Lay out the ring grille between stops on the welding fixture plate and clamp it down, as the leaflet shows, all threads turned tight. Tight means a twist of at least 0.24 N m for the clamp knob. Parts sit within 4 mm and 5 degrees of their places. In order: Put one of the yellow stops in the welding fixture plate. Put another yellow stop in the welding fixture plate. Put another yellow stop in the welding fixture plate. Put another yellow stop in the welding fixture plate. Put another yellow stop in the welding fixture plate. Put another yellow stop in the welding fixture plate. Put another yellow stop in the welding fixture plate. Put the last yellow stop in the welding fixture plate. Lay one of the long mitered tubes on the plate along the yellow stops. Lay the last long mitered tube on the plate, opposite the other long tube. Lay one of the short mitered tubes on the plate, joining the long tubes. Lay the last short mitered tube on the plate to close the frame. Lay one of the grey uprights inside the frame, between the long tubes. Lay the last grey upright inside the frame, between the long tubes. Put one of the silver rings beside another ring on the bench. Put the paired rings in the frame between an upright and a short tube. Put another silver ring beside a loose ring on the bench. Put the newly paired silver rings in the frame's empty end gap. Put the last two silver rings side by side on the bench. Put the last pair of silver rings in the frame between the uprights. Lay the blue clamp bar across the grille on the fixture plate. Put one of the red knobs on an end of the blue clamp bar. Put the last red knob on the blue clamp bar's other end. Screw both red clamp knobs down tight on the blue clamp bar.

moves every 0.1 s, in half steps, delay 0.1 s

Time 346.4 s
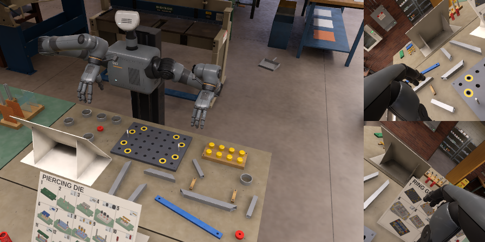C539 R404694541500600500465500406096t517487622i529606624m506607625r482607621e334666603 L528717530500600500535500594096t517513622i529394623m506393625r482393621e552728617

hold
R500498500 L500496500
R500490500e500490500 L500490500e500490500
R500480500e500478500 L500480500e498480501
R500470500e500470500 L498470501e499470503
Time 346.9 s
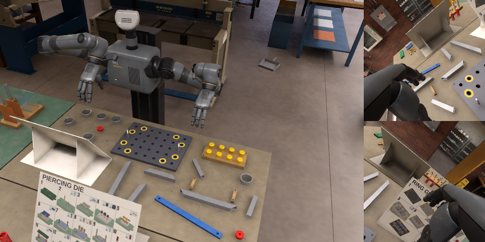C539 R404692541500600500465500406096t517487622i529606624m506607625r482607621e334663603 L528714530500600500535500594096t517513622i529394623m506393625r482393621e552726616

R499464503e500464500 L498462501e500464500
R499454503e500458500 L500454500e501458497
R500446500e503452501 L500448500e502452496
R500450500e503454501 L500450500e502454496
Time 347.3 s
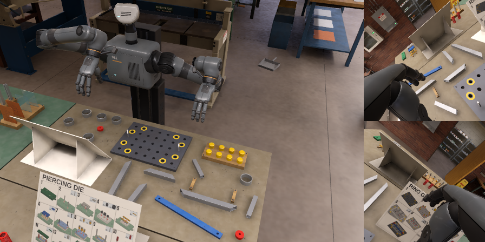C539 R404682541500600500465500406096t517487622i529606624m506607625r482607621e334654604 L528704530500600500535500594096t517513622i529394623m506393625r482393621e553716616

R500456500e500460500 L501456502e500458500
R500460500e500460500 L501460502e498460501
R500460500e500458500 L500460500e500460500
R498462501e498460501 L500462500e500460500
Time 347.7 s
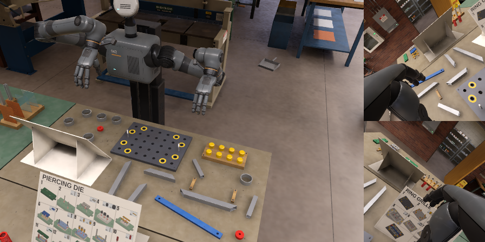C539 R404672541500600500465500406096t517487622i529606624m506607625r482607621e334645603 L528695530500600500535500594096t517513622i529394623m506393625r482393621e553707616

R498460501e500460500 L500460500e500460500
R500458500e500460500 L498458501e500458500
R500460500e500460500 L498460501e500460500
R500462500e500462500 L500464500e498462501
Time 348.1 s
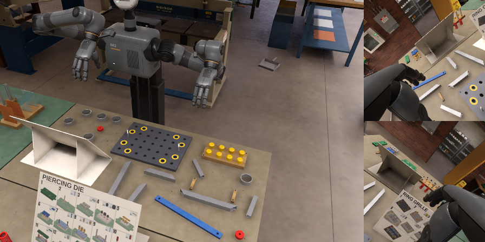C539 R404663541500600500465500406096t517487622i529606623m506607625r482607621e334636604 L528686530500600500535500594096t517513622i529394623m506393625r482393621e553698616

R500460500e500460500 L500462500e500460500
R500458500e500460500 L500458500e500458500
R500458500e500460500 L500458500e500458500
R500460500e500460500 L500458500e500460500
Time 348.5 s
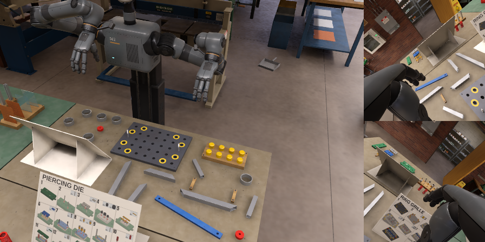C539 R404654541500600500465500406096t517487622i529606624m506607625r482607621e334627603 L528677530500600500535500594096t517513622i529394623m506393625r482393621e553689616

R500462500e500460500 L500460500e500462500
R500460500e500460500 L500460500e500460500
R498460501e498460501 L500460500e500460500
R498460501e498460501 L500460500e500460500
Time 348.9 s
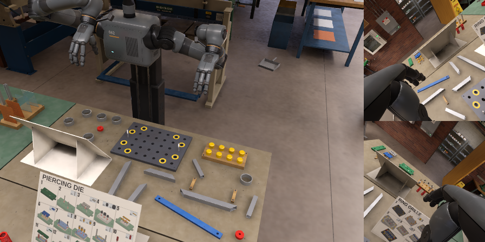C539 R404645541500600500465500406096t517487622i529606624m506607625r482607621e334618604 L528668530500600500535500594096t517513622i529394623m506393625r482393621e553680616

R500460500e500460500 L498460501e498460501
R501462502e500460500 L498464501e499462503
R501470502e497464499 L500470500e499466506
R500478500e497472499 L501478502e497472507
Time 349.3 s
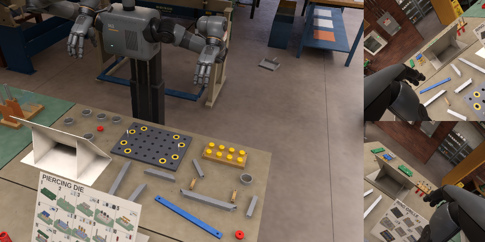C539 R404637541500600500465500406096t517487622i529606624m506607625r482607621e334609603 L528660530500600500535500594096t517513622i529394623m506393625r482393621e552672616

R500488500e500484500 L500486500e499484503
hold
L500498500
hold
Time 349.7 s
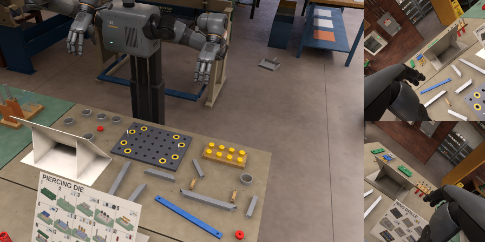C539 R404636541500600500465500406096t517487622i529606624m506607625r482607621e334607603 L528659530500600500535500594096t517513622i529394623m506393625r482393621e552670617

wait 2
B500500501
B500500506
B500500514
L500500500 B500500523
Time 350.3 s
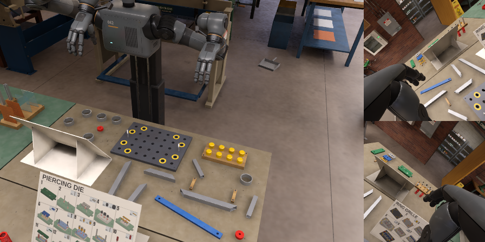C539 R405636541500600500466500406096t517487622i529606623m506607625r482607621e335607602 L529658531500600500534500594096t517513622i529394623m506393625r482393621e553670619

L503500501 B500500530
L504500502 B500500536
B500500543
R503498501 L501500502 B500500549
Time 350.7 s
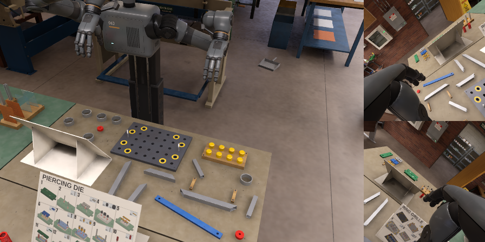C539 R416636538500600500475500403096t517487622i529606624m506607625r482607621e341607591 L540658540500600500525500597096t517513622i529394623m506393625r482393621e556670631

B500500554
L501500502 B500500560
B500500565
B500500569
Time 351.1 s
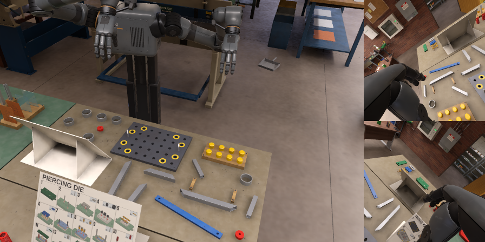C539 R437636536500600500493500400096t517487622i529606624m506607625r482607621e354607574 L558659560500600500508500600096t517513622i529394623m506393625r482393621e558670653

R501500502 B500500573
L501498502 B500500577
B500500580
B500500581
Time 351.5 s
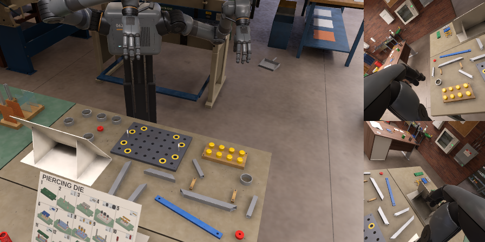C539 R463636538500600500515500401096t517487622i529606623m506607625r482607621e375607557 L577658589500600500485500599096t517513622i529394623m506393625r482393621e555670680

B500500582
B500500583
B500500583
B500500583
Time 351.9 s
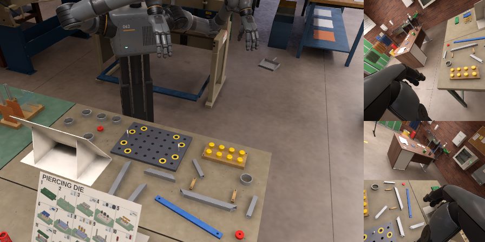C539 R491636548500600500539500408096t517487622i529606623m506607625r482607621e401607544 L588658626500600500461500592096t517513622i529394623m506393625r482393621e544670709

B500500581
B500500578
B500500575
B500500571
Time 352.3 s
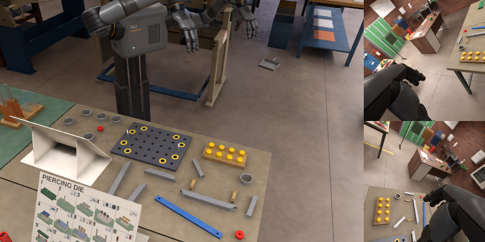C539 R515636564500600500561500420096t517487622i529606623m506607625r482607621e428607538 L590659663500600500440500580096t517513622i529394623m506393625r482393621e528670732

B500500568
B500500563
B500500558
L499500498 B500500551
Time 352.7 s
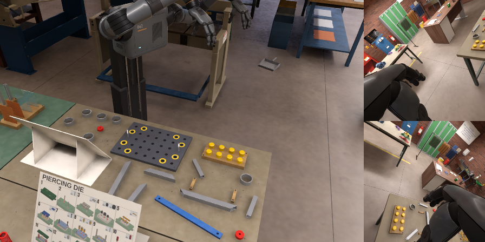C539 R531636582500600500576500434096t517487622i529606624m506607625r482607621e451607538 L585658694500600500425500566096t517513622i529394623m506393625r482393621e510670748

B500500545
B500500539
R498500497 B500500532
B500500525
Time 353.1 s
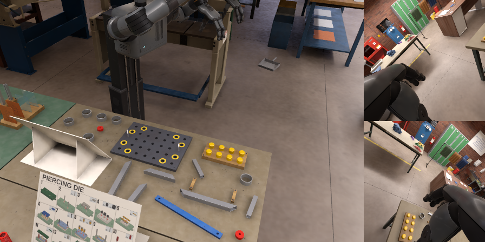C539 R540636595500600500584500445096t517487622i529606623m506607625r482607621e465607541 L578659713500600500417500555096t517513622i529394623m506393625r482393621e498670757

L501498497 B500500518
R498500497 L501498494 B500500510
L499500496 B501500503
R501500497 B508500500
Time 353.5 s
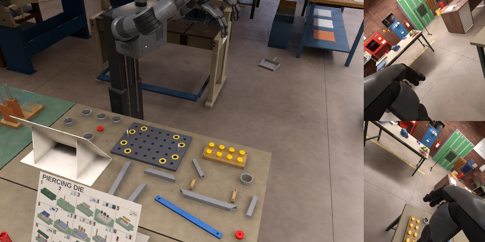C539 R542636600500600499586500449096t517487622i529606624m506607625r482607621e469607541 L575658719500600500414500551096t517513622i529394623m506393625r482393621e495670759

B521500499
R507502496 B533500499
B543500498
B552500498
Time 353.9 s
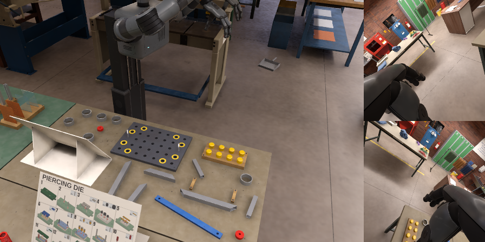C539 R550635595501600499586499449096t517487622i529606624m506607625r482607621e480607535 L583658714501600499414501551096t517513622i529394623m506393625r482393621e506670752

B558500498
B561500499
B561500499
B559500499
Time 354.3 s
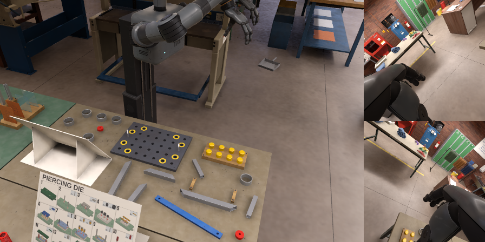C539 R574636580500600500586500449096t517487622i529606623m506607625r482607621e502607521 L607659699500600500414500552096t517513622i529394623m506393625r482393621e529670738

B554500499
B545500499
B536500499
B525500500
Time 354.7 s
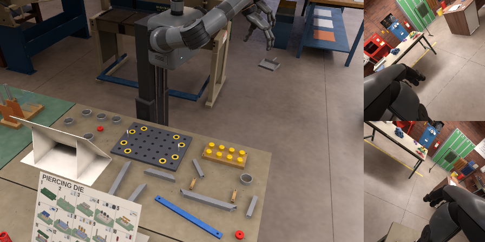C539 R594636567500600500586500448096t517487622i529606623m506607625r482607621e520607510 L627659687499600500415500552096t517513622i529394623m506393625r482393621e547670727

B512500500
B502500498
B499500492
B499500484
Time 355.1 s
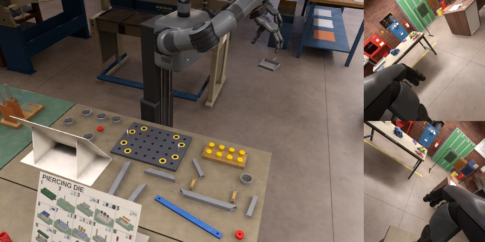C539 R597636565500600500585500448096t517487622i529606623m506607625r482607621e521607508 L631659684500600500415500552096t517513622i529394623m506393625r482393621e551670725

B500500475
R506504491 B500500468
L506500491 B500500461
B500500455
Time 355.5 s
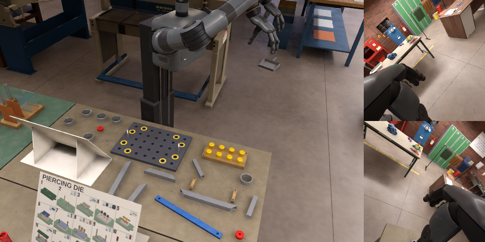C539 R592636557500600500581500441096t517487622i529606623m506607625r482607621e511607506 L636659673500600500419500559096t517513622i529394623m506393625r482393621e560670719

L496498501 B500500449
B500500444
R497498499 B500500439
L501500497 B500500434
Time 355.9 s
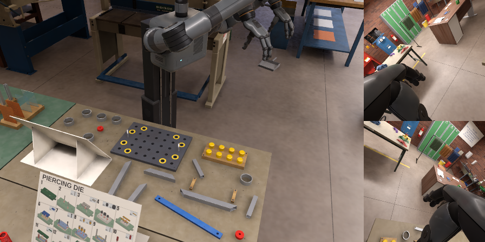C539 R580636542500600499570499429096t517487622i529606623m506607625r482607621e491607504 L642658649500600500430500571096t517513622i529394623m506393625r482393621e576670706

B500500429
B500500425
R496500501 B500500422
L497498499 B500500420
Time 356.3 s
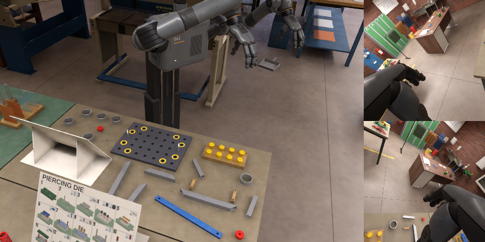C539 R561636524500600500553500415096t517487622i529606623m506607625r482607621e465607508 L645659615500600500447500585096t517513622i529394623m506393625r482393621e593670685

B500500418
B500500417
B500500417
B500500417
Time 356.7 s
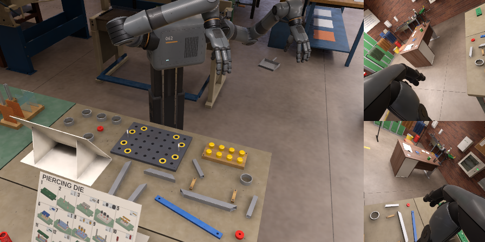C539 R535636511500600500531500405096t517487622i529606623m506607625r482607621e438607518 L639658578500600500470500595096t517513622i529394623m506393625r482393621e607670658

B500500418
B500500420
B500500423
B500500427
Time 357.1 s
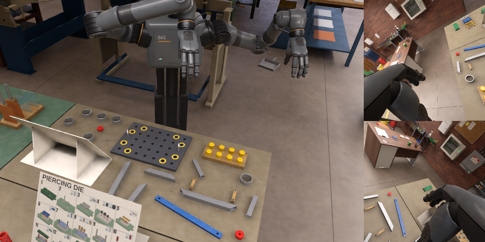C539 R506636504500600500506500400096t517487622i529606623m506607625r482607621e415607535 L624658543500600500494500600096t517513622i529394623m506393625r482393621e612670629

B500500430
L501500502 B500500435
B500500440
B500500446
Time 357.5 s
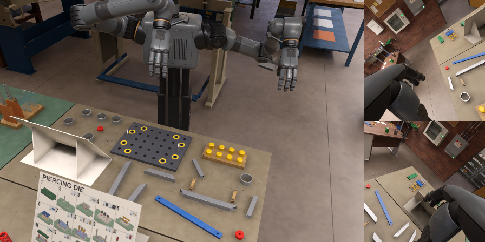C539 R482636503500600500485500401096t517487622i529606623m506607625r482607621e399607552 L605658518500600500515500599096t517513622i529394623m506393625r482393621e612670605

B500500452
L502500503 B500500459
R503500501 B500500466
B500500473
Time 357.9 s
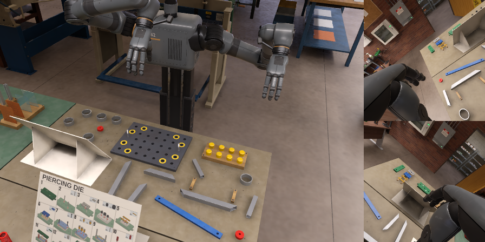C539 R465636506500600500471500404096t517487622i529606623m506607625r482607621e391607565 L590658503500600500529500596096t517513622i529394623m506393625r482393621e609670590

B500500480
B500500487
R502498499 L503500501
hold
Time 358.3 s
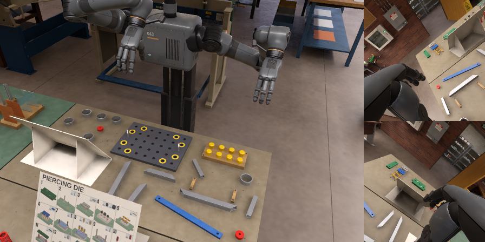C539 R459636508500600500466500406096t517487622i529606623m506607625r482607621e389607570 L583658498500600500534500594096t517513622i529394623m506393625r482393621e607670585

R503500501
L501500502
hold
hold
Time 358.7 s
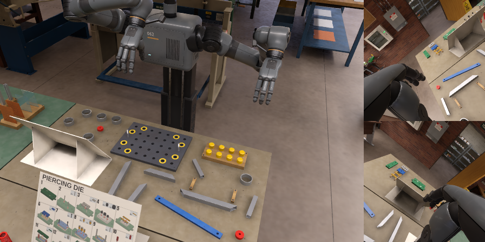C539 R460636508500600500466500406096t517487622i529606623m506607625r482607621e389607569 L584659498500600500534500594096t517513622i529394623m506393625r482393621e607670585

hold
hold
Lr501507501
Lr503532498
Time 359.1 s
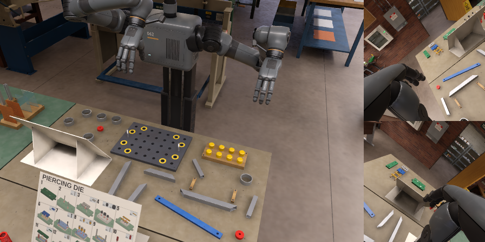C539 R460636508500600500466500406096t517487622i529606623m506607625r482607621e389607569 L584659498500600500534500594096t517513622i529394623m506393625r482394621e607670585

Lr505561475
Lr504557450
Lr502534453
hold
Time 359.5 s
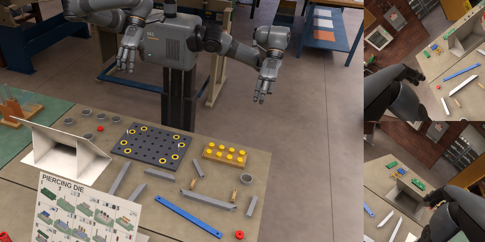C539 R460636508500600500466500406096t517487622i529606623m506607625r482607621e389607569 L584659498500600500534500594096t517513622i529394623m506393625r487460579e607670585

Lr500501492
Lr500500495
Lr500499496
Rr501494501
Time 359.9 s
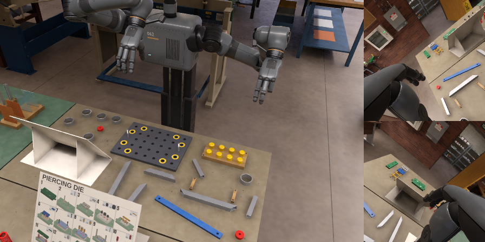C539 R460636508500600500466500406096t517487622i529606623m506607625r482607621e389607569 L584659498500600500534500594096t517513622i529394623m506393625r487460568e607670585

Rr503467498
Rr505439475 Lr500500499
Rr504444454
Rr502468450
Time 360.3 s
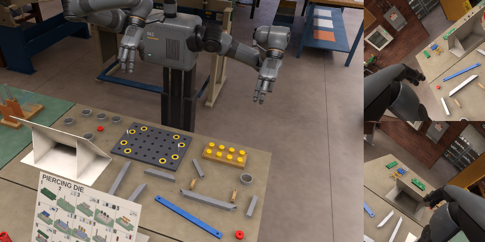C539 R460636508500600500466500406096t517487622i529606623m506607625r487549599e389607569 L584659498500600500534500594096t517513622i529394623m506393625r487460567e607670585

Rr500491471
Rr500498491
Rr500500495
hold
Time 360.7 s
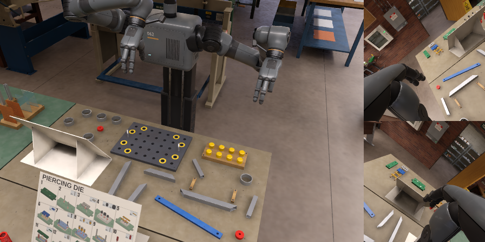C539 R460636508500600500466500406096t517487622i529606623m506607625r487540570e389607569 L584659498500600500534500594096t517513622i529394623m506393625r487460567e607670585

R501504502501500497500
R501510502503500493500r500500499
R502514503507498488500
R503520505508498483500
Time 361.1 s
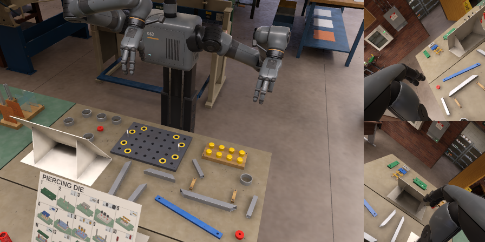C539 R461638508505600502467504406096t517487622i529606623m506607625r487541567e388609569 L584659498500600500534500594096t517513622i529394623m506393625r487460567e607670585

R505526508509500477500e478522510
R509530511512500471500e474528512
R510532512513500465500e471536514
R510532515515502461500e467540519
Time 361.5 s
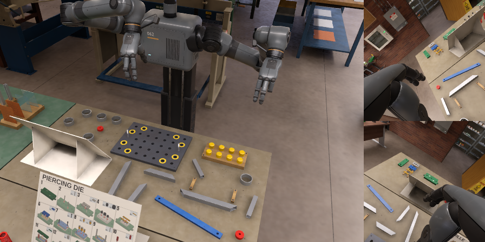C539 R463644511525596511470518406096t517487622i529606623m506607625r487541567e382616572 L584659498500600500534500594096t517513622i529394623m506393625r487460567e607670585

R511530517518504455500e467546522
R512528518519508449500e464550529
R512522518522512445500e463552534
R509516518524516441500e462552541
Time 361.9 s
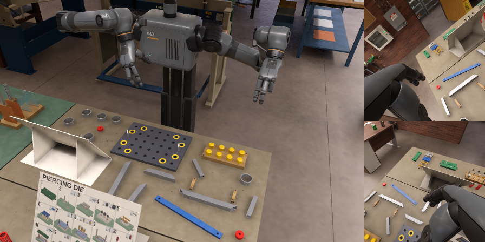C539 R467649515559577521476543413096t517487622i529606623m506607625r487541567e375626578 L584658498500600500534500594096t517513622i529394623m506393625r487460567e607670585

R505508516524520439500e464552547
R497502509527526435500e467556552
R487496502530532433500e467550562
R474494493532538431500e470544567
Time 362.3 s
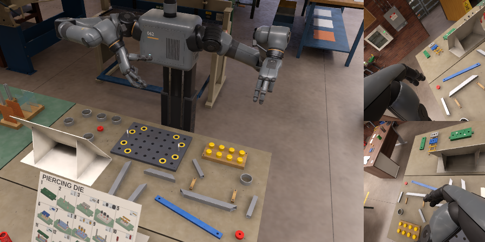C539 R468649517592535518488568428096t517487622i529606623m506607625r487541567e367637589 L584659498500600500534500594096t517513622i529394623m506393625r487460567e607670585

R460492483533544430500e474546574
R444496472538552430500e480540575
R426508467540556433500e483532583
R407522463541562435500e488524584
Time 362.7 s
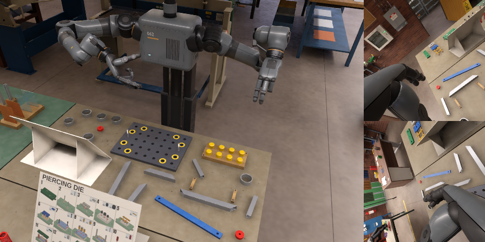C539 R456646510597484483506587452096t517487622i529606623m506607625r487541567e362645606 L584658498500600500534500594096t517513622i529394623m506393625r487460567e607670585

R387542462545568437500e492516586
R373562466547572441500e497506583
R362586478550574446500e501496578
R352608496552578452500e505490578
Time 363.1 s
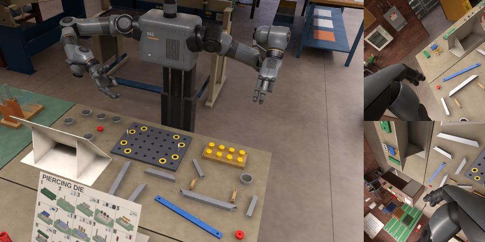C539 R427658500560463429528593476096t517487622i529606623m506607625r487541567e361647624 L584658498500600500534500594096t517513622i529394623m506393625r487460567e607670585

R350632519555580457500e508480571
R351648547557582463500
R360660578560582468500
R369662607563582473500e512462544
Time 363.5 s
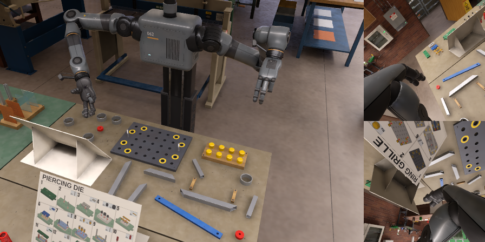C539 R392691509497494400547588493096t517487622i529606623m506607625r487541567e363641638 L584659498500600500534500594096t517513622i529394623m506393625r487460567e607670585

R390644617559580469500e511472536
R424602593544580454500e508500523
R453560557528580441500e506524520
R475540538519576437500e504536521
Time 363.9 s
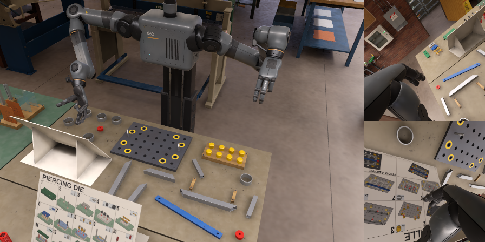C539 R372717529449537423570570487096t517487622i529606623m506607625r487541567e365640644 L584659499500600500534500594096t517513622i529394623m506393625r487460567e607670585

R488530532516572437500e506540520
R496524534513568436500e510542527
R502522539513564439500e513540527
R506516539513558444500e514534529
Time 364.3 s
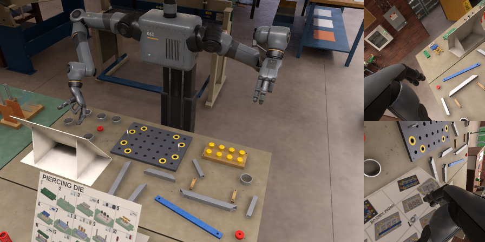C539 R370724538444572459581535453096t517487622i529606623m506607625r487541567e367648650 L584659498500600500534500594096t517513622i529394623m506393625r487460567e607670585

R511512538514554445500e515530526
R514508536515548450500e516526528
R516504535513542454500e516520525
R516500532511538459500e516518525
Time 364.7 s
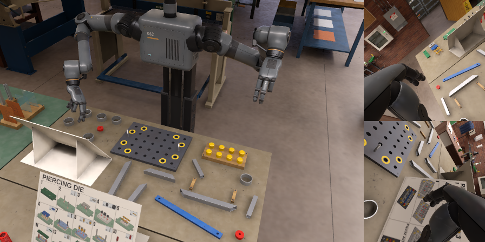C539 R374727547467593485567512427096t517487622i529606623m506607625r487541567e371654656 L584658498500600500534500594096t517513622i529394623m506393625r487460567e607670585

R514496529512532463500e514514522
R514494525510528467500
R511494521507524471500
R511494517506518477500
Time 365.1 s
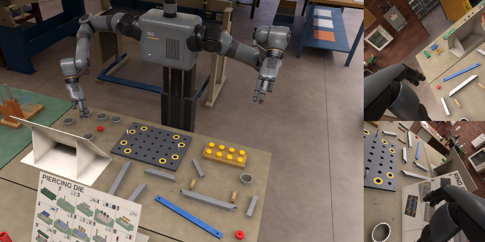C539 R378726554490599497551502414096t517487622i529606623m506607625r487541567e374657661 L584658498500600500534500594096t517513622i529394623m506393625r487460567e607670585

R508492512505514482500
R505494508504510488500
R503498505503504493500
hold
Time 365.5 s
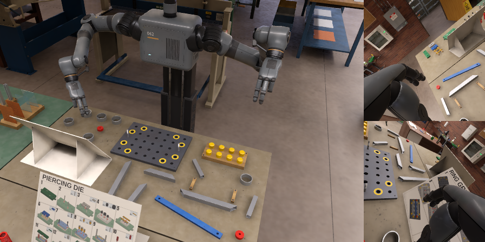C539 R380725556500600500545500411096t517487622i529606623m506607625r487541567e375657663 L584659498500600500534500594096t517513622i529394623m506393625r487460567e607670585

R500500500500500500500
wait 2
L493514500500504500500t500495501i500504501m500505500
L484528501500510500500t500490502i499510501m500511500
L478540503500514500500t500487502i499511501m500512500
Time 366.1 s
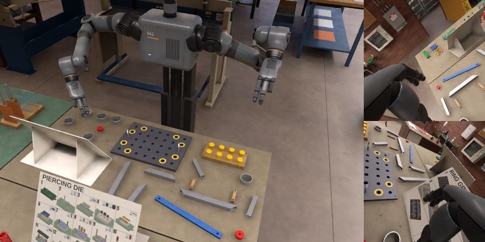C539 R380725556500600500545500411096t517487622i529606623m506607625r487541567e375657663 L583661498500600500536500593096t517511622i529397624m506396625r487460567e607671586

L471550503500516500500t500488501i499512500m500512500
L461564502500520500500i499512500m500512500
L453578502500526500500i499512500m500512500
L452584503500528500500i499512500m500512500
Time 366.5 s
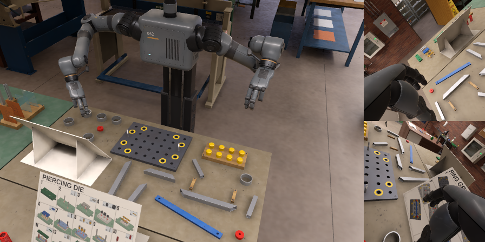C539 R380725556500600500545500411096t517487622i529606623m506607625r487541567e375657663 L575673499500600500549500587068t517497626i527412625m506411625r487460567e604677590

L452586503498530501500t500498498i500505500m500505500
L449586502498530501500t500492499i500505500m500505500
L449586502500528500500t500490500m500503500
L450586504500528500500t500498500i500501500m500501500
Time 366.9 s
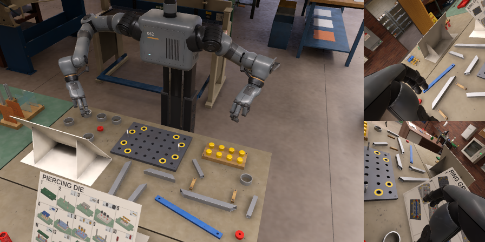C539 R380725556500600500545500411096t517487622i529606623m506607625r487541567e375657663 L564693499500600500567500574055t517492624i526421625m506420625r487460567e601682594

L450586504501528502500t500494500i500505499m500505499r500500499
L452586503501528502500t500499500i500501500m500501500r500499500
L453582502498528501500t500496500r500500501
L461568502498524501500t500495500i500501500m500501500r500500501
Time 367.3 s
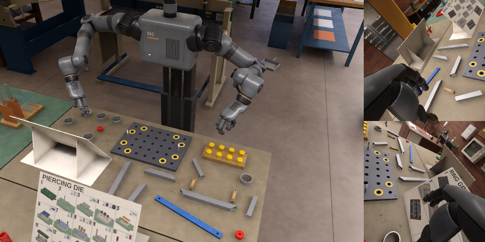C539 R380725556500600500545500411096t517487622i529606623m506607625r487541567e375657663 L553712500500600501582500557047t517487624i526424624m506423624r487459566e599684593

L468554502500518500500t500486498i500506499m500506498r500500497
L475542502500514500500t500498500i500500499m500501500r500500499
L479532501498510501500i500497500m500498500
L488516500498506501500m500496501r500500502
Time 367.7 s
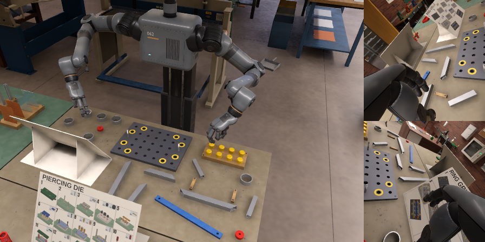C539 R380725556500600500545500411096t517487622i529606623m506607625r487541567e375657663 L546724500500600501589500546037t517480623i526426624m506426624r487460565e598686591

L498504501r500500501
hold
hold
L500510507t500497500i500502500m500502500
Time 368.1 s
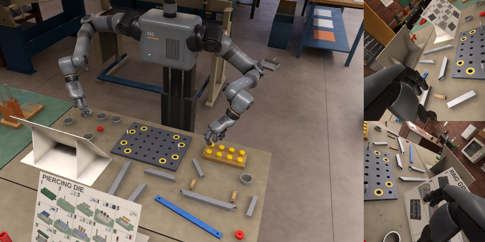C539 R380725556500600500545500411096t517487622i529606623m506607625r487541567e375657663 L546725500500600500590500544044t517483624i526423624m506423624r487460567e598686591

L500522519t500496499i500501500m500501500
L500538533t500489498i500504500m500504499r500500498
L500554548t500499500i500500501m500500501r500501500
L499570560t500494500i500503500m500503500r500500499
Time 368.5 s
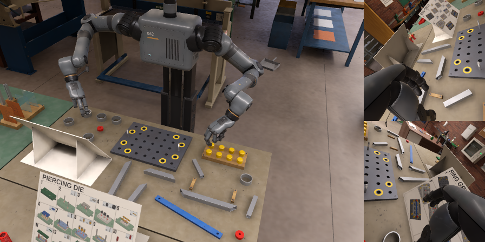C539 R380725556500600500545500411096t517487622i529606623m506607625r487541567e375657663 L546731505500600500590500544035t517477623i526425624m506425624r487460566e596686599

L499578568t500504501i500501500m500500501r500500501
L500582569m500501500
L499582568
L500576562
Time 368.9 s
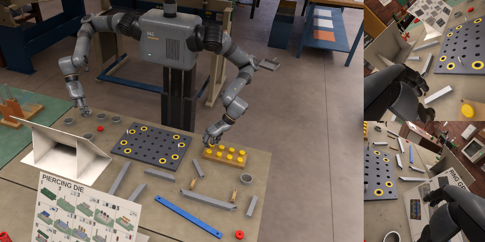C539 R380725556500600500545500411096t517487622i529606623m506607625r487541567e375657663 L545749520500600500590500544036t517479623i526426625m506426625r487460566e592685613

L500566555
L500550536
L499534517
L499516506
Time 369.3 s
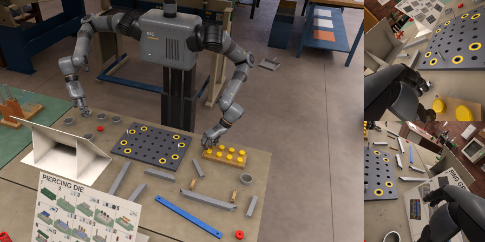C539 R380725556500600500545500411096t517487622i529606623m506607625r487541567e375657663 L545762530500600500590500544037t517480624i526426625m506426625r487460566e590685619

L500504500
hold
hold
L499508503
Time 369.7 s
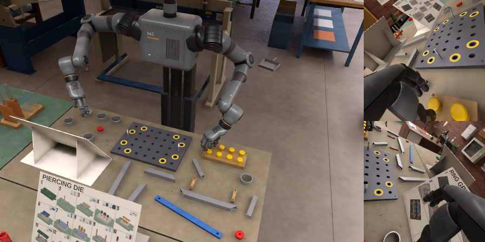C539 R380725556500600500545500411096t517487622i529606623m506607625r487541567e375657663 L545763531500600500590500544037t517480624i526426625m506426625r487460566e590685619

L501518504
L502528503
L501532502
L500528500
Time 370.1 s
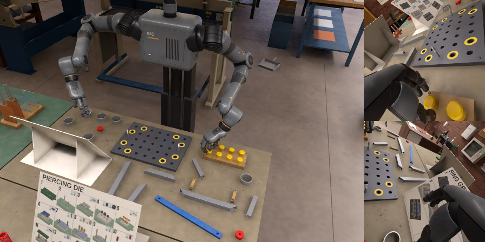C539 R380725556500600500545500411096t517487622i529606623m506607625r487541567e375657663 L545769532500600500590500544037t517480624i526426625m506426625r487460566e589687618

L500520500
hold
hold
L500500500t500497500i500502500m500503500
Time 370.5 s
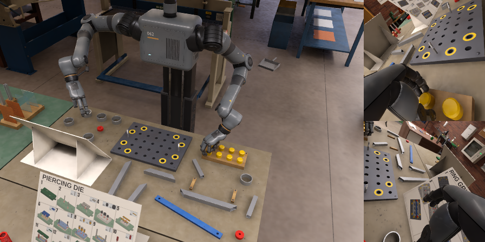C539 R380725556500600500545500411096t517487622i529606623m506607625r487541567e375657663 L545771532500600500590500544037t517480624i526426625m506426625r487460566e588687618

Lt500492500i499508500m500509500
Lt500488500i499511500m500512500
Lt500489500i499511500m500511500
Lt500497498i500501499m500501498r500500499
Lt501486495i500505497m500505496r500500497
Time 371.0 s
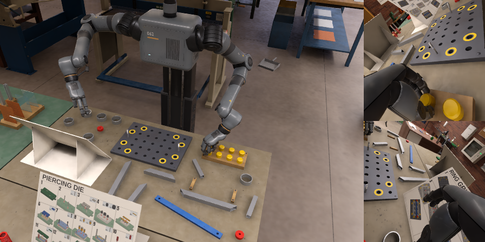C539 R380725556500600500545500411096t517487622i529606623m506607625r487541567e375657663 L545771531500600500590500544023t517473624i525433626m506434626r487460566e588688618

Lt503475490i499510496m500510494
Lt503475491i499512496m500512495r500500497
L500496500t503475491i499515496m500515494r500500497
L500488500
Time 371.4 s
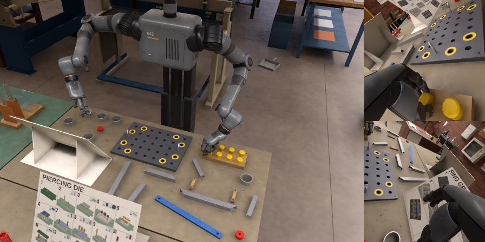C539 R380725556500600500545500411096t517487622i529606623m506607625r487541567e375657663 L545772532500600500590500544021t517470622i525432624m506433624r487460563e588687618

L498474501r500500497
L492454498t503475491r500500497
L479440497
L445456493m500514495r500499497e487516499
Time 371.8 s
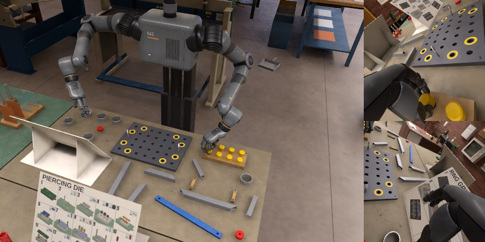C539 R380725556500600500545500411096t517487622i529606623m506607625r487541567e375657663 L544764531500600500590500544021t517471623i525433624m506433624r487460559e589685619

L410482487502500499500e469544485
L395494482e458556475
L394498484r500499499
L395498485
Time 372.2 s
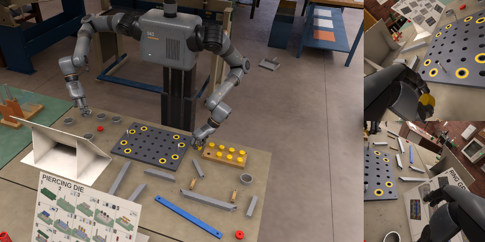C539 R380725556500600500545500411096t517487622i529606623m506607625r487541567e375657663 L525760528501600501590499544021t517471623i525433624m506433624r487459557e581696614

L400500486498500501500
L416510488
L437524491
L465530494
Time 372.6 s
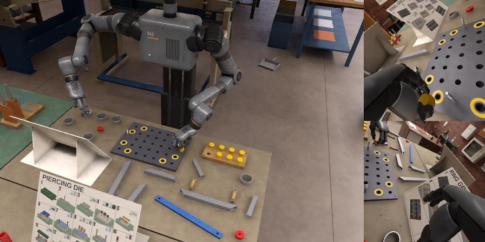C539 R380725556500600500545500411096t517487622i529606623m506607625r487541567e375657663 L504762525501600500590499544021t517471623i525433624m506433624r487458557e571705608

L487528499e483508499
L498516501
hold
hold
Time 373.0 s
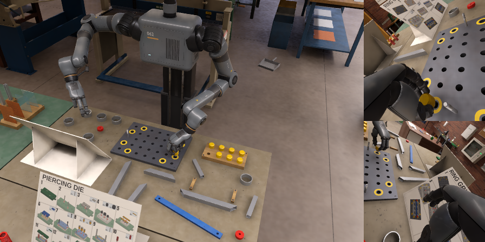C539 R380725556500600500545500411096t517487622i529606623m506607625r487541567e375657663 L501767525501600500590499544021t517471623i525433624m506434624r487458557e569706608

hold
L498506501
L497512499
L497514499501500502500
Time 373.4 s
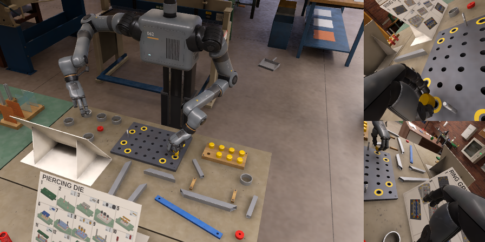C539 R380725556500600500545500411096t517487622i529606623m506607625r487541567e375657663 L501768525501600500590499544021t517471623i525433624m506434624r487458557e569706608

L498514501
L501510502
hold
hold
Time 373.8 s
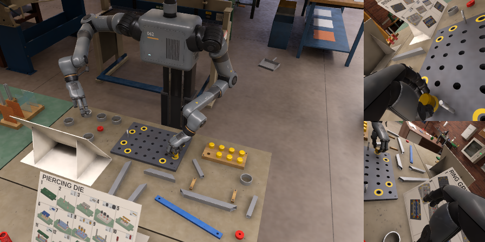C539 R380725556500600500545500411096t517487622i529606623m506607625r487541567e375657663 L501771525500600501590500544021t517471623i525433624m506433624r487458557e568706607

L500508500
L502518499t502480494i499510497m500510496r500499500
Lt501493498i500504499m500504499r500499500
Lt500501500i500499500m500499500r500501500
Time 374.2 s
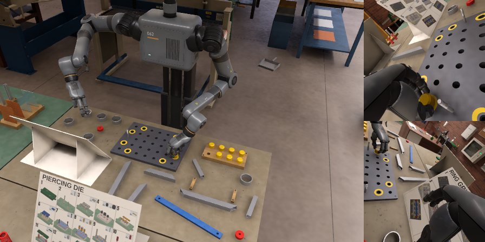C539 R380725556500600500545500411096t517487622i529606623m506607625r487541567e375657663 L501773525500600501590500544021t517471623i525433624m506433624r486457556e568707607

Lt500501500i500499500m500499500r500501500
Lt500501500i500498500m500498500
Lt500502500i500498500m500498500
L500502500t500506500i500495500m500495500r500500502
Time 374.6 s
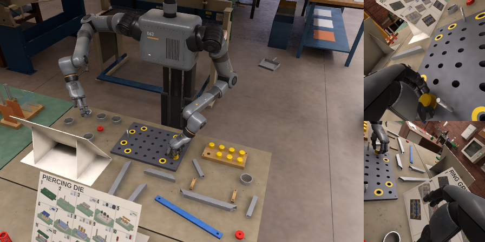C539 R380725556500600500545500411096t517487622i529606623m506607625r487541567e375657663 L501773525500600501590500544026t517473623i526430624m506431625r487458557e568707607

Lt500506500i501495500r500501505
L500500500i500497500r500502506
Li500500501r500502506
L500498500i500501500r500500505
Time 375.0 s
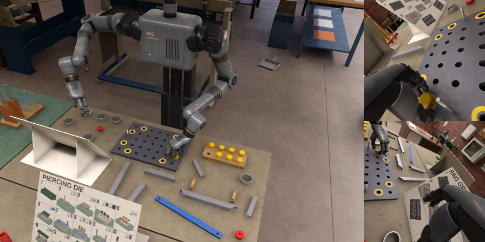C539 R380725556500600500545500411096t517487622i529606623m506607625r487541567e375657663 L501773525500600501590500544036t517479623i526426625m506427625r487460562e568707607

L500490500r500500504
L501476502t500501501i500500499
L508456502i500499500
L520444501500502500500
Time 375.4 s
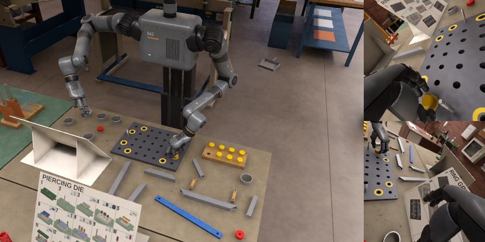C539 R380725556500600500545500411096t517487622i529606623m506607625r487541567e375657663 L501770525500600501590500544037t517480623i526427624m506426625r487460566e570706607

L553456501500508500500e542478506
L586478504500512500500e559464507
L600492504502514499500e567454504
L605498503502514499500
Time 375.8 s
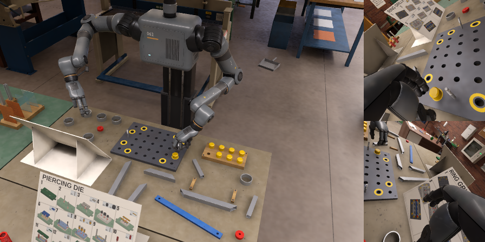C539 R380725556500600500545500411096t517487622i529606623m506607625r487541567e375658663 L515762526500600500592500538037t517480624i526426625m506426625r487460566e582698609

L602502503500514500500
L602502503500514500500
L600500504502514499500e540456503
L599502505502512499500
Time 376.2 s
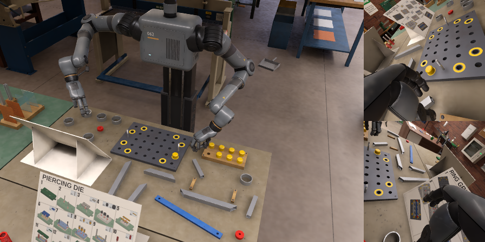C539 R380725556500600500545500411096t517487622i529606623m506607625r487541567e375657663 L538761526500600500596500528037t517480624i526426625m506426625r487460566e593687609

L590502503500512500500
L578502502500510500500
L552508502502506499500
L524514501
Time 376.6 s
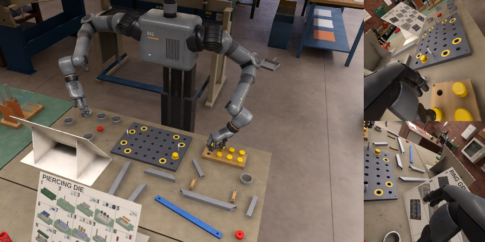C539 R380725556500600500545500411096t517487622i529606623m506607625r487541567e375657663 L557762527500600500598500520037t517480624i526426625m506426625r487460566e597682609

L509510499
hold
hold
hold
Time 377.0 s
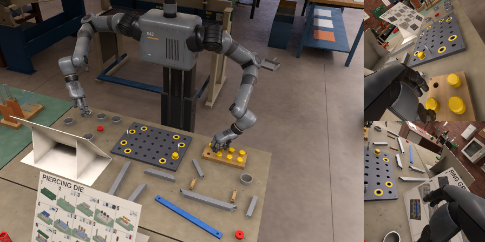C539 R380725556500600500545500411096t517487622i529606623m506607625r487541567e375657663 L558764527501600500598499520037t517480624i526426625m506426625r487460566e597682609

L500508500
L502518499
L501526497
L498532497498502501500
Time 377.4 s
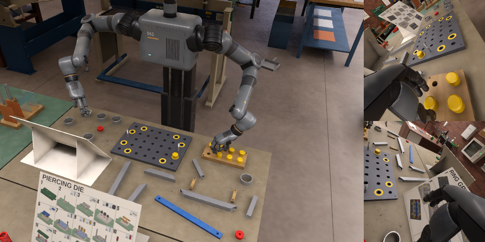C539 R380725556500600500545500411096t517487622i529606623m506607625r487541567e375657663 L559767527500600501598499520037t517480624i526426625m506426625r487460566e596683608

L498528497
L499520498
L500510500
hold
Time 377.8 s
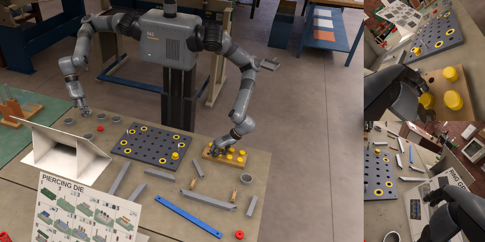C539 R380725556500600500545500411096t517487622i529606623m506607625r487541567e375657663 L558772527500600500598500519037t517480624i526426625m506426625r487460566e595686606

hold
Lt500493500i499506500m500506500
Lt500487500i499511500m500512500
Lt500487500i499512500m500513500
Lt500497499i500501500m500501499
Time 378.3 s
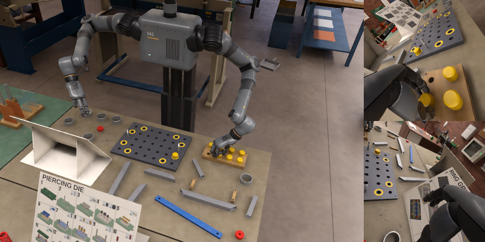C539 R380725556500600500545500411096t517487622i529606623m506607625r487541567e375657663 L558772527500600500598500519023t517473625i525433625m506433626r487460566e595686606

Lt501488496i500504498m500504497r500499498
Lt503477491i499509496m500509494r500500497
L502494499t503474490i499512496m500512494
L500484500t503473490i499516496m500515494r500500497
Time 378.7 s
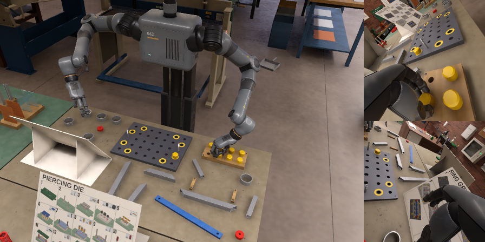C539 R380725556500600500545500411096t517487622i529606623m506607625r487541567e375657663 L558771527500600500598500519021t517470623i525432624m506433624r487460564e595685606

L497466502i499516495r500500497
L491446504499502498500
L469446515500510500500r500500497
L436468530500520500500
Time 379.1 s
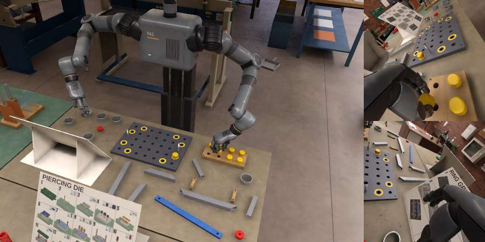C539 R380725556500600500545500411096t517487622i529606623m506607625r487541567e375657663 L555762528500600499599500516021t517470623i525433624m506433624r487460561e597681609

L414488540502526499500
L405496541500530500500r500499498
L405498541500530500500e492520484
L406498542501528502500
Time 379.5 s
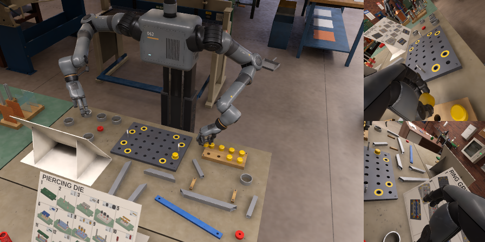C539 R380725556500600500545500411096t517487622i529606623m506607625r487541567e375657663 L535761537501600500600499494021t517471623i525433624m506433624r487459558e597683606

L408498541501528502500r500499499
L409498540500528500500
L419506536500526500500
L435520528501520502500e474534479
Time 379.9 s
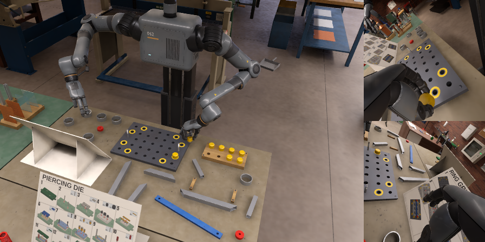C539 R380725556500600500545500411096t517487622i529606623m506607625r487541567e375657663 L515761545501600500596499473021t517471623i525433624m506433624r487458557e594690599

L457528518501512502500
L482528509
L498522504
hold
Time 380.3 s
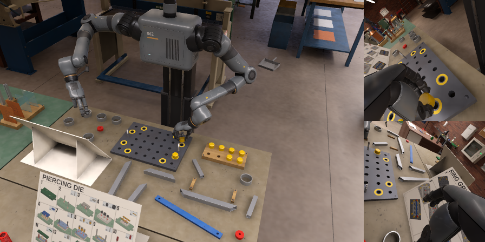C539 R380725556500600500545500411096t517487622i529606623m506607625r487541567e375657663 L510767548501600500595499468021t517471623i525433624m506433624r487458557e590694597

L500500500
hold
hold
L497506499500502500500
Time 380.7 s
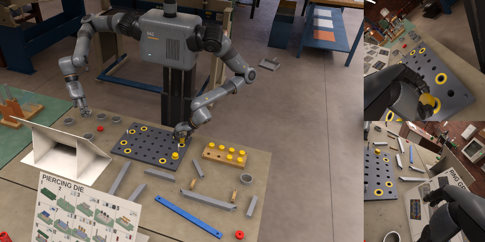C539 R380725556500600500545500411096t517487622i529606623m506607625r487541567e375657663 L510767548501600500595499468021t517471623i525433624m506433624r487458557e590694597

L497514499
L499516498
L502514499
L500508500
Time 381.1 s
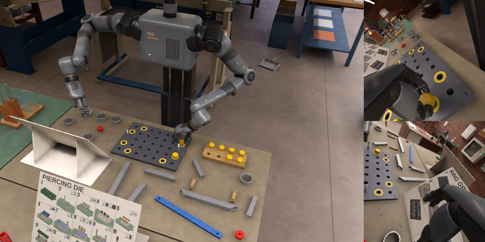C539 R380725556500600500545500411096t517487622i529606623m506607625r487541567e375657663 L509771548501600500594500467021t517471623i525433624m506433624r487458557e589695596

hold
hold
hold
L500504500
L500510500
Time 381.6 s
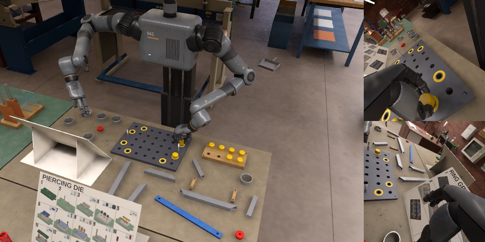C539 R380725556500600500545500411096t517487622i529606623m506607625r487541567e375657663 L509771548501600500594499467021t517471623i525433624m506433624r487458557e589695596

L500512500
L500510500t503479493i499511497m500511496r500499499
L500506500500502500500t501493498i500504499m500504499r500500499
Lt500501500i500499500m500499500r500501500
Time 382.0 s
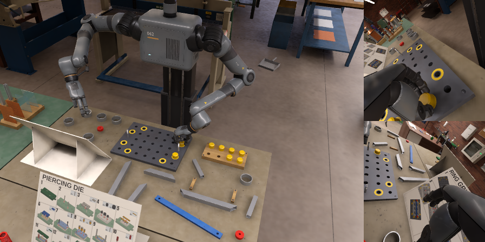C539 R380725556500600500545500411096t517487622i529606623m506607625r487541567e375657663 L509774548501600500594499467021t517471623i525433624m506433624r486457557e588696596

Lt500501500i500499500r500501501
Lt500501500i500498500m500498500
Lt500502500i500498500m500498500
Lt500507500i501494500m500494500r500500501
Lt500507500r500501505
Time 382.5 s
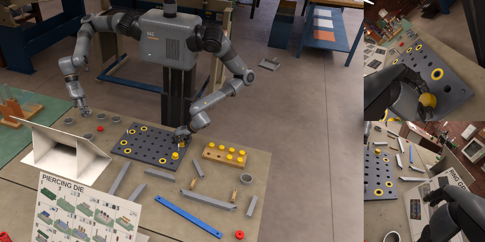C539 R380725556500600500545500411096t517487622i529606623m506607625r487541567e375657663 L509774548501600500594499466029t517475623i526429625m506430625r487458558e588696596

Lt500505500i500497500m500497500r500501505
Li500501500r500501506
L500498500m500501500r500500505
L500490500i500501500r500500504
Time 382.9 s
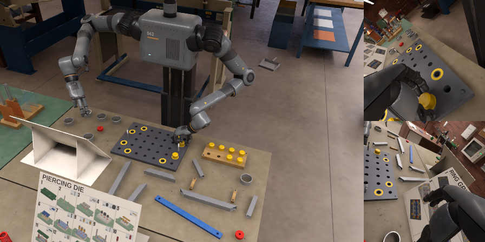C539 R380725556500600500545500411096t517487622i529606623m506607625r487541567e375657663 L509774548501600500594499466036t517480623i526427625m506426625r487460564e588696596

L503478501t500501500i500499500m500499500
L506458501m500499500
L513444498500504500500
L543454496500516500500e530470495
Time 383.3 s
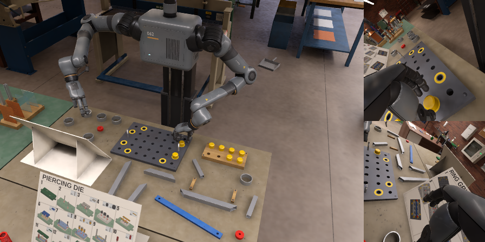C539 R380725556500600500545500411096t517487622i529606623m506607625r487541567e375657663 L511765548501600500594499465038t517480623i526426625m506426625r487459566e592693596

L572474493500528500500
L587490491500532500500
L593498489500534500500
L593502489502534499500
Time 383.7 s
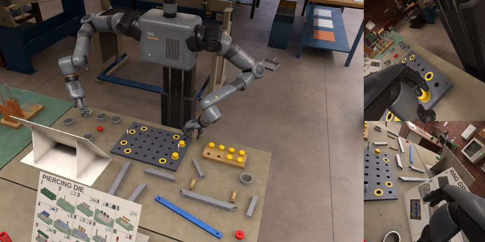C539 R380725556500600500545500411096t517487622i529606623m506607625r487541567e375657663 L528761546500600499583499445038t517481623i526426625m506426625r487459566e600683593

L592502490502534499500e522466483
L583500491500532500500
L569500493500526500500
L547508495502516499500
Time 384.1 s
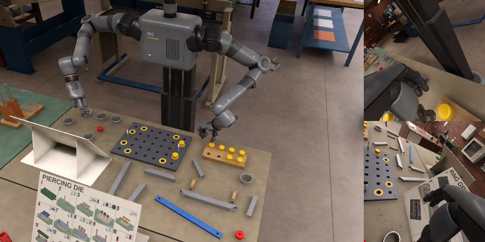C539 R380725556500600500545500411096t517487622i529606623m506607625r487541567e375658663 L547761544499600499568500427038t517481623i526426625m506426625r487459566e605675590

L524516496501508497500
hold
L500502500
L500500500500500500500
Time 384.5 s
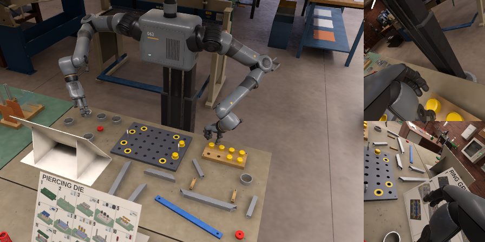C539 R380725556500600500545500411096t517487622i529606623m506607625r487541567e375658663 L550763544500600500565500424038t517481623i526426625m506426625r487459566e605675589

hold
L500500500
hold
L500508500
L497516499
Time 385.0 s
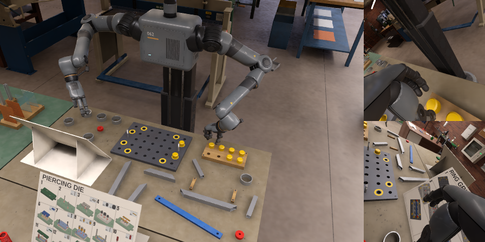C539 R380725556500600500545500411096t517487622i529606623m506607625r487541567e375658663 L550764544500600500565500424038t517481623i526426625m506426625r487459566e605676588

L496526498
L499532498
L499528498
L499518498500498500500
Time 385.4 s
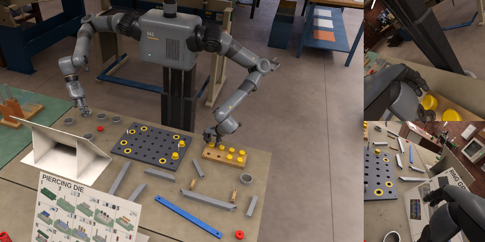C539 R380725556500600500545500411096t517487622i529606623m506607625r487541567e375658663 L549770544500600500565500424038t517481623i526426625m506426625r487459566e603679587

L500510500
L500504500500500500500
L500500500
Lt500497500i500502500m500503500
Lt500492500i499508500m500508500
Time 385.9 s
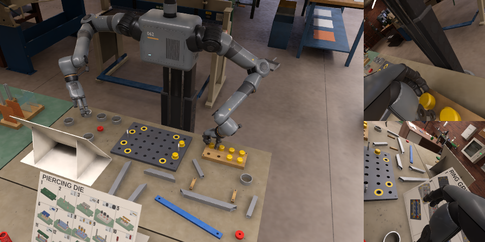C539 R380725556500600500545500411096t517487622i529606623m506607625r487541567e375658663 L549772544500600500566500425038t517481623i526426625m506426625r487459566e602680587

Lt500488500i499512500m500512500
Lt500489500i499512500m500511500
Lt501499499i500500499m500500499
Lt502488496i500504498m500503497r500500498
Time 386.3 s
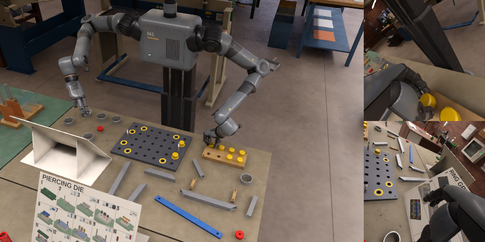C539 R380725556500600500545500411096t517487622i529606623m506607625r487541567e375658663 L549771544500600500566500425023t516474624i525434626m506434626r487459566e602680587

Lt503477492i499509496m500508495r500500497
Lt503473490i499512496m500512495
L500498500t503473491i499515496m500514495r500500497
L498488501r500500497
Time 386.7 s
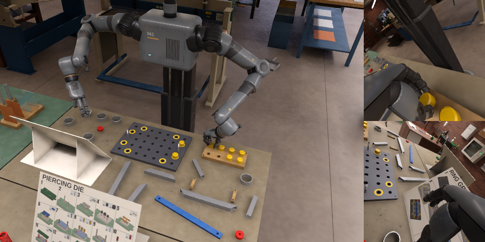C539 R380725556500600500545500411096t517487622i529606623m506607625r487541567e375658663 L549772543500600500566500425021t517471622i525433624m506434624r487459564e602680587

L498476501
L495458503i499515495r500500497
L484444508500498500500
L454456521500492500500
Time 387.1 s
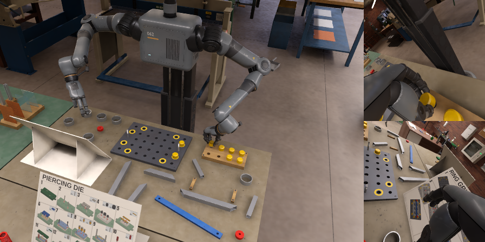C539 R380725556500600500545500411096t517487622i529606623m506607625r487541567e375658663 L548765544500600500566500425021t517471623i525433625m506434624r487459560e605676588

L424480533500488500500t503474490r500499497
L409492540501486502500
L406496540501484502500e478538517
L405498538500484500500e473542518
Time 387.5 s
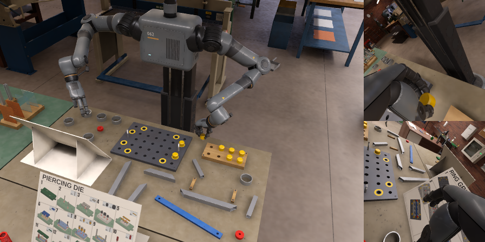C539 R380725556500600500545500411096t517487622i529606623m506607625r487541567e375658663 L532760551500600500573500431021t517471623i525433624m506434624r487458557e602681591

L406498540500486500500r500499499e469542515
L409498540499486503500e465542516
L413500538499486503500e463544517
L427512531500488500500e464540514
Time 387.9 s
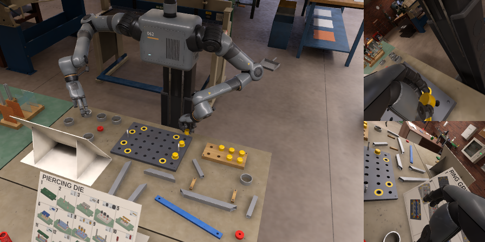C539 R380725556500600500545500411096t517487622i529606623m506607625r487541567e375658663 L511761560500600500580500440021t517471623i525433624m506434624r486458556e594691594

L446524523500492500500
L473530513
L492526503499498503500
L500514500
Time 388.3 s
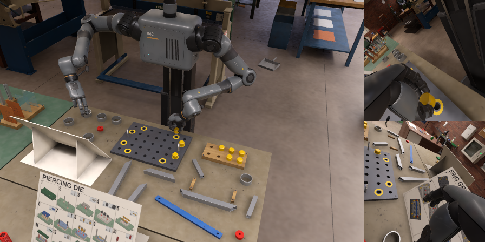C539 R380725556500600500545500411096t517487622i529606623m506607625r487541567e375657663 L501766564501600500583500444021t517471623i525433624m506434624r486457556e589696596

L501504502500500500500
hold
hold
L501506497
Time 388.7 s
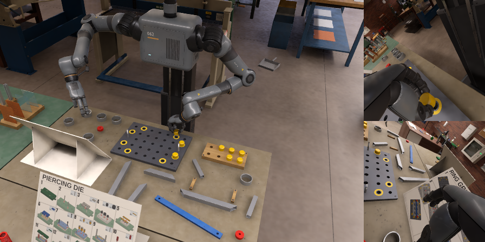C539 R380725556500600500545500411096t517487622i529606623m506607625r487541567e375657663 L501767564500600500583500444021t517471623i525433624m506434624r486457556e589696596

L501514497502500499500
L499516498
L499514498
L500508500
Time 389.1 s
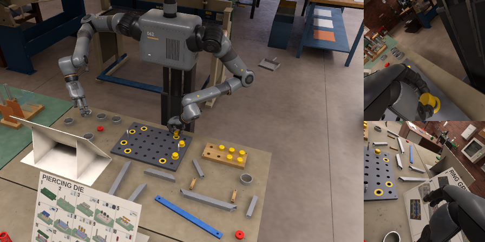C539 R380725556500600500545500411096t517487622i529606623m506607625r487541567e375657663 L501770563501600501583500444021t517471623i525433624m506434624r486457556e588697595

L500502500
hold
hold
L502510499
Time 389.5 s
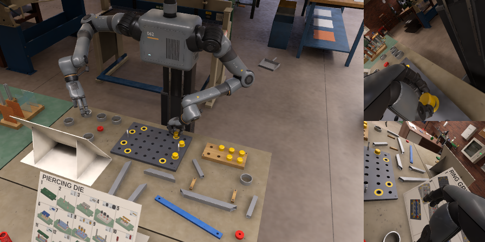C539 R380725556500600500545500411096t517487622i529606623m506607625r487541567e375657663 L501771563501600501583500444021t517471623i525433624m506434624r486457556e588697595

L502518499t502480494i499511497m500510496
L500514500t500493498i500504499m500504499
Lt500501500i500499500m500499500
Lt500501500
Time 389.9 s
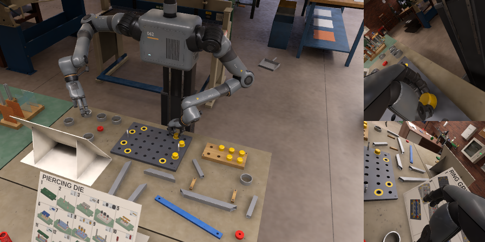C539 R380725556500600500545500411096t517487622i529606623m506607625r487541567e375657663 L501773563501600501583500444022t517472623i525433624m506434624r486457556e587697594

Lt500501500i500498500m500498500
Lt500502500i500498500m500498500
Lt500506500i501494500m500494500r500501502
Lt500506500r500501505
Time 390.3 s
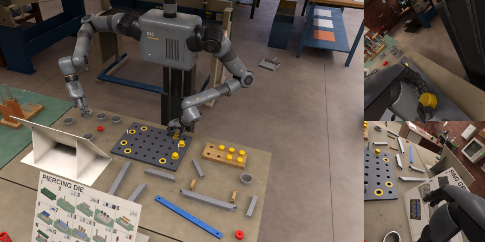C539 R380725556500600500545500411096t517487622i529606623m506607625r487541567e375657663 L501774563501600501583500444027t516474623i526430625m506431624r486457556e587697594

Li500497500r500503506
Lt500502500i500501500m500499500r500502506
L500498500i500501500r500501505
L500490500r500500504
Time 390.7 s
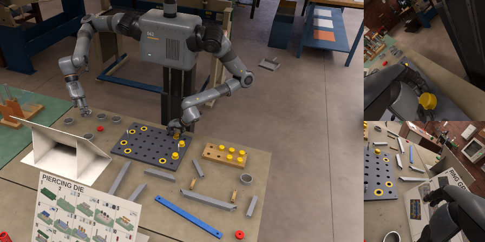C539 R380725556500600500545500411096t517487622i529606623m506607625r487541567e375657663 L501774563501600501583500444036t516480623i526427625m506427625r487460563e587697594

L502478499t500501500i500499500m500499500
L504458499e510490505
L514444496500502500500e518482505
L544454483500506500500r500500501e531468496
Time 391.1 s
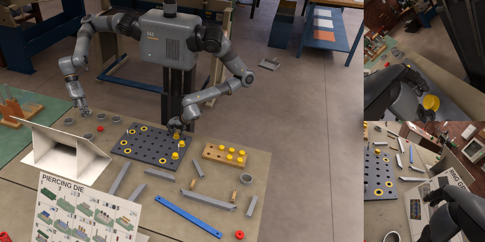C539 R380725556500600500545500411096t517487622i529606623m506607625r487541567e375657663 L502767563501600501583500444038t516480623i526426625m506426625r487460566e590695595

L573474473500510500500e544456490
L590490465500510500500e544452488
L595498462500512500500e539452486
L595500462500512500500e533454488
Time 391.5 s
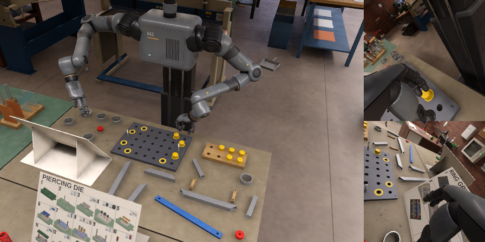C539 R380725556500600500545500411096t517487622i529606623m506607625r487541567e375658663 L518761557500600500579500438038t516480623i526426625m506426625r487460567e599684593

L593502463500512500500e526458488
L591502464502512499500e521464489
L593500463501512497500
L593500463499512498500
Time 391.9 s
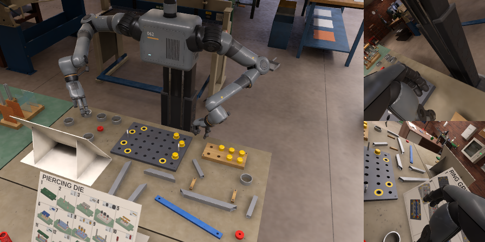C539 R380725556500600500545500411096t517487622i529606623m506607625r487541567e375658663 L539761549500600500573500431038t516480623i526426625m506426625r487460567e605676591

L591502464500512500500
L582502468500510500500
L570502471500508500500
L546508482
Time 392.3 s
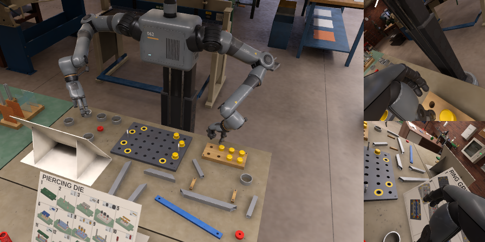C539 R380725556500600500545500411096t517487622i529606623m506607625r487541567e375658663 L558761542499600500567500426038t516480623i526426625m506426625r487460567e607671589

L521512491499502498500
L506510498
hold
L500500500
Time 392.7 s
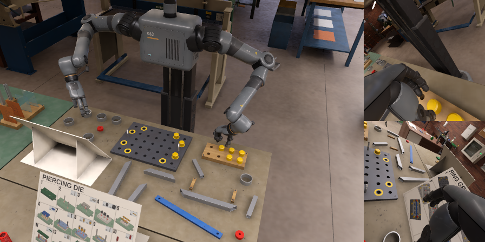C539 R380725556500600500545500411096t517487622i529606623m506607625r487541567e375658663 L563763540500600500566500425038t516480623i526426625m506426625r487460567e607671588

hold
L500502500
L499508498
L497516495
L495526496
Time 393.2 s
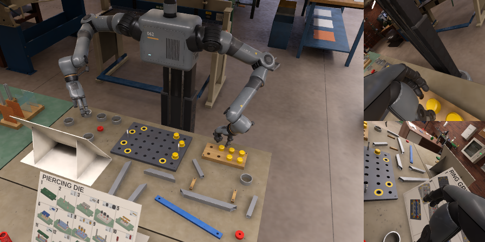C539 R380725556500600500545500411096t517487622i529606623m506607625r487541567e375658663 L563765539500600500566500425038t516480623i526426625m506426625r487460567e606673587

L499532498502500499500
L500528500
L500520500
L500510500
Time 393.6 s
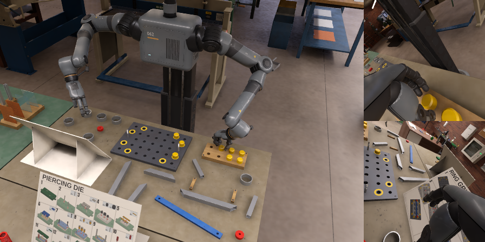C539 R380725556500600500545500411096t517487622i529606623m506607625r487541567e375658663 L562771539500600501566500425038t516480623i526426625m506426625r487460567e604676585

hold
hold
Lt500498500i500503500m500503500
Lt500492500i499508500m500508500
Lt500489500i499512500m500512500
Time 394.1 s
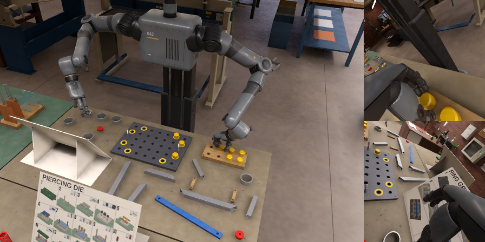C539 R380725556500600500545500411096t517487622i529606623m506607625r487541567e375658663 L562772539500600500566500425036t516480623i526427625m506427625r487460567e604676585

Lt500489500i499511500m500511500
Lt500498501i500499500m500502500
Lt502491498i500505498m500504498r500499499
Lt503480493i499510496m500509495r500500497
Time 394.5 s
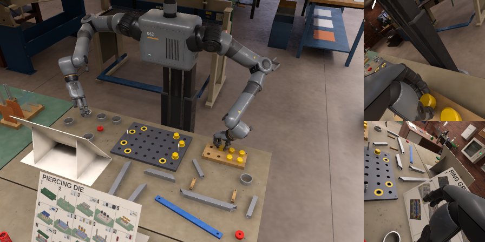C539 R380725556500600500545500411096t517487622i529606623m506607625r487541567e375658663 L562771539500600500566500425024t516474624i525433625m506434626r487460567e604676586

Lt503476491i499514496m500511495
L500498500i499513496m500511495r500500497
L500488500t503476492i499515496m500513495r500500497
L498474501r500500497
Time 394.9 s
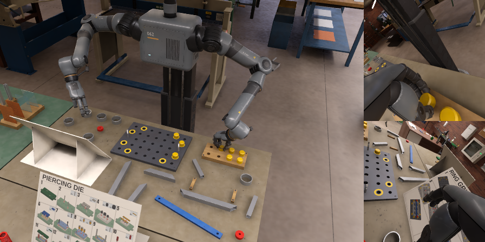C539 R380725556500600500545500411096t517487622i529606623m506607625r487541567e375658663 L562771539500600500566500425021t517472623i525434625m506435624r487460563e605676586

L492454498500498500500r500500497
L476440492500494500500
L444456484500484500500t503473490i499516495m500513494r500500497
L413482476500474500500t503471489m500514494
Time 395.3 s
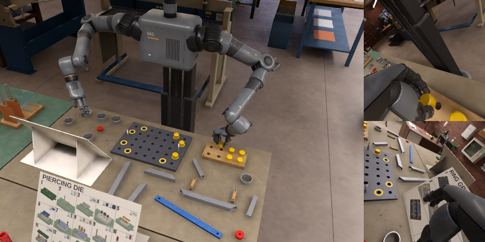C539 R380725556500600500545500411096t517487622i529606623m506607625r487541567e375657663 L558761538501600500569499427021t516472623i525434625m506435624r487460560e606673586

L398496471500470500500r500499498
L398498469498470501500
L398498469499470503500
L398498471499470503500i499517494r500499499
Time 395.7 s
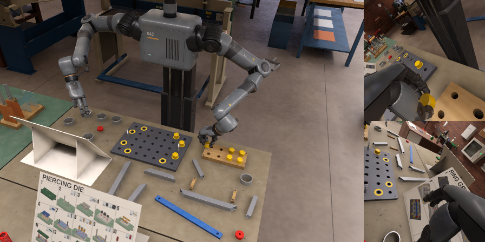C539 R380725556500600500545500411096t517487622i529606623m506607625r487541567e375657663 L536760531501600500583500444021t516472623i525435625m506435624r487459558e600683581

L398498471498470501500
L398498471498470501500
L397498470498470501500e447554482
L398498469498470501500e441554483
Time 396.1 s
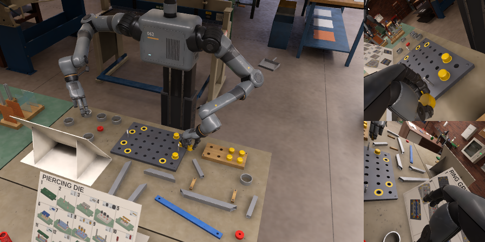C539 R380725556500600500545500411096t517487622i529606623m506607625r487541567e375657663 L514760525500600500594500465020t516472623i525435625m506435624r487458557e590694576

L399498470500470500500
L403502473500472500500
L415512477498476501500
L437524481498480501500
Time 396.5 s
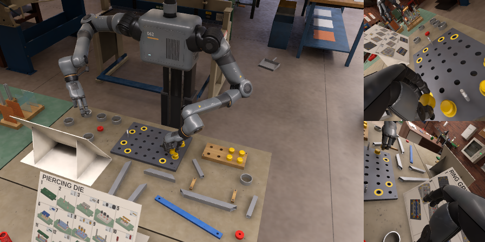C539 R380725556500600500545500411096t517487622i529606623m506607625r487541567e375657663 L492761518501600501599499486020t515472623i525435625m506435624r487458557e577704571

L467530490498488501500
L491528497
L500518500
Lt505471489r500499499
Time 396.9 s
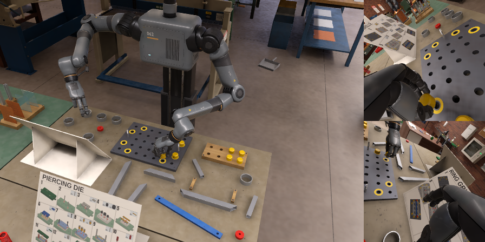C539 R380725556500600500545500411096t517487622i529606623m506607625r487541567e375657663 L485767516500600501600500493020t515472623i525435625m506435624r487458557e572707571

hold
hold
L499508503
L498518504501500502500
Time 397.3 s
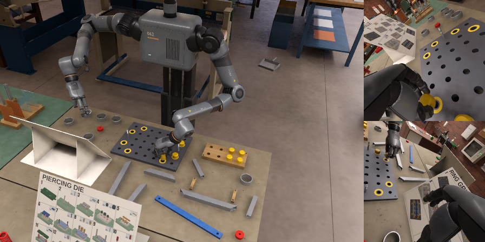C539 R380725556500600500545500411096t517487622i529606623m506607625r487541567e375657663 L485767516500600500600500493020t516472623i525435625m506435624r486457556e572707571

L498518504
L498514501
L500508500
L500502500
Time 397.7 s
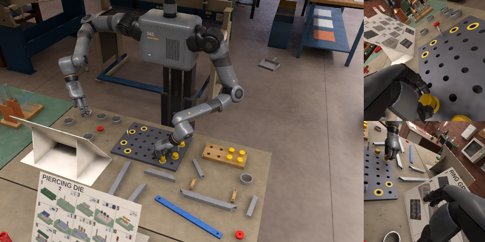C539 R380725556500600500545500411096t517487622i529606623m506607625r487541567e375658663 L485771517499600501600501493020t516472623i525435625m506435624r486457556e571707571

L500500500
hold
L500500500
L500508500
L501516502t504478493i499512496m500511496
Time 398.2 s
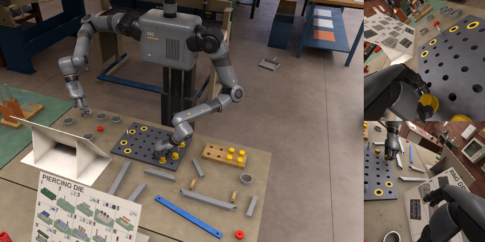C539 R380725556500600500545500411096t517487622i529606623m506607625r487541567e375658663 L485772517499600501600501493020t516472623i525435625m506435624r486457556e571707571

L501512502t501492498i500504499m500504499
L500504500t500501500i500499500m500499500
Lt500501500i500499500m500499500
Lt500501500i500498500m500498500
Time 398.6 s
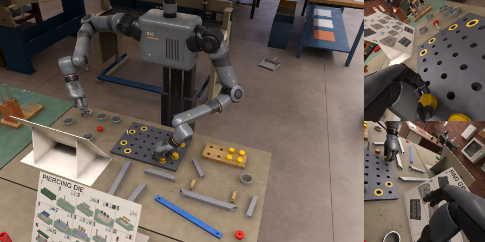C539 R380725556500600500545500411096t517487622i529606623m506607625r487541567e375657663 L485773517499600501600501493024t516474623i525433625m506434625r486457556e571707571

Lt500502500i500498500m500498500
Lt500505500i501494500m500494500r500501502
Lt501506500m500494500r500501505
Lt501504500r500501505
Li500499500r500501505
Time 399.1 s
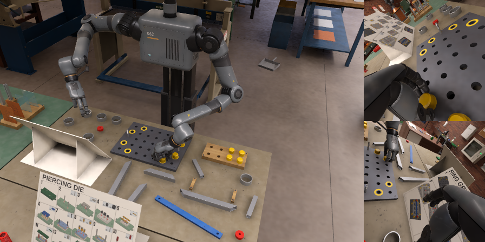C539 R380725556500600500545500411096t517487622i529606623m506607625r487541567e375658663 L485774517500600501600501493035t516479623i526427625m506428625r487458559e571707571

L500498500r500501505
L500488500r500501505
L503474501i500499500m500499500
L510452501500502500500e515494505
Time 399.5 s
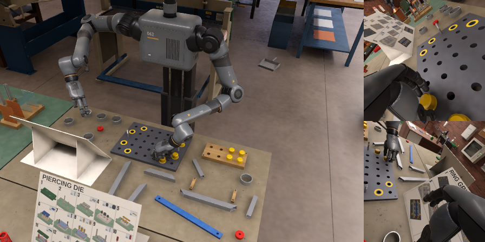C539 R380725556500600500545500411096t517487622i529606623m506607625r487541567e375657663 L485772517499600501600501493037t517480623i526427625m506427625r487460565e572707572

L525438502500506500500r500500501
L558456505500516500500
L593482506500524500500
L609496505500528500500
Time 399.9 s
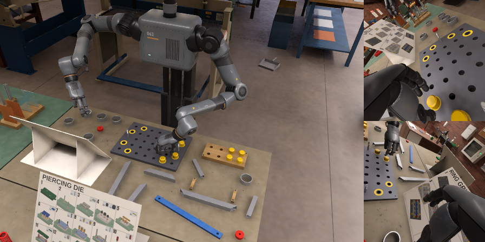C539 R380725556500600500545500411096t517487622i529606623m506607625r487541567e375658663 L494762518499600500599501484038t517480623i526426625m506426625r487460567e582701572

L613502505500530500500e556454509
L611502506502530499500e547456510
L610502507502528499500
L610502507502528499500
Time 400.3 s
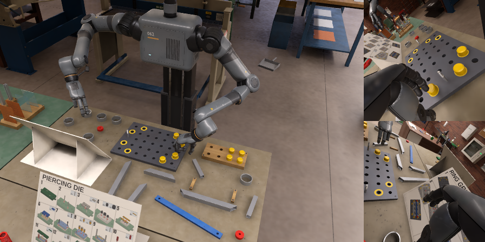C539 R380725556500600500545500411096t517487622i529606623m506607625r487541567e375657663 L518761519499600500593501463038t517480623i526426625m506426625r487460567e593691575

L611502506501530497500
L610500504499530498500
L611502506500528500500
L610502507502528499500
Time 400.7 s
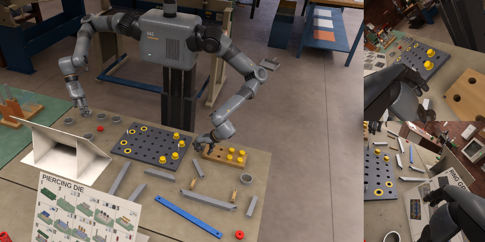C539 R380725556500600500545500411096t517487622i529606623m506607625r487541567e375657663 L543761521499600499583500444038t517480623i526426625m506426625r487460567e601681576

L604500506502528499500
L596500504502526499500
L584502505501522497500
L557508503499514498500
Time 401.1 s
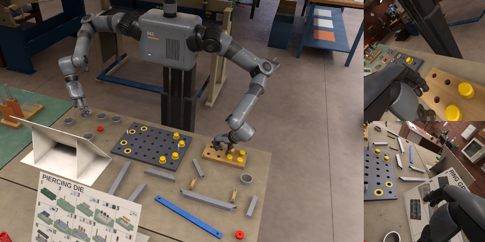C539 R380725556500600500545500411096t517487622i529606623m506607625r487541567e375657663 L565762522499600500570500428038t517480623i526426625m506426625r487460567e604675577

L530514502500508500500
L513510501
L503504501
hold
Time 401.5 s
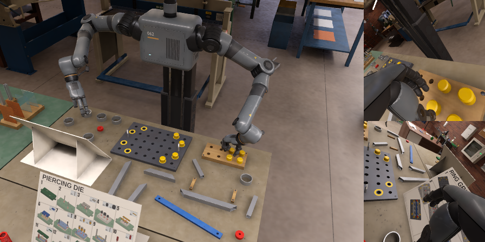C539 R380725556500600500545500411096t517487622i529606623m506607625r487541567e375657663 L571764523499600500566500424038t517480623i526426625m506426625r487460567e604675576

hold
L497508495
L495516492501500497500
L496526493
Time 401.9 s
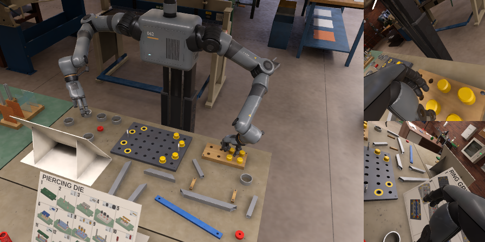C539 R380725556500600500545500411096t517487622i529606623m506607625r487541567e375657663 L571765522500600500566500425038t517480623i526426625m506426625r487460567e603676575

L499532498
L500528500
L500520500
hold
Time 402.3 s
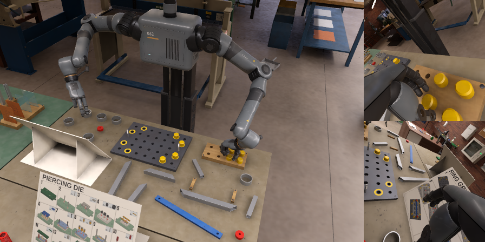C539 R380725556500600500545500411096t517487622i529606623m506607625r487541567e375657663 L570771522500600500566500424038t517480623i526426625m506426625r487460567e601680574

hold
Lt500498501i500504500m500503500
Lt500492501i499509500m500509500
Lt500488500i499513500m500513500
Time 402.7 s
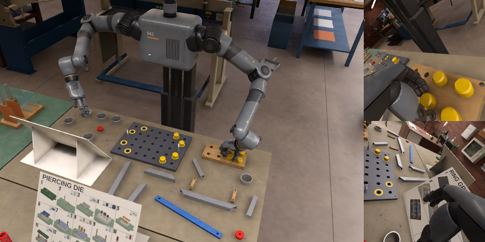C539 R380725556500600500545500411096t517487622i529606623m506607625r487541567e375657663 L570772521501600500566500424033t517478624i526429625m506429625r487460567e601680574

Lt500493500i499506500m500506500
Lt501492497i500504498m500502498r500500499
L500502500t502483494i499508496m500505496r500500497
Lt503474491i499512496m500510495
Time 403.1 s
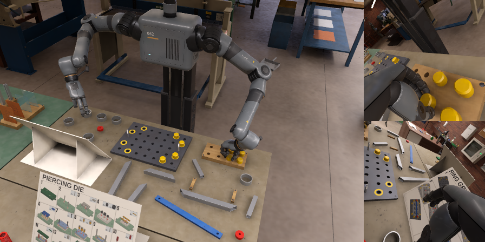C539 R380725556500600500545500411096t517487622i529606623m506607625r487541567e375657663 L570772522501600500566500425022t517473623i525433625m506434624r487460566e601680574

Li499513496r500500497
L500496500t503475492i499515496m500511496r500500497
L498486501t503475491i499516495
L498474501m500512495r500500497
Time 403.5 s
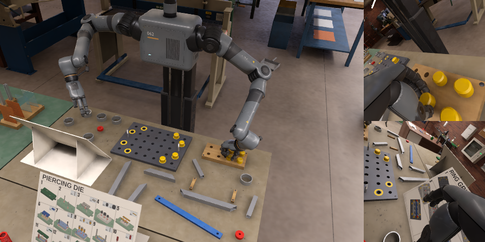C539 R380725556500600500545500411096t517487622i529606623m506607625r487541567e375657663 L570771522501600500566500424021t517472623i525433625m506435624r487459562e601679574

L490454507500498500500t503473490r500500497
L475442514501496502500i499516495
L447458528500492500500r500499497
L416482543500490500500t504473490
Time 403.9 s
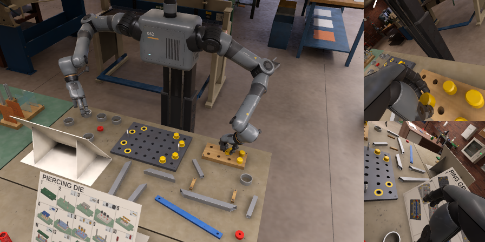C539 R380725556500600500545500411096t517487622i529606623m506607625r487541567e375657663 L564761525501600500568499427021t516471623i525433625m506435624r487459559e605674578

L403496549500488500500
L403498549501486502500r500499499
L403498549501486502500
L403500549500488500500
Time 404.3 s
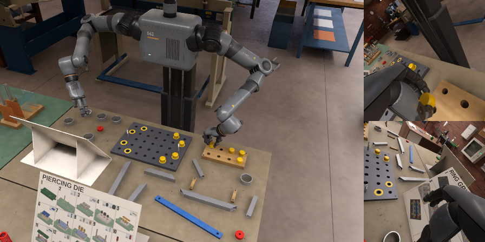C539 R380725556500600500545500411096t517487622i529606623m506607625r487541567e375657663 L542760535501600500575500434021t516471623i525433625m506435624r487458557e603678583

L405498548498488501500
L405498548499488503500
L403498549499488503500e474540519
L403498549498488501500e468546521
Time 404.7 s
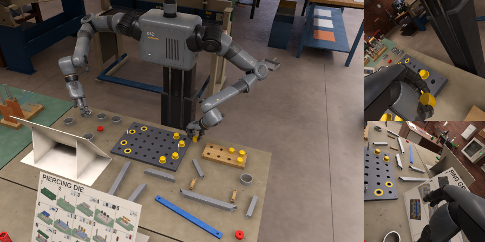C539 R380725556500600500545500411096t517487622i529606623m506607625r487541567e375657663 L521761546501600500581500441021t516471623i525433625m506435624r486458557e599685586

L403498549500486500500
L405498548501486502500
L405498548499488503500
L405498548498488501500e446548523
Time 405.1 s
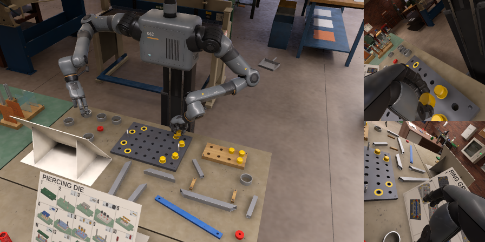C539 R380725556500600500545500411096t517487622i529606623m506607625r487541567e375658663 L499761557501600500586500449021t516471623i525433625m506435624r486458557e590696589

L405498548500488500500e439548528
L403498549501488502500e435544526
L403498549499486503500e434540527
L405498548498486501500e430536529
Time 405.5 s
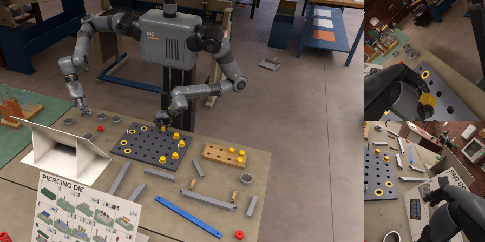C539 R380725556500600500545500411096t517487622i529606623m506607625r487541567e375657663 L478761567501600500591500458021t516471623i525433625m506435624r486458557e575706595

L406498547500488500500e428530528
L410500545501488502500e431524526
L421510540499490503500e440518522
L441522531498492501500e454510518
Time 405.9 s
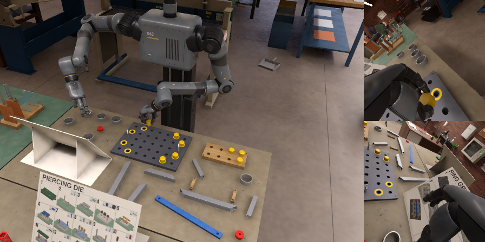C539 R380725556500600500545500411096t517487622i529606623m506607625r487541567e375658663 L458762577501600500594499466021t516471623i525433625m506435624r486458557e560712600

L466530517e473504510
L490530507
L503518501
hold
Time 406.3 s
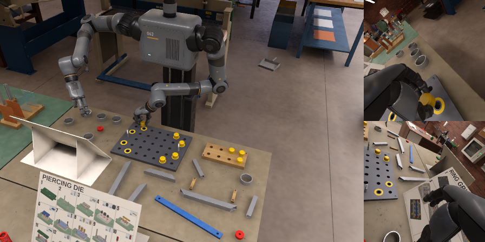C539 R380725556500600500545500411096t517487622i529606623m506607625r487541567e375657663 L453767579501600500595499468021t516471623i525433625m506435624r486458557e556712601

hold
hold
L501506504503500501500
L503514508
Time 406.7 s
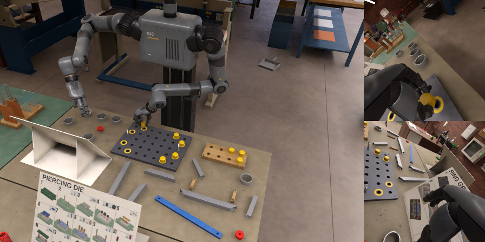C539 R380725556500600500545500411096t517487622i529606623m506607625r487541567e375657663 L453768580500600501595500468021t516471623i525433625m506435624r486458557e557712601

L503518505
L501514502
L500508500
Lt505473490i499517495m500512496r500499500
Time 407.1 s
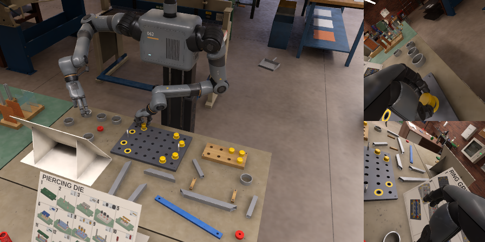C539 R380725556500600500545500411096t517487622i529606623m506607625r487541567e375657663 L454771580500600501595500468021t516471623i525433625m506435624r486458557e557712601

hold
hold
L500508500
L500518500t503479493i499513496m500509496
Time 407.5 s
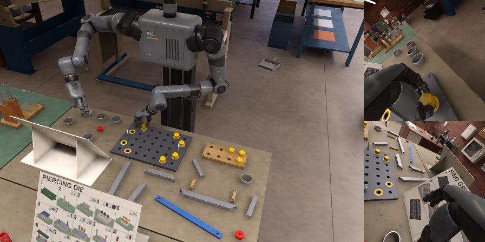C539 R380725556500600500545500411096t517487622i529606623m506607625r487541567e375657663 L454772580500600501595500468020t517472623i525433625m506435624r486457557e557712601

L500514500t501493498i500504499m500503499
Lt500501500i500499500m500499500
Lt500501500i500498500m500498500
Lt500501500i500498500m500498500
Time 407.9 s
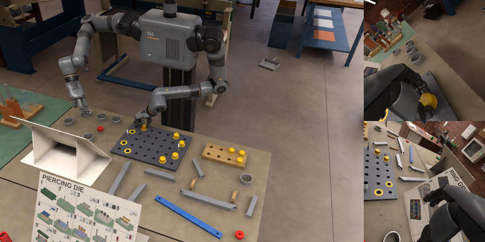C539 R380725556500600500545500411096t517487622i529606623m506607625r487541567e375657663 L454774580500600501595500468025t517474623i525432625m506433624r486457557e557712601

Lt500501500i500498500m500498500
Lt500505500i500495500m500494500r500501501
Lt500506500m500494500r500501505
Lt500505500i500497500
Lt500502500r500501505
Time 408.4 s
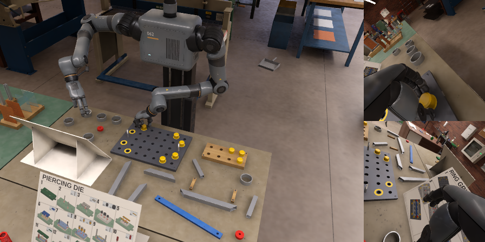C539 R380725556500600500545500411096t517487622i529606623m506607625r487541567e375657663 L454774580500600501595500468036t517479623i526427625m506427624r487458560e557712601

L500498500r500501505
L500488500
L502476499t500501500i500499500m500499500r500501504
L508454497r500501502
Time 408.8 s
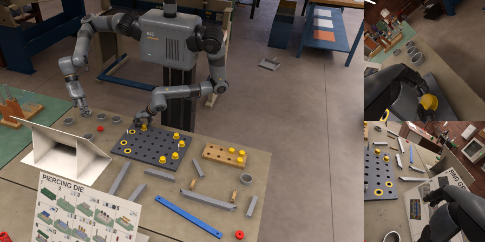C539 R380725556500600500545500411096t517487622i529606623m506607625r487541567e375657663 L454771580500600501595500468037t517480623i526427625m506427624r487459565e557712601

L520440494500502500500
L551456483500508500500e541490497
L583478470502510499500e564480489
L597492463502512499500e577472478
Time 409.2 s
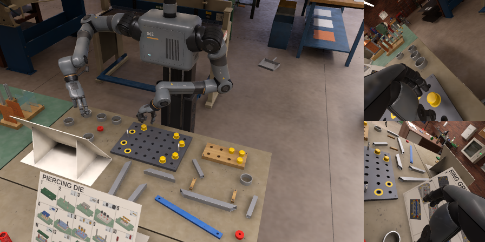C539 R380725556500600500545500411096t517487622i529606623m506607625r487541567e375658663 L464762577500600501593500464038t517481623i526426625m506426624r487460567e566709600

L600500463500514500500e579466475
L600502463500514500500e578460477
L598502464500512500500e574454478
L598500464501512497500e568448477
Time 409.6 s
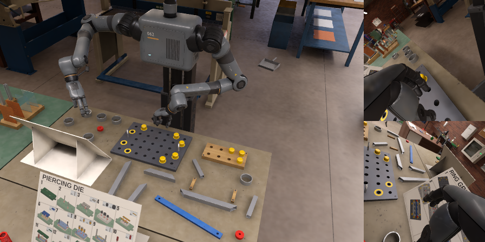C539 R380725556500600500545500411096t517487622i529606623m506607625r487541567e375658663 L487761569499600501589501455038t517481623i526426625m506426624r487460567e584700595

L598500464501512497500e564444477
L597502463500512500500e560442478
L599502461500512500500e555440478
L599500461500514500500e549438480
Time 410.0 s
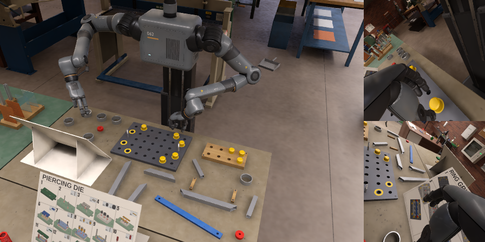C539 R380725556500600500545500411096t517487622i529606623m506607625r487541567e375658663 L509761560499600501585501447038t517481623i526426625m506426624r487460567e598687591

L597502465500514500500e540440484
L598502464501512497500e533444485
L600502463501512497500
L598502464500512500500
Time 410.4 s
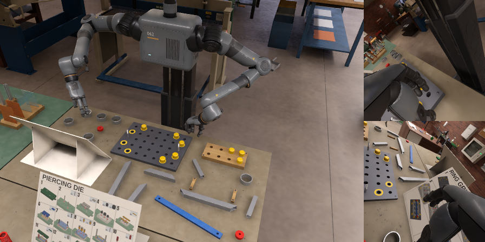C539 R380725556500600500545500411096t517487622i529606623m506607625r487541567e375658663 L531761553500600501579501438038t517481623i526426625m506426624r487460567e605674588

L600502463500512500500
L598500464501512497500
L598500464501514497500
L596502464500514500500
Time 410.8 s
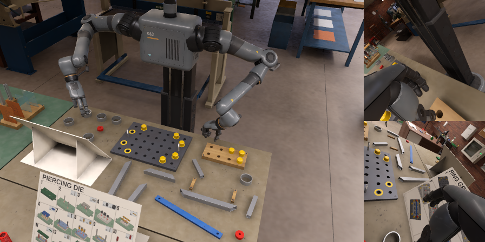C539 R380725556500600500545500411096t517487622i529606623m506607625r487541567e375658663 L553761545500600500572501431038t517481623i526426625m506426624r487460567e609665585

L596502464500512500500
L586500467501510497500
L573502473501508497500
L550508482499506498500
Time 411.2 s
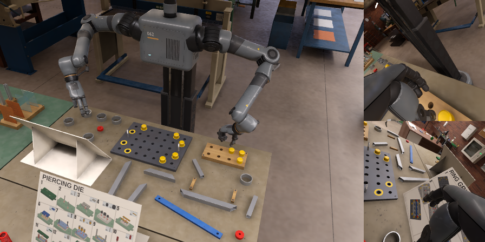C539 R380725556500600500545500411096t517487622i529606623m506607625r487541567e375658663 L572762538500600501567501426038t517481623i526426625m506426624r487460567e610662583

L527514490500504500500
hold
hold
L500500500499500498500
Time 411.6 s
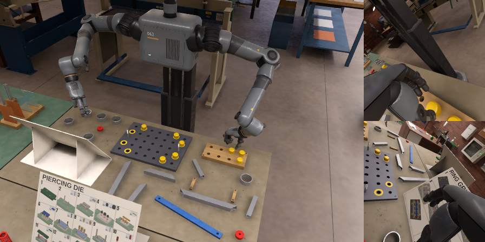C539 R380725556500600500545500411096t517487622i529606623m506607625r487541567e375658663 L575763536499600501565501424038t517481623i526426625m506426624r487460567e609663582

hold
L500502500
L497508495
L496516491
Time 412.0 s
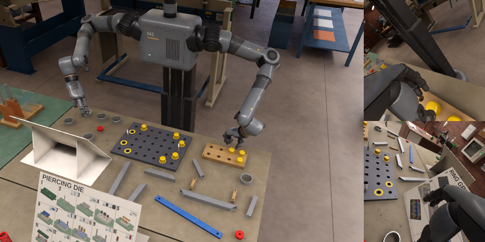C539 R380725556500600500545500411096t517487622i529606623m506607625r487541567e375658663 L575764536500600500565500424038t517481623i526426625m506426624r487460567e609664582

L497526492
L499532496
L501528497
L500520500
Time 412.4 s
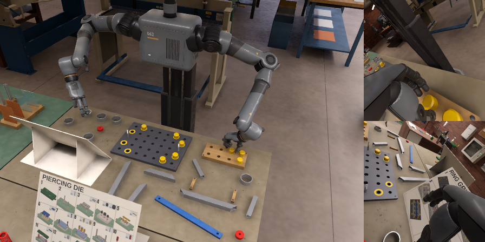C539 R380725556500600500545500411096t517487622i529606623m506607625r487541567e375658663 L575770535500600500565501424038t517481623i526426625m506426624r487460567e607669580

L500510500
hold
hold
Lt500497500i500504500m500503500
Lt500492500i499509500m500508500
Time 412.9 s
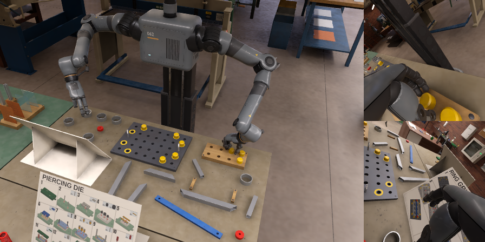C539 R380725556500600500545500411096t517487622i529606623m506607625r487541567e375658663 L575772535500600500565500424037t517480623i526426625m506426624r487460567e607670580

Lt500488500i499513500m500512500
Lt500489500i499506500m500511500
Lt500501500i500501499m500505500
Lt501491498i499507498m500503498r500500499
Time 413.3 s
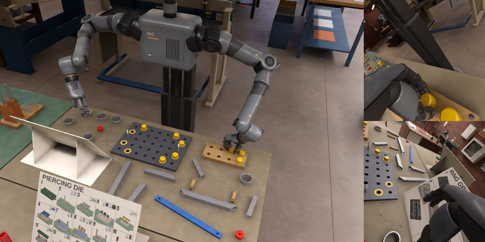C539 R380725556500600500545500411096t517487622i529606623m506607625r487541567e375658663 L575772535500600500565500424024t517475624i525433625m506435626r487460567e607670580

L500502500t502481494i499512496m500507496r500500497
Lt502478493i499513497m500508496
L500498500t502478493i499513496m500509496r500500497
L500488500r500500497
L498474501r500500497
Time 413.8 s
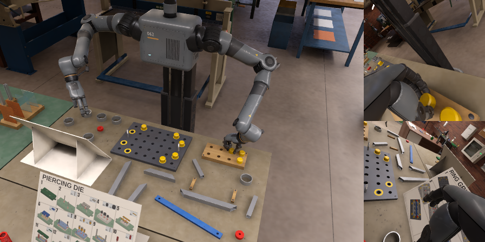C539 R380725556500600500545500411096t517487622i529606623m506607625r487541567e375658663 L575771535500600500566500424021t516473623i525435625m506435624r487460563e607669580

L489454505499498498500r500500497
L474440508
L442458517500498500500t504476492i499515496m500511496r500499497
L411484525501496502500t504473491i499516495m500512495
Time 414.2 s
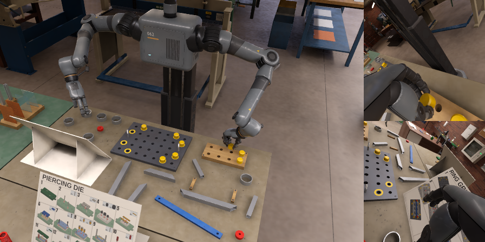C539 R380725556500600500545500411096t517487622i529606623m506607625r487541567e375658663 L571761536501600499566499425021t516473623i525435625m506435624r487460560e610663582

L397496529500494500500t504471489i499518494m500513494r500499498
L394498528500494500500r500499498
L396498527501494502500
L394498528499494503500r500499499
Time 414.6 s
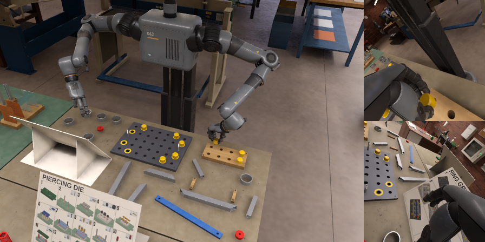C539 R380725556500600500545500411096t517487622i529606623m506607625r487541567e375658663 L548761542501600500569499428020t516472623i525435625m506436624r487458557e607669581

L397498529498494501500
L395498530498494501500
L395498530501494502500
L395498530501494502500
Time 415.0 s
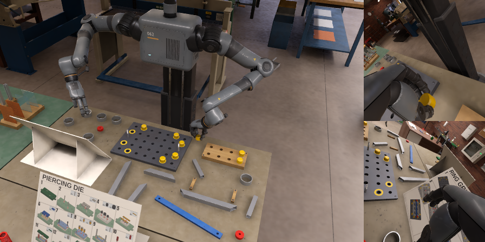C539 R380725556500600500545500411096t517487622i529606623m506607625r487541567e375658663 L525761548501600500572499431020t516472623i525435625m506436624r486458556e602680579

L397498529498494501500e456564498
L396496527498494501500e448566498
L396496527499494503500e442564495
L397498529501494502500
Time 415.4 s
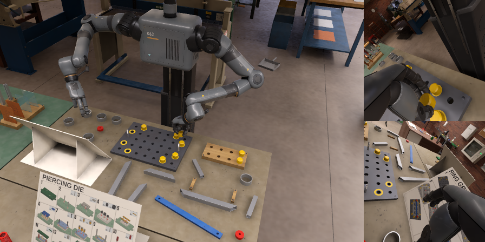C539 R380725556500600500545500411096t517487622i529606623m506607625r487541567e375658663 L501760554501600500575499434020t516472623i525435625m506436624r486458556e590695578

L397498529500494500500
L396498527498494501500
L397498529499494503500e422548501
L397498529499494503500
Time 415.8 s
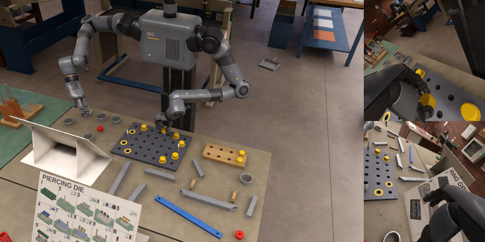C539 R380725556500600500545500411096t517487622i529606623m506607625r487541567e375658663 L478761560501600500578499438020t516472623i525435625m506436624r486458556e574707576

L397498529498494501500
L397498529500494500500
L399498528501494502500e414524504
L405502526499494503500
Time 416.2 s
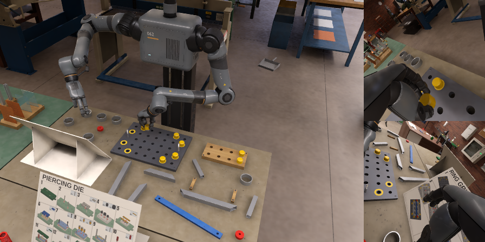C539 R380725556500600500545500411096t517487622i529606623m506607625r487541567e375657663 L455760567501600500581499441020t516472623i525435625m506436624r486458556e554714575

L417512523499494503500t505471489e432510494
L435522518e452502474
L465528509e475498473
L491530501e496496479
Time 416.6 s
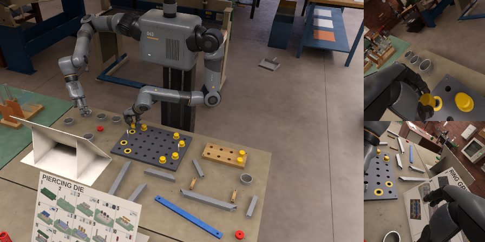C539 R380725556500600500545500411096t517487622i529606623m506607625r487541567e375657663 L438764572501600500583499444020t516472623i525435625m506436624r486458556e542715571

L503520501e506498487
Le504498495
hold
hold
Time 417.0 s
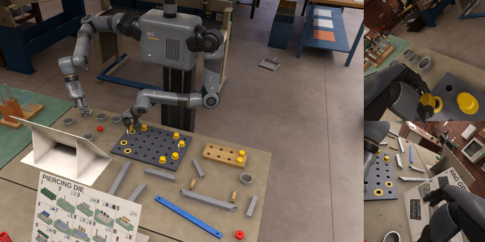C539 R380725556500600500545500411096t517487622i529606623m506607625r487541567e375657663 L438767571500600500583500444020t517472623i525435625m506436624r486458556e543714569

L499508503502498499500
L498514504503498498500
L498516504
L500514500
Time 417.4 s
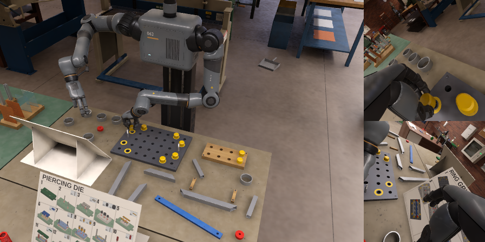C539 R380725556500600500545500411096t517487622i529606623m506607625r487541567e375657663 L437769572501600501583500445020t517472623i525435625m506436624r486458556e542714570

L500508500
L502504499
hold
hold
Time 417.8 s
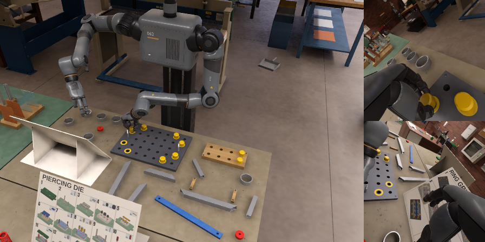C539 R380725556500600500545500411096t517487622i529606623m506607625r487541567e375657663 L437771572501600501583500445020t517472623i525435625m506436624r486458556e542714570

L500510500
L500520500t503478493i499514496m500510496
Lt501492498i500505499m500503499
L500502500t500501500i500499500m500499500
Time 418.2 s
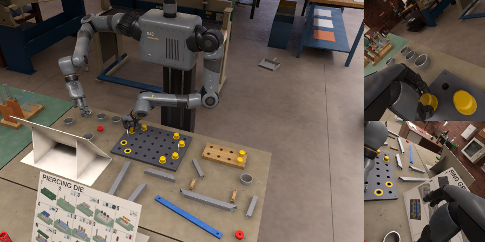C539 R380725556500600500545500411096t517487622i529606623m506607625r487541567e375657663 L437773572501600501583500445021t517473623i525435625m506436624r486458556e542714570

Lt500501500
Lt500501500i500498500m500498500
L500502500t500501500i500498500m500498500
Lt500505500i501494500m500494500r500501502
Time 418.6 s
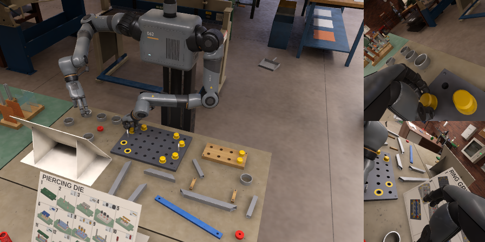C539 R380725556500600500545500411096t517487622i529606623m506607625r487541567e375657663 L437774572501600501583500445026t517475624i525432625m506434624r486458556e542714570

Lt500506500i501493499m500492500r500501505
Lt500504500i500496499m500495500r500501505
Lr500501506
L500498500r500501505
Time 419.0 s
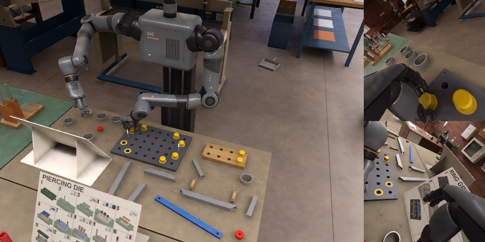C539 R380725556500600500545500411096t517487622i529606623m506607625r487541567e375657663 L437774572501600501583500445037t516480624i526426624m506427624r487459561e542714570

L500488500r500501504
L502474499i500499500m500499500r500500503
L509454496
L523440492500498500500
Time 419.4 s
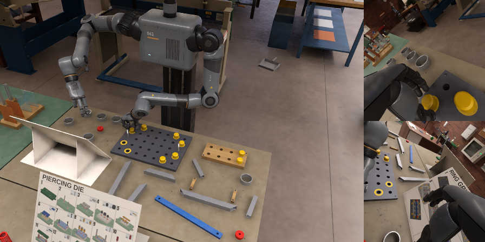C539 R380725556500600500545500411096t517487622i529606623m506607625r487541567e375657663 L438770572501600501583500445037t516480624i526426624m506426624r487460566e543714569

L555456481500496500500
L585480469500496500500
L600494463500496500500e589482509
L604498461502494499500e591476512
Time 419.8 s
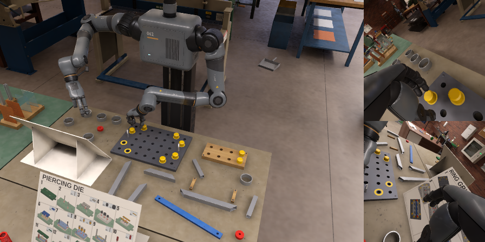C539 R380725556500600500545500411096t517487622i529606623m506607625r487541567e375657663 L451761567500600501585500447038t516480624i526426624m506426624r487459567e559712570

L602502462501494497500e589468509
L600502463499496498500e586460508
L600502463499496498500e584454507
L601502460500496500500e579448508
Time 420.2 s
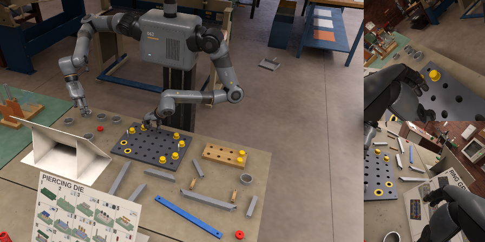C539 R380725556500600500545500411096t517487622i529606623m506607625r487541567e375657663 L474761559500600501587500450038t516480624i526426624m506426624r487459567e579703572

L601500460500496500500
L600500463500494500500
L600502463
L600502463501496497500
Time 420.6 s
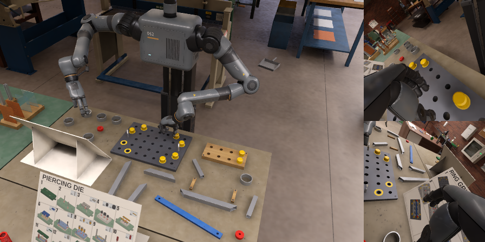C539 R380725556500600500545500411096t517487622i529606623m506607625r487541567e375657663 L497761551500600500589500454038t516480624i526426624m506426624r487459567e595689574

L600502463501494497500e549434509
L602502462500494500500
L600502463500496500500
L600500463499496498500
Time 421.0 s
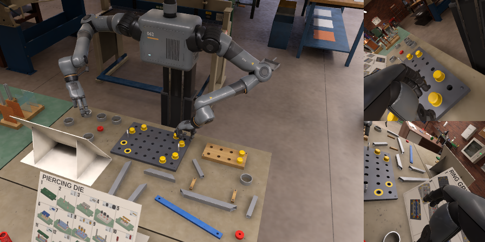C539 R380725556500600500545500411096t517487622i529606623m506607625r487541567e375658663 L519762542500600500590500457038t516480624i526426624m506426624r487459567e605673576

L602500462499496498500
L601502460502494499500
L599502461502494499500e512466511
L602502462500496500500e509476513
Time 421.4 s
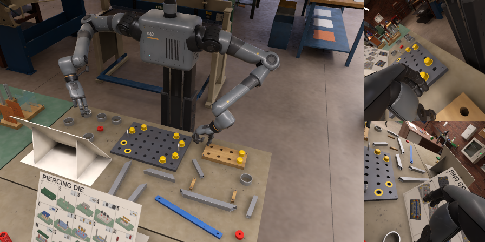C539 R380725556500600500545500411096t517487622i529606623m506607625r487541567e375657663 L542761534500600500592500461038t516480624i526426624m506426624r487459567e609662577

L602502462500496500500
L600500463499496498500
L597500463501496497500
L594502465502494499500
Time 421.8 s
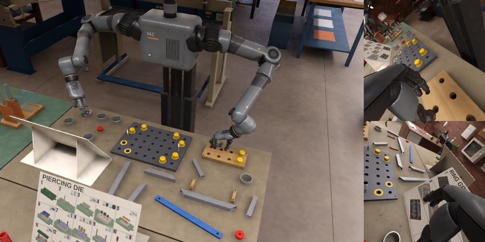C539 R380725556500600500545500411096t517487622i529606623m506607625r487541567e375658663 L564761526500600499593500464038t516480624i526426624m506426624r487459567e610660579

L583502467
L572502472499496498500
L552508480
L528514489
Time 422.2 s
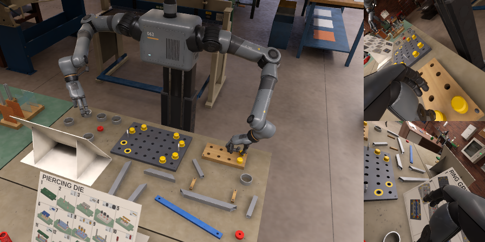C539 R380725556500600500545500411096t517487622i529606623m506607625r487541567e375658663 L582762519500600499595500468038t516480624i526426624m506426624r487459567e609662578

L512510497
L502502499
hold
hold
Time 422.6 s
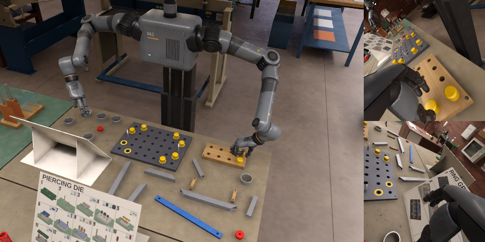C539 R380725556500600500545500411096t517487622i529606623m506607625r487541567e375658663 L584764519500600499595500467038t516480624i526426624m506426624r487459567e609663578

L497508495
L496516491501500502500
L497526492
L499532496e491520487
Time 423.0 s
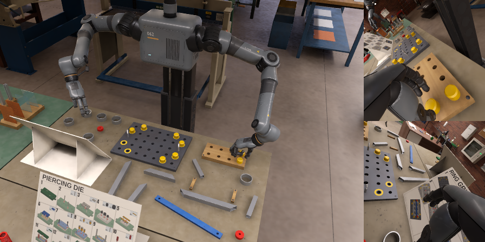C539 R380725556500600500545500411096t517487622i529606623m506607625r487541567e375658663 L584766517500600500595500467038t516480624i526426624m506426624r487459567e608667576

L499530498
L500520500
hold
L500502500
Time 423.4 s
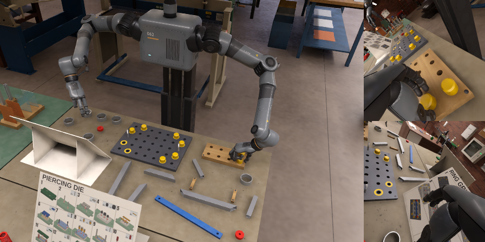C539 R380725556500600500545500411096t517487622i529606623m506607625r487541567e375658663 L583772517499600500595501467038t516480624i526426624m506426624r487459567e606670574

Lt500497500i500502500m500503500
Lt500491500i499508500m500508500
Lt500488500i499511500m500512500
Lt500489500i499511500m500511500
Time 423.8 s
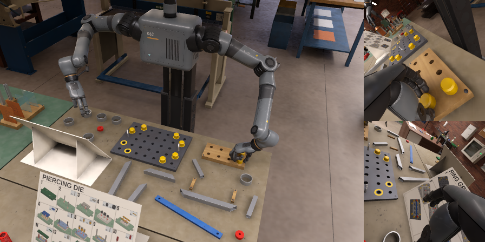C539 R380725556500600500545500411096t517487622i529606623m506607625r487541567e375658663 L583772517500600500595500467025t516474624i525432625m506433625r487459567e606670574

Lt501499499i500499499m500499499
Lt502488496i500503498m500502497r500500498
Lt503476491i499508496m500507495r500500497
L500500500t503473490i499512497m500511496
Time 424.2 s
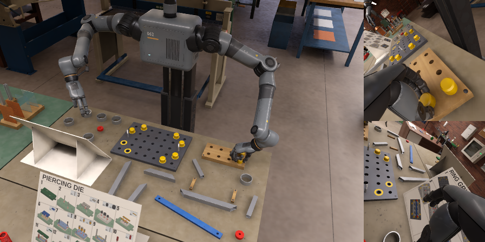C539 R380725556500600500545500411096t517487622i529606623m506607625r487541567e375658663 L584772517500600500595500467022t517472623i525432624m506434623r487459565e606670574

L498498501i499513497m500511496r500500497
R498500501 L498488501t503475491i499515496m500513496r500500497
L497474502
L491454501r500500497
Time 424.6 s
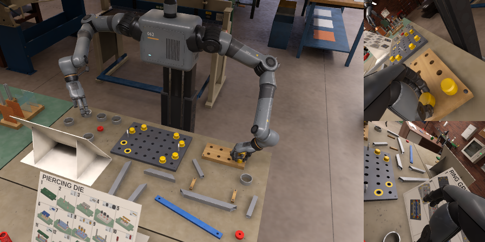C539 R380725556500600500545500411096t517487622i529606623m506607625r487541567e375658663 L583769517500600500595500468021t517471623i525432624m506434624r487459562e607668575

L478442503
L445458507
L414480511m500512495r500499497
L400492511e499498491
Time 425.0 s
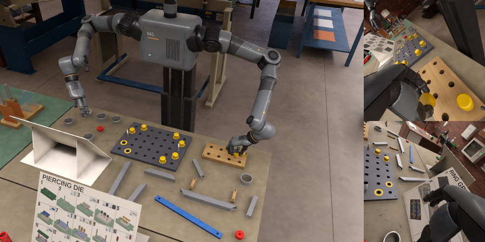C539 R380725556500600500545500411096t517487622i529606623m506607625r487541567e375658663 L572761518500600500595500467021t517471623i525432624m506435624r487459559e609662577

L397496510e496506486
L395500511e493514486
L398500512r500499499
L396498513
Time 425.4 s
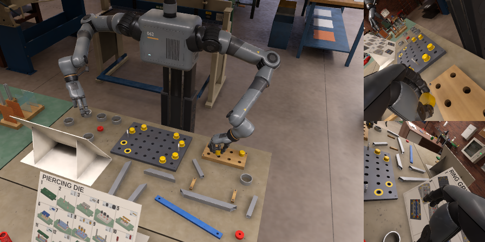C539 R380725556500600500545500411096t517487622i529606623m506607625r487541567e375657663 L549761520500600500595500467021t517471623i525432624m506435624r487458557e608665573

L398496512
L397498510
L397498510
L398498512
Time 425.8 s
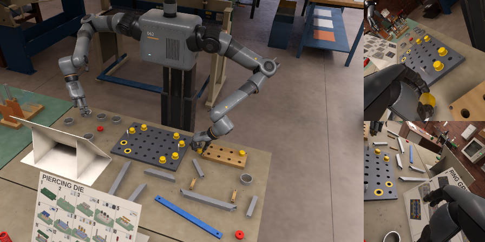C539 R380725556500600500545500411096t517487622i529606623m506607625r487541567e375657663 L526761523500600500595500467021t517471623i525432624m506435624r486457556e603674568

L398498512
L396498513
L395496511
L397498510
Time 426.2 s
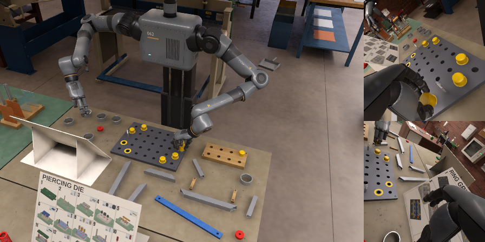C539 R380725556500600500545500411096t517487622i529606623m506607625r487541567e375657663 L503761525500600500594500467021t517471623i525432624m506435624r486457556e593686563

L400498511
L398498512
L398498512
L397498510
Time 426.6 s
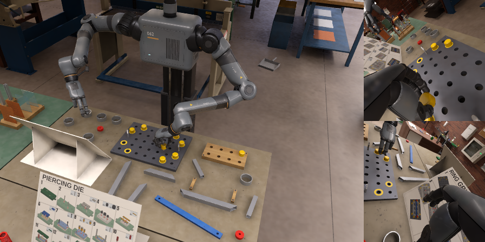C539 R380725556500600500545500411096t517487622i529606623m506607625r487541567e375657663 L480761527500600501594500467021t517471623i525432624m506435624r486457556e579697557

L397498510
L398498512
L398498512
L401498510498498501500e414524489
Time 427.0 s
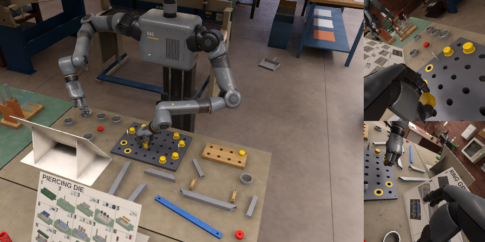C539 R380725556500600500545500411096t517487622i529606623m506607625r487541567e375657663 L457761530500600501594500467021t517471623i525432624m506435624r486457556e560704551

L408500510e418520492
L420510509e429512494
L439522506
L468528502
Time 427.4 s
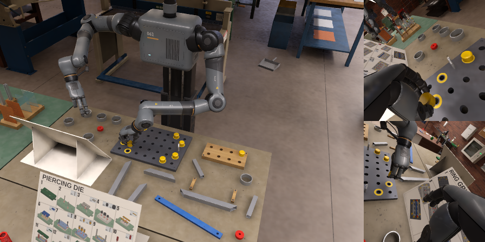C539 R380725556500600500545500411096t517487622i529606623m506607625r487541567e375657663 L439763531500600500595500468021t517471623i525432624m506435624r486457556e544707549

L491528501
L502516499
L503504501
hold
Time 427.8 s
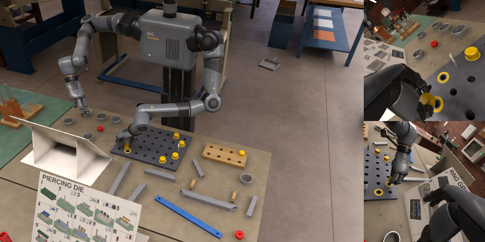C539 R380725556500600500545500411096t517487622i529606623m506607625r487541567e375657663 L437767532500600500595500468021t517471623i525432624m506435624r486457556e542708550

hold
L501508504501500502500
L502516506
L501518504501500502500
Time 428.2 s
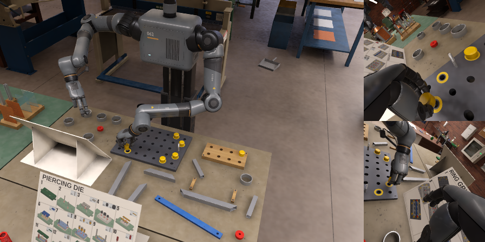C539 R380725556500600500545500411096t517487622i529606623m506607625r487541567e375657663 L437769532499600500595501468021t517471623i525432624m506435624r486457556e542708551

L501516502
L501510502
hold
hold
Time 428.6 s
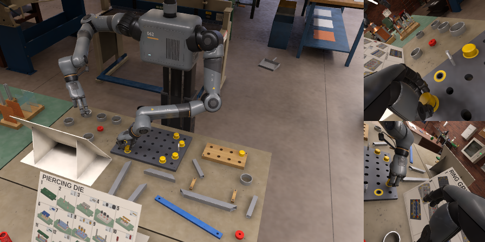C539 R380725556500600500545500411096t517487622i529606623m506607625r487541567e375657663 L437772533499600501595501468021t517471623i525432624m506435624r486457556e542708551

hold
L500508500
L500516500t501481494i499511497m500509496
L500510500t500493498i500504499m500503499
L500502500t500501500i500499500m500499500
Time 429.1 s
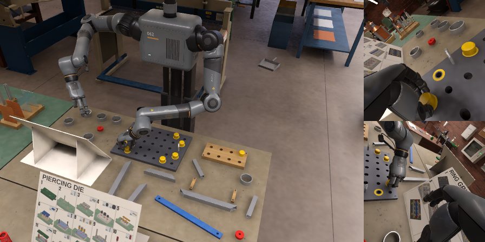C539 R380725556500600500545500411096t517487622i529606623m506607625r487541567e375657663 L437774533499600501595501468021t516471623i525432624m506435624r486457556e541708551

Lt500501500m500499500
Lt500501500i500498500m500498500
Lt500501500i500498500m500498500
Lt500505500i501495500m500495500r500501502
Lt501507500m500495500r500501505
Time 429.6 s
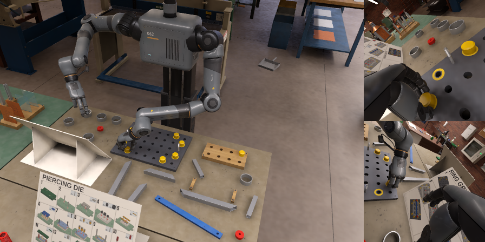C539 R380725556500600500545500411096t517487622i529606623m506607625r487541567e375657663 L437774533499600501595501468027t516474623i526429624m506432624r486457556e541708551

Lt501505500i500498500r500501505
Lr500501505
L500498500r500501505
L500490500r500501505
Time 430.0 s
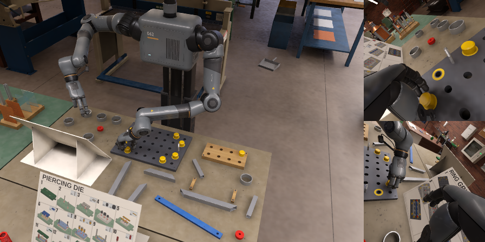C539 R380725556500600500545500411096t517487622i529606623m506607625r487541567e375657663 L437774533499600501595501468036t517480623i526426624m506427624r487459562e541708551

L502476499
L503452501
L507432500t500501500i500499500m500499500
L531428499
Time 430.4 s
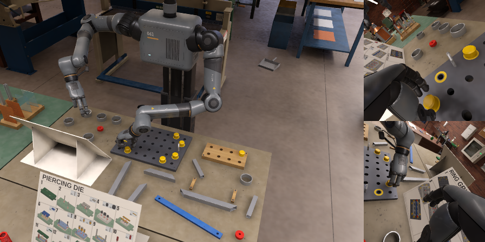C539 R380725556500600500545500411096t517487622i529606623m506607625r487541567e375657663 L438766533499600501595502468036t517480623i526427624m506427624r487460566e544708550

L558434501
L584458500
L600484499
L604498499e590482527
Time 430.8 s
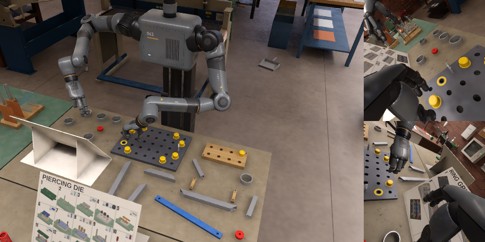C539 R380725556500600500545500411096t517487622i529606623m506607625r487541567e375658663 L452754532498600500595502468038t517480623i526426624m506426624r487460566e561705552

L604500499e587476531
L604502499
L605502500
L605502500
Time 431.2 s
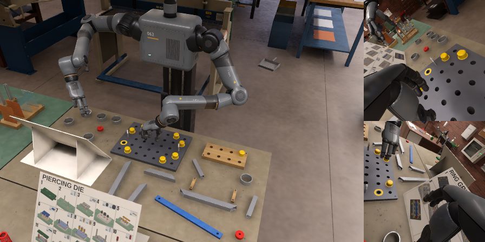C539 R380725556500600500545500411096t517487622i529606623m506607625r487541567e375658663 L475754532498600500595502468038t517480623i526426624m506426624r487460566e581697559

L604502499
L604502499
L604502499501502497500e564436532
L603500500
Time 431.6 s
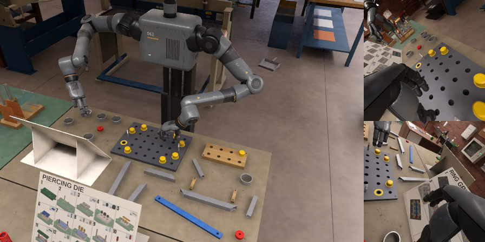C539 R380725556500600500545500411096t517487622i529606623m506607625r487541567e375658663 L499754532498600500595502468038t517480623i526426624m506426624r487460566e597684566

L603500500
L604502499
L603502497
L603502497
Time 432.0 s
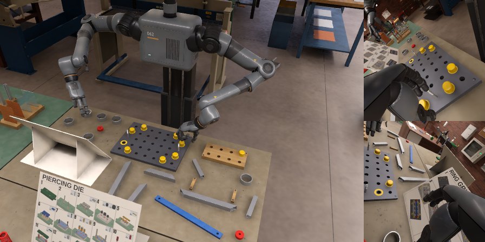C539 R380725556500600500545500411096t517487622i529606623m506607625r487541567e375658663 L522754532499600500595501467038t517480623i526426624m506426624r487460566e607666572

L604502499e522440531
L604502499
L604502499
L603500500
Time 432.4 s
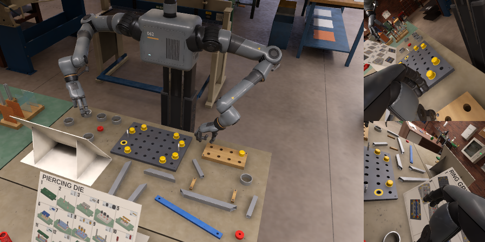C539 R380725556500600500545500411096t517487622i529606623m506607625r487541567e375657663 L545754532499600500595501468038t517481623i526426624m506426624r487460566e611655579

L604500499
L604502499
L604502499
L599504498501500497500
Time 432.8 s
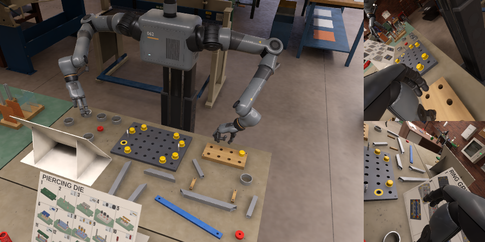C539 R380725556500600500545500411096t517487622i529606623m506607625r487541567e375657663 L568754532499600500595501468038t517481623i526426624m506426624r487460566e612651587

L593510499e500502507
L571526499e498512494
L547540498
L525540498
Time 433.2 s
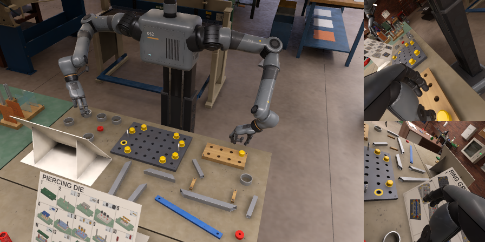C539 R380725556500600500545500411096t517487622i529606623m506607625r487541567e375657663 L586758532499600500595501468038t517481623i526426624m506426624r487460566e612655587

L509532499
L500518500
hold
hold
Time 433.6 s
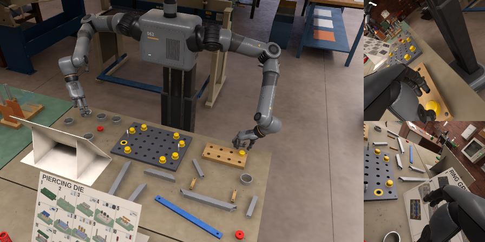C539 R380725556500600500545500411096t517487622i529606623m506607625r487541567e375657663 L588764532500600500595500468038t517481623i526426624m506426624r487460566e611658586

hold
L501506494
L502516489
L501526490
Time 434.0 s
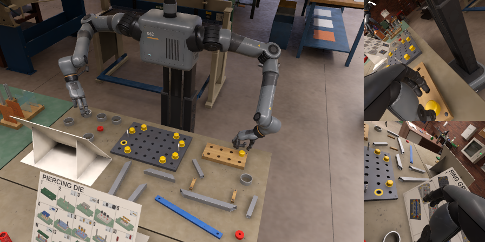C539 R380725556500600500545500411096t517487622i529606623m506607625r487541567e375657663 L588765531500600500595500468038t517481623i526426624m506426624r487460566e610660585

L499530496
L500526500497500499500
L500520500
L498510501
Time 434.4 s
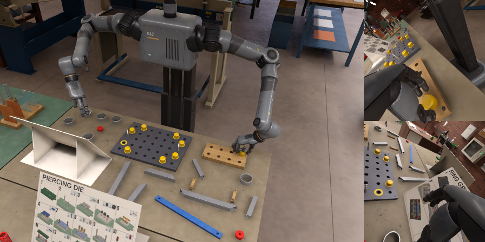C539 R380725556500600500545500411096t517487622i529606623m506607625r487541567e375657663 L588771530500600499595500468038t517481623i526426624m506426624r487460566e609665584

hold
hold
Lt500498500i500502500m500502500
Lt500492500i499508500m500508500
Lt500489500i499511500m500511500
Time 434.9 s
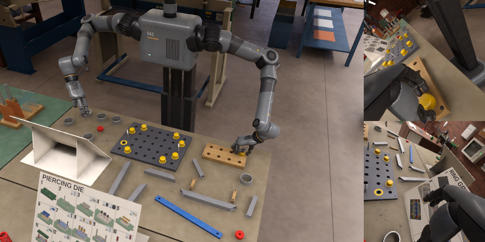C539 R380725556500600500545500411096t517487622i529606623m506607625r487541567e375657663 L588772530500600499595500468036t517480623i526427624m506427624r487460566e609665584

Lt500490500i499511500m500511500
Lt500500501i500502500m500505500
Lt501492498i500504498m500503498r500500499
Lt502479494i499509497m500507496r500500497
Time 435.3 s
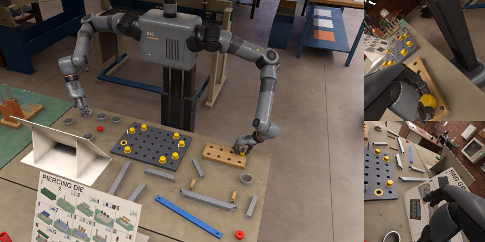C539 R380725556500600500545500411096t517487622i529606623m506607625r487541567e375657663 L588771530500600499595499468024t517475624i525434625m506435625r487460566e609665584

Lt503474491i499511496m500509495
L500498500t502481494i499509498m500508497r500500497
L500488500t502479493i499512497m500510496r500500497
L500474500m500511496
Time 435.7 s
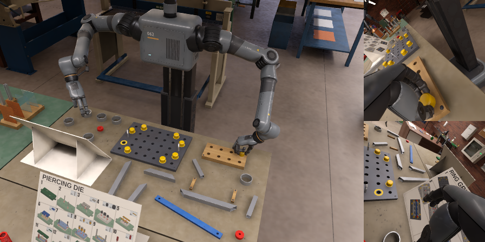C539 R380725556500600500545500411096t517487622i529606623m506607625r487541567e375657663 L588771530500600499595500468021t517472623i525433625m506435624r487460563e609664585

L498450501i499513496r500500497e512456504
L492430503t502478493r500500497
L467424505t503475492i499514496m500513495
L441430508t503472490i499515495m500514494r500499498
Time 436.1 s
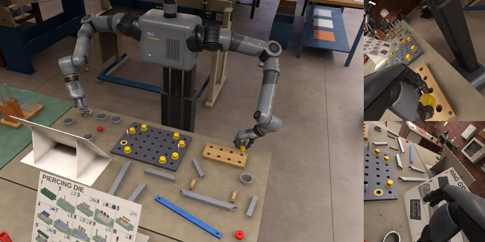C539 R380725556500600500545500411096t517487622i529606623m506607625r487541567e375658663 L585757531500600499595499468021t517472623i525434625m506435624r487460559e612653587

L417458511i499516495r500499498e503466498
L401484512
L395496511501500502500r500499499
L394498510
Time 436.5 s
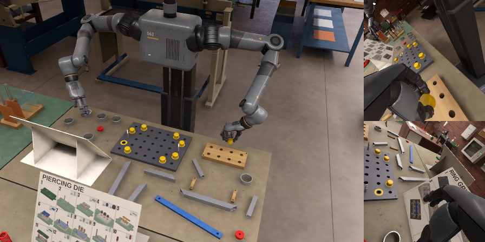C539 R380725556500600500545500411096t517487622i529606623m506607625r487541567e375657663 L564751533500600499595499467021t516472623i525434624m506435624r487459557e612648585

L395500511e496504462
L394498514
L394498514
L395498511
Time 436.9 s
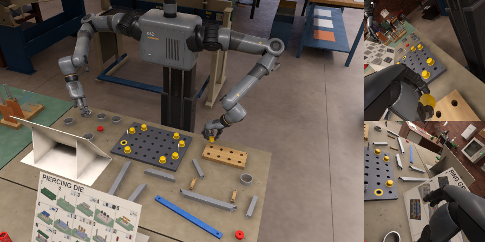C539 R380725556500600500545500411096t517487622i529606623m506607625r487541567e375657663 L541752536500600500595499467021t516473623i525434624m506435624r487458557e611651576

L395498511
L393498512
L393498512
L395498511
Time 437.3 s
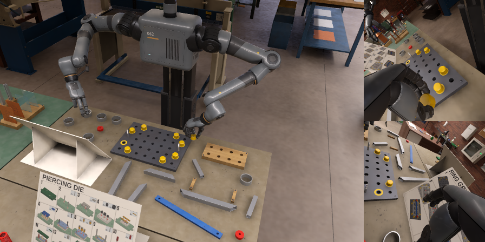C539 R380725556500600500545500411096t517487622i529606623m506607625r487541567e375657663 L517752538500600500594500467021t516473623i525435624m506435624r487458557e607666571

L393498512
L393498512
L396498513
L398496512e429582482
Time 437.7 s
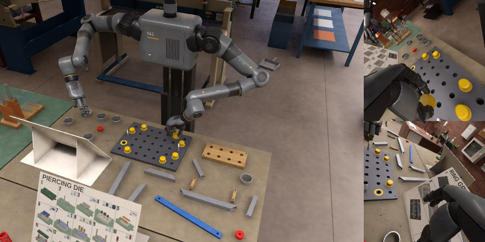C539 R380725556500600500545500411096t517487622i529606623m506607625r487541567e375657663 L494752541500600500594500467021t516473623i525435624m506435624r487458557e595686566

L395498511t505471489i499515495r500499499
L393498512
L394498514
L396498513
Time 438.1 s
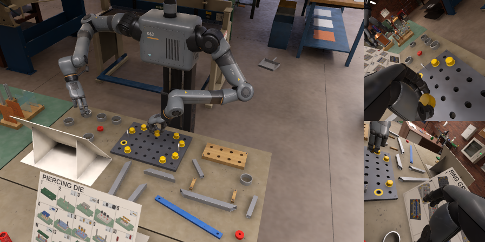C539 R380725556500600500545500411096t517487622i529606623m506607625r487541567e375657663 L470752543500600500594500467021t517472623i525434624m506435624r486457556e576701560

L395498511
L395498511
L398500512e404526489
L401504512
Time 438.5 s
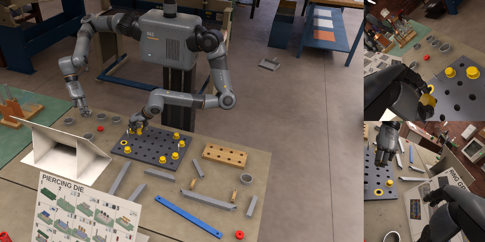C539 R380725556500600500545500411096t517487622i529606623m506607625r487541567e375657663 L447752545500600500594499467021t517472623i525434624m506435624r486457556e555708555

L414518511
L433534508
L458548506
L477554501
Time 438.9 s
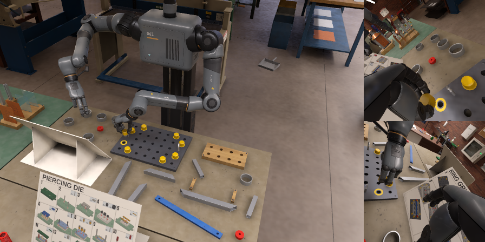C539 R380725556500600500545500411096t517487622i529606623m506607625r487541567e375657663 L431759548501600500594499467021t517472623i525434624m506435624r486457556e540710554

L493550500
L499536498
L502520499
hold
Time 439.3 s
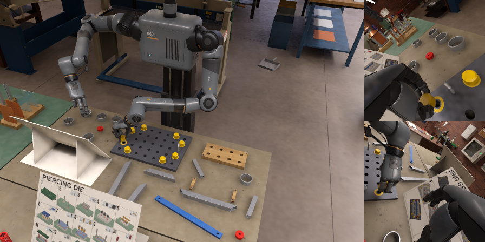C539 R380725556500600500545500411096t517487622i529606623m506607625r487541567e375657663 L430767547500600500594500467021t517472623i525434624m506435624r486457556e538710556

hold
hold
L501508504
L498518508502500499500
L498518508
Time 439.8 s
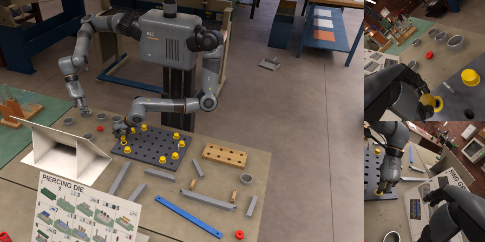C539 R380725556500600500545500411096t517487622i529606623m506607625r487541567e375658663 L430768548500600500594500467021t517472623i525434624m506435624r486457556e538711556

L499514503
L500508500
L500502500
hold
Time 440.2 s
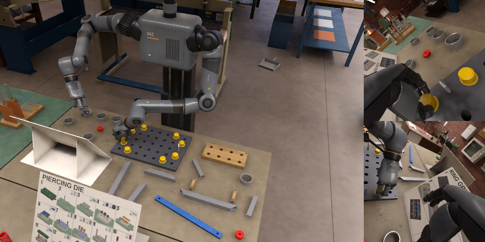C539 R380725556500600500545500411096t517487622i529606623m506607625r487541567e375658663 L429771549500600500594500467021t517472623i525434624m506435624r486457556e537711557

hold
L500508500
L502518499t502478493i499512497m500510496
Lt501493498i500504499m500504499
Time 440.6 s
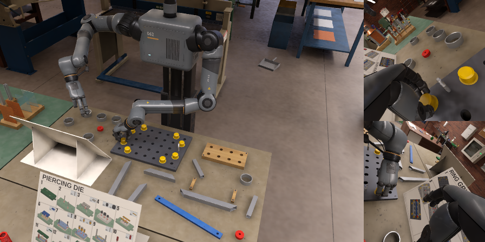C539 R380725556500600500545500411096t517487622i529606623m506607625r487541567e375658663 L430773549500600500594500467021t517472623i525434625m506435624r486457556e537711557

Lt500501500i500499500m500499500
Lt500501500i500499500m500499500
Lt500501500i500498500m500498500
L500502500t500502500i500498500m500498500
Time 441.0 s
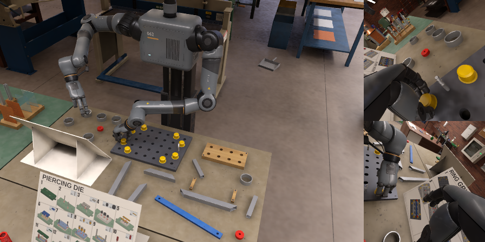C539 R380725556500600500545500411096t517487622i529606623m506607625r487541567e375657663 L430773549500600500594500467025t517475623i525432625m506433625r486457556e537711557

Lt500506500i501495500m500494500r500501502
Li501495500m500493500r500501505
Lt500504500i500497500m500496500r500501506
Lt500501500r500501505
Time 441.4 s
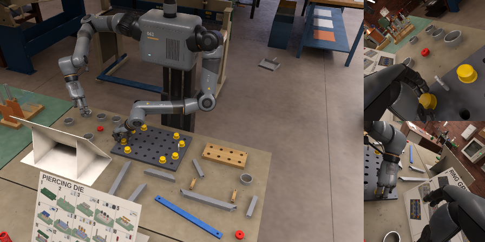C539 R380725556500600500545500411096t517487622i529606623m506607625r487541567e375658663 L430774549500600500594500467036t517480623i526427625m506427625r487458560e537711557

L500498500r500501505
L500490500r500501504
L502476499r500501503
L503454501
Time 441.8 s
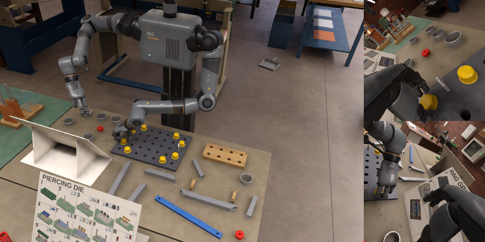C539 R380725556500600500545500411096t517487622i529606623m506607625r487541567e375658663 L430771549500600500594500467036t517480623i526427625m506427625r487460565e537711556

L504436499t500503500i500497500m500497500r500500501
L514424488500498500500
L527428473499496498500
L543454448500494500500e533492485
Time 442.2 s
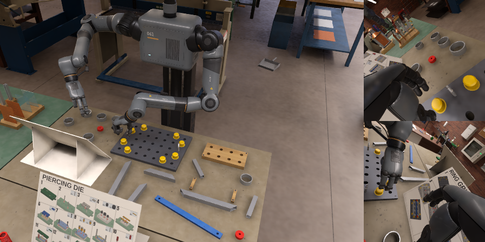C539 R380725556500600500545500411096t517487622i529606623m506607625r487541567e375658663 L433756546500600500595500469041t517482623i526424625m506424625r487460566e542709554

L547484426500492500500e535490484
L530498411502494499500e515484471
L505500401
L491500396500498500500
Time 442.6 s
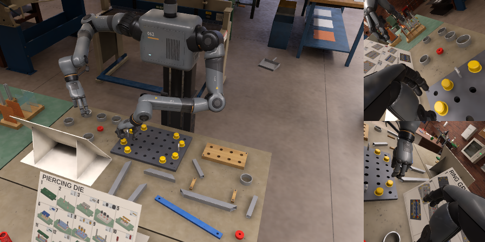C539 R380725556500600500545500411096t517487622i529606623m506607625r487541567e375657663 L439754527500600500596500472042t517483623i526424625m506424625r487460566e545706547

L488500398500496500500
L489500400
L491498398497498499500
L491500398497498499500
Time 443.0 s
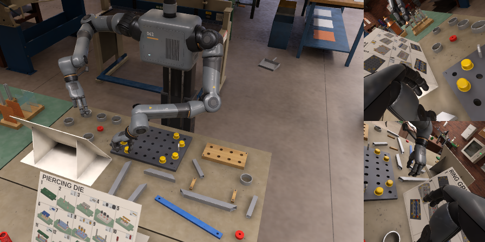C539 R380725556500600500545500411096t517487622i529606623m506607625r487541567e375657663 L437754504501600500597500474042t517483623i526424625m506424625r487460566e537700537

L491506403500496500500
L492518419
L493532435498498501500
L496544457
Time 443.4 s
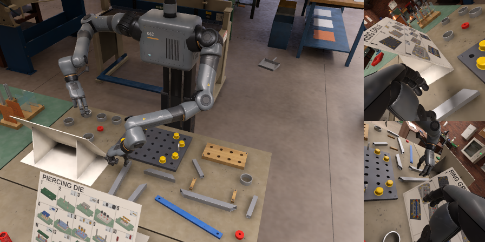C539 R380725556500600500545500411096t517487622i529606623m506607625r487541567e375657663 L435758486500600501597500476042t517483623i526424625m506424625r487460566e526693531

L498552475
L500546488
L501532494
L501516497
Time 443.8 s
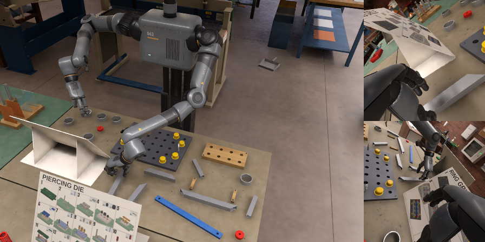C539 R380725556500600500545500411096t517487622i529606623m506607625r487541567e375657663 L435768482500600500597500476042t517483623i526424625m506424625r487460566e518691531

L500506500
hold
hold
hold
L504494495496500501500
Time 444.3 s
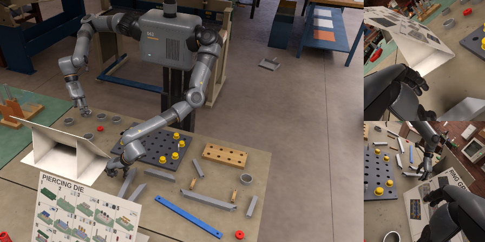C539 R380725556500600500545500411096t517487622i529606623m506607625r487541567e375657663 L435768482500600500597500476042t517483623i526424625m506424625r487460566e518691531

L508488490491498501500
L518492481482498505500
L529498471474498508500
L531500468469498508500
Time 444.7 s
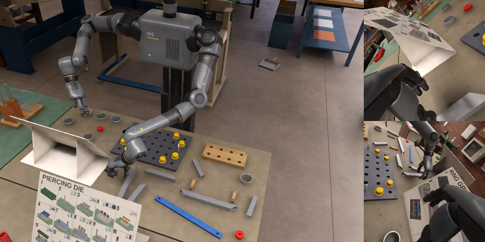C539 R380725556500600500545500411096t517487622i529606623m506607625r487541567e375657663 L438767479498599489597499477042t517483623i526424625m506424625r487460566e527694532

L530502469469500508500
L521508477480500506500
L511514488489500502500
L504512495
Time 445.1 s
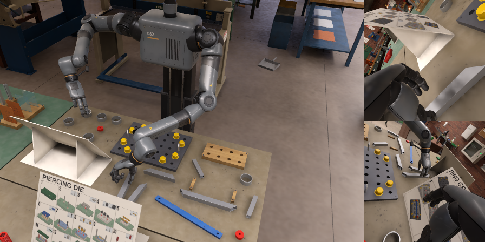C539 R380725556500600500545500411096t517487622i529606623m506607625r487541567e375657663 L443768472494596472598500478042t517483623i526424625m506424625r487460566e533697534

L502504499498500501500
hold
hold
L500508500
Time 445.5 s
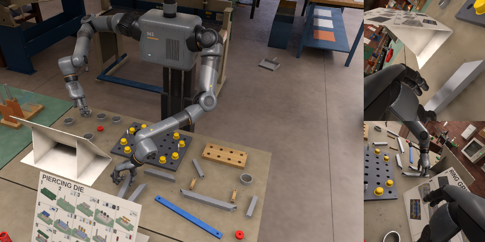C539 R380725556500600500545500411096t517487622i529606623m506607625r487541567e375657663 L444769472493595470598500478042t517483623i526424625m506424625r487460566e533697534

L499518498
L499526498
L497530499
L498528501
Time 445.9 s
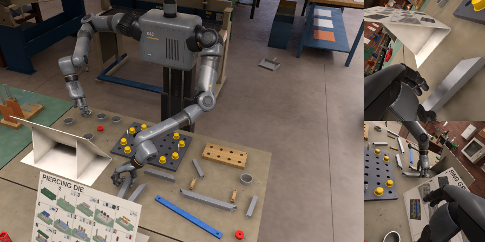C539 R380725556500600500545500411096t517487622i529606623m506607625r487541567e375657663 L444773472493595470598500478042t517483623i526424625m506424625r487460566e530697535

L502520499
L502510499
L500502500
hold
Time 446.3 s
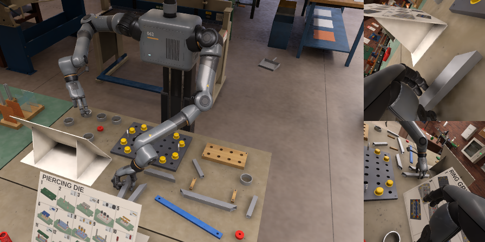C539 R380725556500600500545500411096t517487622i529606623m506607625r487541567e375657663 L443777471493595470598500478042t517483623i526424625m506424625r487460566e528697535

Lt500497500i500503500m500503500
Lt500491500i499509500m500508500
Lt500488500i499513500m500512500
Lt500489500i499513500m500512500
Lt500490500i499506500m500505500
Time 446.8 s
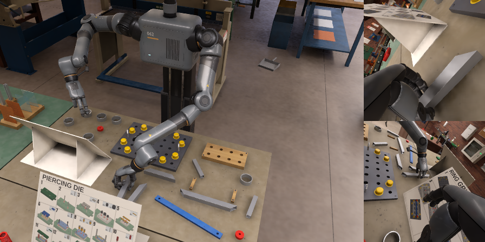C539 R380725556500600500545500411096t517487622i529606623m506607625r487541567e375657663 L443777472493595470598500478022t517473624i525435625m506434625r487460566e528697535

Lt500497499i500503499m500501499
Lt502485495i499508496m500506496r500500498
Lt503475490i499514494m500512494r500500497
L500498500t503473490i499515495m500513495
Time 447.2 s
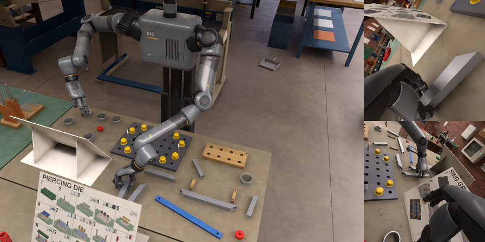C539 R380725556500600500545500411096t517487622i529606623m506607625r487541567e375657663 L444777471493595470598500478019t517472623i525436624m506435624r487459565e528697535

L500488500t503473490i499516495m500514495r500500497
L501474502r500500497
L499450503
L501428504500502500500r500500497
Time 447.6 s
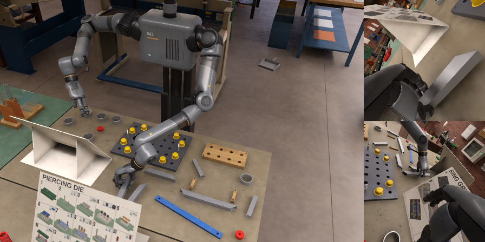C539 R380725556500600500545500411096t517487622i529606623m506607625r487541567e375657663 L444772472493595470598500478019t517471623i525436625m506436624r487459561e532697535

L504416514500510500500
L509418525500518500500
L513434535500528500500r500499498
L517454541500534500500
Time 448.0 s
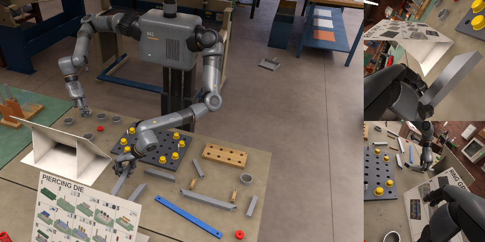C539 R380725556500600500545500411096t517487622i529606623m506607625r487541567e375657663 L445755476489595471594500465019t517471623i525436625m506436624r487459559e541696533

L517470544500536500500
L517480544502536499500r500499498
L517488544502538499500
L515494545503538501500
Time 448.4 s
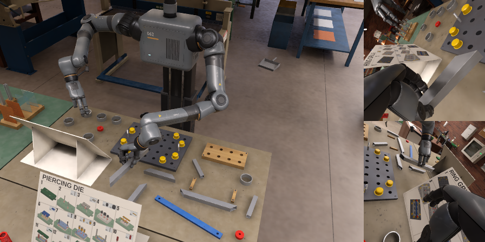C539 R380725556500600500545500411096t517487622i529606623m506607625r487541567e375657663 L449750486482595475581500441019t517471623i525436625m506436624r487458557e547694532

L515498545500536500500
L516498547500536500500
L518498546502538499500
L517500544502538499500
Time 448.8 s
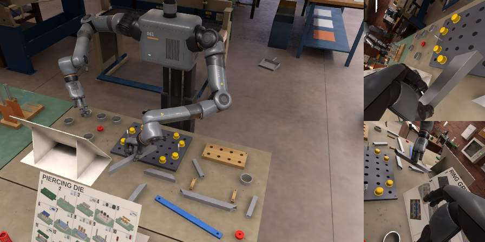C539 R380725556500600500545500411096t517487622i529606623m506607625r487541567e375657663 L452750496476595481561499421019t517471623i525436625m506436624r486458556e550693531

L514500543502536499500
L514498543502536499500
L517498544500536500500
L517498544500536500500
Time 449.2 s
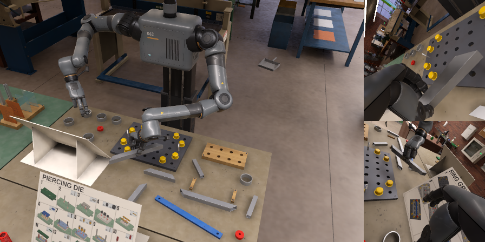C539 R380725556500600500545500411096t517487622i529606623m506607625r487541567e375657663 L455750506471595488537499407019t517471623i525436625m506436624r486458556e551692531

L517498544502536499500
L516498542502536499500
L515500545500538500500
L514500543500538500500
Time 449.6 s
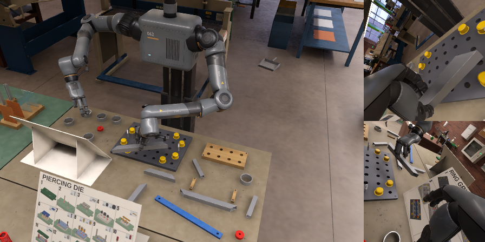C539 R380725556500600500545500411096t517487622i529606623m506607625r487541567e375657663 L458750516469595496510499400019t517471623i525436625m506436624r486458556e551692530

L514502543502536499500
L514506543502534499500
L516518542500534500500
L515530541500534500500
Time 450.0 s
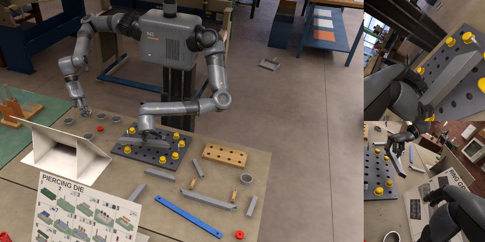C539 R380725556500600500545500411096t517487622i529606623m506607625r487541567e375657663 L462752526469595505482500402019t517471623i525436625m506436624r486458556e549692530

L511542531500526500500
L506552520500518500500
L503546512
L502532503500502500500
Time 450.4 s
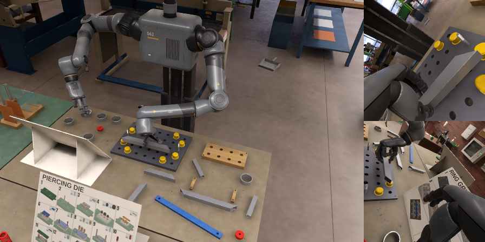C539 R380725556500600500545500411096t517487622i529606623m506607625r487541567e375657663 L463763531471595510468500405019t517471623i525436625m506436624r486458556e546694532

L501516502
hold
hold
hold
L503506501500502500500
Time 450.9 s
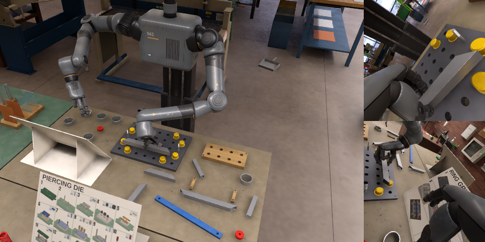C539 R380725556500600500545500411096t517487622i529606623m506607625r487541567e375657663 L463765531470595510468500405019t517471623i525436625m506436624r486458556e546695532

L503514501
L503520501
L503524501498500501500
L501522502
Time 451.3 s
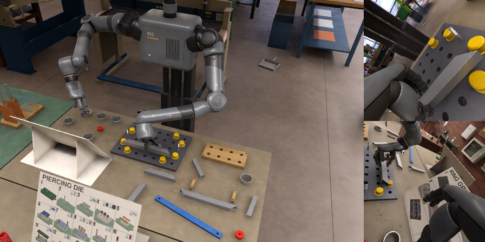C539 R380725556500600500545500411096t517487622i529606623m506607625r487541567e375657663 L464769531471595510467500406019t517471623i525436625m506436624r486458556e545696533

L500516500
L499508496
L497504492t503479493i499512497m500510496
Lt501493498i500504499m500504499
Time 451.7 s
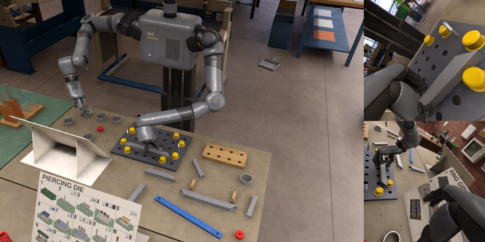C539 R380725556500600500545500411096t517487622i529606623m506607625r487541567e375657663 L464772531470595510467499406019t517471623i525436625m506436624r486458556e543696533

L501500497500500500500t500501500i500500499m500499500
L501498497t500502500i500499500
Lt500502500i500499500m500498500
Lt500502500i500498500m500498500
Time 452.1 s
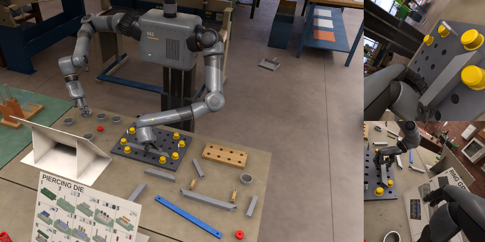C539 R380725556500600500545500411096t517487622i529606623m506607625r487541567e375657663 L463772531470595510467500406023t517473623i525433625m506433625r486458556e543696533

Lt500505500i500496499m500496499r500501502
Lt500504500i500495499m500496499r500501505
L500500500i500497500r500501505
Lm500499500r500501506
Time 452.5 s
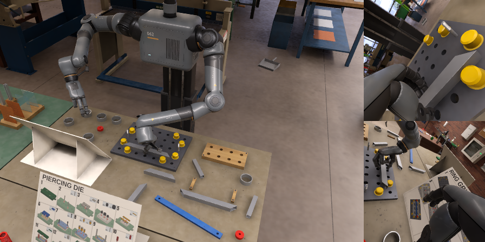C539 R380725556500600500545500411096t517487622i529606623m506607625r487541567e375657663 L463772530470595510467499406031t517477623i526429624m506429624r487459559e543696533

Lr500501505
L500490500r500501505
L500476500t500503500i500497500m500497500r500500503
L505456497500496500500t500505500i500496500m500495500
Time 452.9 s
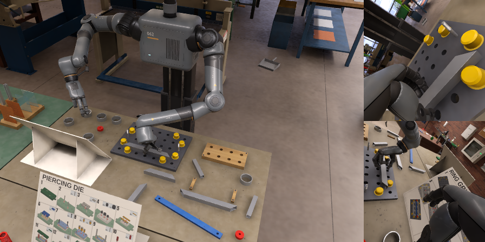C539 R380725556500600500545500411096t517487622i529606623m506607625r487541567e375657663 L463771530470595510467500406032t517478623i526428625m506429624r487460566e544696533

L512446492502488499500
L521460484502478499500i500498500
L527480475502468496500
L529492471502464496500
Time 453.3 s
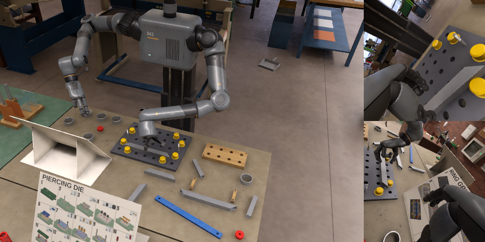C539 R380725556500600500545500411096t517487622i529606623m506607625r487541567e375657663 L467762528470595507479500402041t517482623i526425625m506424624r487460567e552694533

L529500471502464496500
L529500471502464496500
L530500473502464496500
L530500473502464496500
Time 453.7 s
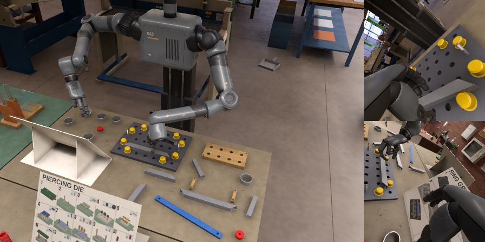C539 R380725556500600500545500411096t517487622i529606623m506607625r487541567e375657663 L473761521472596500507502400042t517482623i526424625m506424624r487460567e561693536

L529500471501464497500
L529500471501464497500
L530500473502464496500
L529500471502464496500
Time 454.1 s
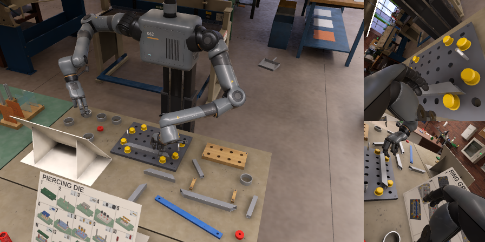C539 R380725556500600500545500411096t517487622i529606623m506607625r487541567e375657663 L480761515476597494534503406042t517482623i526424625m506424624r487460567e569693539

L529500471501464497500
L530500473501464497500e533490514
L530500473503464498500
L529500471503464498500
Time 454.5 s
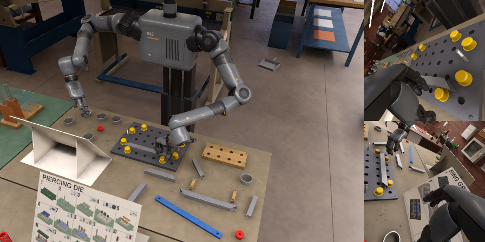C539 R380725556500600500545500411096t517487622i529606623m506607625r487541567e375658663 L487761508481598489560503420042t517482623i526424625m506424624r487460567e576691543

L529500471501464497500
L529500471501464497500
L527500473503464498500
L528500470503464498500
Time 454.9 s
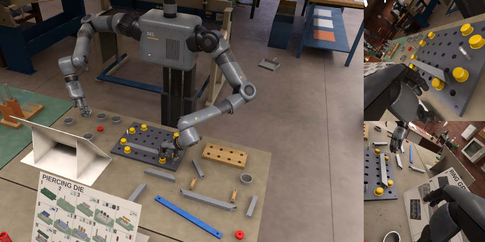C539 R380725556500600500545500411096t517487622i529606623m506607625r487541567e375658663 L494761502486598487580503439042t517482623i526424625m506424624r487460567e581690547

L529500471502464499500
L529500471502464499500
L531500470503464498500
L529500471504464499500
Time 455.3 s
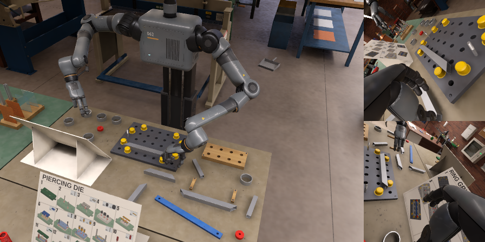C539 R380725556500600500545500411096t517487622i529606623m506607625r487541567e375658663 L500761495492599486593503464042t517482623i526424625m506424624r487460567e585689551

L528498470503464501500
L529500471502464499500
L530500469502464499500
L531500470503464501500
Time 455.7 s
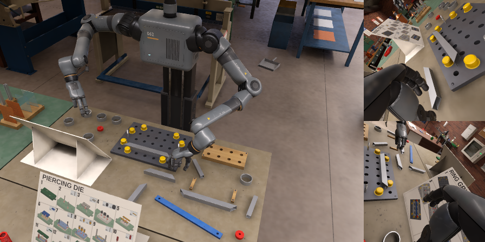C539 R380725556500600500545500411096t517487622i529606623m506607625r487541567e375658663 L507761489496599487600503491042t517482623i526424625m506424624r487460567e588688555

L529500471503464501500
L529500471503462501500
L528500470503464501500
L529500471503464501500
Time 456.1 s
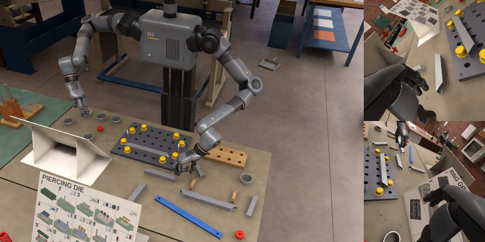C539 R380725556500600500545500411096t517487622i529606623m506607625r487541567e375658663 L514761482499599489598503520042t517482623i526424625m506424624r487460567e589689558

L530498469503464501500
L531500470503464501500
L530500469503464501500
L528500470504464502500
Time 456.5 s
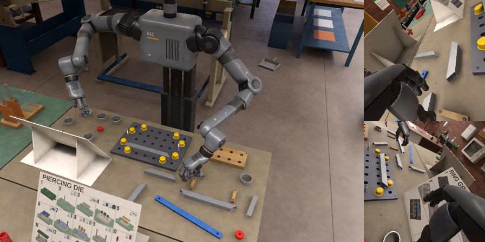C539 R380725556500600500545500411096t517487622i529606623m506607625r487541567e375658663 L521761475501600492589503546042t517482623i526424625m506424624r487460567e588691561

L528500470504464502500
L531500470503464501500
L531500470503464501500
L529500471503464501500
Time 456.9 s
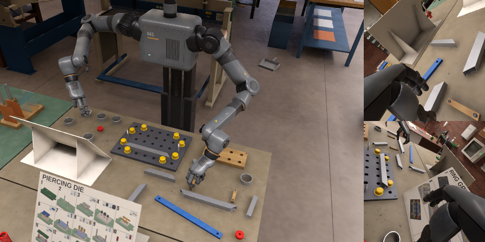C539 R380725556500600500545500411096t517487622i529606623m506607625r487541567e375658663 L528761469501600495572502569042t517482623i526424625m506424624r487460567e586695563

L531500470503464501500
L530500469501464502500
L530502469501464502500
L528512470503464501500
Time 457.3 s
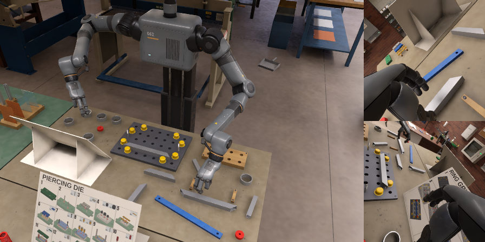C539 R380725556500600500545500411096t517487622i529606623m506607625r487541567e375658663 L534761462501600498550502586042t517482623i526424625m506424624r487460567e581700564

L526524474503468501500
L516530485501480502500
L506528494
L502518499
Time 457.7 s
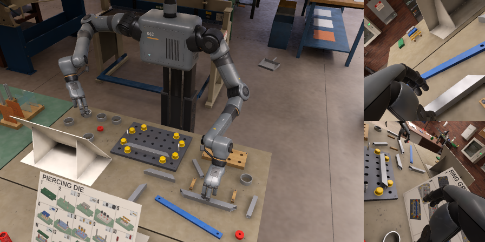C539 R380725556500600500545500411096t517487622i529606623m506607625r487541567e375658663 L539767458500600500532500595042t517482623i526424625m506424624r487460567e576703564

hold
hold
hold
L500508500
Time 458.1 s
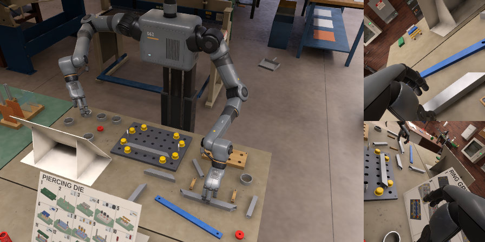C539 R380725556500600500545500411096t517487622i529606623m506607625r487541567e375658663 L539768458500600500533500594042t517482623i526424625m506424624r487460567e575703564

L499518498502500499500
L499528498
L500534500
L500530500
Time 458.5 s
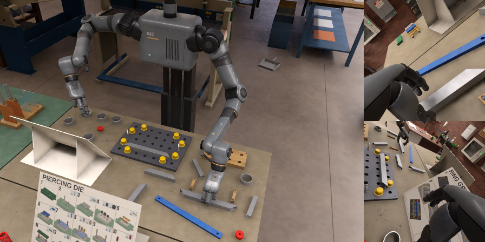C539 R380725556500600500545500411096t517487622i529606623m506607625r487541567e375658663 L539774458500600501533499594042t517482623i526424625m506424624r487460567e573704563

L498520501
L498510501
L500504500
hold
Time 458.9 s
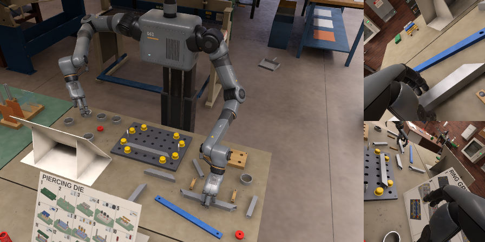C539 R380725556500600500545500411096t517487622i529606623m506607625r487541567e375658663 L538777458500600500533500594042t517482623i526424625m506424624r487460567e572704562

Lt500497500i500503500m500502500
Lt500491500i499509500m500508500
Lt500488500i499512500m500511500
Lt500489500i499512500m500512500
Lt500491500i499506499m500511500
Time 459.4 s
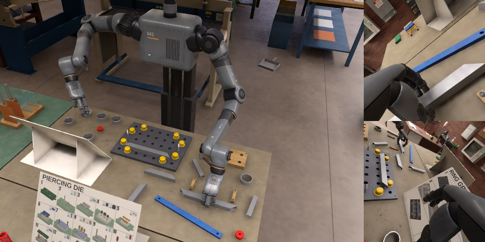C539 R380725556500600500545500411096t517487622i529606623m506607625r487541567e375658663 L538777458500600500533500594024t517474623i525433625m506432624r487460567e572704562

Lt501498499i500503499m500501499
Lt502486496i499508497m500504497r500500498
Lt503475491i499513496m500509495r500500497
L501498502t503474490i499514495m500511495
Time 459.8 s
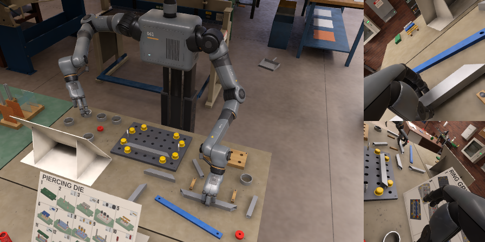C539 R380725556500600500545500411096t517487622i529606623m506607625r487541567e375658663 L538777458500600500533499594020t517472623i525435625m506435624r487460566e572704562

L500488500t503472490i499517495m500513495r500500497
L500474500m500514495r500500497
L500450500
L496428505r500500497
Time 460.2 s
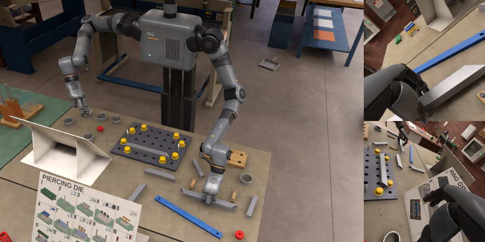C539 R380725556500600500545500411096t517487622i529606623m506607625r487541567e375658663 L539773458500600501533499594019t516471623i525436625m506435624r487460562e574704563

L486418523
L475422545
L460444567m500513494r500499498
L451470582
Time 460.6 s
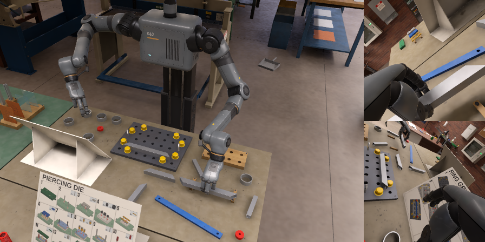C539 R380725556500600500545500411096t517487622i529606623m506607625r487541567e375658663 L535757464500600500533500595019t516471623i525436625m506435624r487460559e579703571

L447490590
L447496590t505472489r500499498
L445500591
L447500590
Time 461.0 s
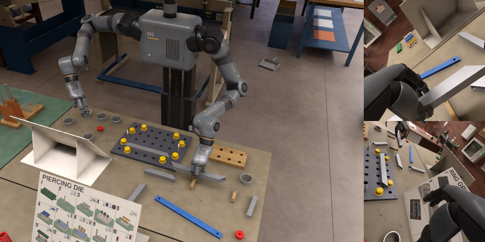C539 R380725556500600500545500411096t517487622i529606623m506607625r487541567e375658663 L523755484501600500533500595019t516471623i525436625m506436624r487458557e577706585

L447498590
L448498589
L448500592
L447500590
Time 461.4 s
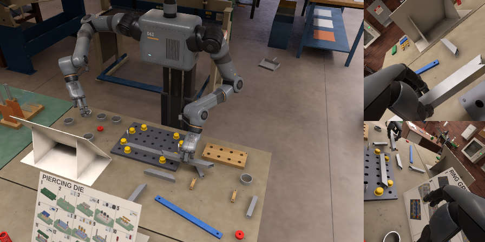C539 R380725556500600500545500411096t517487622i529606623m506607625r487541567e375658663 L511755504501600500533500594019t517471623i525436625m506436624r487458556e572707600

L447498590
L447498590
L447500590500498500500
L448500589
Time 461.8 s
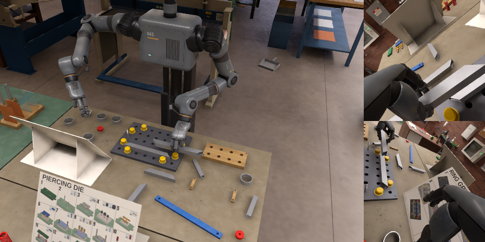C539 R380725556500600500545500411096t517487622i529606623m506607625r487541567e375658663 L499755524501600500533500595019t517471623i525436625m506436624r487458556e567705614

L448500589
L448500589
L448500589e485478543
L448500589
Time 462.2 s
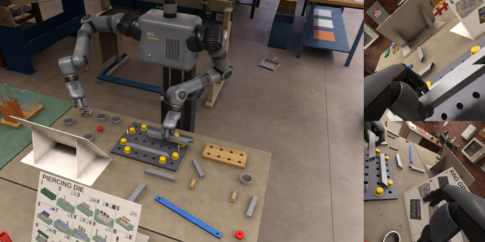C539 R380725556500600500545500411096t517487622i529606623m506607625r487541567e375657663 L487755544501600500532500595019t517471623i525436625m506436624r487458556e562700626

L450504585
L453508578e497492514
L465526559e508508487
L479542538e505510482
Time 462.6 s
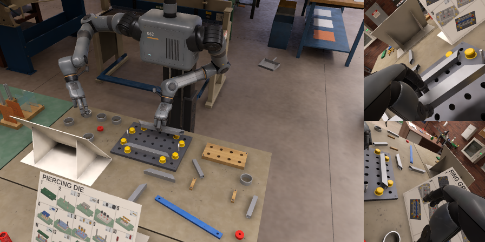C539 R380725556500600500545500411096t517487622i529606623m506607625r487541567e375658663 L476756562501600500532500595019t517471623i525436625m506436624r487458556e561698629

L491542515
L498532504
L500516500
hold
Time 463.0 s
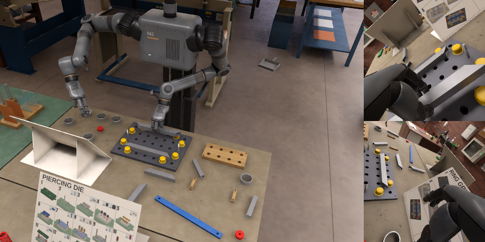C539 R380725556500600500545500411096t517487622i529606623m506607625r487541567e375657663 L474765565501600500532500595019t517471623i525436625m506436624r487458556e561699627

hold
hold
L503508501501502504500
L504516502
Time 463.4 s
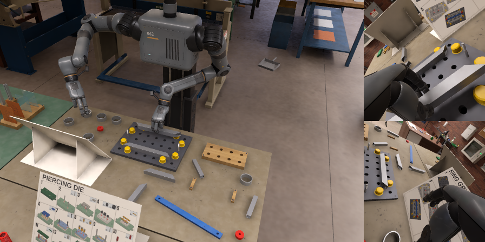C539 R380725556500600500545500411096t517487622i529606623m506607625r487541567e375657663 L474765565500600500532500595019t517471623i525436625m506436624r487458556e561699627

L504522502501502504500
L503524501
L500522500
L498514501
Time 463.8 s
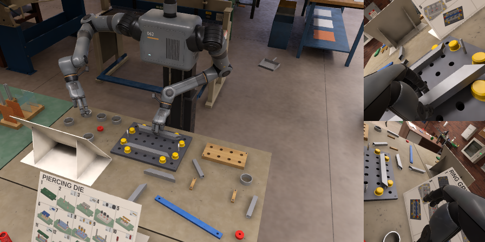C539 R380725556500600500545500411096t517487622i529606623m506607625r487541567e375657663 L475770565498600500534500594019t517471623i525436625m506436624r486458556e562700626

L501508504
L503506508t502479493i499513496m500510496r500499500
Lt501493498i500504499m500503499r500499500
Lt500501500i500499500m500499500r500501500
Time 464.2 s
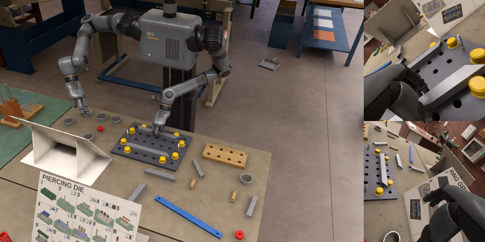C539 R380725556500600500545500411096t517487622i529606623m506607625r487541567e375657663 L475773566498600500534501594019t517471623i525435625m506435624r486457556e562700626

Lt500501500i500499500m500499500r500501500
Lt500502500i500499500m500499500
Lt500502500i500499500m500498500
Lt500506500i501494499m500495499r500500502
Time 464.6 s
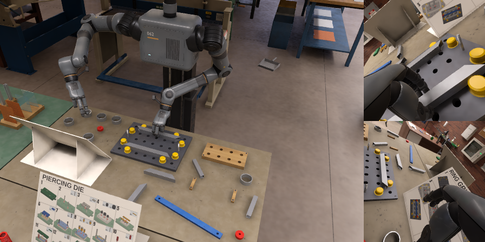C539 R380725556500600500545500411096t517487622i529606623m506607625r487541567e375657663 L475772566498600500534501594024t517473623i525433626m506433625r487458556e563700626

Lt500504500m500495499r500501505
Lr500501507
Li500499500m500500501r500502506
L500498500i500501500r500501505
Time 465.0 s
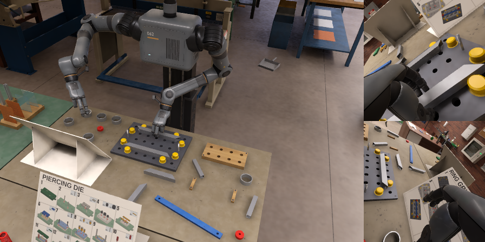C539 R380725556500600500545500411096t517487622i529606623m506607625r487541567e375657663 L475773567498600500534500594033t516477623i526427625m506428624r487459562e563700626

L502488499
L501474497t500504501i500498500m500497500r500500502
L503454486t500505501i500496500m500495500
L507444467501500502500r500500501
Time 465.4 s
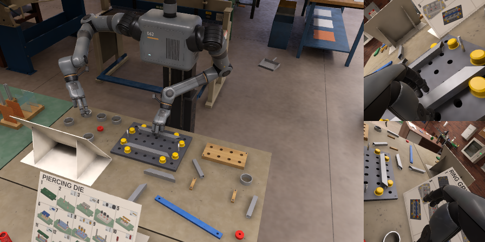C539 R380725556500600500545500411096t517487622i529606623m506607625r487541567e375657663 L475769566498600500534500594035t516479624i526427625m506427625r487460566e563699627

L513462432502500503500
L517486403502500506500e503530453
L519498390502500506500e503536438
L519500387503500505500e501532432
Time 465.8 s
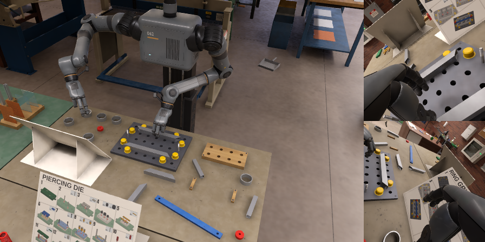C539 R380725556500600500545500411096t517487622i529606623m506607625r487541567e375658663 L478762549494600502534500594041t516482624i526424625m506424625r487460566e564704618

L519498390503500505500e499528429
L520498391502500506500e502526427
L519498390502500506500
L520498391502500506500
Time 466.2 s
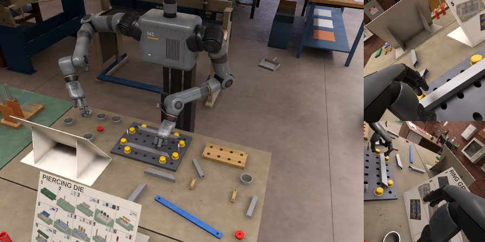C539 R380725556500600500545500411096t517487622i529606623m506607625r487541567e375658663 L482762525490599504534500594041t516482624i526424625m506424625r487460567e564710602

L520498389502500506500
L519502394502500506500
L516510408502500506500
L514520426
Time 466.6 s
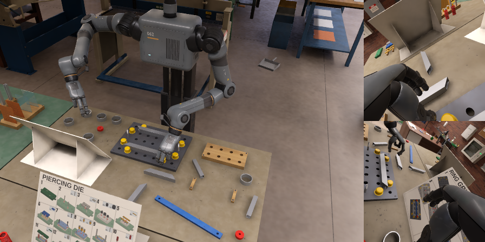C539 R380725556500600500545500411096t517487622i529606623m506607625r487541567e375658663 L486762501485599506534499594041t516482624i526424625m506424625r487460567e564712585

L508526457
L502528484
L500518500
hold
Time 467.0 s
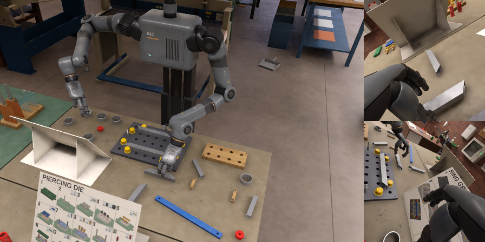C539 R380725556500600500545500411096t517487622i529606623m506607625r487541567e375658663 L488768493484599507534499594041t516482624i526424625m506424625r487460567e562712580

hold
hold
L498510497501498502500
L496520493
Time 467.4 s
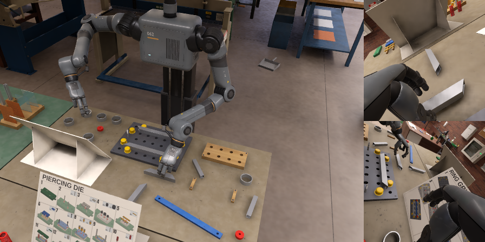C539 R380725556500600500545500411096t517487622i529606623m506607625r487541567e375657663 L488769493484599506534500594041t516482624i526424625m506424625r487460567e562712581

L497528495
L499534498
L500530500
L500522500
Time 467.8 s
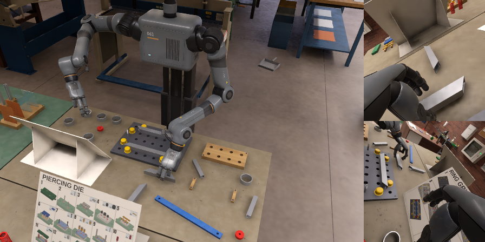C539 R380725556500600500545500411096t517487622i529606623m506607625r487541567e375657663 L487775492484598507533499594041t516482624i526424625m506424625r487460567e560713580

L500512500500498500500
hold
L503500501500500500500
Lt500495500i500503500m500504500
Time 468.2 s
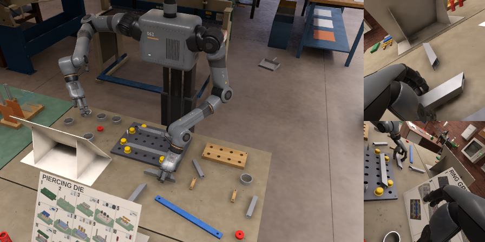C539 R380725556500600500545500411096t517487622i529606623m506607625r487541567e375657663 L487777492483598507532499595041t516482624i526424625m506424625r487460567e559713580

L500498500t500489500i499508500m500509500
Lt500486500i499512500m500513500
L500500500t500487500i499512500m500513500
Lt500500499i499506500m500506500
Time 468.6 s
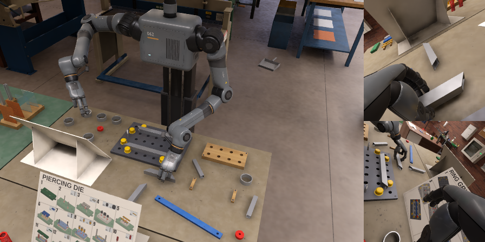C539 R380725556500600500545500411096t517487622i529606623m506607625r487541567e375657663 L487777492483598507533499595022t516472624i525433625m506433625r487460567e559713580

Lt501493498i500503499m500504498
Lt502481493i499507497m500508495r500499498
Lt503470489i499511496m500511494r500500497
L500498500t504468488i499513496m500514494
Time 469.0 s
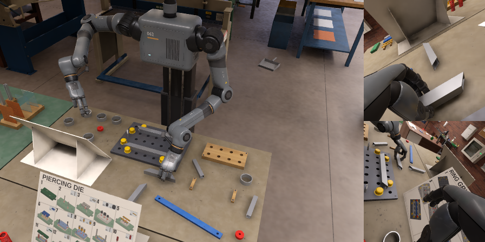C539 R380725556500600500545500411096t517487622i529606623m506607625r487541567e375658663 L487777492483598507533499595020t516472624i525435625m506435625r487460566e559713580

L500488500i499514495r500500497
L500472500r500500497
L498448504500504500500i499515495m500515493
L490428511500508500500r500500497e525490491
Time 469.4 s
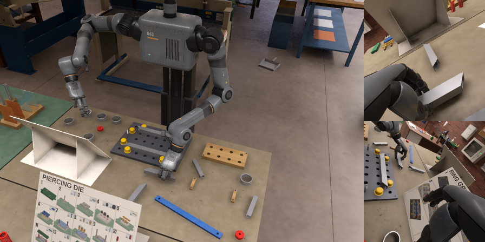C539 R380725556500600500545500411096t517487622i529606623m506607625r487541567e375658663 L487773492484598507533499594019t516470623i525435625m506435625r487460562e561713580

L479430526500518500500
L469446540501530502500
L462470548501536502500m500515494r500499498
L459486551500538500500
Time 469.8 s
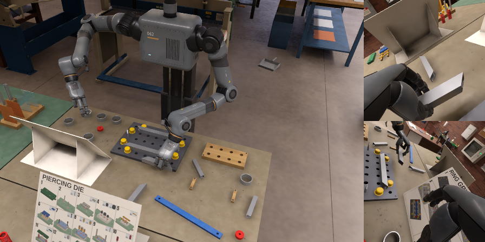C539 R380725556500600500545500411096t517487622i529606623m506607625r487541567e375657663 L482760499484598509548500587019t516470624i525435625m506435625r487460559e567710577

L459494551500538500500
L459498551501538502500r500499498
L457500552501538502500
L459500551500538500500
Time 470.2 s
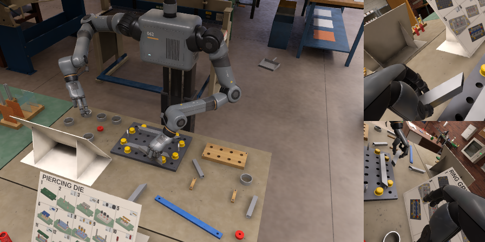C539 R380725556500600500545500411096t517487622i529606623m506607625r487541567e375657663 L473759510488598513572500570019t516470624i525435625m506435625r487458557e569708572

L459498551500538500500
L457498552501538502500
L459498551501538502500
L460498552503538501500
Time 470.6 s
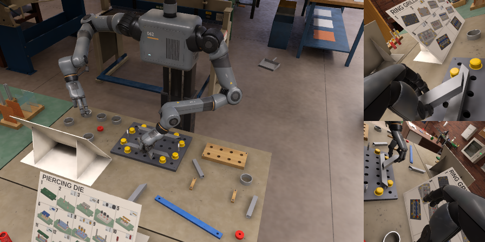C539 R380725556500600500545500411096t517487622i529606623m506607625r487541567e375657663 L464759522492598516589500546019t516470624i525435625m506435625r487458556e568707565

L460498552503536501500
L459500551500538500500
L459500551500538500500
L460498552501538502500
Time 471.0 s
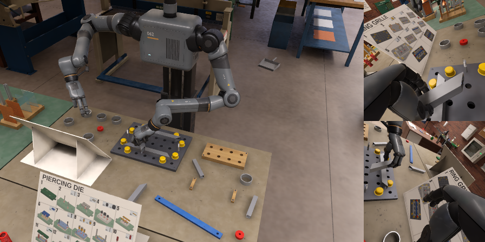C539 R380725556500600500545500411096t517487622i529606623m506607625r487541567e375657663 L455759533497598518598500519019t516470624i525435625m506435625r487458556e563706557

L459498551501536502500
L457498552501538502500
L460498552500538500500
L460500552500536500500
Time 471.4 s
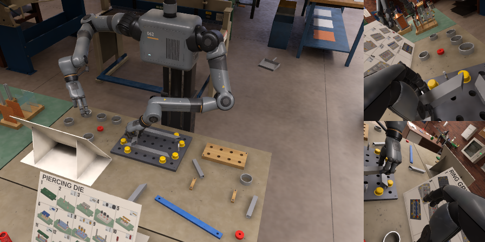C539 R380725556500600500545500411096t517487622i529606623m506607625r487541567e375657663 L445759545502598518599500489019t516470624i525435625m506435625r487458556e554706550

L465510545500532500500
L474520534500526500500
L486524519501514502500
L496524505
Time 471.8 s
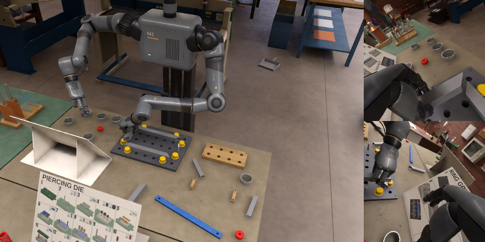C539 R380725556500600500545500411096t517487622i529606623m506607625r487541567e375657663 L438762554506598517595500468019t516470624i525435625m506435625r487458556e545706547

L500514500
hold
hold
L500500500
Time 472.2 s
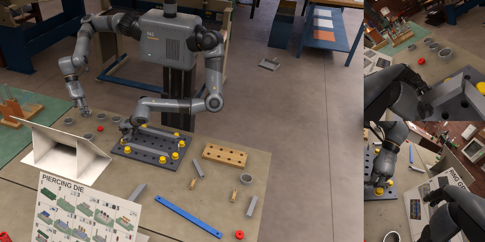C539 R380725556500600500545500411096t517487622i529606623m506607625r487541567e375657663 L438765554505598517595501467019t516470624i525435625m506435625r487458556e545706547

hold
L503508501503500498500
L503516501505500497500
L500524500
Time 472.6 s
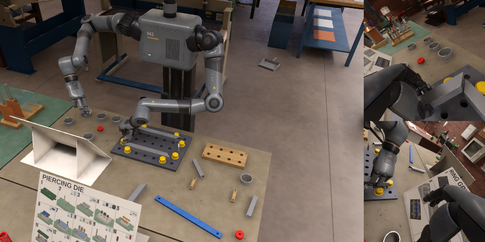C539 R380725556500600500545500411096t517487622i529606623m506607625r487541567e375657663 L438767554506598519595500468019t516470624i525435624m506435625r487458556e544706547

L501528502
L502524503
L501518502
hold
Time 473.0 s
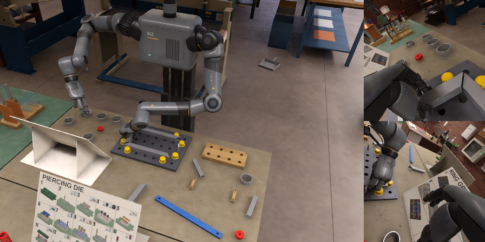C539 R380725556500600500545500411096t517487622i529606623m506607625r487541567e375657663 L439772554506598520595500468019t516471624i525435624m506435625r487458556e543706548

L501502502
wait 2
L498504504
L495506503t503477493i499511497m500511496r500499500
L497506502t501492498i500503499m500504499r500499500
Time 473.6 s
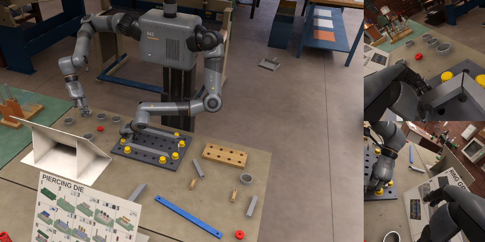C539 R380725556500600500545500411096t517487622i529606623m506607625r487541567e375657663 L438772554506598520595501468019t516471624i525436624m506436625r487458556e543707548

Lt500500499i500499500m500499500r500501500
Lt500500499i500498500m500498500r500501500
Lt500500499i500497500m500497500
Lt501500500i500495500m500496500
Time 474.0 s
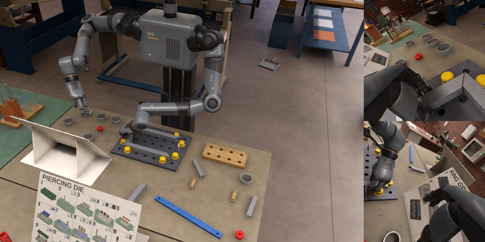C539 R380725556500600500545500411096t517487622i529606623m506607625r487541567e375657663 L438773554506598520595501468022t516475624i525436624m506435624r487458556e543707548

Lt500501500i501494500m500495500
Li501494501m500495501
L497500502i501494501m500495501
L497490502499500498500
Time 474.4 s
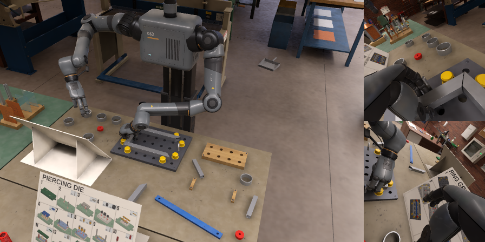C539 R380725556500600500545500411096t517487622i529606623m506607625r487541567e375657663 L438773554506598520595500468026t516475624i525433624m506431624r487458556e543707548

L498474504i501494501
L499448503
L502430499t500504500i501492500m500496500r500500502
L508434476497502502500t501507500i501488500m500494500r500501505
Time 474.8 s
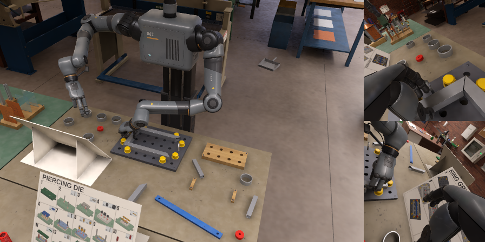C539 R380725556500600500545500411096t517487622i529606623m506607625r487541567e375657663 L438765553507598519595500468030t516476624i526429625m506428625r487458556e544705546

L514452445491502504500m500496500r500500507
L519474416486504504500i500499500r500501506
L521492400484504505500i500504500r500501505
L524500398486504507500r500501504
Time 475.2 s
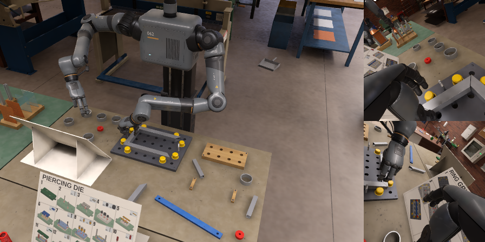C539 R380725556500600500545500411096t517487622i529606623m506607625r487541567e375657663 L441757540504599511594500466044t517482623i527420625m506424625r487459563e548701540

L525500400484504508500i500503500
L525498400483504507500
L525498400483504507500
L524500398483504507500
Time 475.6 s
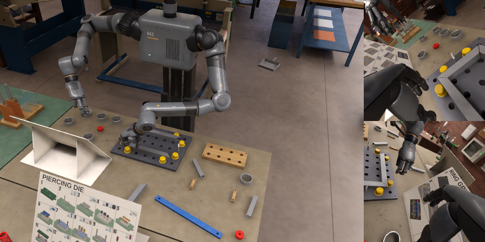C539 R380725556500600500545500411096t517487622i529606623m506607625r487541567e375657663 L447757517499600498593501463042t517482623i526424625m506424625r487460567e552695534

L524502398483504507500
L523500396481504508500
L524500398483504507500
L524500401483504507500
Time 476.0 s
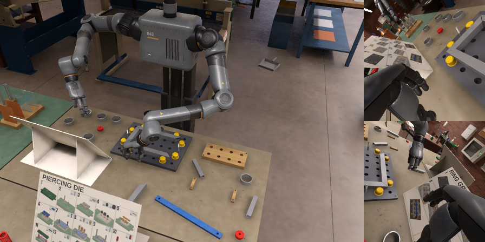C539 R380725556500600500545500411096t517487622i529606623m506607625r487541567e375657663 L452757493493599485592500460042t517482623i526424625m506424625r487460567e552691530

L525500403483504507500
L522506406483504507500
L519516416486504507500
L514534438489502505500
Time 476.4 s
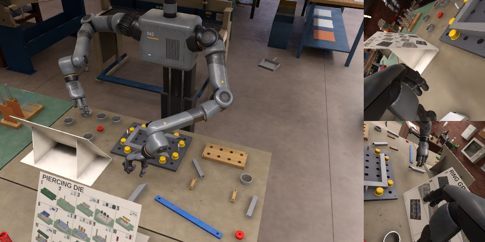C539 R380725556500600500545500411096t517487622i529606623m506607625r487541567e375657663 L457758472487596473590500457042t517482623i526424625m506424625r487460567e548688526

L510548460492502503500
L505546482
L501534497
L500518500
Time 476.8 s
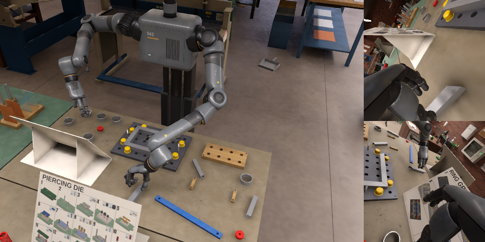C539 R380725556500600500545500411096t517487622i529606623m506607625r487541567e375657663 L459767464485594470589500455042t517482623i526424625m506424625r487460567e541689526

hold
hold
L500508500
L498518501
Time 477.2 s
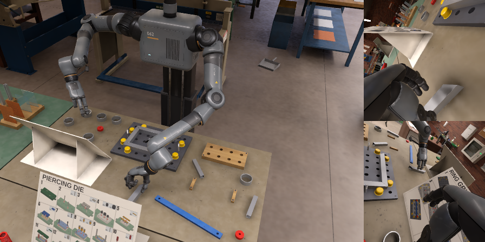C539 R380725556500600500545500411096t517487622i529606623m506607625r487541567e375657663 L459769464485594469590499455042t517482623i526424625m506424625r487460567e540689527

L497526502
L497530499498498501500
L497528499
L500520500
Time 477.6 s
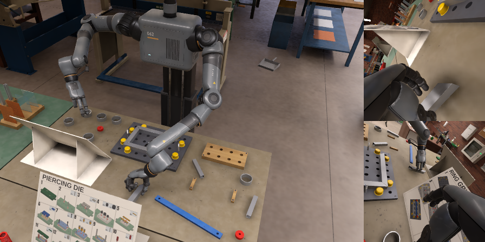C539 R380725556500600500545500411096t517487622i529606623m506607625r487541567e375657663 L459775464485594469590500456042t517482623i526424625m506424625r487460567e536691528

L500510500
hold
hold
Lt500498500i500503500m500503500
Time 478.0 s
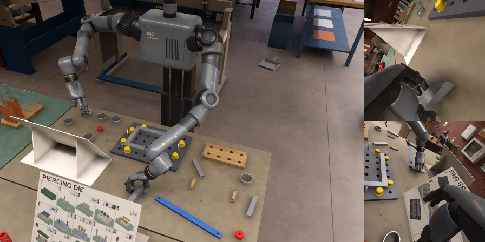C539 R380725556500600500545500411096t517487622i529606623m506607625r487541567e375657663 L459777464485594469590500456042t517482623i526424625m506424625r487460567e535691528

Lt500492500i499509500m500509500
Lt500488500i499512500m500512500
Lt500489500i499513500m500513500
Lt500490500i499506500m500506500
Lt500501499i500502499m500501499
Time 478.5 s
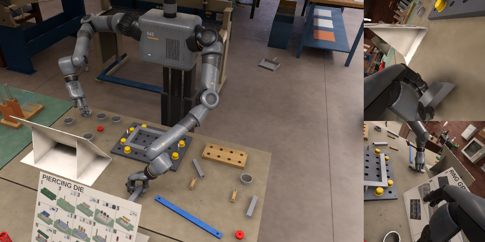C539 R380725556500600500545500411096t517487622i529606623m506607625r487541567e375657663 L458777464485594469590500456022t516474624i525435625m506435626r487460567e535691528

Lt501489497i500505498m500505497r500500499
Lt503478493i499511496m500511495r500500497
L500498500t504471489i499514495m500514494
L498488501i499514495r500500497
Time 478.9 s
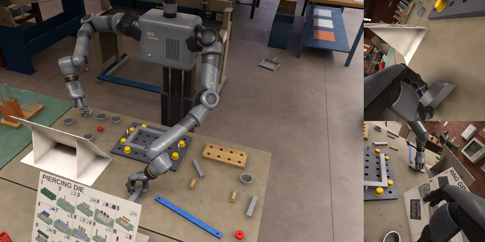C539 R380725556500600500545500411096t517487622i529606623m506607625r487541567e375657663 L459777464485594469590499456020t517472623i525436625m506436625r487460565e535691528

L500474500t503471489i499516495m500515494r500500497
L501452502t503472490r500500497
L505432508r500500497
L515422526r500500497
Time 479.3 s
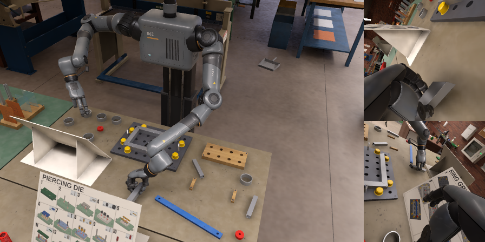C539 R380725556500600500545500411096t517487622i529606623m506607625r487541567e375657663 L458769464485594469590499456019t516472623i525436625m506436625r487460561e543690527

L526424547501498502500
L536446570501496502500r500499497
L544472586500496500500
L547490594500496500500
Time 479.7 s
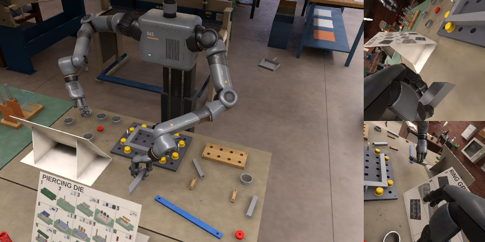C539 R380725556500600500545500411096t517487622i529606623m506607625r487541567e375657663 L465755476486594468591500458019t516472623i525436625m506436625r487459558e563690533

L547498594503496501500r500499499
L546500592503496501500
L546500592500496500500
L547500594500496500500
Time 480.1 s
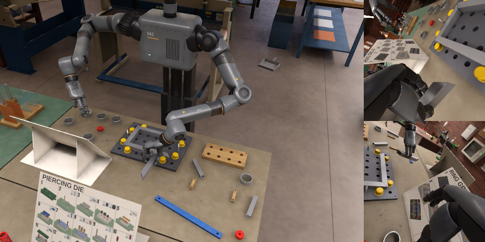C539 R380725556500600500545500411096t517487622i529606623m506607625r487541567e375657663 L475755497487594468592500461019t516472623i525436625m506436625r487458557e579690546

L547500594
L547500591500496500500
L549500593
L549500593500496500500
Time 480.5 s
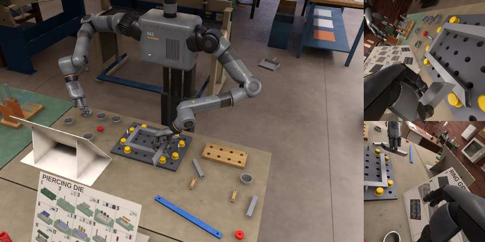C539 R380725556500600500545500411096t517487622i529606623m506607625r487541567e375657663 L486755518488594468593500464019t516472623i525436625m506436625r487458557e592686560

L546502592500496500500
L544502586500496500500
L539506577502496499500
L527528552
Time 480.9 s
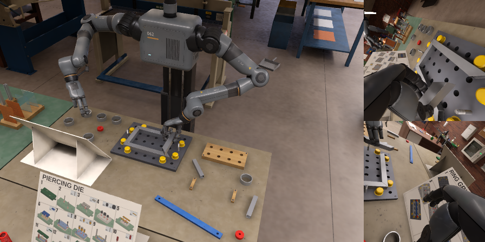C539 R380725556500600500545500411096t517487622i529606623m506607625r487541567e375657663 L496755537489594467594500467019t516472623i525436625m506436625r487458557e601680577

L513546527
L505544511500500500500
L501530502
L500514500
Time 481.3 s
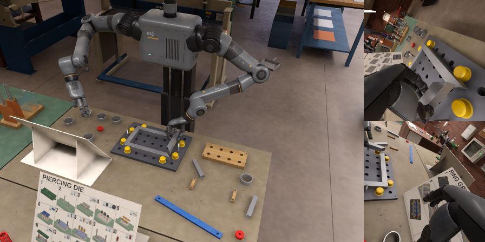C539 R380725556500600500545500411096t517487622i529606623m506607625r487541567e375657663 L499764543489594468595500468019t516472623i525436625m506436625r487458557e600683580

L500502500
hold
hold
L502508499498500501500
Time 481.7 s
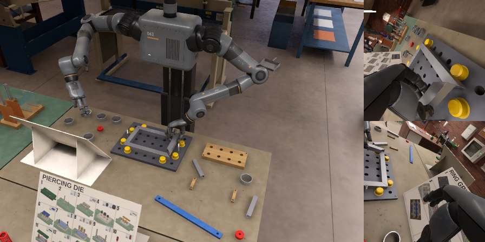C539 R380725556500600500545500411096t517487622i529606623m506607625r487541567e375657663 L499765543489594468595500468019t516472623i525436625m506436625r487458557e600683580

L503520498496500501500
L502524499
L503526501
L500524500
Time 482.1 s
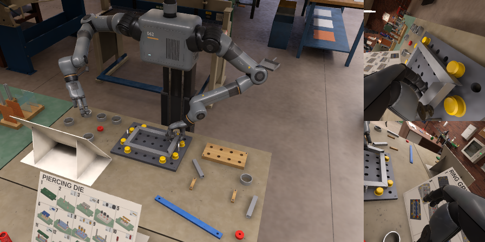C539 R380725556500600500545500411096t517487622i529606623m506607625r487541567e375657663 L499769543489593466595499468019t516472623i525436625m506436625r487458557e599685581

L500520500
hold
hold
hold
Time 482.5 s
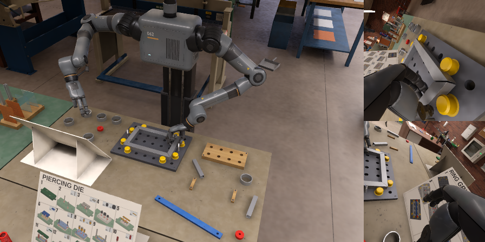C539 R380725556500600500545500411096t517487622i529606623m506607625r487541567e375657663 L499772543489593466595499468019t516472623i525436625m506436625r487458557e598686581

hold
L502502499
L503504498t503478493i499512496m500511495r500499500
L504504499t501492498i500504499m500504499r500499500
Lt500501500i500499500m500499500r500501500
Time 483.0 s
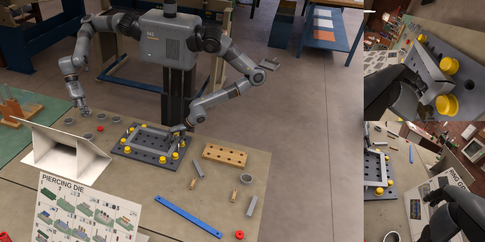C539 R380725556500600500545500411096t517487622i529606623m506607625r487541567e375657663 L499773542489593466595500468019t516472623i525436625m506436625r486458557e598686581

Lt500501500i500499500m500499500r500501500
Lt500502500i500499500m500499500
Lt500502500i500498500m500498500
Lt500503500i500498500m500498500
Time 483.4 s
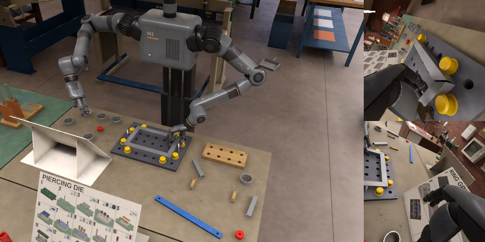C539 R380725556500600500545500411096t517487622i529606623m506607625r487541567e375657663 L500773543489593466595499468024t516474623i525433625m506433625r487458557e598686581

Lt500502500i500498499m500498499
L500498500
L500488500
L500474500r500500502
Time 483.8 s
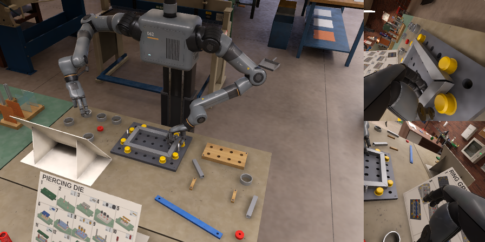C539 R380725556500600500545500411096t517487622i529606623m506607625r487541567e375657663 L500773543489593466595499468028t516476623i526431624m506431625r487458557e599685581

L498452501r500501505e514482503
L501432497t501503500i500496500m500497500r500501507e520472501
L508422487504494499500t501504500m500496500r500501506e524460494
L520426475508486502500r500500505
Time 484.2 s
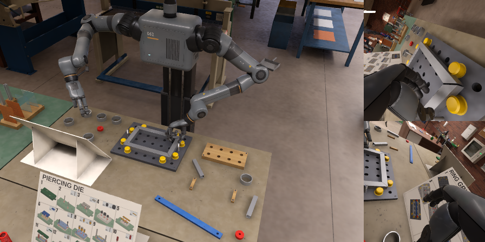C539 R380725556500600500545500411096t517487622i529606623m506607625r487541567e375657663 L500761542489593466595500468031t517477623i526429624m506430624r487459562e603679581

L533456459513478501500r500500503
L543486445516472499500r500500502
L548498438519470500500
L549500437517468501500
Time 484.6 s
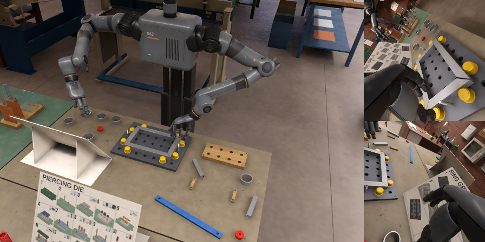C539 R380725556500600500545500411096t517487622i529606623m506607625r487541567e375657663 L508753533494597475599502486036t517480623i526427624m506427625r487460566e607669576

L548500438517468501500
L549502439518468498500
L549506439518468498500e503482483
L547512441517470501500e499492484
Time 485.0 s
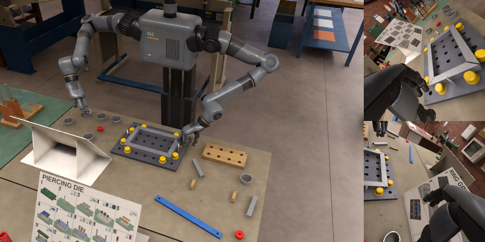C539 R380725556500600500545500411096t517487622i529606623m506607625r487541567e375657663 L520753519499599487599503511036t517480623i526427624m506427625r487460566e608664571

L543526445514474500500
L537540454512478500500
L524552470509484499500
L515556483504490499500
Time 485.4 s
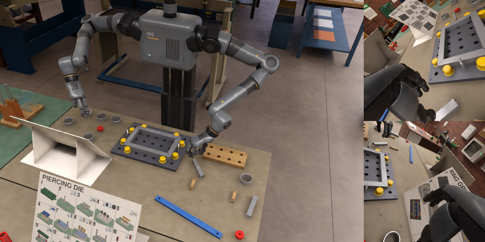C539 R380725556500600500545500411096t517487622i529606623m506607625r487541567e375657663 L528760509500600498595501530036t517480623i526427624m506427625r487460566e606668568

L507548493
L503536498500498500500
L500518500
hold
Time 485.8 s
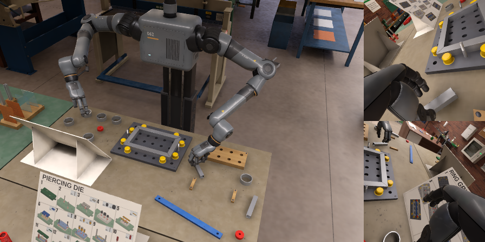C539 R380725556500600500545500411096t517487622i529606623m506607625r487541567e375657663 L530770507500600500594500533036t517480623i526427624m506427625r487460566e603673568

L500500500
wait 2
L500506500
L499514498
L499524498
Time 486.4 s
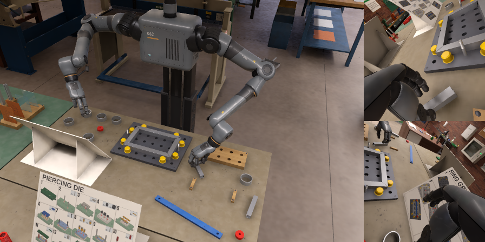C539 R380725556500600500545500411096t517487622i529606623m506607625r487541567e375657663 L530771507500600500594500533036t517480623i526427624m506427625r487460566e603674568

L501530497
L499526496
L501518497
hold
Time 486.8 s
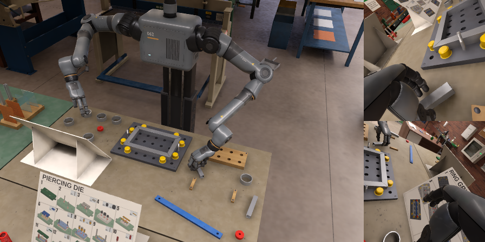C539 R380725556500600500545500411096t517487622i529606623m506607625r487541567e375657663 L530776506500600500594500533036t517480623i526427624m506427625r487460566e601678567

L500502500500502500500
Lt500498500i500502500m500503500
Lt500496500i500504500m500505500
Lt500496500
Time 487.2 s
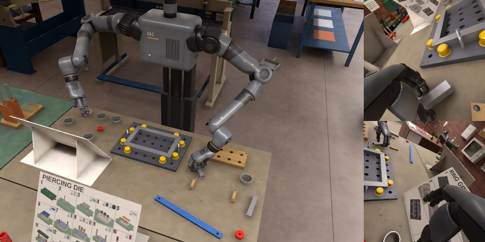C539 R380725556500600500545500411096t517487622i529606623m506607625r487541567e375657663 L530777506500600500595500532034t517479623i526428624m506428625r487460566e601678567

Lt500496500i500504500m500505500
Lt500497500i500504500m500505500
Lt500497500m500505500
Lt500497500i500504500m500505500
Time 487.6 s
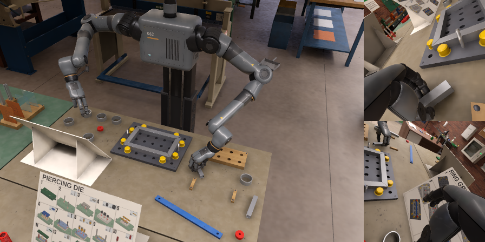C539 R380725556500600500545500411096t517487622i529606623m506607625r487541567e375657663 L530777506500600500595500532024t517474623i525433624m506435625r487460566e601678567

Lt500497500i500504500m500505500
Lt500497500m500505500
Lt500499500i500504500m500500499
Lt500501500i500504500m500500499
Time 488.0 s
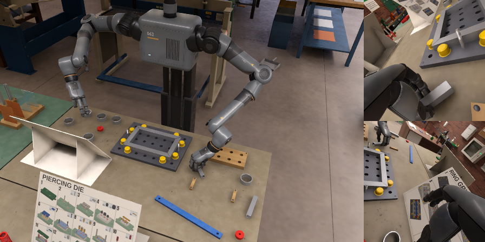C539 R380725556500600500545500411096t517487622i529606623m506607625r487541567e375657663 L530777506500600500595500532018t517472624i525438624m506438625r487460566e601678567

L500500500i500504500
Lt500493498i500501499m500504499
Lt501481495i500506498m500509497r500500498
Lt503471490i499511496m500513495r500500497
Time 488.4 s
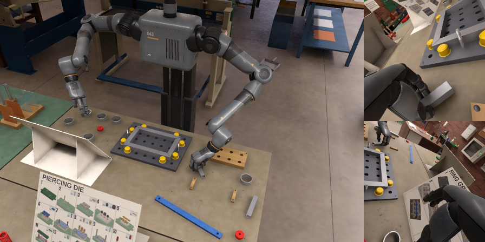C539 R380725556500600500545500411096t517487622i529606623m506607625r487541567e375657663 L530777506500600500595500532016t517471623i525439624m506439624r487460566e601678567

Lt503471489i499513495m500514494
L500498500i499514494m500515493r500500497
L500490500r500500497
L500476500i499514495
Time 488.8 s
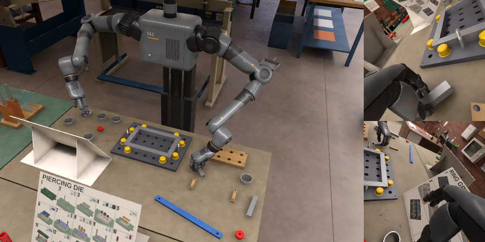C539 R380725556500600500545500411096t517487622i529606623m506607625r487541567e375657663 L530776506500600500595500532014t517470623i525439624m506440624r487459562e601677567

L498456501r500500497
L496436505
L483424514500506500500
L465424527500514500500r500499498
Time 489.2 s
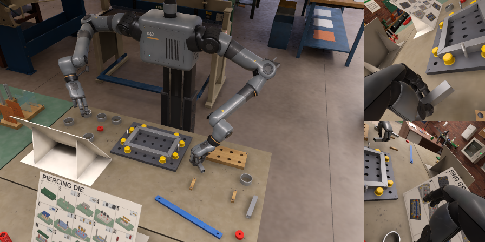C539 R380725556500600500545500411096t517487622i529606623m506607625r487541567e375657663 L528763508500600499595501530014t517470623i525439624m506439624r487459559e605669567

L445444543502520499500
L430470553502526499500
L420486557500530500500r500499499
L418494561500532500500
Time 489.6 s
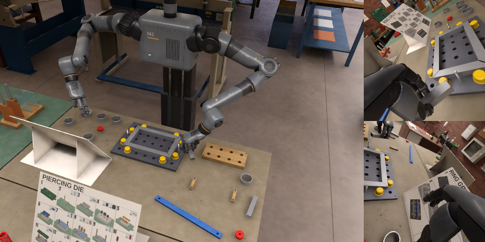C539 R380725556500600500545500411096t517487622i529606623m506607625r487541567e375657663 L513755518500600500599500512014t517470623i525439624m506439624r487458558e604670565

L418498561500530500500
L420500560500530500500
L419498563501530502500e460556486
L420498560501530502500e454556485
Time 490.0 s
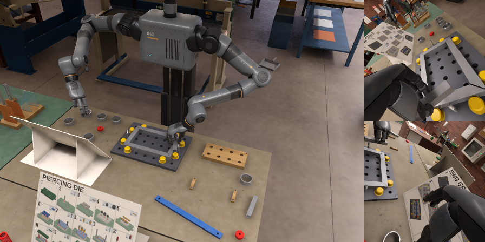C539 R380725556500600500545500411096t517487622i529606623m506607625r487541567e375657663 L495755532500600500599500489014t517470623i525439624m506439624r487458557e596682562

L425504556500528500500
L431510552500526500500
L449526538501520502500
L468540524501512502500
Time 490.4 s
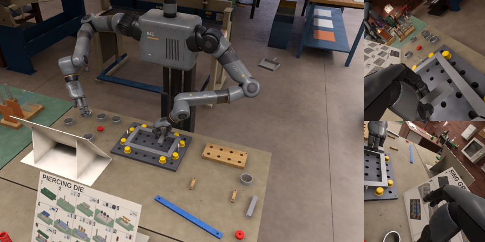C539 R380725556500600500545500411096t517487622i529606623m506607625r487541567e375657663 L480758543500600500595500470014t517470623i525439624m506439624r487458557e585693558

L486540512
L498530504
L501516502
hold
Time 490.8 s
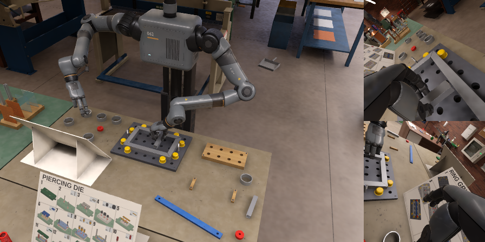C539 R380725556500600500545500411096t517487622i529606623m506607625r487541567e375657663 L478765544500600500595500467014t517470623i525439624m506439624r487458557e583696559

hold
hold
L498502501494502502500
L498504501491504504500
L498504504491506504500
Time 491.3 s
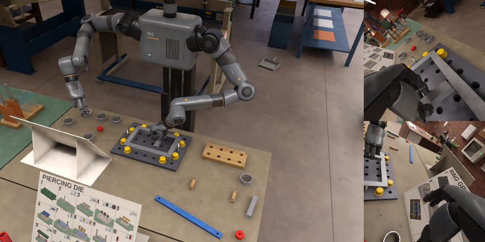C539 R380725556500600500545500411096t517487622i529606623m506607625r487541567e375657663 L478766544499600497594500467014t517470623i525439624m506439624r487458557e583696560

L498506504491506504500
L501504504
L503502505
L502506503506500498500
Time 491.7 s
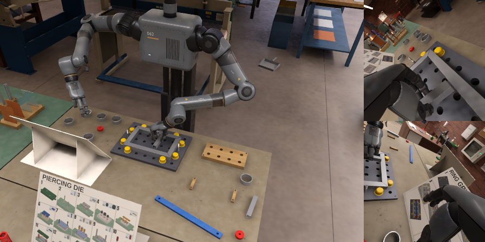C539 R380725556500600500545500411096t517487622i529606623m506607625r487541567e375657663 L478767545497600492593500464014t517470623i525439624m506439624r487458557e583696561

L500512500512500497500
L498518497509500496500
L498520497506500498500t504473490m500516492r500499499
L499518498
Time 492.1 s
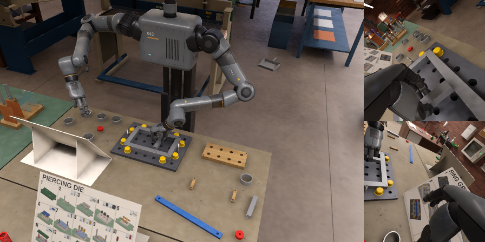C539 R380725556500600500545500411096t517487622i529606623m506607625r487541567e375657663 L478770545499600499593501464014t517470623i525439624m506439624r487458557e581697558

L500514500502500499500
hold
L500502500
hold
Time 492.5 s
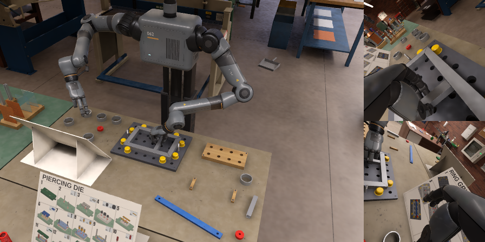C539 R380725556500600500545500411096t517487622i529606623m506607625r487541567e375657663 L478772545499600500593501464014t518470623i525439624m506440624r486457556e580697558

hold
L499502498500502500500
L499504498500506500500t502479493i499511496m500512495
Lt501493498i500504499m500504498
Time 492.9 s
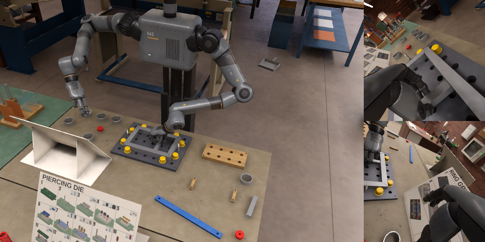C539 R380725556500600500545500411096t517487622i529606623m506607625r487541567e375657663 L478773545499600500593501462014t518470623i525439624m506440624r486457556e580697557

Lt500501500i500499500m500499500
L502500499t500501500
Lt500501500i500498500m500498500
Lt500502500i500498500m500498500
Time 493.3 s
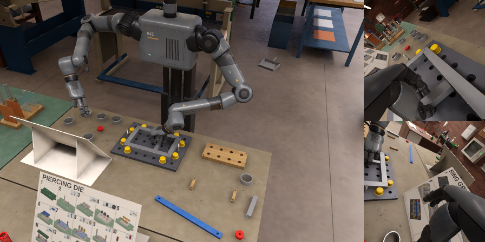C539 R380725556500600500545500411096t517487622i529606623m506607625r487541567e375657663 L478773545499600500592501461018t518472623i525437625m506438624r486457556e580697557

Lt500504500i501495500m500493500r500501502
Lt499504500r500501505
Lt499502500r500501505
Lt499500500i500498500r500501505
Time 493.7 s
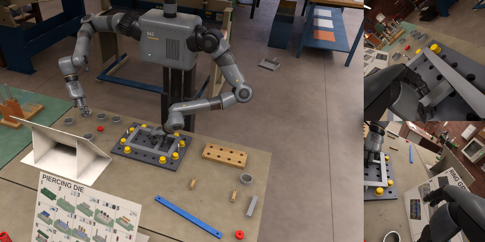C539 R380725556500600500545500411096t517487622i529606623m506607625r487541567e375657663 L478773545499600500592501461027t517476623i525433624m506432624r487458559e580697557

Lr500501505
L500490500r500501504
L500476500r500501504
L503452498500498500500
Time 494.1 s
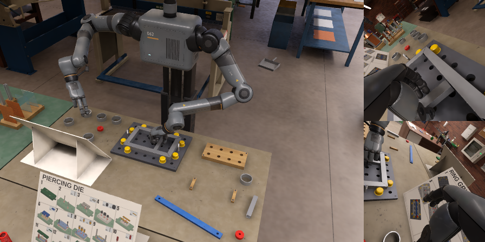C539 R380725556500600500545500411096t517487622i529606623m506607625r487541567e375657663 L478772545499600500592501461027t517476623i525431625m506431624r487459565e580696557

L507436496500494500500t500503500i500497500m500497500
L522446483500484500500t500504500i500496500m500496500
L535460470500472500500m500496500
L544480464500466500500i500498500
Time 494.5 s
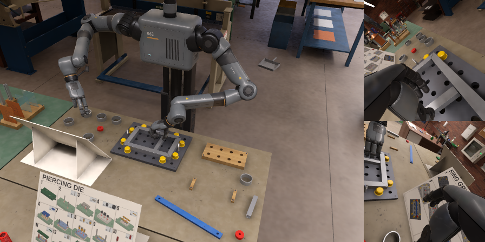C539 R380725556500600500545500411096t517487622i529606623m506607625r487541567e375657663 L481760542499600500595501470033t517478623i526428625m506428625r487460567e587691558

L546494460500464500500e535484539
L546500460500464500500e530486542
L546502460500464500500
L544500462500464500500
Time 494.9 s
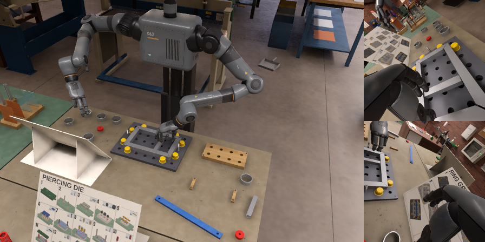C539 R380725556500600500545500411096t517487622i529606623m506607625r487541567e375657663 L491758533499600500600501497035t517479623i526427625m506427625r487460567e594687567

L546500460500462500500
L547500462500464500500
L547502462499464498500
L546502460499464498500
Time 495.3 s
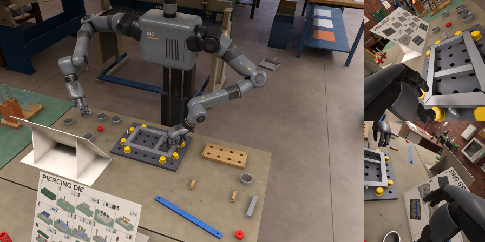C539 R380725556500600500545500411096t517487622i529606623m506607625r487541567e375657663 L502758525499600500597501525035t517479623i526427625m506427625r487460567e598685576

L544500462500464500500
L544500462500464500500
L546500460499464498500
L546500460499464498500
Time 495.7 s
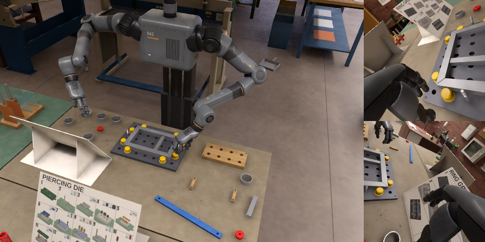C539 R380725556500600500545500411096t517487622i529606623m506607625r487541567e375657663 L512758516499600500586501551035t517479623i526427625m506427625r487460567e598686584

L546500460500464500500
L546500460500464500500
L544500462499464498500
L544500462499462498500
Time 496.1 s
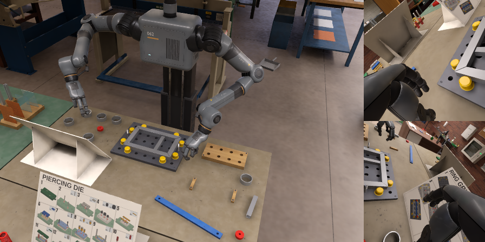C539 R380725556500600500545500411096t517487622i529606623m506607625r487541567e375657663 L522758507499600500569500573035t517479623i526427625m506427625r487460567e595690591

L546502460500464500500
L546500460498464501500
L546500460499464498500
L544500462499464498500
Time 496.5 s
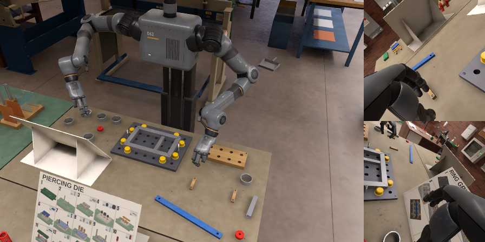C539 R380725556500600500545500411096t517487622i529606623m506607625r487541567e375657663 L533758499499600500545501589035t517479623i526427625m506427625r487460567e590695595

L546500460499464498500
L546498460500464500500
L544498462500464500500
L546500460499464498500
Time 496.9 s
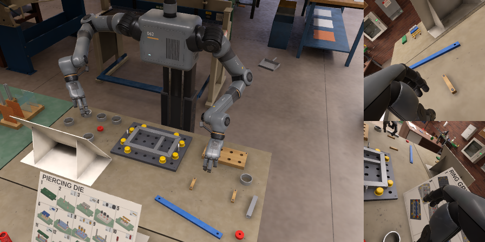C539 R380725556500600500545500411096t517487622i529606623m506607625r487541567e375657663 L543758490499600500519500598035t517479623i526427625m506427625r487460567e584700595

L546500460499464498500
L546500460500464500500
L546500460500464500500
L546500460499464498500
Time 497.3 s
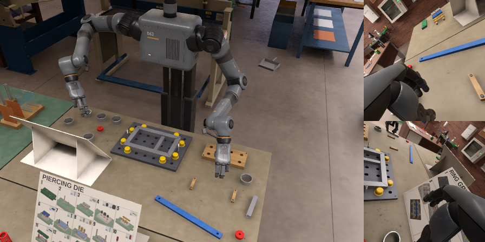C539 R380725556500600500545500411096t517487622i529606623m506607625r487541567e375657663 L553758482499600500491500600035t517479623i526427625m506427625r487460567e577705591

L546498460499462498500
L544498462500464500500
L546500460500464500500
L546500460499464498500
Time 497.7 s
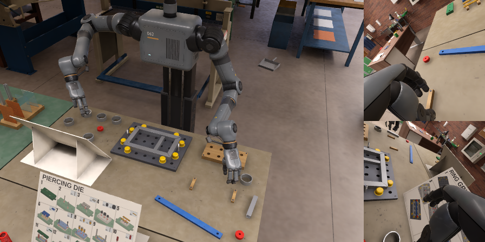C539 R380725556500600500545500411096t517487622i529606623m506607625r487541567e375657663 L564758473499600500464500593035t517479623i526427625m506427625r487460567e571709584

L546500460499464498500
L546498460500464500500
L546498460500464500500
L546500460499464498500
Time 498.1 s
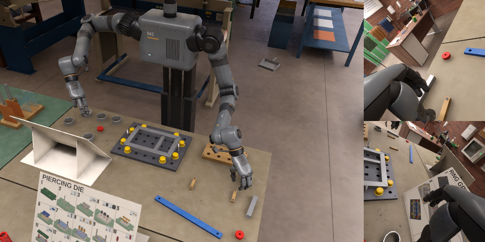C539 R380725556500600500545500411096t517487622i529606623m506607625r487541567e375657663 L574758464499600500439500579036t517479623i526427625m506427625r487460567e566710573

L546500460499464498500
L546504460500464500500
L547512462502464499500
L537532469501470497500
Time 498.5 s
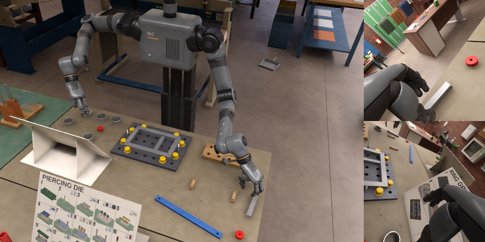C539 R380725556500600500545500411096t517487622i529606623m506607625r487541567e375657663 L584759456499600500420499560036t517479623i526427625m506427625r487460567e561708559

L527546475499478498500
L515544486
L505532497500496500500
L501518502
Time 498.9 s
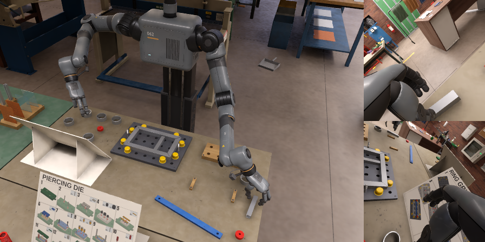C539 R380725556500600500545500411096t517487622i529606623m506607625r487541567e375657663 L589768451500600500412500548036t517479623i526427625m506427625r487460567e559706552

hold
hold
hold
L497508502500498500500
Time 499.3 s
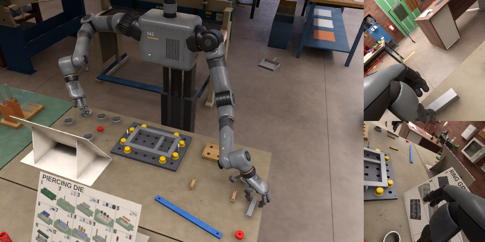C539 R380725556500600500545500411096t517487622i529606623m506607625r487541567e375657663 L589770452500600500412500547036t517479623i526427625m506427625r487460567e559705552

L493516504500496500500
L493526504500496500500
L497532502
L500528500
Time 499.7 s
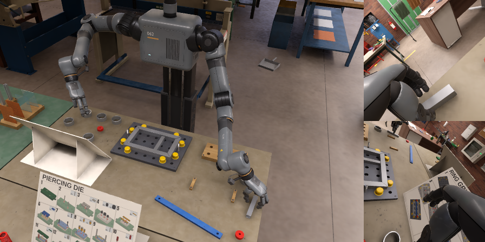C539 R380725556500600500545500411096t517487622i529606623m506607625r487541567e375657663 L588775452500600500411500545036t517479623i526427625m506427625r487460567e557705551

L502518499
L500508500
hold
hold
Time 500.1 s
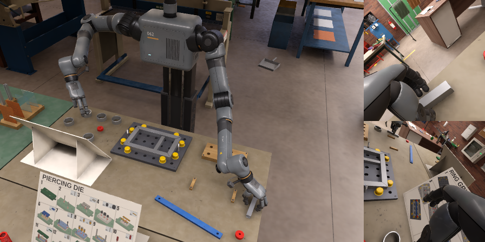C539 R380725556500600500545500411096t517487622i529606623m506607625r487541567e375657663 L588777452500600500411500545036t517479623i526427625m506427625r487460567e556705550

Lt500497500i500502500m500503500
Lt500495500i500505500m500505500
Lt500495500m500505500
Lt500496500i500505500m500505500
Lt500496500i500505500m500505500
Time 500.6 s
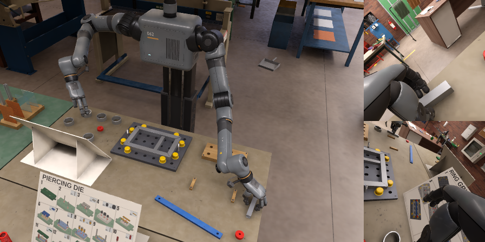C539 R380725556500600500545500411096t517487622i529606623m506607625r487541567e375657663 L588777452500600500411500545027t517475623i525432625m506432625r487460567e556705550

Li500505500m500505500
Lt500497500i500505500m500505500
Lt500496500i500505500m500505500
Lt500496500i500505500m500505500
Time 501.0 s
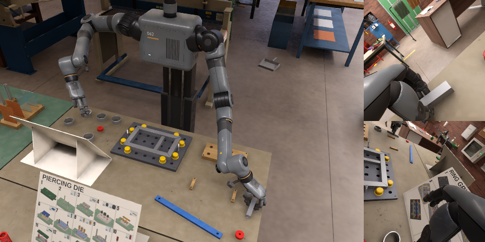C539 R380725556500600500545500411096t517487622i529606623m506607625r487541567e375657663 L588777452500600500411500545018t517472624i525437625m506437625r487460567e556705550

Lt501495499i500503499m500502499r500500499
L500502500t502483495i499507497m500507496r500500497
Lt503473490i499512495m500512494
L500498500t503471489i499513495m500513494r500500497
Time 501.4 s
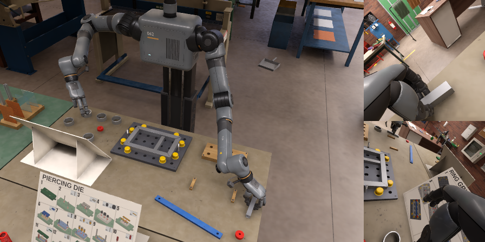C539 R380725556500600500545500411096t517487622i529606623m506607625r487541567e375657663 L588778452500600500411500545014t517470623i525439624m506439624r487460564e556705550

L500488500t503471489i499515495m500514494r500500497
L501474502r500500497
L496452505502504499500r500500497e515506519
L488436510502508499500r500500497e520508530
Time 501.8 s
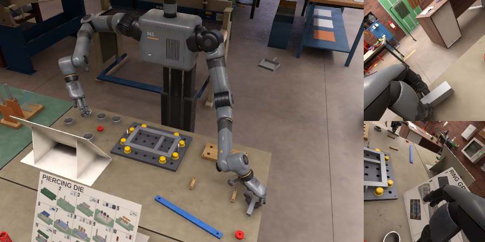C539 R380725556500600500545500411096t517487622i529606623m506607625r487541567e375657663 L588772453500600500411500546014t516469623i525439625m506439625r487460561e558706553

L470444524500518500500
L454462535500530500500r500499497
L446482542500536500500
L445494543500538500500
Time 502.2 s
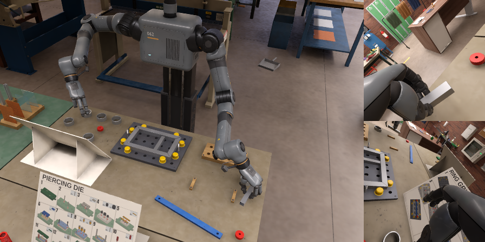C539 R380725556500600500545500411096t517487622i529606623m506607625r487541567e375657663 L579763459501600500422501563014t516469623i525439625m506439625r487459558e561710565

L445500543501538502500t504472488r500499499
L446500542501536502500
L444500542500536500500
L444500542500538500500
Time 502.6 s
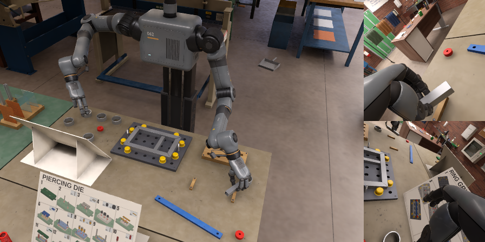C539 R380725556500600500545500411096t517487622i529606623m506607625r487541567e375657663 L567763469501600500443501582014t516469623i525439625m506439625r487458557e564711578

L445500543501536502500e525494546
L445500543501536502500
L446500542500536500500
L446500542500536500500
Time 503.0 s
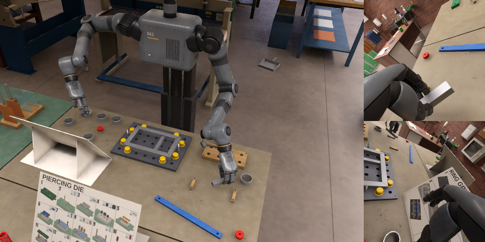C539 R380725556500600500545500411096t517487622i529606623m506607625r487541567e375658663 L554763478501600500468500595014t516469623i525439625m506439625r487458557e569710588

L446500542501538502500
L446500542501538502500
L446500542501536502500
L446500542501536502500
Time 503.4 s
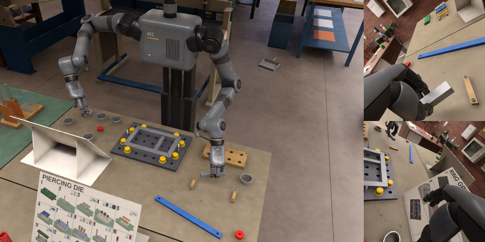C539 R380725556500600500545500411096t517487622i529606623m506607625r487541567e375658663 L542763487500600500496500600014t516469623i525439625m506439625r487458557e573707595

L446500542500536500500
L446500542500536500500
L446500542501536502500
L446500542501536502500
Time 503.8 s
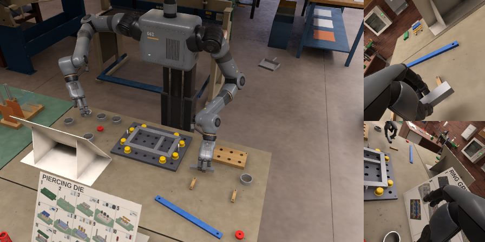C539 R380725556500600500545500411096t517487622i529606623m506607625r487541567e375658663 L530763496500600500524500597014t516469623i525439625m506439625r487458557e579703598

L446500542502536499500
L446500542500538500500e531480485
L446500542501538502500
L448500541501536502500
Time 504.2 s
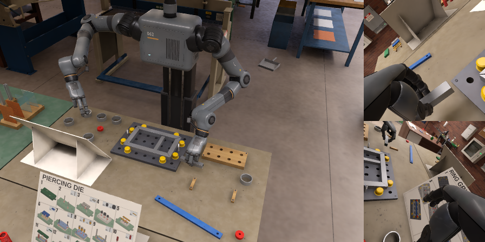C539 R380725556500600500545500411096t517487622i529606623m506607625r487541567e375658663 L518763506501600500551500586014t516469623i525439625m506439625r487458557e585699596

L448498541501536502500
L446498542501536502500
L446500542500536500500
L445500541500536500500
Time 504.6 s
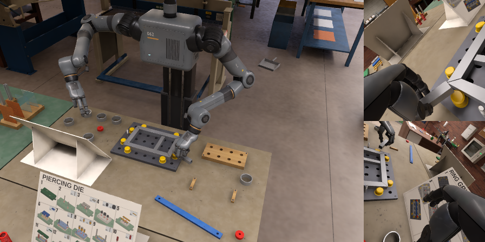C539 R380725556500600500545500411096t517487622i529606623m506607625r487541567e375658663 L506763515501600500572500569014t516469623i525439625m506439625r487458557e588697590

L446500542501536502500
L446498542501536502500
L446498542500538500500
L446498542500538500500
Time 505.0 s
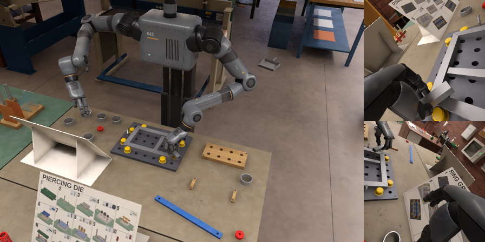C539 R380725556500600500545500411096t517487622i529606623m506607625r487541567e375658663 L494763525500600500589500546014t516469623i525439625m506439625r487458557e589697582

L446500542503536501500t505473489m500515493r500499500
L445500541503536501500
L447500539500536500500
L446498542500536500500
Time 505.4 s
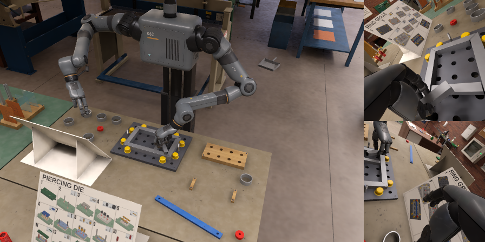C539 R380725556500600500545500411096t517487622i529606623m506607625r487541567e375658663 L482763534501600500598499519014t517469623i525438625m506439625r486457557e585698572

L446498542501536502500
L446498542501536502500
L446498542501536502500
L446498542502536499500
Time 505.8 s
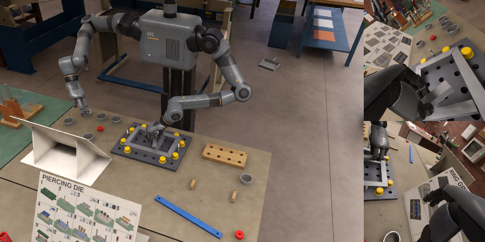C539 R380725556500600500545500411096t517487622i529606623m506607625r487541567e375658663 L469763543500600500600500491014t517469623i525438625m506439625r486457557e578701562

L448500541502536499500
L450500537501534502500
L466508525501522502500
L484514513500510500500
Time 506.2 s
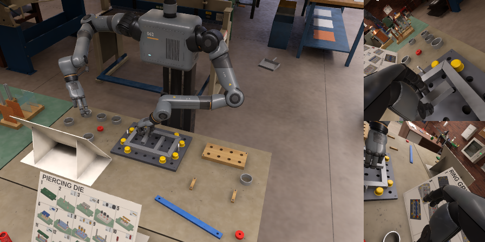C539 R380725556500600500545500411096t517487622i529606623m506607625r487541567e375658663 L459764551500600500595500468014t517469623i525438625m506439624r486457557e568703554

L496510505500504500500
hold
hold
hold
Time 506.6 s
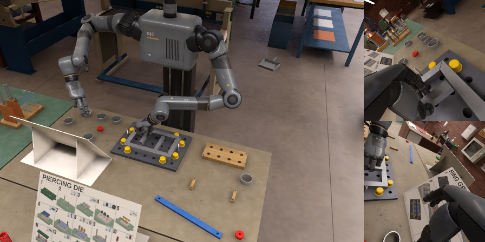C539 R380725556500600500545500411096t517487622i529606623m506607625r487541567e375658663 L459765551500600500594500466014t517469623i525438625m506439624r486457557e567703553

L501502502497502502500
L501504502493504504500
L504504502491504504500t503473489i499516494m500514493
L504502502491504504500
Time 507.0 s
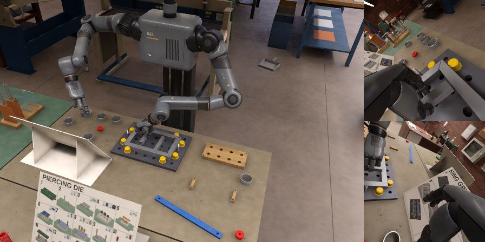C539 R380725556500600500545500411096t517487622i529606623m506607625r487541567e375658663 L459766551498600496593500464014t517469623i525438625m506439624r486457557e568703554

L503502505
L503502505
L502508503506500498500
L500512500512500497500
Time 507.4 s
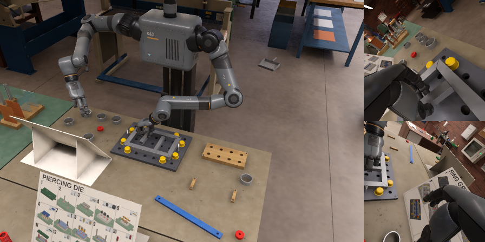C539 R380725556500600500545500411096t517487622i529606623m506607625r487541567e375658663 L460767552498600495593500463014t517469623i525439625m506439624r486457557e569703555

L498516497511500495500
L499520498
L499518498502500499500
L500514500
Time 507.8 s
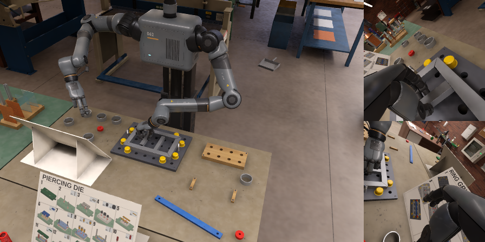C539 R380725556500600500545500411096t517487622i529606623m506607625r487541567e375658663 L459771552500600501593500463014t517469623i525439625m506439624r486457557e566703553

L500508500
hold
hold
hold
R502510499t500505502i499495501m500494500 L500502500
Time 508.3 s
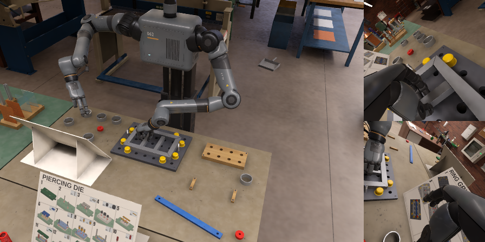C539 R380725556500600500545500411096t517487622i529606623m506607625r487541567e375658663 L459773552500600501593500463014t517469623i525439625m506439624r486457557e566703553

R502524499t500511502i499489501m500489500 L500504500500498500500t502479493i499512496m500511495
R501542494t500511502i499489501m500488500 L500504500t500493498i500504499m500504499
R502560492t500510500i499488500m500488500 Lt500501500i500499500m500499500
R503578491t500510500i499488500m500488500 Lt500501500i500498500
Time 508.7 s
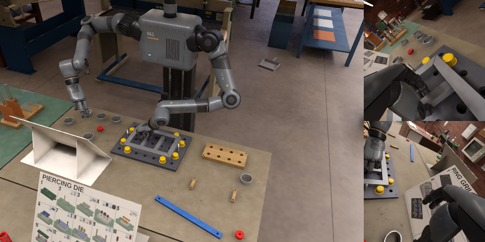C539 R380732555500600500545500411081t517498624i528595625m506596625r487541567e375661660 L459773552500600501593500464015t517470623i525438625m506439625r486457557e566704553

R505592490498502501500t500509500i499489500m500488500 Lt500501500i500498500m500498500
R506596487t500512500i499489500m500488500 Lt500501500i500498500m500498500
R507596488t500511500i499488500m500488500 Lt500505500i501495500m500494500r500501501
R506586491t500510500i499488500m500488500 Lr500501505
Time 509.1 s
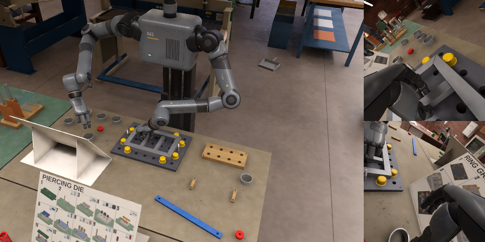C539 R381752552500600500544500410055t517510624i527581625m506581625r487541567e377673655 L459773552500600501593500464020t517472623i525436625m506436625r486457557e566704554

R505574492t500509500i499488500m500488500 L500498500t500503500
R502552496t500509500m500489500 L500488500t501500500r500501505
R502532499t500510500i499494500m500495500 L503476498t500499500r500501505
R500514500i500498500 L518464491500492500500
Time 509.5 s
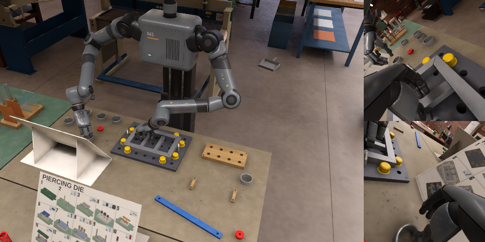C539 R382767551500600500544500410030t517521624i525567625m506567625r487541567e379681651 L459772552500600501593500464028t517476623i525432625m506431625r487458562e567703553

Rt500506499i499494499m500496499r500500499 L535458480500484500500r500501503
Rt500502500i500498500m500498500r500499500 L557466467502474499500r500501502e559478528
Rt500503499i500498499 L572474457500468500500
Rt501512497i500495498m500495498r500500499 L580480455500464500500
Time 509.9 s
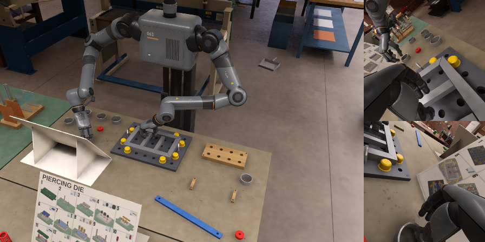C539 R382768551500600500544500410020t517527624i525563625m506564624r487540566e379681651 L469764546500600501598500479027t517475623i525432625m506431625r487460566e579698559

Rt500502500i500501500m500499500r500501500 L581480452500464500500
Rt500503499i500499500m500498499 L581480452500464500500
Rt499495501i500503501m500503501r500500501 L579480453500464500500
R500500500t499497501i500502501 L581480452499464498500
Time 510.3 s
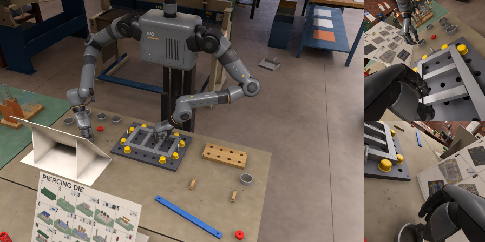C539 R382768551500600499544500410013t517532623i525562624m506562624r487541566e379681651 L487759535499600501600501507027t517475623i525432625m506431625r487460567e593688567

L581480452499464498500
L581480452500464500500
L579480453500464500500e533462543
L579480453499464498500e527466545
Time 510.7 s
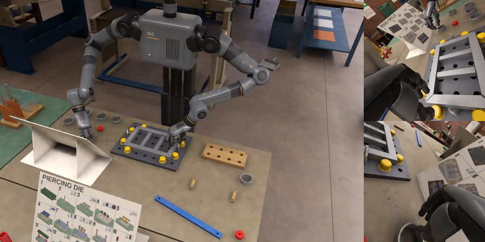C539 R382768551500600500544500410018t517529624i525564625m506564624r487540567e379681651 L505754525499600501594501534027t517475623i525432625m506431625r487460567e603678576

L579480453499464498500
L581480452499462498500
L581482452499462498500
L581482452499464498500
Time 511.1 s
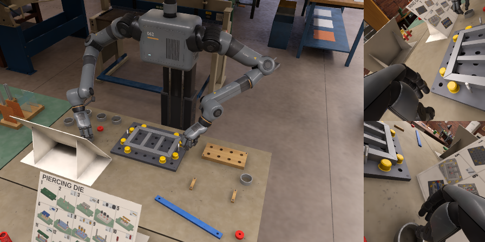C539 R382768551500600500544500410018t517529624i525564625m506564624r487540567e379681651 L523749514499600500581501559027t517475623i525432625m506431625r487460567e607671584

L579482453500466500500
L567484461500470500500
L555486467501474497500
L545490473501480497500
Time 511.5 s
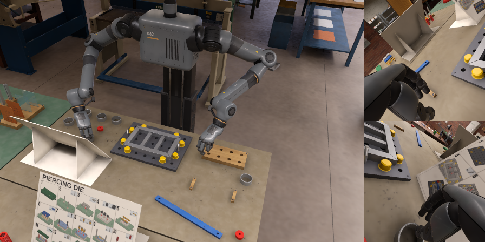C539 R382768551500600500544500410018t517529624i525564625m506564624r487540567e379681651 L539746505499600500564501577027t517475623i525432625m506431625r487460567e608667589

L536492479499484498500
L521496489499490498500
hold
hold
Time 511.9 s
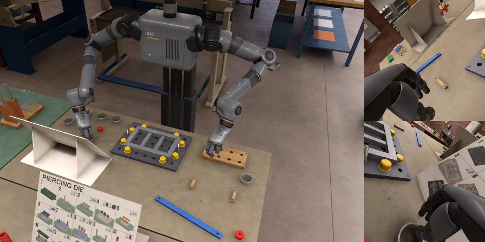C539 R382768551500600500544500410018t517529624i525564625m506564624r487540567e379681651 L546744502500600500556500583027t517475623i525432625m506431625r487460567e608667591

hold
hold
R500508500
R500518500
R499526498
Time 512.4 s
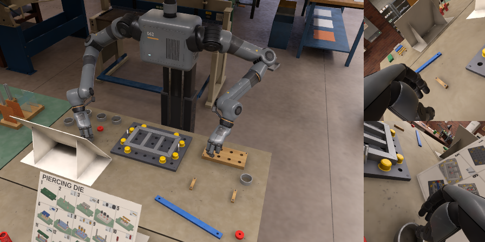C539 R382769551500600500544500410018t517529624i525564625m506564624r487540567e380682651 L546744502500600500556500583027t517475623i525432625m506431625r487460567e608667591

R498532497
R501528497
R502520499
R500510500
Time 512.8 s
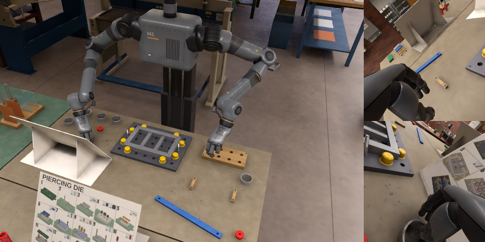C539 R382775550500600500544500410018t517529624i525564625m506564624r487540567e381685649 L545744502500600500556500583027t517475623i525432625m506431625r487460567e608667591

hold
hold
Rt500504500i500496500m500498500
Rt500506500i499494500m500496500
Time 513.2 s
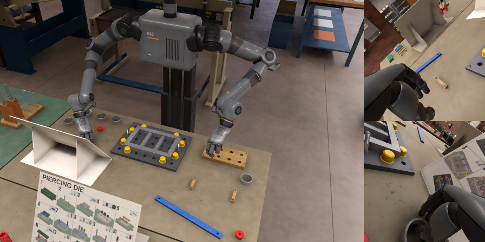C539 R382776550500600499544500410017t517530624i525564625m506564624r487540567e381686649 L546744502500600500556500583027t517475623i525432625m506431625r487460567e608667591

Ri499494500m500495500
Rt500505500i499493499m500495500
Rt500505500i499493499m500495500
Rt500505500i499494500m500495500
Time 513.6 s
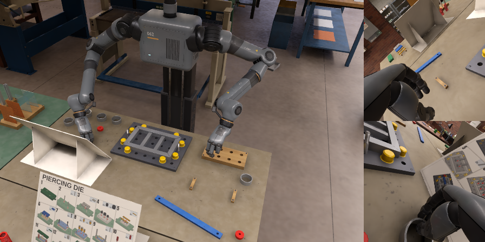C539 R382776550500600500544500410004t517536624i524555624m506558624r487540567e381685649 L546744502500600500556500583027t517475623i525432625m506431625r487460567e608667591

Rt500505500m500495500
Rt500500499i500501500m500495500
Rt501507498i500495498m500498499
Rt502518493i499490496m500494496r500500497
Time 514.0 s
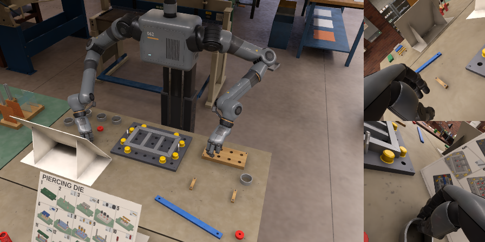C539 R382776550500600500544500410000t516537624i524554625m506553625r487540567e381685649 L546744502500600500556500583027t517475623i525432625m506431625r487460567e608667591

Rt504528488i499484494m500490494
Rt504529486i499484492m500489493r500500497
R500498500i499483492r500500497
R500490500t505528487m500489494r500500497
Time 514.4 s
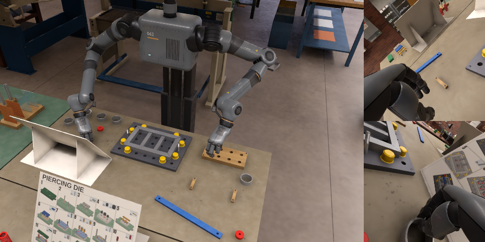C539 R382776550500600500544500410000t516540623i524553625m506553623r487540563e381685649 L546744502500600500556500583027t517475623i525432625m506431625r487460567e608667591

R497476499r500500497
R492456503500502500500r500500497
R479444509500508500500
R449458521500518500500r500501497
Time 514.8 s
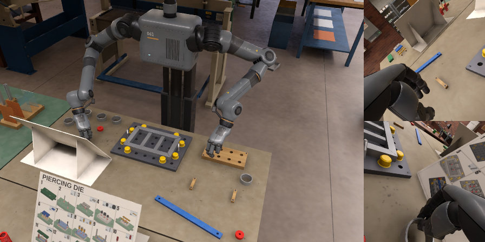C539 R379767551500600499541500409000t516540623i524553625m506553624r487540560e379681652 L546744502500600500556500583027t517475623i525432625m506431625r487460567e608667591

R421482533500528500500 L500498500
R408494539500534500500
R405500538500534500500r500501499
R405500538500534500500
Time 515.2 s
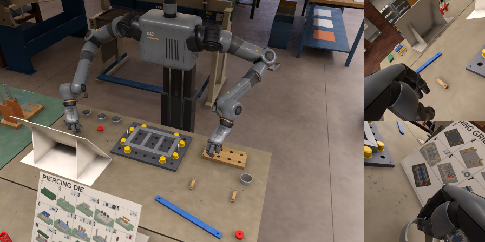C539 R361765559500600499519499402000t516540623i524553625m506553624r487542557e379676657 L545744502500600500556500583027t517475623i525432625m506431625r487460567e608667591

R407498537501532502500
R418500535501530502500
R429500530501526502500
R455510520500516500500
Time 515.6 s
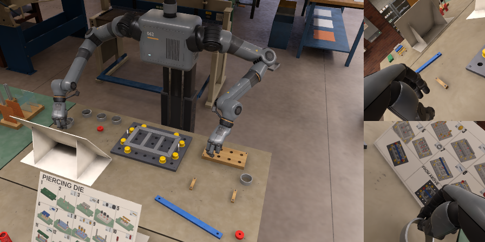C539 R342765566500600499496499400000t516540623i524553625m506553624r487542557e379674659 L545744501500600500556500583027t517475623i525432625m506431625r487460567e608667591

R482516509500506500500
R497512502
hold
hold
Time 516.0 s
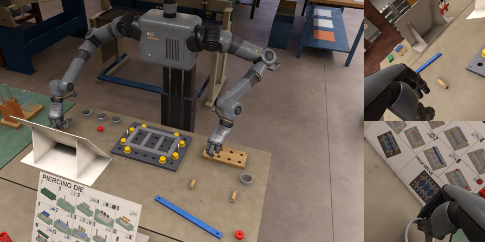C539 R339768567500600499493499400000t516540623i524553625m506553624r487542557e380676658 L545744501500600500556500583027t517475623i525432625m506431625r487460567e608667591

hold
R499508503499500498500
R499518503499500496500
R501528502
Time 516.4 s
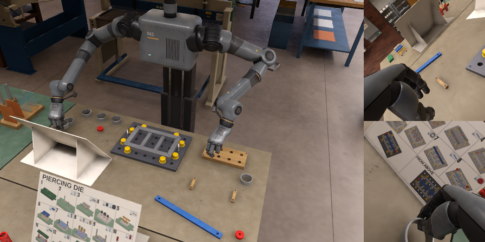C539 R340770567501600499493499400000t516540623i524553625m506553624r487542557e380677657 L545744502500600500556500583027t517475623i525432625m506431625r487460567e608667591

R500532500
R500528500
R501518502t504522491i499487495m500492496
R500508500t501507498i500495499m500497499
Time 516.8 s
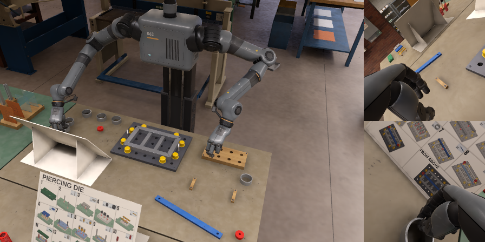C539 R340776567502600499493499400000t516540623i524553625m506553624r487542557e381681655 L545744501500600500556500583027t517475623i525432625m506431625r487460567e608667591

Rt500499500i500501500m500501500
Rt500499500
Rt500499499i500502499m500502499
Rt500498500i500502500m500502500
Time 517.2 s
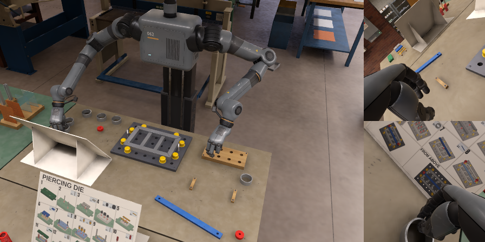C539 R340776567502600499493499400001t516538624i524555625m506555624r487542557e381681654 L546744501500600500556500583027t517475623i525432625m506431625r487460567e608667591

Rt500495500i501508500m500506500r500499501
Rt501488500i501512500m500512501r500499505
Rt501485500i501515500m500516501
Rm500512501r500499506
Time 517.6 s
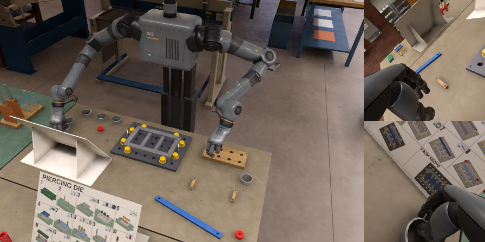C539 R340776567502600499493499400022t517528623i525566625m506566624r487541561e381681654 L546744502500600500556500583027t517475623i525432625m506431625r487460567e608667591

Rt500494500r500499505
Rr500499504
Rr500500503
hold
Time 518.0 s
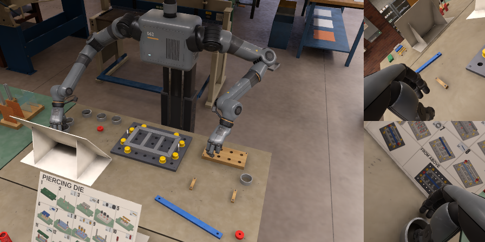C539 R340776567502600499493499400034t517522623i526572625m506572625r487540566e381681654 L545744501500600500556500583027t517475623i525432625m506431625r487460567e608667591

R500498500
R500488500
R501476502
R501462516
R501454535499500503500
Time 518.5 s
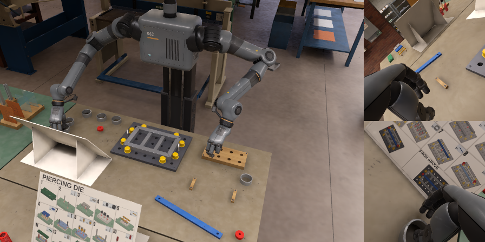C539 R340772568502600499493499400034t517522623i526572625m506572625r487540567e380677658 L545744501500600500556500583027t517475623i525432625m506431625r487460567e608667591

R505470554
R505494566499500503500
R502520551
R501540523501500502500
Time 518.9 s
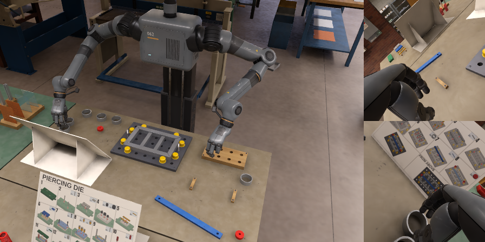C539 R340768580499600499493499400034t517522623i526572625m506572625r487540567e383672666 L546744502500600500556500583027t517475623i525432625m506431625r487460567e608667591

R500542507
R500530500
R500516500
hold
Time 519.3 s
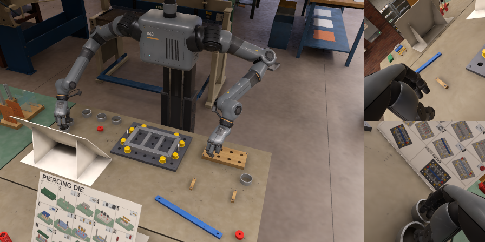C539 R340776582499600499493499400034t517522623i526572625m506572625r487540567e384676664 L545744501500600500556500583027t517475623i525432625m506431625r487460567e608667591

hold
Rt500503500i500496500m500497500
Rt500505500i499493500m500495500
Rm500495500
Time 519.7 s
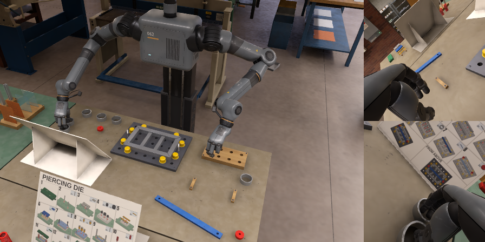C539 R340776582499600499493499400031t517523623i526570625m506571625r487540567e384676664 L546744502500600500556500583027t517475623i525432625m506431625r487460567e608667591

Rt500504500i499493499m500494499
Rt500504500i499493499m500494499
Rm500495500
Rt500504500i500496500m500496500
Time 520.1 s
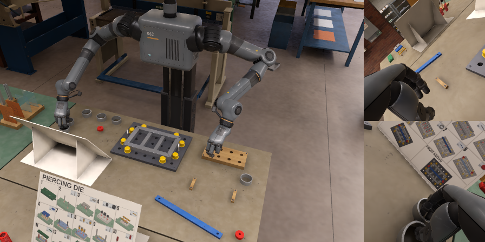C539 R340776582499600499493499400018t517528623i525562624m506564624r487540567e384676664 L545744502500600500556500583027t517475623i525432625m506431625r487460567e608667591

Rt500504500i500496500m500496500
Rt500504500i500496500m500495500
Rt500499500i500495500m500495500
Ri500495500m500495500
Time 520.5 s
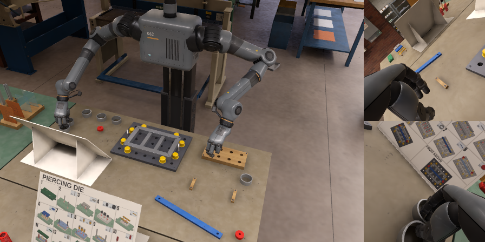C539 R340776582499600499493499400010t517532624i524557625m506559625r487540567e384676664 L545744501500600500556500583027t517475623i525432625m506431625r487460567e608667591

Rt500498500i500495500m500501500
Rt500505499i500499499m500499499
Rt501515496i500496497m500495497r500500498
Rt503524492i499491495m500490495r500500497
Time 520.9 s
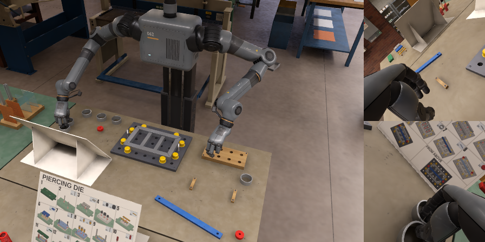C539 R340776582499600499493499400008t517531623i524554625m506557624r487540567e384676664 L546744501500600500556500583027t517475623i525432625m506431625r487460567e608667591

Rt504528489i499486494m500487494
Rr500500497
Ri499484493m500488494r500500497
Rr500500497
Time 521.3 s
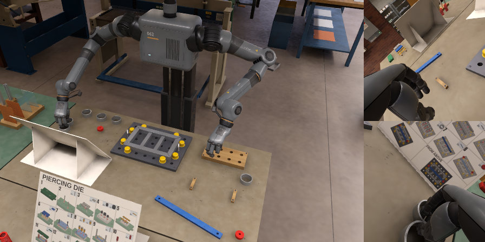C539 R340776582499600499493499400003t517535623i524555624m506555623r487540563e384676664 L545744501500600500556500583027t517475623i525432625m506431625r487460567e608667591

Rt504526489r500500497
Rr500500497
hold
Rr500501498
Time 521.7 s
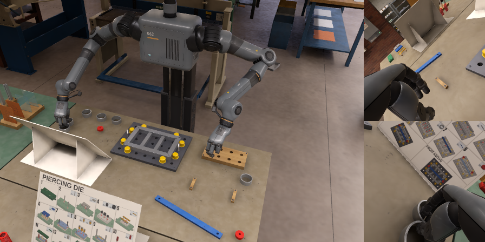C539 R340776582499600499493499400003t517535623i524554624m506554623r487540559e384676664 L545744502500600500556500583027t517475623i525432625m506431625r487460567e608667591

Rr500501498
hold
Rr500501499
Rr500501499
Rr500501499
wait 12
Ri499485494
hold
hold
Ri499485493
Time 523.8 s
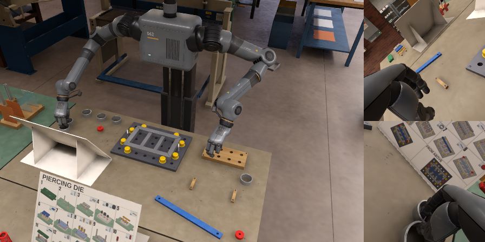C539 R340776582499600499493499400003t516535623i524554624m506554623r486542556e384676664 L545744501500600500556500583027t517475623i525432625m506431625r487460567e608667591

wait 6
R500498500
R500490500
R500480500
R502474499
R502476499
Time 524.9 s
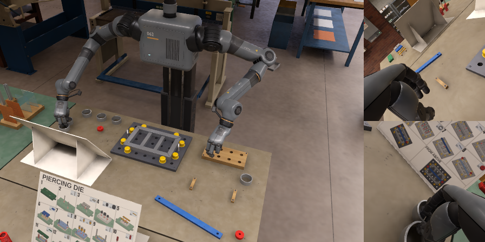C539 R340773582499600499493499400003t516535623i524554624m506554623r486542556e384674665 L545744501500600500556500583027t517475623i525432625m506431625r487460567e608667591

R500486500
R500494500
hold
hold
hold
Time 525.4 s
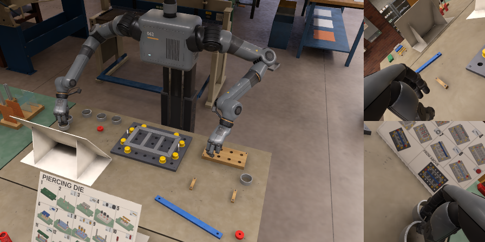C539 R340771582499600499493499400003t516535623i524554624m506554623r486542556e383673666 L545744501500600500556500583027t517475623i525432625m506431625r487460567e608667591

hold
R500496500
L500498500
R500496500
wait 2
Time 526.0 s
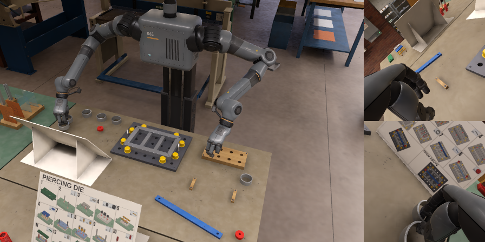C539 R340771582499600499493499400003t516535623i524554624m506554623r486542556e383672666 L545744501500600500556500583027t517475623i525432625m506431625r487460567e608667591

R500486500 L503500501
R502470499
R504446499
R512430497500502500500
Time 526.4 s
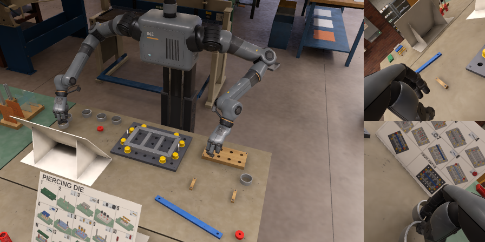C539 R340764582499600499493499400003t516535623i524554624m506554623r486542556e383668668 L545744501500600500556500583027t517475623i525432625m506431625r487460567e608667591

R547436488500504500500
R581454481500504500500
R598476474499506498500
R606492472499508498500
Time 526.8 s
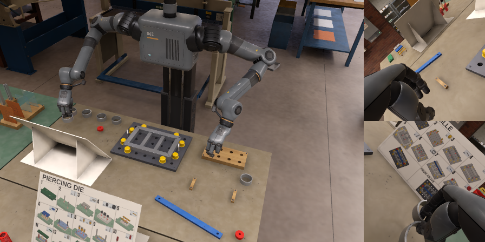C539 R356754578499600499489499401003t516535623i524554624m506554623r486542556e388665676 L546744502500600500556500583027t517475623i525432625m506431625r487460567e608667591

R606498472500508500500 L500500500
R606498472500506500500
R606498472500506500500
R607498473500506500500
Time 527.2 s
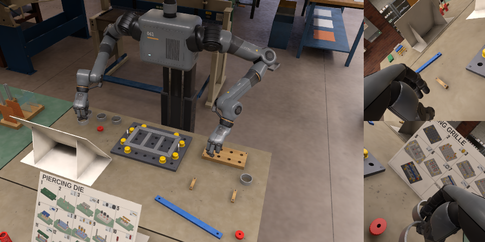C539 R379754572499600500484500401003t516535623i524554624m506554623r486542556e405680679 L545744502500600500556500583027t517475623i525432625m506431625r487460567e608667591

R607498473500506500500
R607498473500508500500
R606498472498508501500
R606498472498506501500
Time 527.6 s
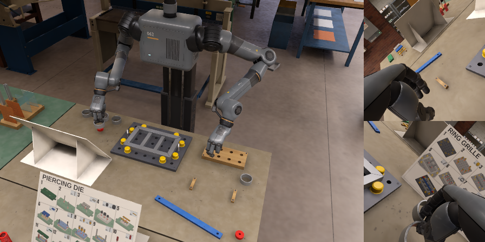C539 R403754566499600499478499403003t516535623i524554624m506554623r486542556e423692677 L546744502500600500556500583027t517475623i525432625m506431625r487460567e608667591

R604498473500506500500
R605498474500506500500
R605498474500506500500
R606498472500506500500e567510475
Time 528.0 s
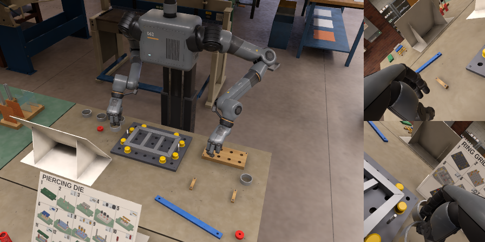C539 R426754560499600499473499404003t516535623i524554624m506554623r486542556e442697673 L546744501500600500556500583027t517475623i525432625m506431625r487460567e608667591

R604500473500506500500e525512476
R596506475499506498500t505527489e487518477
R570526483499506498500e479520478
R546542489e494516480
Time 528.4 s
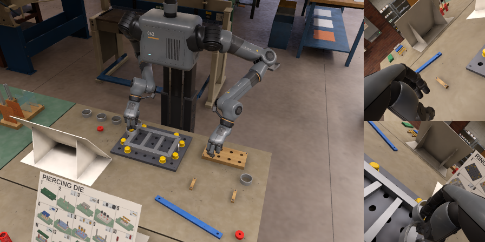C539 R447757555499600499468499405003t517535623i524554624m506554623r486542556e444701667 L546744501500600500556500583027t517475623i525432625m506431625r487460567e608667591

R524542496e504508488
R509532499e501504494
R500516500
R498504501
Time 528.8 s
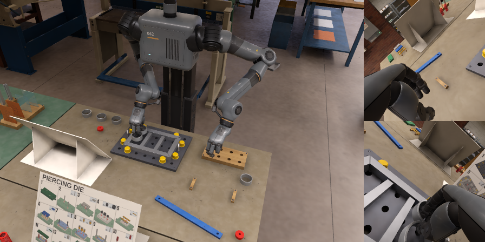C539 R450764554499600499468499405003t517535623i524554624m506554623r486542556e444702666 L546744501500600500556500583027t517475623i525432625m506431625r487460567e608667591

hold
hold
hold
R501502497499502496500
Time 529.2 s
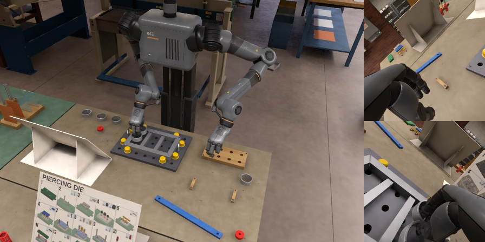C539 R450764555499600499468499405003t517535623i524554624m506554623r486542556e444702666 L546744502500600500556500583027t517475623i525432625m506431625r487460567e608667591

R501506494496502491500
R500508493494502487500
R498508494495502489500
R496504498496500493500
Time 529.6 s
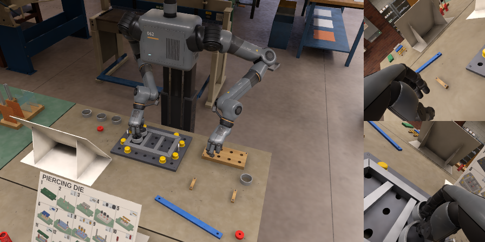C539 R450766553507600496466498406003t517535623i524554624m506554623r486542556e443702666 L546744501500600500556500583027t517475623i525432625m506431625r487460567e608667591

R497502502499500498500
R498506501502500506500e497502495
R503514501503500512500e493508490
R504516499503500512500e490508488
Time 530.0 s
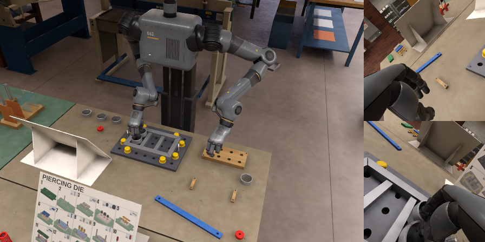C539 R450768553503600496466498406003t517535623i524554624m506554623r486542556e442703665 L546744502500600500556500583027t517475623i525432625m506431625r487460567e608667591

R502516499503500508500e488508489
R502514499502500503500e492506491
R501512502
hold
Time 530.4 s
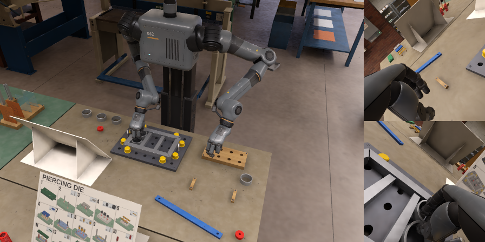C539 R450772553500600498466498406003t517535623i524554624m506554623r486542556e440704663 L545744501500600500556500583027t517475623i525432625m506431625r487460567e608667591

hold
hold
R500500500
R499502498t503520492i499489495m500491495
Rt501507498i500496499m500497499
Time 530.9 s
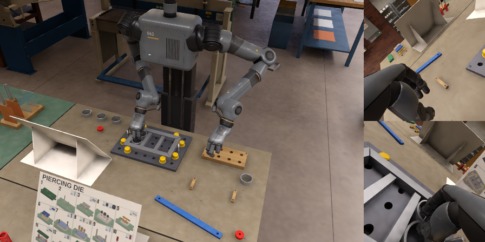C539 R450772553500600498466498406003t517535623i524554624m506554623r486542556e440704663 L546744501500600500556500583027t517475623i525432625m506431625r487460567e608667591

R498500501t500499500i500501500m500501500
Rt500499500i500501500
Rt500499500i500502500m500502500
Rt500498500i500502500m500502500
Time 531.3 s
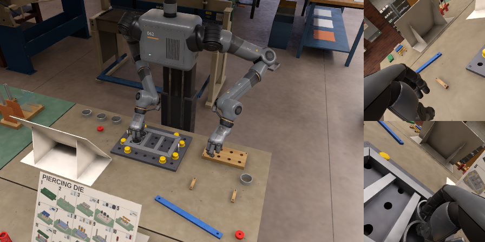C539 R450772553500600498466498406007t517532623i524557625m506556624r486542556e440704663 L546744502500600500556500583027t517475623i525432625m506431625r487460567e608667591

Rt500497500i500503500m500504500
Rt500497500
Rt500499500i500504500m500503500r500499503
Rt500501500m500502500r500499505
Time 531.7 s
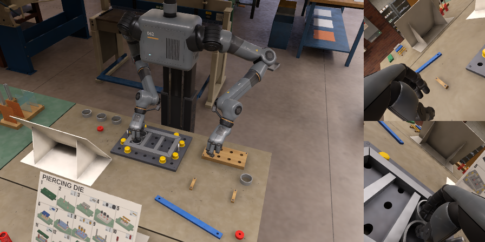C539 R450772553500600498466498406014t517529623i525560625m506560624r487542557e440704663 L546744502500600500556500583027t517475623i525432625m506431625r487460567e608667591

Ri500503500m500502500r500499505
R500490500m500502501r500499506
R500476500r500499505
R500454500r500499505
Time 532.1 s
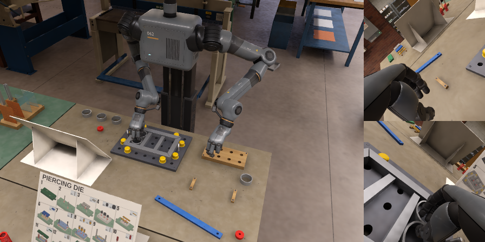C539 R450770553500600498466498406015t517531623i525562625m506562625r487541564e440704663 L546744502500600500556500583027t517475623i525432625m506431625r487460567e608667591

R495436503501502502500t500499500i500502500m500502500
R472436519503508501500
R445446533502516499500m500501500
R426470544500524500500
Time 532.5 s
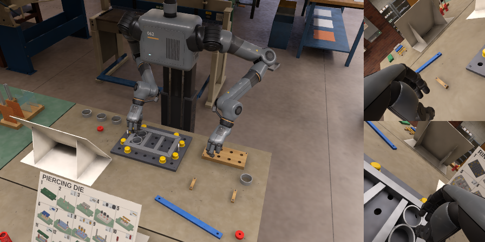C539 R444756557500600499460499408018t517530623i525564625m506564625r487540567e441700669 L546744501500600500556500583027t517475623i525432625m506431625r487460567e608667591

R414490551500526500500
R411498554500528500500e496464541
R411500554501528502500e497466535
R411500554501528502500e502468532
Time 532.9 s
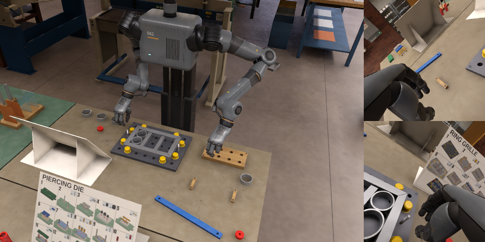C539 R424755568500600499442499418018t517530623i525564625m506564625r487540567e440692678 L546744502500600500556500583027t517475623i525432625m506431625r487460567e608667591

R412500552500528500500e506470527
R414500554501528502500e505474523
R414500554501528502500
R411502554501528502500
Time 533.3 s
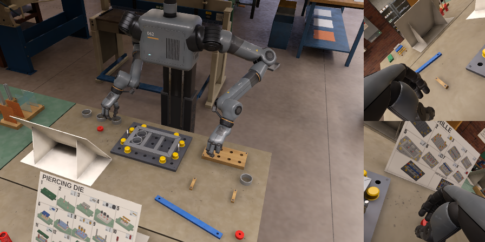C539 R405755580500600499426499433018t517530623i525564625m506564625r487540567e441686683 L546744502500600500556500583027t517475623i525432625m506431625r487460567e608667591

R411500554501528502500
R412500552501528502500
R411500554501528502500e492492505
R412500552500528500500
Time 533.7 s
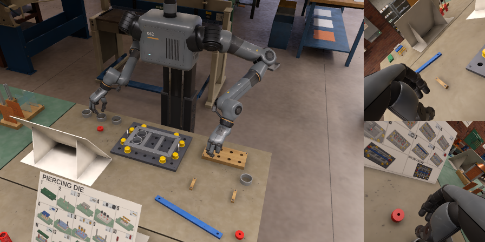C539 R385755592500600499413499450018t517530623i525564625m506564625r487540567e440684685 L546744502500600500556500583027t517475623i525432625m506431625r487460567e608667591

R411500554500526500500
R412500552501526502500
R414500554501528502500e481506496
R424510548501526502500
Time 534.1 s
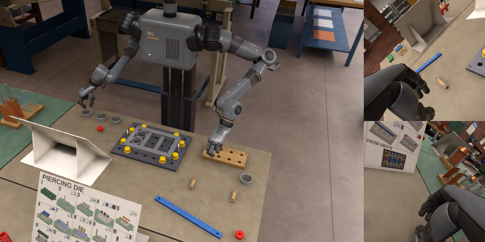C539 R365755604500600499405500469018t517530623i525564625m506564625r487540567e437684685 L546744502500600500556500583027t517475623i525432625m506431625r487460567e608667591

R434522541501522502500
R452538529503514501500
R470550517503508501500
R487546506500504500500
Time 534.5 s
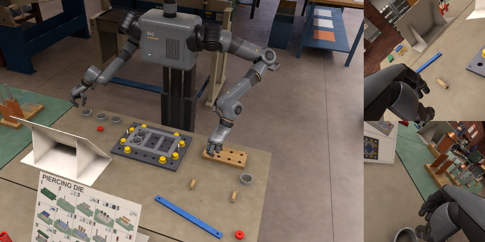C539 R354763610500600500402500480018t517530623i525564625m506564625r487540567e434689682 L545744502500600500556500583027t517475623i525432625m506431625r487460567e608667591

R497532502
R501516502
hold
hold
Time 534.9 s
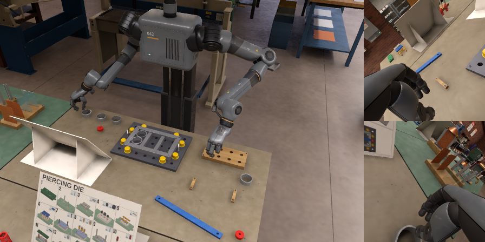C539 R354768611500600500402500481018t517530623i525564625m506564625r487540567e435690680 L546744502500600500556500583027t517475623i525432625m506431625r487460567e608667591

hold
R504510502
R508520502499500503500
R506528501
R503532501e501510490
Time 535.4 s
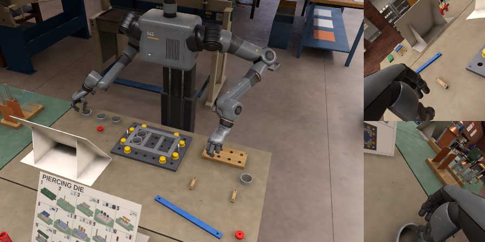C539 R355771611499600499402499481018t517530623i525564625m506564625r487540567e437692678 L546744502500600500556500583027t517475623i525432625m506431625r487460567e608667591

R500528500
R500522500
R500512500
hold
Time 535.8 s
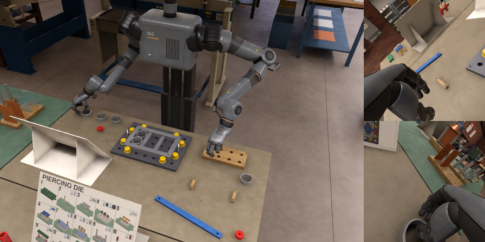C539 R355776611499600499402499481018t517530623i525564625m506564625r487540567e436694677 L545744502500600500556500583027t517475623i525432625m506431625r487460567e608667591

hold
Rt500502500i500497500m500497500
Rt500504500i500495500m500495500
Rt500504500m500495500
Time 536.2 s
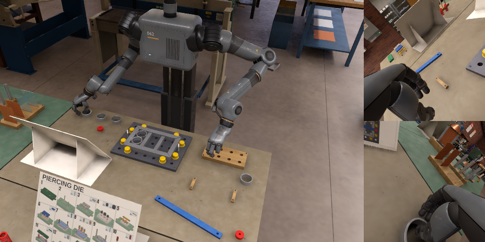C539 R355776611499600499402499481016t517531623i525563625m506563625r487540567e436694677 L546744502500600500556500583027t517475623i525432625m506431625r487460567e608667591

Rt500504500i500495500m500494500
Rt500504500i500495500m500494500
Ri499495500m500494500
Rt500504500i499494500m500495500
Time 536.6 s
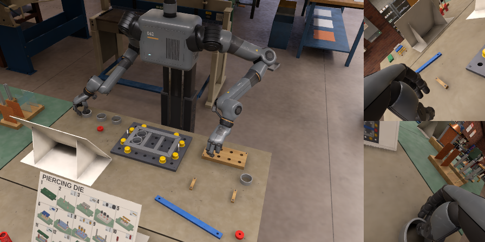C539 R355776611499600499402499481004t517535623i524557625m506555625r487540567e436694677 L546744502500600500556500583027t517475623i525432625m506431625r487460567e608667591

Rt500504501
Rt500502500m500499499
Rt501510496i500494497m500494496r500500499
Rt503521491i499489495m500489494r500500497
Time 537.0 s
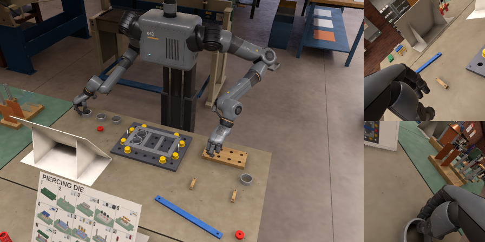C539 R355776611499600499402499481000t517537624i524554625m506553625r487540567e436693677 L546744502500600500556500583027t517475623i525432625m506431625r487460567e608667591

Rt504529486i499485493m500486492
R500496500t504527487m500487493r500500497
R500486500t504528487i499485493r500500497
R501474497r500500497
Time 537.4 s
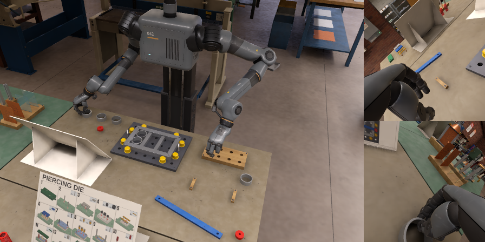C539 R355776611499600499402499481000t517539623i524553625m506551624r487540563e437693677 L546744502500600500556500583027t517475623i525432625m506431625r487460567e608667591

R505456490500494500500t504527487r500500497
R513444480500486500500
R524460463502476499500r500500497
R532484450502466499500
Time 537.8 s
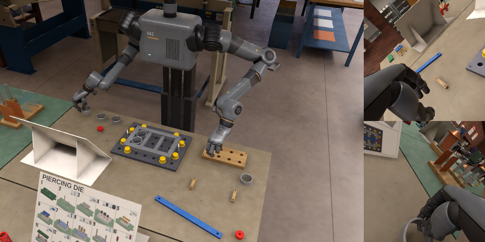C539 R357766608498600499404498474000t516539623i524553624m506551624r487540560e434689681 L546744502500600500556500583027t517475623i525432625m506431625r487460567e608667591

R533496445500462500500e463486510
R534498442499462498500r500501499e459486507
R535500444499464498500e458490501
R534502446500466500500
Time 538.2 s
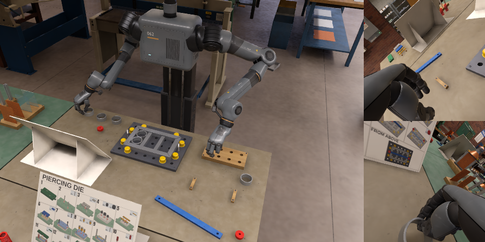C539 R364765595499600500415499448000t516539623i524553624m506551624r487541558e426686682 L546744502500600500556500583027t517475623i525432625m506431625r487460567e608667591

R524508463500474500500r500501499
R511514481499486498500
R506512494
hold
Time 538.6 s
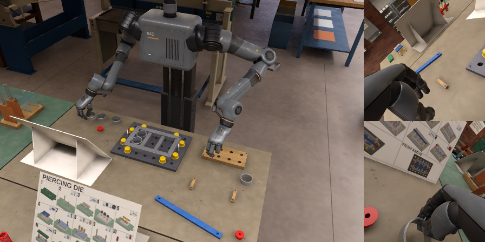C539 R369768589499600500424499435000t516539623i524553625m506551624r487542557e423687681 L546744501500600500556500583027t517475623i525432625m506431625r487460567e608667591

R500498500500500500500
hold
hold
R500500500
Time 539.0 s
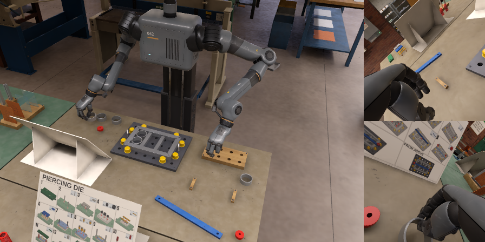C539 R369768589499600500424499435000t516539623i524553625m506551624r487542557e423687681 L546744502500600500556500583027t517475623i525432625m506431625r487460567e608667591

R498506501501500497500
R496514501499500496500
R496522501
R498532501501500497500
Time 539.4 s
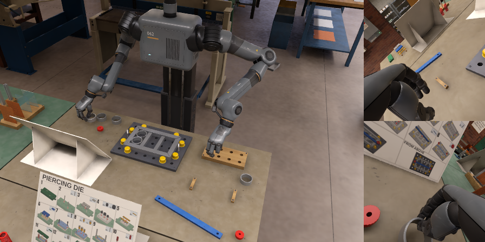C539 R368771589501600499424500435000t516539623i524553625m506551624r487542557e422688680 L546744502500600500556500583027t517475623i525432625m506431625r487460567e608667591

R500532500
R500524500
R502514499t502515495i499492497m500494497
R501506502t501500500i500499500m500499500
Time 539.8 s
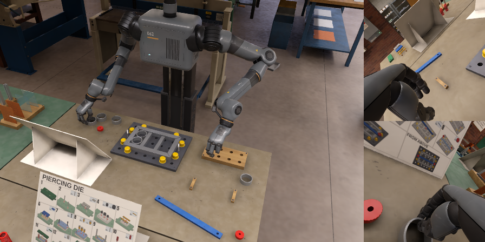C539 R368776588502600500424501435000t516539623i524553625m506551624r487542557e422690678 L546744502500600500556500583027t517475623i525432625m506431625r487460567e608667591

Rt500499500i500501500m500501500
Rt500499500i500502500m500502500
Rt500499499i500502499m500502499
R500502500t500498500i500503500m500503500
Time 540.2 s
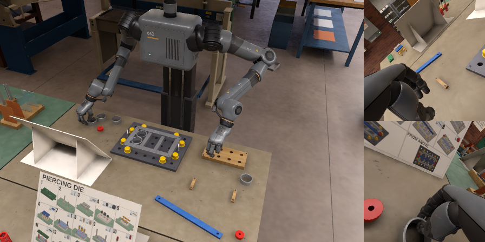C539 R368777589502600500424501435001t517536623i524555625m506553624r487542557e422690678 L546744502500600500556500583027t517475623i525432625m506431625r487460567e608667591

Rt500491500i501510500m500510500r500499504
Rt500486500i501514500m500516501r500499505
Rt500487500i501514500m500516500r500499505
Rt500492500r500500506
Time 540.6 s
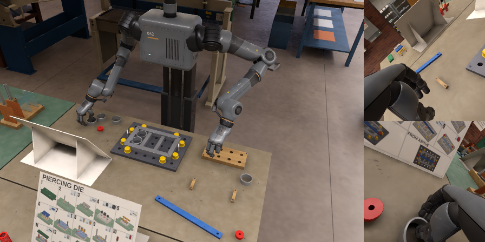C539 R368777589502600500424501435026t517525623i525568625m506567624r487541561e422690678 L546744502500600500556500583027t517475623i525432625m506431625r487460567e608667591

Rr500499505
hold
Rr500500502
hold
R500494500
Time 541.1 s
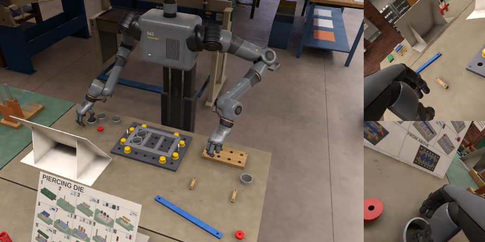C539 R368777589502600500424501435034t517521623i526572625m506572624r487540566e422690678 L546744502500600500556500583027t517475623i525432625m506431625r487460567e608667591

R500482500
R507468507
R518454517499500503500m500500501
R536460529
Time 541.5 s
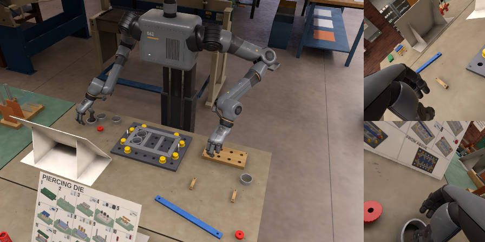C539 R369771590501600500424501435034t517521623i526572625m506572624r487540567e424687682 L545744501500600500556500583027t517475623i525432625m506431625r487460567e608667591

R553480544
R548508540499500503500e554478520
R530534524e536502500
R513544508e521518489
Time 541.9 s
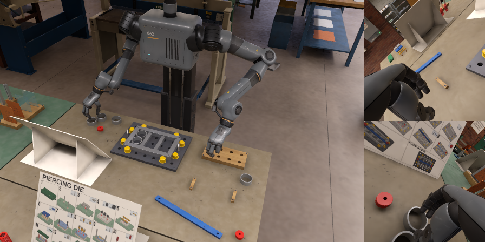C539 R379769598499600499424499435034t517521623i526572625m506572625r487540567e434683686 L546744502500600500556500583027t517475623i525432625m506431625r487460567e608667591

R501536502e511518488
R500522500e503512491
R502510499e501506494
Re501502497
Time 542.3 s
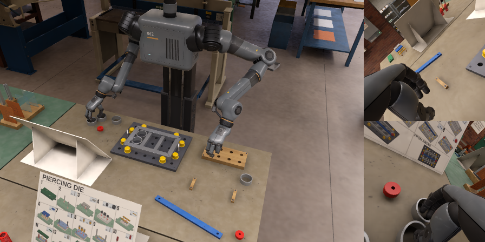C539 R379776598499600499424499435034t517521623i526572625m506572625r487540567e436686684 L545744501500600500556500583027t517475623i525432625m506431625r487460567e608667591

hold
Rt500505500i500495500m500494500
hold
Ri500495500m500494499
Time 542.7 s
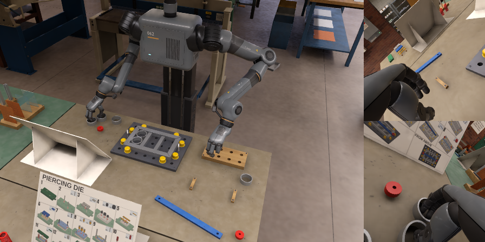C539 R380776598499600499424499435030t517523623i526570625m506569625r487540567e436686684 L546744502500600500556500583027t517475623i525432625m506431625r487460567e608667591

Rt500504500i499495500m500494499
Rt500503500i500495500m500494500
Rt500503500i499495500
Rt500504500i499494500m500502500
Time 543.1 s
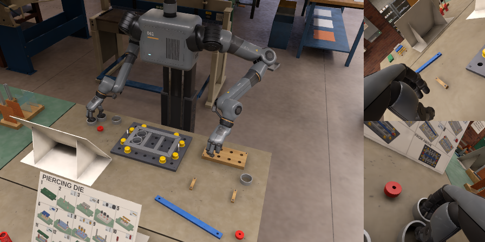C539 R380776598499600499424499435019t517528623i525564625m506563625r487540567e436686684 L546744502500600500556500583027t517475623i525432625m506431625r487460567e608667591

Rt500504500i499494500
Rt500504500i499494500
Rt500504500i500498500m500501500
Rt500503499i500498499m500497499
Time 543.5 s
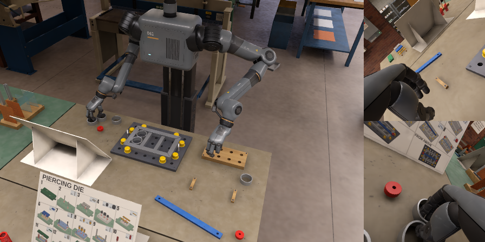C539 R380776598499600499424499435013t517532624i524558625m506565625r487540567e436686684 L546744502500600500556500583027t517475623i525432625m506431625r487460567e608667591

Rt501511496i500494497m500493497r500500498
Rt502520492i499489495m500489496r500500497
Rt503525489i499487494m500488495r500500497
Rr500500497
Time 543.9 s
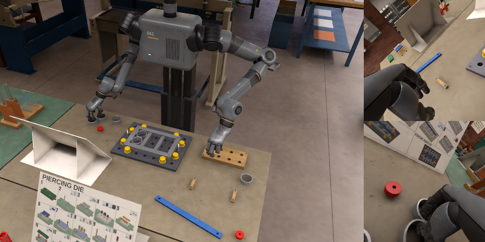C539 R380776598499600499424499435005t516536622i524556624m506560623r487540565e436686684 L546744502500600500556500583027t517475623i525432625m506431625r487460567e608667591

Rt504523490i499486494r500500497
Rr500500497
Rr500500497
Rm500490496r500500497
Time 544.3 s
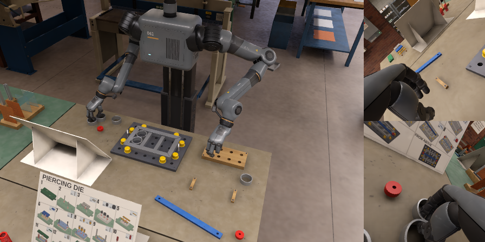C539 R380776598499600499424499435004t516537622i524556624m506559623r487540561e436686684 L546744502500600500556500583027t517475623i525432625m506431625r487460567e608667591

hold
Rr500501498
Rr500501498
hold
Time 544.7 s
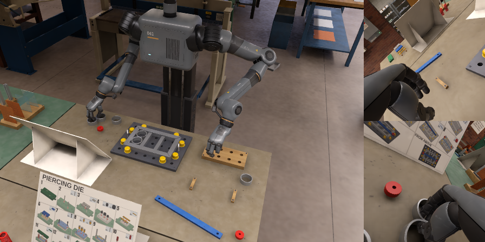C539 R380776598499600499424499435004t516537622i524556624m506559623r487541557e436686684 L546744502500600500556500583027t517475623i525432625m506431625r487460567e608667591

Rr500501499
Rr500501499
Rr500501499
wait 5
Rm500490495
hold
hold
hold
hold
Ri499486495
hold
hold
Ri499486494
hold
hold
hold
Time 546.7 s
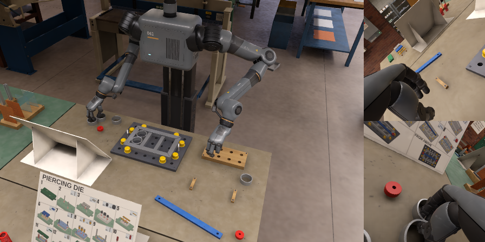C539 R380776598499600499424499435004t517537622i524555624m506559623r486543556e436686684 L546744502500600500556500583027t517475623i525432625m506431625r487460567e608667591

Rt504523491
hold
hold
Rt504523490
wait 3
R500492500
R500482500
R501464497
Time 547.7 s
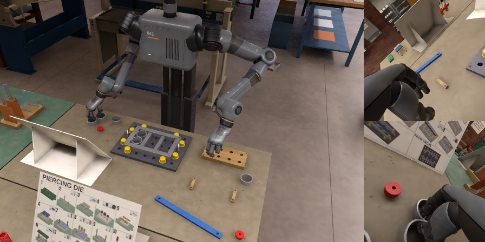C539 R380775598499600499424499435003t517537622i524555624m506558623r486543556e436685685 L545744502500600500556500583027t517475623i525432625m506431625r487460567e608667591

R505442492500498500500
R516438473500496500500
R533452445500494500500
R547470422500492500500
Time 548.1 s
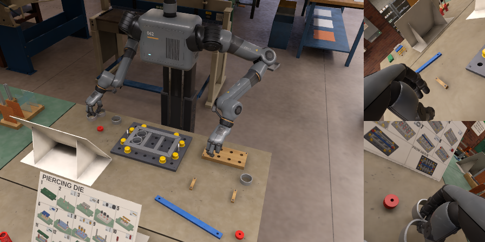C539 R384763592499600499426499433003t517537622i524555624m506558623r486543556e433682686 L545744502500600500556500583027t517475623i525432625m506431625r487460567e608667591

R552488411500490500500
R553498410500490500500
R556498411502490499500e486554449
R555498412500490500500e486552445
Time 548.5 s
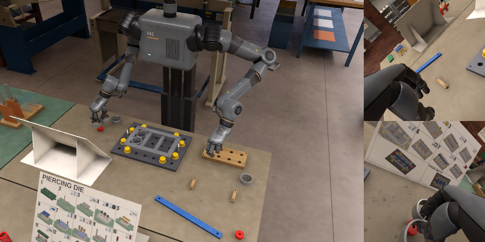C539 R396762572499600500431499427003t517537622i524555624m506558623r486543556e432694676 L546744501500600500556500583027t517475623i525432625m506431625r487460567e608667591

R555498412500488500500
R558498414499488498500
R562498416499490498500
R569498424500490500500
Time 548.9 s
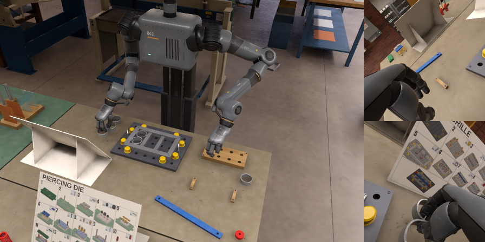C539 R409762553500600500437500422003t517537622i524555624m506558623r486543556e431705662 L545744501500600500556500583027t517475623i525432625m506431625r487460567e608667591

R577498431500488500500t504522491
R583498441500486500500
R590496451499486498500e496520457
R597498463499488498500m500490495e483514463
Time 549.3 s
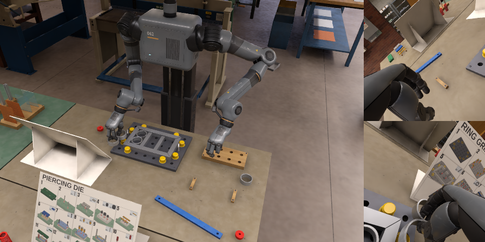C539 R427762540499600500445500416003t517537622i524555624m506558623r486543556e433711651 L546744501500600500556500583027t517475623i525432625m506431625r487460567e608667591

R600500478500488500500e497510471
R602498488500486500500e495508474
R604496499499486498500e494506480
R603498507499488498500e490506478
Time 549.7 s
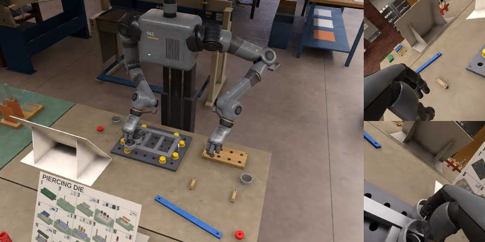C539 R450762537499600500454499411003t517537622i524555624m506558623r486543556e432712644 L546744501500600500556500583027t517475623i525432625m506431625r487460567e608667591

R603498511499488498500e497506478
R602498514500488500500e497508471
R604498516502488499500e510508472
R596498516502488499500e527506480
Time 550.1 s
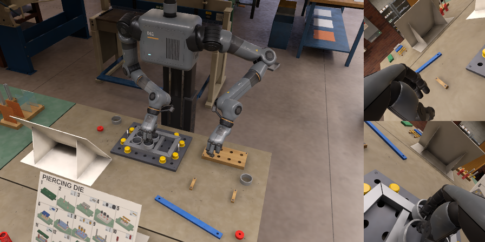C539 R473762540499600500462499408003t517537622i524555624m506558623r486543556e433714638 L545744501500600500556500583027t517475623i525432625m506431625r487460567e608667591

R587498512499490498500t503522491e535502484
R565504508499494498500e527500487
R535512506502496499500
R511514502
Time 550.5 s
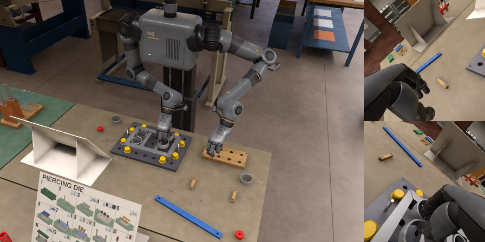C539 R487763542499600500467499406003t517537622i524555624m506558623r486543556e438714636 L546744502500600500556500583027t517475623i525432625m506431625r487460567e608667591

hold
R498500501
hold
hold
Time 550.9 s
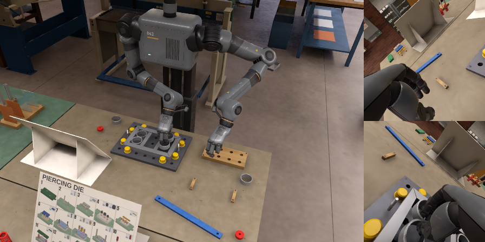C539 R487764542499600500467500406003t517537622i524555624m506558623r486543556e439714636 L546744501500600500556500583027t517475623i525432625m506431625r487460567e608667591

hold
hold
hold
hold
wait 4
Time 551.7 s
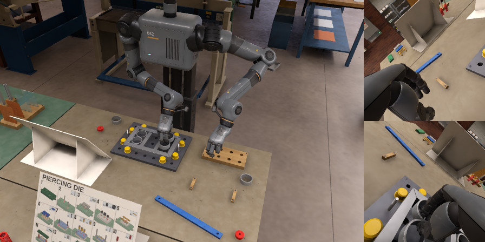C539 R487764542499600500467500406003t517537622i524555624m506558623r486543556e439714636 L546744501500600500556500583027t517475623i525432625m506431625r487460567e608667591

hold
hold
hold
hold
hold
Rt503522491
hold
hold
Rm500490495
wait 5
Rm500490494
hold
hold
hold
hold
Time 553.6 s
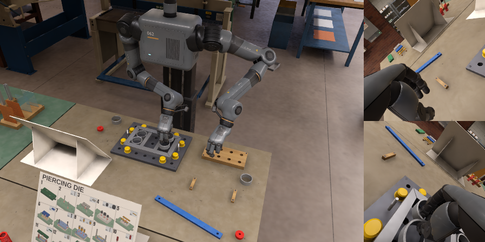C539 R487764542499600500467500406003t517536622i524555624m506558622r486543556e439714636 L546744501500600500556500583027t517475623i525432625m506431625r487460567e608667591

hold
hold
Rt502522491
hold
hold
Rt503522491
Rm500490495
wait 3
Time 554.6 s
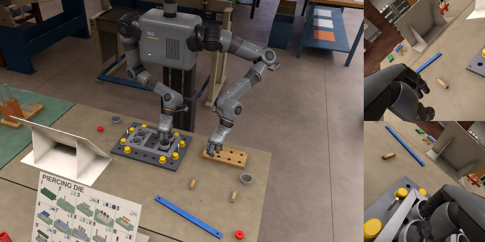C539 R487764542499600500467500406003t516536622i524555624m506558622r486543556e439714636 L546744501500600500556500583027t517475623i525432625m506431625r487460567e608667591

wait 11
Rt504522491
hold
hold
Rt503522491
hold
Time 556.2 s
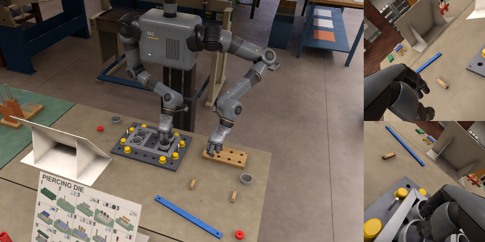C539 R487764542499600500467500406003t517536622i524555624m506558622r486543556e439714636 L546744501500600500556500583027t517475623i525432625m506431625r487460567e608667591

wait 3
R501502497498500504500
R499506496497500507500
R499506496497502509500
R501506494498502508500
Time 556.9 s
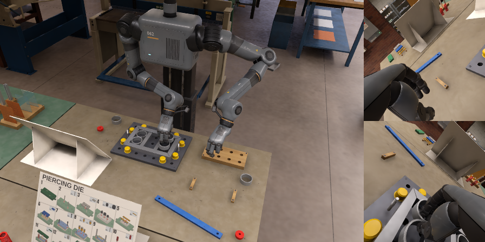C539 R487765541496600499467497406003t517536622i524555624m506558622r486543556e439715634 L546744501500600500556500583027t517475623i525432625m506431625r487460567e608667591

R504504495
R505502497498500501500
R502508499497500495500
R497514502497500488500
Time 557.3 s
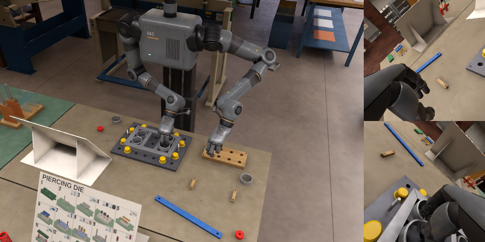C539 R488767540493600497466495406003t516536622i524555624m506558622r486543556e440715633 L546744501500600500556500583027t517475623i525432625m506431625r487460567e608667591

R497516502497500488500i499486493
R497514502497500492500
R498514501498500497500
R498512501i499486494
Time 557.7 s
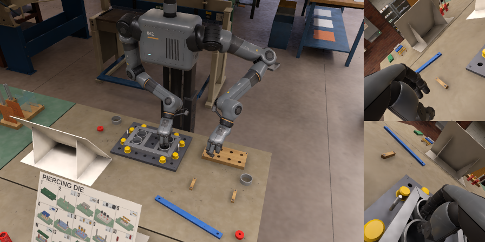C539 R487771541501600495466496406003t516536622i524555624m506558622r486543556e437715635 L546744502500600500556500583027t517475623i525432625m506431625r487460567e608667591

R500504500
hold
hold
hold
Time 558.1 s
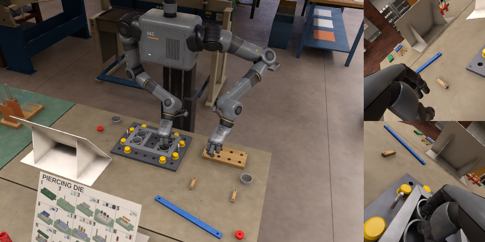C539 R487772541501600495466495406003t516536622i524556624m506558622r486543556e437715635 L546744501500600500556500583027t517475623i525432625m506431625r487460567e608667591

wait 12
Rt504522491
hold
hold
Rm500491495
Rt503522491
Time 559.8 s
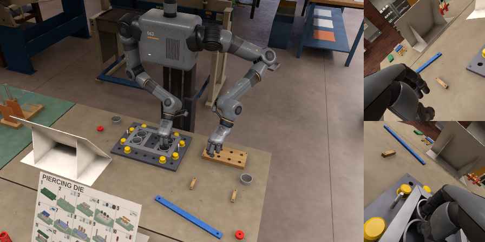C539 R487772541501600495466495406003t517536622i524556624m506558622r486543556e437715635 L546744501500600500556500583027t517475623i525432625m506431625r487460567e608667591

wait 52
R500500500
R501504502t502517494i499489496m500493497
Rt501506498i500496499m500498499
Rt500499500i500501500m500501500
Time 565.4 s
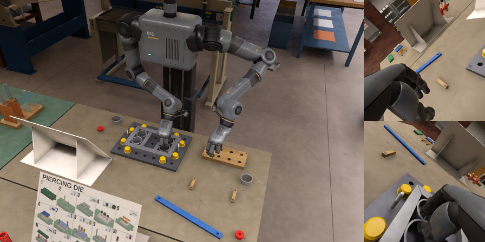C539 R488772541501600495466495406004t517536623i524556624m506558622r486543556e437715635 L546744502500600500556500583027t517475623i525432625m506431625r487460567e608667591

Rt500499500i500501500m500501500
Rt500498500i500502500m500502500
hold
Rt500499500
Ri500500499
hold
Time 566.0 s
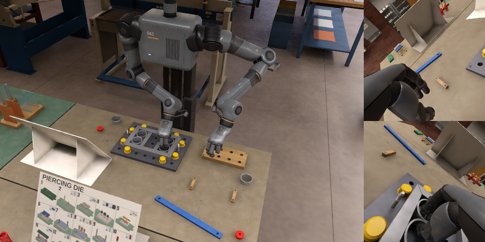C539 R488772541501600495466495406009t516534623i525559625m506561623r486543556e437715635 L546744502500600500556500583027t517475623i525432625m506431625r487460567e608667591

Le507482488
Le512464475
Rm500500499 Le512460471
Li500501500m500501500e510460472
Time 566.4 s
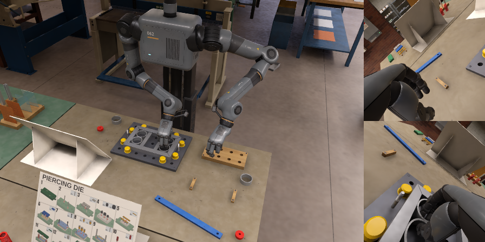C539 R488772541501600495466495406010t516534623i525559624m506561623r486543556e437715635 L546744501500600500556500583027t517475623i525432625m506431625r487460567e610661586

L492500503t500498500i500502500m500502500e505472475
L482502505501504502500t501492499i500505499m500504499r500500499e501492483
L461502506500510500500t500498500i500503500m500503500r500499500e496514483
L436504508500514500500t500496499i500503499m500503499e491530475
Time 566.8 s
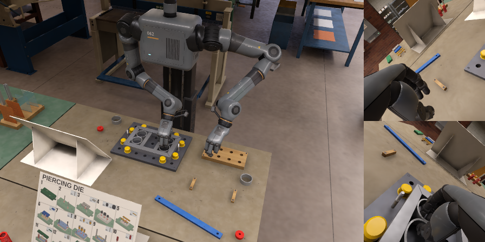C539 R488772541501600495466495406010t516534623i525559624m506561622r486543556e437715635 L541744502500600500559500581019t517471623i525435624m506435624r487460566e610659582

R500492500 L417508511500518500500t501488497i499507499m500507498r500500498
R500480500 L402508514500522500500t500498500i500501500m500501500r500501500
R494462502m500499501 L394508514500524500500t501492498i500504499m500504499r500500498
R485444503500498500500 L396508516500524500500t499506502i500496501m500497501r500500501
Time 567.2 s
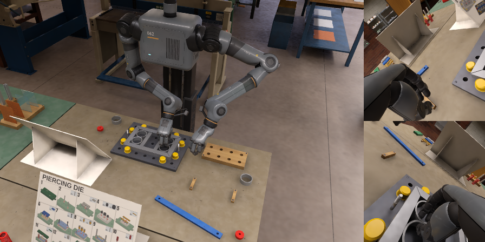C539 R487768541501600495466495406010t516534623i525559624m506561622r486543556e437714636 L520746505500600500571500570010t517465622i525439624m506438624r487460566e605670573

R456446505500496500500t500499500i500503500m500500501r500499503e468498521 L395508518498524501500m500498501r500500501
R419466512500494500500t500498501i500503501m500500501r500498506e439492531 L393508520499524503500
R397480515501492502500i500503501m500501501r500498508e425486539 L396508523501524502500
R391482516503492501500e425478539 L396508527500524500500
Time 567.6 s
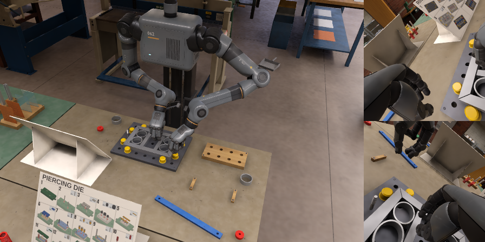C539 R472759543501600495470495405013t516532623i525562625m506561624r487541562e426713643 L497748509500600500583500556017t517470623i525436625m506436625r487460566e595684563

R393482515503494501500m500501501r500500505e424472538 L399508535500524500500
R396482516501494502500m500501501e423466536 L402508540501524502500
R394482517501492502500r500500502 L405510545501524502500
R394482517501492502500 L409508550500524500500
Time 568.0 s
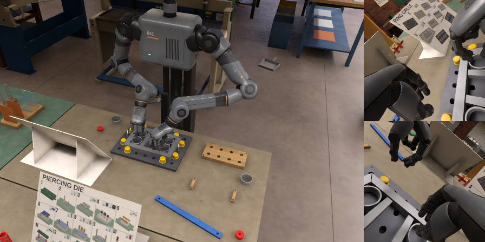C539 R448755546501600496476497403014t516532624i525562625m506562625r487540566e409705651 L474751518500600500592500539017t517470624i525436625m506436625r487460566e581695555

R393482515501494502500t500499500 L410508556498524501500
R393482515502494499500 L412508560498524501500
R394482517502492499500e424428526 L417508566501522502500
R396482516501492502500e428422521 L422508570501522502500
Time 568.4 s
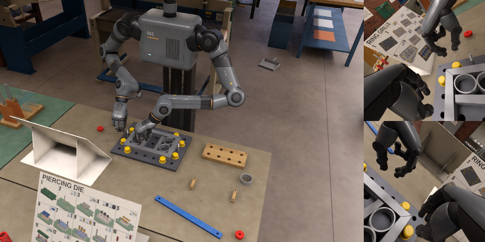C539 R424751550501600497482498402015t516531624i525562625m506562625r487540567e392691658 L455753531500600500598500522017t517470624i525436625m506436625r487460566e566702552

R396482516501494502500e435416518 L425508575500522500500
R394482517501494502500 L428508580500520500500
R394482517501492502500 L432508583501520502500
R397482515501492502500 L436508585501520502500
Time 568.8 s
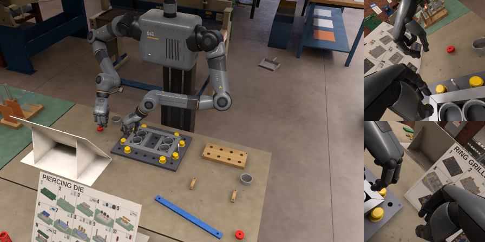C539 R401747553500600498488498401015t516531624i525562625m506562625r487540567e379671661 L438755548500600500600500506017t517470624i525436625m506436625r487460566e552707552

R409484511501494502500 L438508588500520500500
R427486509501496502500 L441508589500520500500
R441488508500496500500 L444506589501520502500e437506510
R449492510500496500500 L444506589501518502500e434500505
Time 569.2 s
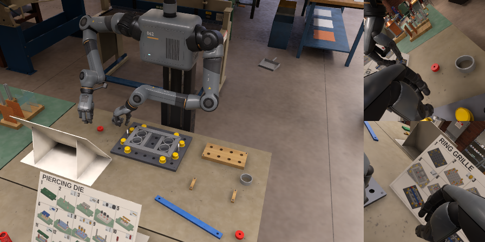C539 R384744555500600498492499400015t516531624i525562625m506562625r487540567e373655660 L425756568500600500600500491017t517470624i525436625m506436625r487460566e537710554

R466494506 L443508588500518500500
L441508589500520500500
L441508589501520502500
L446508586501518502500e428486514
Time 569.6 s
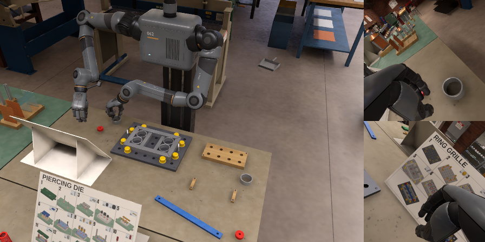C539 R379743556500600498493498400015t516531624i525562625m506562625r487540567e372651659 L411758588501600500597499476017t517470624i525436625m506436625r487460566e521709559

L456520572501514502500e431474493
R500500500 L468540550501510502500e442470485
L481546526501506502500e460476486
L494538509e477484486
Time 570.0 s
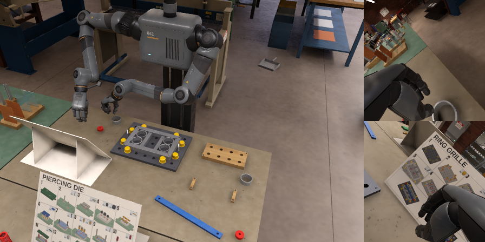C539 R379743556500600498493498400015t516531624i525562625m506562625r487540567e372651659 L403765600500600499595499468017t517470624i525436625m506436625r487460566e507703557

L501524502e491490489
L502510499
hold
hold
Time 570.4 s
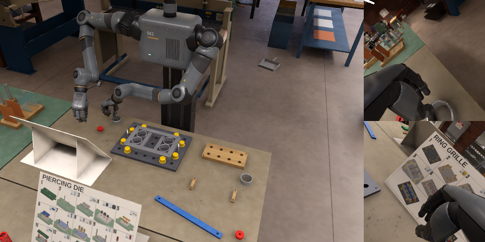C539 R379743556500600499493498400015t516531624i525562625m506562625r487540567e372651659 L403769600500600500595500468017t517470624i525436625m506436625r487460566e506702556

hold
Le495492489
Le485480474
Le478472467
Le475466469
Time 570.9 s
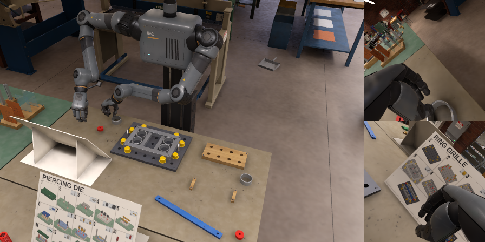C539 R379743556500600498493498400015t516531624i525562625m506562625r487540567e372651659 L403769600500600500595500468017t517470624i525436625m506436625r487460566e503698551

L501502502e477470477
L503510505500502500500e490490495
L503516508e499508510
L502524506e502512518
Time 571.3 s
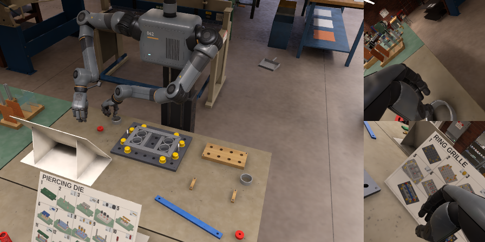C539 R379743556500600499493499400015t516531624i525562625m506562625r487540567e372651659 L403770600500600500594500467017t517470624i525436625m506436625r487460566e501695549

L501530502
L501528502
L500520500e492498503
Le492494498
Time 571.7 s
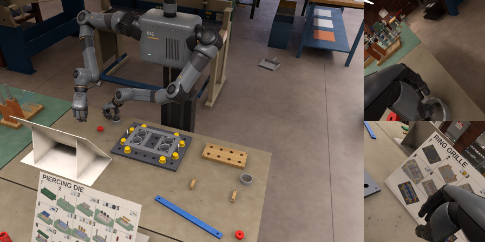C539 R379743556500600498493498400015t516531624i525562625m506562625r487540567e372651659 L404776601500600500594500467017t517470624i525436625m506436625r487460566e500696552

hold
hold
Lt500496500i500504500m500503500
Lt500495500i499505500m500505500
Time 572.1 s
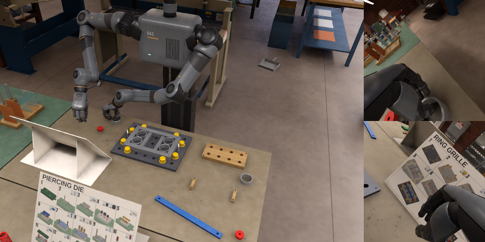C539 R379743556500600499493498400015t516531624i525562625m506562625r487540567e372651659 L404776601500600500594500467016t517470624i525436625m506437625r487460566e500696552

Lt500495500i499506500m500505500
Lt500495500i499506500m500505500
Lt500496500i499506500m500505500
Lt500496500i499506500m500505500
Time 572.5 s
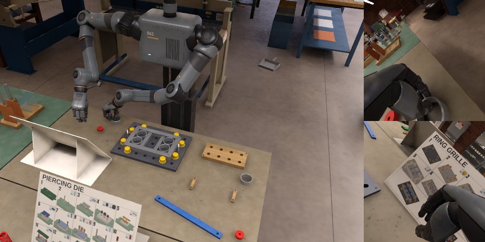C539 R379743556500600499493499400015t516531624i525562625m506562625r487540567e372651659 L403776601500600500594500467003t517463624i524444625m506443625r487460566e500696552

Lt500496500i500505500m500505500
Li500501499m500504500
Lt501489496i499507497m500505497r500500499
Lt503478490i499513494m500509494r500500497
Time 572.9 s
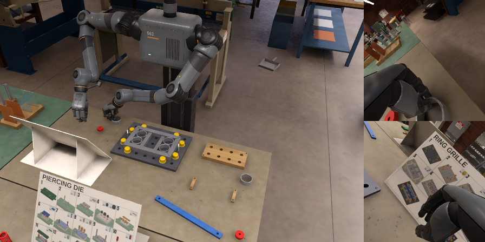C539 R379743556500600498493498400015t516531624i525562625m506562625r487540567e372651659 L403776601500600500594500467000t516462624i524446625m506447625r487460566e500696552

L502498499t504471486i499516493m500512492
L500488500t504477489i499514494m500510494r500500497
L500472500t504477490i499515494r500500497e508502495
L501448502m500510495r500500497e517510493
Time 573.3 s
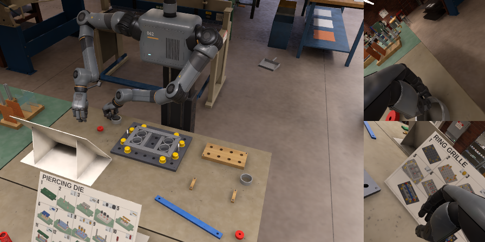C539 R379743556500600499493499400015t516531624i525562625m506562625r487540567e372651659 L403774601499600500594500467000t516460623i524446625m506447624r487460563e501696551

L505426497r500500497e526512488
L520416480499494498500t504474488i499516493m500511494r500500497
L538420463499488498500t504472487m500512494
L555446445500484500500r500499498
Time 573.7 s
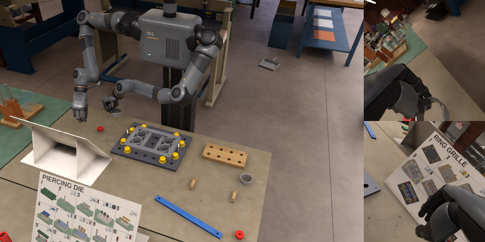C539 R379743556500600498493498400015t516531624i525562625m506562625r487540567e372651659 L408757597500600500596500471000t516460623i524447625m506447624r487460559e509697545

L567472430502480499500
L575490425501476497500
L577498424499476498500t505473487m500512493r500499499
L577500424500476500500
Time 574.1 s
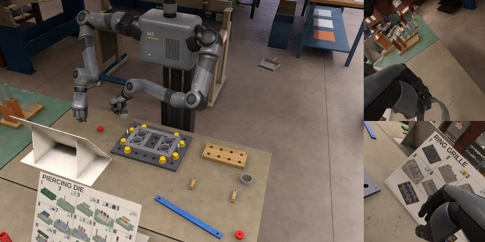C539 R379743556500600498493498400015t516531624i525562625m506562625r487540567e372651659 L423753581500600500599500488000t516460623i524447625m506447624r487459558e528698537

L576502426500476500500
L575502425499476498500e590484484
L575500425499476498500e587476486
L575500425501478497500
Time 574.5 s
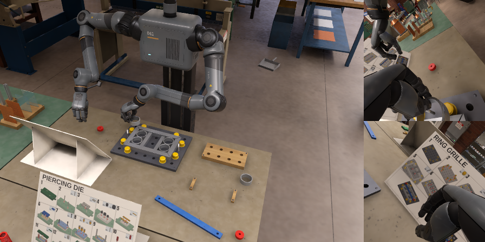C539 R379743556500600498493498400015t516531624i525562625m506562625r487540567e372651659 L440753564499600500600501506000t516460623i524447625m506448624r487458557e549695534

L575500425501478497500
L575500425500476500500
L575500425500476500500
L577502428499476498500
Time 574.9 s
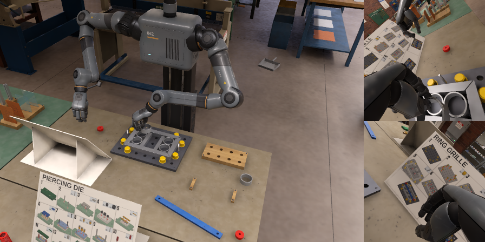C539 R379743556500600498493498400015t516531624i525562625m506562625r487540567e372651659 L457753547500600501597500524000t516460623i524447625m506448624r487458557e568689535

L576500429499476498500e570460512
L578500430500476500500e567452511
L579500431500476500500
L582500432499476498500
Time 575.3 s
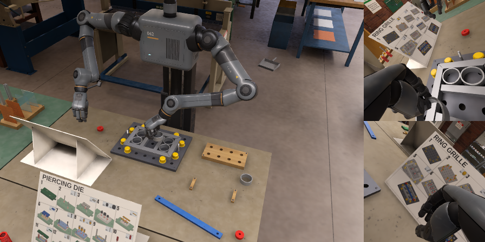C539 R379743556500600499493499400015t516531624i525562625m506562625r487540567e372651659 L475753532500600500591500541000t516460623i524447625m506448624r487458557e584679539

L582500435499476498500
L584500435500476500500
L584500438500476500500
L587500439499474498500
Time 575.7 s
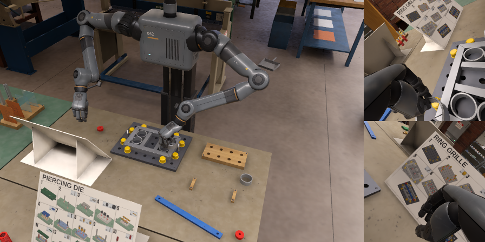C539 R379743556500600499493499400015t516531624i525562625m506562625r487540567e372651659 L494753518500600500582500557000t516460623i524447625m506448624r487458557e595668545

L588500440499474498500e533450521
L590500444500474500500e529446519
L590500444500474500500e524456522
L590500448500476500500e524458525
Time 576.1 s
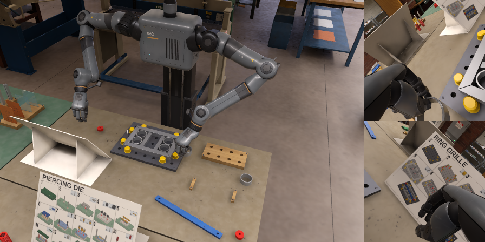C539 R379743556500600499493499400015t516531624i525562625m506562625r487540567e372651659 L513753505500600500569500572000t516460623i524447625m506448624r487458557e602658550

L593500449500476500500
L593500449499474498500
L594500450499474498500
L594500453500474500500
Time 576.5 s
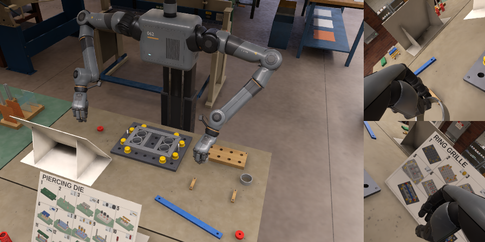C539 R379743556500600498493498400015t516531624i525562625m506562625r487540567e372651659 L534753494500600500554500584000t516460623i524447625m506448624r487458557e605650555

L596500454500474500500
L595500455500474500500
L594500453499474498500
L595500452501474497500
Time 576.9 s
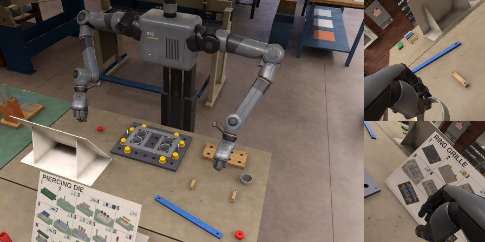C539 R379743556500600498493498400015t516531624i525562625m506562625r487540567e372651659 L556753483500600500536500593000t516460623i524447625m506448624r487458557e607646558

L594500453502474499500
L594500453500474500500
L591506457499476498500
L576518462499480498500
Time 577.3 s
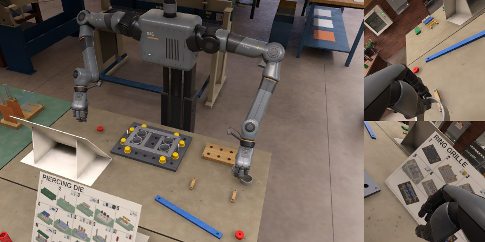C539 R379743556500600499493499400015t516531624i525562625m506562625r487540567e372651659 L577754473500600500517500598000t516460623i524447625m506448624r487458557e607646558

L561532469500484500500
L540548481500488500500
L521554489499492498500t506472487i499517492m500511494r500499499
L508546495
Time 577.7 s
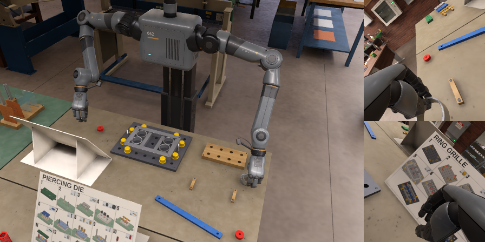C539 R379743556500600499493499400015t516531624i525562625m506562625r487540567e372651659 L587764469500600500508500600000t516460623i524447625m506448624r487458557e605657557

L502532499
L498516501
hold
hold
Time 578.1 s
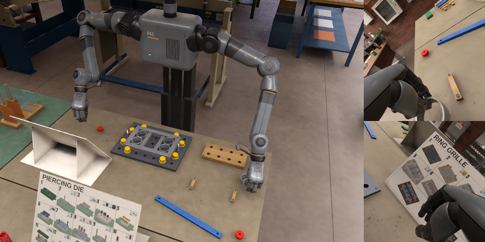C539 R379743556500600499493499400015t516531624i525562625m506562625r487540567e372651659 L587768468500600500507500600000t517460623i524447625m506448624r486457556e604661558

L498506497499500503500
L496516491501500504500
L497526492
L501532497
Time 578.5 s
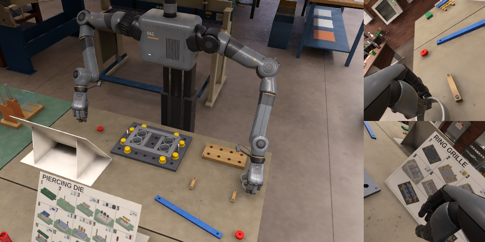C539 R379743556500600499493498400015t516531624i525562625m506562625r487540567e372651659 L586772467498600500507500600000t517460623i524447625m506448624r486457556e603665557

L498530501498500501500
L498520501t504479491i499513495m500508496
L501510502t501493498i500504499m500503499
Lt500501500i500499500m500499500
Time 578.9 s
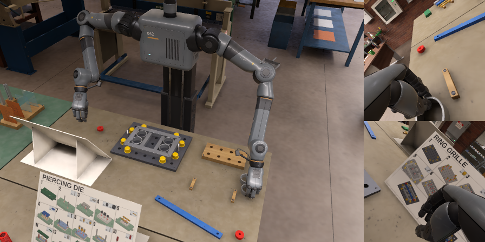C539 R379743556500600498493498400015t516531624i525562625m506562625r487540567e372651659 L586777467498600499508501600000t517461623i524446625m506447624r486457556e601670557

Lt500501500m500499500
Lt500502500i500498500m500498500
Lt500502500i500498500m500498500
Lt500505500i501491501m500494500r500501502
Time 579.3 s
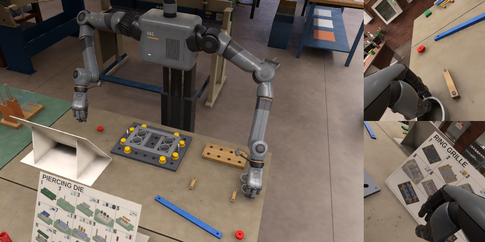C539 R379743556500600499493499400015t516531624i525562625m506562625r487540567e372651659 L586777467498600499507501600002t516463624i524444625m506445624r486457556e601670557

Lt500511500i501489500m500489500r500501505
Lt500515500i501489499m500484500r500503507
Lt500511500i501490499r500502507
Lr500501505
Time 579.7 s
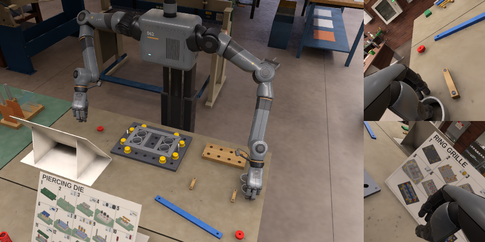C539 R379743556500600498493498400015t516531624i525562625m506562625r487540567e372651659 L586777467498600499507501600029t516477624i525432625m506430624r487460563e601671557

Lr500500503
Lr500500502
hold
L500498500
L500488500
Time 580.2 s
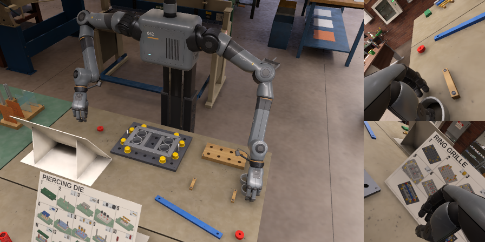C539 R379743556500600499493499400015t516531624i525562625m506562625r487540567e372651659 L586777467498600499507501600034t516478624i526428625m506428624r487460566e601670557

L501476504
L502462518
L502454537502500499500e526444519
L504470557501500497500e526456536
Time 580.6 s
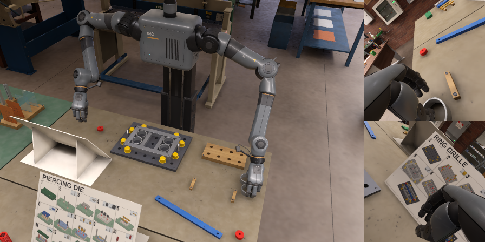C539 R379743556500600499493499400015t516531624i525562625m506562625r487540567e372651659 L587769471498600500507500600034t516478624i526428625m506428624r487460566e605662560

L504496569501500497500e520488549
L503524553501500497500
L501540523
L501540504
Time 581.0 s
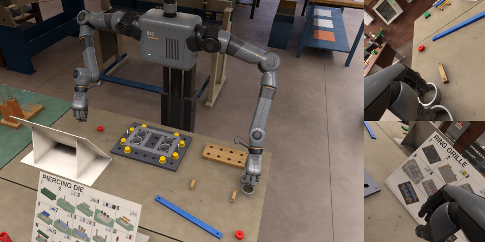C539 R379743557500600498493498400015t516531624i525562625m506562625r487540567e372651659 L587772482500600499507500600034t516478624i526428625m506428624r487460566e607664568

L500532500
L500516500
hold
hold
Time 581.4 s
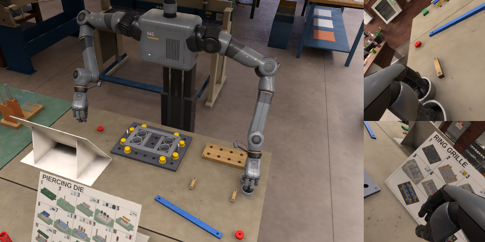C539 R379743556500600499493499400015t516531624i525562625m506562625r487540567e372651659 L587777482500600500507500600034t516478624i526428625m506428624r487460566e606668569

Lt500497500i500503500m500503500
Lt500494500i500505500m500505500
Li500505500
Lt500495500i499505500m500505500
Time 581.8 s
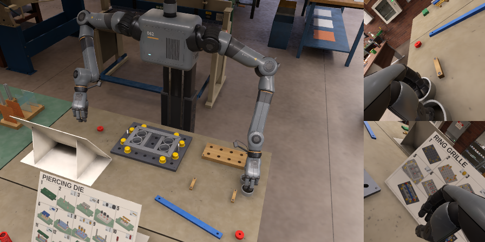C539 R379743556500600499493499400015t516531624i525562625m506562625r487540567e372651659 L587776482500600500507500600025t516474624i525432625m506432624r487460566e606668569

L500500500t500496500i499505500m500505500
Lt500496500i499505500m500505500
Lt500496500i499506500m500505500
Lt500496500i499506500m500502500
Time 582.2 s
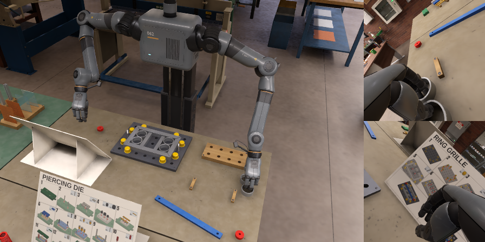C539 R379743556500600498493498400015t516531624i525562625m506562625r487540567e372651659 L587776482500600500507500600015t516469624i525438625m506437625r487460566e606668569

Lt500498500i499506500m500499500
Lt500501500i499506500
Lt501496499i500502499m500503499
Lt502487496i500505497m500508497r500499498
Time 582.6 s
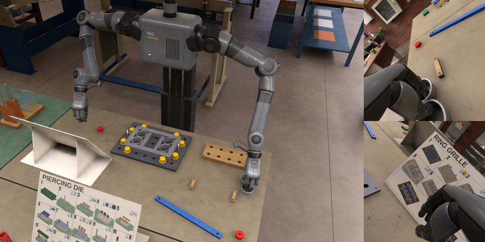C539 R379743556500600499493499400015t516531624i525562625m506562625r487540567e372651659 L587776482500600500507500600011t516468624i524444625m506437625r487460566e606668569

Lt503477491i499509495m500512495r500500497
Lt503473488i499513494m500512494r500500497
Lt503475489i499514494m500511495r500500497
Lt503476490r500500497
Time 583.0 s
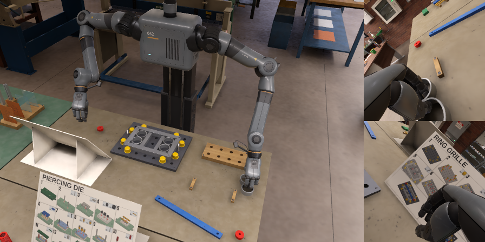C539 R379743556500600499493499400015t516531624i525562625m506562625r487540567e372651659 L587777482500600500507500600003t517463622i524444624m506442623r487460563e605668569

Lr500500497
Lr500500497
Lr500500497
hold
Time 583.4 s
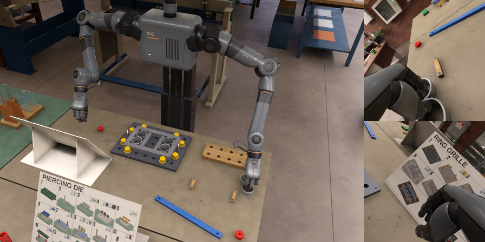C539 R379743556500600499493499400015t516531624i525562625m506562625r487540567e372651659 L587777482500600500507500600003t517463622i524444624m506442623r487460559e605668569

Lr500499498
Lm500511495
Lr500499499
Lr500499499
Lr500499499
Lr500499499
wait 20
Lm500511494
hold
hold
hold
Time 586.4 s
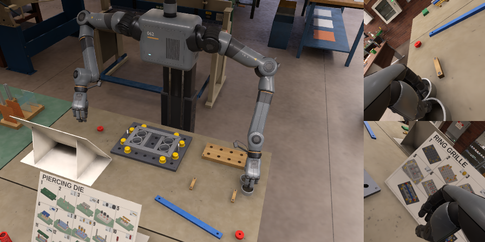C539 R379743556500600499493499400015t516531624i525562625m506562625r487540567e372651659 L587777482500600500507500600003t517463622i524444624m506443623r486457556e605668569

hold
L500488500
L500474500
L498450501
L493432504
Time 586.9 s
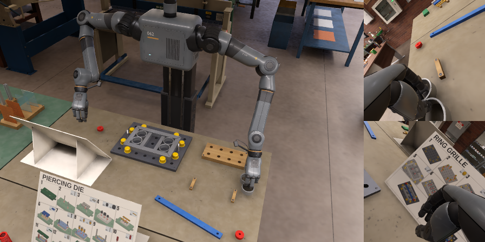C539 R379743556500600499493499400015t516531624i525562625m506562625r487540567e372651659 L587773482500600500507500600003t517463622i524444624m506443623r486457556e607663569

L478422514
L457422526500504500500
L433446539
L416474548503506501500e501466494
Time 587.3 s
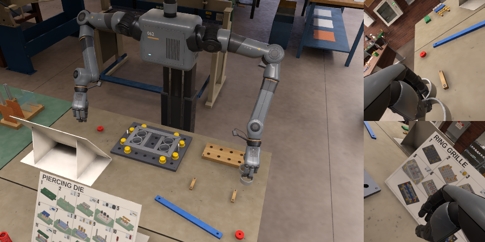C539 R379743556500600499493499400015t516531624i525562625m506562625r487540567e372651659 L581757485501600499509501600003t517463622i524444624m506443623r486457556e610647569

L410488549501506502500e499484496
L410494549500506500500e498502494
L410498552500506500500
L410498552500506500500
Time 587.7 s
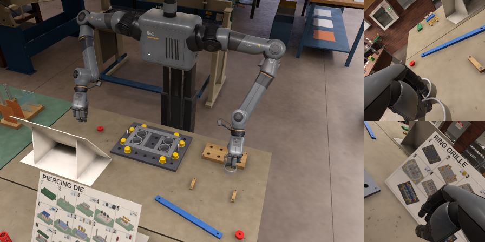C539 R379743556500600499493499400015t516531624i525562625m506562625r487540567e372651659 L561755496501600500513500599003t517463622i524444624m506443623r486457556e610648569

L409498550500506500500
L410498549501506502500
L410498552501506502500e489552502
L410498552500506500500e487558502
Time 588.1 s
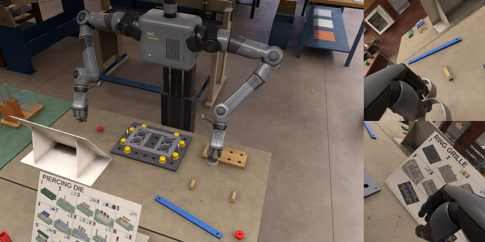C539 R379743556500600499493499400015t516531624i525562625m506562625r487540567e372651659 L541755507500600500517500599003t517463622i524444624m506443623r486457556e609658570

L409498550500508500500
L410498549
L411498551501506502500
L410498552501506502500e463574502
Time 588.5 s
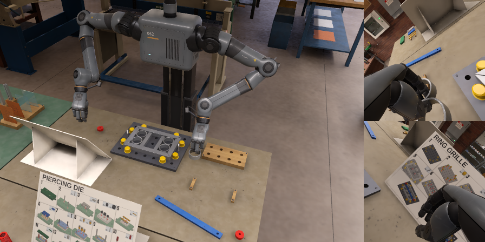C539 R379743556500600499493499400015t516531624i525562625m506562625r487540567e372651659 L520755518501600500521500598003t517463622i524444624m506443623r486457556e603675572

L409498550500506500500e455576501
L410498549500506500500e447576503
L410498552500506500500e441572505
L410498552501506502500e436568504
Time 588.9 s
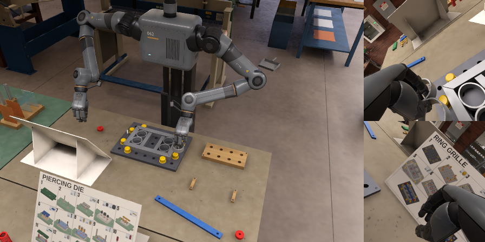C539 R379743556500600499493499400015t516531624i525562625m506562625r487540567e372651659 L500755530501600499526500597003t517463622i524444624m506443623r486457556e592692573

L410498549501506502500e431564504
L412498548500506500500e427558505
L416500548500506500500e427550505
L421508544501506502500e432542506
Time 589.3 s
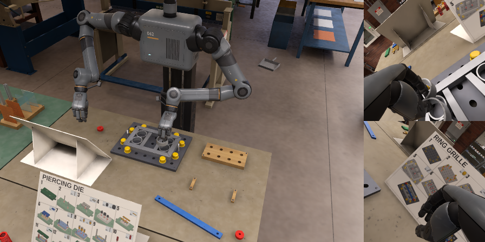C539 R379743556500600499493499400015t516531624i525562625m506562625r487540567e372651659 L480755541501600499530500595003t517463622i524444624m506443623r486457556e575705574

L441526534e447528506
L462540522
L483540511501502502500
L497530502
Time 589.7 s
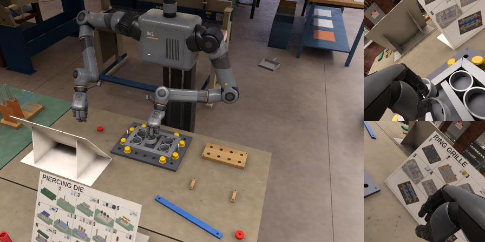C539 R379743556500600499493499400015t516531624i525562625m506562625r487540567e372651659 L468762547500600500532500595003t517463622i524444624m506443623r486457556e567709575

L502516499
L502504499500500500500
hold
hold
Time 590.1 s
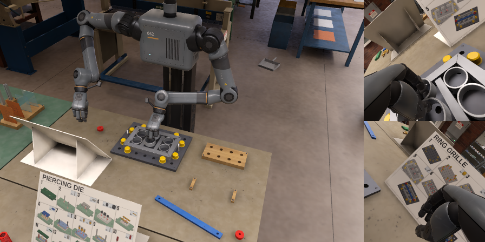C539 R379743556500600499493499400015t516531624i525562625m506562625r487540567e372651659 L469765547500600500533500594003t517463622i524444624m506443623r486457556e567710575

hold
hold
hold
hold
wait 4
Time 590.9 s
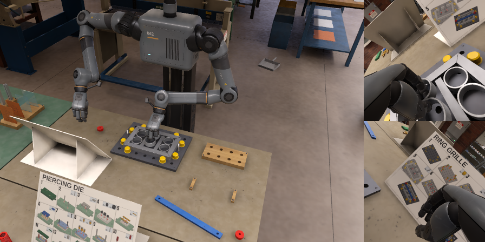C539 R379743556500600499493499400015t516531624i525562625m506562625r487540567e372651659 L469765547500600500533500594003t516463622i524444624m506443623r486457556e567709575

hold
hold
hold
hold
hold
hold
hold
hold
hold
hold
hold
hold
Lt503476490
hold
hold
Lm500511494
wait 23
Li499513495
hold
hold
Li499514494
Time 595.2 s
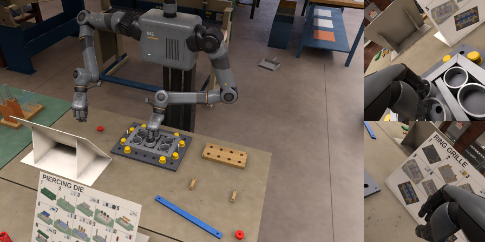C539 R379743556500600499493499400015t516531624i525562625m506562625r487540567e372651659 L469765547500600500533500594003t516463622i524444624m506443623r486457556e567709575

hold
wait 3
L502504503502502506500
L502510506503504515500
L503514505502506518500
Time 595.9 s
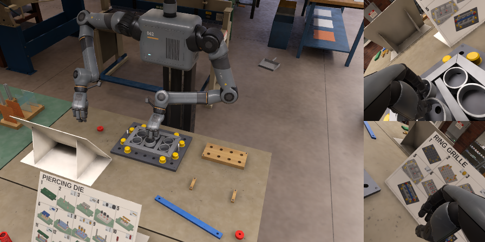C539 R379743556500600499493499400015t516531624i525562625m506562625r487540567e372651659 L468766547497600501534500594003t516463622i524444624m506443623r486457556e569708575

L505512504502506518500
L508508502
L509502499
L502502499496500491500
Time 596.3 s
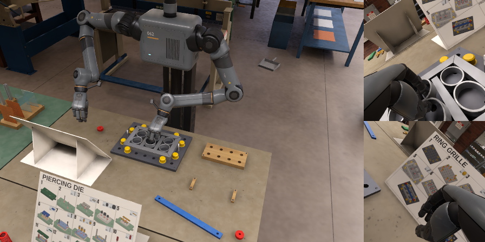C539 R379743556500600499493499400015t516531624i525562625m506562625r487540567e372651659 L469768548487599502537503593003t516463622i524444624m506443623r486457556e574706575

L498508501493500483500
L497512502495500484500e474512493
L497514502496500491500
L498514501
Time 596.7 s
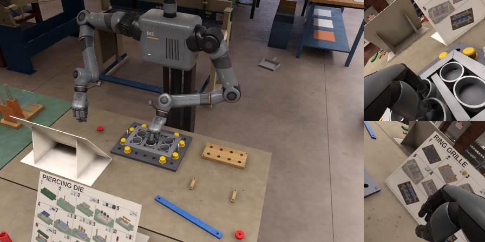C539 R379743556500600499493499400015t516531624i525562625m506562625r487540567e372651659 L469771548497600498537503593003t516463622i524444624m506443623r486457556e569709574

L500510500499500498500
L500504500
hold
hold
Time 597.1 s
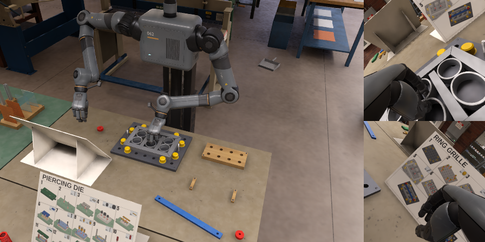C539 R379743556500600499493499400015t516531624i525562625m506562625r487540567e372651659 L469773548498600497537503593003t516463622i524444624m506443623r486457556e568709575

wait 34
Lt504476490
hold
hold
hold
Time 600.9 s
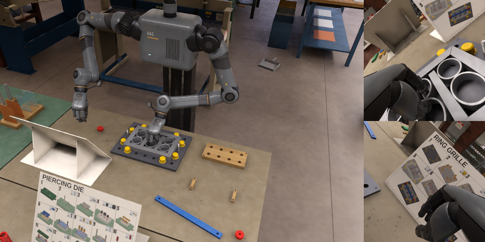C539 R379743556500600499493499400015t516531624i525562625m506562625r487540567e372651659 L469773548498600497537503593003t517463623i524444624m506443623r486457556e568709575

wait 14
Lm500511495
hold
hold
hold
Lm500511494
hold
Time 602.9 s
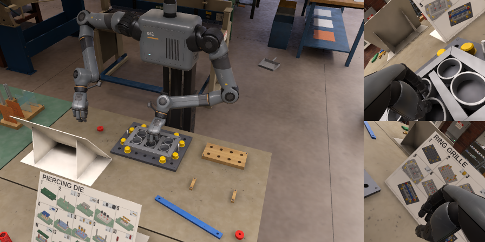C539 R379743556500600499493499400015t516531624i525562625m506562625r487540567e372651659 L469773548498600497537503593003t517463623i524444624m506443623r486457556e568709575

hold
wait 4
L500500500
L500502500t502482493i499511496m500508496
L500502500t501494498i500504499m500503499
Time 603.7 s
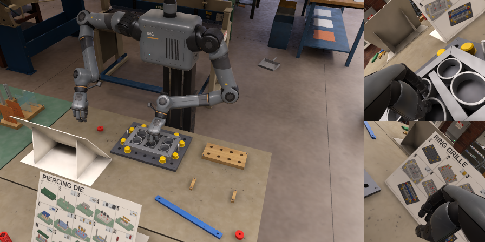C539 R379743556500600499493499400015t516531624i525562625m506562625r487540567e372651659 L469773548498600497537503593003t517463623i524444624m506443623r486457556e568709575

Lt500501500i500499500m500499500
L500500500502500499500t500501500i500499500m500499500
Lt500501500i500498500m500498500
Lt500502500i500498500m500498500
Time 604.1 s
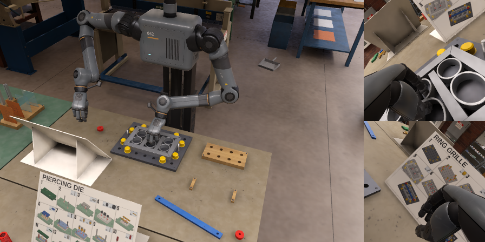C539 R379743556500600499493499400015t516531624i525562625m506562625r487540567e372651659 L469773548499600498537502593007t517466623i524442625m506441623r486457556e568709575

hold
hold
Li500498500r500501503
L501490502t500501501i500497500m500499501r500502506
L502476499t500504501i500495500m500496501r500502508
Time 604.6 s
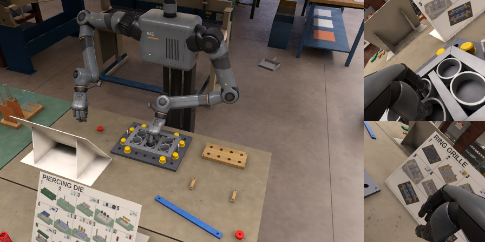C539 R379743556500600499493498400015t516531624i525562625m506562625r487540567e372651659 L469772548499600498537502593012t516467623i525439624m506439624r487459559e568709575

L504456495t500509500i501491500m500491501
L507444486t500513500i501487500m500487500r500500504
L520462454500502500500r500500503e522484471
L532486422500504500500e533474455
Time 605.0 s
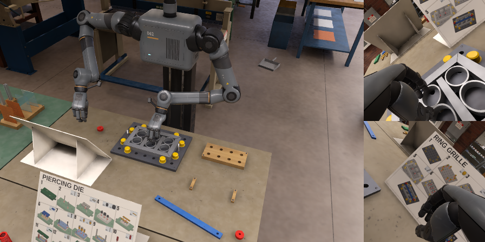C539 R379743557500600498493498400015t516531624i525562625m506562625r487540567e372651659 L472763543499600498537502593035t516479623i526427625m506427624r487460565e572707572

L539498405500506500500e534468454
L541500402500506500500e533466455
L540500407502506499500e529466457
L540498407502504499500e526466459
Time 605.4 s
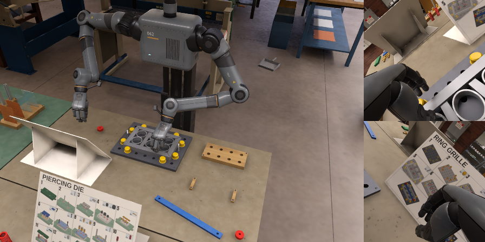C539 R379743556500600499493499400015t516531624i525562625m506562625r487540567e372651659 L480763522499600499542501591039t516481623i526425625m506425624r487460567e579700562

L539498405500504500500e523464459
L540500407500506500500
L540500404499506498500
L540500404499504498500
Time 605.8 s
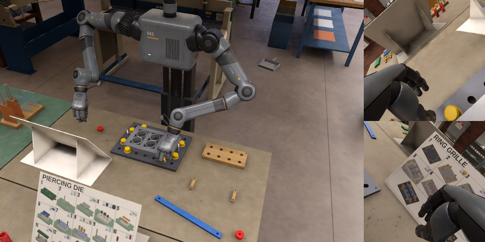C539 R379743556500600498493498400015t516531624i525562625m506562625r487540567e372651659 L489763501500600499545501589040t516481623i526425625m506425624r487460567e583692553

L541500406500504500500
L540498407500506500500
L541498406e500464457
L540500407500504500500e496466457
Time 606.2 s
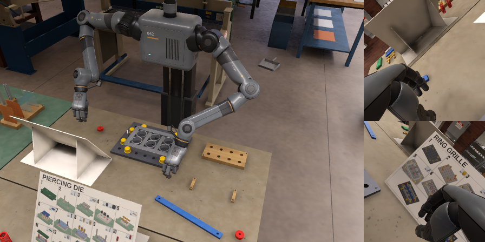C539 R379743556500600498493498400015t516531624i525562625m506562625r487540567e372651659 L498763480500600499548501588040t516481623i526425625m506425624r487460567e584684545

L540500407502506499500
L539498405502506499500
L540498404500504500500
L540500407500504500500
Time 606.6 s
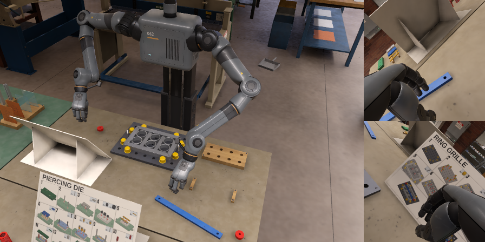C539 R379743556500600499493499400015t516531624i525562625m506562625r487540567e372651659 L507763459500600501552499585040t516481623i526425624m506425624r487460567e581678535

L539502410499504498500
L536506417499504498500
L528522434500504500500
L518536457
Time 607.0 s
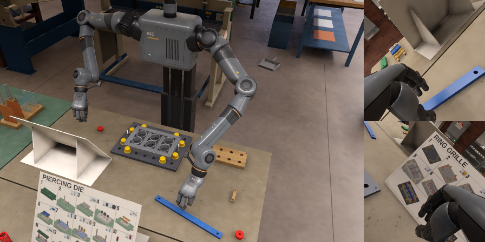C539 R379743556500600499493498400015t516531624i525562625m506562625r487540567e372651659 L515765441500600501555499584040t516481623i526425625m506425624r487460567e573674527

L508538480
L503530493
L502516499
hold
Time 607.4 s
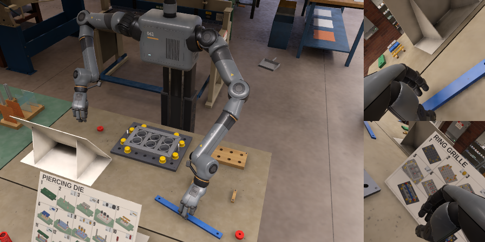C539 R379743556500600499493499400015t516531624i525562625m506562625r487540567e372651659 L516771439500600501555499583040t516481623i526425624m506425624r487460567e567677525

hold
hold
L496514498
L494528494
L495534496498502501500
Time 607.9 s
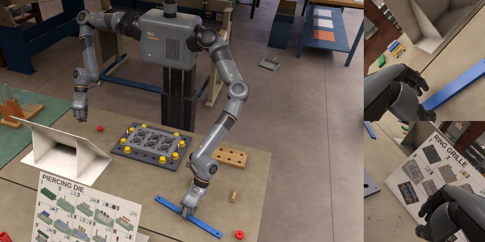C539 R379743556500600498493498400015t516531624i525562625m506562625r487540567e372651659 L516774438500600501555499584040t516481623i526425624m506425624r487460567e564678525

L499530498
L500518500
hold
hold
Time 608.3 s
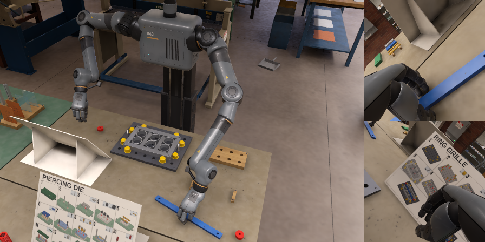C539 R379743556500600499493499400015t516531624i525562625m506562625r487540567e372651659 L515779438500600500556500583040t516482624i526425624m506425624r487460567e561680524

Lt501497500i500502500m500502500
Lt500491500i499508500m500508500
Lt500488500i499511500m500511500
Lt500488500i499512500m500511500
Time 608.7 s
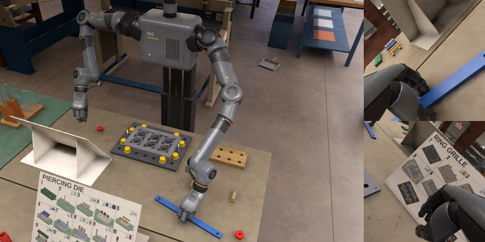C539 R379743556500600498493498400015t516531624i525562625m506562625r487540567e372651659 L516779438500600500556500583032t516478624i526429625m506430624r487460567e561680524

Lt500489500i499510500m500510500
Lt501495498i500502499m500502499r500500499
Lt502483494i500506497m500506496r500500497
Lt504473489i499511495m500510494
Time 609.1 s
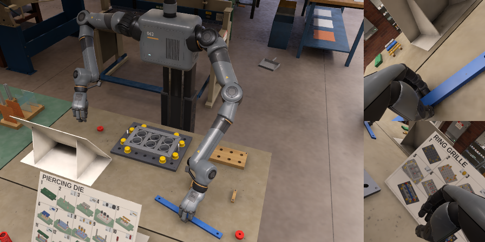C539 R379743556500600499493499400015t516531624i525562625m506562625r487540567e372651659 L515778438500600500556500583021t516473624i525435625m506435625r487460566e561680524

L503500501i499513495m500512494r500500497
L500490500t503473489i499515495m500515494r500500497
L500476500t503474490i499516495r500500497
L498448501r500500497e535472499
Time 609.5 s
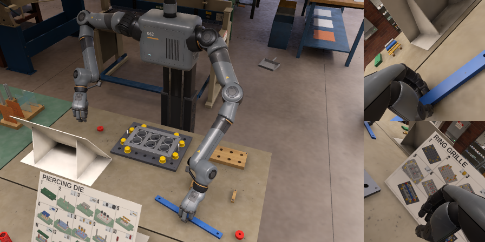C539 R379743556500600499493499400015t516531624i525562625m506562625r487540567e372651659 L516778438500600500556499583019t516470623i525434624m506434624r487460562e563680525

L496422505r500500497
R501498504500500500500 L490406525500498500500
L480408549500496500500i499515495r500499497
R499500503 L469432570500496500500
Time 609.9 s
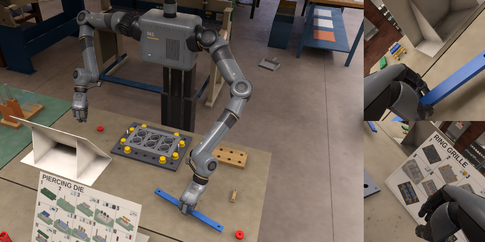C539 R379743556500600499493499400015t516531624i525562625m506562625r487540567e372651659 L514762442501600500555500584019t516470623i525435624m506435624r487460559e576672528

L462458585500494500500
L459480594500494500500r500499499
L456490598501494502500
L458494597501494502500
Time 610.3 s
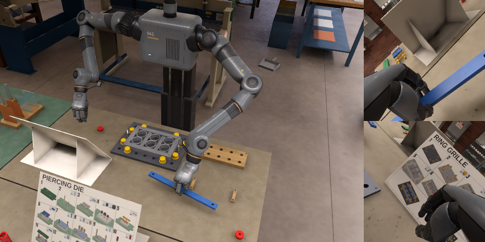C539 R379743556500600499493499400015t516531624i525562625m506562625r487540567e372651659 L506755460501600500551500586019t516470623i525435624m506435624r487458557e584675536

L458496597500494500500
L459496598500494500500
L456496598500496500500e503526527
L460496596500496500500e496528524
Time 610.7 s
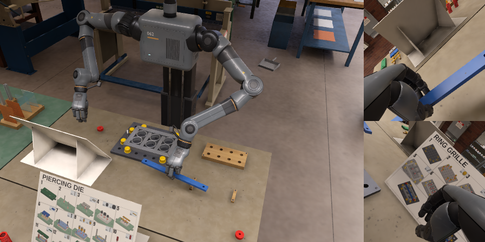C539 R379743556500600499493499400015t516531624i525562625m506562625r487540567e372651659 L497755482500600500546500589019t516470623i525435624m506435624r487458557e585681543

L458496597501494502500e493532526
L459496598501494502500e489534527
L458496597500494500500e483538528
L459496598502494499500e478542529
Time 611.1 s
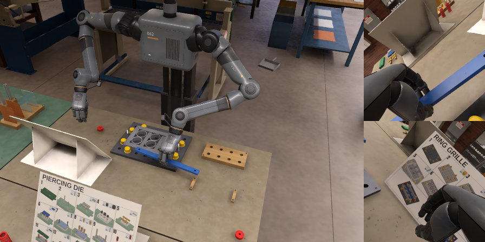C539 R379743556500600499493499400015t516531624i525562625m506562625r487540567e372651659 L488755503500600499542500591019t516470623i525435624m506435624r487458557e583689550

L461496597502494499500e475542531
L460496596500494500500e471542533
L460496596500494500500e465542535
L460496596500494500500e463542534
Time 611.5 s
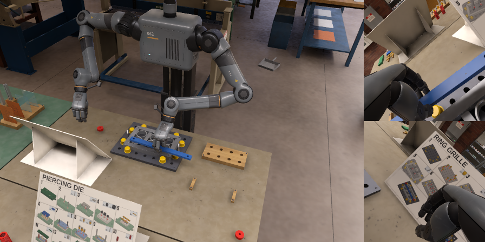C539 R379743556500600499493499400015t516531624i525562625m506562625r487540567e372651659 L479755524500600499538500593019t516470623i525435624m506435624r487458557e577699557

L460496596500494500500e459540536
L463496586e461534535
L469498573503496501500e465528530
L482506545
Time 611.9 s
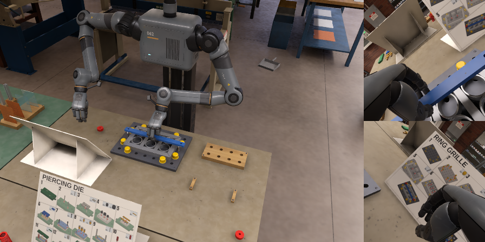C539 R379743556500600499493499400015t516531624i525562625m506562625r487540567e372651659 L470755543501600499534500594019t516470623i525435624m506435624r487458557e568707565

L493512522
L499510506500500500500
hold
hold
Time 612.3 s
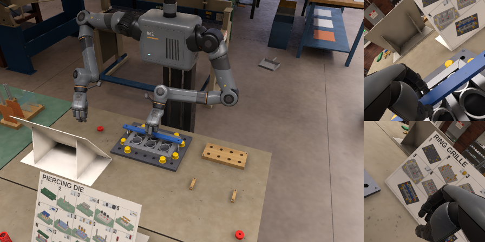C539 R379743556500600499493499400015t516531624i525562625m506562625r487540567e372651659 L468758548501600500533500594019t516470623i525435624m506435624r487458557e567708566

hold
L501498504
L502502503
L502502503500502500500
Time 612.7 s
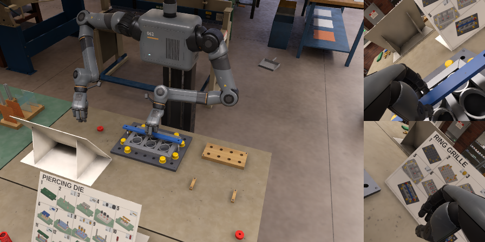C539 R379743556500600499493499400015t516531624i525562625m506562625r487540567e372651659 L468759548500600500533500594019t516471623i525435624m506435624r487458557e567708567

L504502502
hold
hold
hold
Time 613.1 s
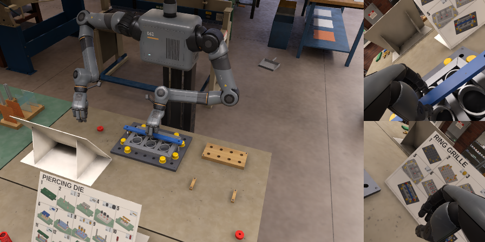C539 R379743556500600499493499400015t516531624i525562625m506562625r487540567e372651659 L469760548501600500534500594019t516470623i525435624m506435624r487458557e567708567

hold
L498498501
L498500501
L500500500500498500500
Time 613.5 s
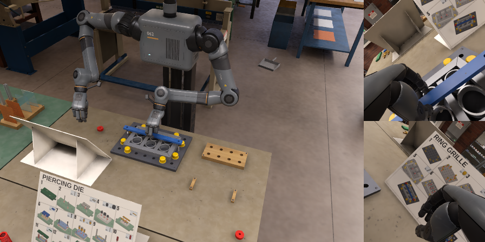C539 R379743556500600499493499400015t516531624i525562625m506562625r487540567e372651659 L468760549501600500534500594019t516470623i525435624m506435624r487458557e567708567

L500498500500496500500
L501496502500500500500
L501496502500506500500
L500496500500502500500
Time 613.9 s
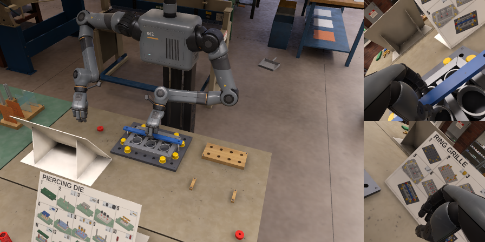C539 R379743556500600499493499400015t516531624i525562625m506562625r487540567e372651659 L468761549501600500534500594019t516470623i525435624m506435624r487458557e567708567

L500496500500496500500
L500496500500498500500
L501498502499504498500
L501498502499502498500
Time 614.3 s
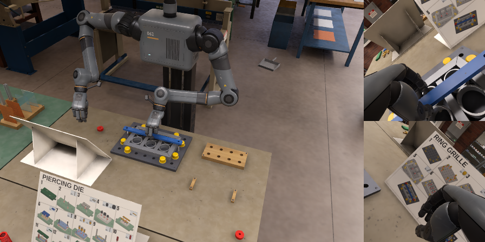C539 R379743556500600499493499400015t516531624i525562625m506562625r487540567e372651659 L468761549501600500534500594019t516470623i525435624m506435624r487458557e567708567

L500496500500496500500
L500496500501498502500
L501496502500504500500
L501498502
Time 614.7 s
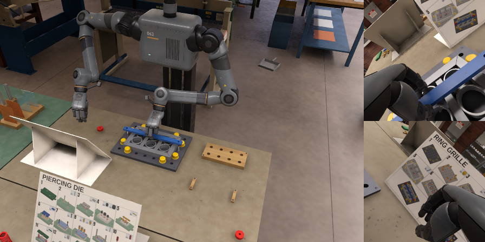C539 R379743556500600499493499400015t516531624i525562625m506562625r487540567e372651659 L468762549501600500534499594019t516470623i525435624m506435624r487458557e567708567

L500498500500498500500
L500500500
L500502500
hold
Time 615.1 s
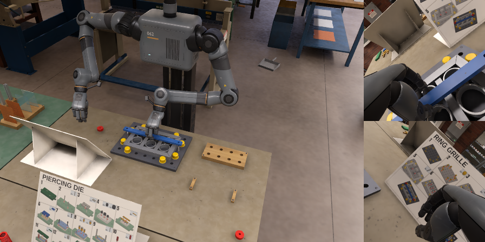C539 R379743556500600499493499400015t516531624i525562625m506562625r487540567e372651659 L468763548501600500533499594019t516471623i525435624m506435624r487458557e567708567

hold
hold
R505508508t501495500i501506500m500506500 L501502502
R509518518t501490500i501511500m500511500 L501510502
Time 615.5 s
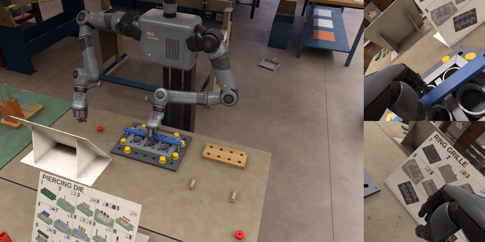C539 R380744557500600499493499400017t516530624i525563625m506563625r487540567e372652659 L468763548501600500533499594019t516470623i525435624m506435624r487458557e567708567

R516534532t500485500i501516500m500516500 L499514503e497500495
R524550544t500487500i501513500m500513500 L498514501
R529562555 L500512500
R533568562500498500500 L498514501t503479493i499511497m500511496r500499500
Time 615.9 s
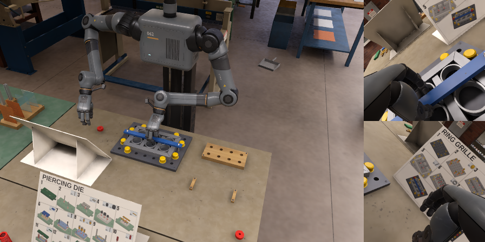C539 R384754565500600499493499400047t517515624i526579625m506579625r487540567e379660667 L468768548501600500533499594019t516470623i525435624m506435624r487458557e566708567

R532568560 L499508503t501493498i500504499m500504499r500499500
R527558549 Lt500501500i500499500m500499500r500501500
R518546531 Lt500501500i500499500m500499500r500501500
R508530516 Lt500502500i500498500m500498500
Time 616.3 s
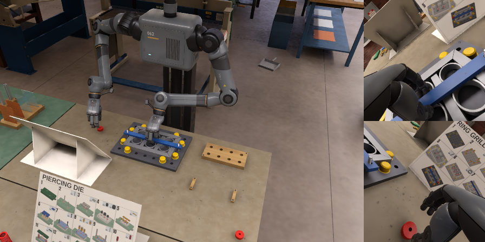C539 R390767576500600499493499400050t517514624i527580625m506580625r487540567e389669674 L468768548501600500533500594023t516473623i525433625m506433625r487458557e566708567

R502516506 Lt500502500i500498500m500498500
Lt500504500i500496500m500496500
hold
L502498499i500499500m500499500r500501503
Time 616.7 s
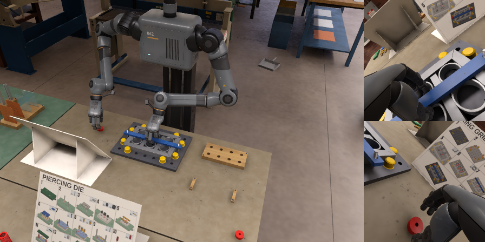C539 R390769577500600499493499400050t517514624i527580625m506580625r487540567e390670675 L468768549501600500533499594029t516476623i526430625m506430625r487458557e566708567

L502488499t501501500r500501505
L503476498t501501500r500500507
L520464487500498500500r500501506
L543460474500496500500r500501505
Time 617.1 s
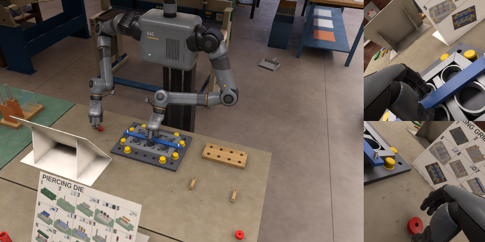C539 R390769577500600499493499400050t517514624i527580625m506580625r487540567e390670675 L470764547501600500533499595030t517477623i526430625m506430625r487459563e568707567

L565466460500494500500i500499500e559464485
L581476449500492500500r500500502e573450483
L590480444500492500500e576440488
L591480443500490500500e577434493
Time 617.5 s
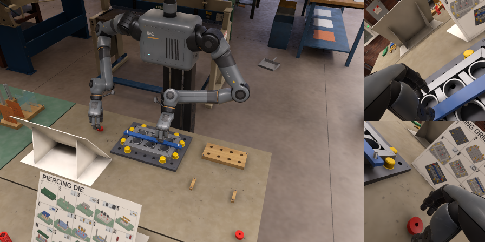C539 R390769577500600499493499400050t517514624i527580625m506580625r487540567e390670675 L487757537501600501527499596031t517477623i526429625m506430625r487460566e583697564

L591478443500490500500e572428493
L591478445500492500500e568420494
L593478444499492498500e561412494
L591480443499490498500e552406492
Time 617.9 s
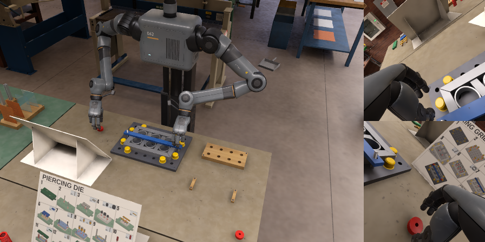C539 R390769577500600499493499400050t517514624i527580625m506580625r487540567e390670675 L508752525501600501521499598031t517477623i526429625m506430625r487460567e599679563

L591480443500490500500
L591480443500490500500
L591480445500490500500
L586480446497492499500
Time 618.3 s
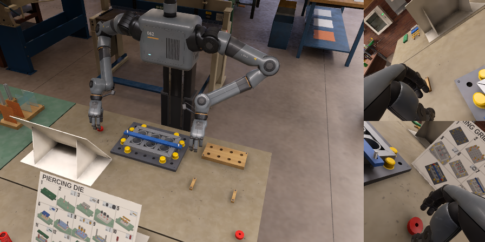C539 R390769577500600499493499400050t517514624i527580625m506580625r487540567e390670674 L528748512500600501513499599031t517477623i526429625m506430625r487460567e607657562

L576482452497492499500e506412487
L563488461500494500500e501426487
L547490469500496500500
L538492478500496500500
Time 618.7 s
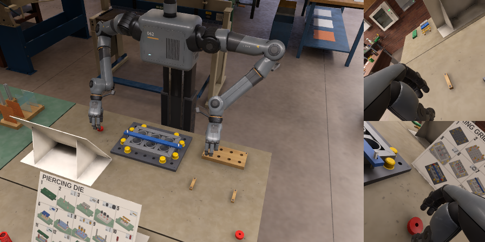C539 R390769577500600499493499400050t517514624i527580625m506580625r487540567e390670675 L542745503500600500509500600031t517477623i526429625m506430625r487460567e607640560

L521494489
hold
L500500500
hold
hold
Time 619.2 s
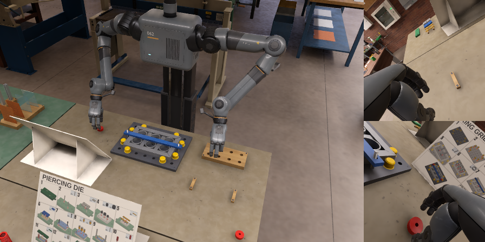C539 R390769577500600499493499400050t517514624i527580625m506580625r487540567e390670675 L545744502500600500508500600031t517477623i526429625m506430625r487460567e607637560

R500508500
R500516500
R502524499
R501530497501502502500
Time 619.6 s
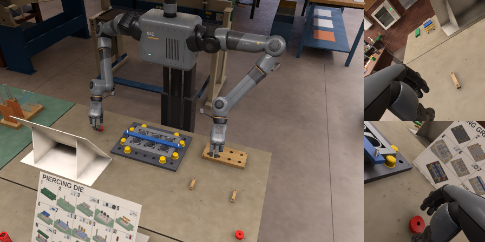C539 R390773577500600499493499400050t517514624i527580625m506580625r487540567e391673674 L545744502500600500508500600031t517477623i526429625m506430625r487460567e607638560

R500528500
R500520500
hold
R500502500
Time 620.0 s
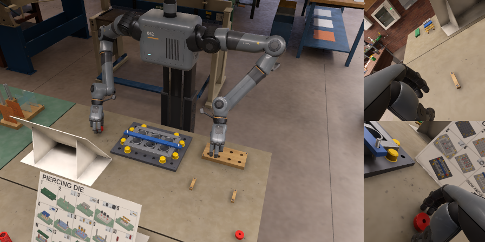C539 R390777576499600500493500400050t517514624i527580625m506580625r487540567e393677673 L545744502500600500508500600031t517477623i526429625m506430625r487460567e607638560

Rt500504500i500497500m500497500
Rt500510500i499492500m500491500
Rt500513500i499488500m500488500
Rt500512500i499488500m500488500
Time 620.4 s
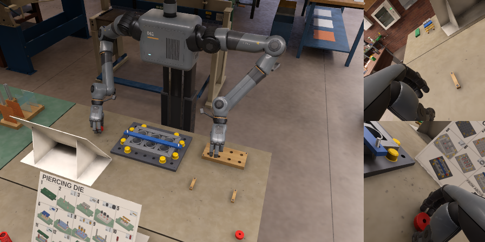C539 R390777577499600500493500400035t517522624i526573625m506573625r487540567e393677673 L545744502500600500508500600031t517477623i526429625m506430625r487460567e607638560

Ri499492500
Rt501506498i500497499m500497498r500500499
Rt502518494i499492497m500493496r500500497
Rt503529489i499487495m500489494
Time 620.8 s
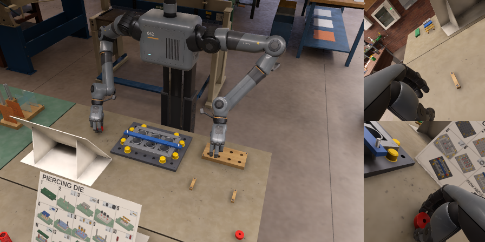C539 R390777577499600500493500400027t517525623i526569625m506568624r487540566e393677673 L545744502500600500508500600031t517477623i526429625m506430625r487460567e607638560

R500498500r500500497
R500490500t503528491i499484496m500486496r500500497
R500478500t503527491m500486495
R502460499r500500497
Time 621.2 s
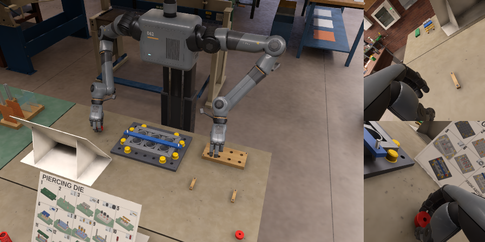C539 R390775577499600500492500400025t517526623i526569625m506568624r487540562e392675674 L545744502500600500508500600031t517477623i526429625m506430625r487460567e607638560

R507440496r500500497
R521428491e478452507
R538424485r500501497
R560440475
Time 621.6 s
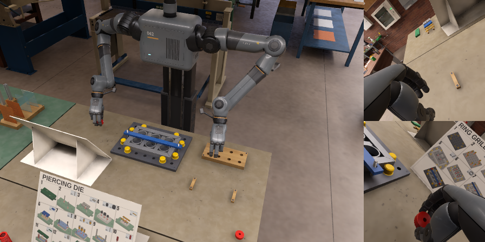C539 R395760575499600500493499400025t517526623i526569625m506568624r487541559e389666675 L545744502500600500508500600031t517477623i526429625m506430625r487460567e607638560

R580464469
R589482464r500501499
R589492464
R590498465
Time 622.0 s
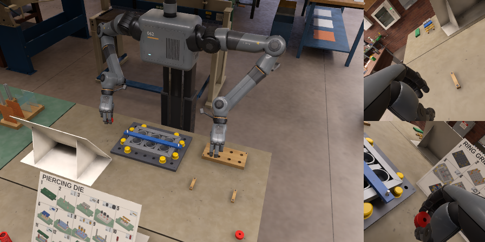C539 R413755568499600500492500400025t517526623i526569625m506568624r487542557e394676674 L545744502500600500508500600031t517477623i526429625m506430625r487460567e607638560

R590500465e534570471
R579500467
R566502473
R542510484
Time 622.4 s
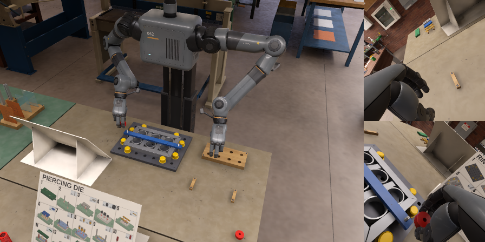C539 R431755561499600500492500400025t517526623i526569625m506568624r487542557e401690668 L545744502500600500508500600031t517477623i526429625m506430625r487460567e607638560

R517516493
hold
R498504501
hold
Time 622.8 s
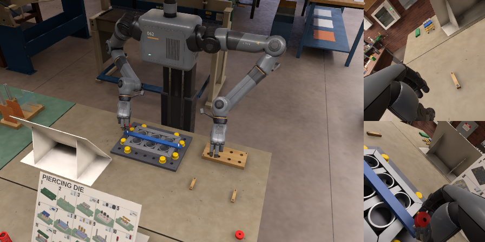C539 R433757560499600500493500400025t517526623i526569625m506568624r487542557e403692667 L545744502500600500508500600031t517477623i526429625m506430625r487460567e607638560

R500500500
R500500500
R498506501499500498500
R497512502
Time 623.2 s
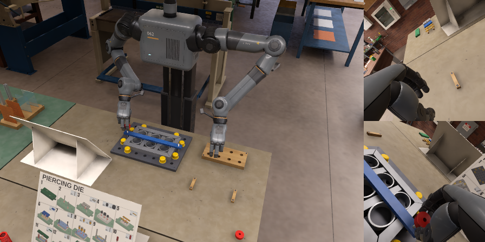C539 R433758560500600499493499400025t517526623i526569625m506568624r487542557e403692667 L545744502500600500508500600031t517477623i526429625m506430625r487460567e607638560

R497514502
R500514500
hold
R500504500
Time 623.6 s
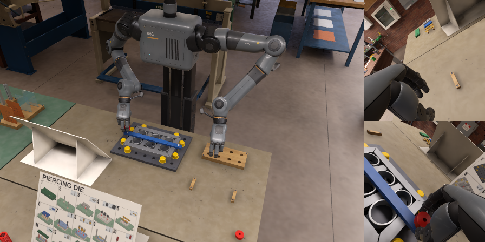C539 R433760560500600499493499400025t517526623i526569625m506568624r487542557e404693667 L545744502500600500508500600031t517477623i526429625m506430625r487460567e607638560

hold
hold
R500504500 L503500483500498500500t500503500i500497500m500496500
R500508500 L510502465500496500500t500509500i501492500m500491500
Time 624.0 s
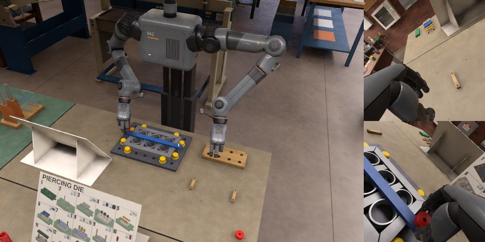C539 R433761560500600499493499400025t517526623i526569625m506568624r487542557e404693667 L546744500500600500507500600032t517477623i526429625m506429625r487460567e607638559

R500510500 L514504452500496500500i501491500m500491500
R500510500502500499500t503521494i499488497m500490497 L516504444499496498500t500507500
Rt501507498i500496499m500497499 L519504428499494498500m500497500
Rt500499500i500501500m500501500 L526506411500492500500
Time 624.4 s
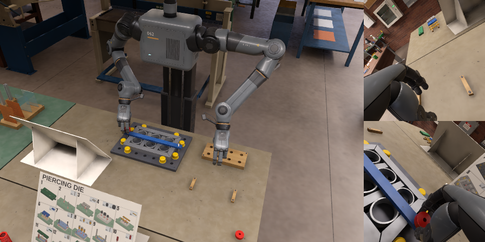C539 R433763560500600500493500400026t517526623i526569625m506568624r487542557e404693667 L549745487500600500503500600049t517486623i527420625m506420625r487460567e607643558

Rt500499500i500501500m500501500 L527506403500492500500
Rt500499500i500502500m500502500 L528506400499490498500
Rt500498500i500502500m500502500 L526506401499490498500
Rt500494500i501505500m500506500r500499502 L528506400499492498500
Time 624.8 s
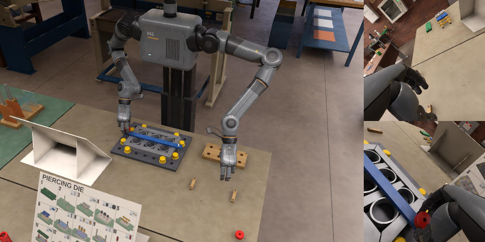C539 R433763560500600500492500400031t517524623i526572625m506571625r487542557e404693667 L556747466500600501496499600050t517487623i527420625m506420625r487460567e603653551

Rt500493500i501505500m500507500r500499505 L528506400499492498500
R500498500t500495500i500503500m500504500r500498506 L528504400497490499500e465536458
R499490498r500499506 L529506402497490499500e459532452
R499478498r500499505 L528506400499492498500
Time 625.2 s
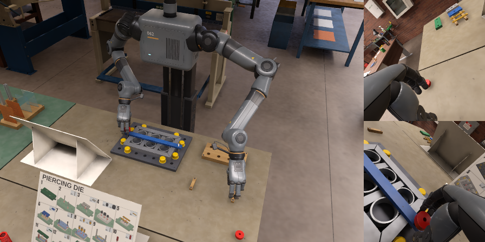C539 R433762560500600500492500400042t517518623i526576625m506576625r487540563e404693667 L562748444500600500490500599050t517487623i527420625m506420625r487460567e595661542

R494458499r500500504 L528506400499490498500
R484444498 L527504403499490498500
R456450498 L527506413499492498500
R424462497e441450501 L521504426496494498500
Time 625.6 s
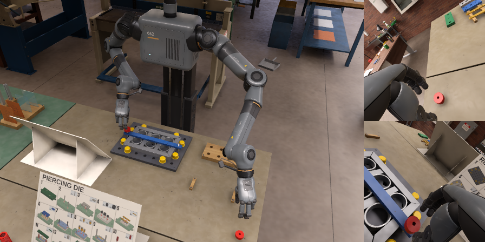C539 R428752560500600500492500400042t517517623i526576625m506576625r487540566e399688668 L568750423500600501484499599050t517487623i527420625m506420625r487460567e581668529

R406472495 L513510451496496498500
R401480495 L507514474499496498500
R401480495
R403478494 L504504499
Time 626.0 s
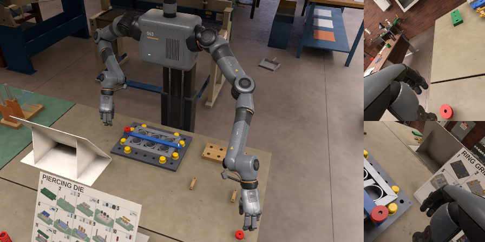C539 R407746559501600500493500400042t517517623i526576625m506576625r487540566e386675667 L570752416500600501481500598050t517487623i527420625m506420625r487460567e571671524

R406478495
R409482495
R416484495
R430486496e473446484
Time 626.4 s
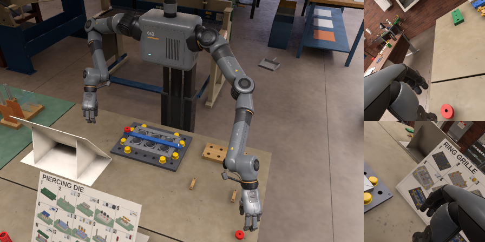C539 R387742557501600500493500400042t517517623i526576625m506576625r487540566e377660664 L570752416501600500481500598050t517487623i527420625m506420625r487460567e571671524

R451490498499500503500e481460486 L500498500
R468494499e490478492
R486496500
R496498501500500500500
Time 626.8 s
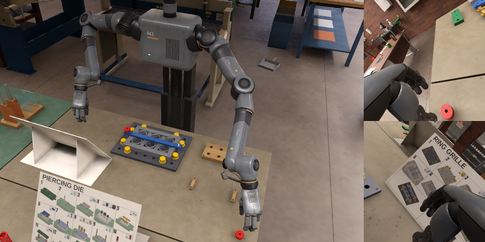C539 R379741557500600500493500400042t517517623i526576625m506576625r487540566e374654662 L570752416501600500481500598050t517487623i527420625m506420625r487460567e571671524

R500500500
hold
L500502500
R500510500e500510500 L500510500e500508500
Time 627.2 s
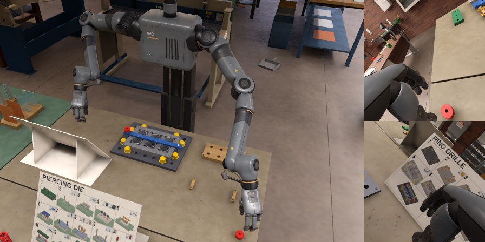C539 R379741557500600500493500400042t517517623i526576625m506576625r487540566e374654662 L570752416501600500481500598050t517487623i527420625m506420625r487460567e571671524

R500526500e500528500 L500524500e502524499
R500540500e501542502 L500540500e500538500
R500548500e503548501 L499550498e494546499
R500554500e502552499 L499554498e492550498
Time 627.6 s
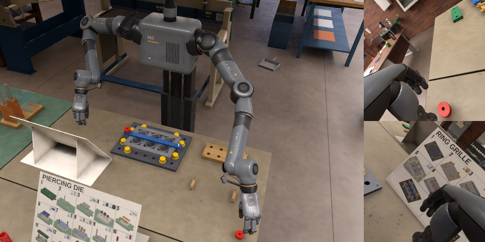C539 R379749557500600500493500400042t517517623i526576625m506576625r487540566e374663662 L570761416501600500481500598050t517487623i527420625m506420625r487460567e570679524

R500548500e500548500 L500548500e497546499
R500540500e500540500 L501538502e504542502
R501526502e498528501 L501526502e511532502
Le508516502
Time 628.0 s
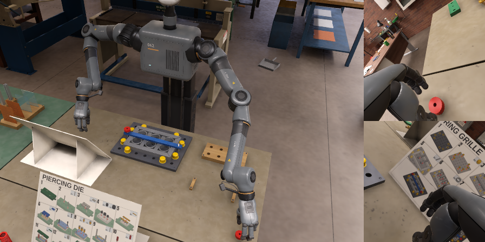C539 R379758557500600500493500400042t517517623i526576625m506576625r487540566e374671662 L570770416501600500481500598050t517487623i527420625m506420625r487460567e571688524

hold
hold
hold
hold
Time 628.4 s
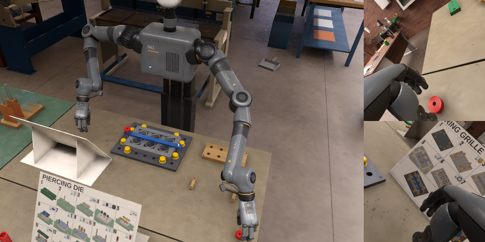C539 R379758557500600500493500400042t517517623i526576625m506576625r487540566e374671662 L570770416501600500481500598050t517487623i527420625m506420625r487460567e571688524

L496510501
L493518500
L494526499
L497532499
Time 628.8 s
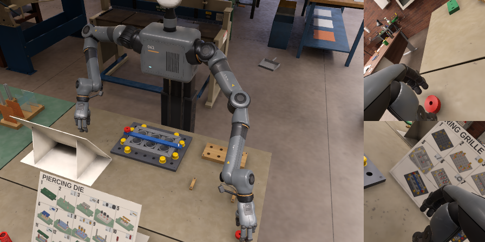C539 R379758557500600500493500400042t517517623i526576625m506576625r487540566e374671662 L569773416501600500481500598050t517487623i527420625m506420625r487460567e568690523

L498530501
L500520500
R500500500 L502510499
hold
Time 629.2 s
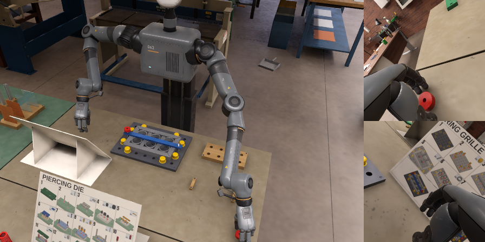C539 R379758557500600500493500400042t517517623i526576625m506576625r487540566e374672662 L569778416501600500481500598050t517487623i527420625m506420625r487460567e562693522

hold
Lt500496500i500503500m500503500
Lt500491500i499508500m500509500
Lt500487500i499512500m500512500
Lt500489500i499512500m500513500
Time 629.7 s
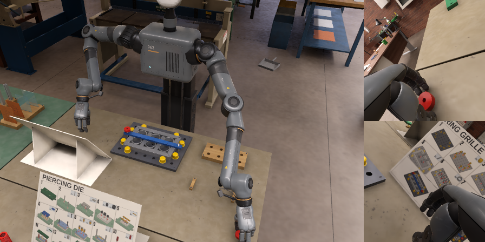C539 R379758557500600500493500400042t517517623i526576625m506576625r487540566e374672662 L569778416501600500481500598035t517479623i526427625m506427625r487460567e562693522

Lt500490500i499511500m500508500
Lt500501500i500501500m500501499
Lt501490497i500504498m500505497r500500499
Lt503478493i499509496m500510495r500500497
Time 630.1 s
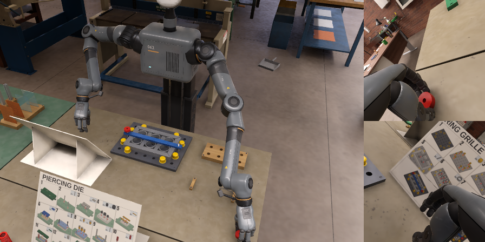C539 R379758557500600500493500400042t517517623i526576625m506576625r487540566e374672662 L569778416501600500481500598029t516477624i525432625m506432625r487460567e562693522

L500500500t503470490i499514496m500513495
L500490500t503472491m500513495r500500497
L500480500t503472491i499515496m500515495r500500497
L498476501r500500497
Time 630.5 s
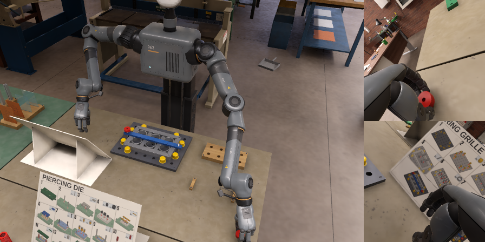C539 R379758557500600500493500400042t517517623i526576625m506576625r487540566e374672662 L569776416501600500481500598026t517475623i525432624m506432624r487460563e565692523

L501478502r500500497
L501486502
Li499514496r500499497
hold
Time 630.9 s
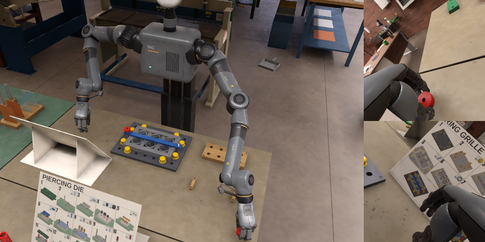C539 R379758557500600500493500400042t517517623i526576625m506576625r487540566e374672662 L569773416501600500481500598026t517475623i525433624m506432625r487460560e568690523

hold
R500496500 L500496500r500499498
R500484500e500484500 L500482500e502480499
R500466500e500466500 L500466500e503464501
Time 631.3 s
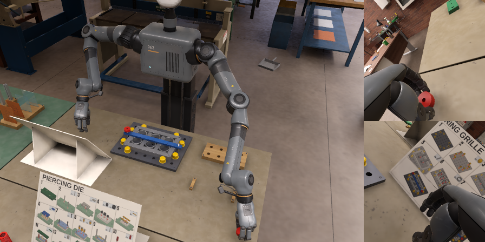C539 R379756557500600500493500400042t517517623i526576625m506576625r487540566e374670662 L569771416501600500481500598026t517475623i525433624m506432625r487458557e569689523

R501454502e500454500 L500452500498502501500e508456502
R501454502e500454500 L499454503e507458503
R500456500e500456500 L501456502500500500500e501458502
R500458500e500458500 L500458500e499458498
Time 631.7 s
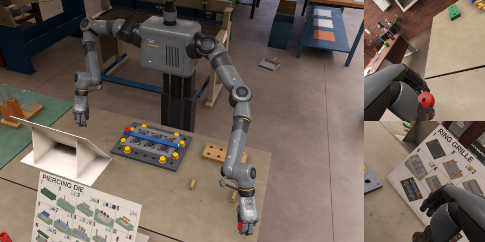C539 R379746557500600500493500400042t517517623i526576625m506576625r487540566e374660662 L569761416500600500481500598026t517475623i525433624m506432625r487458557e570679524

R498464501e500462500 L499462498e497460499
R498474501e503474501 L500474500e489468498
R500490500e503492501
hold
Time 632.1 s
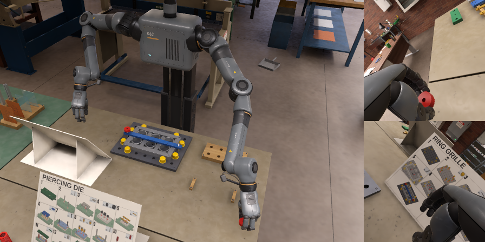C539 R379741557500600500493500400042t517517623i526576625m506576625r487540566e374654662 L569756416500600500481500598026t517475623i525433624m506432625r487458557e568673523

hold
hold
hold
L500486500
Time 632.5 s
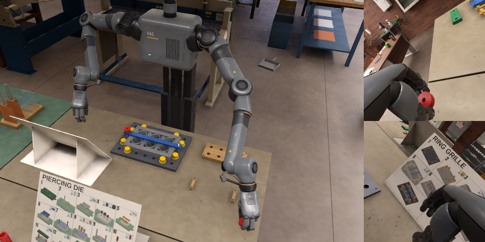C539 R379741557500600500493500400042t517517623i526576625m506576625r487540566e374654662 L569756416500600500481500598026t517475623i525433624m506432625r487458557e568673523

L498474504
L490466518500504500500
L481464536500506500500
L471476562500510500500
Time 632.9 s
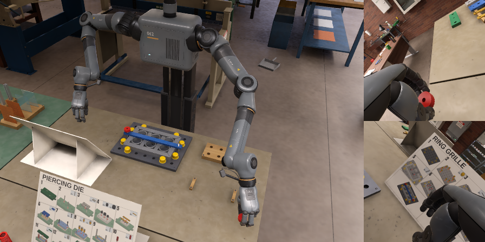C539 R379741557500600500493500400042t517517623i526576625m506576625r487540566e374654662 L567749420501600499484501599026t517475623i525433624m506432625r487458557e578669527

L458492582501516502500
L450500592501518502500
L447500594501518502500
L448502596503518501500e543470536
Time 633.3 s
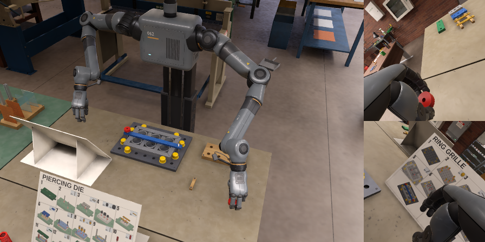C539 R379741557500600500493500400042t517517623i526576625m506576625r487540566e374654662 L557748439501600499496501600026t517475623i525433624m506432625r487458557e592664538

L448502596503518501500
L448502596501518502500
L450502595501518502500
L450502595503518501500
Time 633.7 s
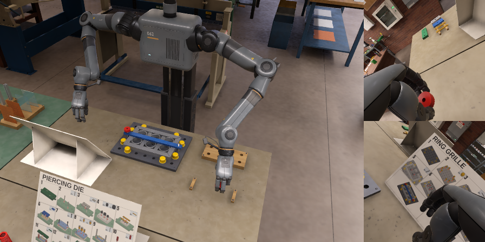C539 R379741557500600500493500400042t517517623i526576625m506576625r487540566e374654662 L545748459501600499509501600026t517475623i525433624m506432625r487458557e599659546

L449502593503518501500
L449500593501518502500
L451500594501518502500
L450502592500518500500
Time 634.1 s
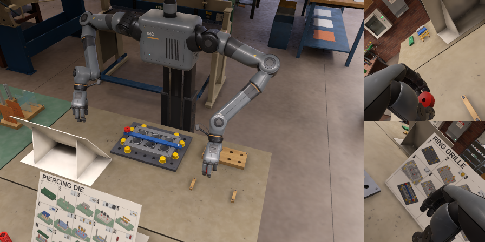C539 R379741557500600500493500400042t517517623i526576625m506576625r487540566e374654662 L534748480500600499523501597026t517475623i525433624m506432625r487458557e603657552

L449502593502518499500
L449500593503518501500e506500513
L449500593501518502500e504506514
L450500592501518502500e504514517
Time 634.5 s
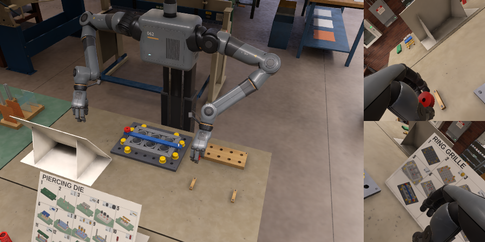C539 R379741557500600500493500400042t517517623i526576625m506576625r487540566e374654662 L523748500501600499536501593026t517475623i525433624m506432625r487458557e604658556

L451500594502518499500e501522516
L450500592500516500500e498530516
L451502589501516502500
L454504587503518501500
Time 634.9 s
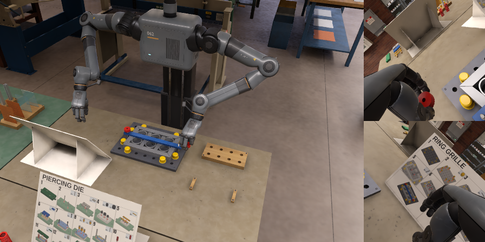C539 R379741557500600500493500400042t517517623i526576625m506576625r487540566e374654662 L511748521500600499548501588026t517475623i525433624m506432625r487458557e604664560

L455508582502516499500
L466526561500512500500
L479544540501508502500
L490544521
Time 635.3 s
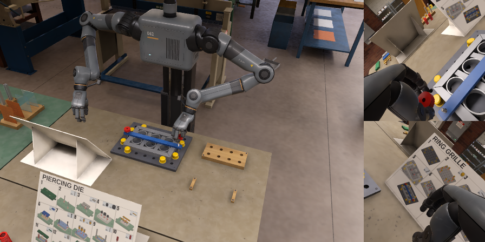C539 R379741557500600500493500400042t517517623i526576625m506576625r487540566e374654662 L504754535500600500556500583026t517475623i525433624m506432625r487458557e602674565

L499532506
L500518500
hold
hold
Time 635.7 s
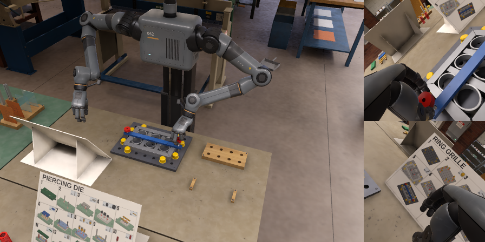C539 R379741557500600500493500400042t517517623i526576625m506576625r487540566e374654662 L503758536500600500556500583026t517475623i525433624m506432625r487458557e601677566

hold
L504504502
L508510505
L507516503
L503516501t502471490i499513496r500499500e496504498
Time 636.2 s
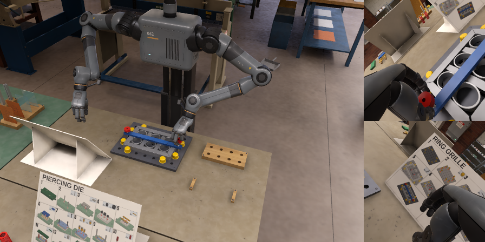C539 R379741557500600500493500400042t517517623i526576625m506576625r487540566e374654662 L504760536500600500556500583026t517475623i525433624m506432625r487458557e601677567

L500508500
hold
L500500500
hold
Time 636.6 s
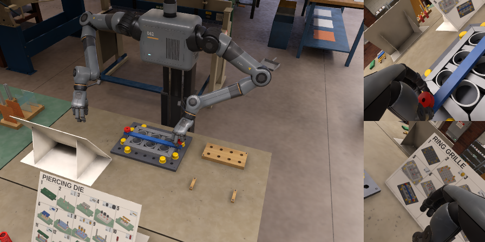C539 R379741557500600500493500400042t517517623i526576625m506576625r487540566e374654662 L504761536500600500556500583026t515475623i525433624m506432625r486457556e600677566

R503500501t500497500i500503500m500503500 L500502500
R512502500500492500500t500496500i500504500m500504500 L500506500
R522506500500484500500 L500508500
R530508502500480500500 L500510500
R535508503500476500500 L500510500t503478494i499510498m500511496
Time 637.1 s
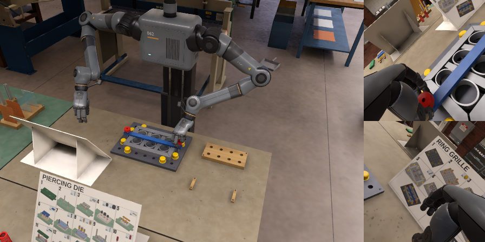C539 R382742557500600500501500400049t516514623i527580625m506580625r487540566e373653661 L504763536500600500556500583026t515475623i525433624m506432625r486457556e600679567

R543510503500470500500 L500506500t501492499i500503500m500504499
R550512503499466498500 L502502499499500498500t500501500i500499500m500499500
R552512502499464498500 Lt500501500m500499500
R550512500500464500500 Lt500501500i500498500m500498500
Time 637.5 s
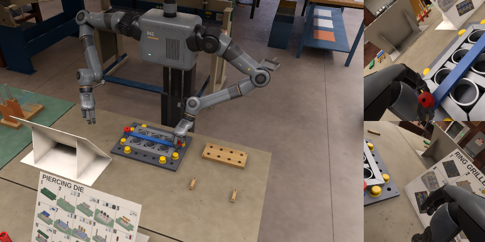C539 R392744558500600499524499403050t516514623i527580625m506580625r487540566e369649655 L504764536501600500556500583029t516477623i525431625m506431625r486457556e600679567

R550512500500464500500 Lt500502500i500498500m500498500
R552512502502464499500 Lt500505500i501494500m500494500r500501502
R550512503502464499500 Lt501507500i501492500m500494500r500501505
R551512505499464498500 Lt501505500i501494500r500503507
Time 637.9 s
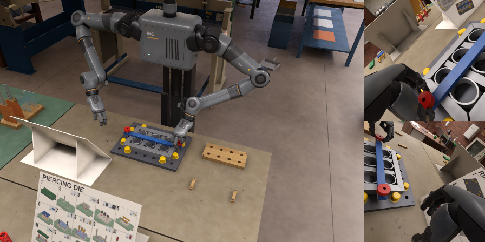C539 R404747558499600500550500414050t516514623i527580625m506580625r487540566e366648647 L505764536501600500556500583036t516480623i526427625m506427625r487458557e600679567

R553512504499464498500 L500496500t501502500i500498500r500502507
R552512502500466500500 L502494499m500500499r500501505
R552512502500466500500 L502496499t500499500i500501500r500500503
R552512502502464499500
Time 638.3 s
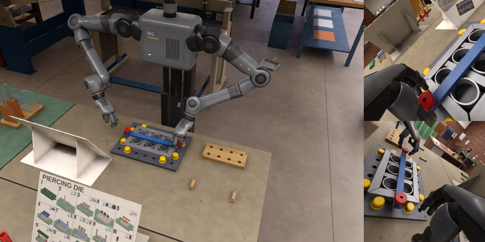C539 R415750559499600499572500430050t516514623i527580625m506580625r487540566e365653640 L505763536501600500556500583043t517483623i526423625m506424625r487460565e600679566

R552512502502464499500 Lr500500501
R552512502500464500500
R552512502500464500500
R547514503500466500500
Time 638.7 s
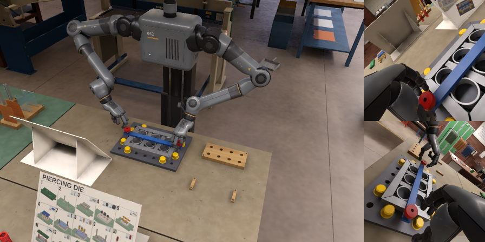C539 R427753559500600499588500453050t516514623i527580625m506580625r487540566e364660633 L505763536501600500556500583042t517483623i526424625m506424624r487460566e600679567

R534530501500476500500
R519544500500488500500
R508540502
R501528502
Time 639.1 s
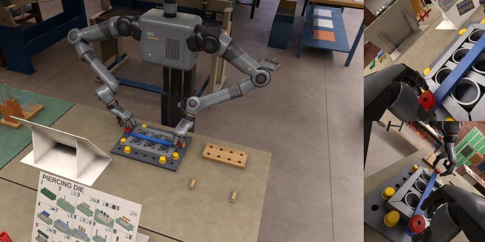C539 R433760559500600499595500467050t516514623i527580625m506580625r487540566e366668629 L505763536501600500556500583042t517483623i526424625m506424624r487460567e600679567

R500514500500500500500
R500504500
hold
hold
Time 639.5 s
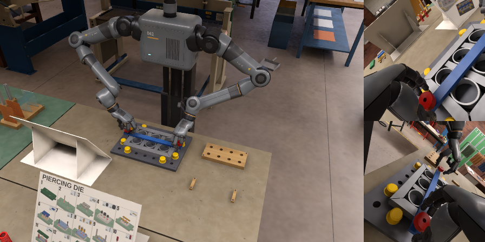C539 R433763560500600499595500468050t517514623i527580625m506580625r487540566e367669628 L505763536501600500556500583042t517483623i526424625m506424624r487460567e600679567

Le500504512
Le500518540
Le499528565
Le493530574
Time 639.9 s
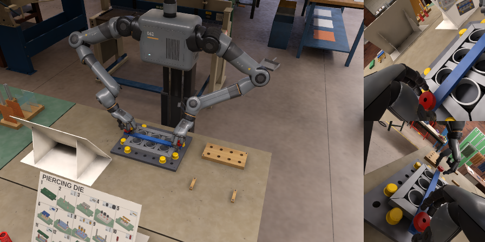C539 R433763560500600499595500467050t516514623i527580625m506580625r487540566e367669628 L505763536501600500556500583042t517483623i526424625m506424624r487460567e600682574

L498498501e488530577
Le482530579
Le476528580
Le472526578
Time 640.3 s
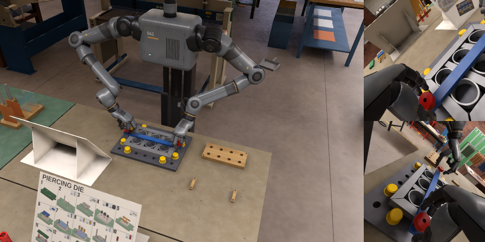C539 R433763560500600499595500467050t516514623i527580625m506580625r487540566e367669628 L505763536501600500556500583042t517483623i526424625m506424624r487460567e596688591

L502500499e480516549
hold
hold
hold
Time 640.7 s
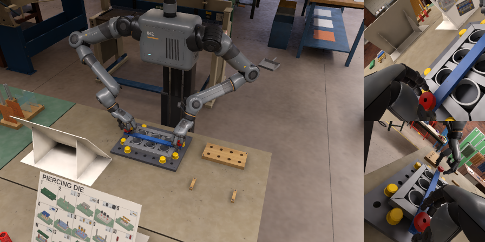C539 R433763560500600499595500467050t516514623i527580625m506580625r487540566e367669628 L505763536501600500556500583042t517483623i526424625m506424624r487460567e594690598

L500502500
R498498501502500499500t500504500i500497500m500497500 L499504503501500502500t500497500i500503500m500502500
Rt500509500i499492500m500492500 Lt500495500i499505500m500504500
R500498500t500502500i500498500m500498500 Li499505500m500504500
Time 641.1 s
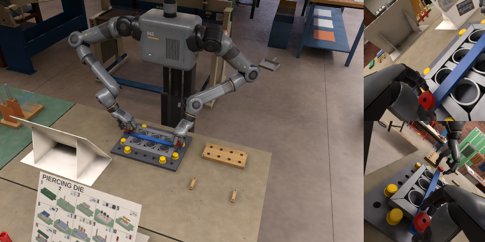C539 R433763560500600500595500467044t517517623i526577625m506577625r487540566e366669628 L505764536500600500556500583038t517480623i526426625m506426624r487460567e594690598

Rt501509499i500496499m500496499r500500499 Lt500496500i500505500m500504500
Rt500500501i500497500m500498500r500500501 Lt500496500m500504500
Rt500503500i500495500m500495500 Lt501494499i500504499r500500499
Rt500497500i500496500r500500501 Lt501487497i499507498m500505498r500500497
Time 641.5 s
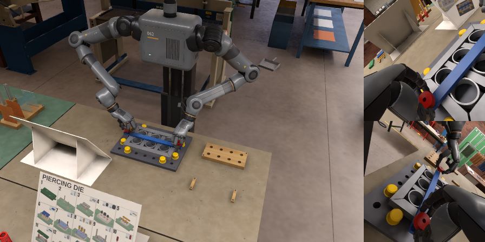C539 R433762560500600500595500467035t517521624i526573625m506573624r487540567e366669628 L505764536500600500556500583030t517477624i526430625m506430624r487460566e594690598

Rt500502500i500499500m500499500 Lt501491498i500505499m500502499
Rt501513498i500494499m500495499r500500498 Lt501493498r500500497
Rt500501500i500498500m500498500r500500499 Lt501492498i500505499m500502499r500500497
Rt500502500i500499500m500499500 Lt501491498i500506499m500503499r500500497
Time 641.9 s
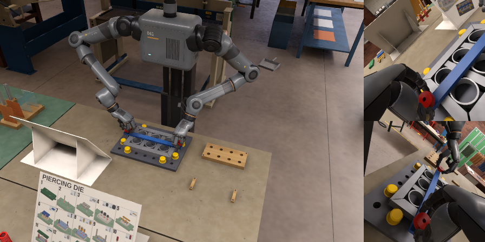C539 R433762560500600500595500467029t517524623i526569624m506569624r487540566e366669628 L505764536500600500556500583028t517476623i526430625m506431624r487460563e594690598

Rt501509498i500496499m500497499r500500499 Lr500500497
Rt501518496i499492498m500493498r500500497 Lt501489498i499507498m500504499r500500497
hold
Ri499492498m500493498r500500497 Lr500499498
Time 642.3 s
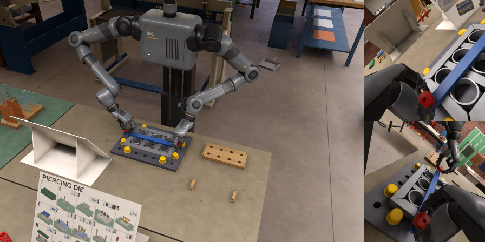C539 R433762560500600500595500467027t517525623i526569624m506568624r487540564e366669628 L505764536500600500556500583028t517476623i526431624m506431624r487460559e594690598

R502500499t501515496r500500497 Lm500504499r500499498
Rt501513497i499493499m500494498
Rt501512498i500494499m500495499r500500497
Rt501511498i500495499m500496499r500500497 Lr500499499
R502500499500502500500t500509498i500496499m500497499 L499498498500504500500
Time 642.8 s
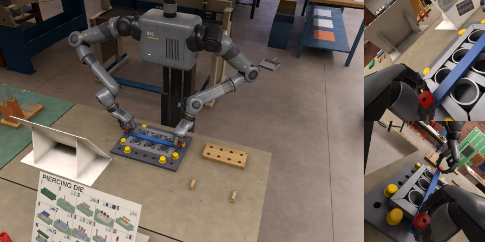C539 R433762560500600500595500467027t517524623i525568624m506568624r487540560e366669628 L505764536500600500556500583028t517476623i526431624m506431624r487459557e594690598

R500500500500514500500t500508498i500497499m500498499r500501498 L499500498500522500500
R500502500500530500500t500506499 L499500498500546500500
R502502499500548500500i500498500m500498500r500502499 L498500501500576500500
R502502499500560500500t502507499i500497500 L498500501500596500500
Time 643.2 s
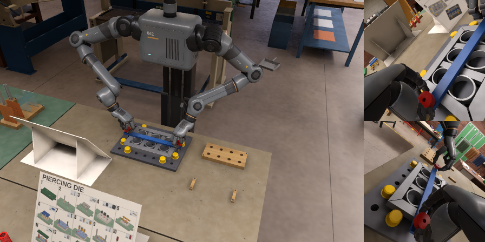C539 R433762560500600500588500453028t516523623i525568624m506568624r487541558e368671635 L504764536501600500575500566027t517476623i525432624m506432624r487458556e600682582

R502502499500558500500t502509498m500497499 L501500497503592501500e513418348
R500502500498552501500 L502500496503580501500e492434381
R500500500498550501500t502507499i500499500m500499500 L501500497502576499500t500489498i500504500r500499500e478444393
R500502500500548500500 L501500497502574499500e467446395
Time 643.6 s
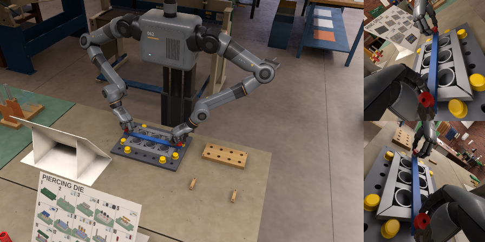C539 R433762560500600500560500420028t516523623i525568625m506568624r486542557e380681652 L504764536501600500600499505027t518476623i525432624m506432624r486458556e600667553

R502502499500548500500i500498499 L501500497503574501500e456458404
R502502499498550501500t502505499m500498499r500500501 L501502494503578501500t499491498i500504499m500503499
R500502500499558503500 L501500497502590499500t498493498i500503499m500502499
R500502500501564502500 L499500498502600499500t498495499m500502500
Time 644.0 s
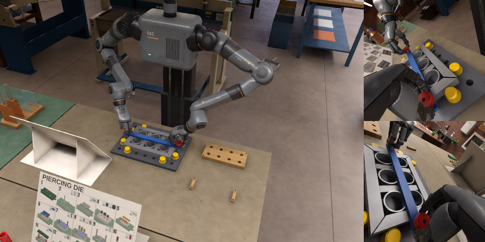C539 R433762560501600499526499404028t517523623i525568624m506569624r487542558e401692666 L505764536500600500586499449027t518475623i525431625m506431624r486457556e590661535

R500502500501566502500t501507499i500497500m500497499 L498500497503606501500
R500500500501568502500t501510498i500495499m500496499 L496500498503608501500t499493499
R500500500500568500500t501511498m500495499r500500499 L497500499502608499500m500504499
R500502500500568500500t501510498 L497500499499608498500
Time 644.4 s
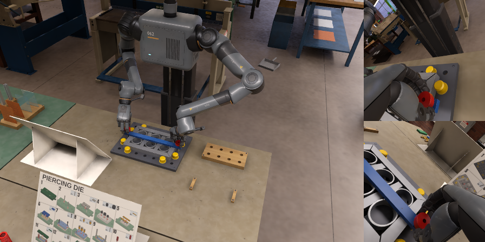C539 R433762560501600499476499403028t517524623i525568625m506569624r487542558e433698672 L504764536499600500523500403027t517475623i525432624m506431624r486457556e576667525

R500502500501568502500e601510479 L497500502499606498500m500503499e420514462
R500502500501568502500t501509499m500496499e549514473 L497500502501608497500t499494499
R500502500500568500500t501508499i500496500e517520467 L497500502501608497500t499494499i500503500m500502499
R498500501500564500500t501505499i500498500m500498499e503524465 L497500502499600498500t500496499i500502500
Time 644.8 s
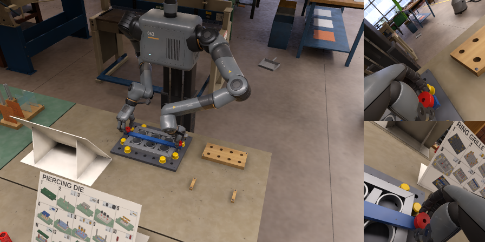C539 R433763560500600499430500428028t517524623i525568624m506568624r486542557e447701666 L504764535500600500445500416027t516476623i525432624m506431624r486457556e560669518

R499500503500550500500t500502500i500499500m500499500e498522468 L499500503499580498500t500499500i500501500m500501500
R501502502501536502500t500500499i500501500m500501500e498516475 L499500503500558500500t500501500i500499500m500499500
R501500502503518501500t500499500i500502500m500502500 L499500503500530500500t500501500i500498500
R498500501502498499500t500498500i500502500m500502500e483502499 L499500503499502498500t500502500i500497500m500497500
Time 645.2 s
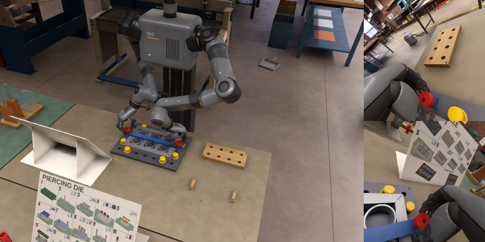C539 R433763560500600499410499456030t517523623i526569625m506569625r486542557e447704661 L504764535499600500410500456030t517477624i526431625m506430624r486457556e553669516

R498500501500474500500t500497500i500503500m500503500e449498517 L499500503499476498500t500502500i500497500m500497500
R500502500500448500500t500495500i500505500m500506500r500499502 L499500503500450500500t500506500i500495500m500495500r500501502
R500500500499422498500m500505500r500499505 L498500501500424500500t500505500r500501505
R500500500499404498500i500503500r500499505e365464531 L500500500500408500500t500503500i500497500r500501505
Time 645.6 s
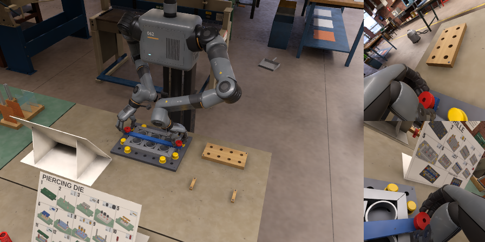C539 R433763560500600500426500433038t517519623i526574625m506574625r487542558e432702666 L504764536500600500425500433038t517481624i526427625m506426624r486457557e558670518

R500498500499398498500t500499500r500499506 L502500499500402500500r500501505
R499498498499396498500i500501500r500499505e332444484 L501500497500400500500i500499500r500501505
R501498497499396498500 L499500498501398502500r500501504
R502498499499396498500 L502500499501398502500r500501503e572476534
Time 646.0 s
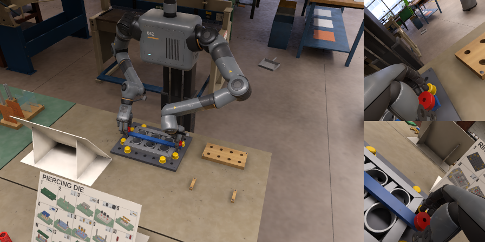C539 R433763560500600499494499400042t517517623i526576625m506576625r487540565e396690663 L504764536501600500491500400041t517483624i526424625m506424624r487459564e573668524

R502498499501398497500r500500501 L502498499501402502500
R499498498502402499500e378410384 L502500499500406500500
R496498498502412499500e419426395 L500500500500414500500r500500501
R497498499501420497500e445440405 L501500502499420503500
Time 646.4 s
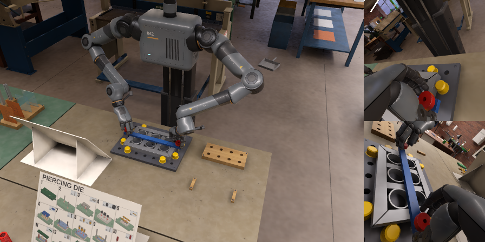C539 R433763560499600500564500423042t517517623i526576625m506576625r487540566e371673640 L504764535502600500560499420041t517483624i526424625m506424624r487460566e586663532

R500498500501422497500 L503500501498424501500
R501498502502422499500e470454395 L501500502498424501500
R499498498502420499500 L498500501498424501500
R503496498501422497500 L498498504499426503500e546536589
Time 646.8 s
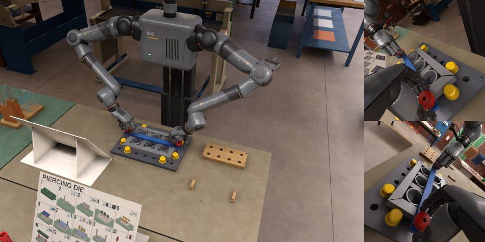C539 R433763560499600499596501472042t517517623i526576625m506576625r487540567e364664620 L505764535502600501594499467041t517483624i526424625m506424624r487460567e595662542

R504496499501422497500 L499498506498426504500
R504498502502422499500 L499500506497426502500e532564622
R504498502502420499500 L498500504498422501500
R502498499502416499500 L497498499497418499500
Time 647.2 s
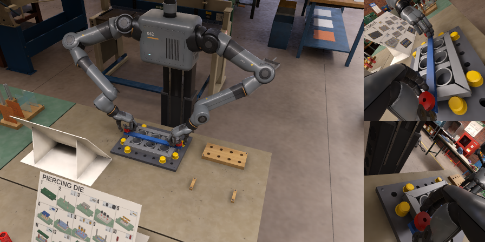C539 R433763560500600499595500531042t517517623i526576625m506576625r487540567e366665606 L504764536500600501597499523041t517483624i526424625m506424624r487460567e602676568

R503500498501408502500 L501500497497412499500
R503500498501400502500 L503500498497402499500
R502498499500396500500 L504500499496398498500
R502498499500396500500i500499500m500499500e539506424 L503500501498398497500t500499500i500501500
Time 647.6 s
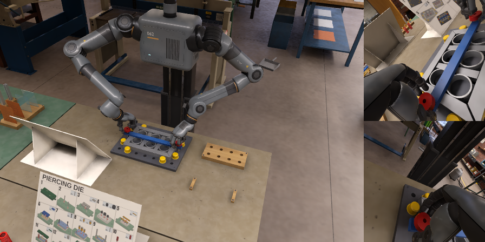C539 R433763560500600499552501586042t517517623i526576625m506576625r487540567e373669590 L504764536499600502560499580041t517483624i526424625m506424624r487460567e587694608

R502500499501410502500t500505500i499494500m500495500 L500500500498412497500t500495500i500505500m500504500
R502500499501430502500 L499500498498432497500
R503500498501458502500t500505500i499494500m500495500 L499500498499458498500t500495500i500505500m500504500
Rt500504500m500496500 Lt500496500i500504500m500504500
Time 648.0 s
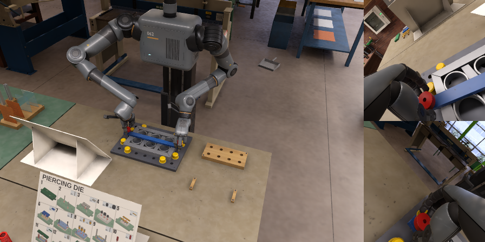C539 R433763560500600499494501600034t517521623i526571625m506572625r487540567e379670581 L504764536500600501505499600034t517479624i526428625m506428624r487460567e565699626

R503500501500510500500t500501500m500499500 L502500499497510499500t500493498i500503499r500500499
R500500500500534500500t500505499i500495499m500498499r500500499 L500500500497534499500t501484496i499507498m500506498r500500497
R500502500500562500500t501511497i499493498m500495498r500500497 L500500500500560500500t502479494i499510497m500508497e589484442
R502502499500588500500t502513497 L499500498500584500500t501482496i499509498m500506498r500500497
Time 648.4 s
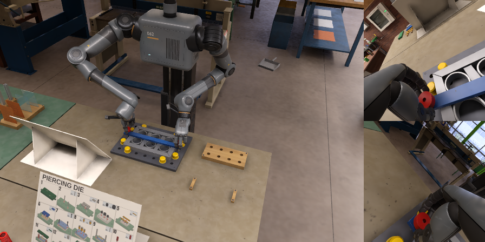C539 R433763560500600499509501600029t516523623i525569625m506569624r487540566e376670584 L504764536500600500519500598028t517475623i526430624m506431624r487460565e575697620

R502500499500600500500i499493499m500495499r500500497 L499498498500596500500i499510498m500507498r500500497
R500500500499606498500r500500497e461486576 L497498499501600502500r500500497e620436326
R500500500499604498500r500500497 L497498499501598502500t502485496i499509498m500506498r500500497
R500500500499602498500t501510498m500497499r500500497 L497498499503598501500t502487497i500506499m500504499r500500497
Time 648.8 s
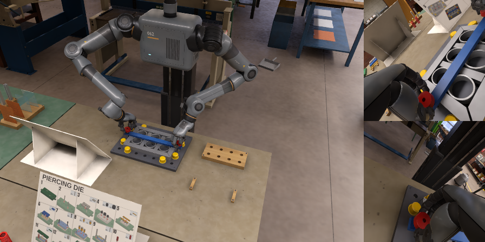C539 R433763560499600499576501565027t517524623i525568625m506567624r487540562e368667600 L504764536500600500579500561027t516475623i525432624m506432624r487460561e599684585

R498500501499594498500t501507499i500495499m500499500r500500497 L499500498502592499500t502490498i500504499m500503499e519414328
R498500501499586498500t500506499i500496499 L502500499502582499500t502491498m500501499r500499497e493430366
R498502501499580498500t501504500i500497499m500501500r500501498 L500498500501578502500t501492499i500503500m500501500
R498502501500578500500t501503500r500502500 L502498499501576502500e463442385
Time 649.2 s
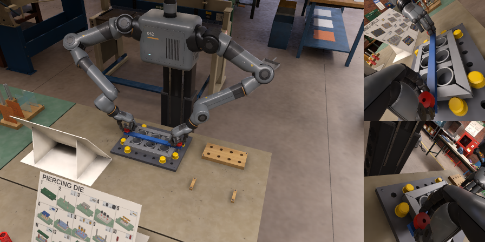C539 R433763560500600500600500501028t516523623i525568625m506568624r487540559e364664616 L504764536501600500600499499028t517476623i526431624m506432623r487459558e600668553

R500502500500578500500t501502500i500498499r500501501 L502500496502574499500t500490498i500504499m500503499r500499499
R500502500497576499500t501503500m500499500r500500502 L499500498502574499500t499492498m500503499
R503500501497576499500t501504500r500499502 L499498498503574501500t498495499i500504499m500502500r500499499
R503500501498576501500t502507499i500496500m500498500r500500501 L499498498503576501500i500505499m500503500
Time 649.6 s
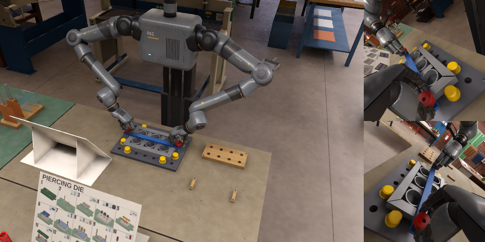C539 R433763560501600500584500445029t516522624i525569625m506568624r487541560e367669634 L504764536500600499584499446028t518475623i526431624m506431624r487458557e591663537

R503502501498582501500r500500499 L499500498502580499500t499493498m500504499
R503502501498588501500t502506499i500497500 L499500498502584499500
R503502501499596503500t502504499i500499500m500500499 L500498500500590500500m500503499
R500502500499602503500m500501500r500500501e683588598 L500498500500596500500
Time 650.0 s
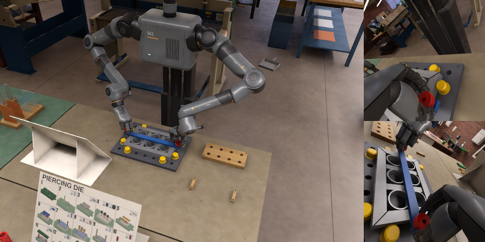C539 R433763560502600500534499406029t516522624i525567625m506567624r487541559e391688661 L504764536500600500538500408028t518475623i526431624m506431624r486457556e580668528

R498502501499606503500t503503499r500500502 L499500498502600499500t499490498i500505499m500504499
R501502502502606503500i500499499r500500503e706556533 L499500498502600499500i500506499
R501502502502598503500t501502500i500499500r500500501 L498498501500592500500t500494499i500503499m500502499
R500502500502578503500t499500500i500499500r500500499 L498498501499574498500t500499500i500501500m500501500
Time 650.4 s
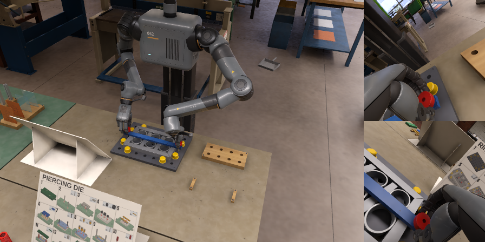C539 R433763560502600499458500409029t518523623i525568625m506569625r487541562e432700670 L504764536500600500466500406028t517475623i526431624m506431624r486457556e566671521

R498502501502552503500t498498500i500501500m500500499r500500498 L498498501499550498500t501501500i500499500m500499500
R499502503501524502500t499497500i500502500m500501499 L498498501500524500500t500502500i500498500m500498500
Rt500497500i500503500m500502500 Lt500502500i500497500m500498500
R499500503t500497500i500503500m500502500 Lt500503500i500497500m500497500
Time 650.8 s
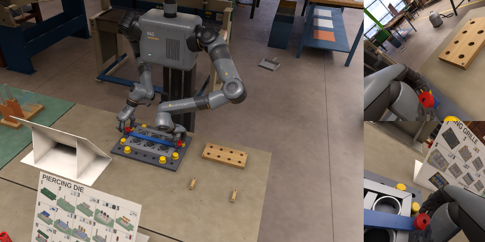C539 R433763560500600499431500428033t516521623i526570625m506570624r487541560e444701667 L504764536500600500439500421031t518477623i526430624m506429624r486457556e562672520

Rt500496500i501508499m500505500r500500502 Lt500504500i500496500m500496500
Rt500498500m500505500r500499504
Ri500504499r500499505 Li500497500m500497500r500501504
R500500500500492500500r500499504 L500500500500492500500t499501500r500501505
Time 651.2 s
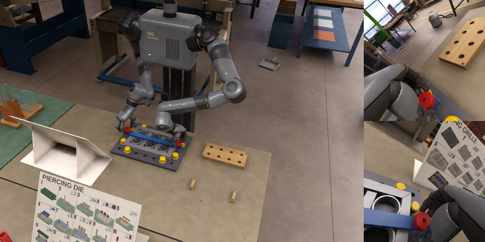C539 R433763560500600499431500427042t516517623i526577624m506575624r487541563e444701667 L504764536500600500439500421039t518481623i526426624m506425624r486457556e562672520

R499498498500472500500t501500500i500499500r500500503 L498500501500474500500t499501500r500501505
R499498498500446500500e414490515 L499500503500450500500i500499500r500501506
R498500501500420500500 L499500503500424500500r500501505
R497500499500402500500e323464496 L500500500500408500500r500501504e560488525
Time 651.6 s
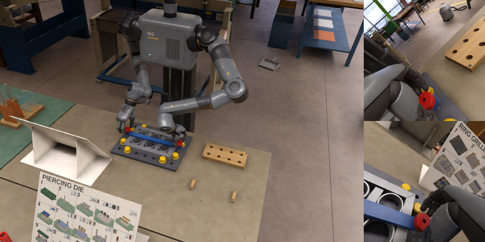C539 R433763560500600500456500410042t517517623i526577624m506576624r487540566e426699670 L504764536500600500463500407041t517482623i526424624m506424624r487459563e568671523

R499500498499396498500 L500500500500402500500
R502498499499396498500 L499500498500402500500r500500501
R502498499499400498500i500499500 L502500499501406502500
R500500500502406499500 L502500499501412502500
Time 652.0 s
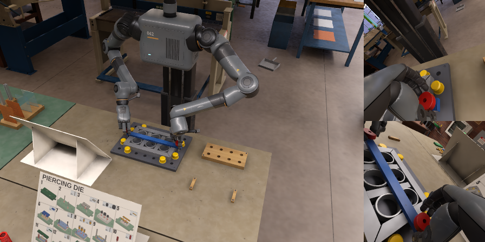C539 R433763560499600499532499405042t517517623i526577624m506576624r487540566e385685657 L504764536501600500536499407041t517482623i526424624m506424624r487460566e583668531

R496500501502412499500e389416381 L502500499501416502500e551474538
R494500502502418499500e427430392 L503500501498422501500
R498498501502420499500 L501500502498422501500
R498498501502418499500e463450388 L499500503498422501500
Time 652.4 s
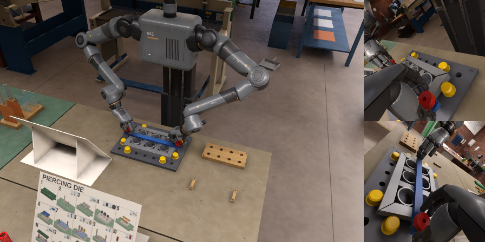C539 R433763560499600499583500445042t517517623i526576624m506576624r487540566e367669632 L504764535501600500584499446041t517482623i526424624m506424624r487460566e593663539

R497500499502418499500 L499500503499422503500
R502498499503418498500 L498498504499424503500e542544601
R503496501503418498500 L498498504498424501500
R504498502502414499500 L498500504497420502500
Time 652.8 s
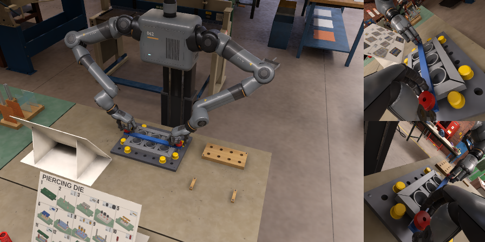C539 R433763559500600499600500504042t517517623i526576624m506576624r487540566e365666614 L504764536501600502600499502041t517482623i526424624m506424624r487460566e601671559

R501500502502406499500 L499500503497412502500
R500500500503400501500 L500500500497406499500
R500500500501396502500 L503500498498402497500
R500500500501396502500 L505500497498400497500
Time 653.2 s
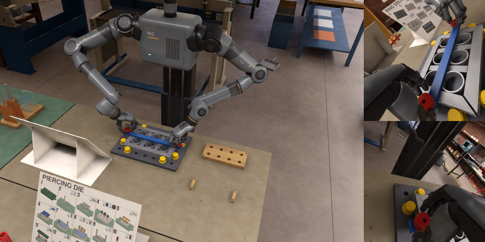C539 R433763560501600499573500569042t517517623i526576624m506576624r487540566e371670598 L504764536499600502577500564041t517482623i526424624m506424624r487460566e593691600

R501500497501396502500 L504500499496398498500
R501500497501402502500t500504500i500497500m500496500 L501500502498408497500t500496500i500504500m500504500e352530628
R500500500501422502500t500505500i500496500 L498500501498428497500t500495500
R502500499501448502500m500496500 L499500498499450498500i500505500m500505500e433508532
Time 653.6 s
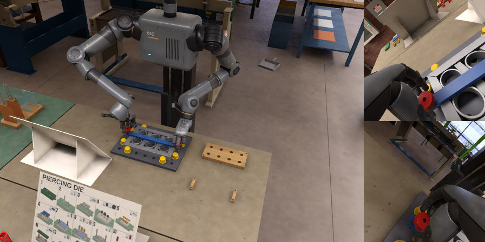C539 R433763560501600499507501600039t517519623i526574624m506574624r487540566e378673585 L504764537500600501517499599038t517481623i526426624m506426624r487460566e564698628

R502500499501476502500t500504500i500496500m500496500 L499500498499476498500t500496500i500504500m500505500
R502500499499502503500t500503500i500497500 L501500497499502498500t500499500i500501500m500501500
R500500500498528501500t500501500i500501500m500500501 L502500499500528500500t501491498i500503499m500503499r500500499
R500500500500554500500t500508499i500497500m500496499r500500499e481496526 L500500500500552500500t502481495i499507498m500506497r500500497
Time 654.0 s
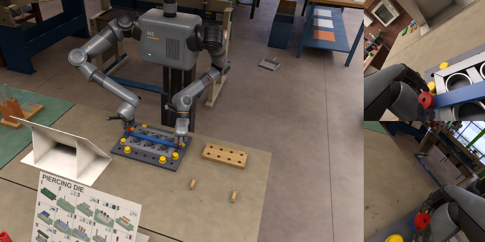C539 R433763560500600499496501600031t517523623i526570624m506571624r487540566e378673584 L504764536500600501506499600031t517478624i526430624m506430624r487460566e564698627

R502502499500580500500t501518495i499492498m500492497r500500497 L500500500500576500500t502478494i499509498m500508497e618484418
R500502500500598500500t502523493i499489498m500489496 L499500498500592500500t501481495r500500497
R500500500502606499500t503519495i499492498m500492497r500500497 L498498497501600502500t501481495i499510498m500508498r500500497e637446334
R500500500501604497500i499491498m500492498r500500497 L497498499501600502500i499509498
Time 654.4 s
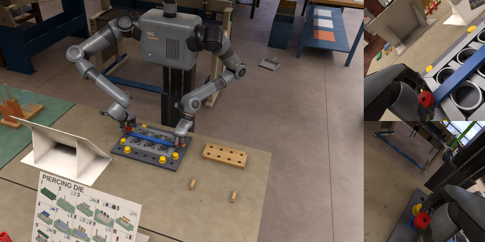C539 R433763559499600499556501583026t516526623i526569624m506568624r487540564e371671597 L505764537501600500561499579027t517475623i526431624m506432623r487460563e592691602

R501500502499600498500t503515496m500493498 L496498501501596502500t502483496i499508499m500506499r500500497
R501500502499596498500t502513497i499493499m500495499r500500497e475478576 L497500499503592501500t502484497i500506499m500505499r500500497
R500500500499588498500t502511497i500494499m500496499r500500497 L499500498503584501500t503486497i500504499m500504499e507422343
R500500500499582498500t502510498i500495499m500497499 L499500498503578501500t502488497i500503499m500502499r500499498
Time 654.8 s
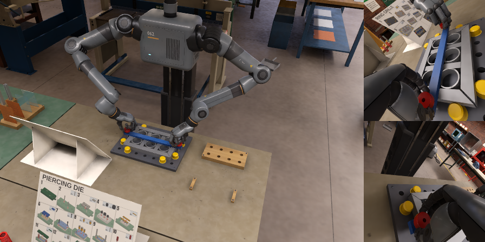C539 R433763560499600500597501523026t516525623i526569624m506567624r487540560e366667613 L504764536501600500598499520027t517476623i525432624m506433624r487460559e602673563

R498500501499580498500t501508498i500496499m500498499r500501498 L498500501501578502500t500492499i500502500m500501500r500499498e470442381
R498502501500580500500t501507499m500498500r500501498 L500500500501576502500t500493499i500501500m500499500
R500500500498580501500m500498500 L500500500502576499500t500492499i500502500m500501500r500499499
R502500499497580499500r500501499 L498500501502578499500i500503499
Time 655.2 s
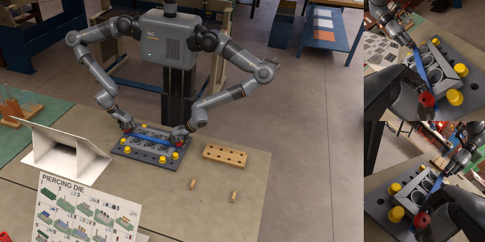C539 R433763560500600500592500462027t517525623i526570624m506568624r487541557e366667629 L505764535500600499593499463028t517476623i526430625m506431624r487459557e594664542

R504500499497582499500e559570624 L498500501503582501500t500494499r500499499
R504500499498586501500r500501499 L498500501503584501500t499495499m500501500
R504500499498594501500t502508499i500498500m500499500 L498500501502588499500
R502500499498600501500t502507499i500499500r500501500 L499500503502596499500i500503500r500500501
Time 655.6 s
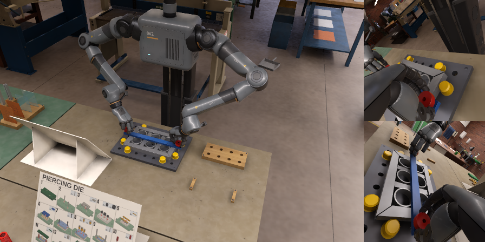C539 R433763560501600500552500414028t515523623i525568624m506567624r486542556e384684656 L504764535500600499555499416028t517476624i526431624m506432624r486457556e584667531

R500500500499604503500t503507499m500501500r500500501 L499500503502600499500t499494499
R500502500501606504500t503505499i500501500r500500502 L498500501502600499500
R500502500499606503500t503504499r500499503 L500500500502600499500t500492498i500504499m500503499
R500500500501598502500t501502500r500500501e692526494 L501500502502592499500t500495499i500503499m500502499
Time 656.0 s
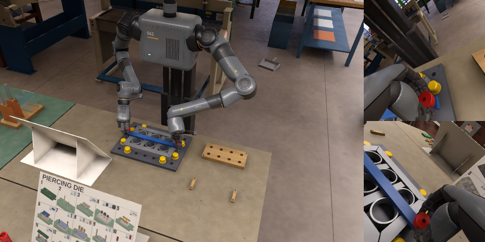C539 R433763560501600499475500403029t516523624i526569624m506568624r486543558e430698671 L504764536500600500483500401028t517476624i526431625m506432624r486458557e569672523

R500500500502576503500t499500500i500499500r500500499e616516477 L499500503502572499500t500499500i500501500m500501500
R501500497502552503500t499499500i500499500e548512475 L498500501499550498500t500501500i500499500m500499500
R502500499501526502500t500499500i500501500m500502500 L498500501499524498500t500501500i500498500m500498500
R502500499500498500500t501498500i500502500m500503500 L498498501500498500500t500502500i500497500m500497500
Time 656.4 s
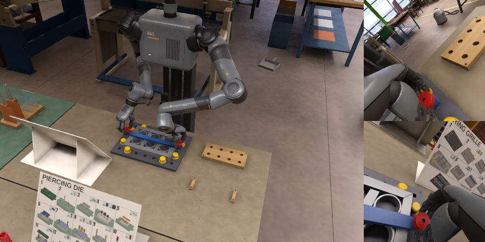C539 R433763560500600499432500427031t514522624i526569624m506568624r487542557e445701667 L504764536500600500440500420030t517477624i526430625m506431624r486457557e562673520

R502502499500472500500t501498500i500503500m500504500 L500500500500474500500t500503500i500497500m500496500
R500502500501446502500t501495500i500505500m500506500r500499502e433492518 L502500499500450500500t500505500i500495500m500494500r500501503
R500500500500420500500t501496500m500505500r500499505 L500500500500424500500r500501505
R500500500500402500500t501498500r500499505 L498500501500408500500r500501505e562486526
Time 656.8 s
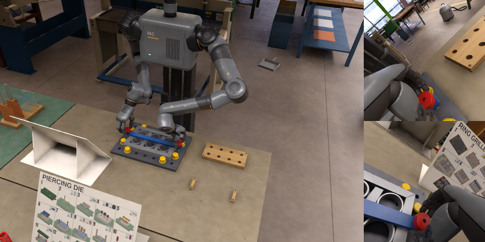C539 R433763560500600500455500411039t516518624i526574624m506574624r487542558e430699671 L504764536500600500464500407038t517481624i526426625m506426624r487458559e568672523

R500500500500396500500r500499506 L498500501500402500500r500501505
R499498498499396498500i500501500r500499505e288432435 L499500498500402500500r500501505
R499498498501398497500 L502500499501404502500
R500500500502404499500r500500502 L502500499499410503500
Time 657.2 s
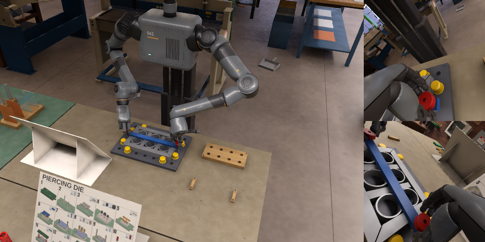C539 R433763559500600499532499405042t516517624i526576625m506576624r487540565e386685657 L504764536501600500536500407042t516483624i526424625m506424624r487460565e583668531

R496500501502412499500e385414382 L502500499498416501500
R494500502502416499500e421428387 L503500501499420503500
R497498502502416499500 L501500502499420503500
R498500501502416499500e464454390 L499500503498420501500
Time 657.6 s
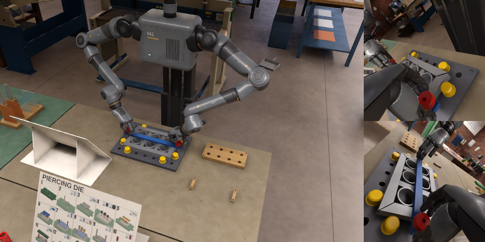C539 R433763560500600499584500446042t516517624i526576625m506576624r487540566e367669632 L504764535501600500585499447042t516483624i526424625m506424624r487460566e594664541

R497500499502418499500 L498498501498422501500
R503498501502416499500 L497498502499422503500
R503498501502414499500 L496500505499422503500
R503498501503410501500 L498500504498418501500e515586665
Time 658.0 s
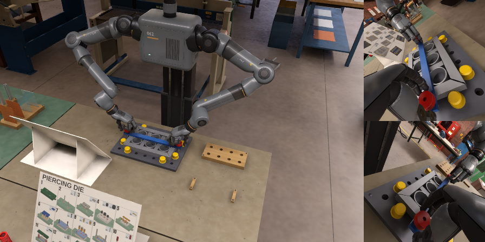C539 R433763559500600498600500506042t516517624i526576625m506576624r487540566e366667615 L504764536501600502600499504042t516483624i526424625m506424624r487460566e601672560

R501498502503404501500 L499498503496410501500
R501500502503400501500 L503500501496404498500
R500500500503396501500 L503502498496400498500
R500500500501394502500 L503502498497400499500e371562687
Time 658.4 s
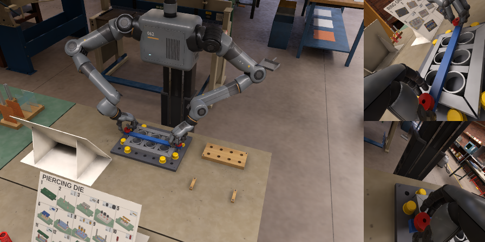C539 R433763560500600499571501571042t516517624i526576625m506576624r487540566e371672598 L504764536500600501575499566042t517483624i526424625m506424624r487460566e590692603

R499500498501394502500 L503500498499398498500
R501500497501404502500t500505500i500495500m500495500e534502432 L502500499498410497500t500495500i500505500m500504500e356524616
R502498499501426502500 L500500500498432497500e406512557
R502498499501454502500t500505500m500495500 L498500501499456498500t500495500m500504501e458508516
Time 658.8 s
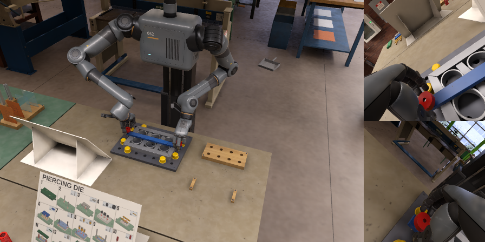C539 R433763560501600499504501600038t516519624i526574625m506574625r487540566e378673584 L504764537500600501515499599038t517481624i526426625m506426624r487460566e563698628

R502500499501480502500t500504500i500496500m500496500 L500500500t500495500i500504500m500504501
Rt501506499m500497499 Li500502500m500501500
Rt502516497i499493499m500493498r500500497 Lt501488497i500506499m500505498r500500498
Rt502520495i499491498m500492497 Lt502482495i499509498m500507497r500500497
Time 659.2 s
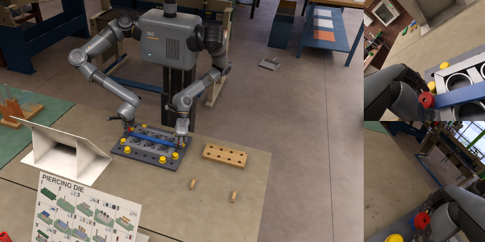C539 R433763560500600500490501600030t517523624i526570625m506569624r487540566e379673583 L504764536500600500501500600030t517477624i526430625m506430625r487460566e562699628

R500500500500512500500t501516496i499493498m500493498r500500497 L500500500500510500500t501485496i499507498m500506498
R500500500500534500500i499492498m500493498r500500497 L500500500500530500500i499508498r500500497
R501500502500560500500t501512498i500494499m500494499r500500497 L499500498500556500500t501488497r500500497
R501500502500584500500t502510498i500495499m500495499 L499500498500582500500e623478407
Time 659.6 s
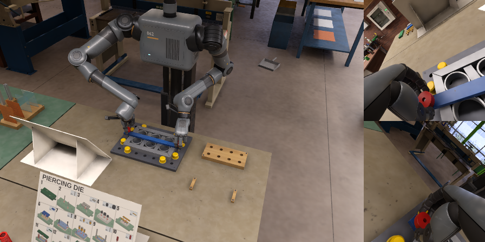C539 R433763560500600499508501600027t516525623i526569624m506569624r487541562e377673587 L504765537500600500517499598027t517475623i526431624m506431624r487460563e571698622

R501502502500600500500t502509498m500496499r500500497 L500500500500596500500i499507499r500500497
R500502500500604500500t502508498i500497499m500497499 L498500501501600502500m500504499
R500500500499602498500t501506499i500498500m500498500r500501498 L497500499501598502500t501488498r500499497
R500502500499602498500t500505499m500499500e470478579 L498500501503596501500t502488498i500506499
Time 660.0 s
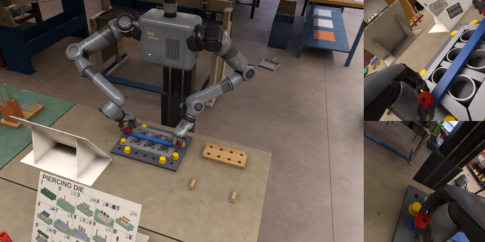C539 R433763560499600500574501567028t517524623i526569624m506568624r487541559e369671603 L504765536500600500578500562027t516476623i525431625m506431624r487459560e598686589

R500502500499596498500t500507499m500498500 L500500500503592501500t502489498i500505499m500503499r500499498e529412318
R499500498499588498500r500501500 L502500499503584501500t502490498i500503499r500499498e499426352
R497500499499584498500t501506499 L500500500502580499500t500492499i500502500m500502500
R500502500498582501500t501505499m500498499r500500501 L499500498502578499500t500493499m500501500r500499499e464444380
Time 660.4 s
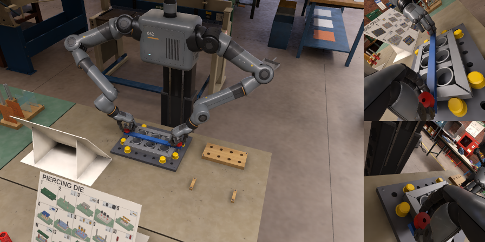C539 R433763560500600500600500501029t516524623i526569625m506569625r487542558e365666619 L504764536501600500600499500027t518476623i525432624m506432624r487458557e600669554

R500502500498582501500t501503499i500498499 L501500497503578501500t499493499
R500500500499582498500m500499499r500499502e524532599 L499500498503580501500t499495499i500502499r500500501
R502500499499582498500t501505499 L499500498503582501500t498497499i500502499m500501500r500500502e455508446
R503500498498584501500t501508499i500497499m500497499 L497500499502582499500t498498499i500501499r500501503
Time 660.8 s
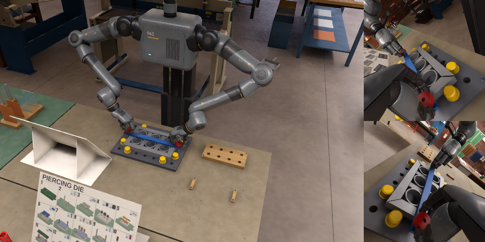C539 R433763560501600501581500442029t516523623i526569624m506569624r487541560e370673639 L505764536500600499583499444028t518475624i526431625m506430624r486458557e591665538

R504500499497590502500t501513498i500495499m500495499r500501499 L497500499502586499500r500501503
R502500499498596501500t502516497i500494499m500495499r500501498 L497500499502592499500t499494499i500503500m500502500
R499500498499602503500i500496500r500501497 L497500499502596499500t499490498i500504499m500504499r500500499
R497500499501604504500t503512498 L497500499502598499500t499488497i500505499r500499498
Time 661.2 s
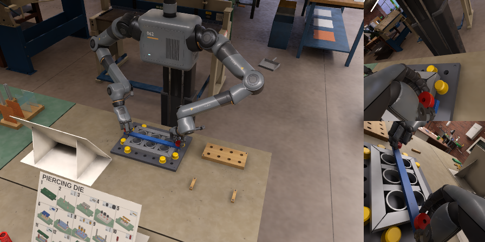C539 R433763560502600500525499403027t516524623i525567624m506568624r487542559e400692665 L504764536500600500530500405028t517476623i525432624m506431625r487459560e579670529

R497500499501606504500t502509498i500498500m500497499r500501498 L497500499500600500500t499490498i500504499e426514460
R497502499502604503500t502507499i500498499m500498499 L497500502500598500500t499492499i500503500m500503499r500499499
R498502501501588502500t500503500i500499500m500499500r500500501e646518481 L497498502501582497500t500497500i500501500m500501500r500501500
R498500501501566502500t499500500i500500499m500501500r500499501e563514476 L497498502501562497500t501500500i500499500m500499500r500501501
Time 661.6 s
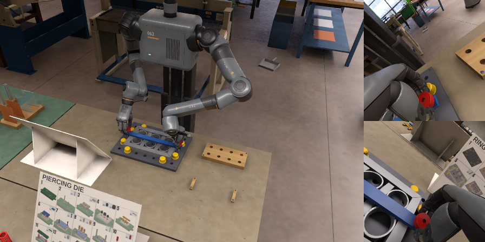C539 R433763560501600499450500414028t517523624i525568624m506568624r486543557e442700669 L504764536499600500458500409027t517476623i525432625m506431624r486457558e565673522

R498500501501538502500t499499500i500501500 L497500502499536498500t501501500
R498502501501512502500t500499500i500502500m500502500e503504493 Lt500502500i500498500m500498500
R500500500501484502500t500498500i500502501m500503500 L498500504500486500500t499502500i500497500m500497500
R500500500500460500500t500496499i500505500m500505500 L499500503500462500500t499505500i500495500m500495500
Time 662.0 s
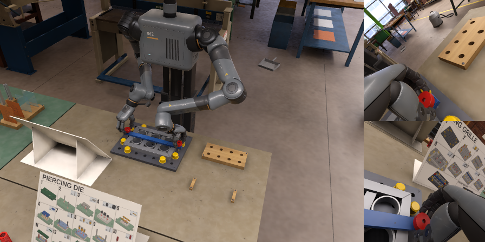C539 R433763560500600499432500426032t516521624i526570625m506570625r487542558e442701668 L504764536500600500441500419031t518478624i526430625m506430625r487458559e563673521

R500500500500432500500t500494499i501506500m500506500r500499504 L500500500500436500500t499505500i500495500m500495500r500501504
R500500500500408500500t501496500m500504500r500499505e339474510 L500500500500414500500r500501505
R499500498499398498500t501499500i500502500r500499506 L497500499500404500500t500501500i500498500r500501506
R499500498499396498500r500499505 L497500499500402500500r500500504
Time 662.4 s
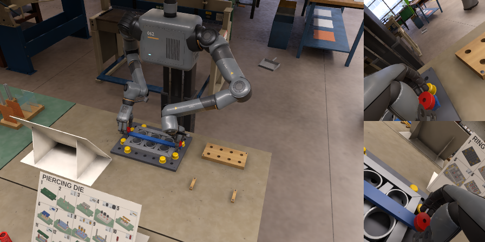C539 R433763560499600499483499402043t516516623i526576625m506576625r487541562e411695669 L504764536500600500491500400041t517483624i526425625m506424625r487460563e574672526

R502498499499396498500 L502500499500404500500r500500503e567476537
R502498499501400497500r500500502 L503500498501408502500
R498498501502410499500r500500501e366408380 L502500499501414502500
R496500501502416499500r500500501e408422385 L503500501499418503500
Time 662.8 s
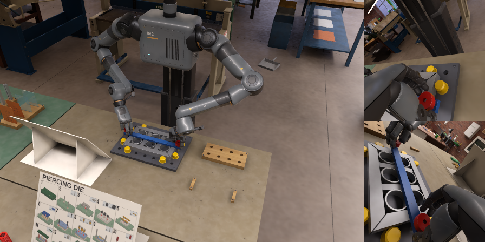C539 R433763559499600499556499417042t517517623i526576625m506576625r487540566e375678647 L504764536501600500558500419041t517482624i526424625m506424625r487460566e587667535

R498500501502418499500 L501500502498422501500
R498498501502418499500e451438381 L501500502498424501500
R496498501502418499500 L500500500498422501500
R500498500503416498500 L498500501499422503500
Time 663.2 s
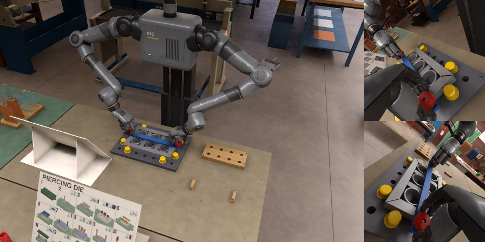C539 R433763560499600498594500466042t517517623i526576625m506576625r487540567e365665623 L504764535501600500594499466041t517482624i526424625m506424625r487460566e597665545

R504498499503414498500 L496498505499422503500e536556617
R504496499502414499500 L496498505498420501500
R504498502502410499500 L499500503497414499500
R502500503503402501500 L501500502496408501500
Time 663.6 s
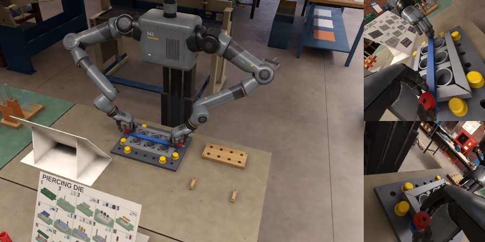C539 R433763559500600498596501529042t517517623i526576625m506576625r487540567e367667607 L504764536500600502597499525041t517482624i526424625m506424625r487460566e601680575

R500500500503398501500 L503500498497402499500
R501498497500394500500 L505502497498398497500
R502500499500394500500 L503502498498398497500
R500500500501398502500t500502500i500498500m500498500 L503500501496402498500t500497500i500502500m500502500
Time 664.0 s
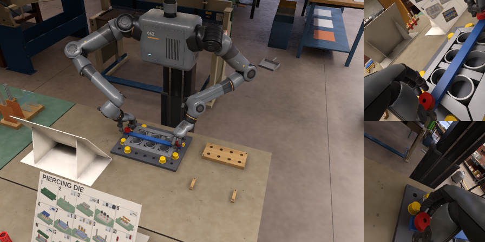C539 R433763560501600498548501588042t517517623i526576625m506576625r487540567e374671591 L504764536499600502554499584041t517482624i526424625m506424625r487460566e579696617

R500500500501414502500t500505500i500495500m500495500e533502440 L501500502498420497500t500495500i500505500m500505500e371514592
R502500499501436502500m500495500 L498500501499442498500t500495500m500505500e429510534
R503500498501464502500t500504500i500495500m500495500 L499500498499468498500t500495500i500505500m500505500
R504498499501490502500t500503500 Li500501500m500502500
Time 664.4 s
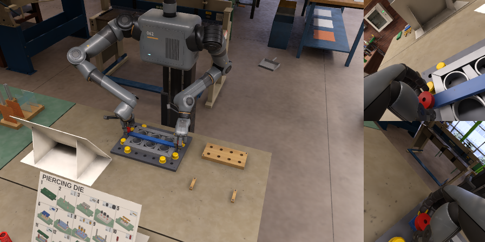C539 R433763560501600499492501600033t517521623i526571625m506571625r487540567e379671582 L504765537500600501504499600033t517478624i526429625m506429625r487460566e560698629

R503500501501518502500t500503500m500498500 L502500499499516498500t501489497i500504499m500505498r500500498e529498486
R500502500500544500500t500504499i500498499m500497499r500500499 L500500500500542500500t501485497i500506499m500506498r500500497
R500502500500572500500t501509498i500495499m500495498r500500497 L499500498500568500500t501486497m500505498
R502500499500592500500t501510498m500494498 L501500497500588500500t500486497i499507499m500506499r500500497
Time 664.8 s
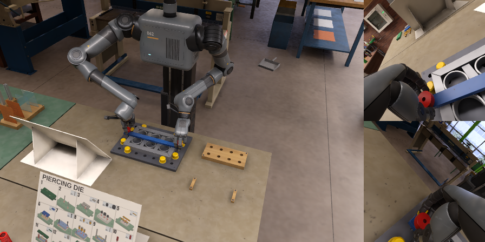C539 R433763560500600499514501599029t517523623i526569624m506570625r487540566e376671587 L504765537501600501523499597027t517475623i526431624m506432624r487460564e573697621

R502500499500602500500t501510498i500495499r500500497 L499500498501598502500t501487497r500500497
R501500497499604498500t501511498m500494498r500500497e464484576 L496500498501600502500t500489498i500506499m500504499
R501500497499602498500t501512498i500494499r500500497 L496500501501600502500t501490498i500504499m500503499r500500497
R499500498499600498500t501513497i499493499m500492498r500500497 L496500501501596502500t501493499i500502500m500501500
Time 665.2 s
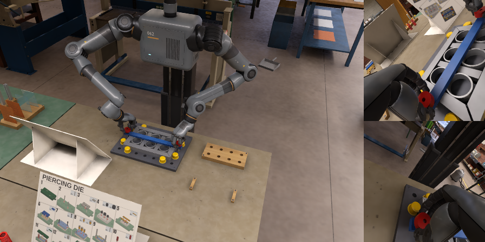C539 R433763560499600499579501561028t517524623i525569624m506569624r487540562e368669603 L504765536501600500582500557027t516476624i525432624m506433624r487460561e599685586

R499500498499594498500t500512498m500493499r500500497 L499500498503588501500t501494499i500501500m500499500r500499497e519418328
R499500498499586498500t500510498i500495499m500494499 L499500498503582501500t501494499i500499500r500499499e493430358
R498500497500584500500t500508499i500496499m500495499r500501498 L500500500503582501500t500495499r500499500
R498502497500580500500t500505499i500497499m500496499r500501498 L501500497502578499500r500500502e465448389
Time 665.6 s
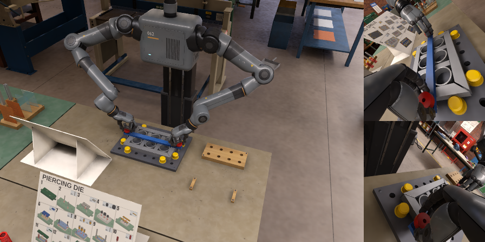C539 R433763560500600500600500495027t517525623i525568625m506569625r487540559e365665619 L504765536500600499600499494029t517477624i526431625m506431624r487459558e599668552

R498500497497578499500t499502500i500498500m500498499r500501499 L499500496502576499500t500493499i500502500m500502500
R499500498497580499500t499502499i500499500r500501501 L498498501503576501500t500492498i500505499m500504499r500499500
R502500499500580500500t498501499r500500502 L498498501503578501500t500491498i499507499r500499498
R502500499500582500500m500499500r500500503e579580628 L498498501503580501500
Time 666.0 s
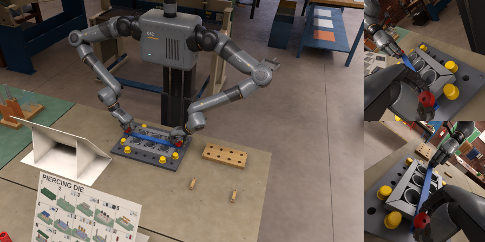C539 R433763560501600500579500439029t517523624i526569625m506568625r487542558e370672639 L504765535500600499580499441028t517475623i526430625m506431624r487458560e590666538

R502502499498590501500t500503500r500499503 L498498501502586499500t500493499i500505499m500503499r500500498
R501502502498598501500t502508499i500497499m500498499 L499498503502594499500
R502500503499602503500t503509499i500497499m500497499r500501499 L501498502502598499500t500494499m500502499
R502502503499604503500t503509499i500496499m500497499r500501497 L500500500500598500500t500494499i500504499
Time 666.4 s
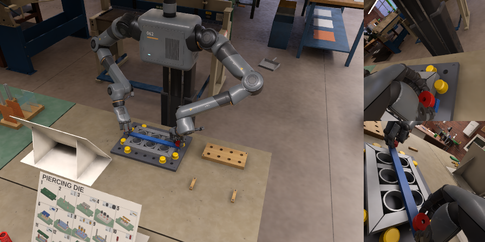C539 R433763559502600499521499402028t514523623i525568624m506567624r487541561e401692666 L504764536500600500527500404028t517476624i526430625m506432624r487458557e578671528

R501502502501606502500t503507499e720554537 L500498500500600500500t500495499i500503499m500501500
R503502501501602502500t502505500i500497500 L500498500502598499500t500496499i500502499r500500501
R504502499501584502500t500501500i500499500m500499500r500500501e637520480 L498498501501580497500t500499500i500501500m500501500r500500501
R504500499501560502500t499499500i500501500m500501500r500500502e562514474 L498498501499556498500t501500500i500499500m500500499r500500499
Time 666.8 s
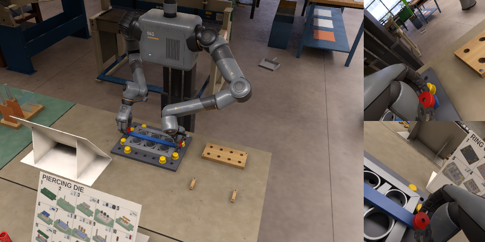C539 R432763560501600499447499415027t515523624i525569625m506566624r487542558e441700669 L504764536500600501455500411029t517476624i526430624m506432624r487458558e564674522

R503500498501532502500t499498500m500502500 L498500501499530498500t500501500i500499500m500499500r500500499
Rt500498500i500502500m500503500 Lt500502500i500498500m500498500
Rt500498500i500503500m500503500 Lt500503500i500498500m500497500
Rt501495500i501506500m500507500r500499501 Lt500505500i500495500m500494500r500500502
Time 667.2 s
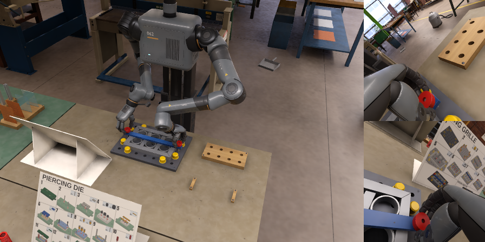C539 R432763560500600499431499428032t514521624i526570625m506568624r487542560e444701667 L504764536500600500439500421032t517478624i526428625m506430624r487458557e562674521

Rt502496500m500507500r500499503 Lr500501505
Rt502498500r500499505 Lr500501505
Lr500501506
R498502501500488500500r500500503 L500498500500490500500m500499500r500501505
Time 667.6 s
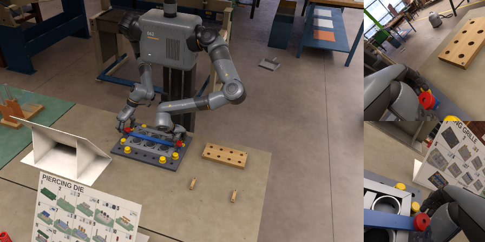C539 R433763560500600499431499428041t516517624i526575625m506576624r487541564e444701667 L504764536500600500439500420041t517482624i526424625m506425624r487459562e562674521

R500502500500468500500e447494513 L500498500500470500500
R500500500500440500500r500500501 L501500502500444500500
R500500500500414500500 L498500501500418500500r500500501
R498500501499400498500e315462492 L500500500501404502500
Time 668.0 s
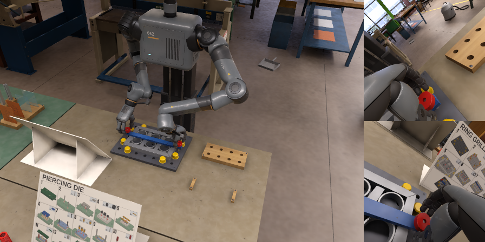C539 R433764560499600500459499409041t516518624i526576625m506576624r487541566e425698670 L504764536501600500467500406042t517483624i526424625m506424624r487460566e569673524

R500498500501394497500 L500500500501402502500e570482533
R502498499501396497500 L500500500500404500500
R501498497499398498500 L502500499500404500500
R497500499502404499500e362410385 L502500499501408502500
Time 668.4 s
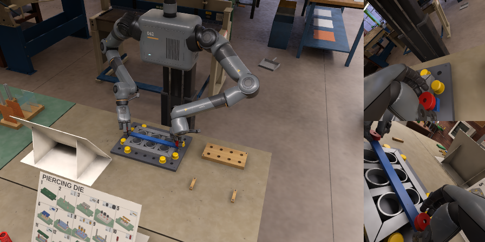C539 R433764560500600499536499407041t516518624i526576625m506576624r487541566e383684655 L504764536501600500539499408042t517483624i526424625m506424624r487460566e584669533

R496500501502412499500e403424389 L502500499499416503500
R498498501501418497500 L503498501498422501500
R498498501502418499500e447436382 L501500502498422501500
R496498501503416501500 L498500501498418501500
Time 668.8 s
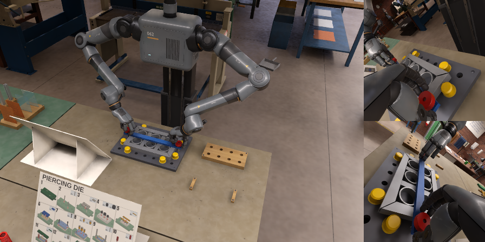C539 R433764560499600499586500449041t516518624i526576625m506576624r487541566e367669630 L504764535501600500586499450042t517483624i526424625m506424624r487460566e594665542

R500500500502412499500 L497500502499418503500
R503498501502412499500 L498498504499418503500e539552618
R506496501503410498500 L499498506498418501500
R504498502503404498500 L499500503496412501500
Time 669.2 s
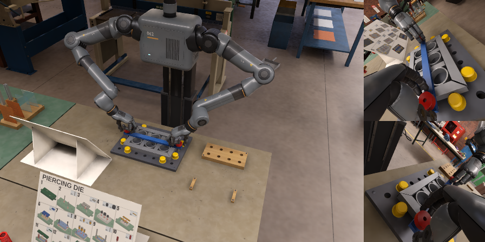C539 R433764559499600498599501512041t516518624i526576625m506576624r487541566e366667611 L504764536501600502600499509042t517483624i526424625m506424624r487460566e602675565

R501498502502396499500 L500500500496402501500
R500498500501396502500 L503500498497400499500
R502500499501396502500 L504500499498398497500
R502500499501394502500 L503502501498398497500
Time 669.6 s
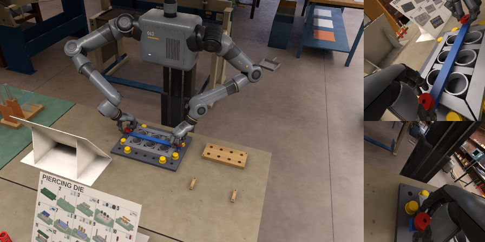C539 R433763560500600498563501578041t516518624i526576625m506576624r487541566e372671595 L504764536499600501568500573042t517483624i526424625m506424624r487460566e586694609

R501500497501396502500t500503500i500497500m500498500 L502502499498402497500t500497500i500503500m500502500e339530641
R501500497501416502500t500505500i500495500m500496500 L500500500498422497500t500495500i500505500m500505500e387514576
R502500499501440502500m500496500 L500498500499444498500e444510524
R504500499501468502500t500505500i500495500m500496500 L499500498497470499500t499495500i500505500m500505500
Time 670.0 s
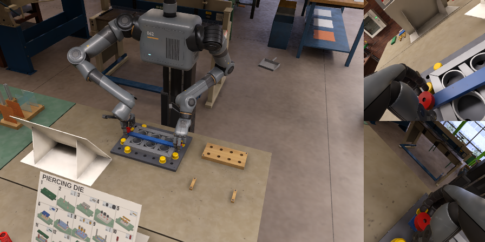C539 R433763560501600499499501600035t516521624i526572625m506573624r487541566e378672583 L504765537500600501510499600036t517480624i526427625m506427624r487460566e562698628

R503500498501494502500t501500500i500499500m500501500 L501500497497494499500t500498500i500501500m500501500
R500500500500520500500t501508498i500496499m500497499r500500499 L500500500500520500500t500489498i500505499m500505499r500500498
R499502503500546500500t501515496i499493498m500494498r500500497 L500500500500544500500t502480495i499509498m500508497r500500497e569494460
R501502502500574500500t501512498i500494499m500494499 L500500500500570500500t501484496i499507498m500506498
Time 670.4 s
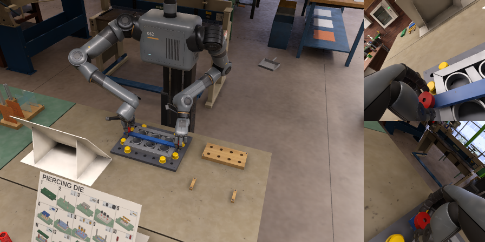C539 R433764560500600499502501600030t517524623i526569624m506571624r487541566e377673585 L504765537500600500512500599028t517476624i526431624m506431624r487460566e568698625

R503500501500594500500t501511498r500500497e466492558 L501500497500590500500t501484496i499508499m500507498r500500497
R503500501500604500500t502512497i500495499m500496499r500500497 L499500498500600500500t500486497i500506499r500500497
R503500501502606499500t502513497i500494499m500495499 L499500498500602500500t500487497m500505499
R502500499501602497500t501515496i499492498m500494498r500500497 L497500499503598501500t500489497i500504499m500504499r500500497
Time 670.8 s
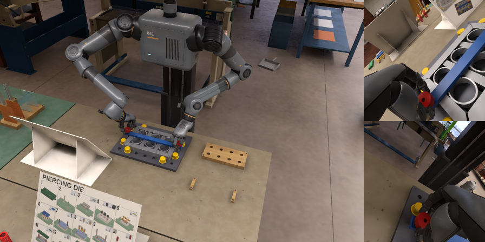C539 R433764560499600499567501574027t517525623i525568624m506569624r487541562e370671600 L504765537501600499572500570026t517475623i525433624m506432624r487460562e596689594

R502500499499598498500t501514497i499493499r500500497e474478577 L499500498503596501500t501493499i500501500m500502500
R502500499499594498500 L501500497503590501500t501494499i500499500m500501500r500499497e515416333
R501500497499590498500t501512498i500495499m500496499r500501497 L501500494503584501500t501494499e489434366
R499502498498586501500t501510498m500497499 L501498497501582502500t499495499m500501500r500499499
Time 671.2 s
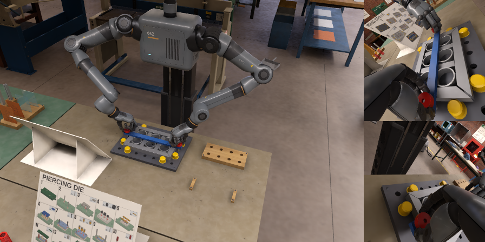C539 R433764560500600500600500509027t517525623i525568625m506569624r487541559e365666616 L504765536501600500600499507028t518476624i525432624m506432624r487459559e601672558

R498502497498582501500t501508499i500496499 L501500497501580502500m500500499r500499501e464458397
R499500496499580498500t500506499i500497499m500498500r500501499 L499500496502578499500t499494499i500501500m500501500
R501500497499578498500t500505499r500501500e533546605 L498498497503578501500t499493499i500502500m500503499
R502502496497580499500i500498500m500499500r500501501 L496498498503578501500t499491498i500504499m500504499r500500499
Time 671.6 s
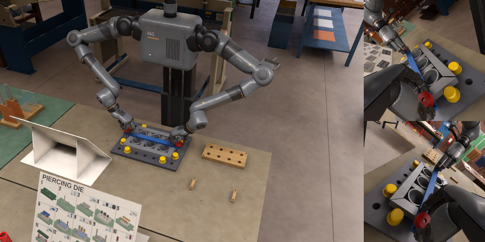C539 R433763560500600500586500449028t517524624i525568624m506569624r487542557e368670635 L505765536501600499587499450028t518475623i526431624m506430624r487458559e593666540

R502502496498584501500t500505499r500500502 L496498498503580501500
R501502497498592501500t501506499i500499500 L497500499502588499500t498493498r500499498
R499502498498598501500 L496500501500594500500i500502500
R497502499499604503500r500499501 L496498501501598502500
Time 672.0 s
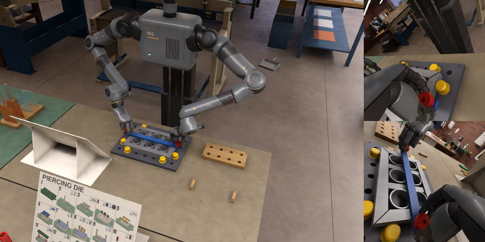C539 R433763560502600499536499407029t515522624i525568625m506568624r487542558e393689662 L505765536501600500541499409027t518475623i525432624m506431624r486457558e581671531

R498502501502606503500t502508499 L496498501502600499500t499491498
R498502501502608503500t502508499e723546526 L496500501502602499500i500503499
R498502501501600502500t501505499 L496498501502594499500t499494499i500502499m500502499
R498502501501580502500t500501500i500499500e629514478 L495498503500576500500t500499500i500501500m500501500
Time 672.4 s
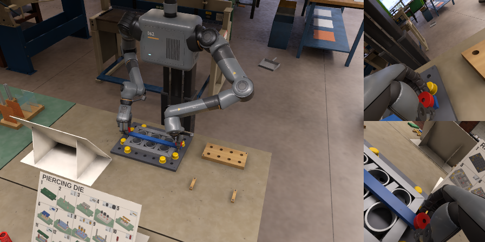C539 R433763560501600499459500409029t517524624i526569625m506569624r487541559e439699670 L504765535500600500468500405027t518475623i525432624m506431624r486457557e567674523

R500502500501554502500t499498500i500500499m500501500e554512477 L495498503500552500500t500501500i500499500m500499500
R500502500501526502500t499498500i500501500 L495498503501528497500t500502500i500498500m500499500
R498502501500500500500t500497500i500502500m500502500 L496498505501504497500t500502500i500498500m500498500
R498500501500474500500t500497500i500503500m500503500 L498500504500476500500t500502500i500497500m500497500
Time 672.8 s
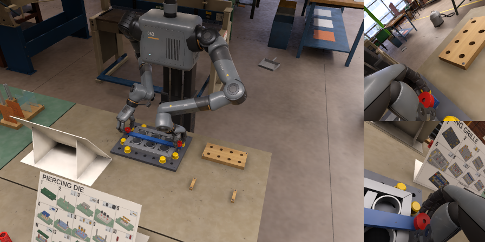C539 R433764560500600499431500427032t516521624i526570624m506570624r487541559e445701667 L504764536501600500440501420031t518478623i526430624m506430624r486457557e562675522

R501500502500450500500t500495500i501506500m500505500r500500502 L501500502498452501500t499505500i501494500m500495500r500501502e530492509
R502500499500422500500t501496500r500499504 L503500501500428500500r500502506
R502500499500402500500t501498500m500503500r500499505 L500500500500408500500t499503500m500497500r500503507
R499498498499396498500t501500500r500499505 L497500499500402500500r500502506
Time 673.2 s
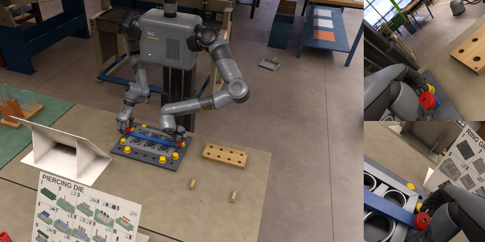C539 R433764560500600499471499404042t516517624i526575625m506575624r487541562e420697670 L504764536501600500479500402041t517482623i526425624m506425624r487459561e572673526

R499498498499396498500 L499500498501404502500r500501504
R502500499501398497500r500500502 L502500499501406502500
R500500500502404499500r500500501 L502500499500410500500e562474540
R496498501502412499500r500500501e385420386 L502500499498414501500r500500501
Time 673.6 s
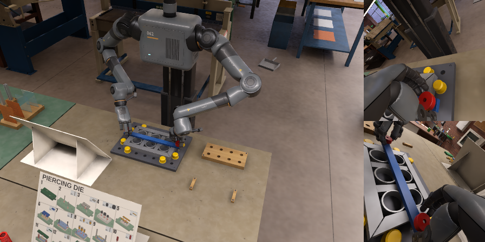C539 R433764560500600499548499412042t517517624i526576625m506576624r487540566e379681651 L504764536501600501550500413042t517483623i526424624m506425624r487460566e586669535

R496500501502416499500 L503500501499418503500
R501498502501416497500e437434379 L502500503499420503500
R496498501502416499500 L501500502498420501500
R498498501502414499500 L498500501498418501500
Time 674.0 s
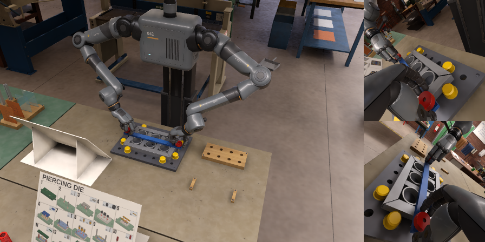C539 R433764560499600498591500458042t517517624i526576625m506576624r487540567e366668627 L504765535501600501591499459042t517483623i526424624m506424624r487460567e596666545

R502498499502412499500 L498500504498418501500e540544608
R504498499503410498500 L498498504498418501500
R504498502503406501500 L498498504497414502500e507588675
R504498502503400501500 L498500501497406502500
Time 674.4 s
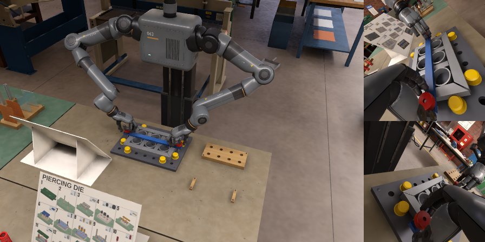C539 R433764559500600498597501524042t517517624i526576625m506576624r487540567e367668609 L504764536500600502598499521042t517483623i526424624m506424624r487460567e601679573

R501498502502396499500 L504502499497400499500
R500500500502394499500 L506502498498398497500
R499500498501394502500 L504502499498398497500
R501500497501394502500t500502500i500499500 L502500499498400497500t500499500e335532653
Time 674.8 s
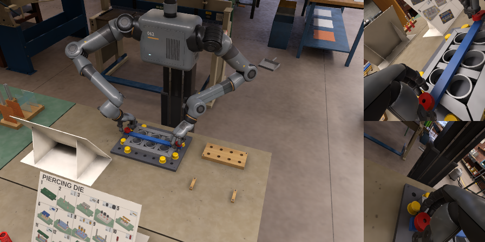C539 R433764560501600498551501586042t517517624i526576625m506576624r487540567e373672593 L504765536499600501557499582042t517483623i526424624m506424624r487460567e579696617

R502500499501410502500t500506500i500495500m500496500 L502500499498416497500t500495500i500504500m500504500e369514593
R502500499501432502500 L500500500498436497500e428508535
R503500498501460502500t500505500i500495500m500496500 L500500500499462498500t500495500i500504500m500504500
R503500498499484503500t500504500i500496500m500496500 Lt500496500i500504500m500504500e491504501
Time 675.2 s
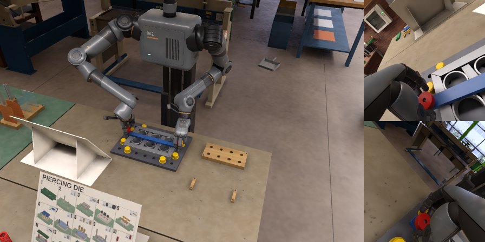C539 R433764560501600499493501600033t517522624i526572625m506572624r487540567e379673583 L504765537500600501504499600034t517479623i526427624m506428624r487460567e560698629

Rt500505499i500498500m500498500r500500499 Lt500499500i500499500m500500501
Rt501513497i500494499m500495499r500500497 Lt500492498i500503499m500503499r500499499
R500500500500502500500t501511497i500496499 Lt501483496i500507499m500506498r500500497
R500500500500516500500t501511498i500495499m500495499r500500497 L500502500500514500500t502477493i499510498m500510496
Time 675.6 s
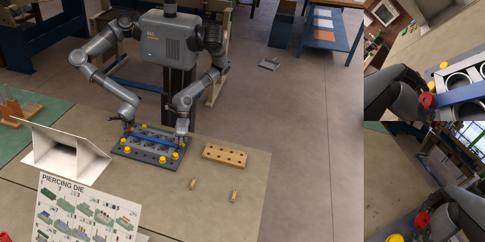C539 R433764560500600499490501599028t517525623i526569624m506570624r487540565e379673583 L504765537500600501502499600030t517476623i526429624m506430624r487460566e561698629

R501500502500538500500t501509498r500500497 L499502498500534500500t502480494m500507497r500500497
R501500502500566500500r500500497 L501500497500562500500t502480495i499509498m500508498r500500497
R502500499502590499500t501508498i500497499m500497499r500500497 L499500498500586500500t502482495r500500497e633478396
R502500499502600499500r500500497 L499500498500598500500t502484496i499508498m500507498r500500497
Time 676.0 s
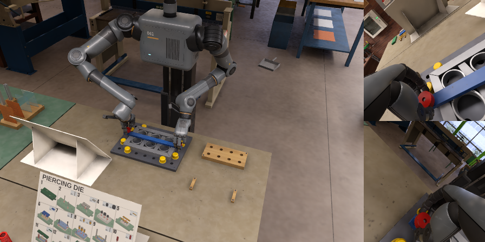C539 R433764560500600499528501596027t517525623i525568624m506569624r487540561e375673591 L504765537501600500535500594026t516475623i526431624m506432624r487460562e580696616

R502500499499604498500t500507498e464486573 L497500499501600502500t502485497i500506499m500506499r500500497
R500500500499602498500t500508499r500501498 L496500501501600502500t502488497i500505499m500504499
R500500500499598498500t500510498i500496499m500496499r500501498 L496500501503596501500t502489498i500503500m500503500r500499498
R499500498499594498500t500512498i500495500 L499502498503590501500t502490498i500502500m500502499r500499498e522416325
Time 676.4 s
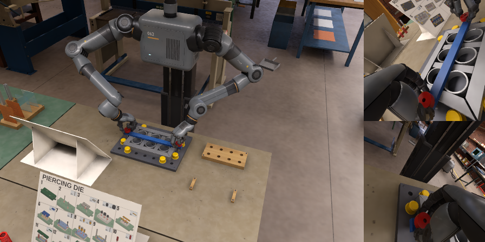C539 R433764560500600500588500548028t517524623i526569624m506569624r487541558e367670608 L504765536501600499590500544027t516476623i525432624m506433624r487460559e601680576

R499500498499588498500r500501499 L500500500503584501500i500501500m500501500e493430358
R499500498500584500500t501511498 L498500501503582501500t501491499r500499499
R499502498498584501500t501508498i500496499r500501499 L500502500503580501500m500501500e464448383
R501502497498584501500t501506499i500497499m500497499 L501502497502580499500r500498499
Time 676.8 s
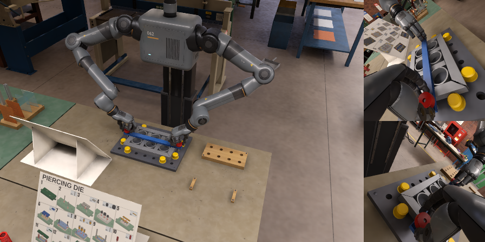C539 R433764560499600500599501483027t517525624i525569625m506569624r487542557e365667623 L504765536501600499598499482028t517476623i526431624m506432624r487458557e597667548

R501500497499584498500t500504499i500498499m500498499r500500501 L500500500503580501500t499493499m500501500
R501500497499582498500t499503500i500499500m500499500r500500502e552560616 L498500501503580501500
R502500499498584501500r500499503 L498500501503582501500t499495499r500500501
R502500499498592501500t500506499 L498500501502590499500t499495499i500502500m500501500r500501501
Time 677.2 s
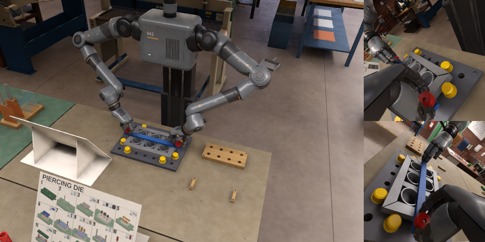C539 R433764560501600500569499428029t516523624i526569625m506569624r487542558e376678647 L504765535500600499571499430028t517476624i526430624m506432625r486457556e588667535

R499502498498598501500t502506499 L499500503502594499500t499496499r500501502
R497502499499602503500t502505499m500500499r500500502 L498500501502596499500t499497499i500501500m500500499r500501502
R498502501502606503500t502504499i500500499 L498500501502600499500r500501502
R501502502502606503500m500501500r500500503 L500500500502600499500m500499500r500501502
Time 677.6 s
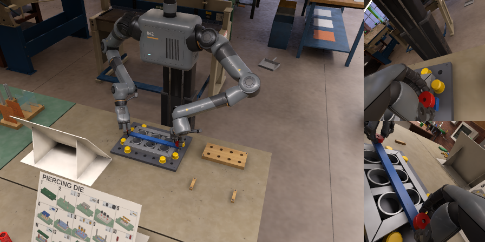C539 R433764560501600499501499400029t516523624i526569625m506568624r487541560e416696670 L504764536500600500508500400029t517476624i526430625m506432624r487458558e574672526

R503502501501602502500t501502500i500499500e706526497 L501500502502596499500m500500501
R504502499501584502500t501500500i500499500r500500499e626516477 L501500502500580500500t500499500i500501500m500501500r500499500
R503500498501560502500t500499501i500500501e553514475 L498500501500558500500t500501500i500499500m500501500r500499499
R503502498501532502500t500499500i500501500m500501500 L498500501501530497500t500501500m500499499
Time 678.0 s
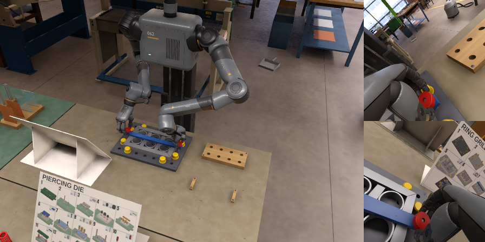C539 R433764560501600499438500422030t515523624i526570625m506569624r487541562e445700668 L504765536499600500446500416030t517477623i526430625m506431625r487458560e563674521

R502502499501508502500t500498500i500502500m500502500 L498500501499506498500t500502500i500497500m500498500
R503502498500480500500t500498500i500503500m500503500e464500507 L500500500500480500500t500503500i500497500m500497500
R503500498500454500500t501495500i501506500m500506500r500500501 L500500500500456500500t500505500i500495500m500495500r500501501
R502500499500426500500m500504500r500499503 L501500502500430500500i500497500m500495500r500501504
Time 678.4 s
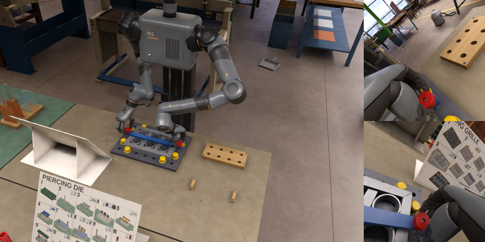C539 R433764560500600499440499420035t515520624i526572625m506572624r487541560e438700669 L504765536500600500449500414035t517479623i526427625m506429624r487458559e565674522

R500500500500406500500t501498500r500499505e334472506 L498500501500410500500r500501505e559486524
R500500500499398498500i500501500 L498500501500402500500r500501505
R499500498501398497500m500501501r500500503 L499500498500400500500r500501504
R502498499501402497500 L502500499501404502500
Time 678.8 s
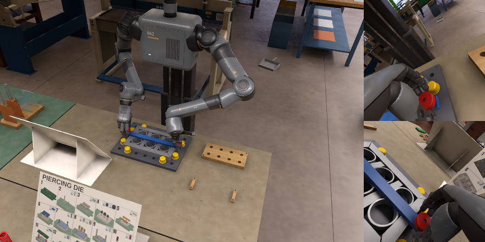C539 R433764560500600499506499400042t516517624i526576625m506575624r487540565e399691664 L504765536501600500514500401041t517482623i526424625m506424624r487459564e579671529

R502498499502404499500r500500501 L502500499501406502500
R496500501502410499500e374414384 L502500499499412503500r500500501
R494500502502416499500e409424387 L503500501498418501500
R498500501501420497500 L501500502498422501500
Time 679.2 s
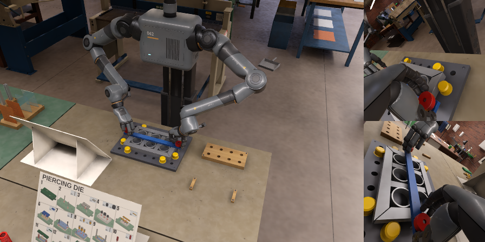C539 R433764559499600499570500429042t516517624i526576625m506576625r487540566e371674641 L504765535501600500575499434042t517483623i526424625m506424624r487460566e591667539

R498498501502420499500 L501500502498422501500
R497498499503420501500e474458395 L498500501499420503500
R500498500502416499500 L497498502499418503500
R503498501503414498500 L496498505499420503500
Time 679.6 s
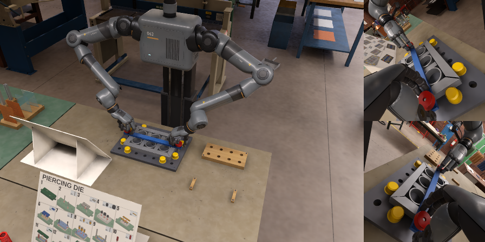C539 R433764560499600499598501481042t516517624i526576625m506576625r487540566e365665618 L504765535501600501599499487042t517483623i526424625m506424624r487460567e600669554

R504498502502412499500 L498498504497418502500e514584663
R503498501502406499500 L498500501496408501500
R503500501503398501500 L503500501497400499500
R501500502503396501500 L506500498498398497500
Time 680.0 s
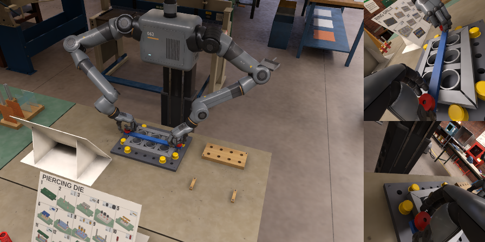C539 R433764560500600498588501548042t516517624i526576625m506576625r487540566e368669602 L504765536499600501586500551042t517483623i526424625m506424624r487460567e596688593

R502500499503394501500 L505502497498396497500
R501500497501396502500 L503502498496396498500
R500500500501396502500e540504426 L503502501498396497500e351520609
R500500500501394502500 L499500503501398497500e405520534
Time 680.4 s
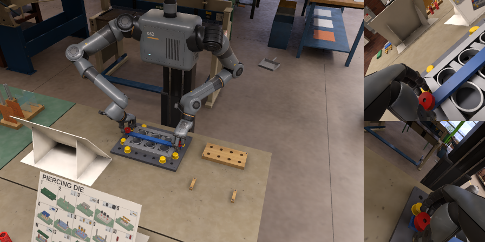C539 R433764560501600499527501596042t516517624i526576625m506576625r487540566e376671586 L505765537499600501525499597042t517483623i526424625m506424624r487460567e565698627

R502498496501402502500t501506500i500496500m500495500 L497500499499406498500t500496500i500504500m500504500e446528487
R505498497501420502500t501511500i499490500m500490500 L501500497497424499500t500490500i499510500m500509500e466530470
R503500498499446503500t500513500i499488500m500487500 L499498498499448498500t500488500i499512500m500512500e477524472
R501500502499472503500t500503499i500498499m500498499 L498498501499474498500t500489500i499506500m500510500
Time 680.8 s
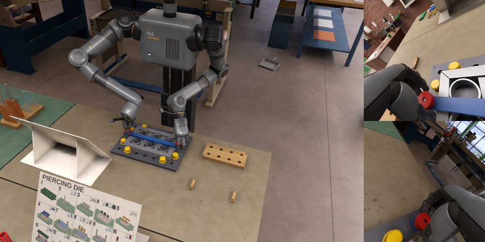C539 R433764560501600500463501593030t517524624i526571625m506570625r487540566e382671577 L505765536500600500463499593031t516478624i526430625m506430624r487460567e556703623

R500500500500492500500t500510497i500495498m500495497r500500499 Lt501502500i500501500m500505500
R500500500t502523492i499491497m500491495r500500497 L498500501500498500500t502491498i499507498m500503498r500500499
Rt503530489i499487496m500487494 Lt503481494i499513496m500509495r500500497
Rm500487495r500500497 Lt504469490i499518495m500513494
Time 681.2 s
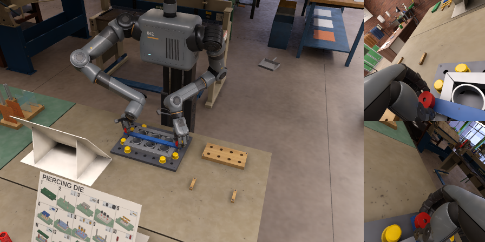C539 R433764560501600499456501590027t517526623i526570624m506569624r487540564e382671577 L504765536500600500456500590027t516477624i525432625m506434625r487460566e555704623

Rt503528490i499485496m500486495r500500497 Lt504469490i499517495r500500497
Lt505469490i499517495m500513495r500500497
Rr500500497 L498496501r500500497
Rt503529490r500500497 Li499518494r500500497
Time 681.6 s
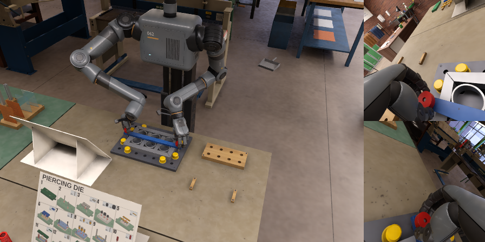C539 R433764560500600500456501590026t517526623i526569624m506568624r487540561e382671577 L504765537500600500456500590025t515475624i525433625m506434624r487460562e555704623

Lr500500497
Rr500501498
Lr500499498
hold
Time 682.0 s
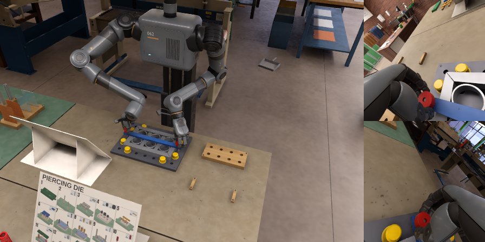C539 R433764560500600500456501590026t517526623i526569624m506568624r487541558e382671577 L504765537500600500456500590025t515475624i525433625m506434624r487460559e555704623

R498498501500514500500r500501499 L496496501500516500500e531502482
R498498501500534500500 L497496499500536500500r500499499
R501498502500560500500 L498498501500560500500e585484469
R501498502500582500500 L498498501500582500500
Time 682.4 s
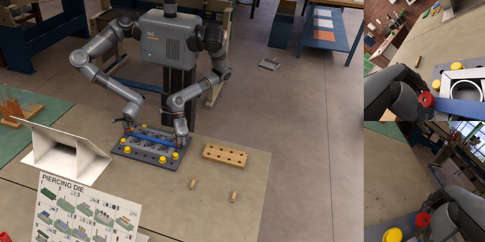C539 R433764560500600499481501598026t516526623i526569624m506568624r487542557e380672580 L504765536501600500481500598025t515475624i525433625m506434624r487458557e567702618

R501498502500590500500 L497496499500592500500r500499499e615460432
R501498502500594500500 L498496501500594500500
R501498502499594498500 L497498502501594502500e605444386
R501498502499594498500 L497496502501594502500
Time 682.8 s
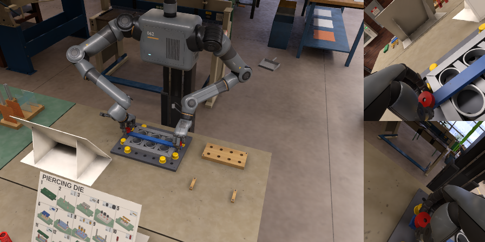C539 R433764560499600499550501587026t516526623i526569624m506568624r487542557e373671592 L505765536501600500550499587025t515475624i525433625m506434624r486457557e591692599

R500498500499594498500e468484569 L495496503501596502500
R500498500499594498500 L495496503501596502500
R500498500499588498500 L497496502501588502500t507470490i499517495
R500498500499582498500 L497496502503582501500e495426367
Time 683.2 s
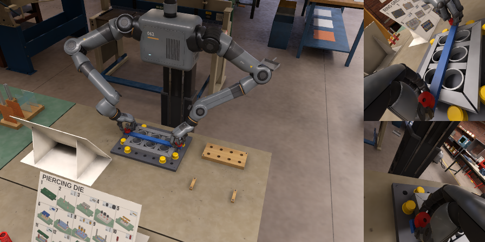C539 R433764560500600500594500533026t516526623i526569624m506568624r487542557e367668608 L504765536501600499595500533025t516476624i525433625m506435624r486457557e602674565

R500498500498574501500 L497496502503574501500e479438387
R500498500498562501500 L496496505501560502500
R502498499499544498500 L499496506503544501500t502471490i499517495m500510496
R502498499499520498500 L499496506503522501500
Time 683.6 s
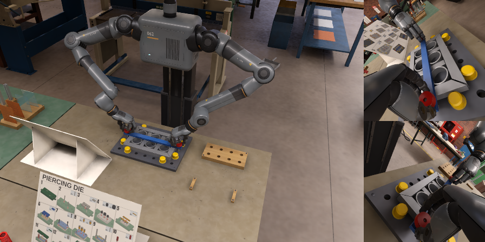C539 R433764560500600500599500487026t516526623i526569624m506568624r487542557e365665619 L504765535500600500599500487025t520476624i525432625m506436624r486457557e597663544

Lt500472491
Rt505529490r500501499 L499496506500502500500t499473491i499517495m500509496
R501498497498500501500
Lt499474491
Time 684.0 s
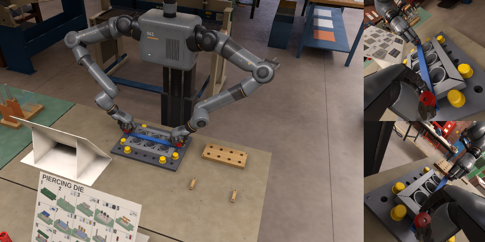C539 R433764560500600500599500484026t516526623i526569624m506568624r486543556e365665620 L504765535500600500599500485025t519475624i525432625m506436624r486457557e596662543

hold
R501498497500506500500 L499498506502508499500
R501498497500524500500 L499496506502526499500t498474491
R501498497498540501500 L499496506500540500500e468470447
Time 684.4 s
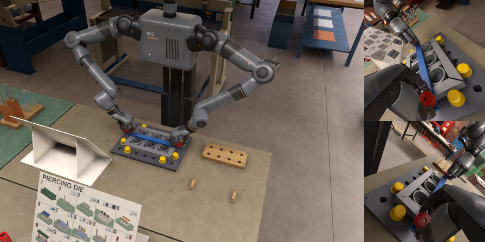C539 R433764560500600500597500476026t517526623i526569624m506568624r486543556e365665621 L504765535500600500597500477025t519475624i525432625m506435624r486457557e594660539

R501498497498546501500 L499498506500546500500
R499498498498538501500 L499498506502540499500
R501498497498520501500 L501496504502524499500
R501498497
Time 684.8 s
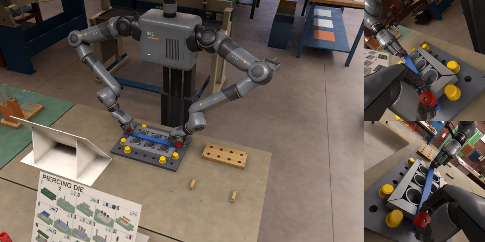C539 R433764560500600500588500452025t516526623i526569624m506568624r486543556e366668630 L504765535500600500588500453025t519475624i525432626m506436624r486457557e588656531

Lt497474491
hold
R501498497500508500500 L502498506502508499500
R501498497500526500500 L502498506502522499500
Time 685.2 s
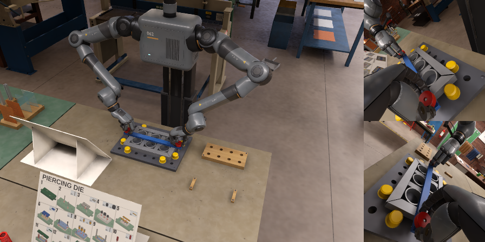C539 R433764560500600500586500450025t516526623i526569624m506568624r486543556e367668631 L504765535500600500588500452024t519475624i525432626m506436624r486457557e588656531

R501498497500540500500 L502498506500532500500t496474491
R502498499498544501500t506529489 L502498506500538500500
R501498497498538501500 L502496506502534499500
R501498497498522501500 L502496506
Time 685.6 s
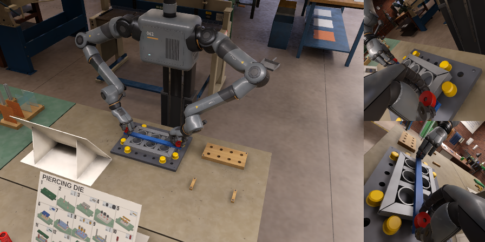C539 R433764560501600500568499427025t515526623i525568624m506567624r486543556e373675644 L504765535500600500574500433024t518475624i525431626m506437624r486457557e584656528

L502498506502508499500
Lt495474491m500508496
hold
R501498497501508502500t508530489 L502496506502506499500
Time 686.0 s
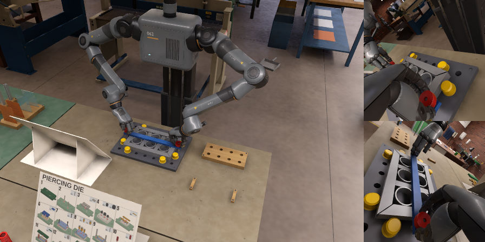C539 R433764560501600499566499425025t515526623i525568624m506567624r486543556e374676645 L503765535500600500573500432024t518475624i525431626m506437624r486457557e584657527

R501498497501524502500 L502498506500512500500
R501498497498536501500 L503498508500516500500
R502498499498540501500m500489496 L503496508502518499500
R502498499501536502500 L504498507502518499500
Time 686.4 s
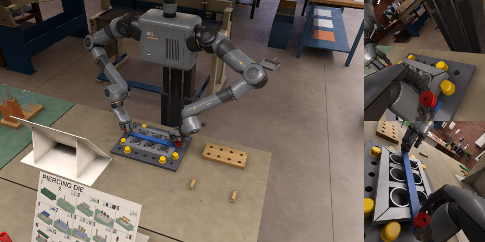C539 R433764560501600499548499412025t516526623i525568624m506566624r486543556e382683655 L503765535500600500568500426025t518475624i525431626m506437624r486457557e582657526

R502498499501520502500
hold
Lt494473491i499519494m500507497
hold
R501498497498506501500
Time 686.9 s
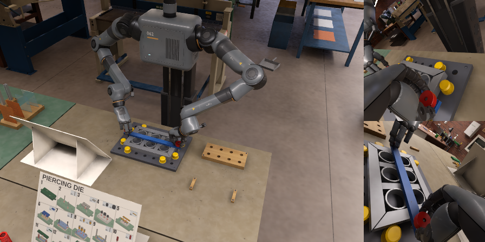C539 R433764560501600500540499409025t515526623i525568624m506567624r486543556e386685658 L503765535500600500565500424025t518475624i526431626m506437624r486457557e582657526

R501498497498518501500
R502498499501526502500t510530489
R502498499501528502500
R500498500501524502500
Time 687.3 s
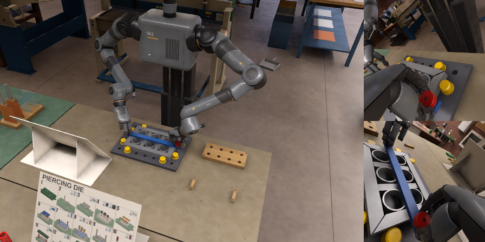C539 R433764560501600499528499404025t515526623i525568624m506566624r486543556e394689663 L503765535500600500565500424025t517475624i526431626m506437624r486457557e582657526

hold
hold
R502498499500510500500
R502498499500516500500
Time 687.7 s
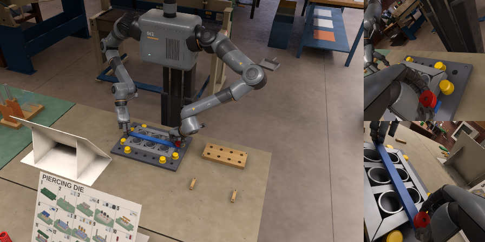C539 R433764560500600499521499402025t515526623i525568624m506566624r486543556e398691665 L503765535499600500565501424025t516475624i526431626m506437624r486457557e582657526

R502498499501518502500
R502498499501518502500
hold
hold
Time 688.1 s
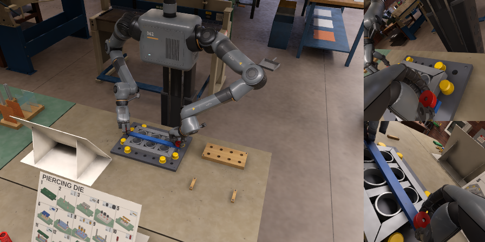C539 R433764560501600499510499400025t515526623i525568624m506566624r486543556e404693667 L503765535499600500565500424025t516475624i526431626m506437624r486457557e582657526

R502498499500510500500t511531489m500490496
R502498499500516500500
R502498499501516502500
R502498499501514502500
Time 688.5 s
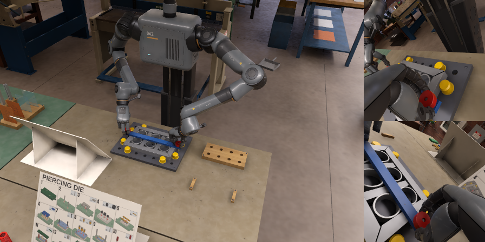C539 R433764560501600499503499400025t515526623i525568624m506566624r486543556e408694668 L503765535500600500565500424025t516475624i526431626m506437624r486457557e582657526

R502498499500510500500
hold
hold
Rt507516496i499493498m500495498 Lt497486497i499510498m500503499
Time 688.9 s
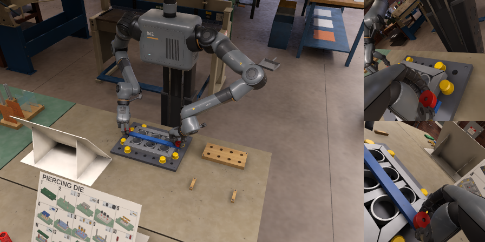C539 R432764560501600499499499400025t515525623i525568624m506566624r486543556e410694669 L503765535499600500565500424025t516476624i526431626m506437624r486457557e582657526

Rt499500500i500499500m500499500 Lt499500500i500501500m500501500
Rt500499500i500501500m500501500 Lt500501500i500499500m500499500
Rt500499500i500502500m500502500 Lt500501500i500498500m500498500
R501500502501502502500t501499500i500503500m500503500 L503500505t500501500i500498500m500498500
Rt501499500i500503500m500503500 Lt500501500i500497500m500497500
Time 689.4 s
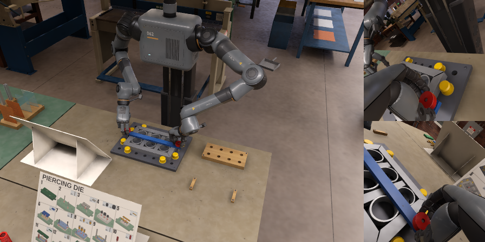C539 R432764560500600499498499400031t514522624i526570624m506568624r486543556e411695669 L503764535499600500564501423031t516479624i526429626m506434625r486457557e582657526

Rt502492499i501508500m500509500r500498504 Lt500506499i501493499m500490499r500501504
Rt503491499i501508500r500497506 Lt501509499i501493499m500486499r500501505
Rt502494499i500505500m500507500r500498507 Lt501507499r500501505
Rt501499500r500499506 Lt500502500i500498500m500496501r500501505
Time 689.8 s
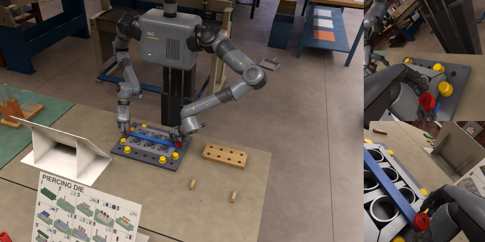C539 R433764560500600499498499400047t517514623i526578624m506577624r487540562e411695669 L504764536500600501564501423048t517486623i526422625m506421624r487458561e582658526

Rr500500505 Lr500501505
Lt500498501i500501500r500501504
R501492502 L500494500t500498500m500501500
R502482499 L500484500
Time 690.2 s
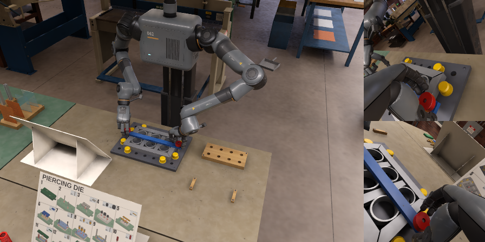C539 R433763560500600500498500400046t517515623i526578624m506578624r487540566e411695669 L504764536500600501564501423047t517485624i526422625m506422625r487460566e582657526

R489468498 L502468499
R467456497 L505450497
R440458499500502500500 L521446481499504498500
R411466496 L546456460500508500500
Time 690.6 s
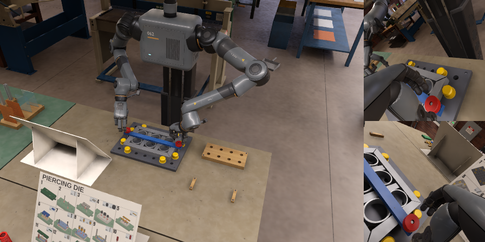C539 R426755559500600499497499400046t517515623i526578624m506578624r487540566e405691670 L506755534500600500563500422046t517484623i526422625m506422625r487460566e586651528

R396472494500502500500 L564470444500512500500
R393472494500504500500 L571482437500512500500
R391474495e433436493 L576484434503512501500
R392476496500502500500 L575484436503512501500
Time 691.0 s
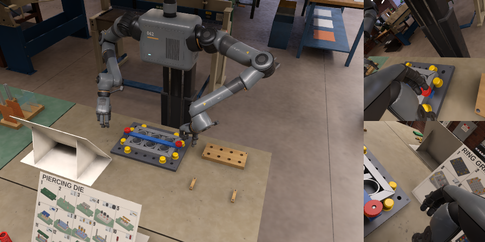C539 R402749558500600499495499400046t517515623i526578624m506578624r487540566e390678669 L521749521499600500556501417046t517484623i526422625m506422625r487460566e591644532

R399476495500504500500 L574484437500514500500
R411478496 L572484439499514498500e504486502
R431482497 L565486443499512498500e499488496
R451488498501502502500 L556488451500508500500
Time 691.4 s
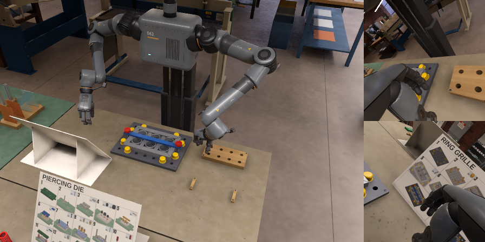C539 R383744557501600499494499400046t517515623i526578624m506578624r487540566e380666666 L537745508499600500547501412046t517484623i526422625m506422625r487460566e592641533

R471494500 L545490463502506499500
R490496499 L533494474502506499500
L518496484
R500500500
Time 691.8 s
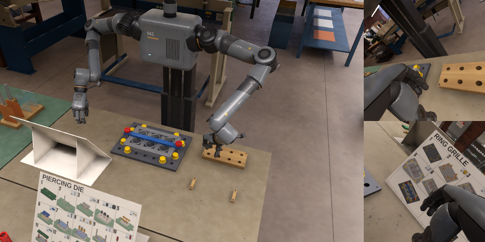C539 R379743557500600500493500400046t517515623i526578624m506578624r487540566e379664665 L545744501498600501544502410046t517484623i526422625m506422625r487460566e591641532

hold
hold
hold
hold
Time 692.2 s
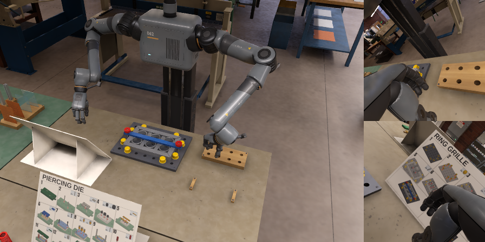C539 R379743557500600500493500400046t517515623i526578624m506578624r487540566e379664665 L545744501499600501544501410046t517484623i526422625m506422625r487460566e591641532

L502502499
hold
hold
hold
hold
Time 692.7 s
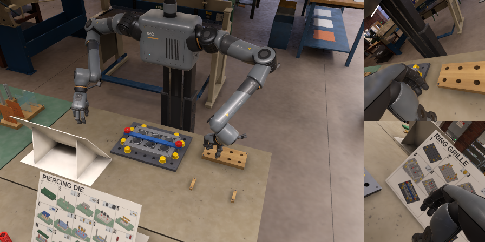C539 R379743557500600500493500400046t517515623i526578624m506578624r487540566e379664665 L545744501499600501544501410046t517484623i526422625m506422625r487460566e591641532

hold
hold
hold
hold
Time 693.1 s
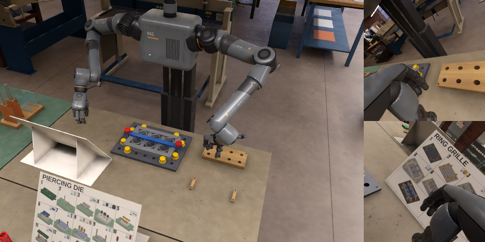C539 R379743557500600500493500400046t517515623i526578624m506578624r487540566e379664665 L545744501499600501544501410046t517484623i526422625m506422625r487460566e591641532

hold
hold
hold
hold
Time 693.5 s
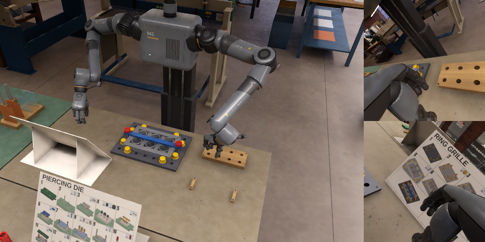C539 R379743557500600500493500400046t517515623i526578624m506578624r487540566e379664665 L545744501499600501544501410046t517484623i526422625m506422625r487460566e591641532

done
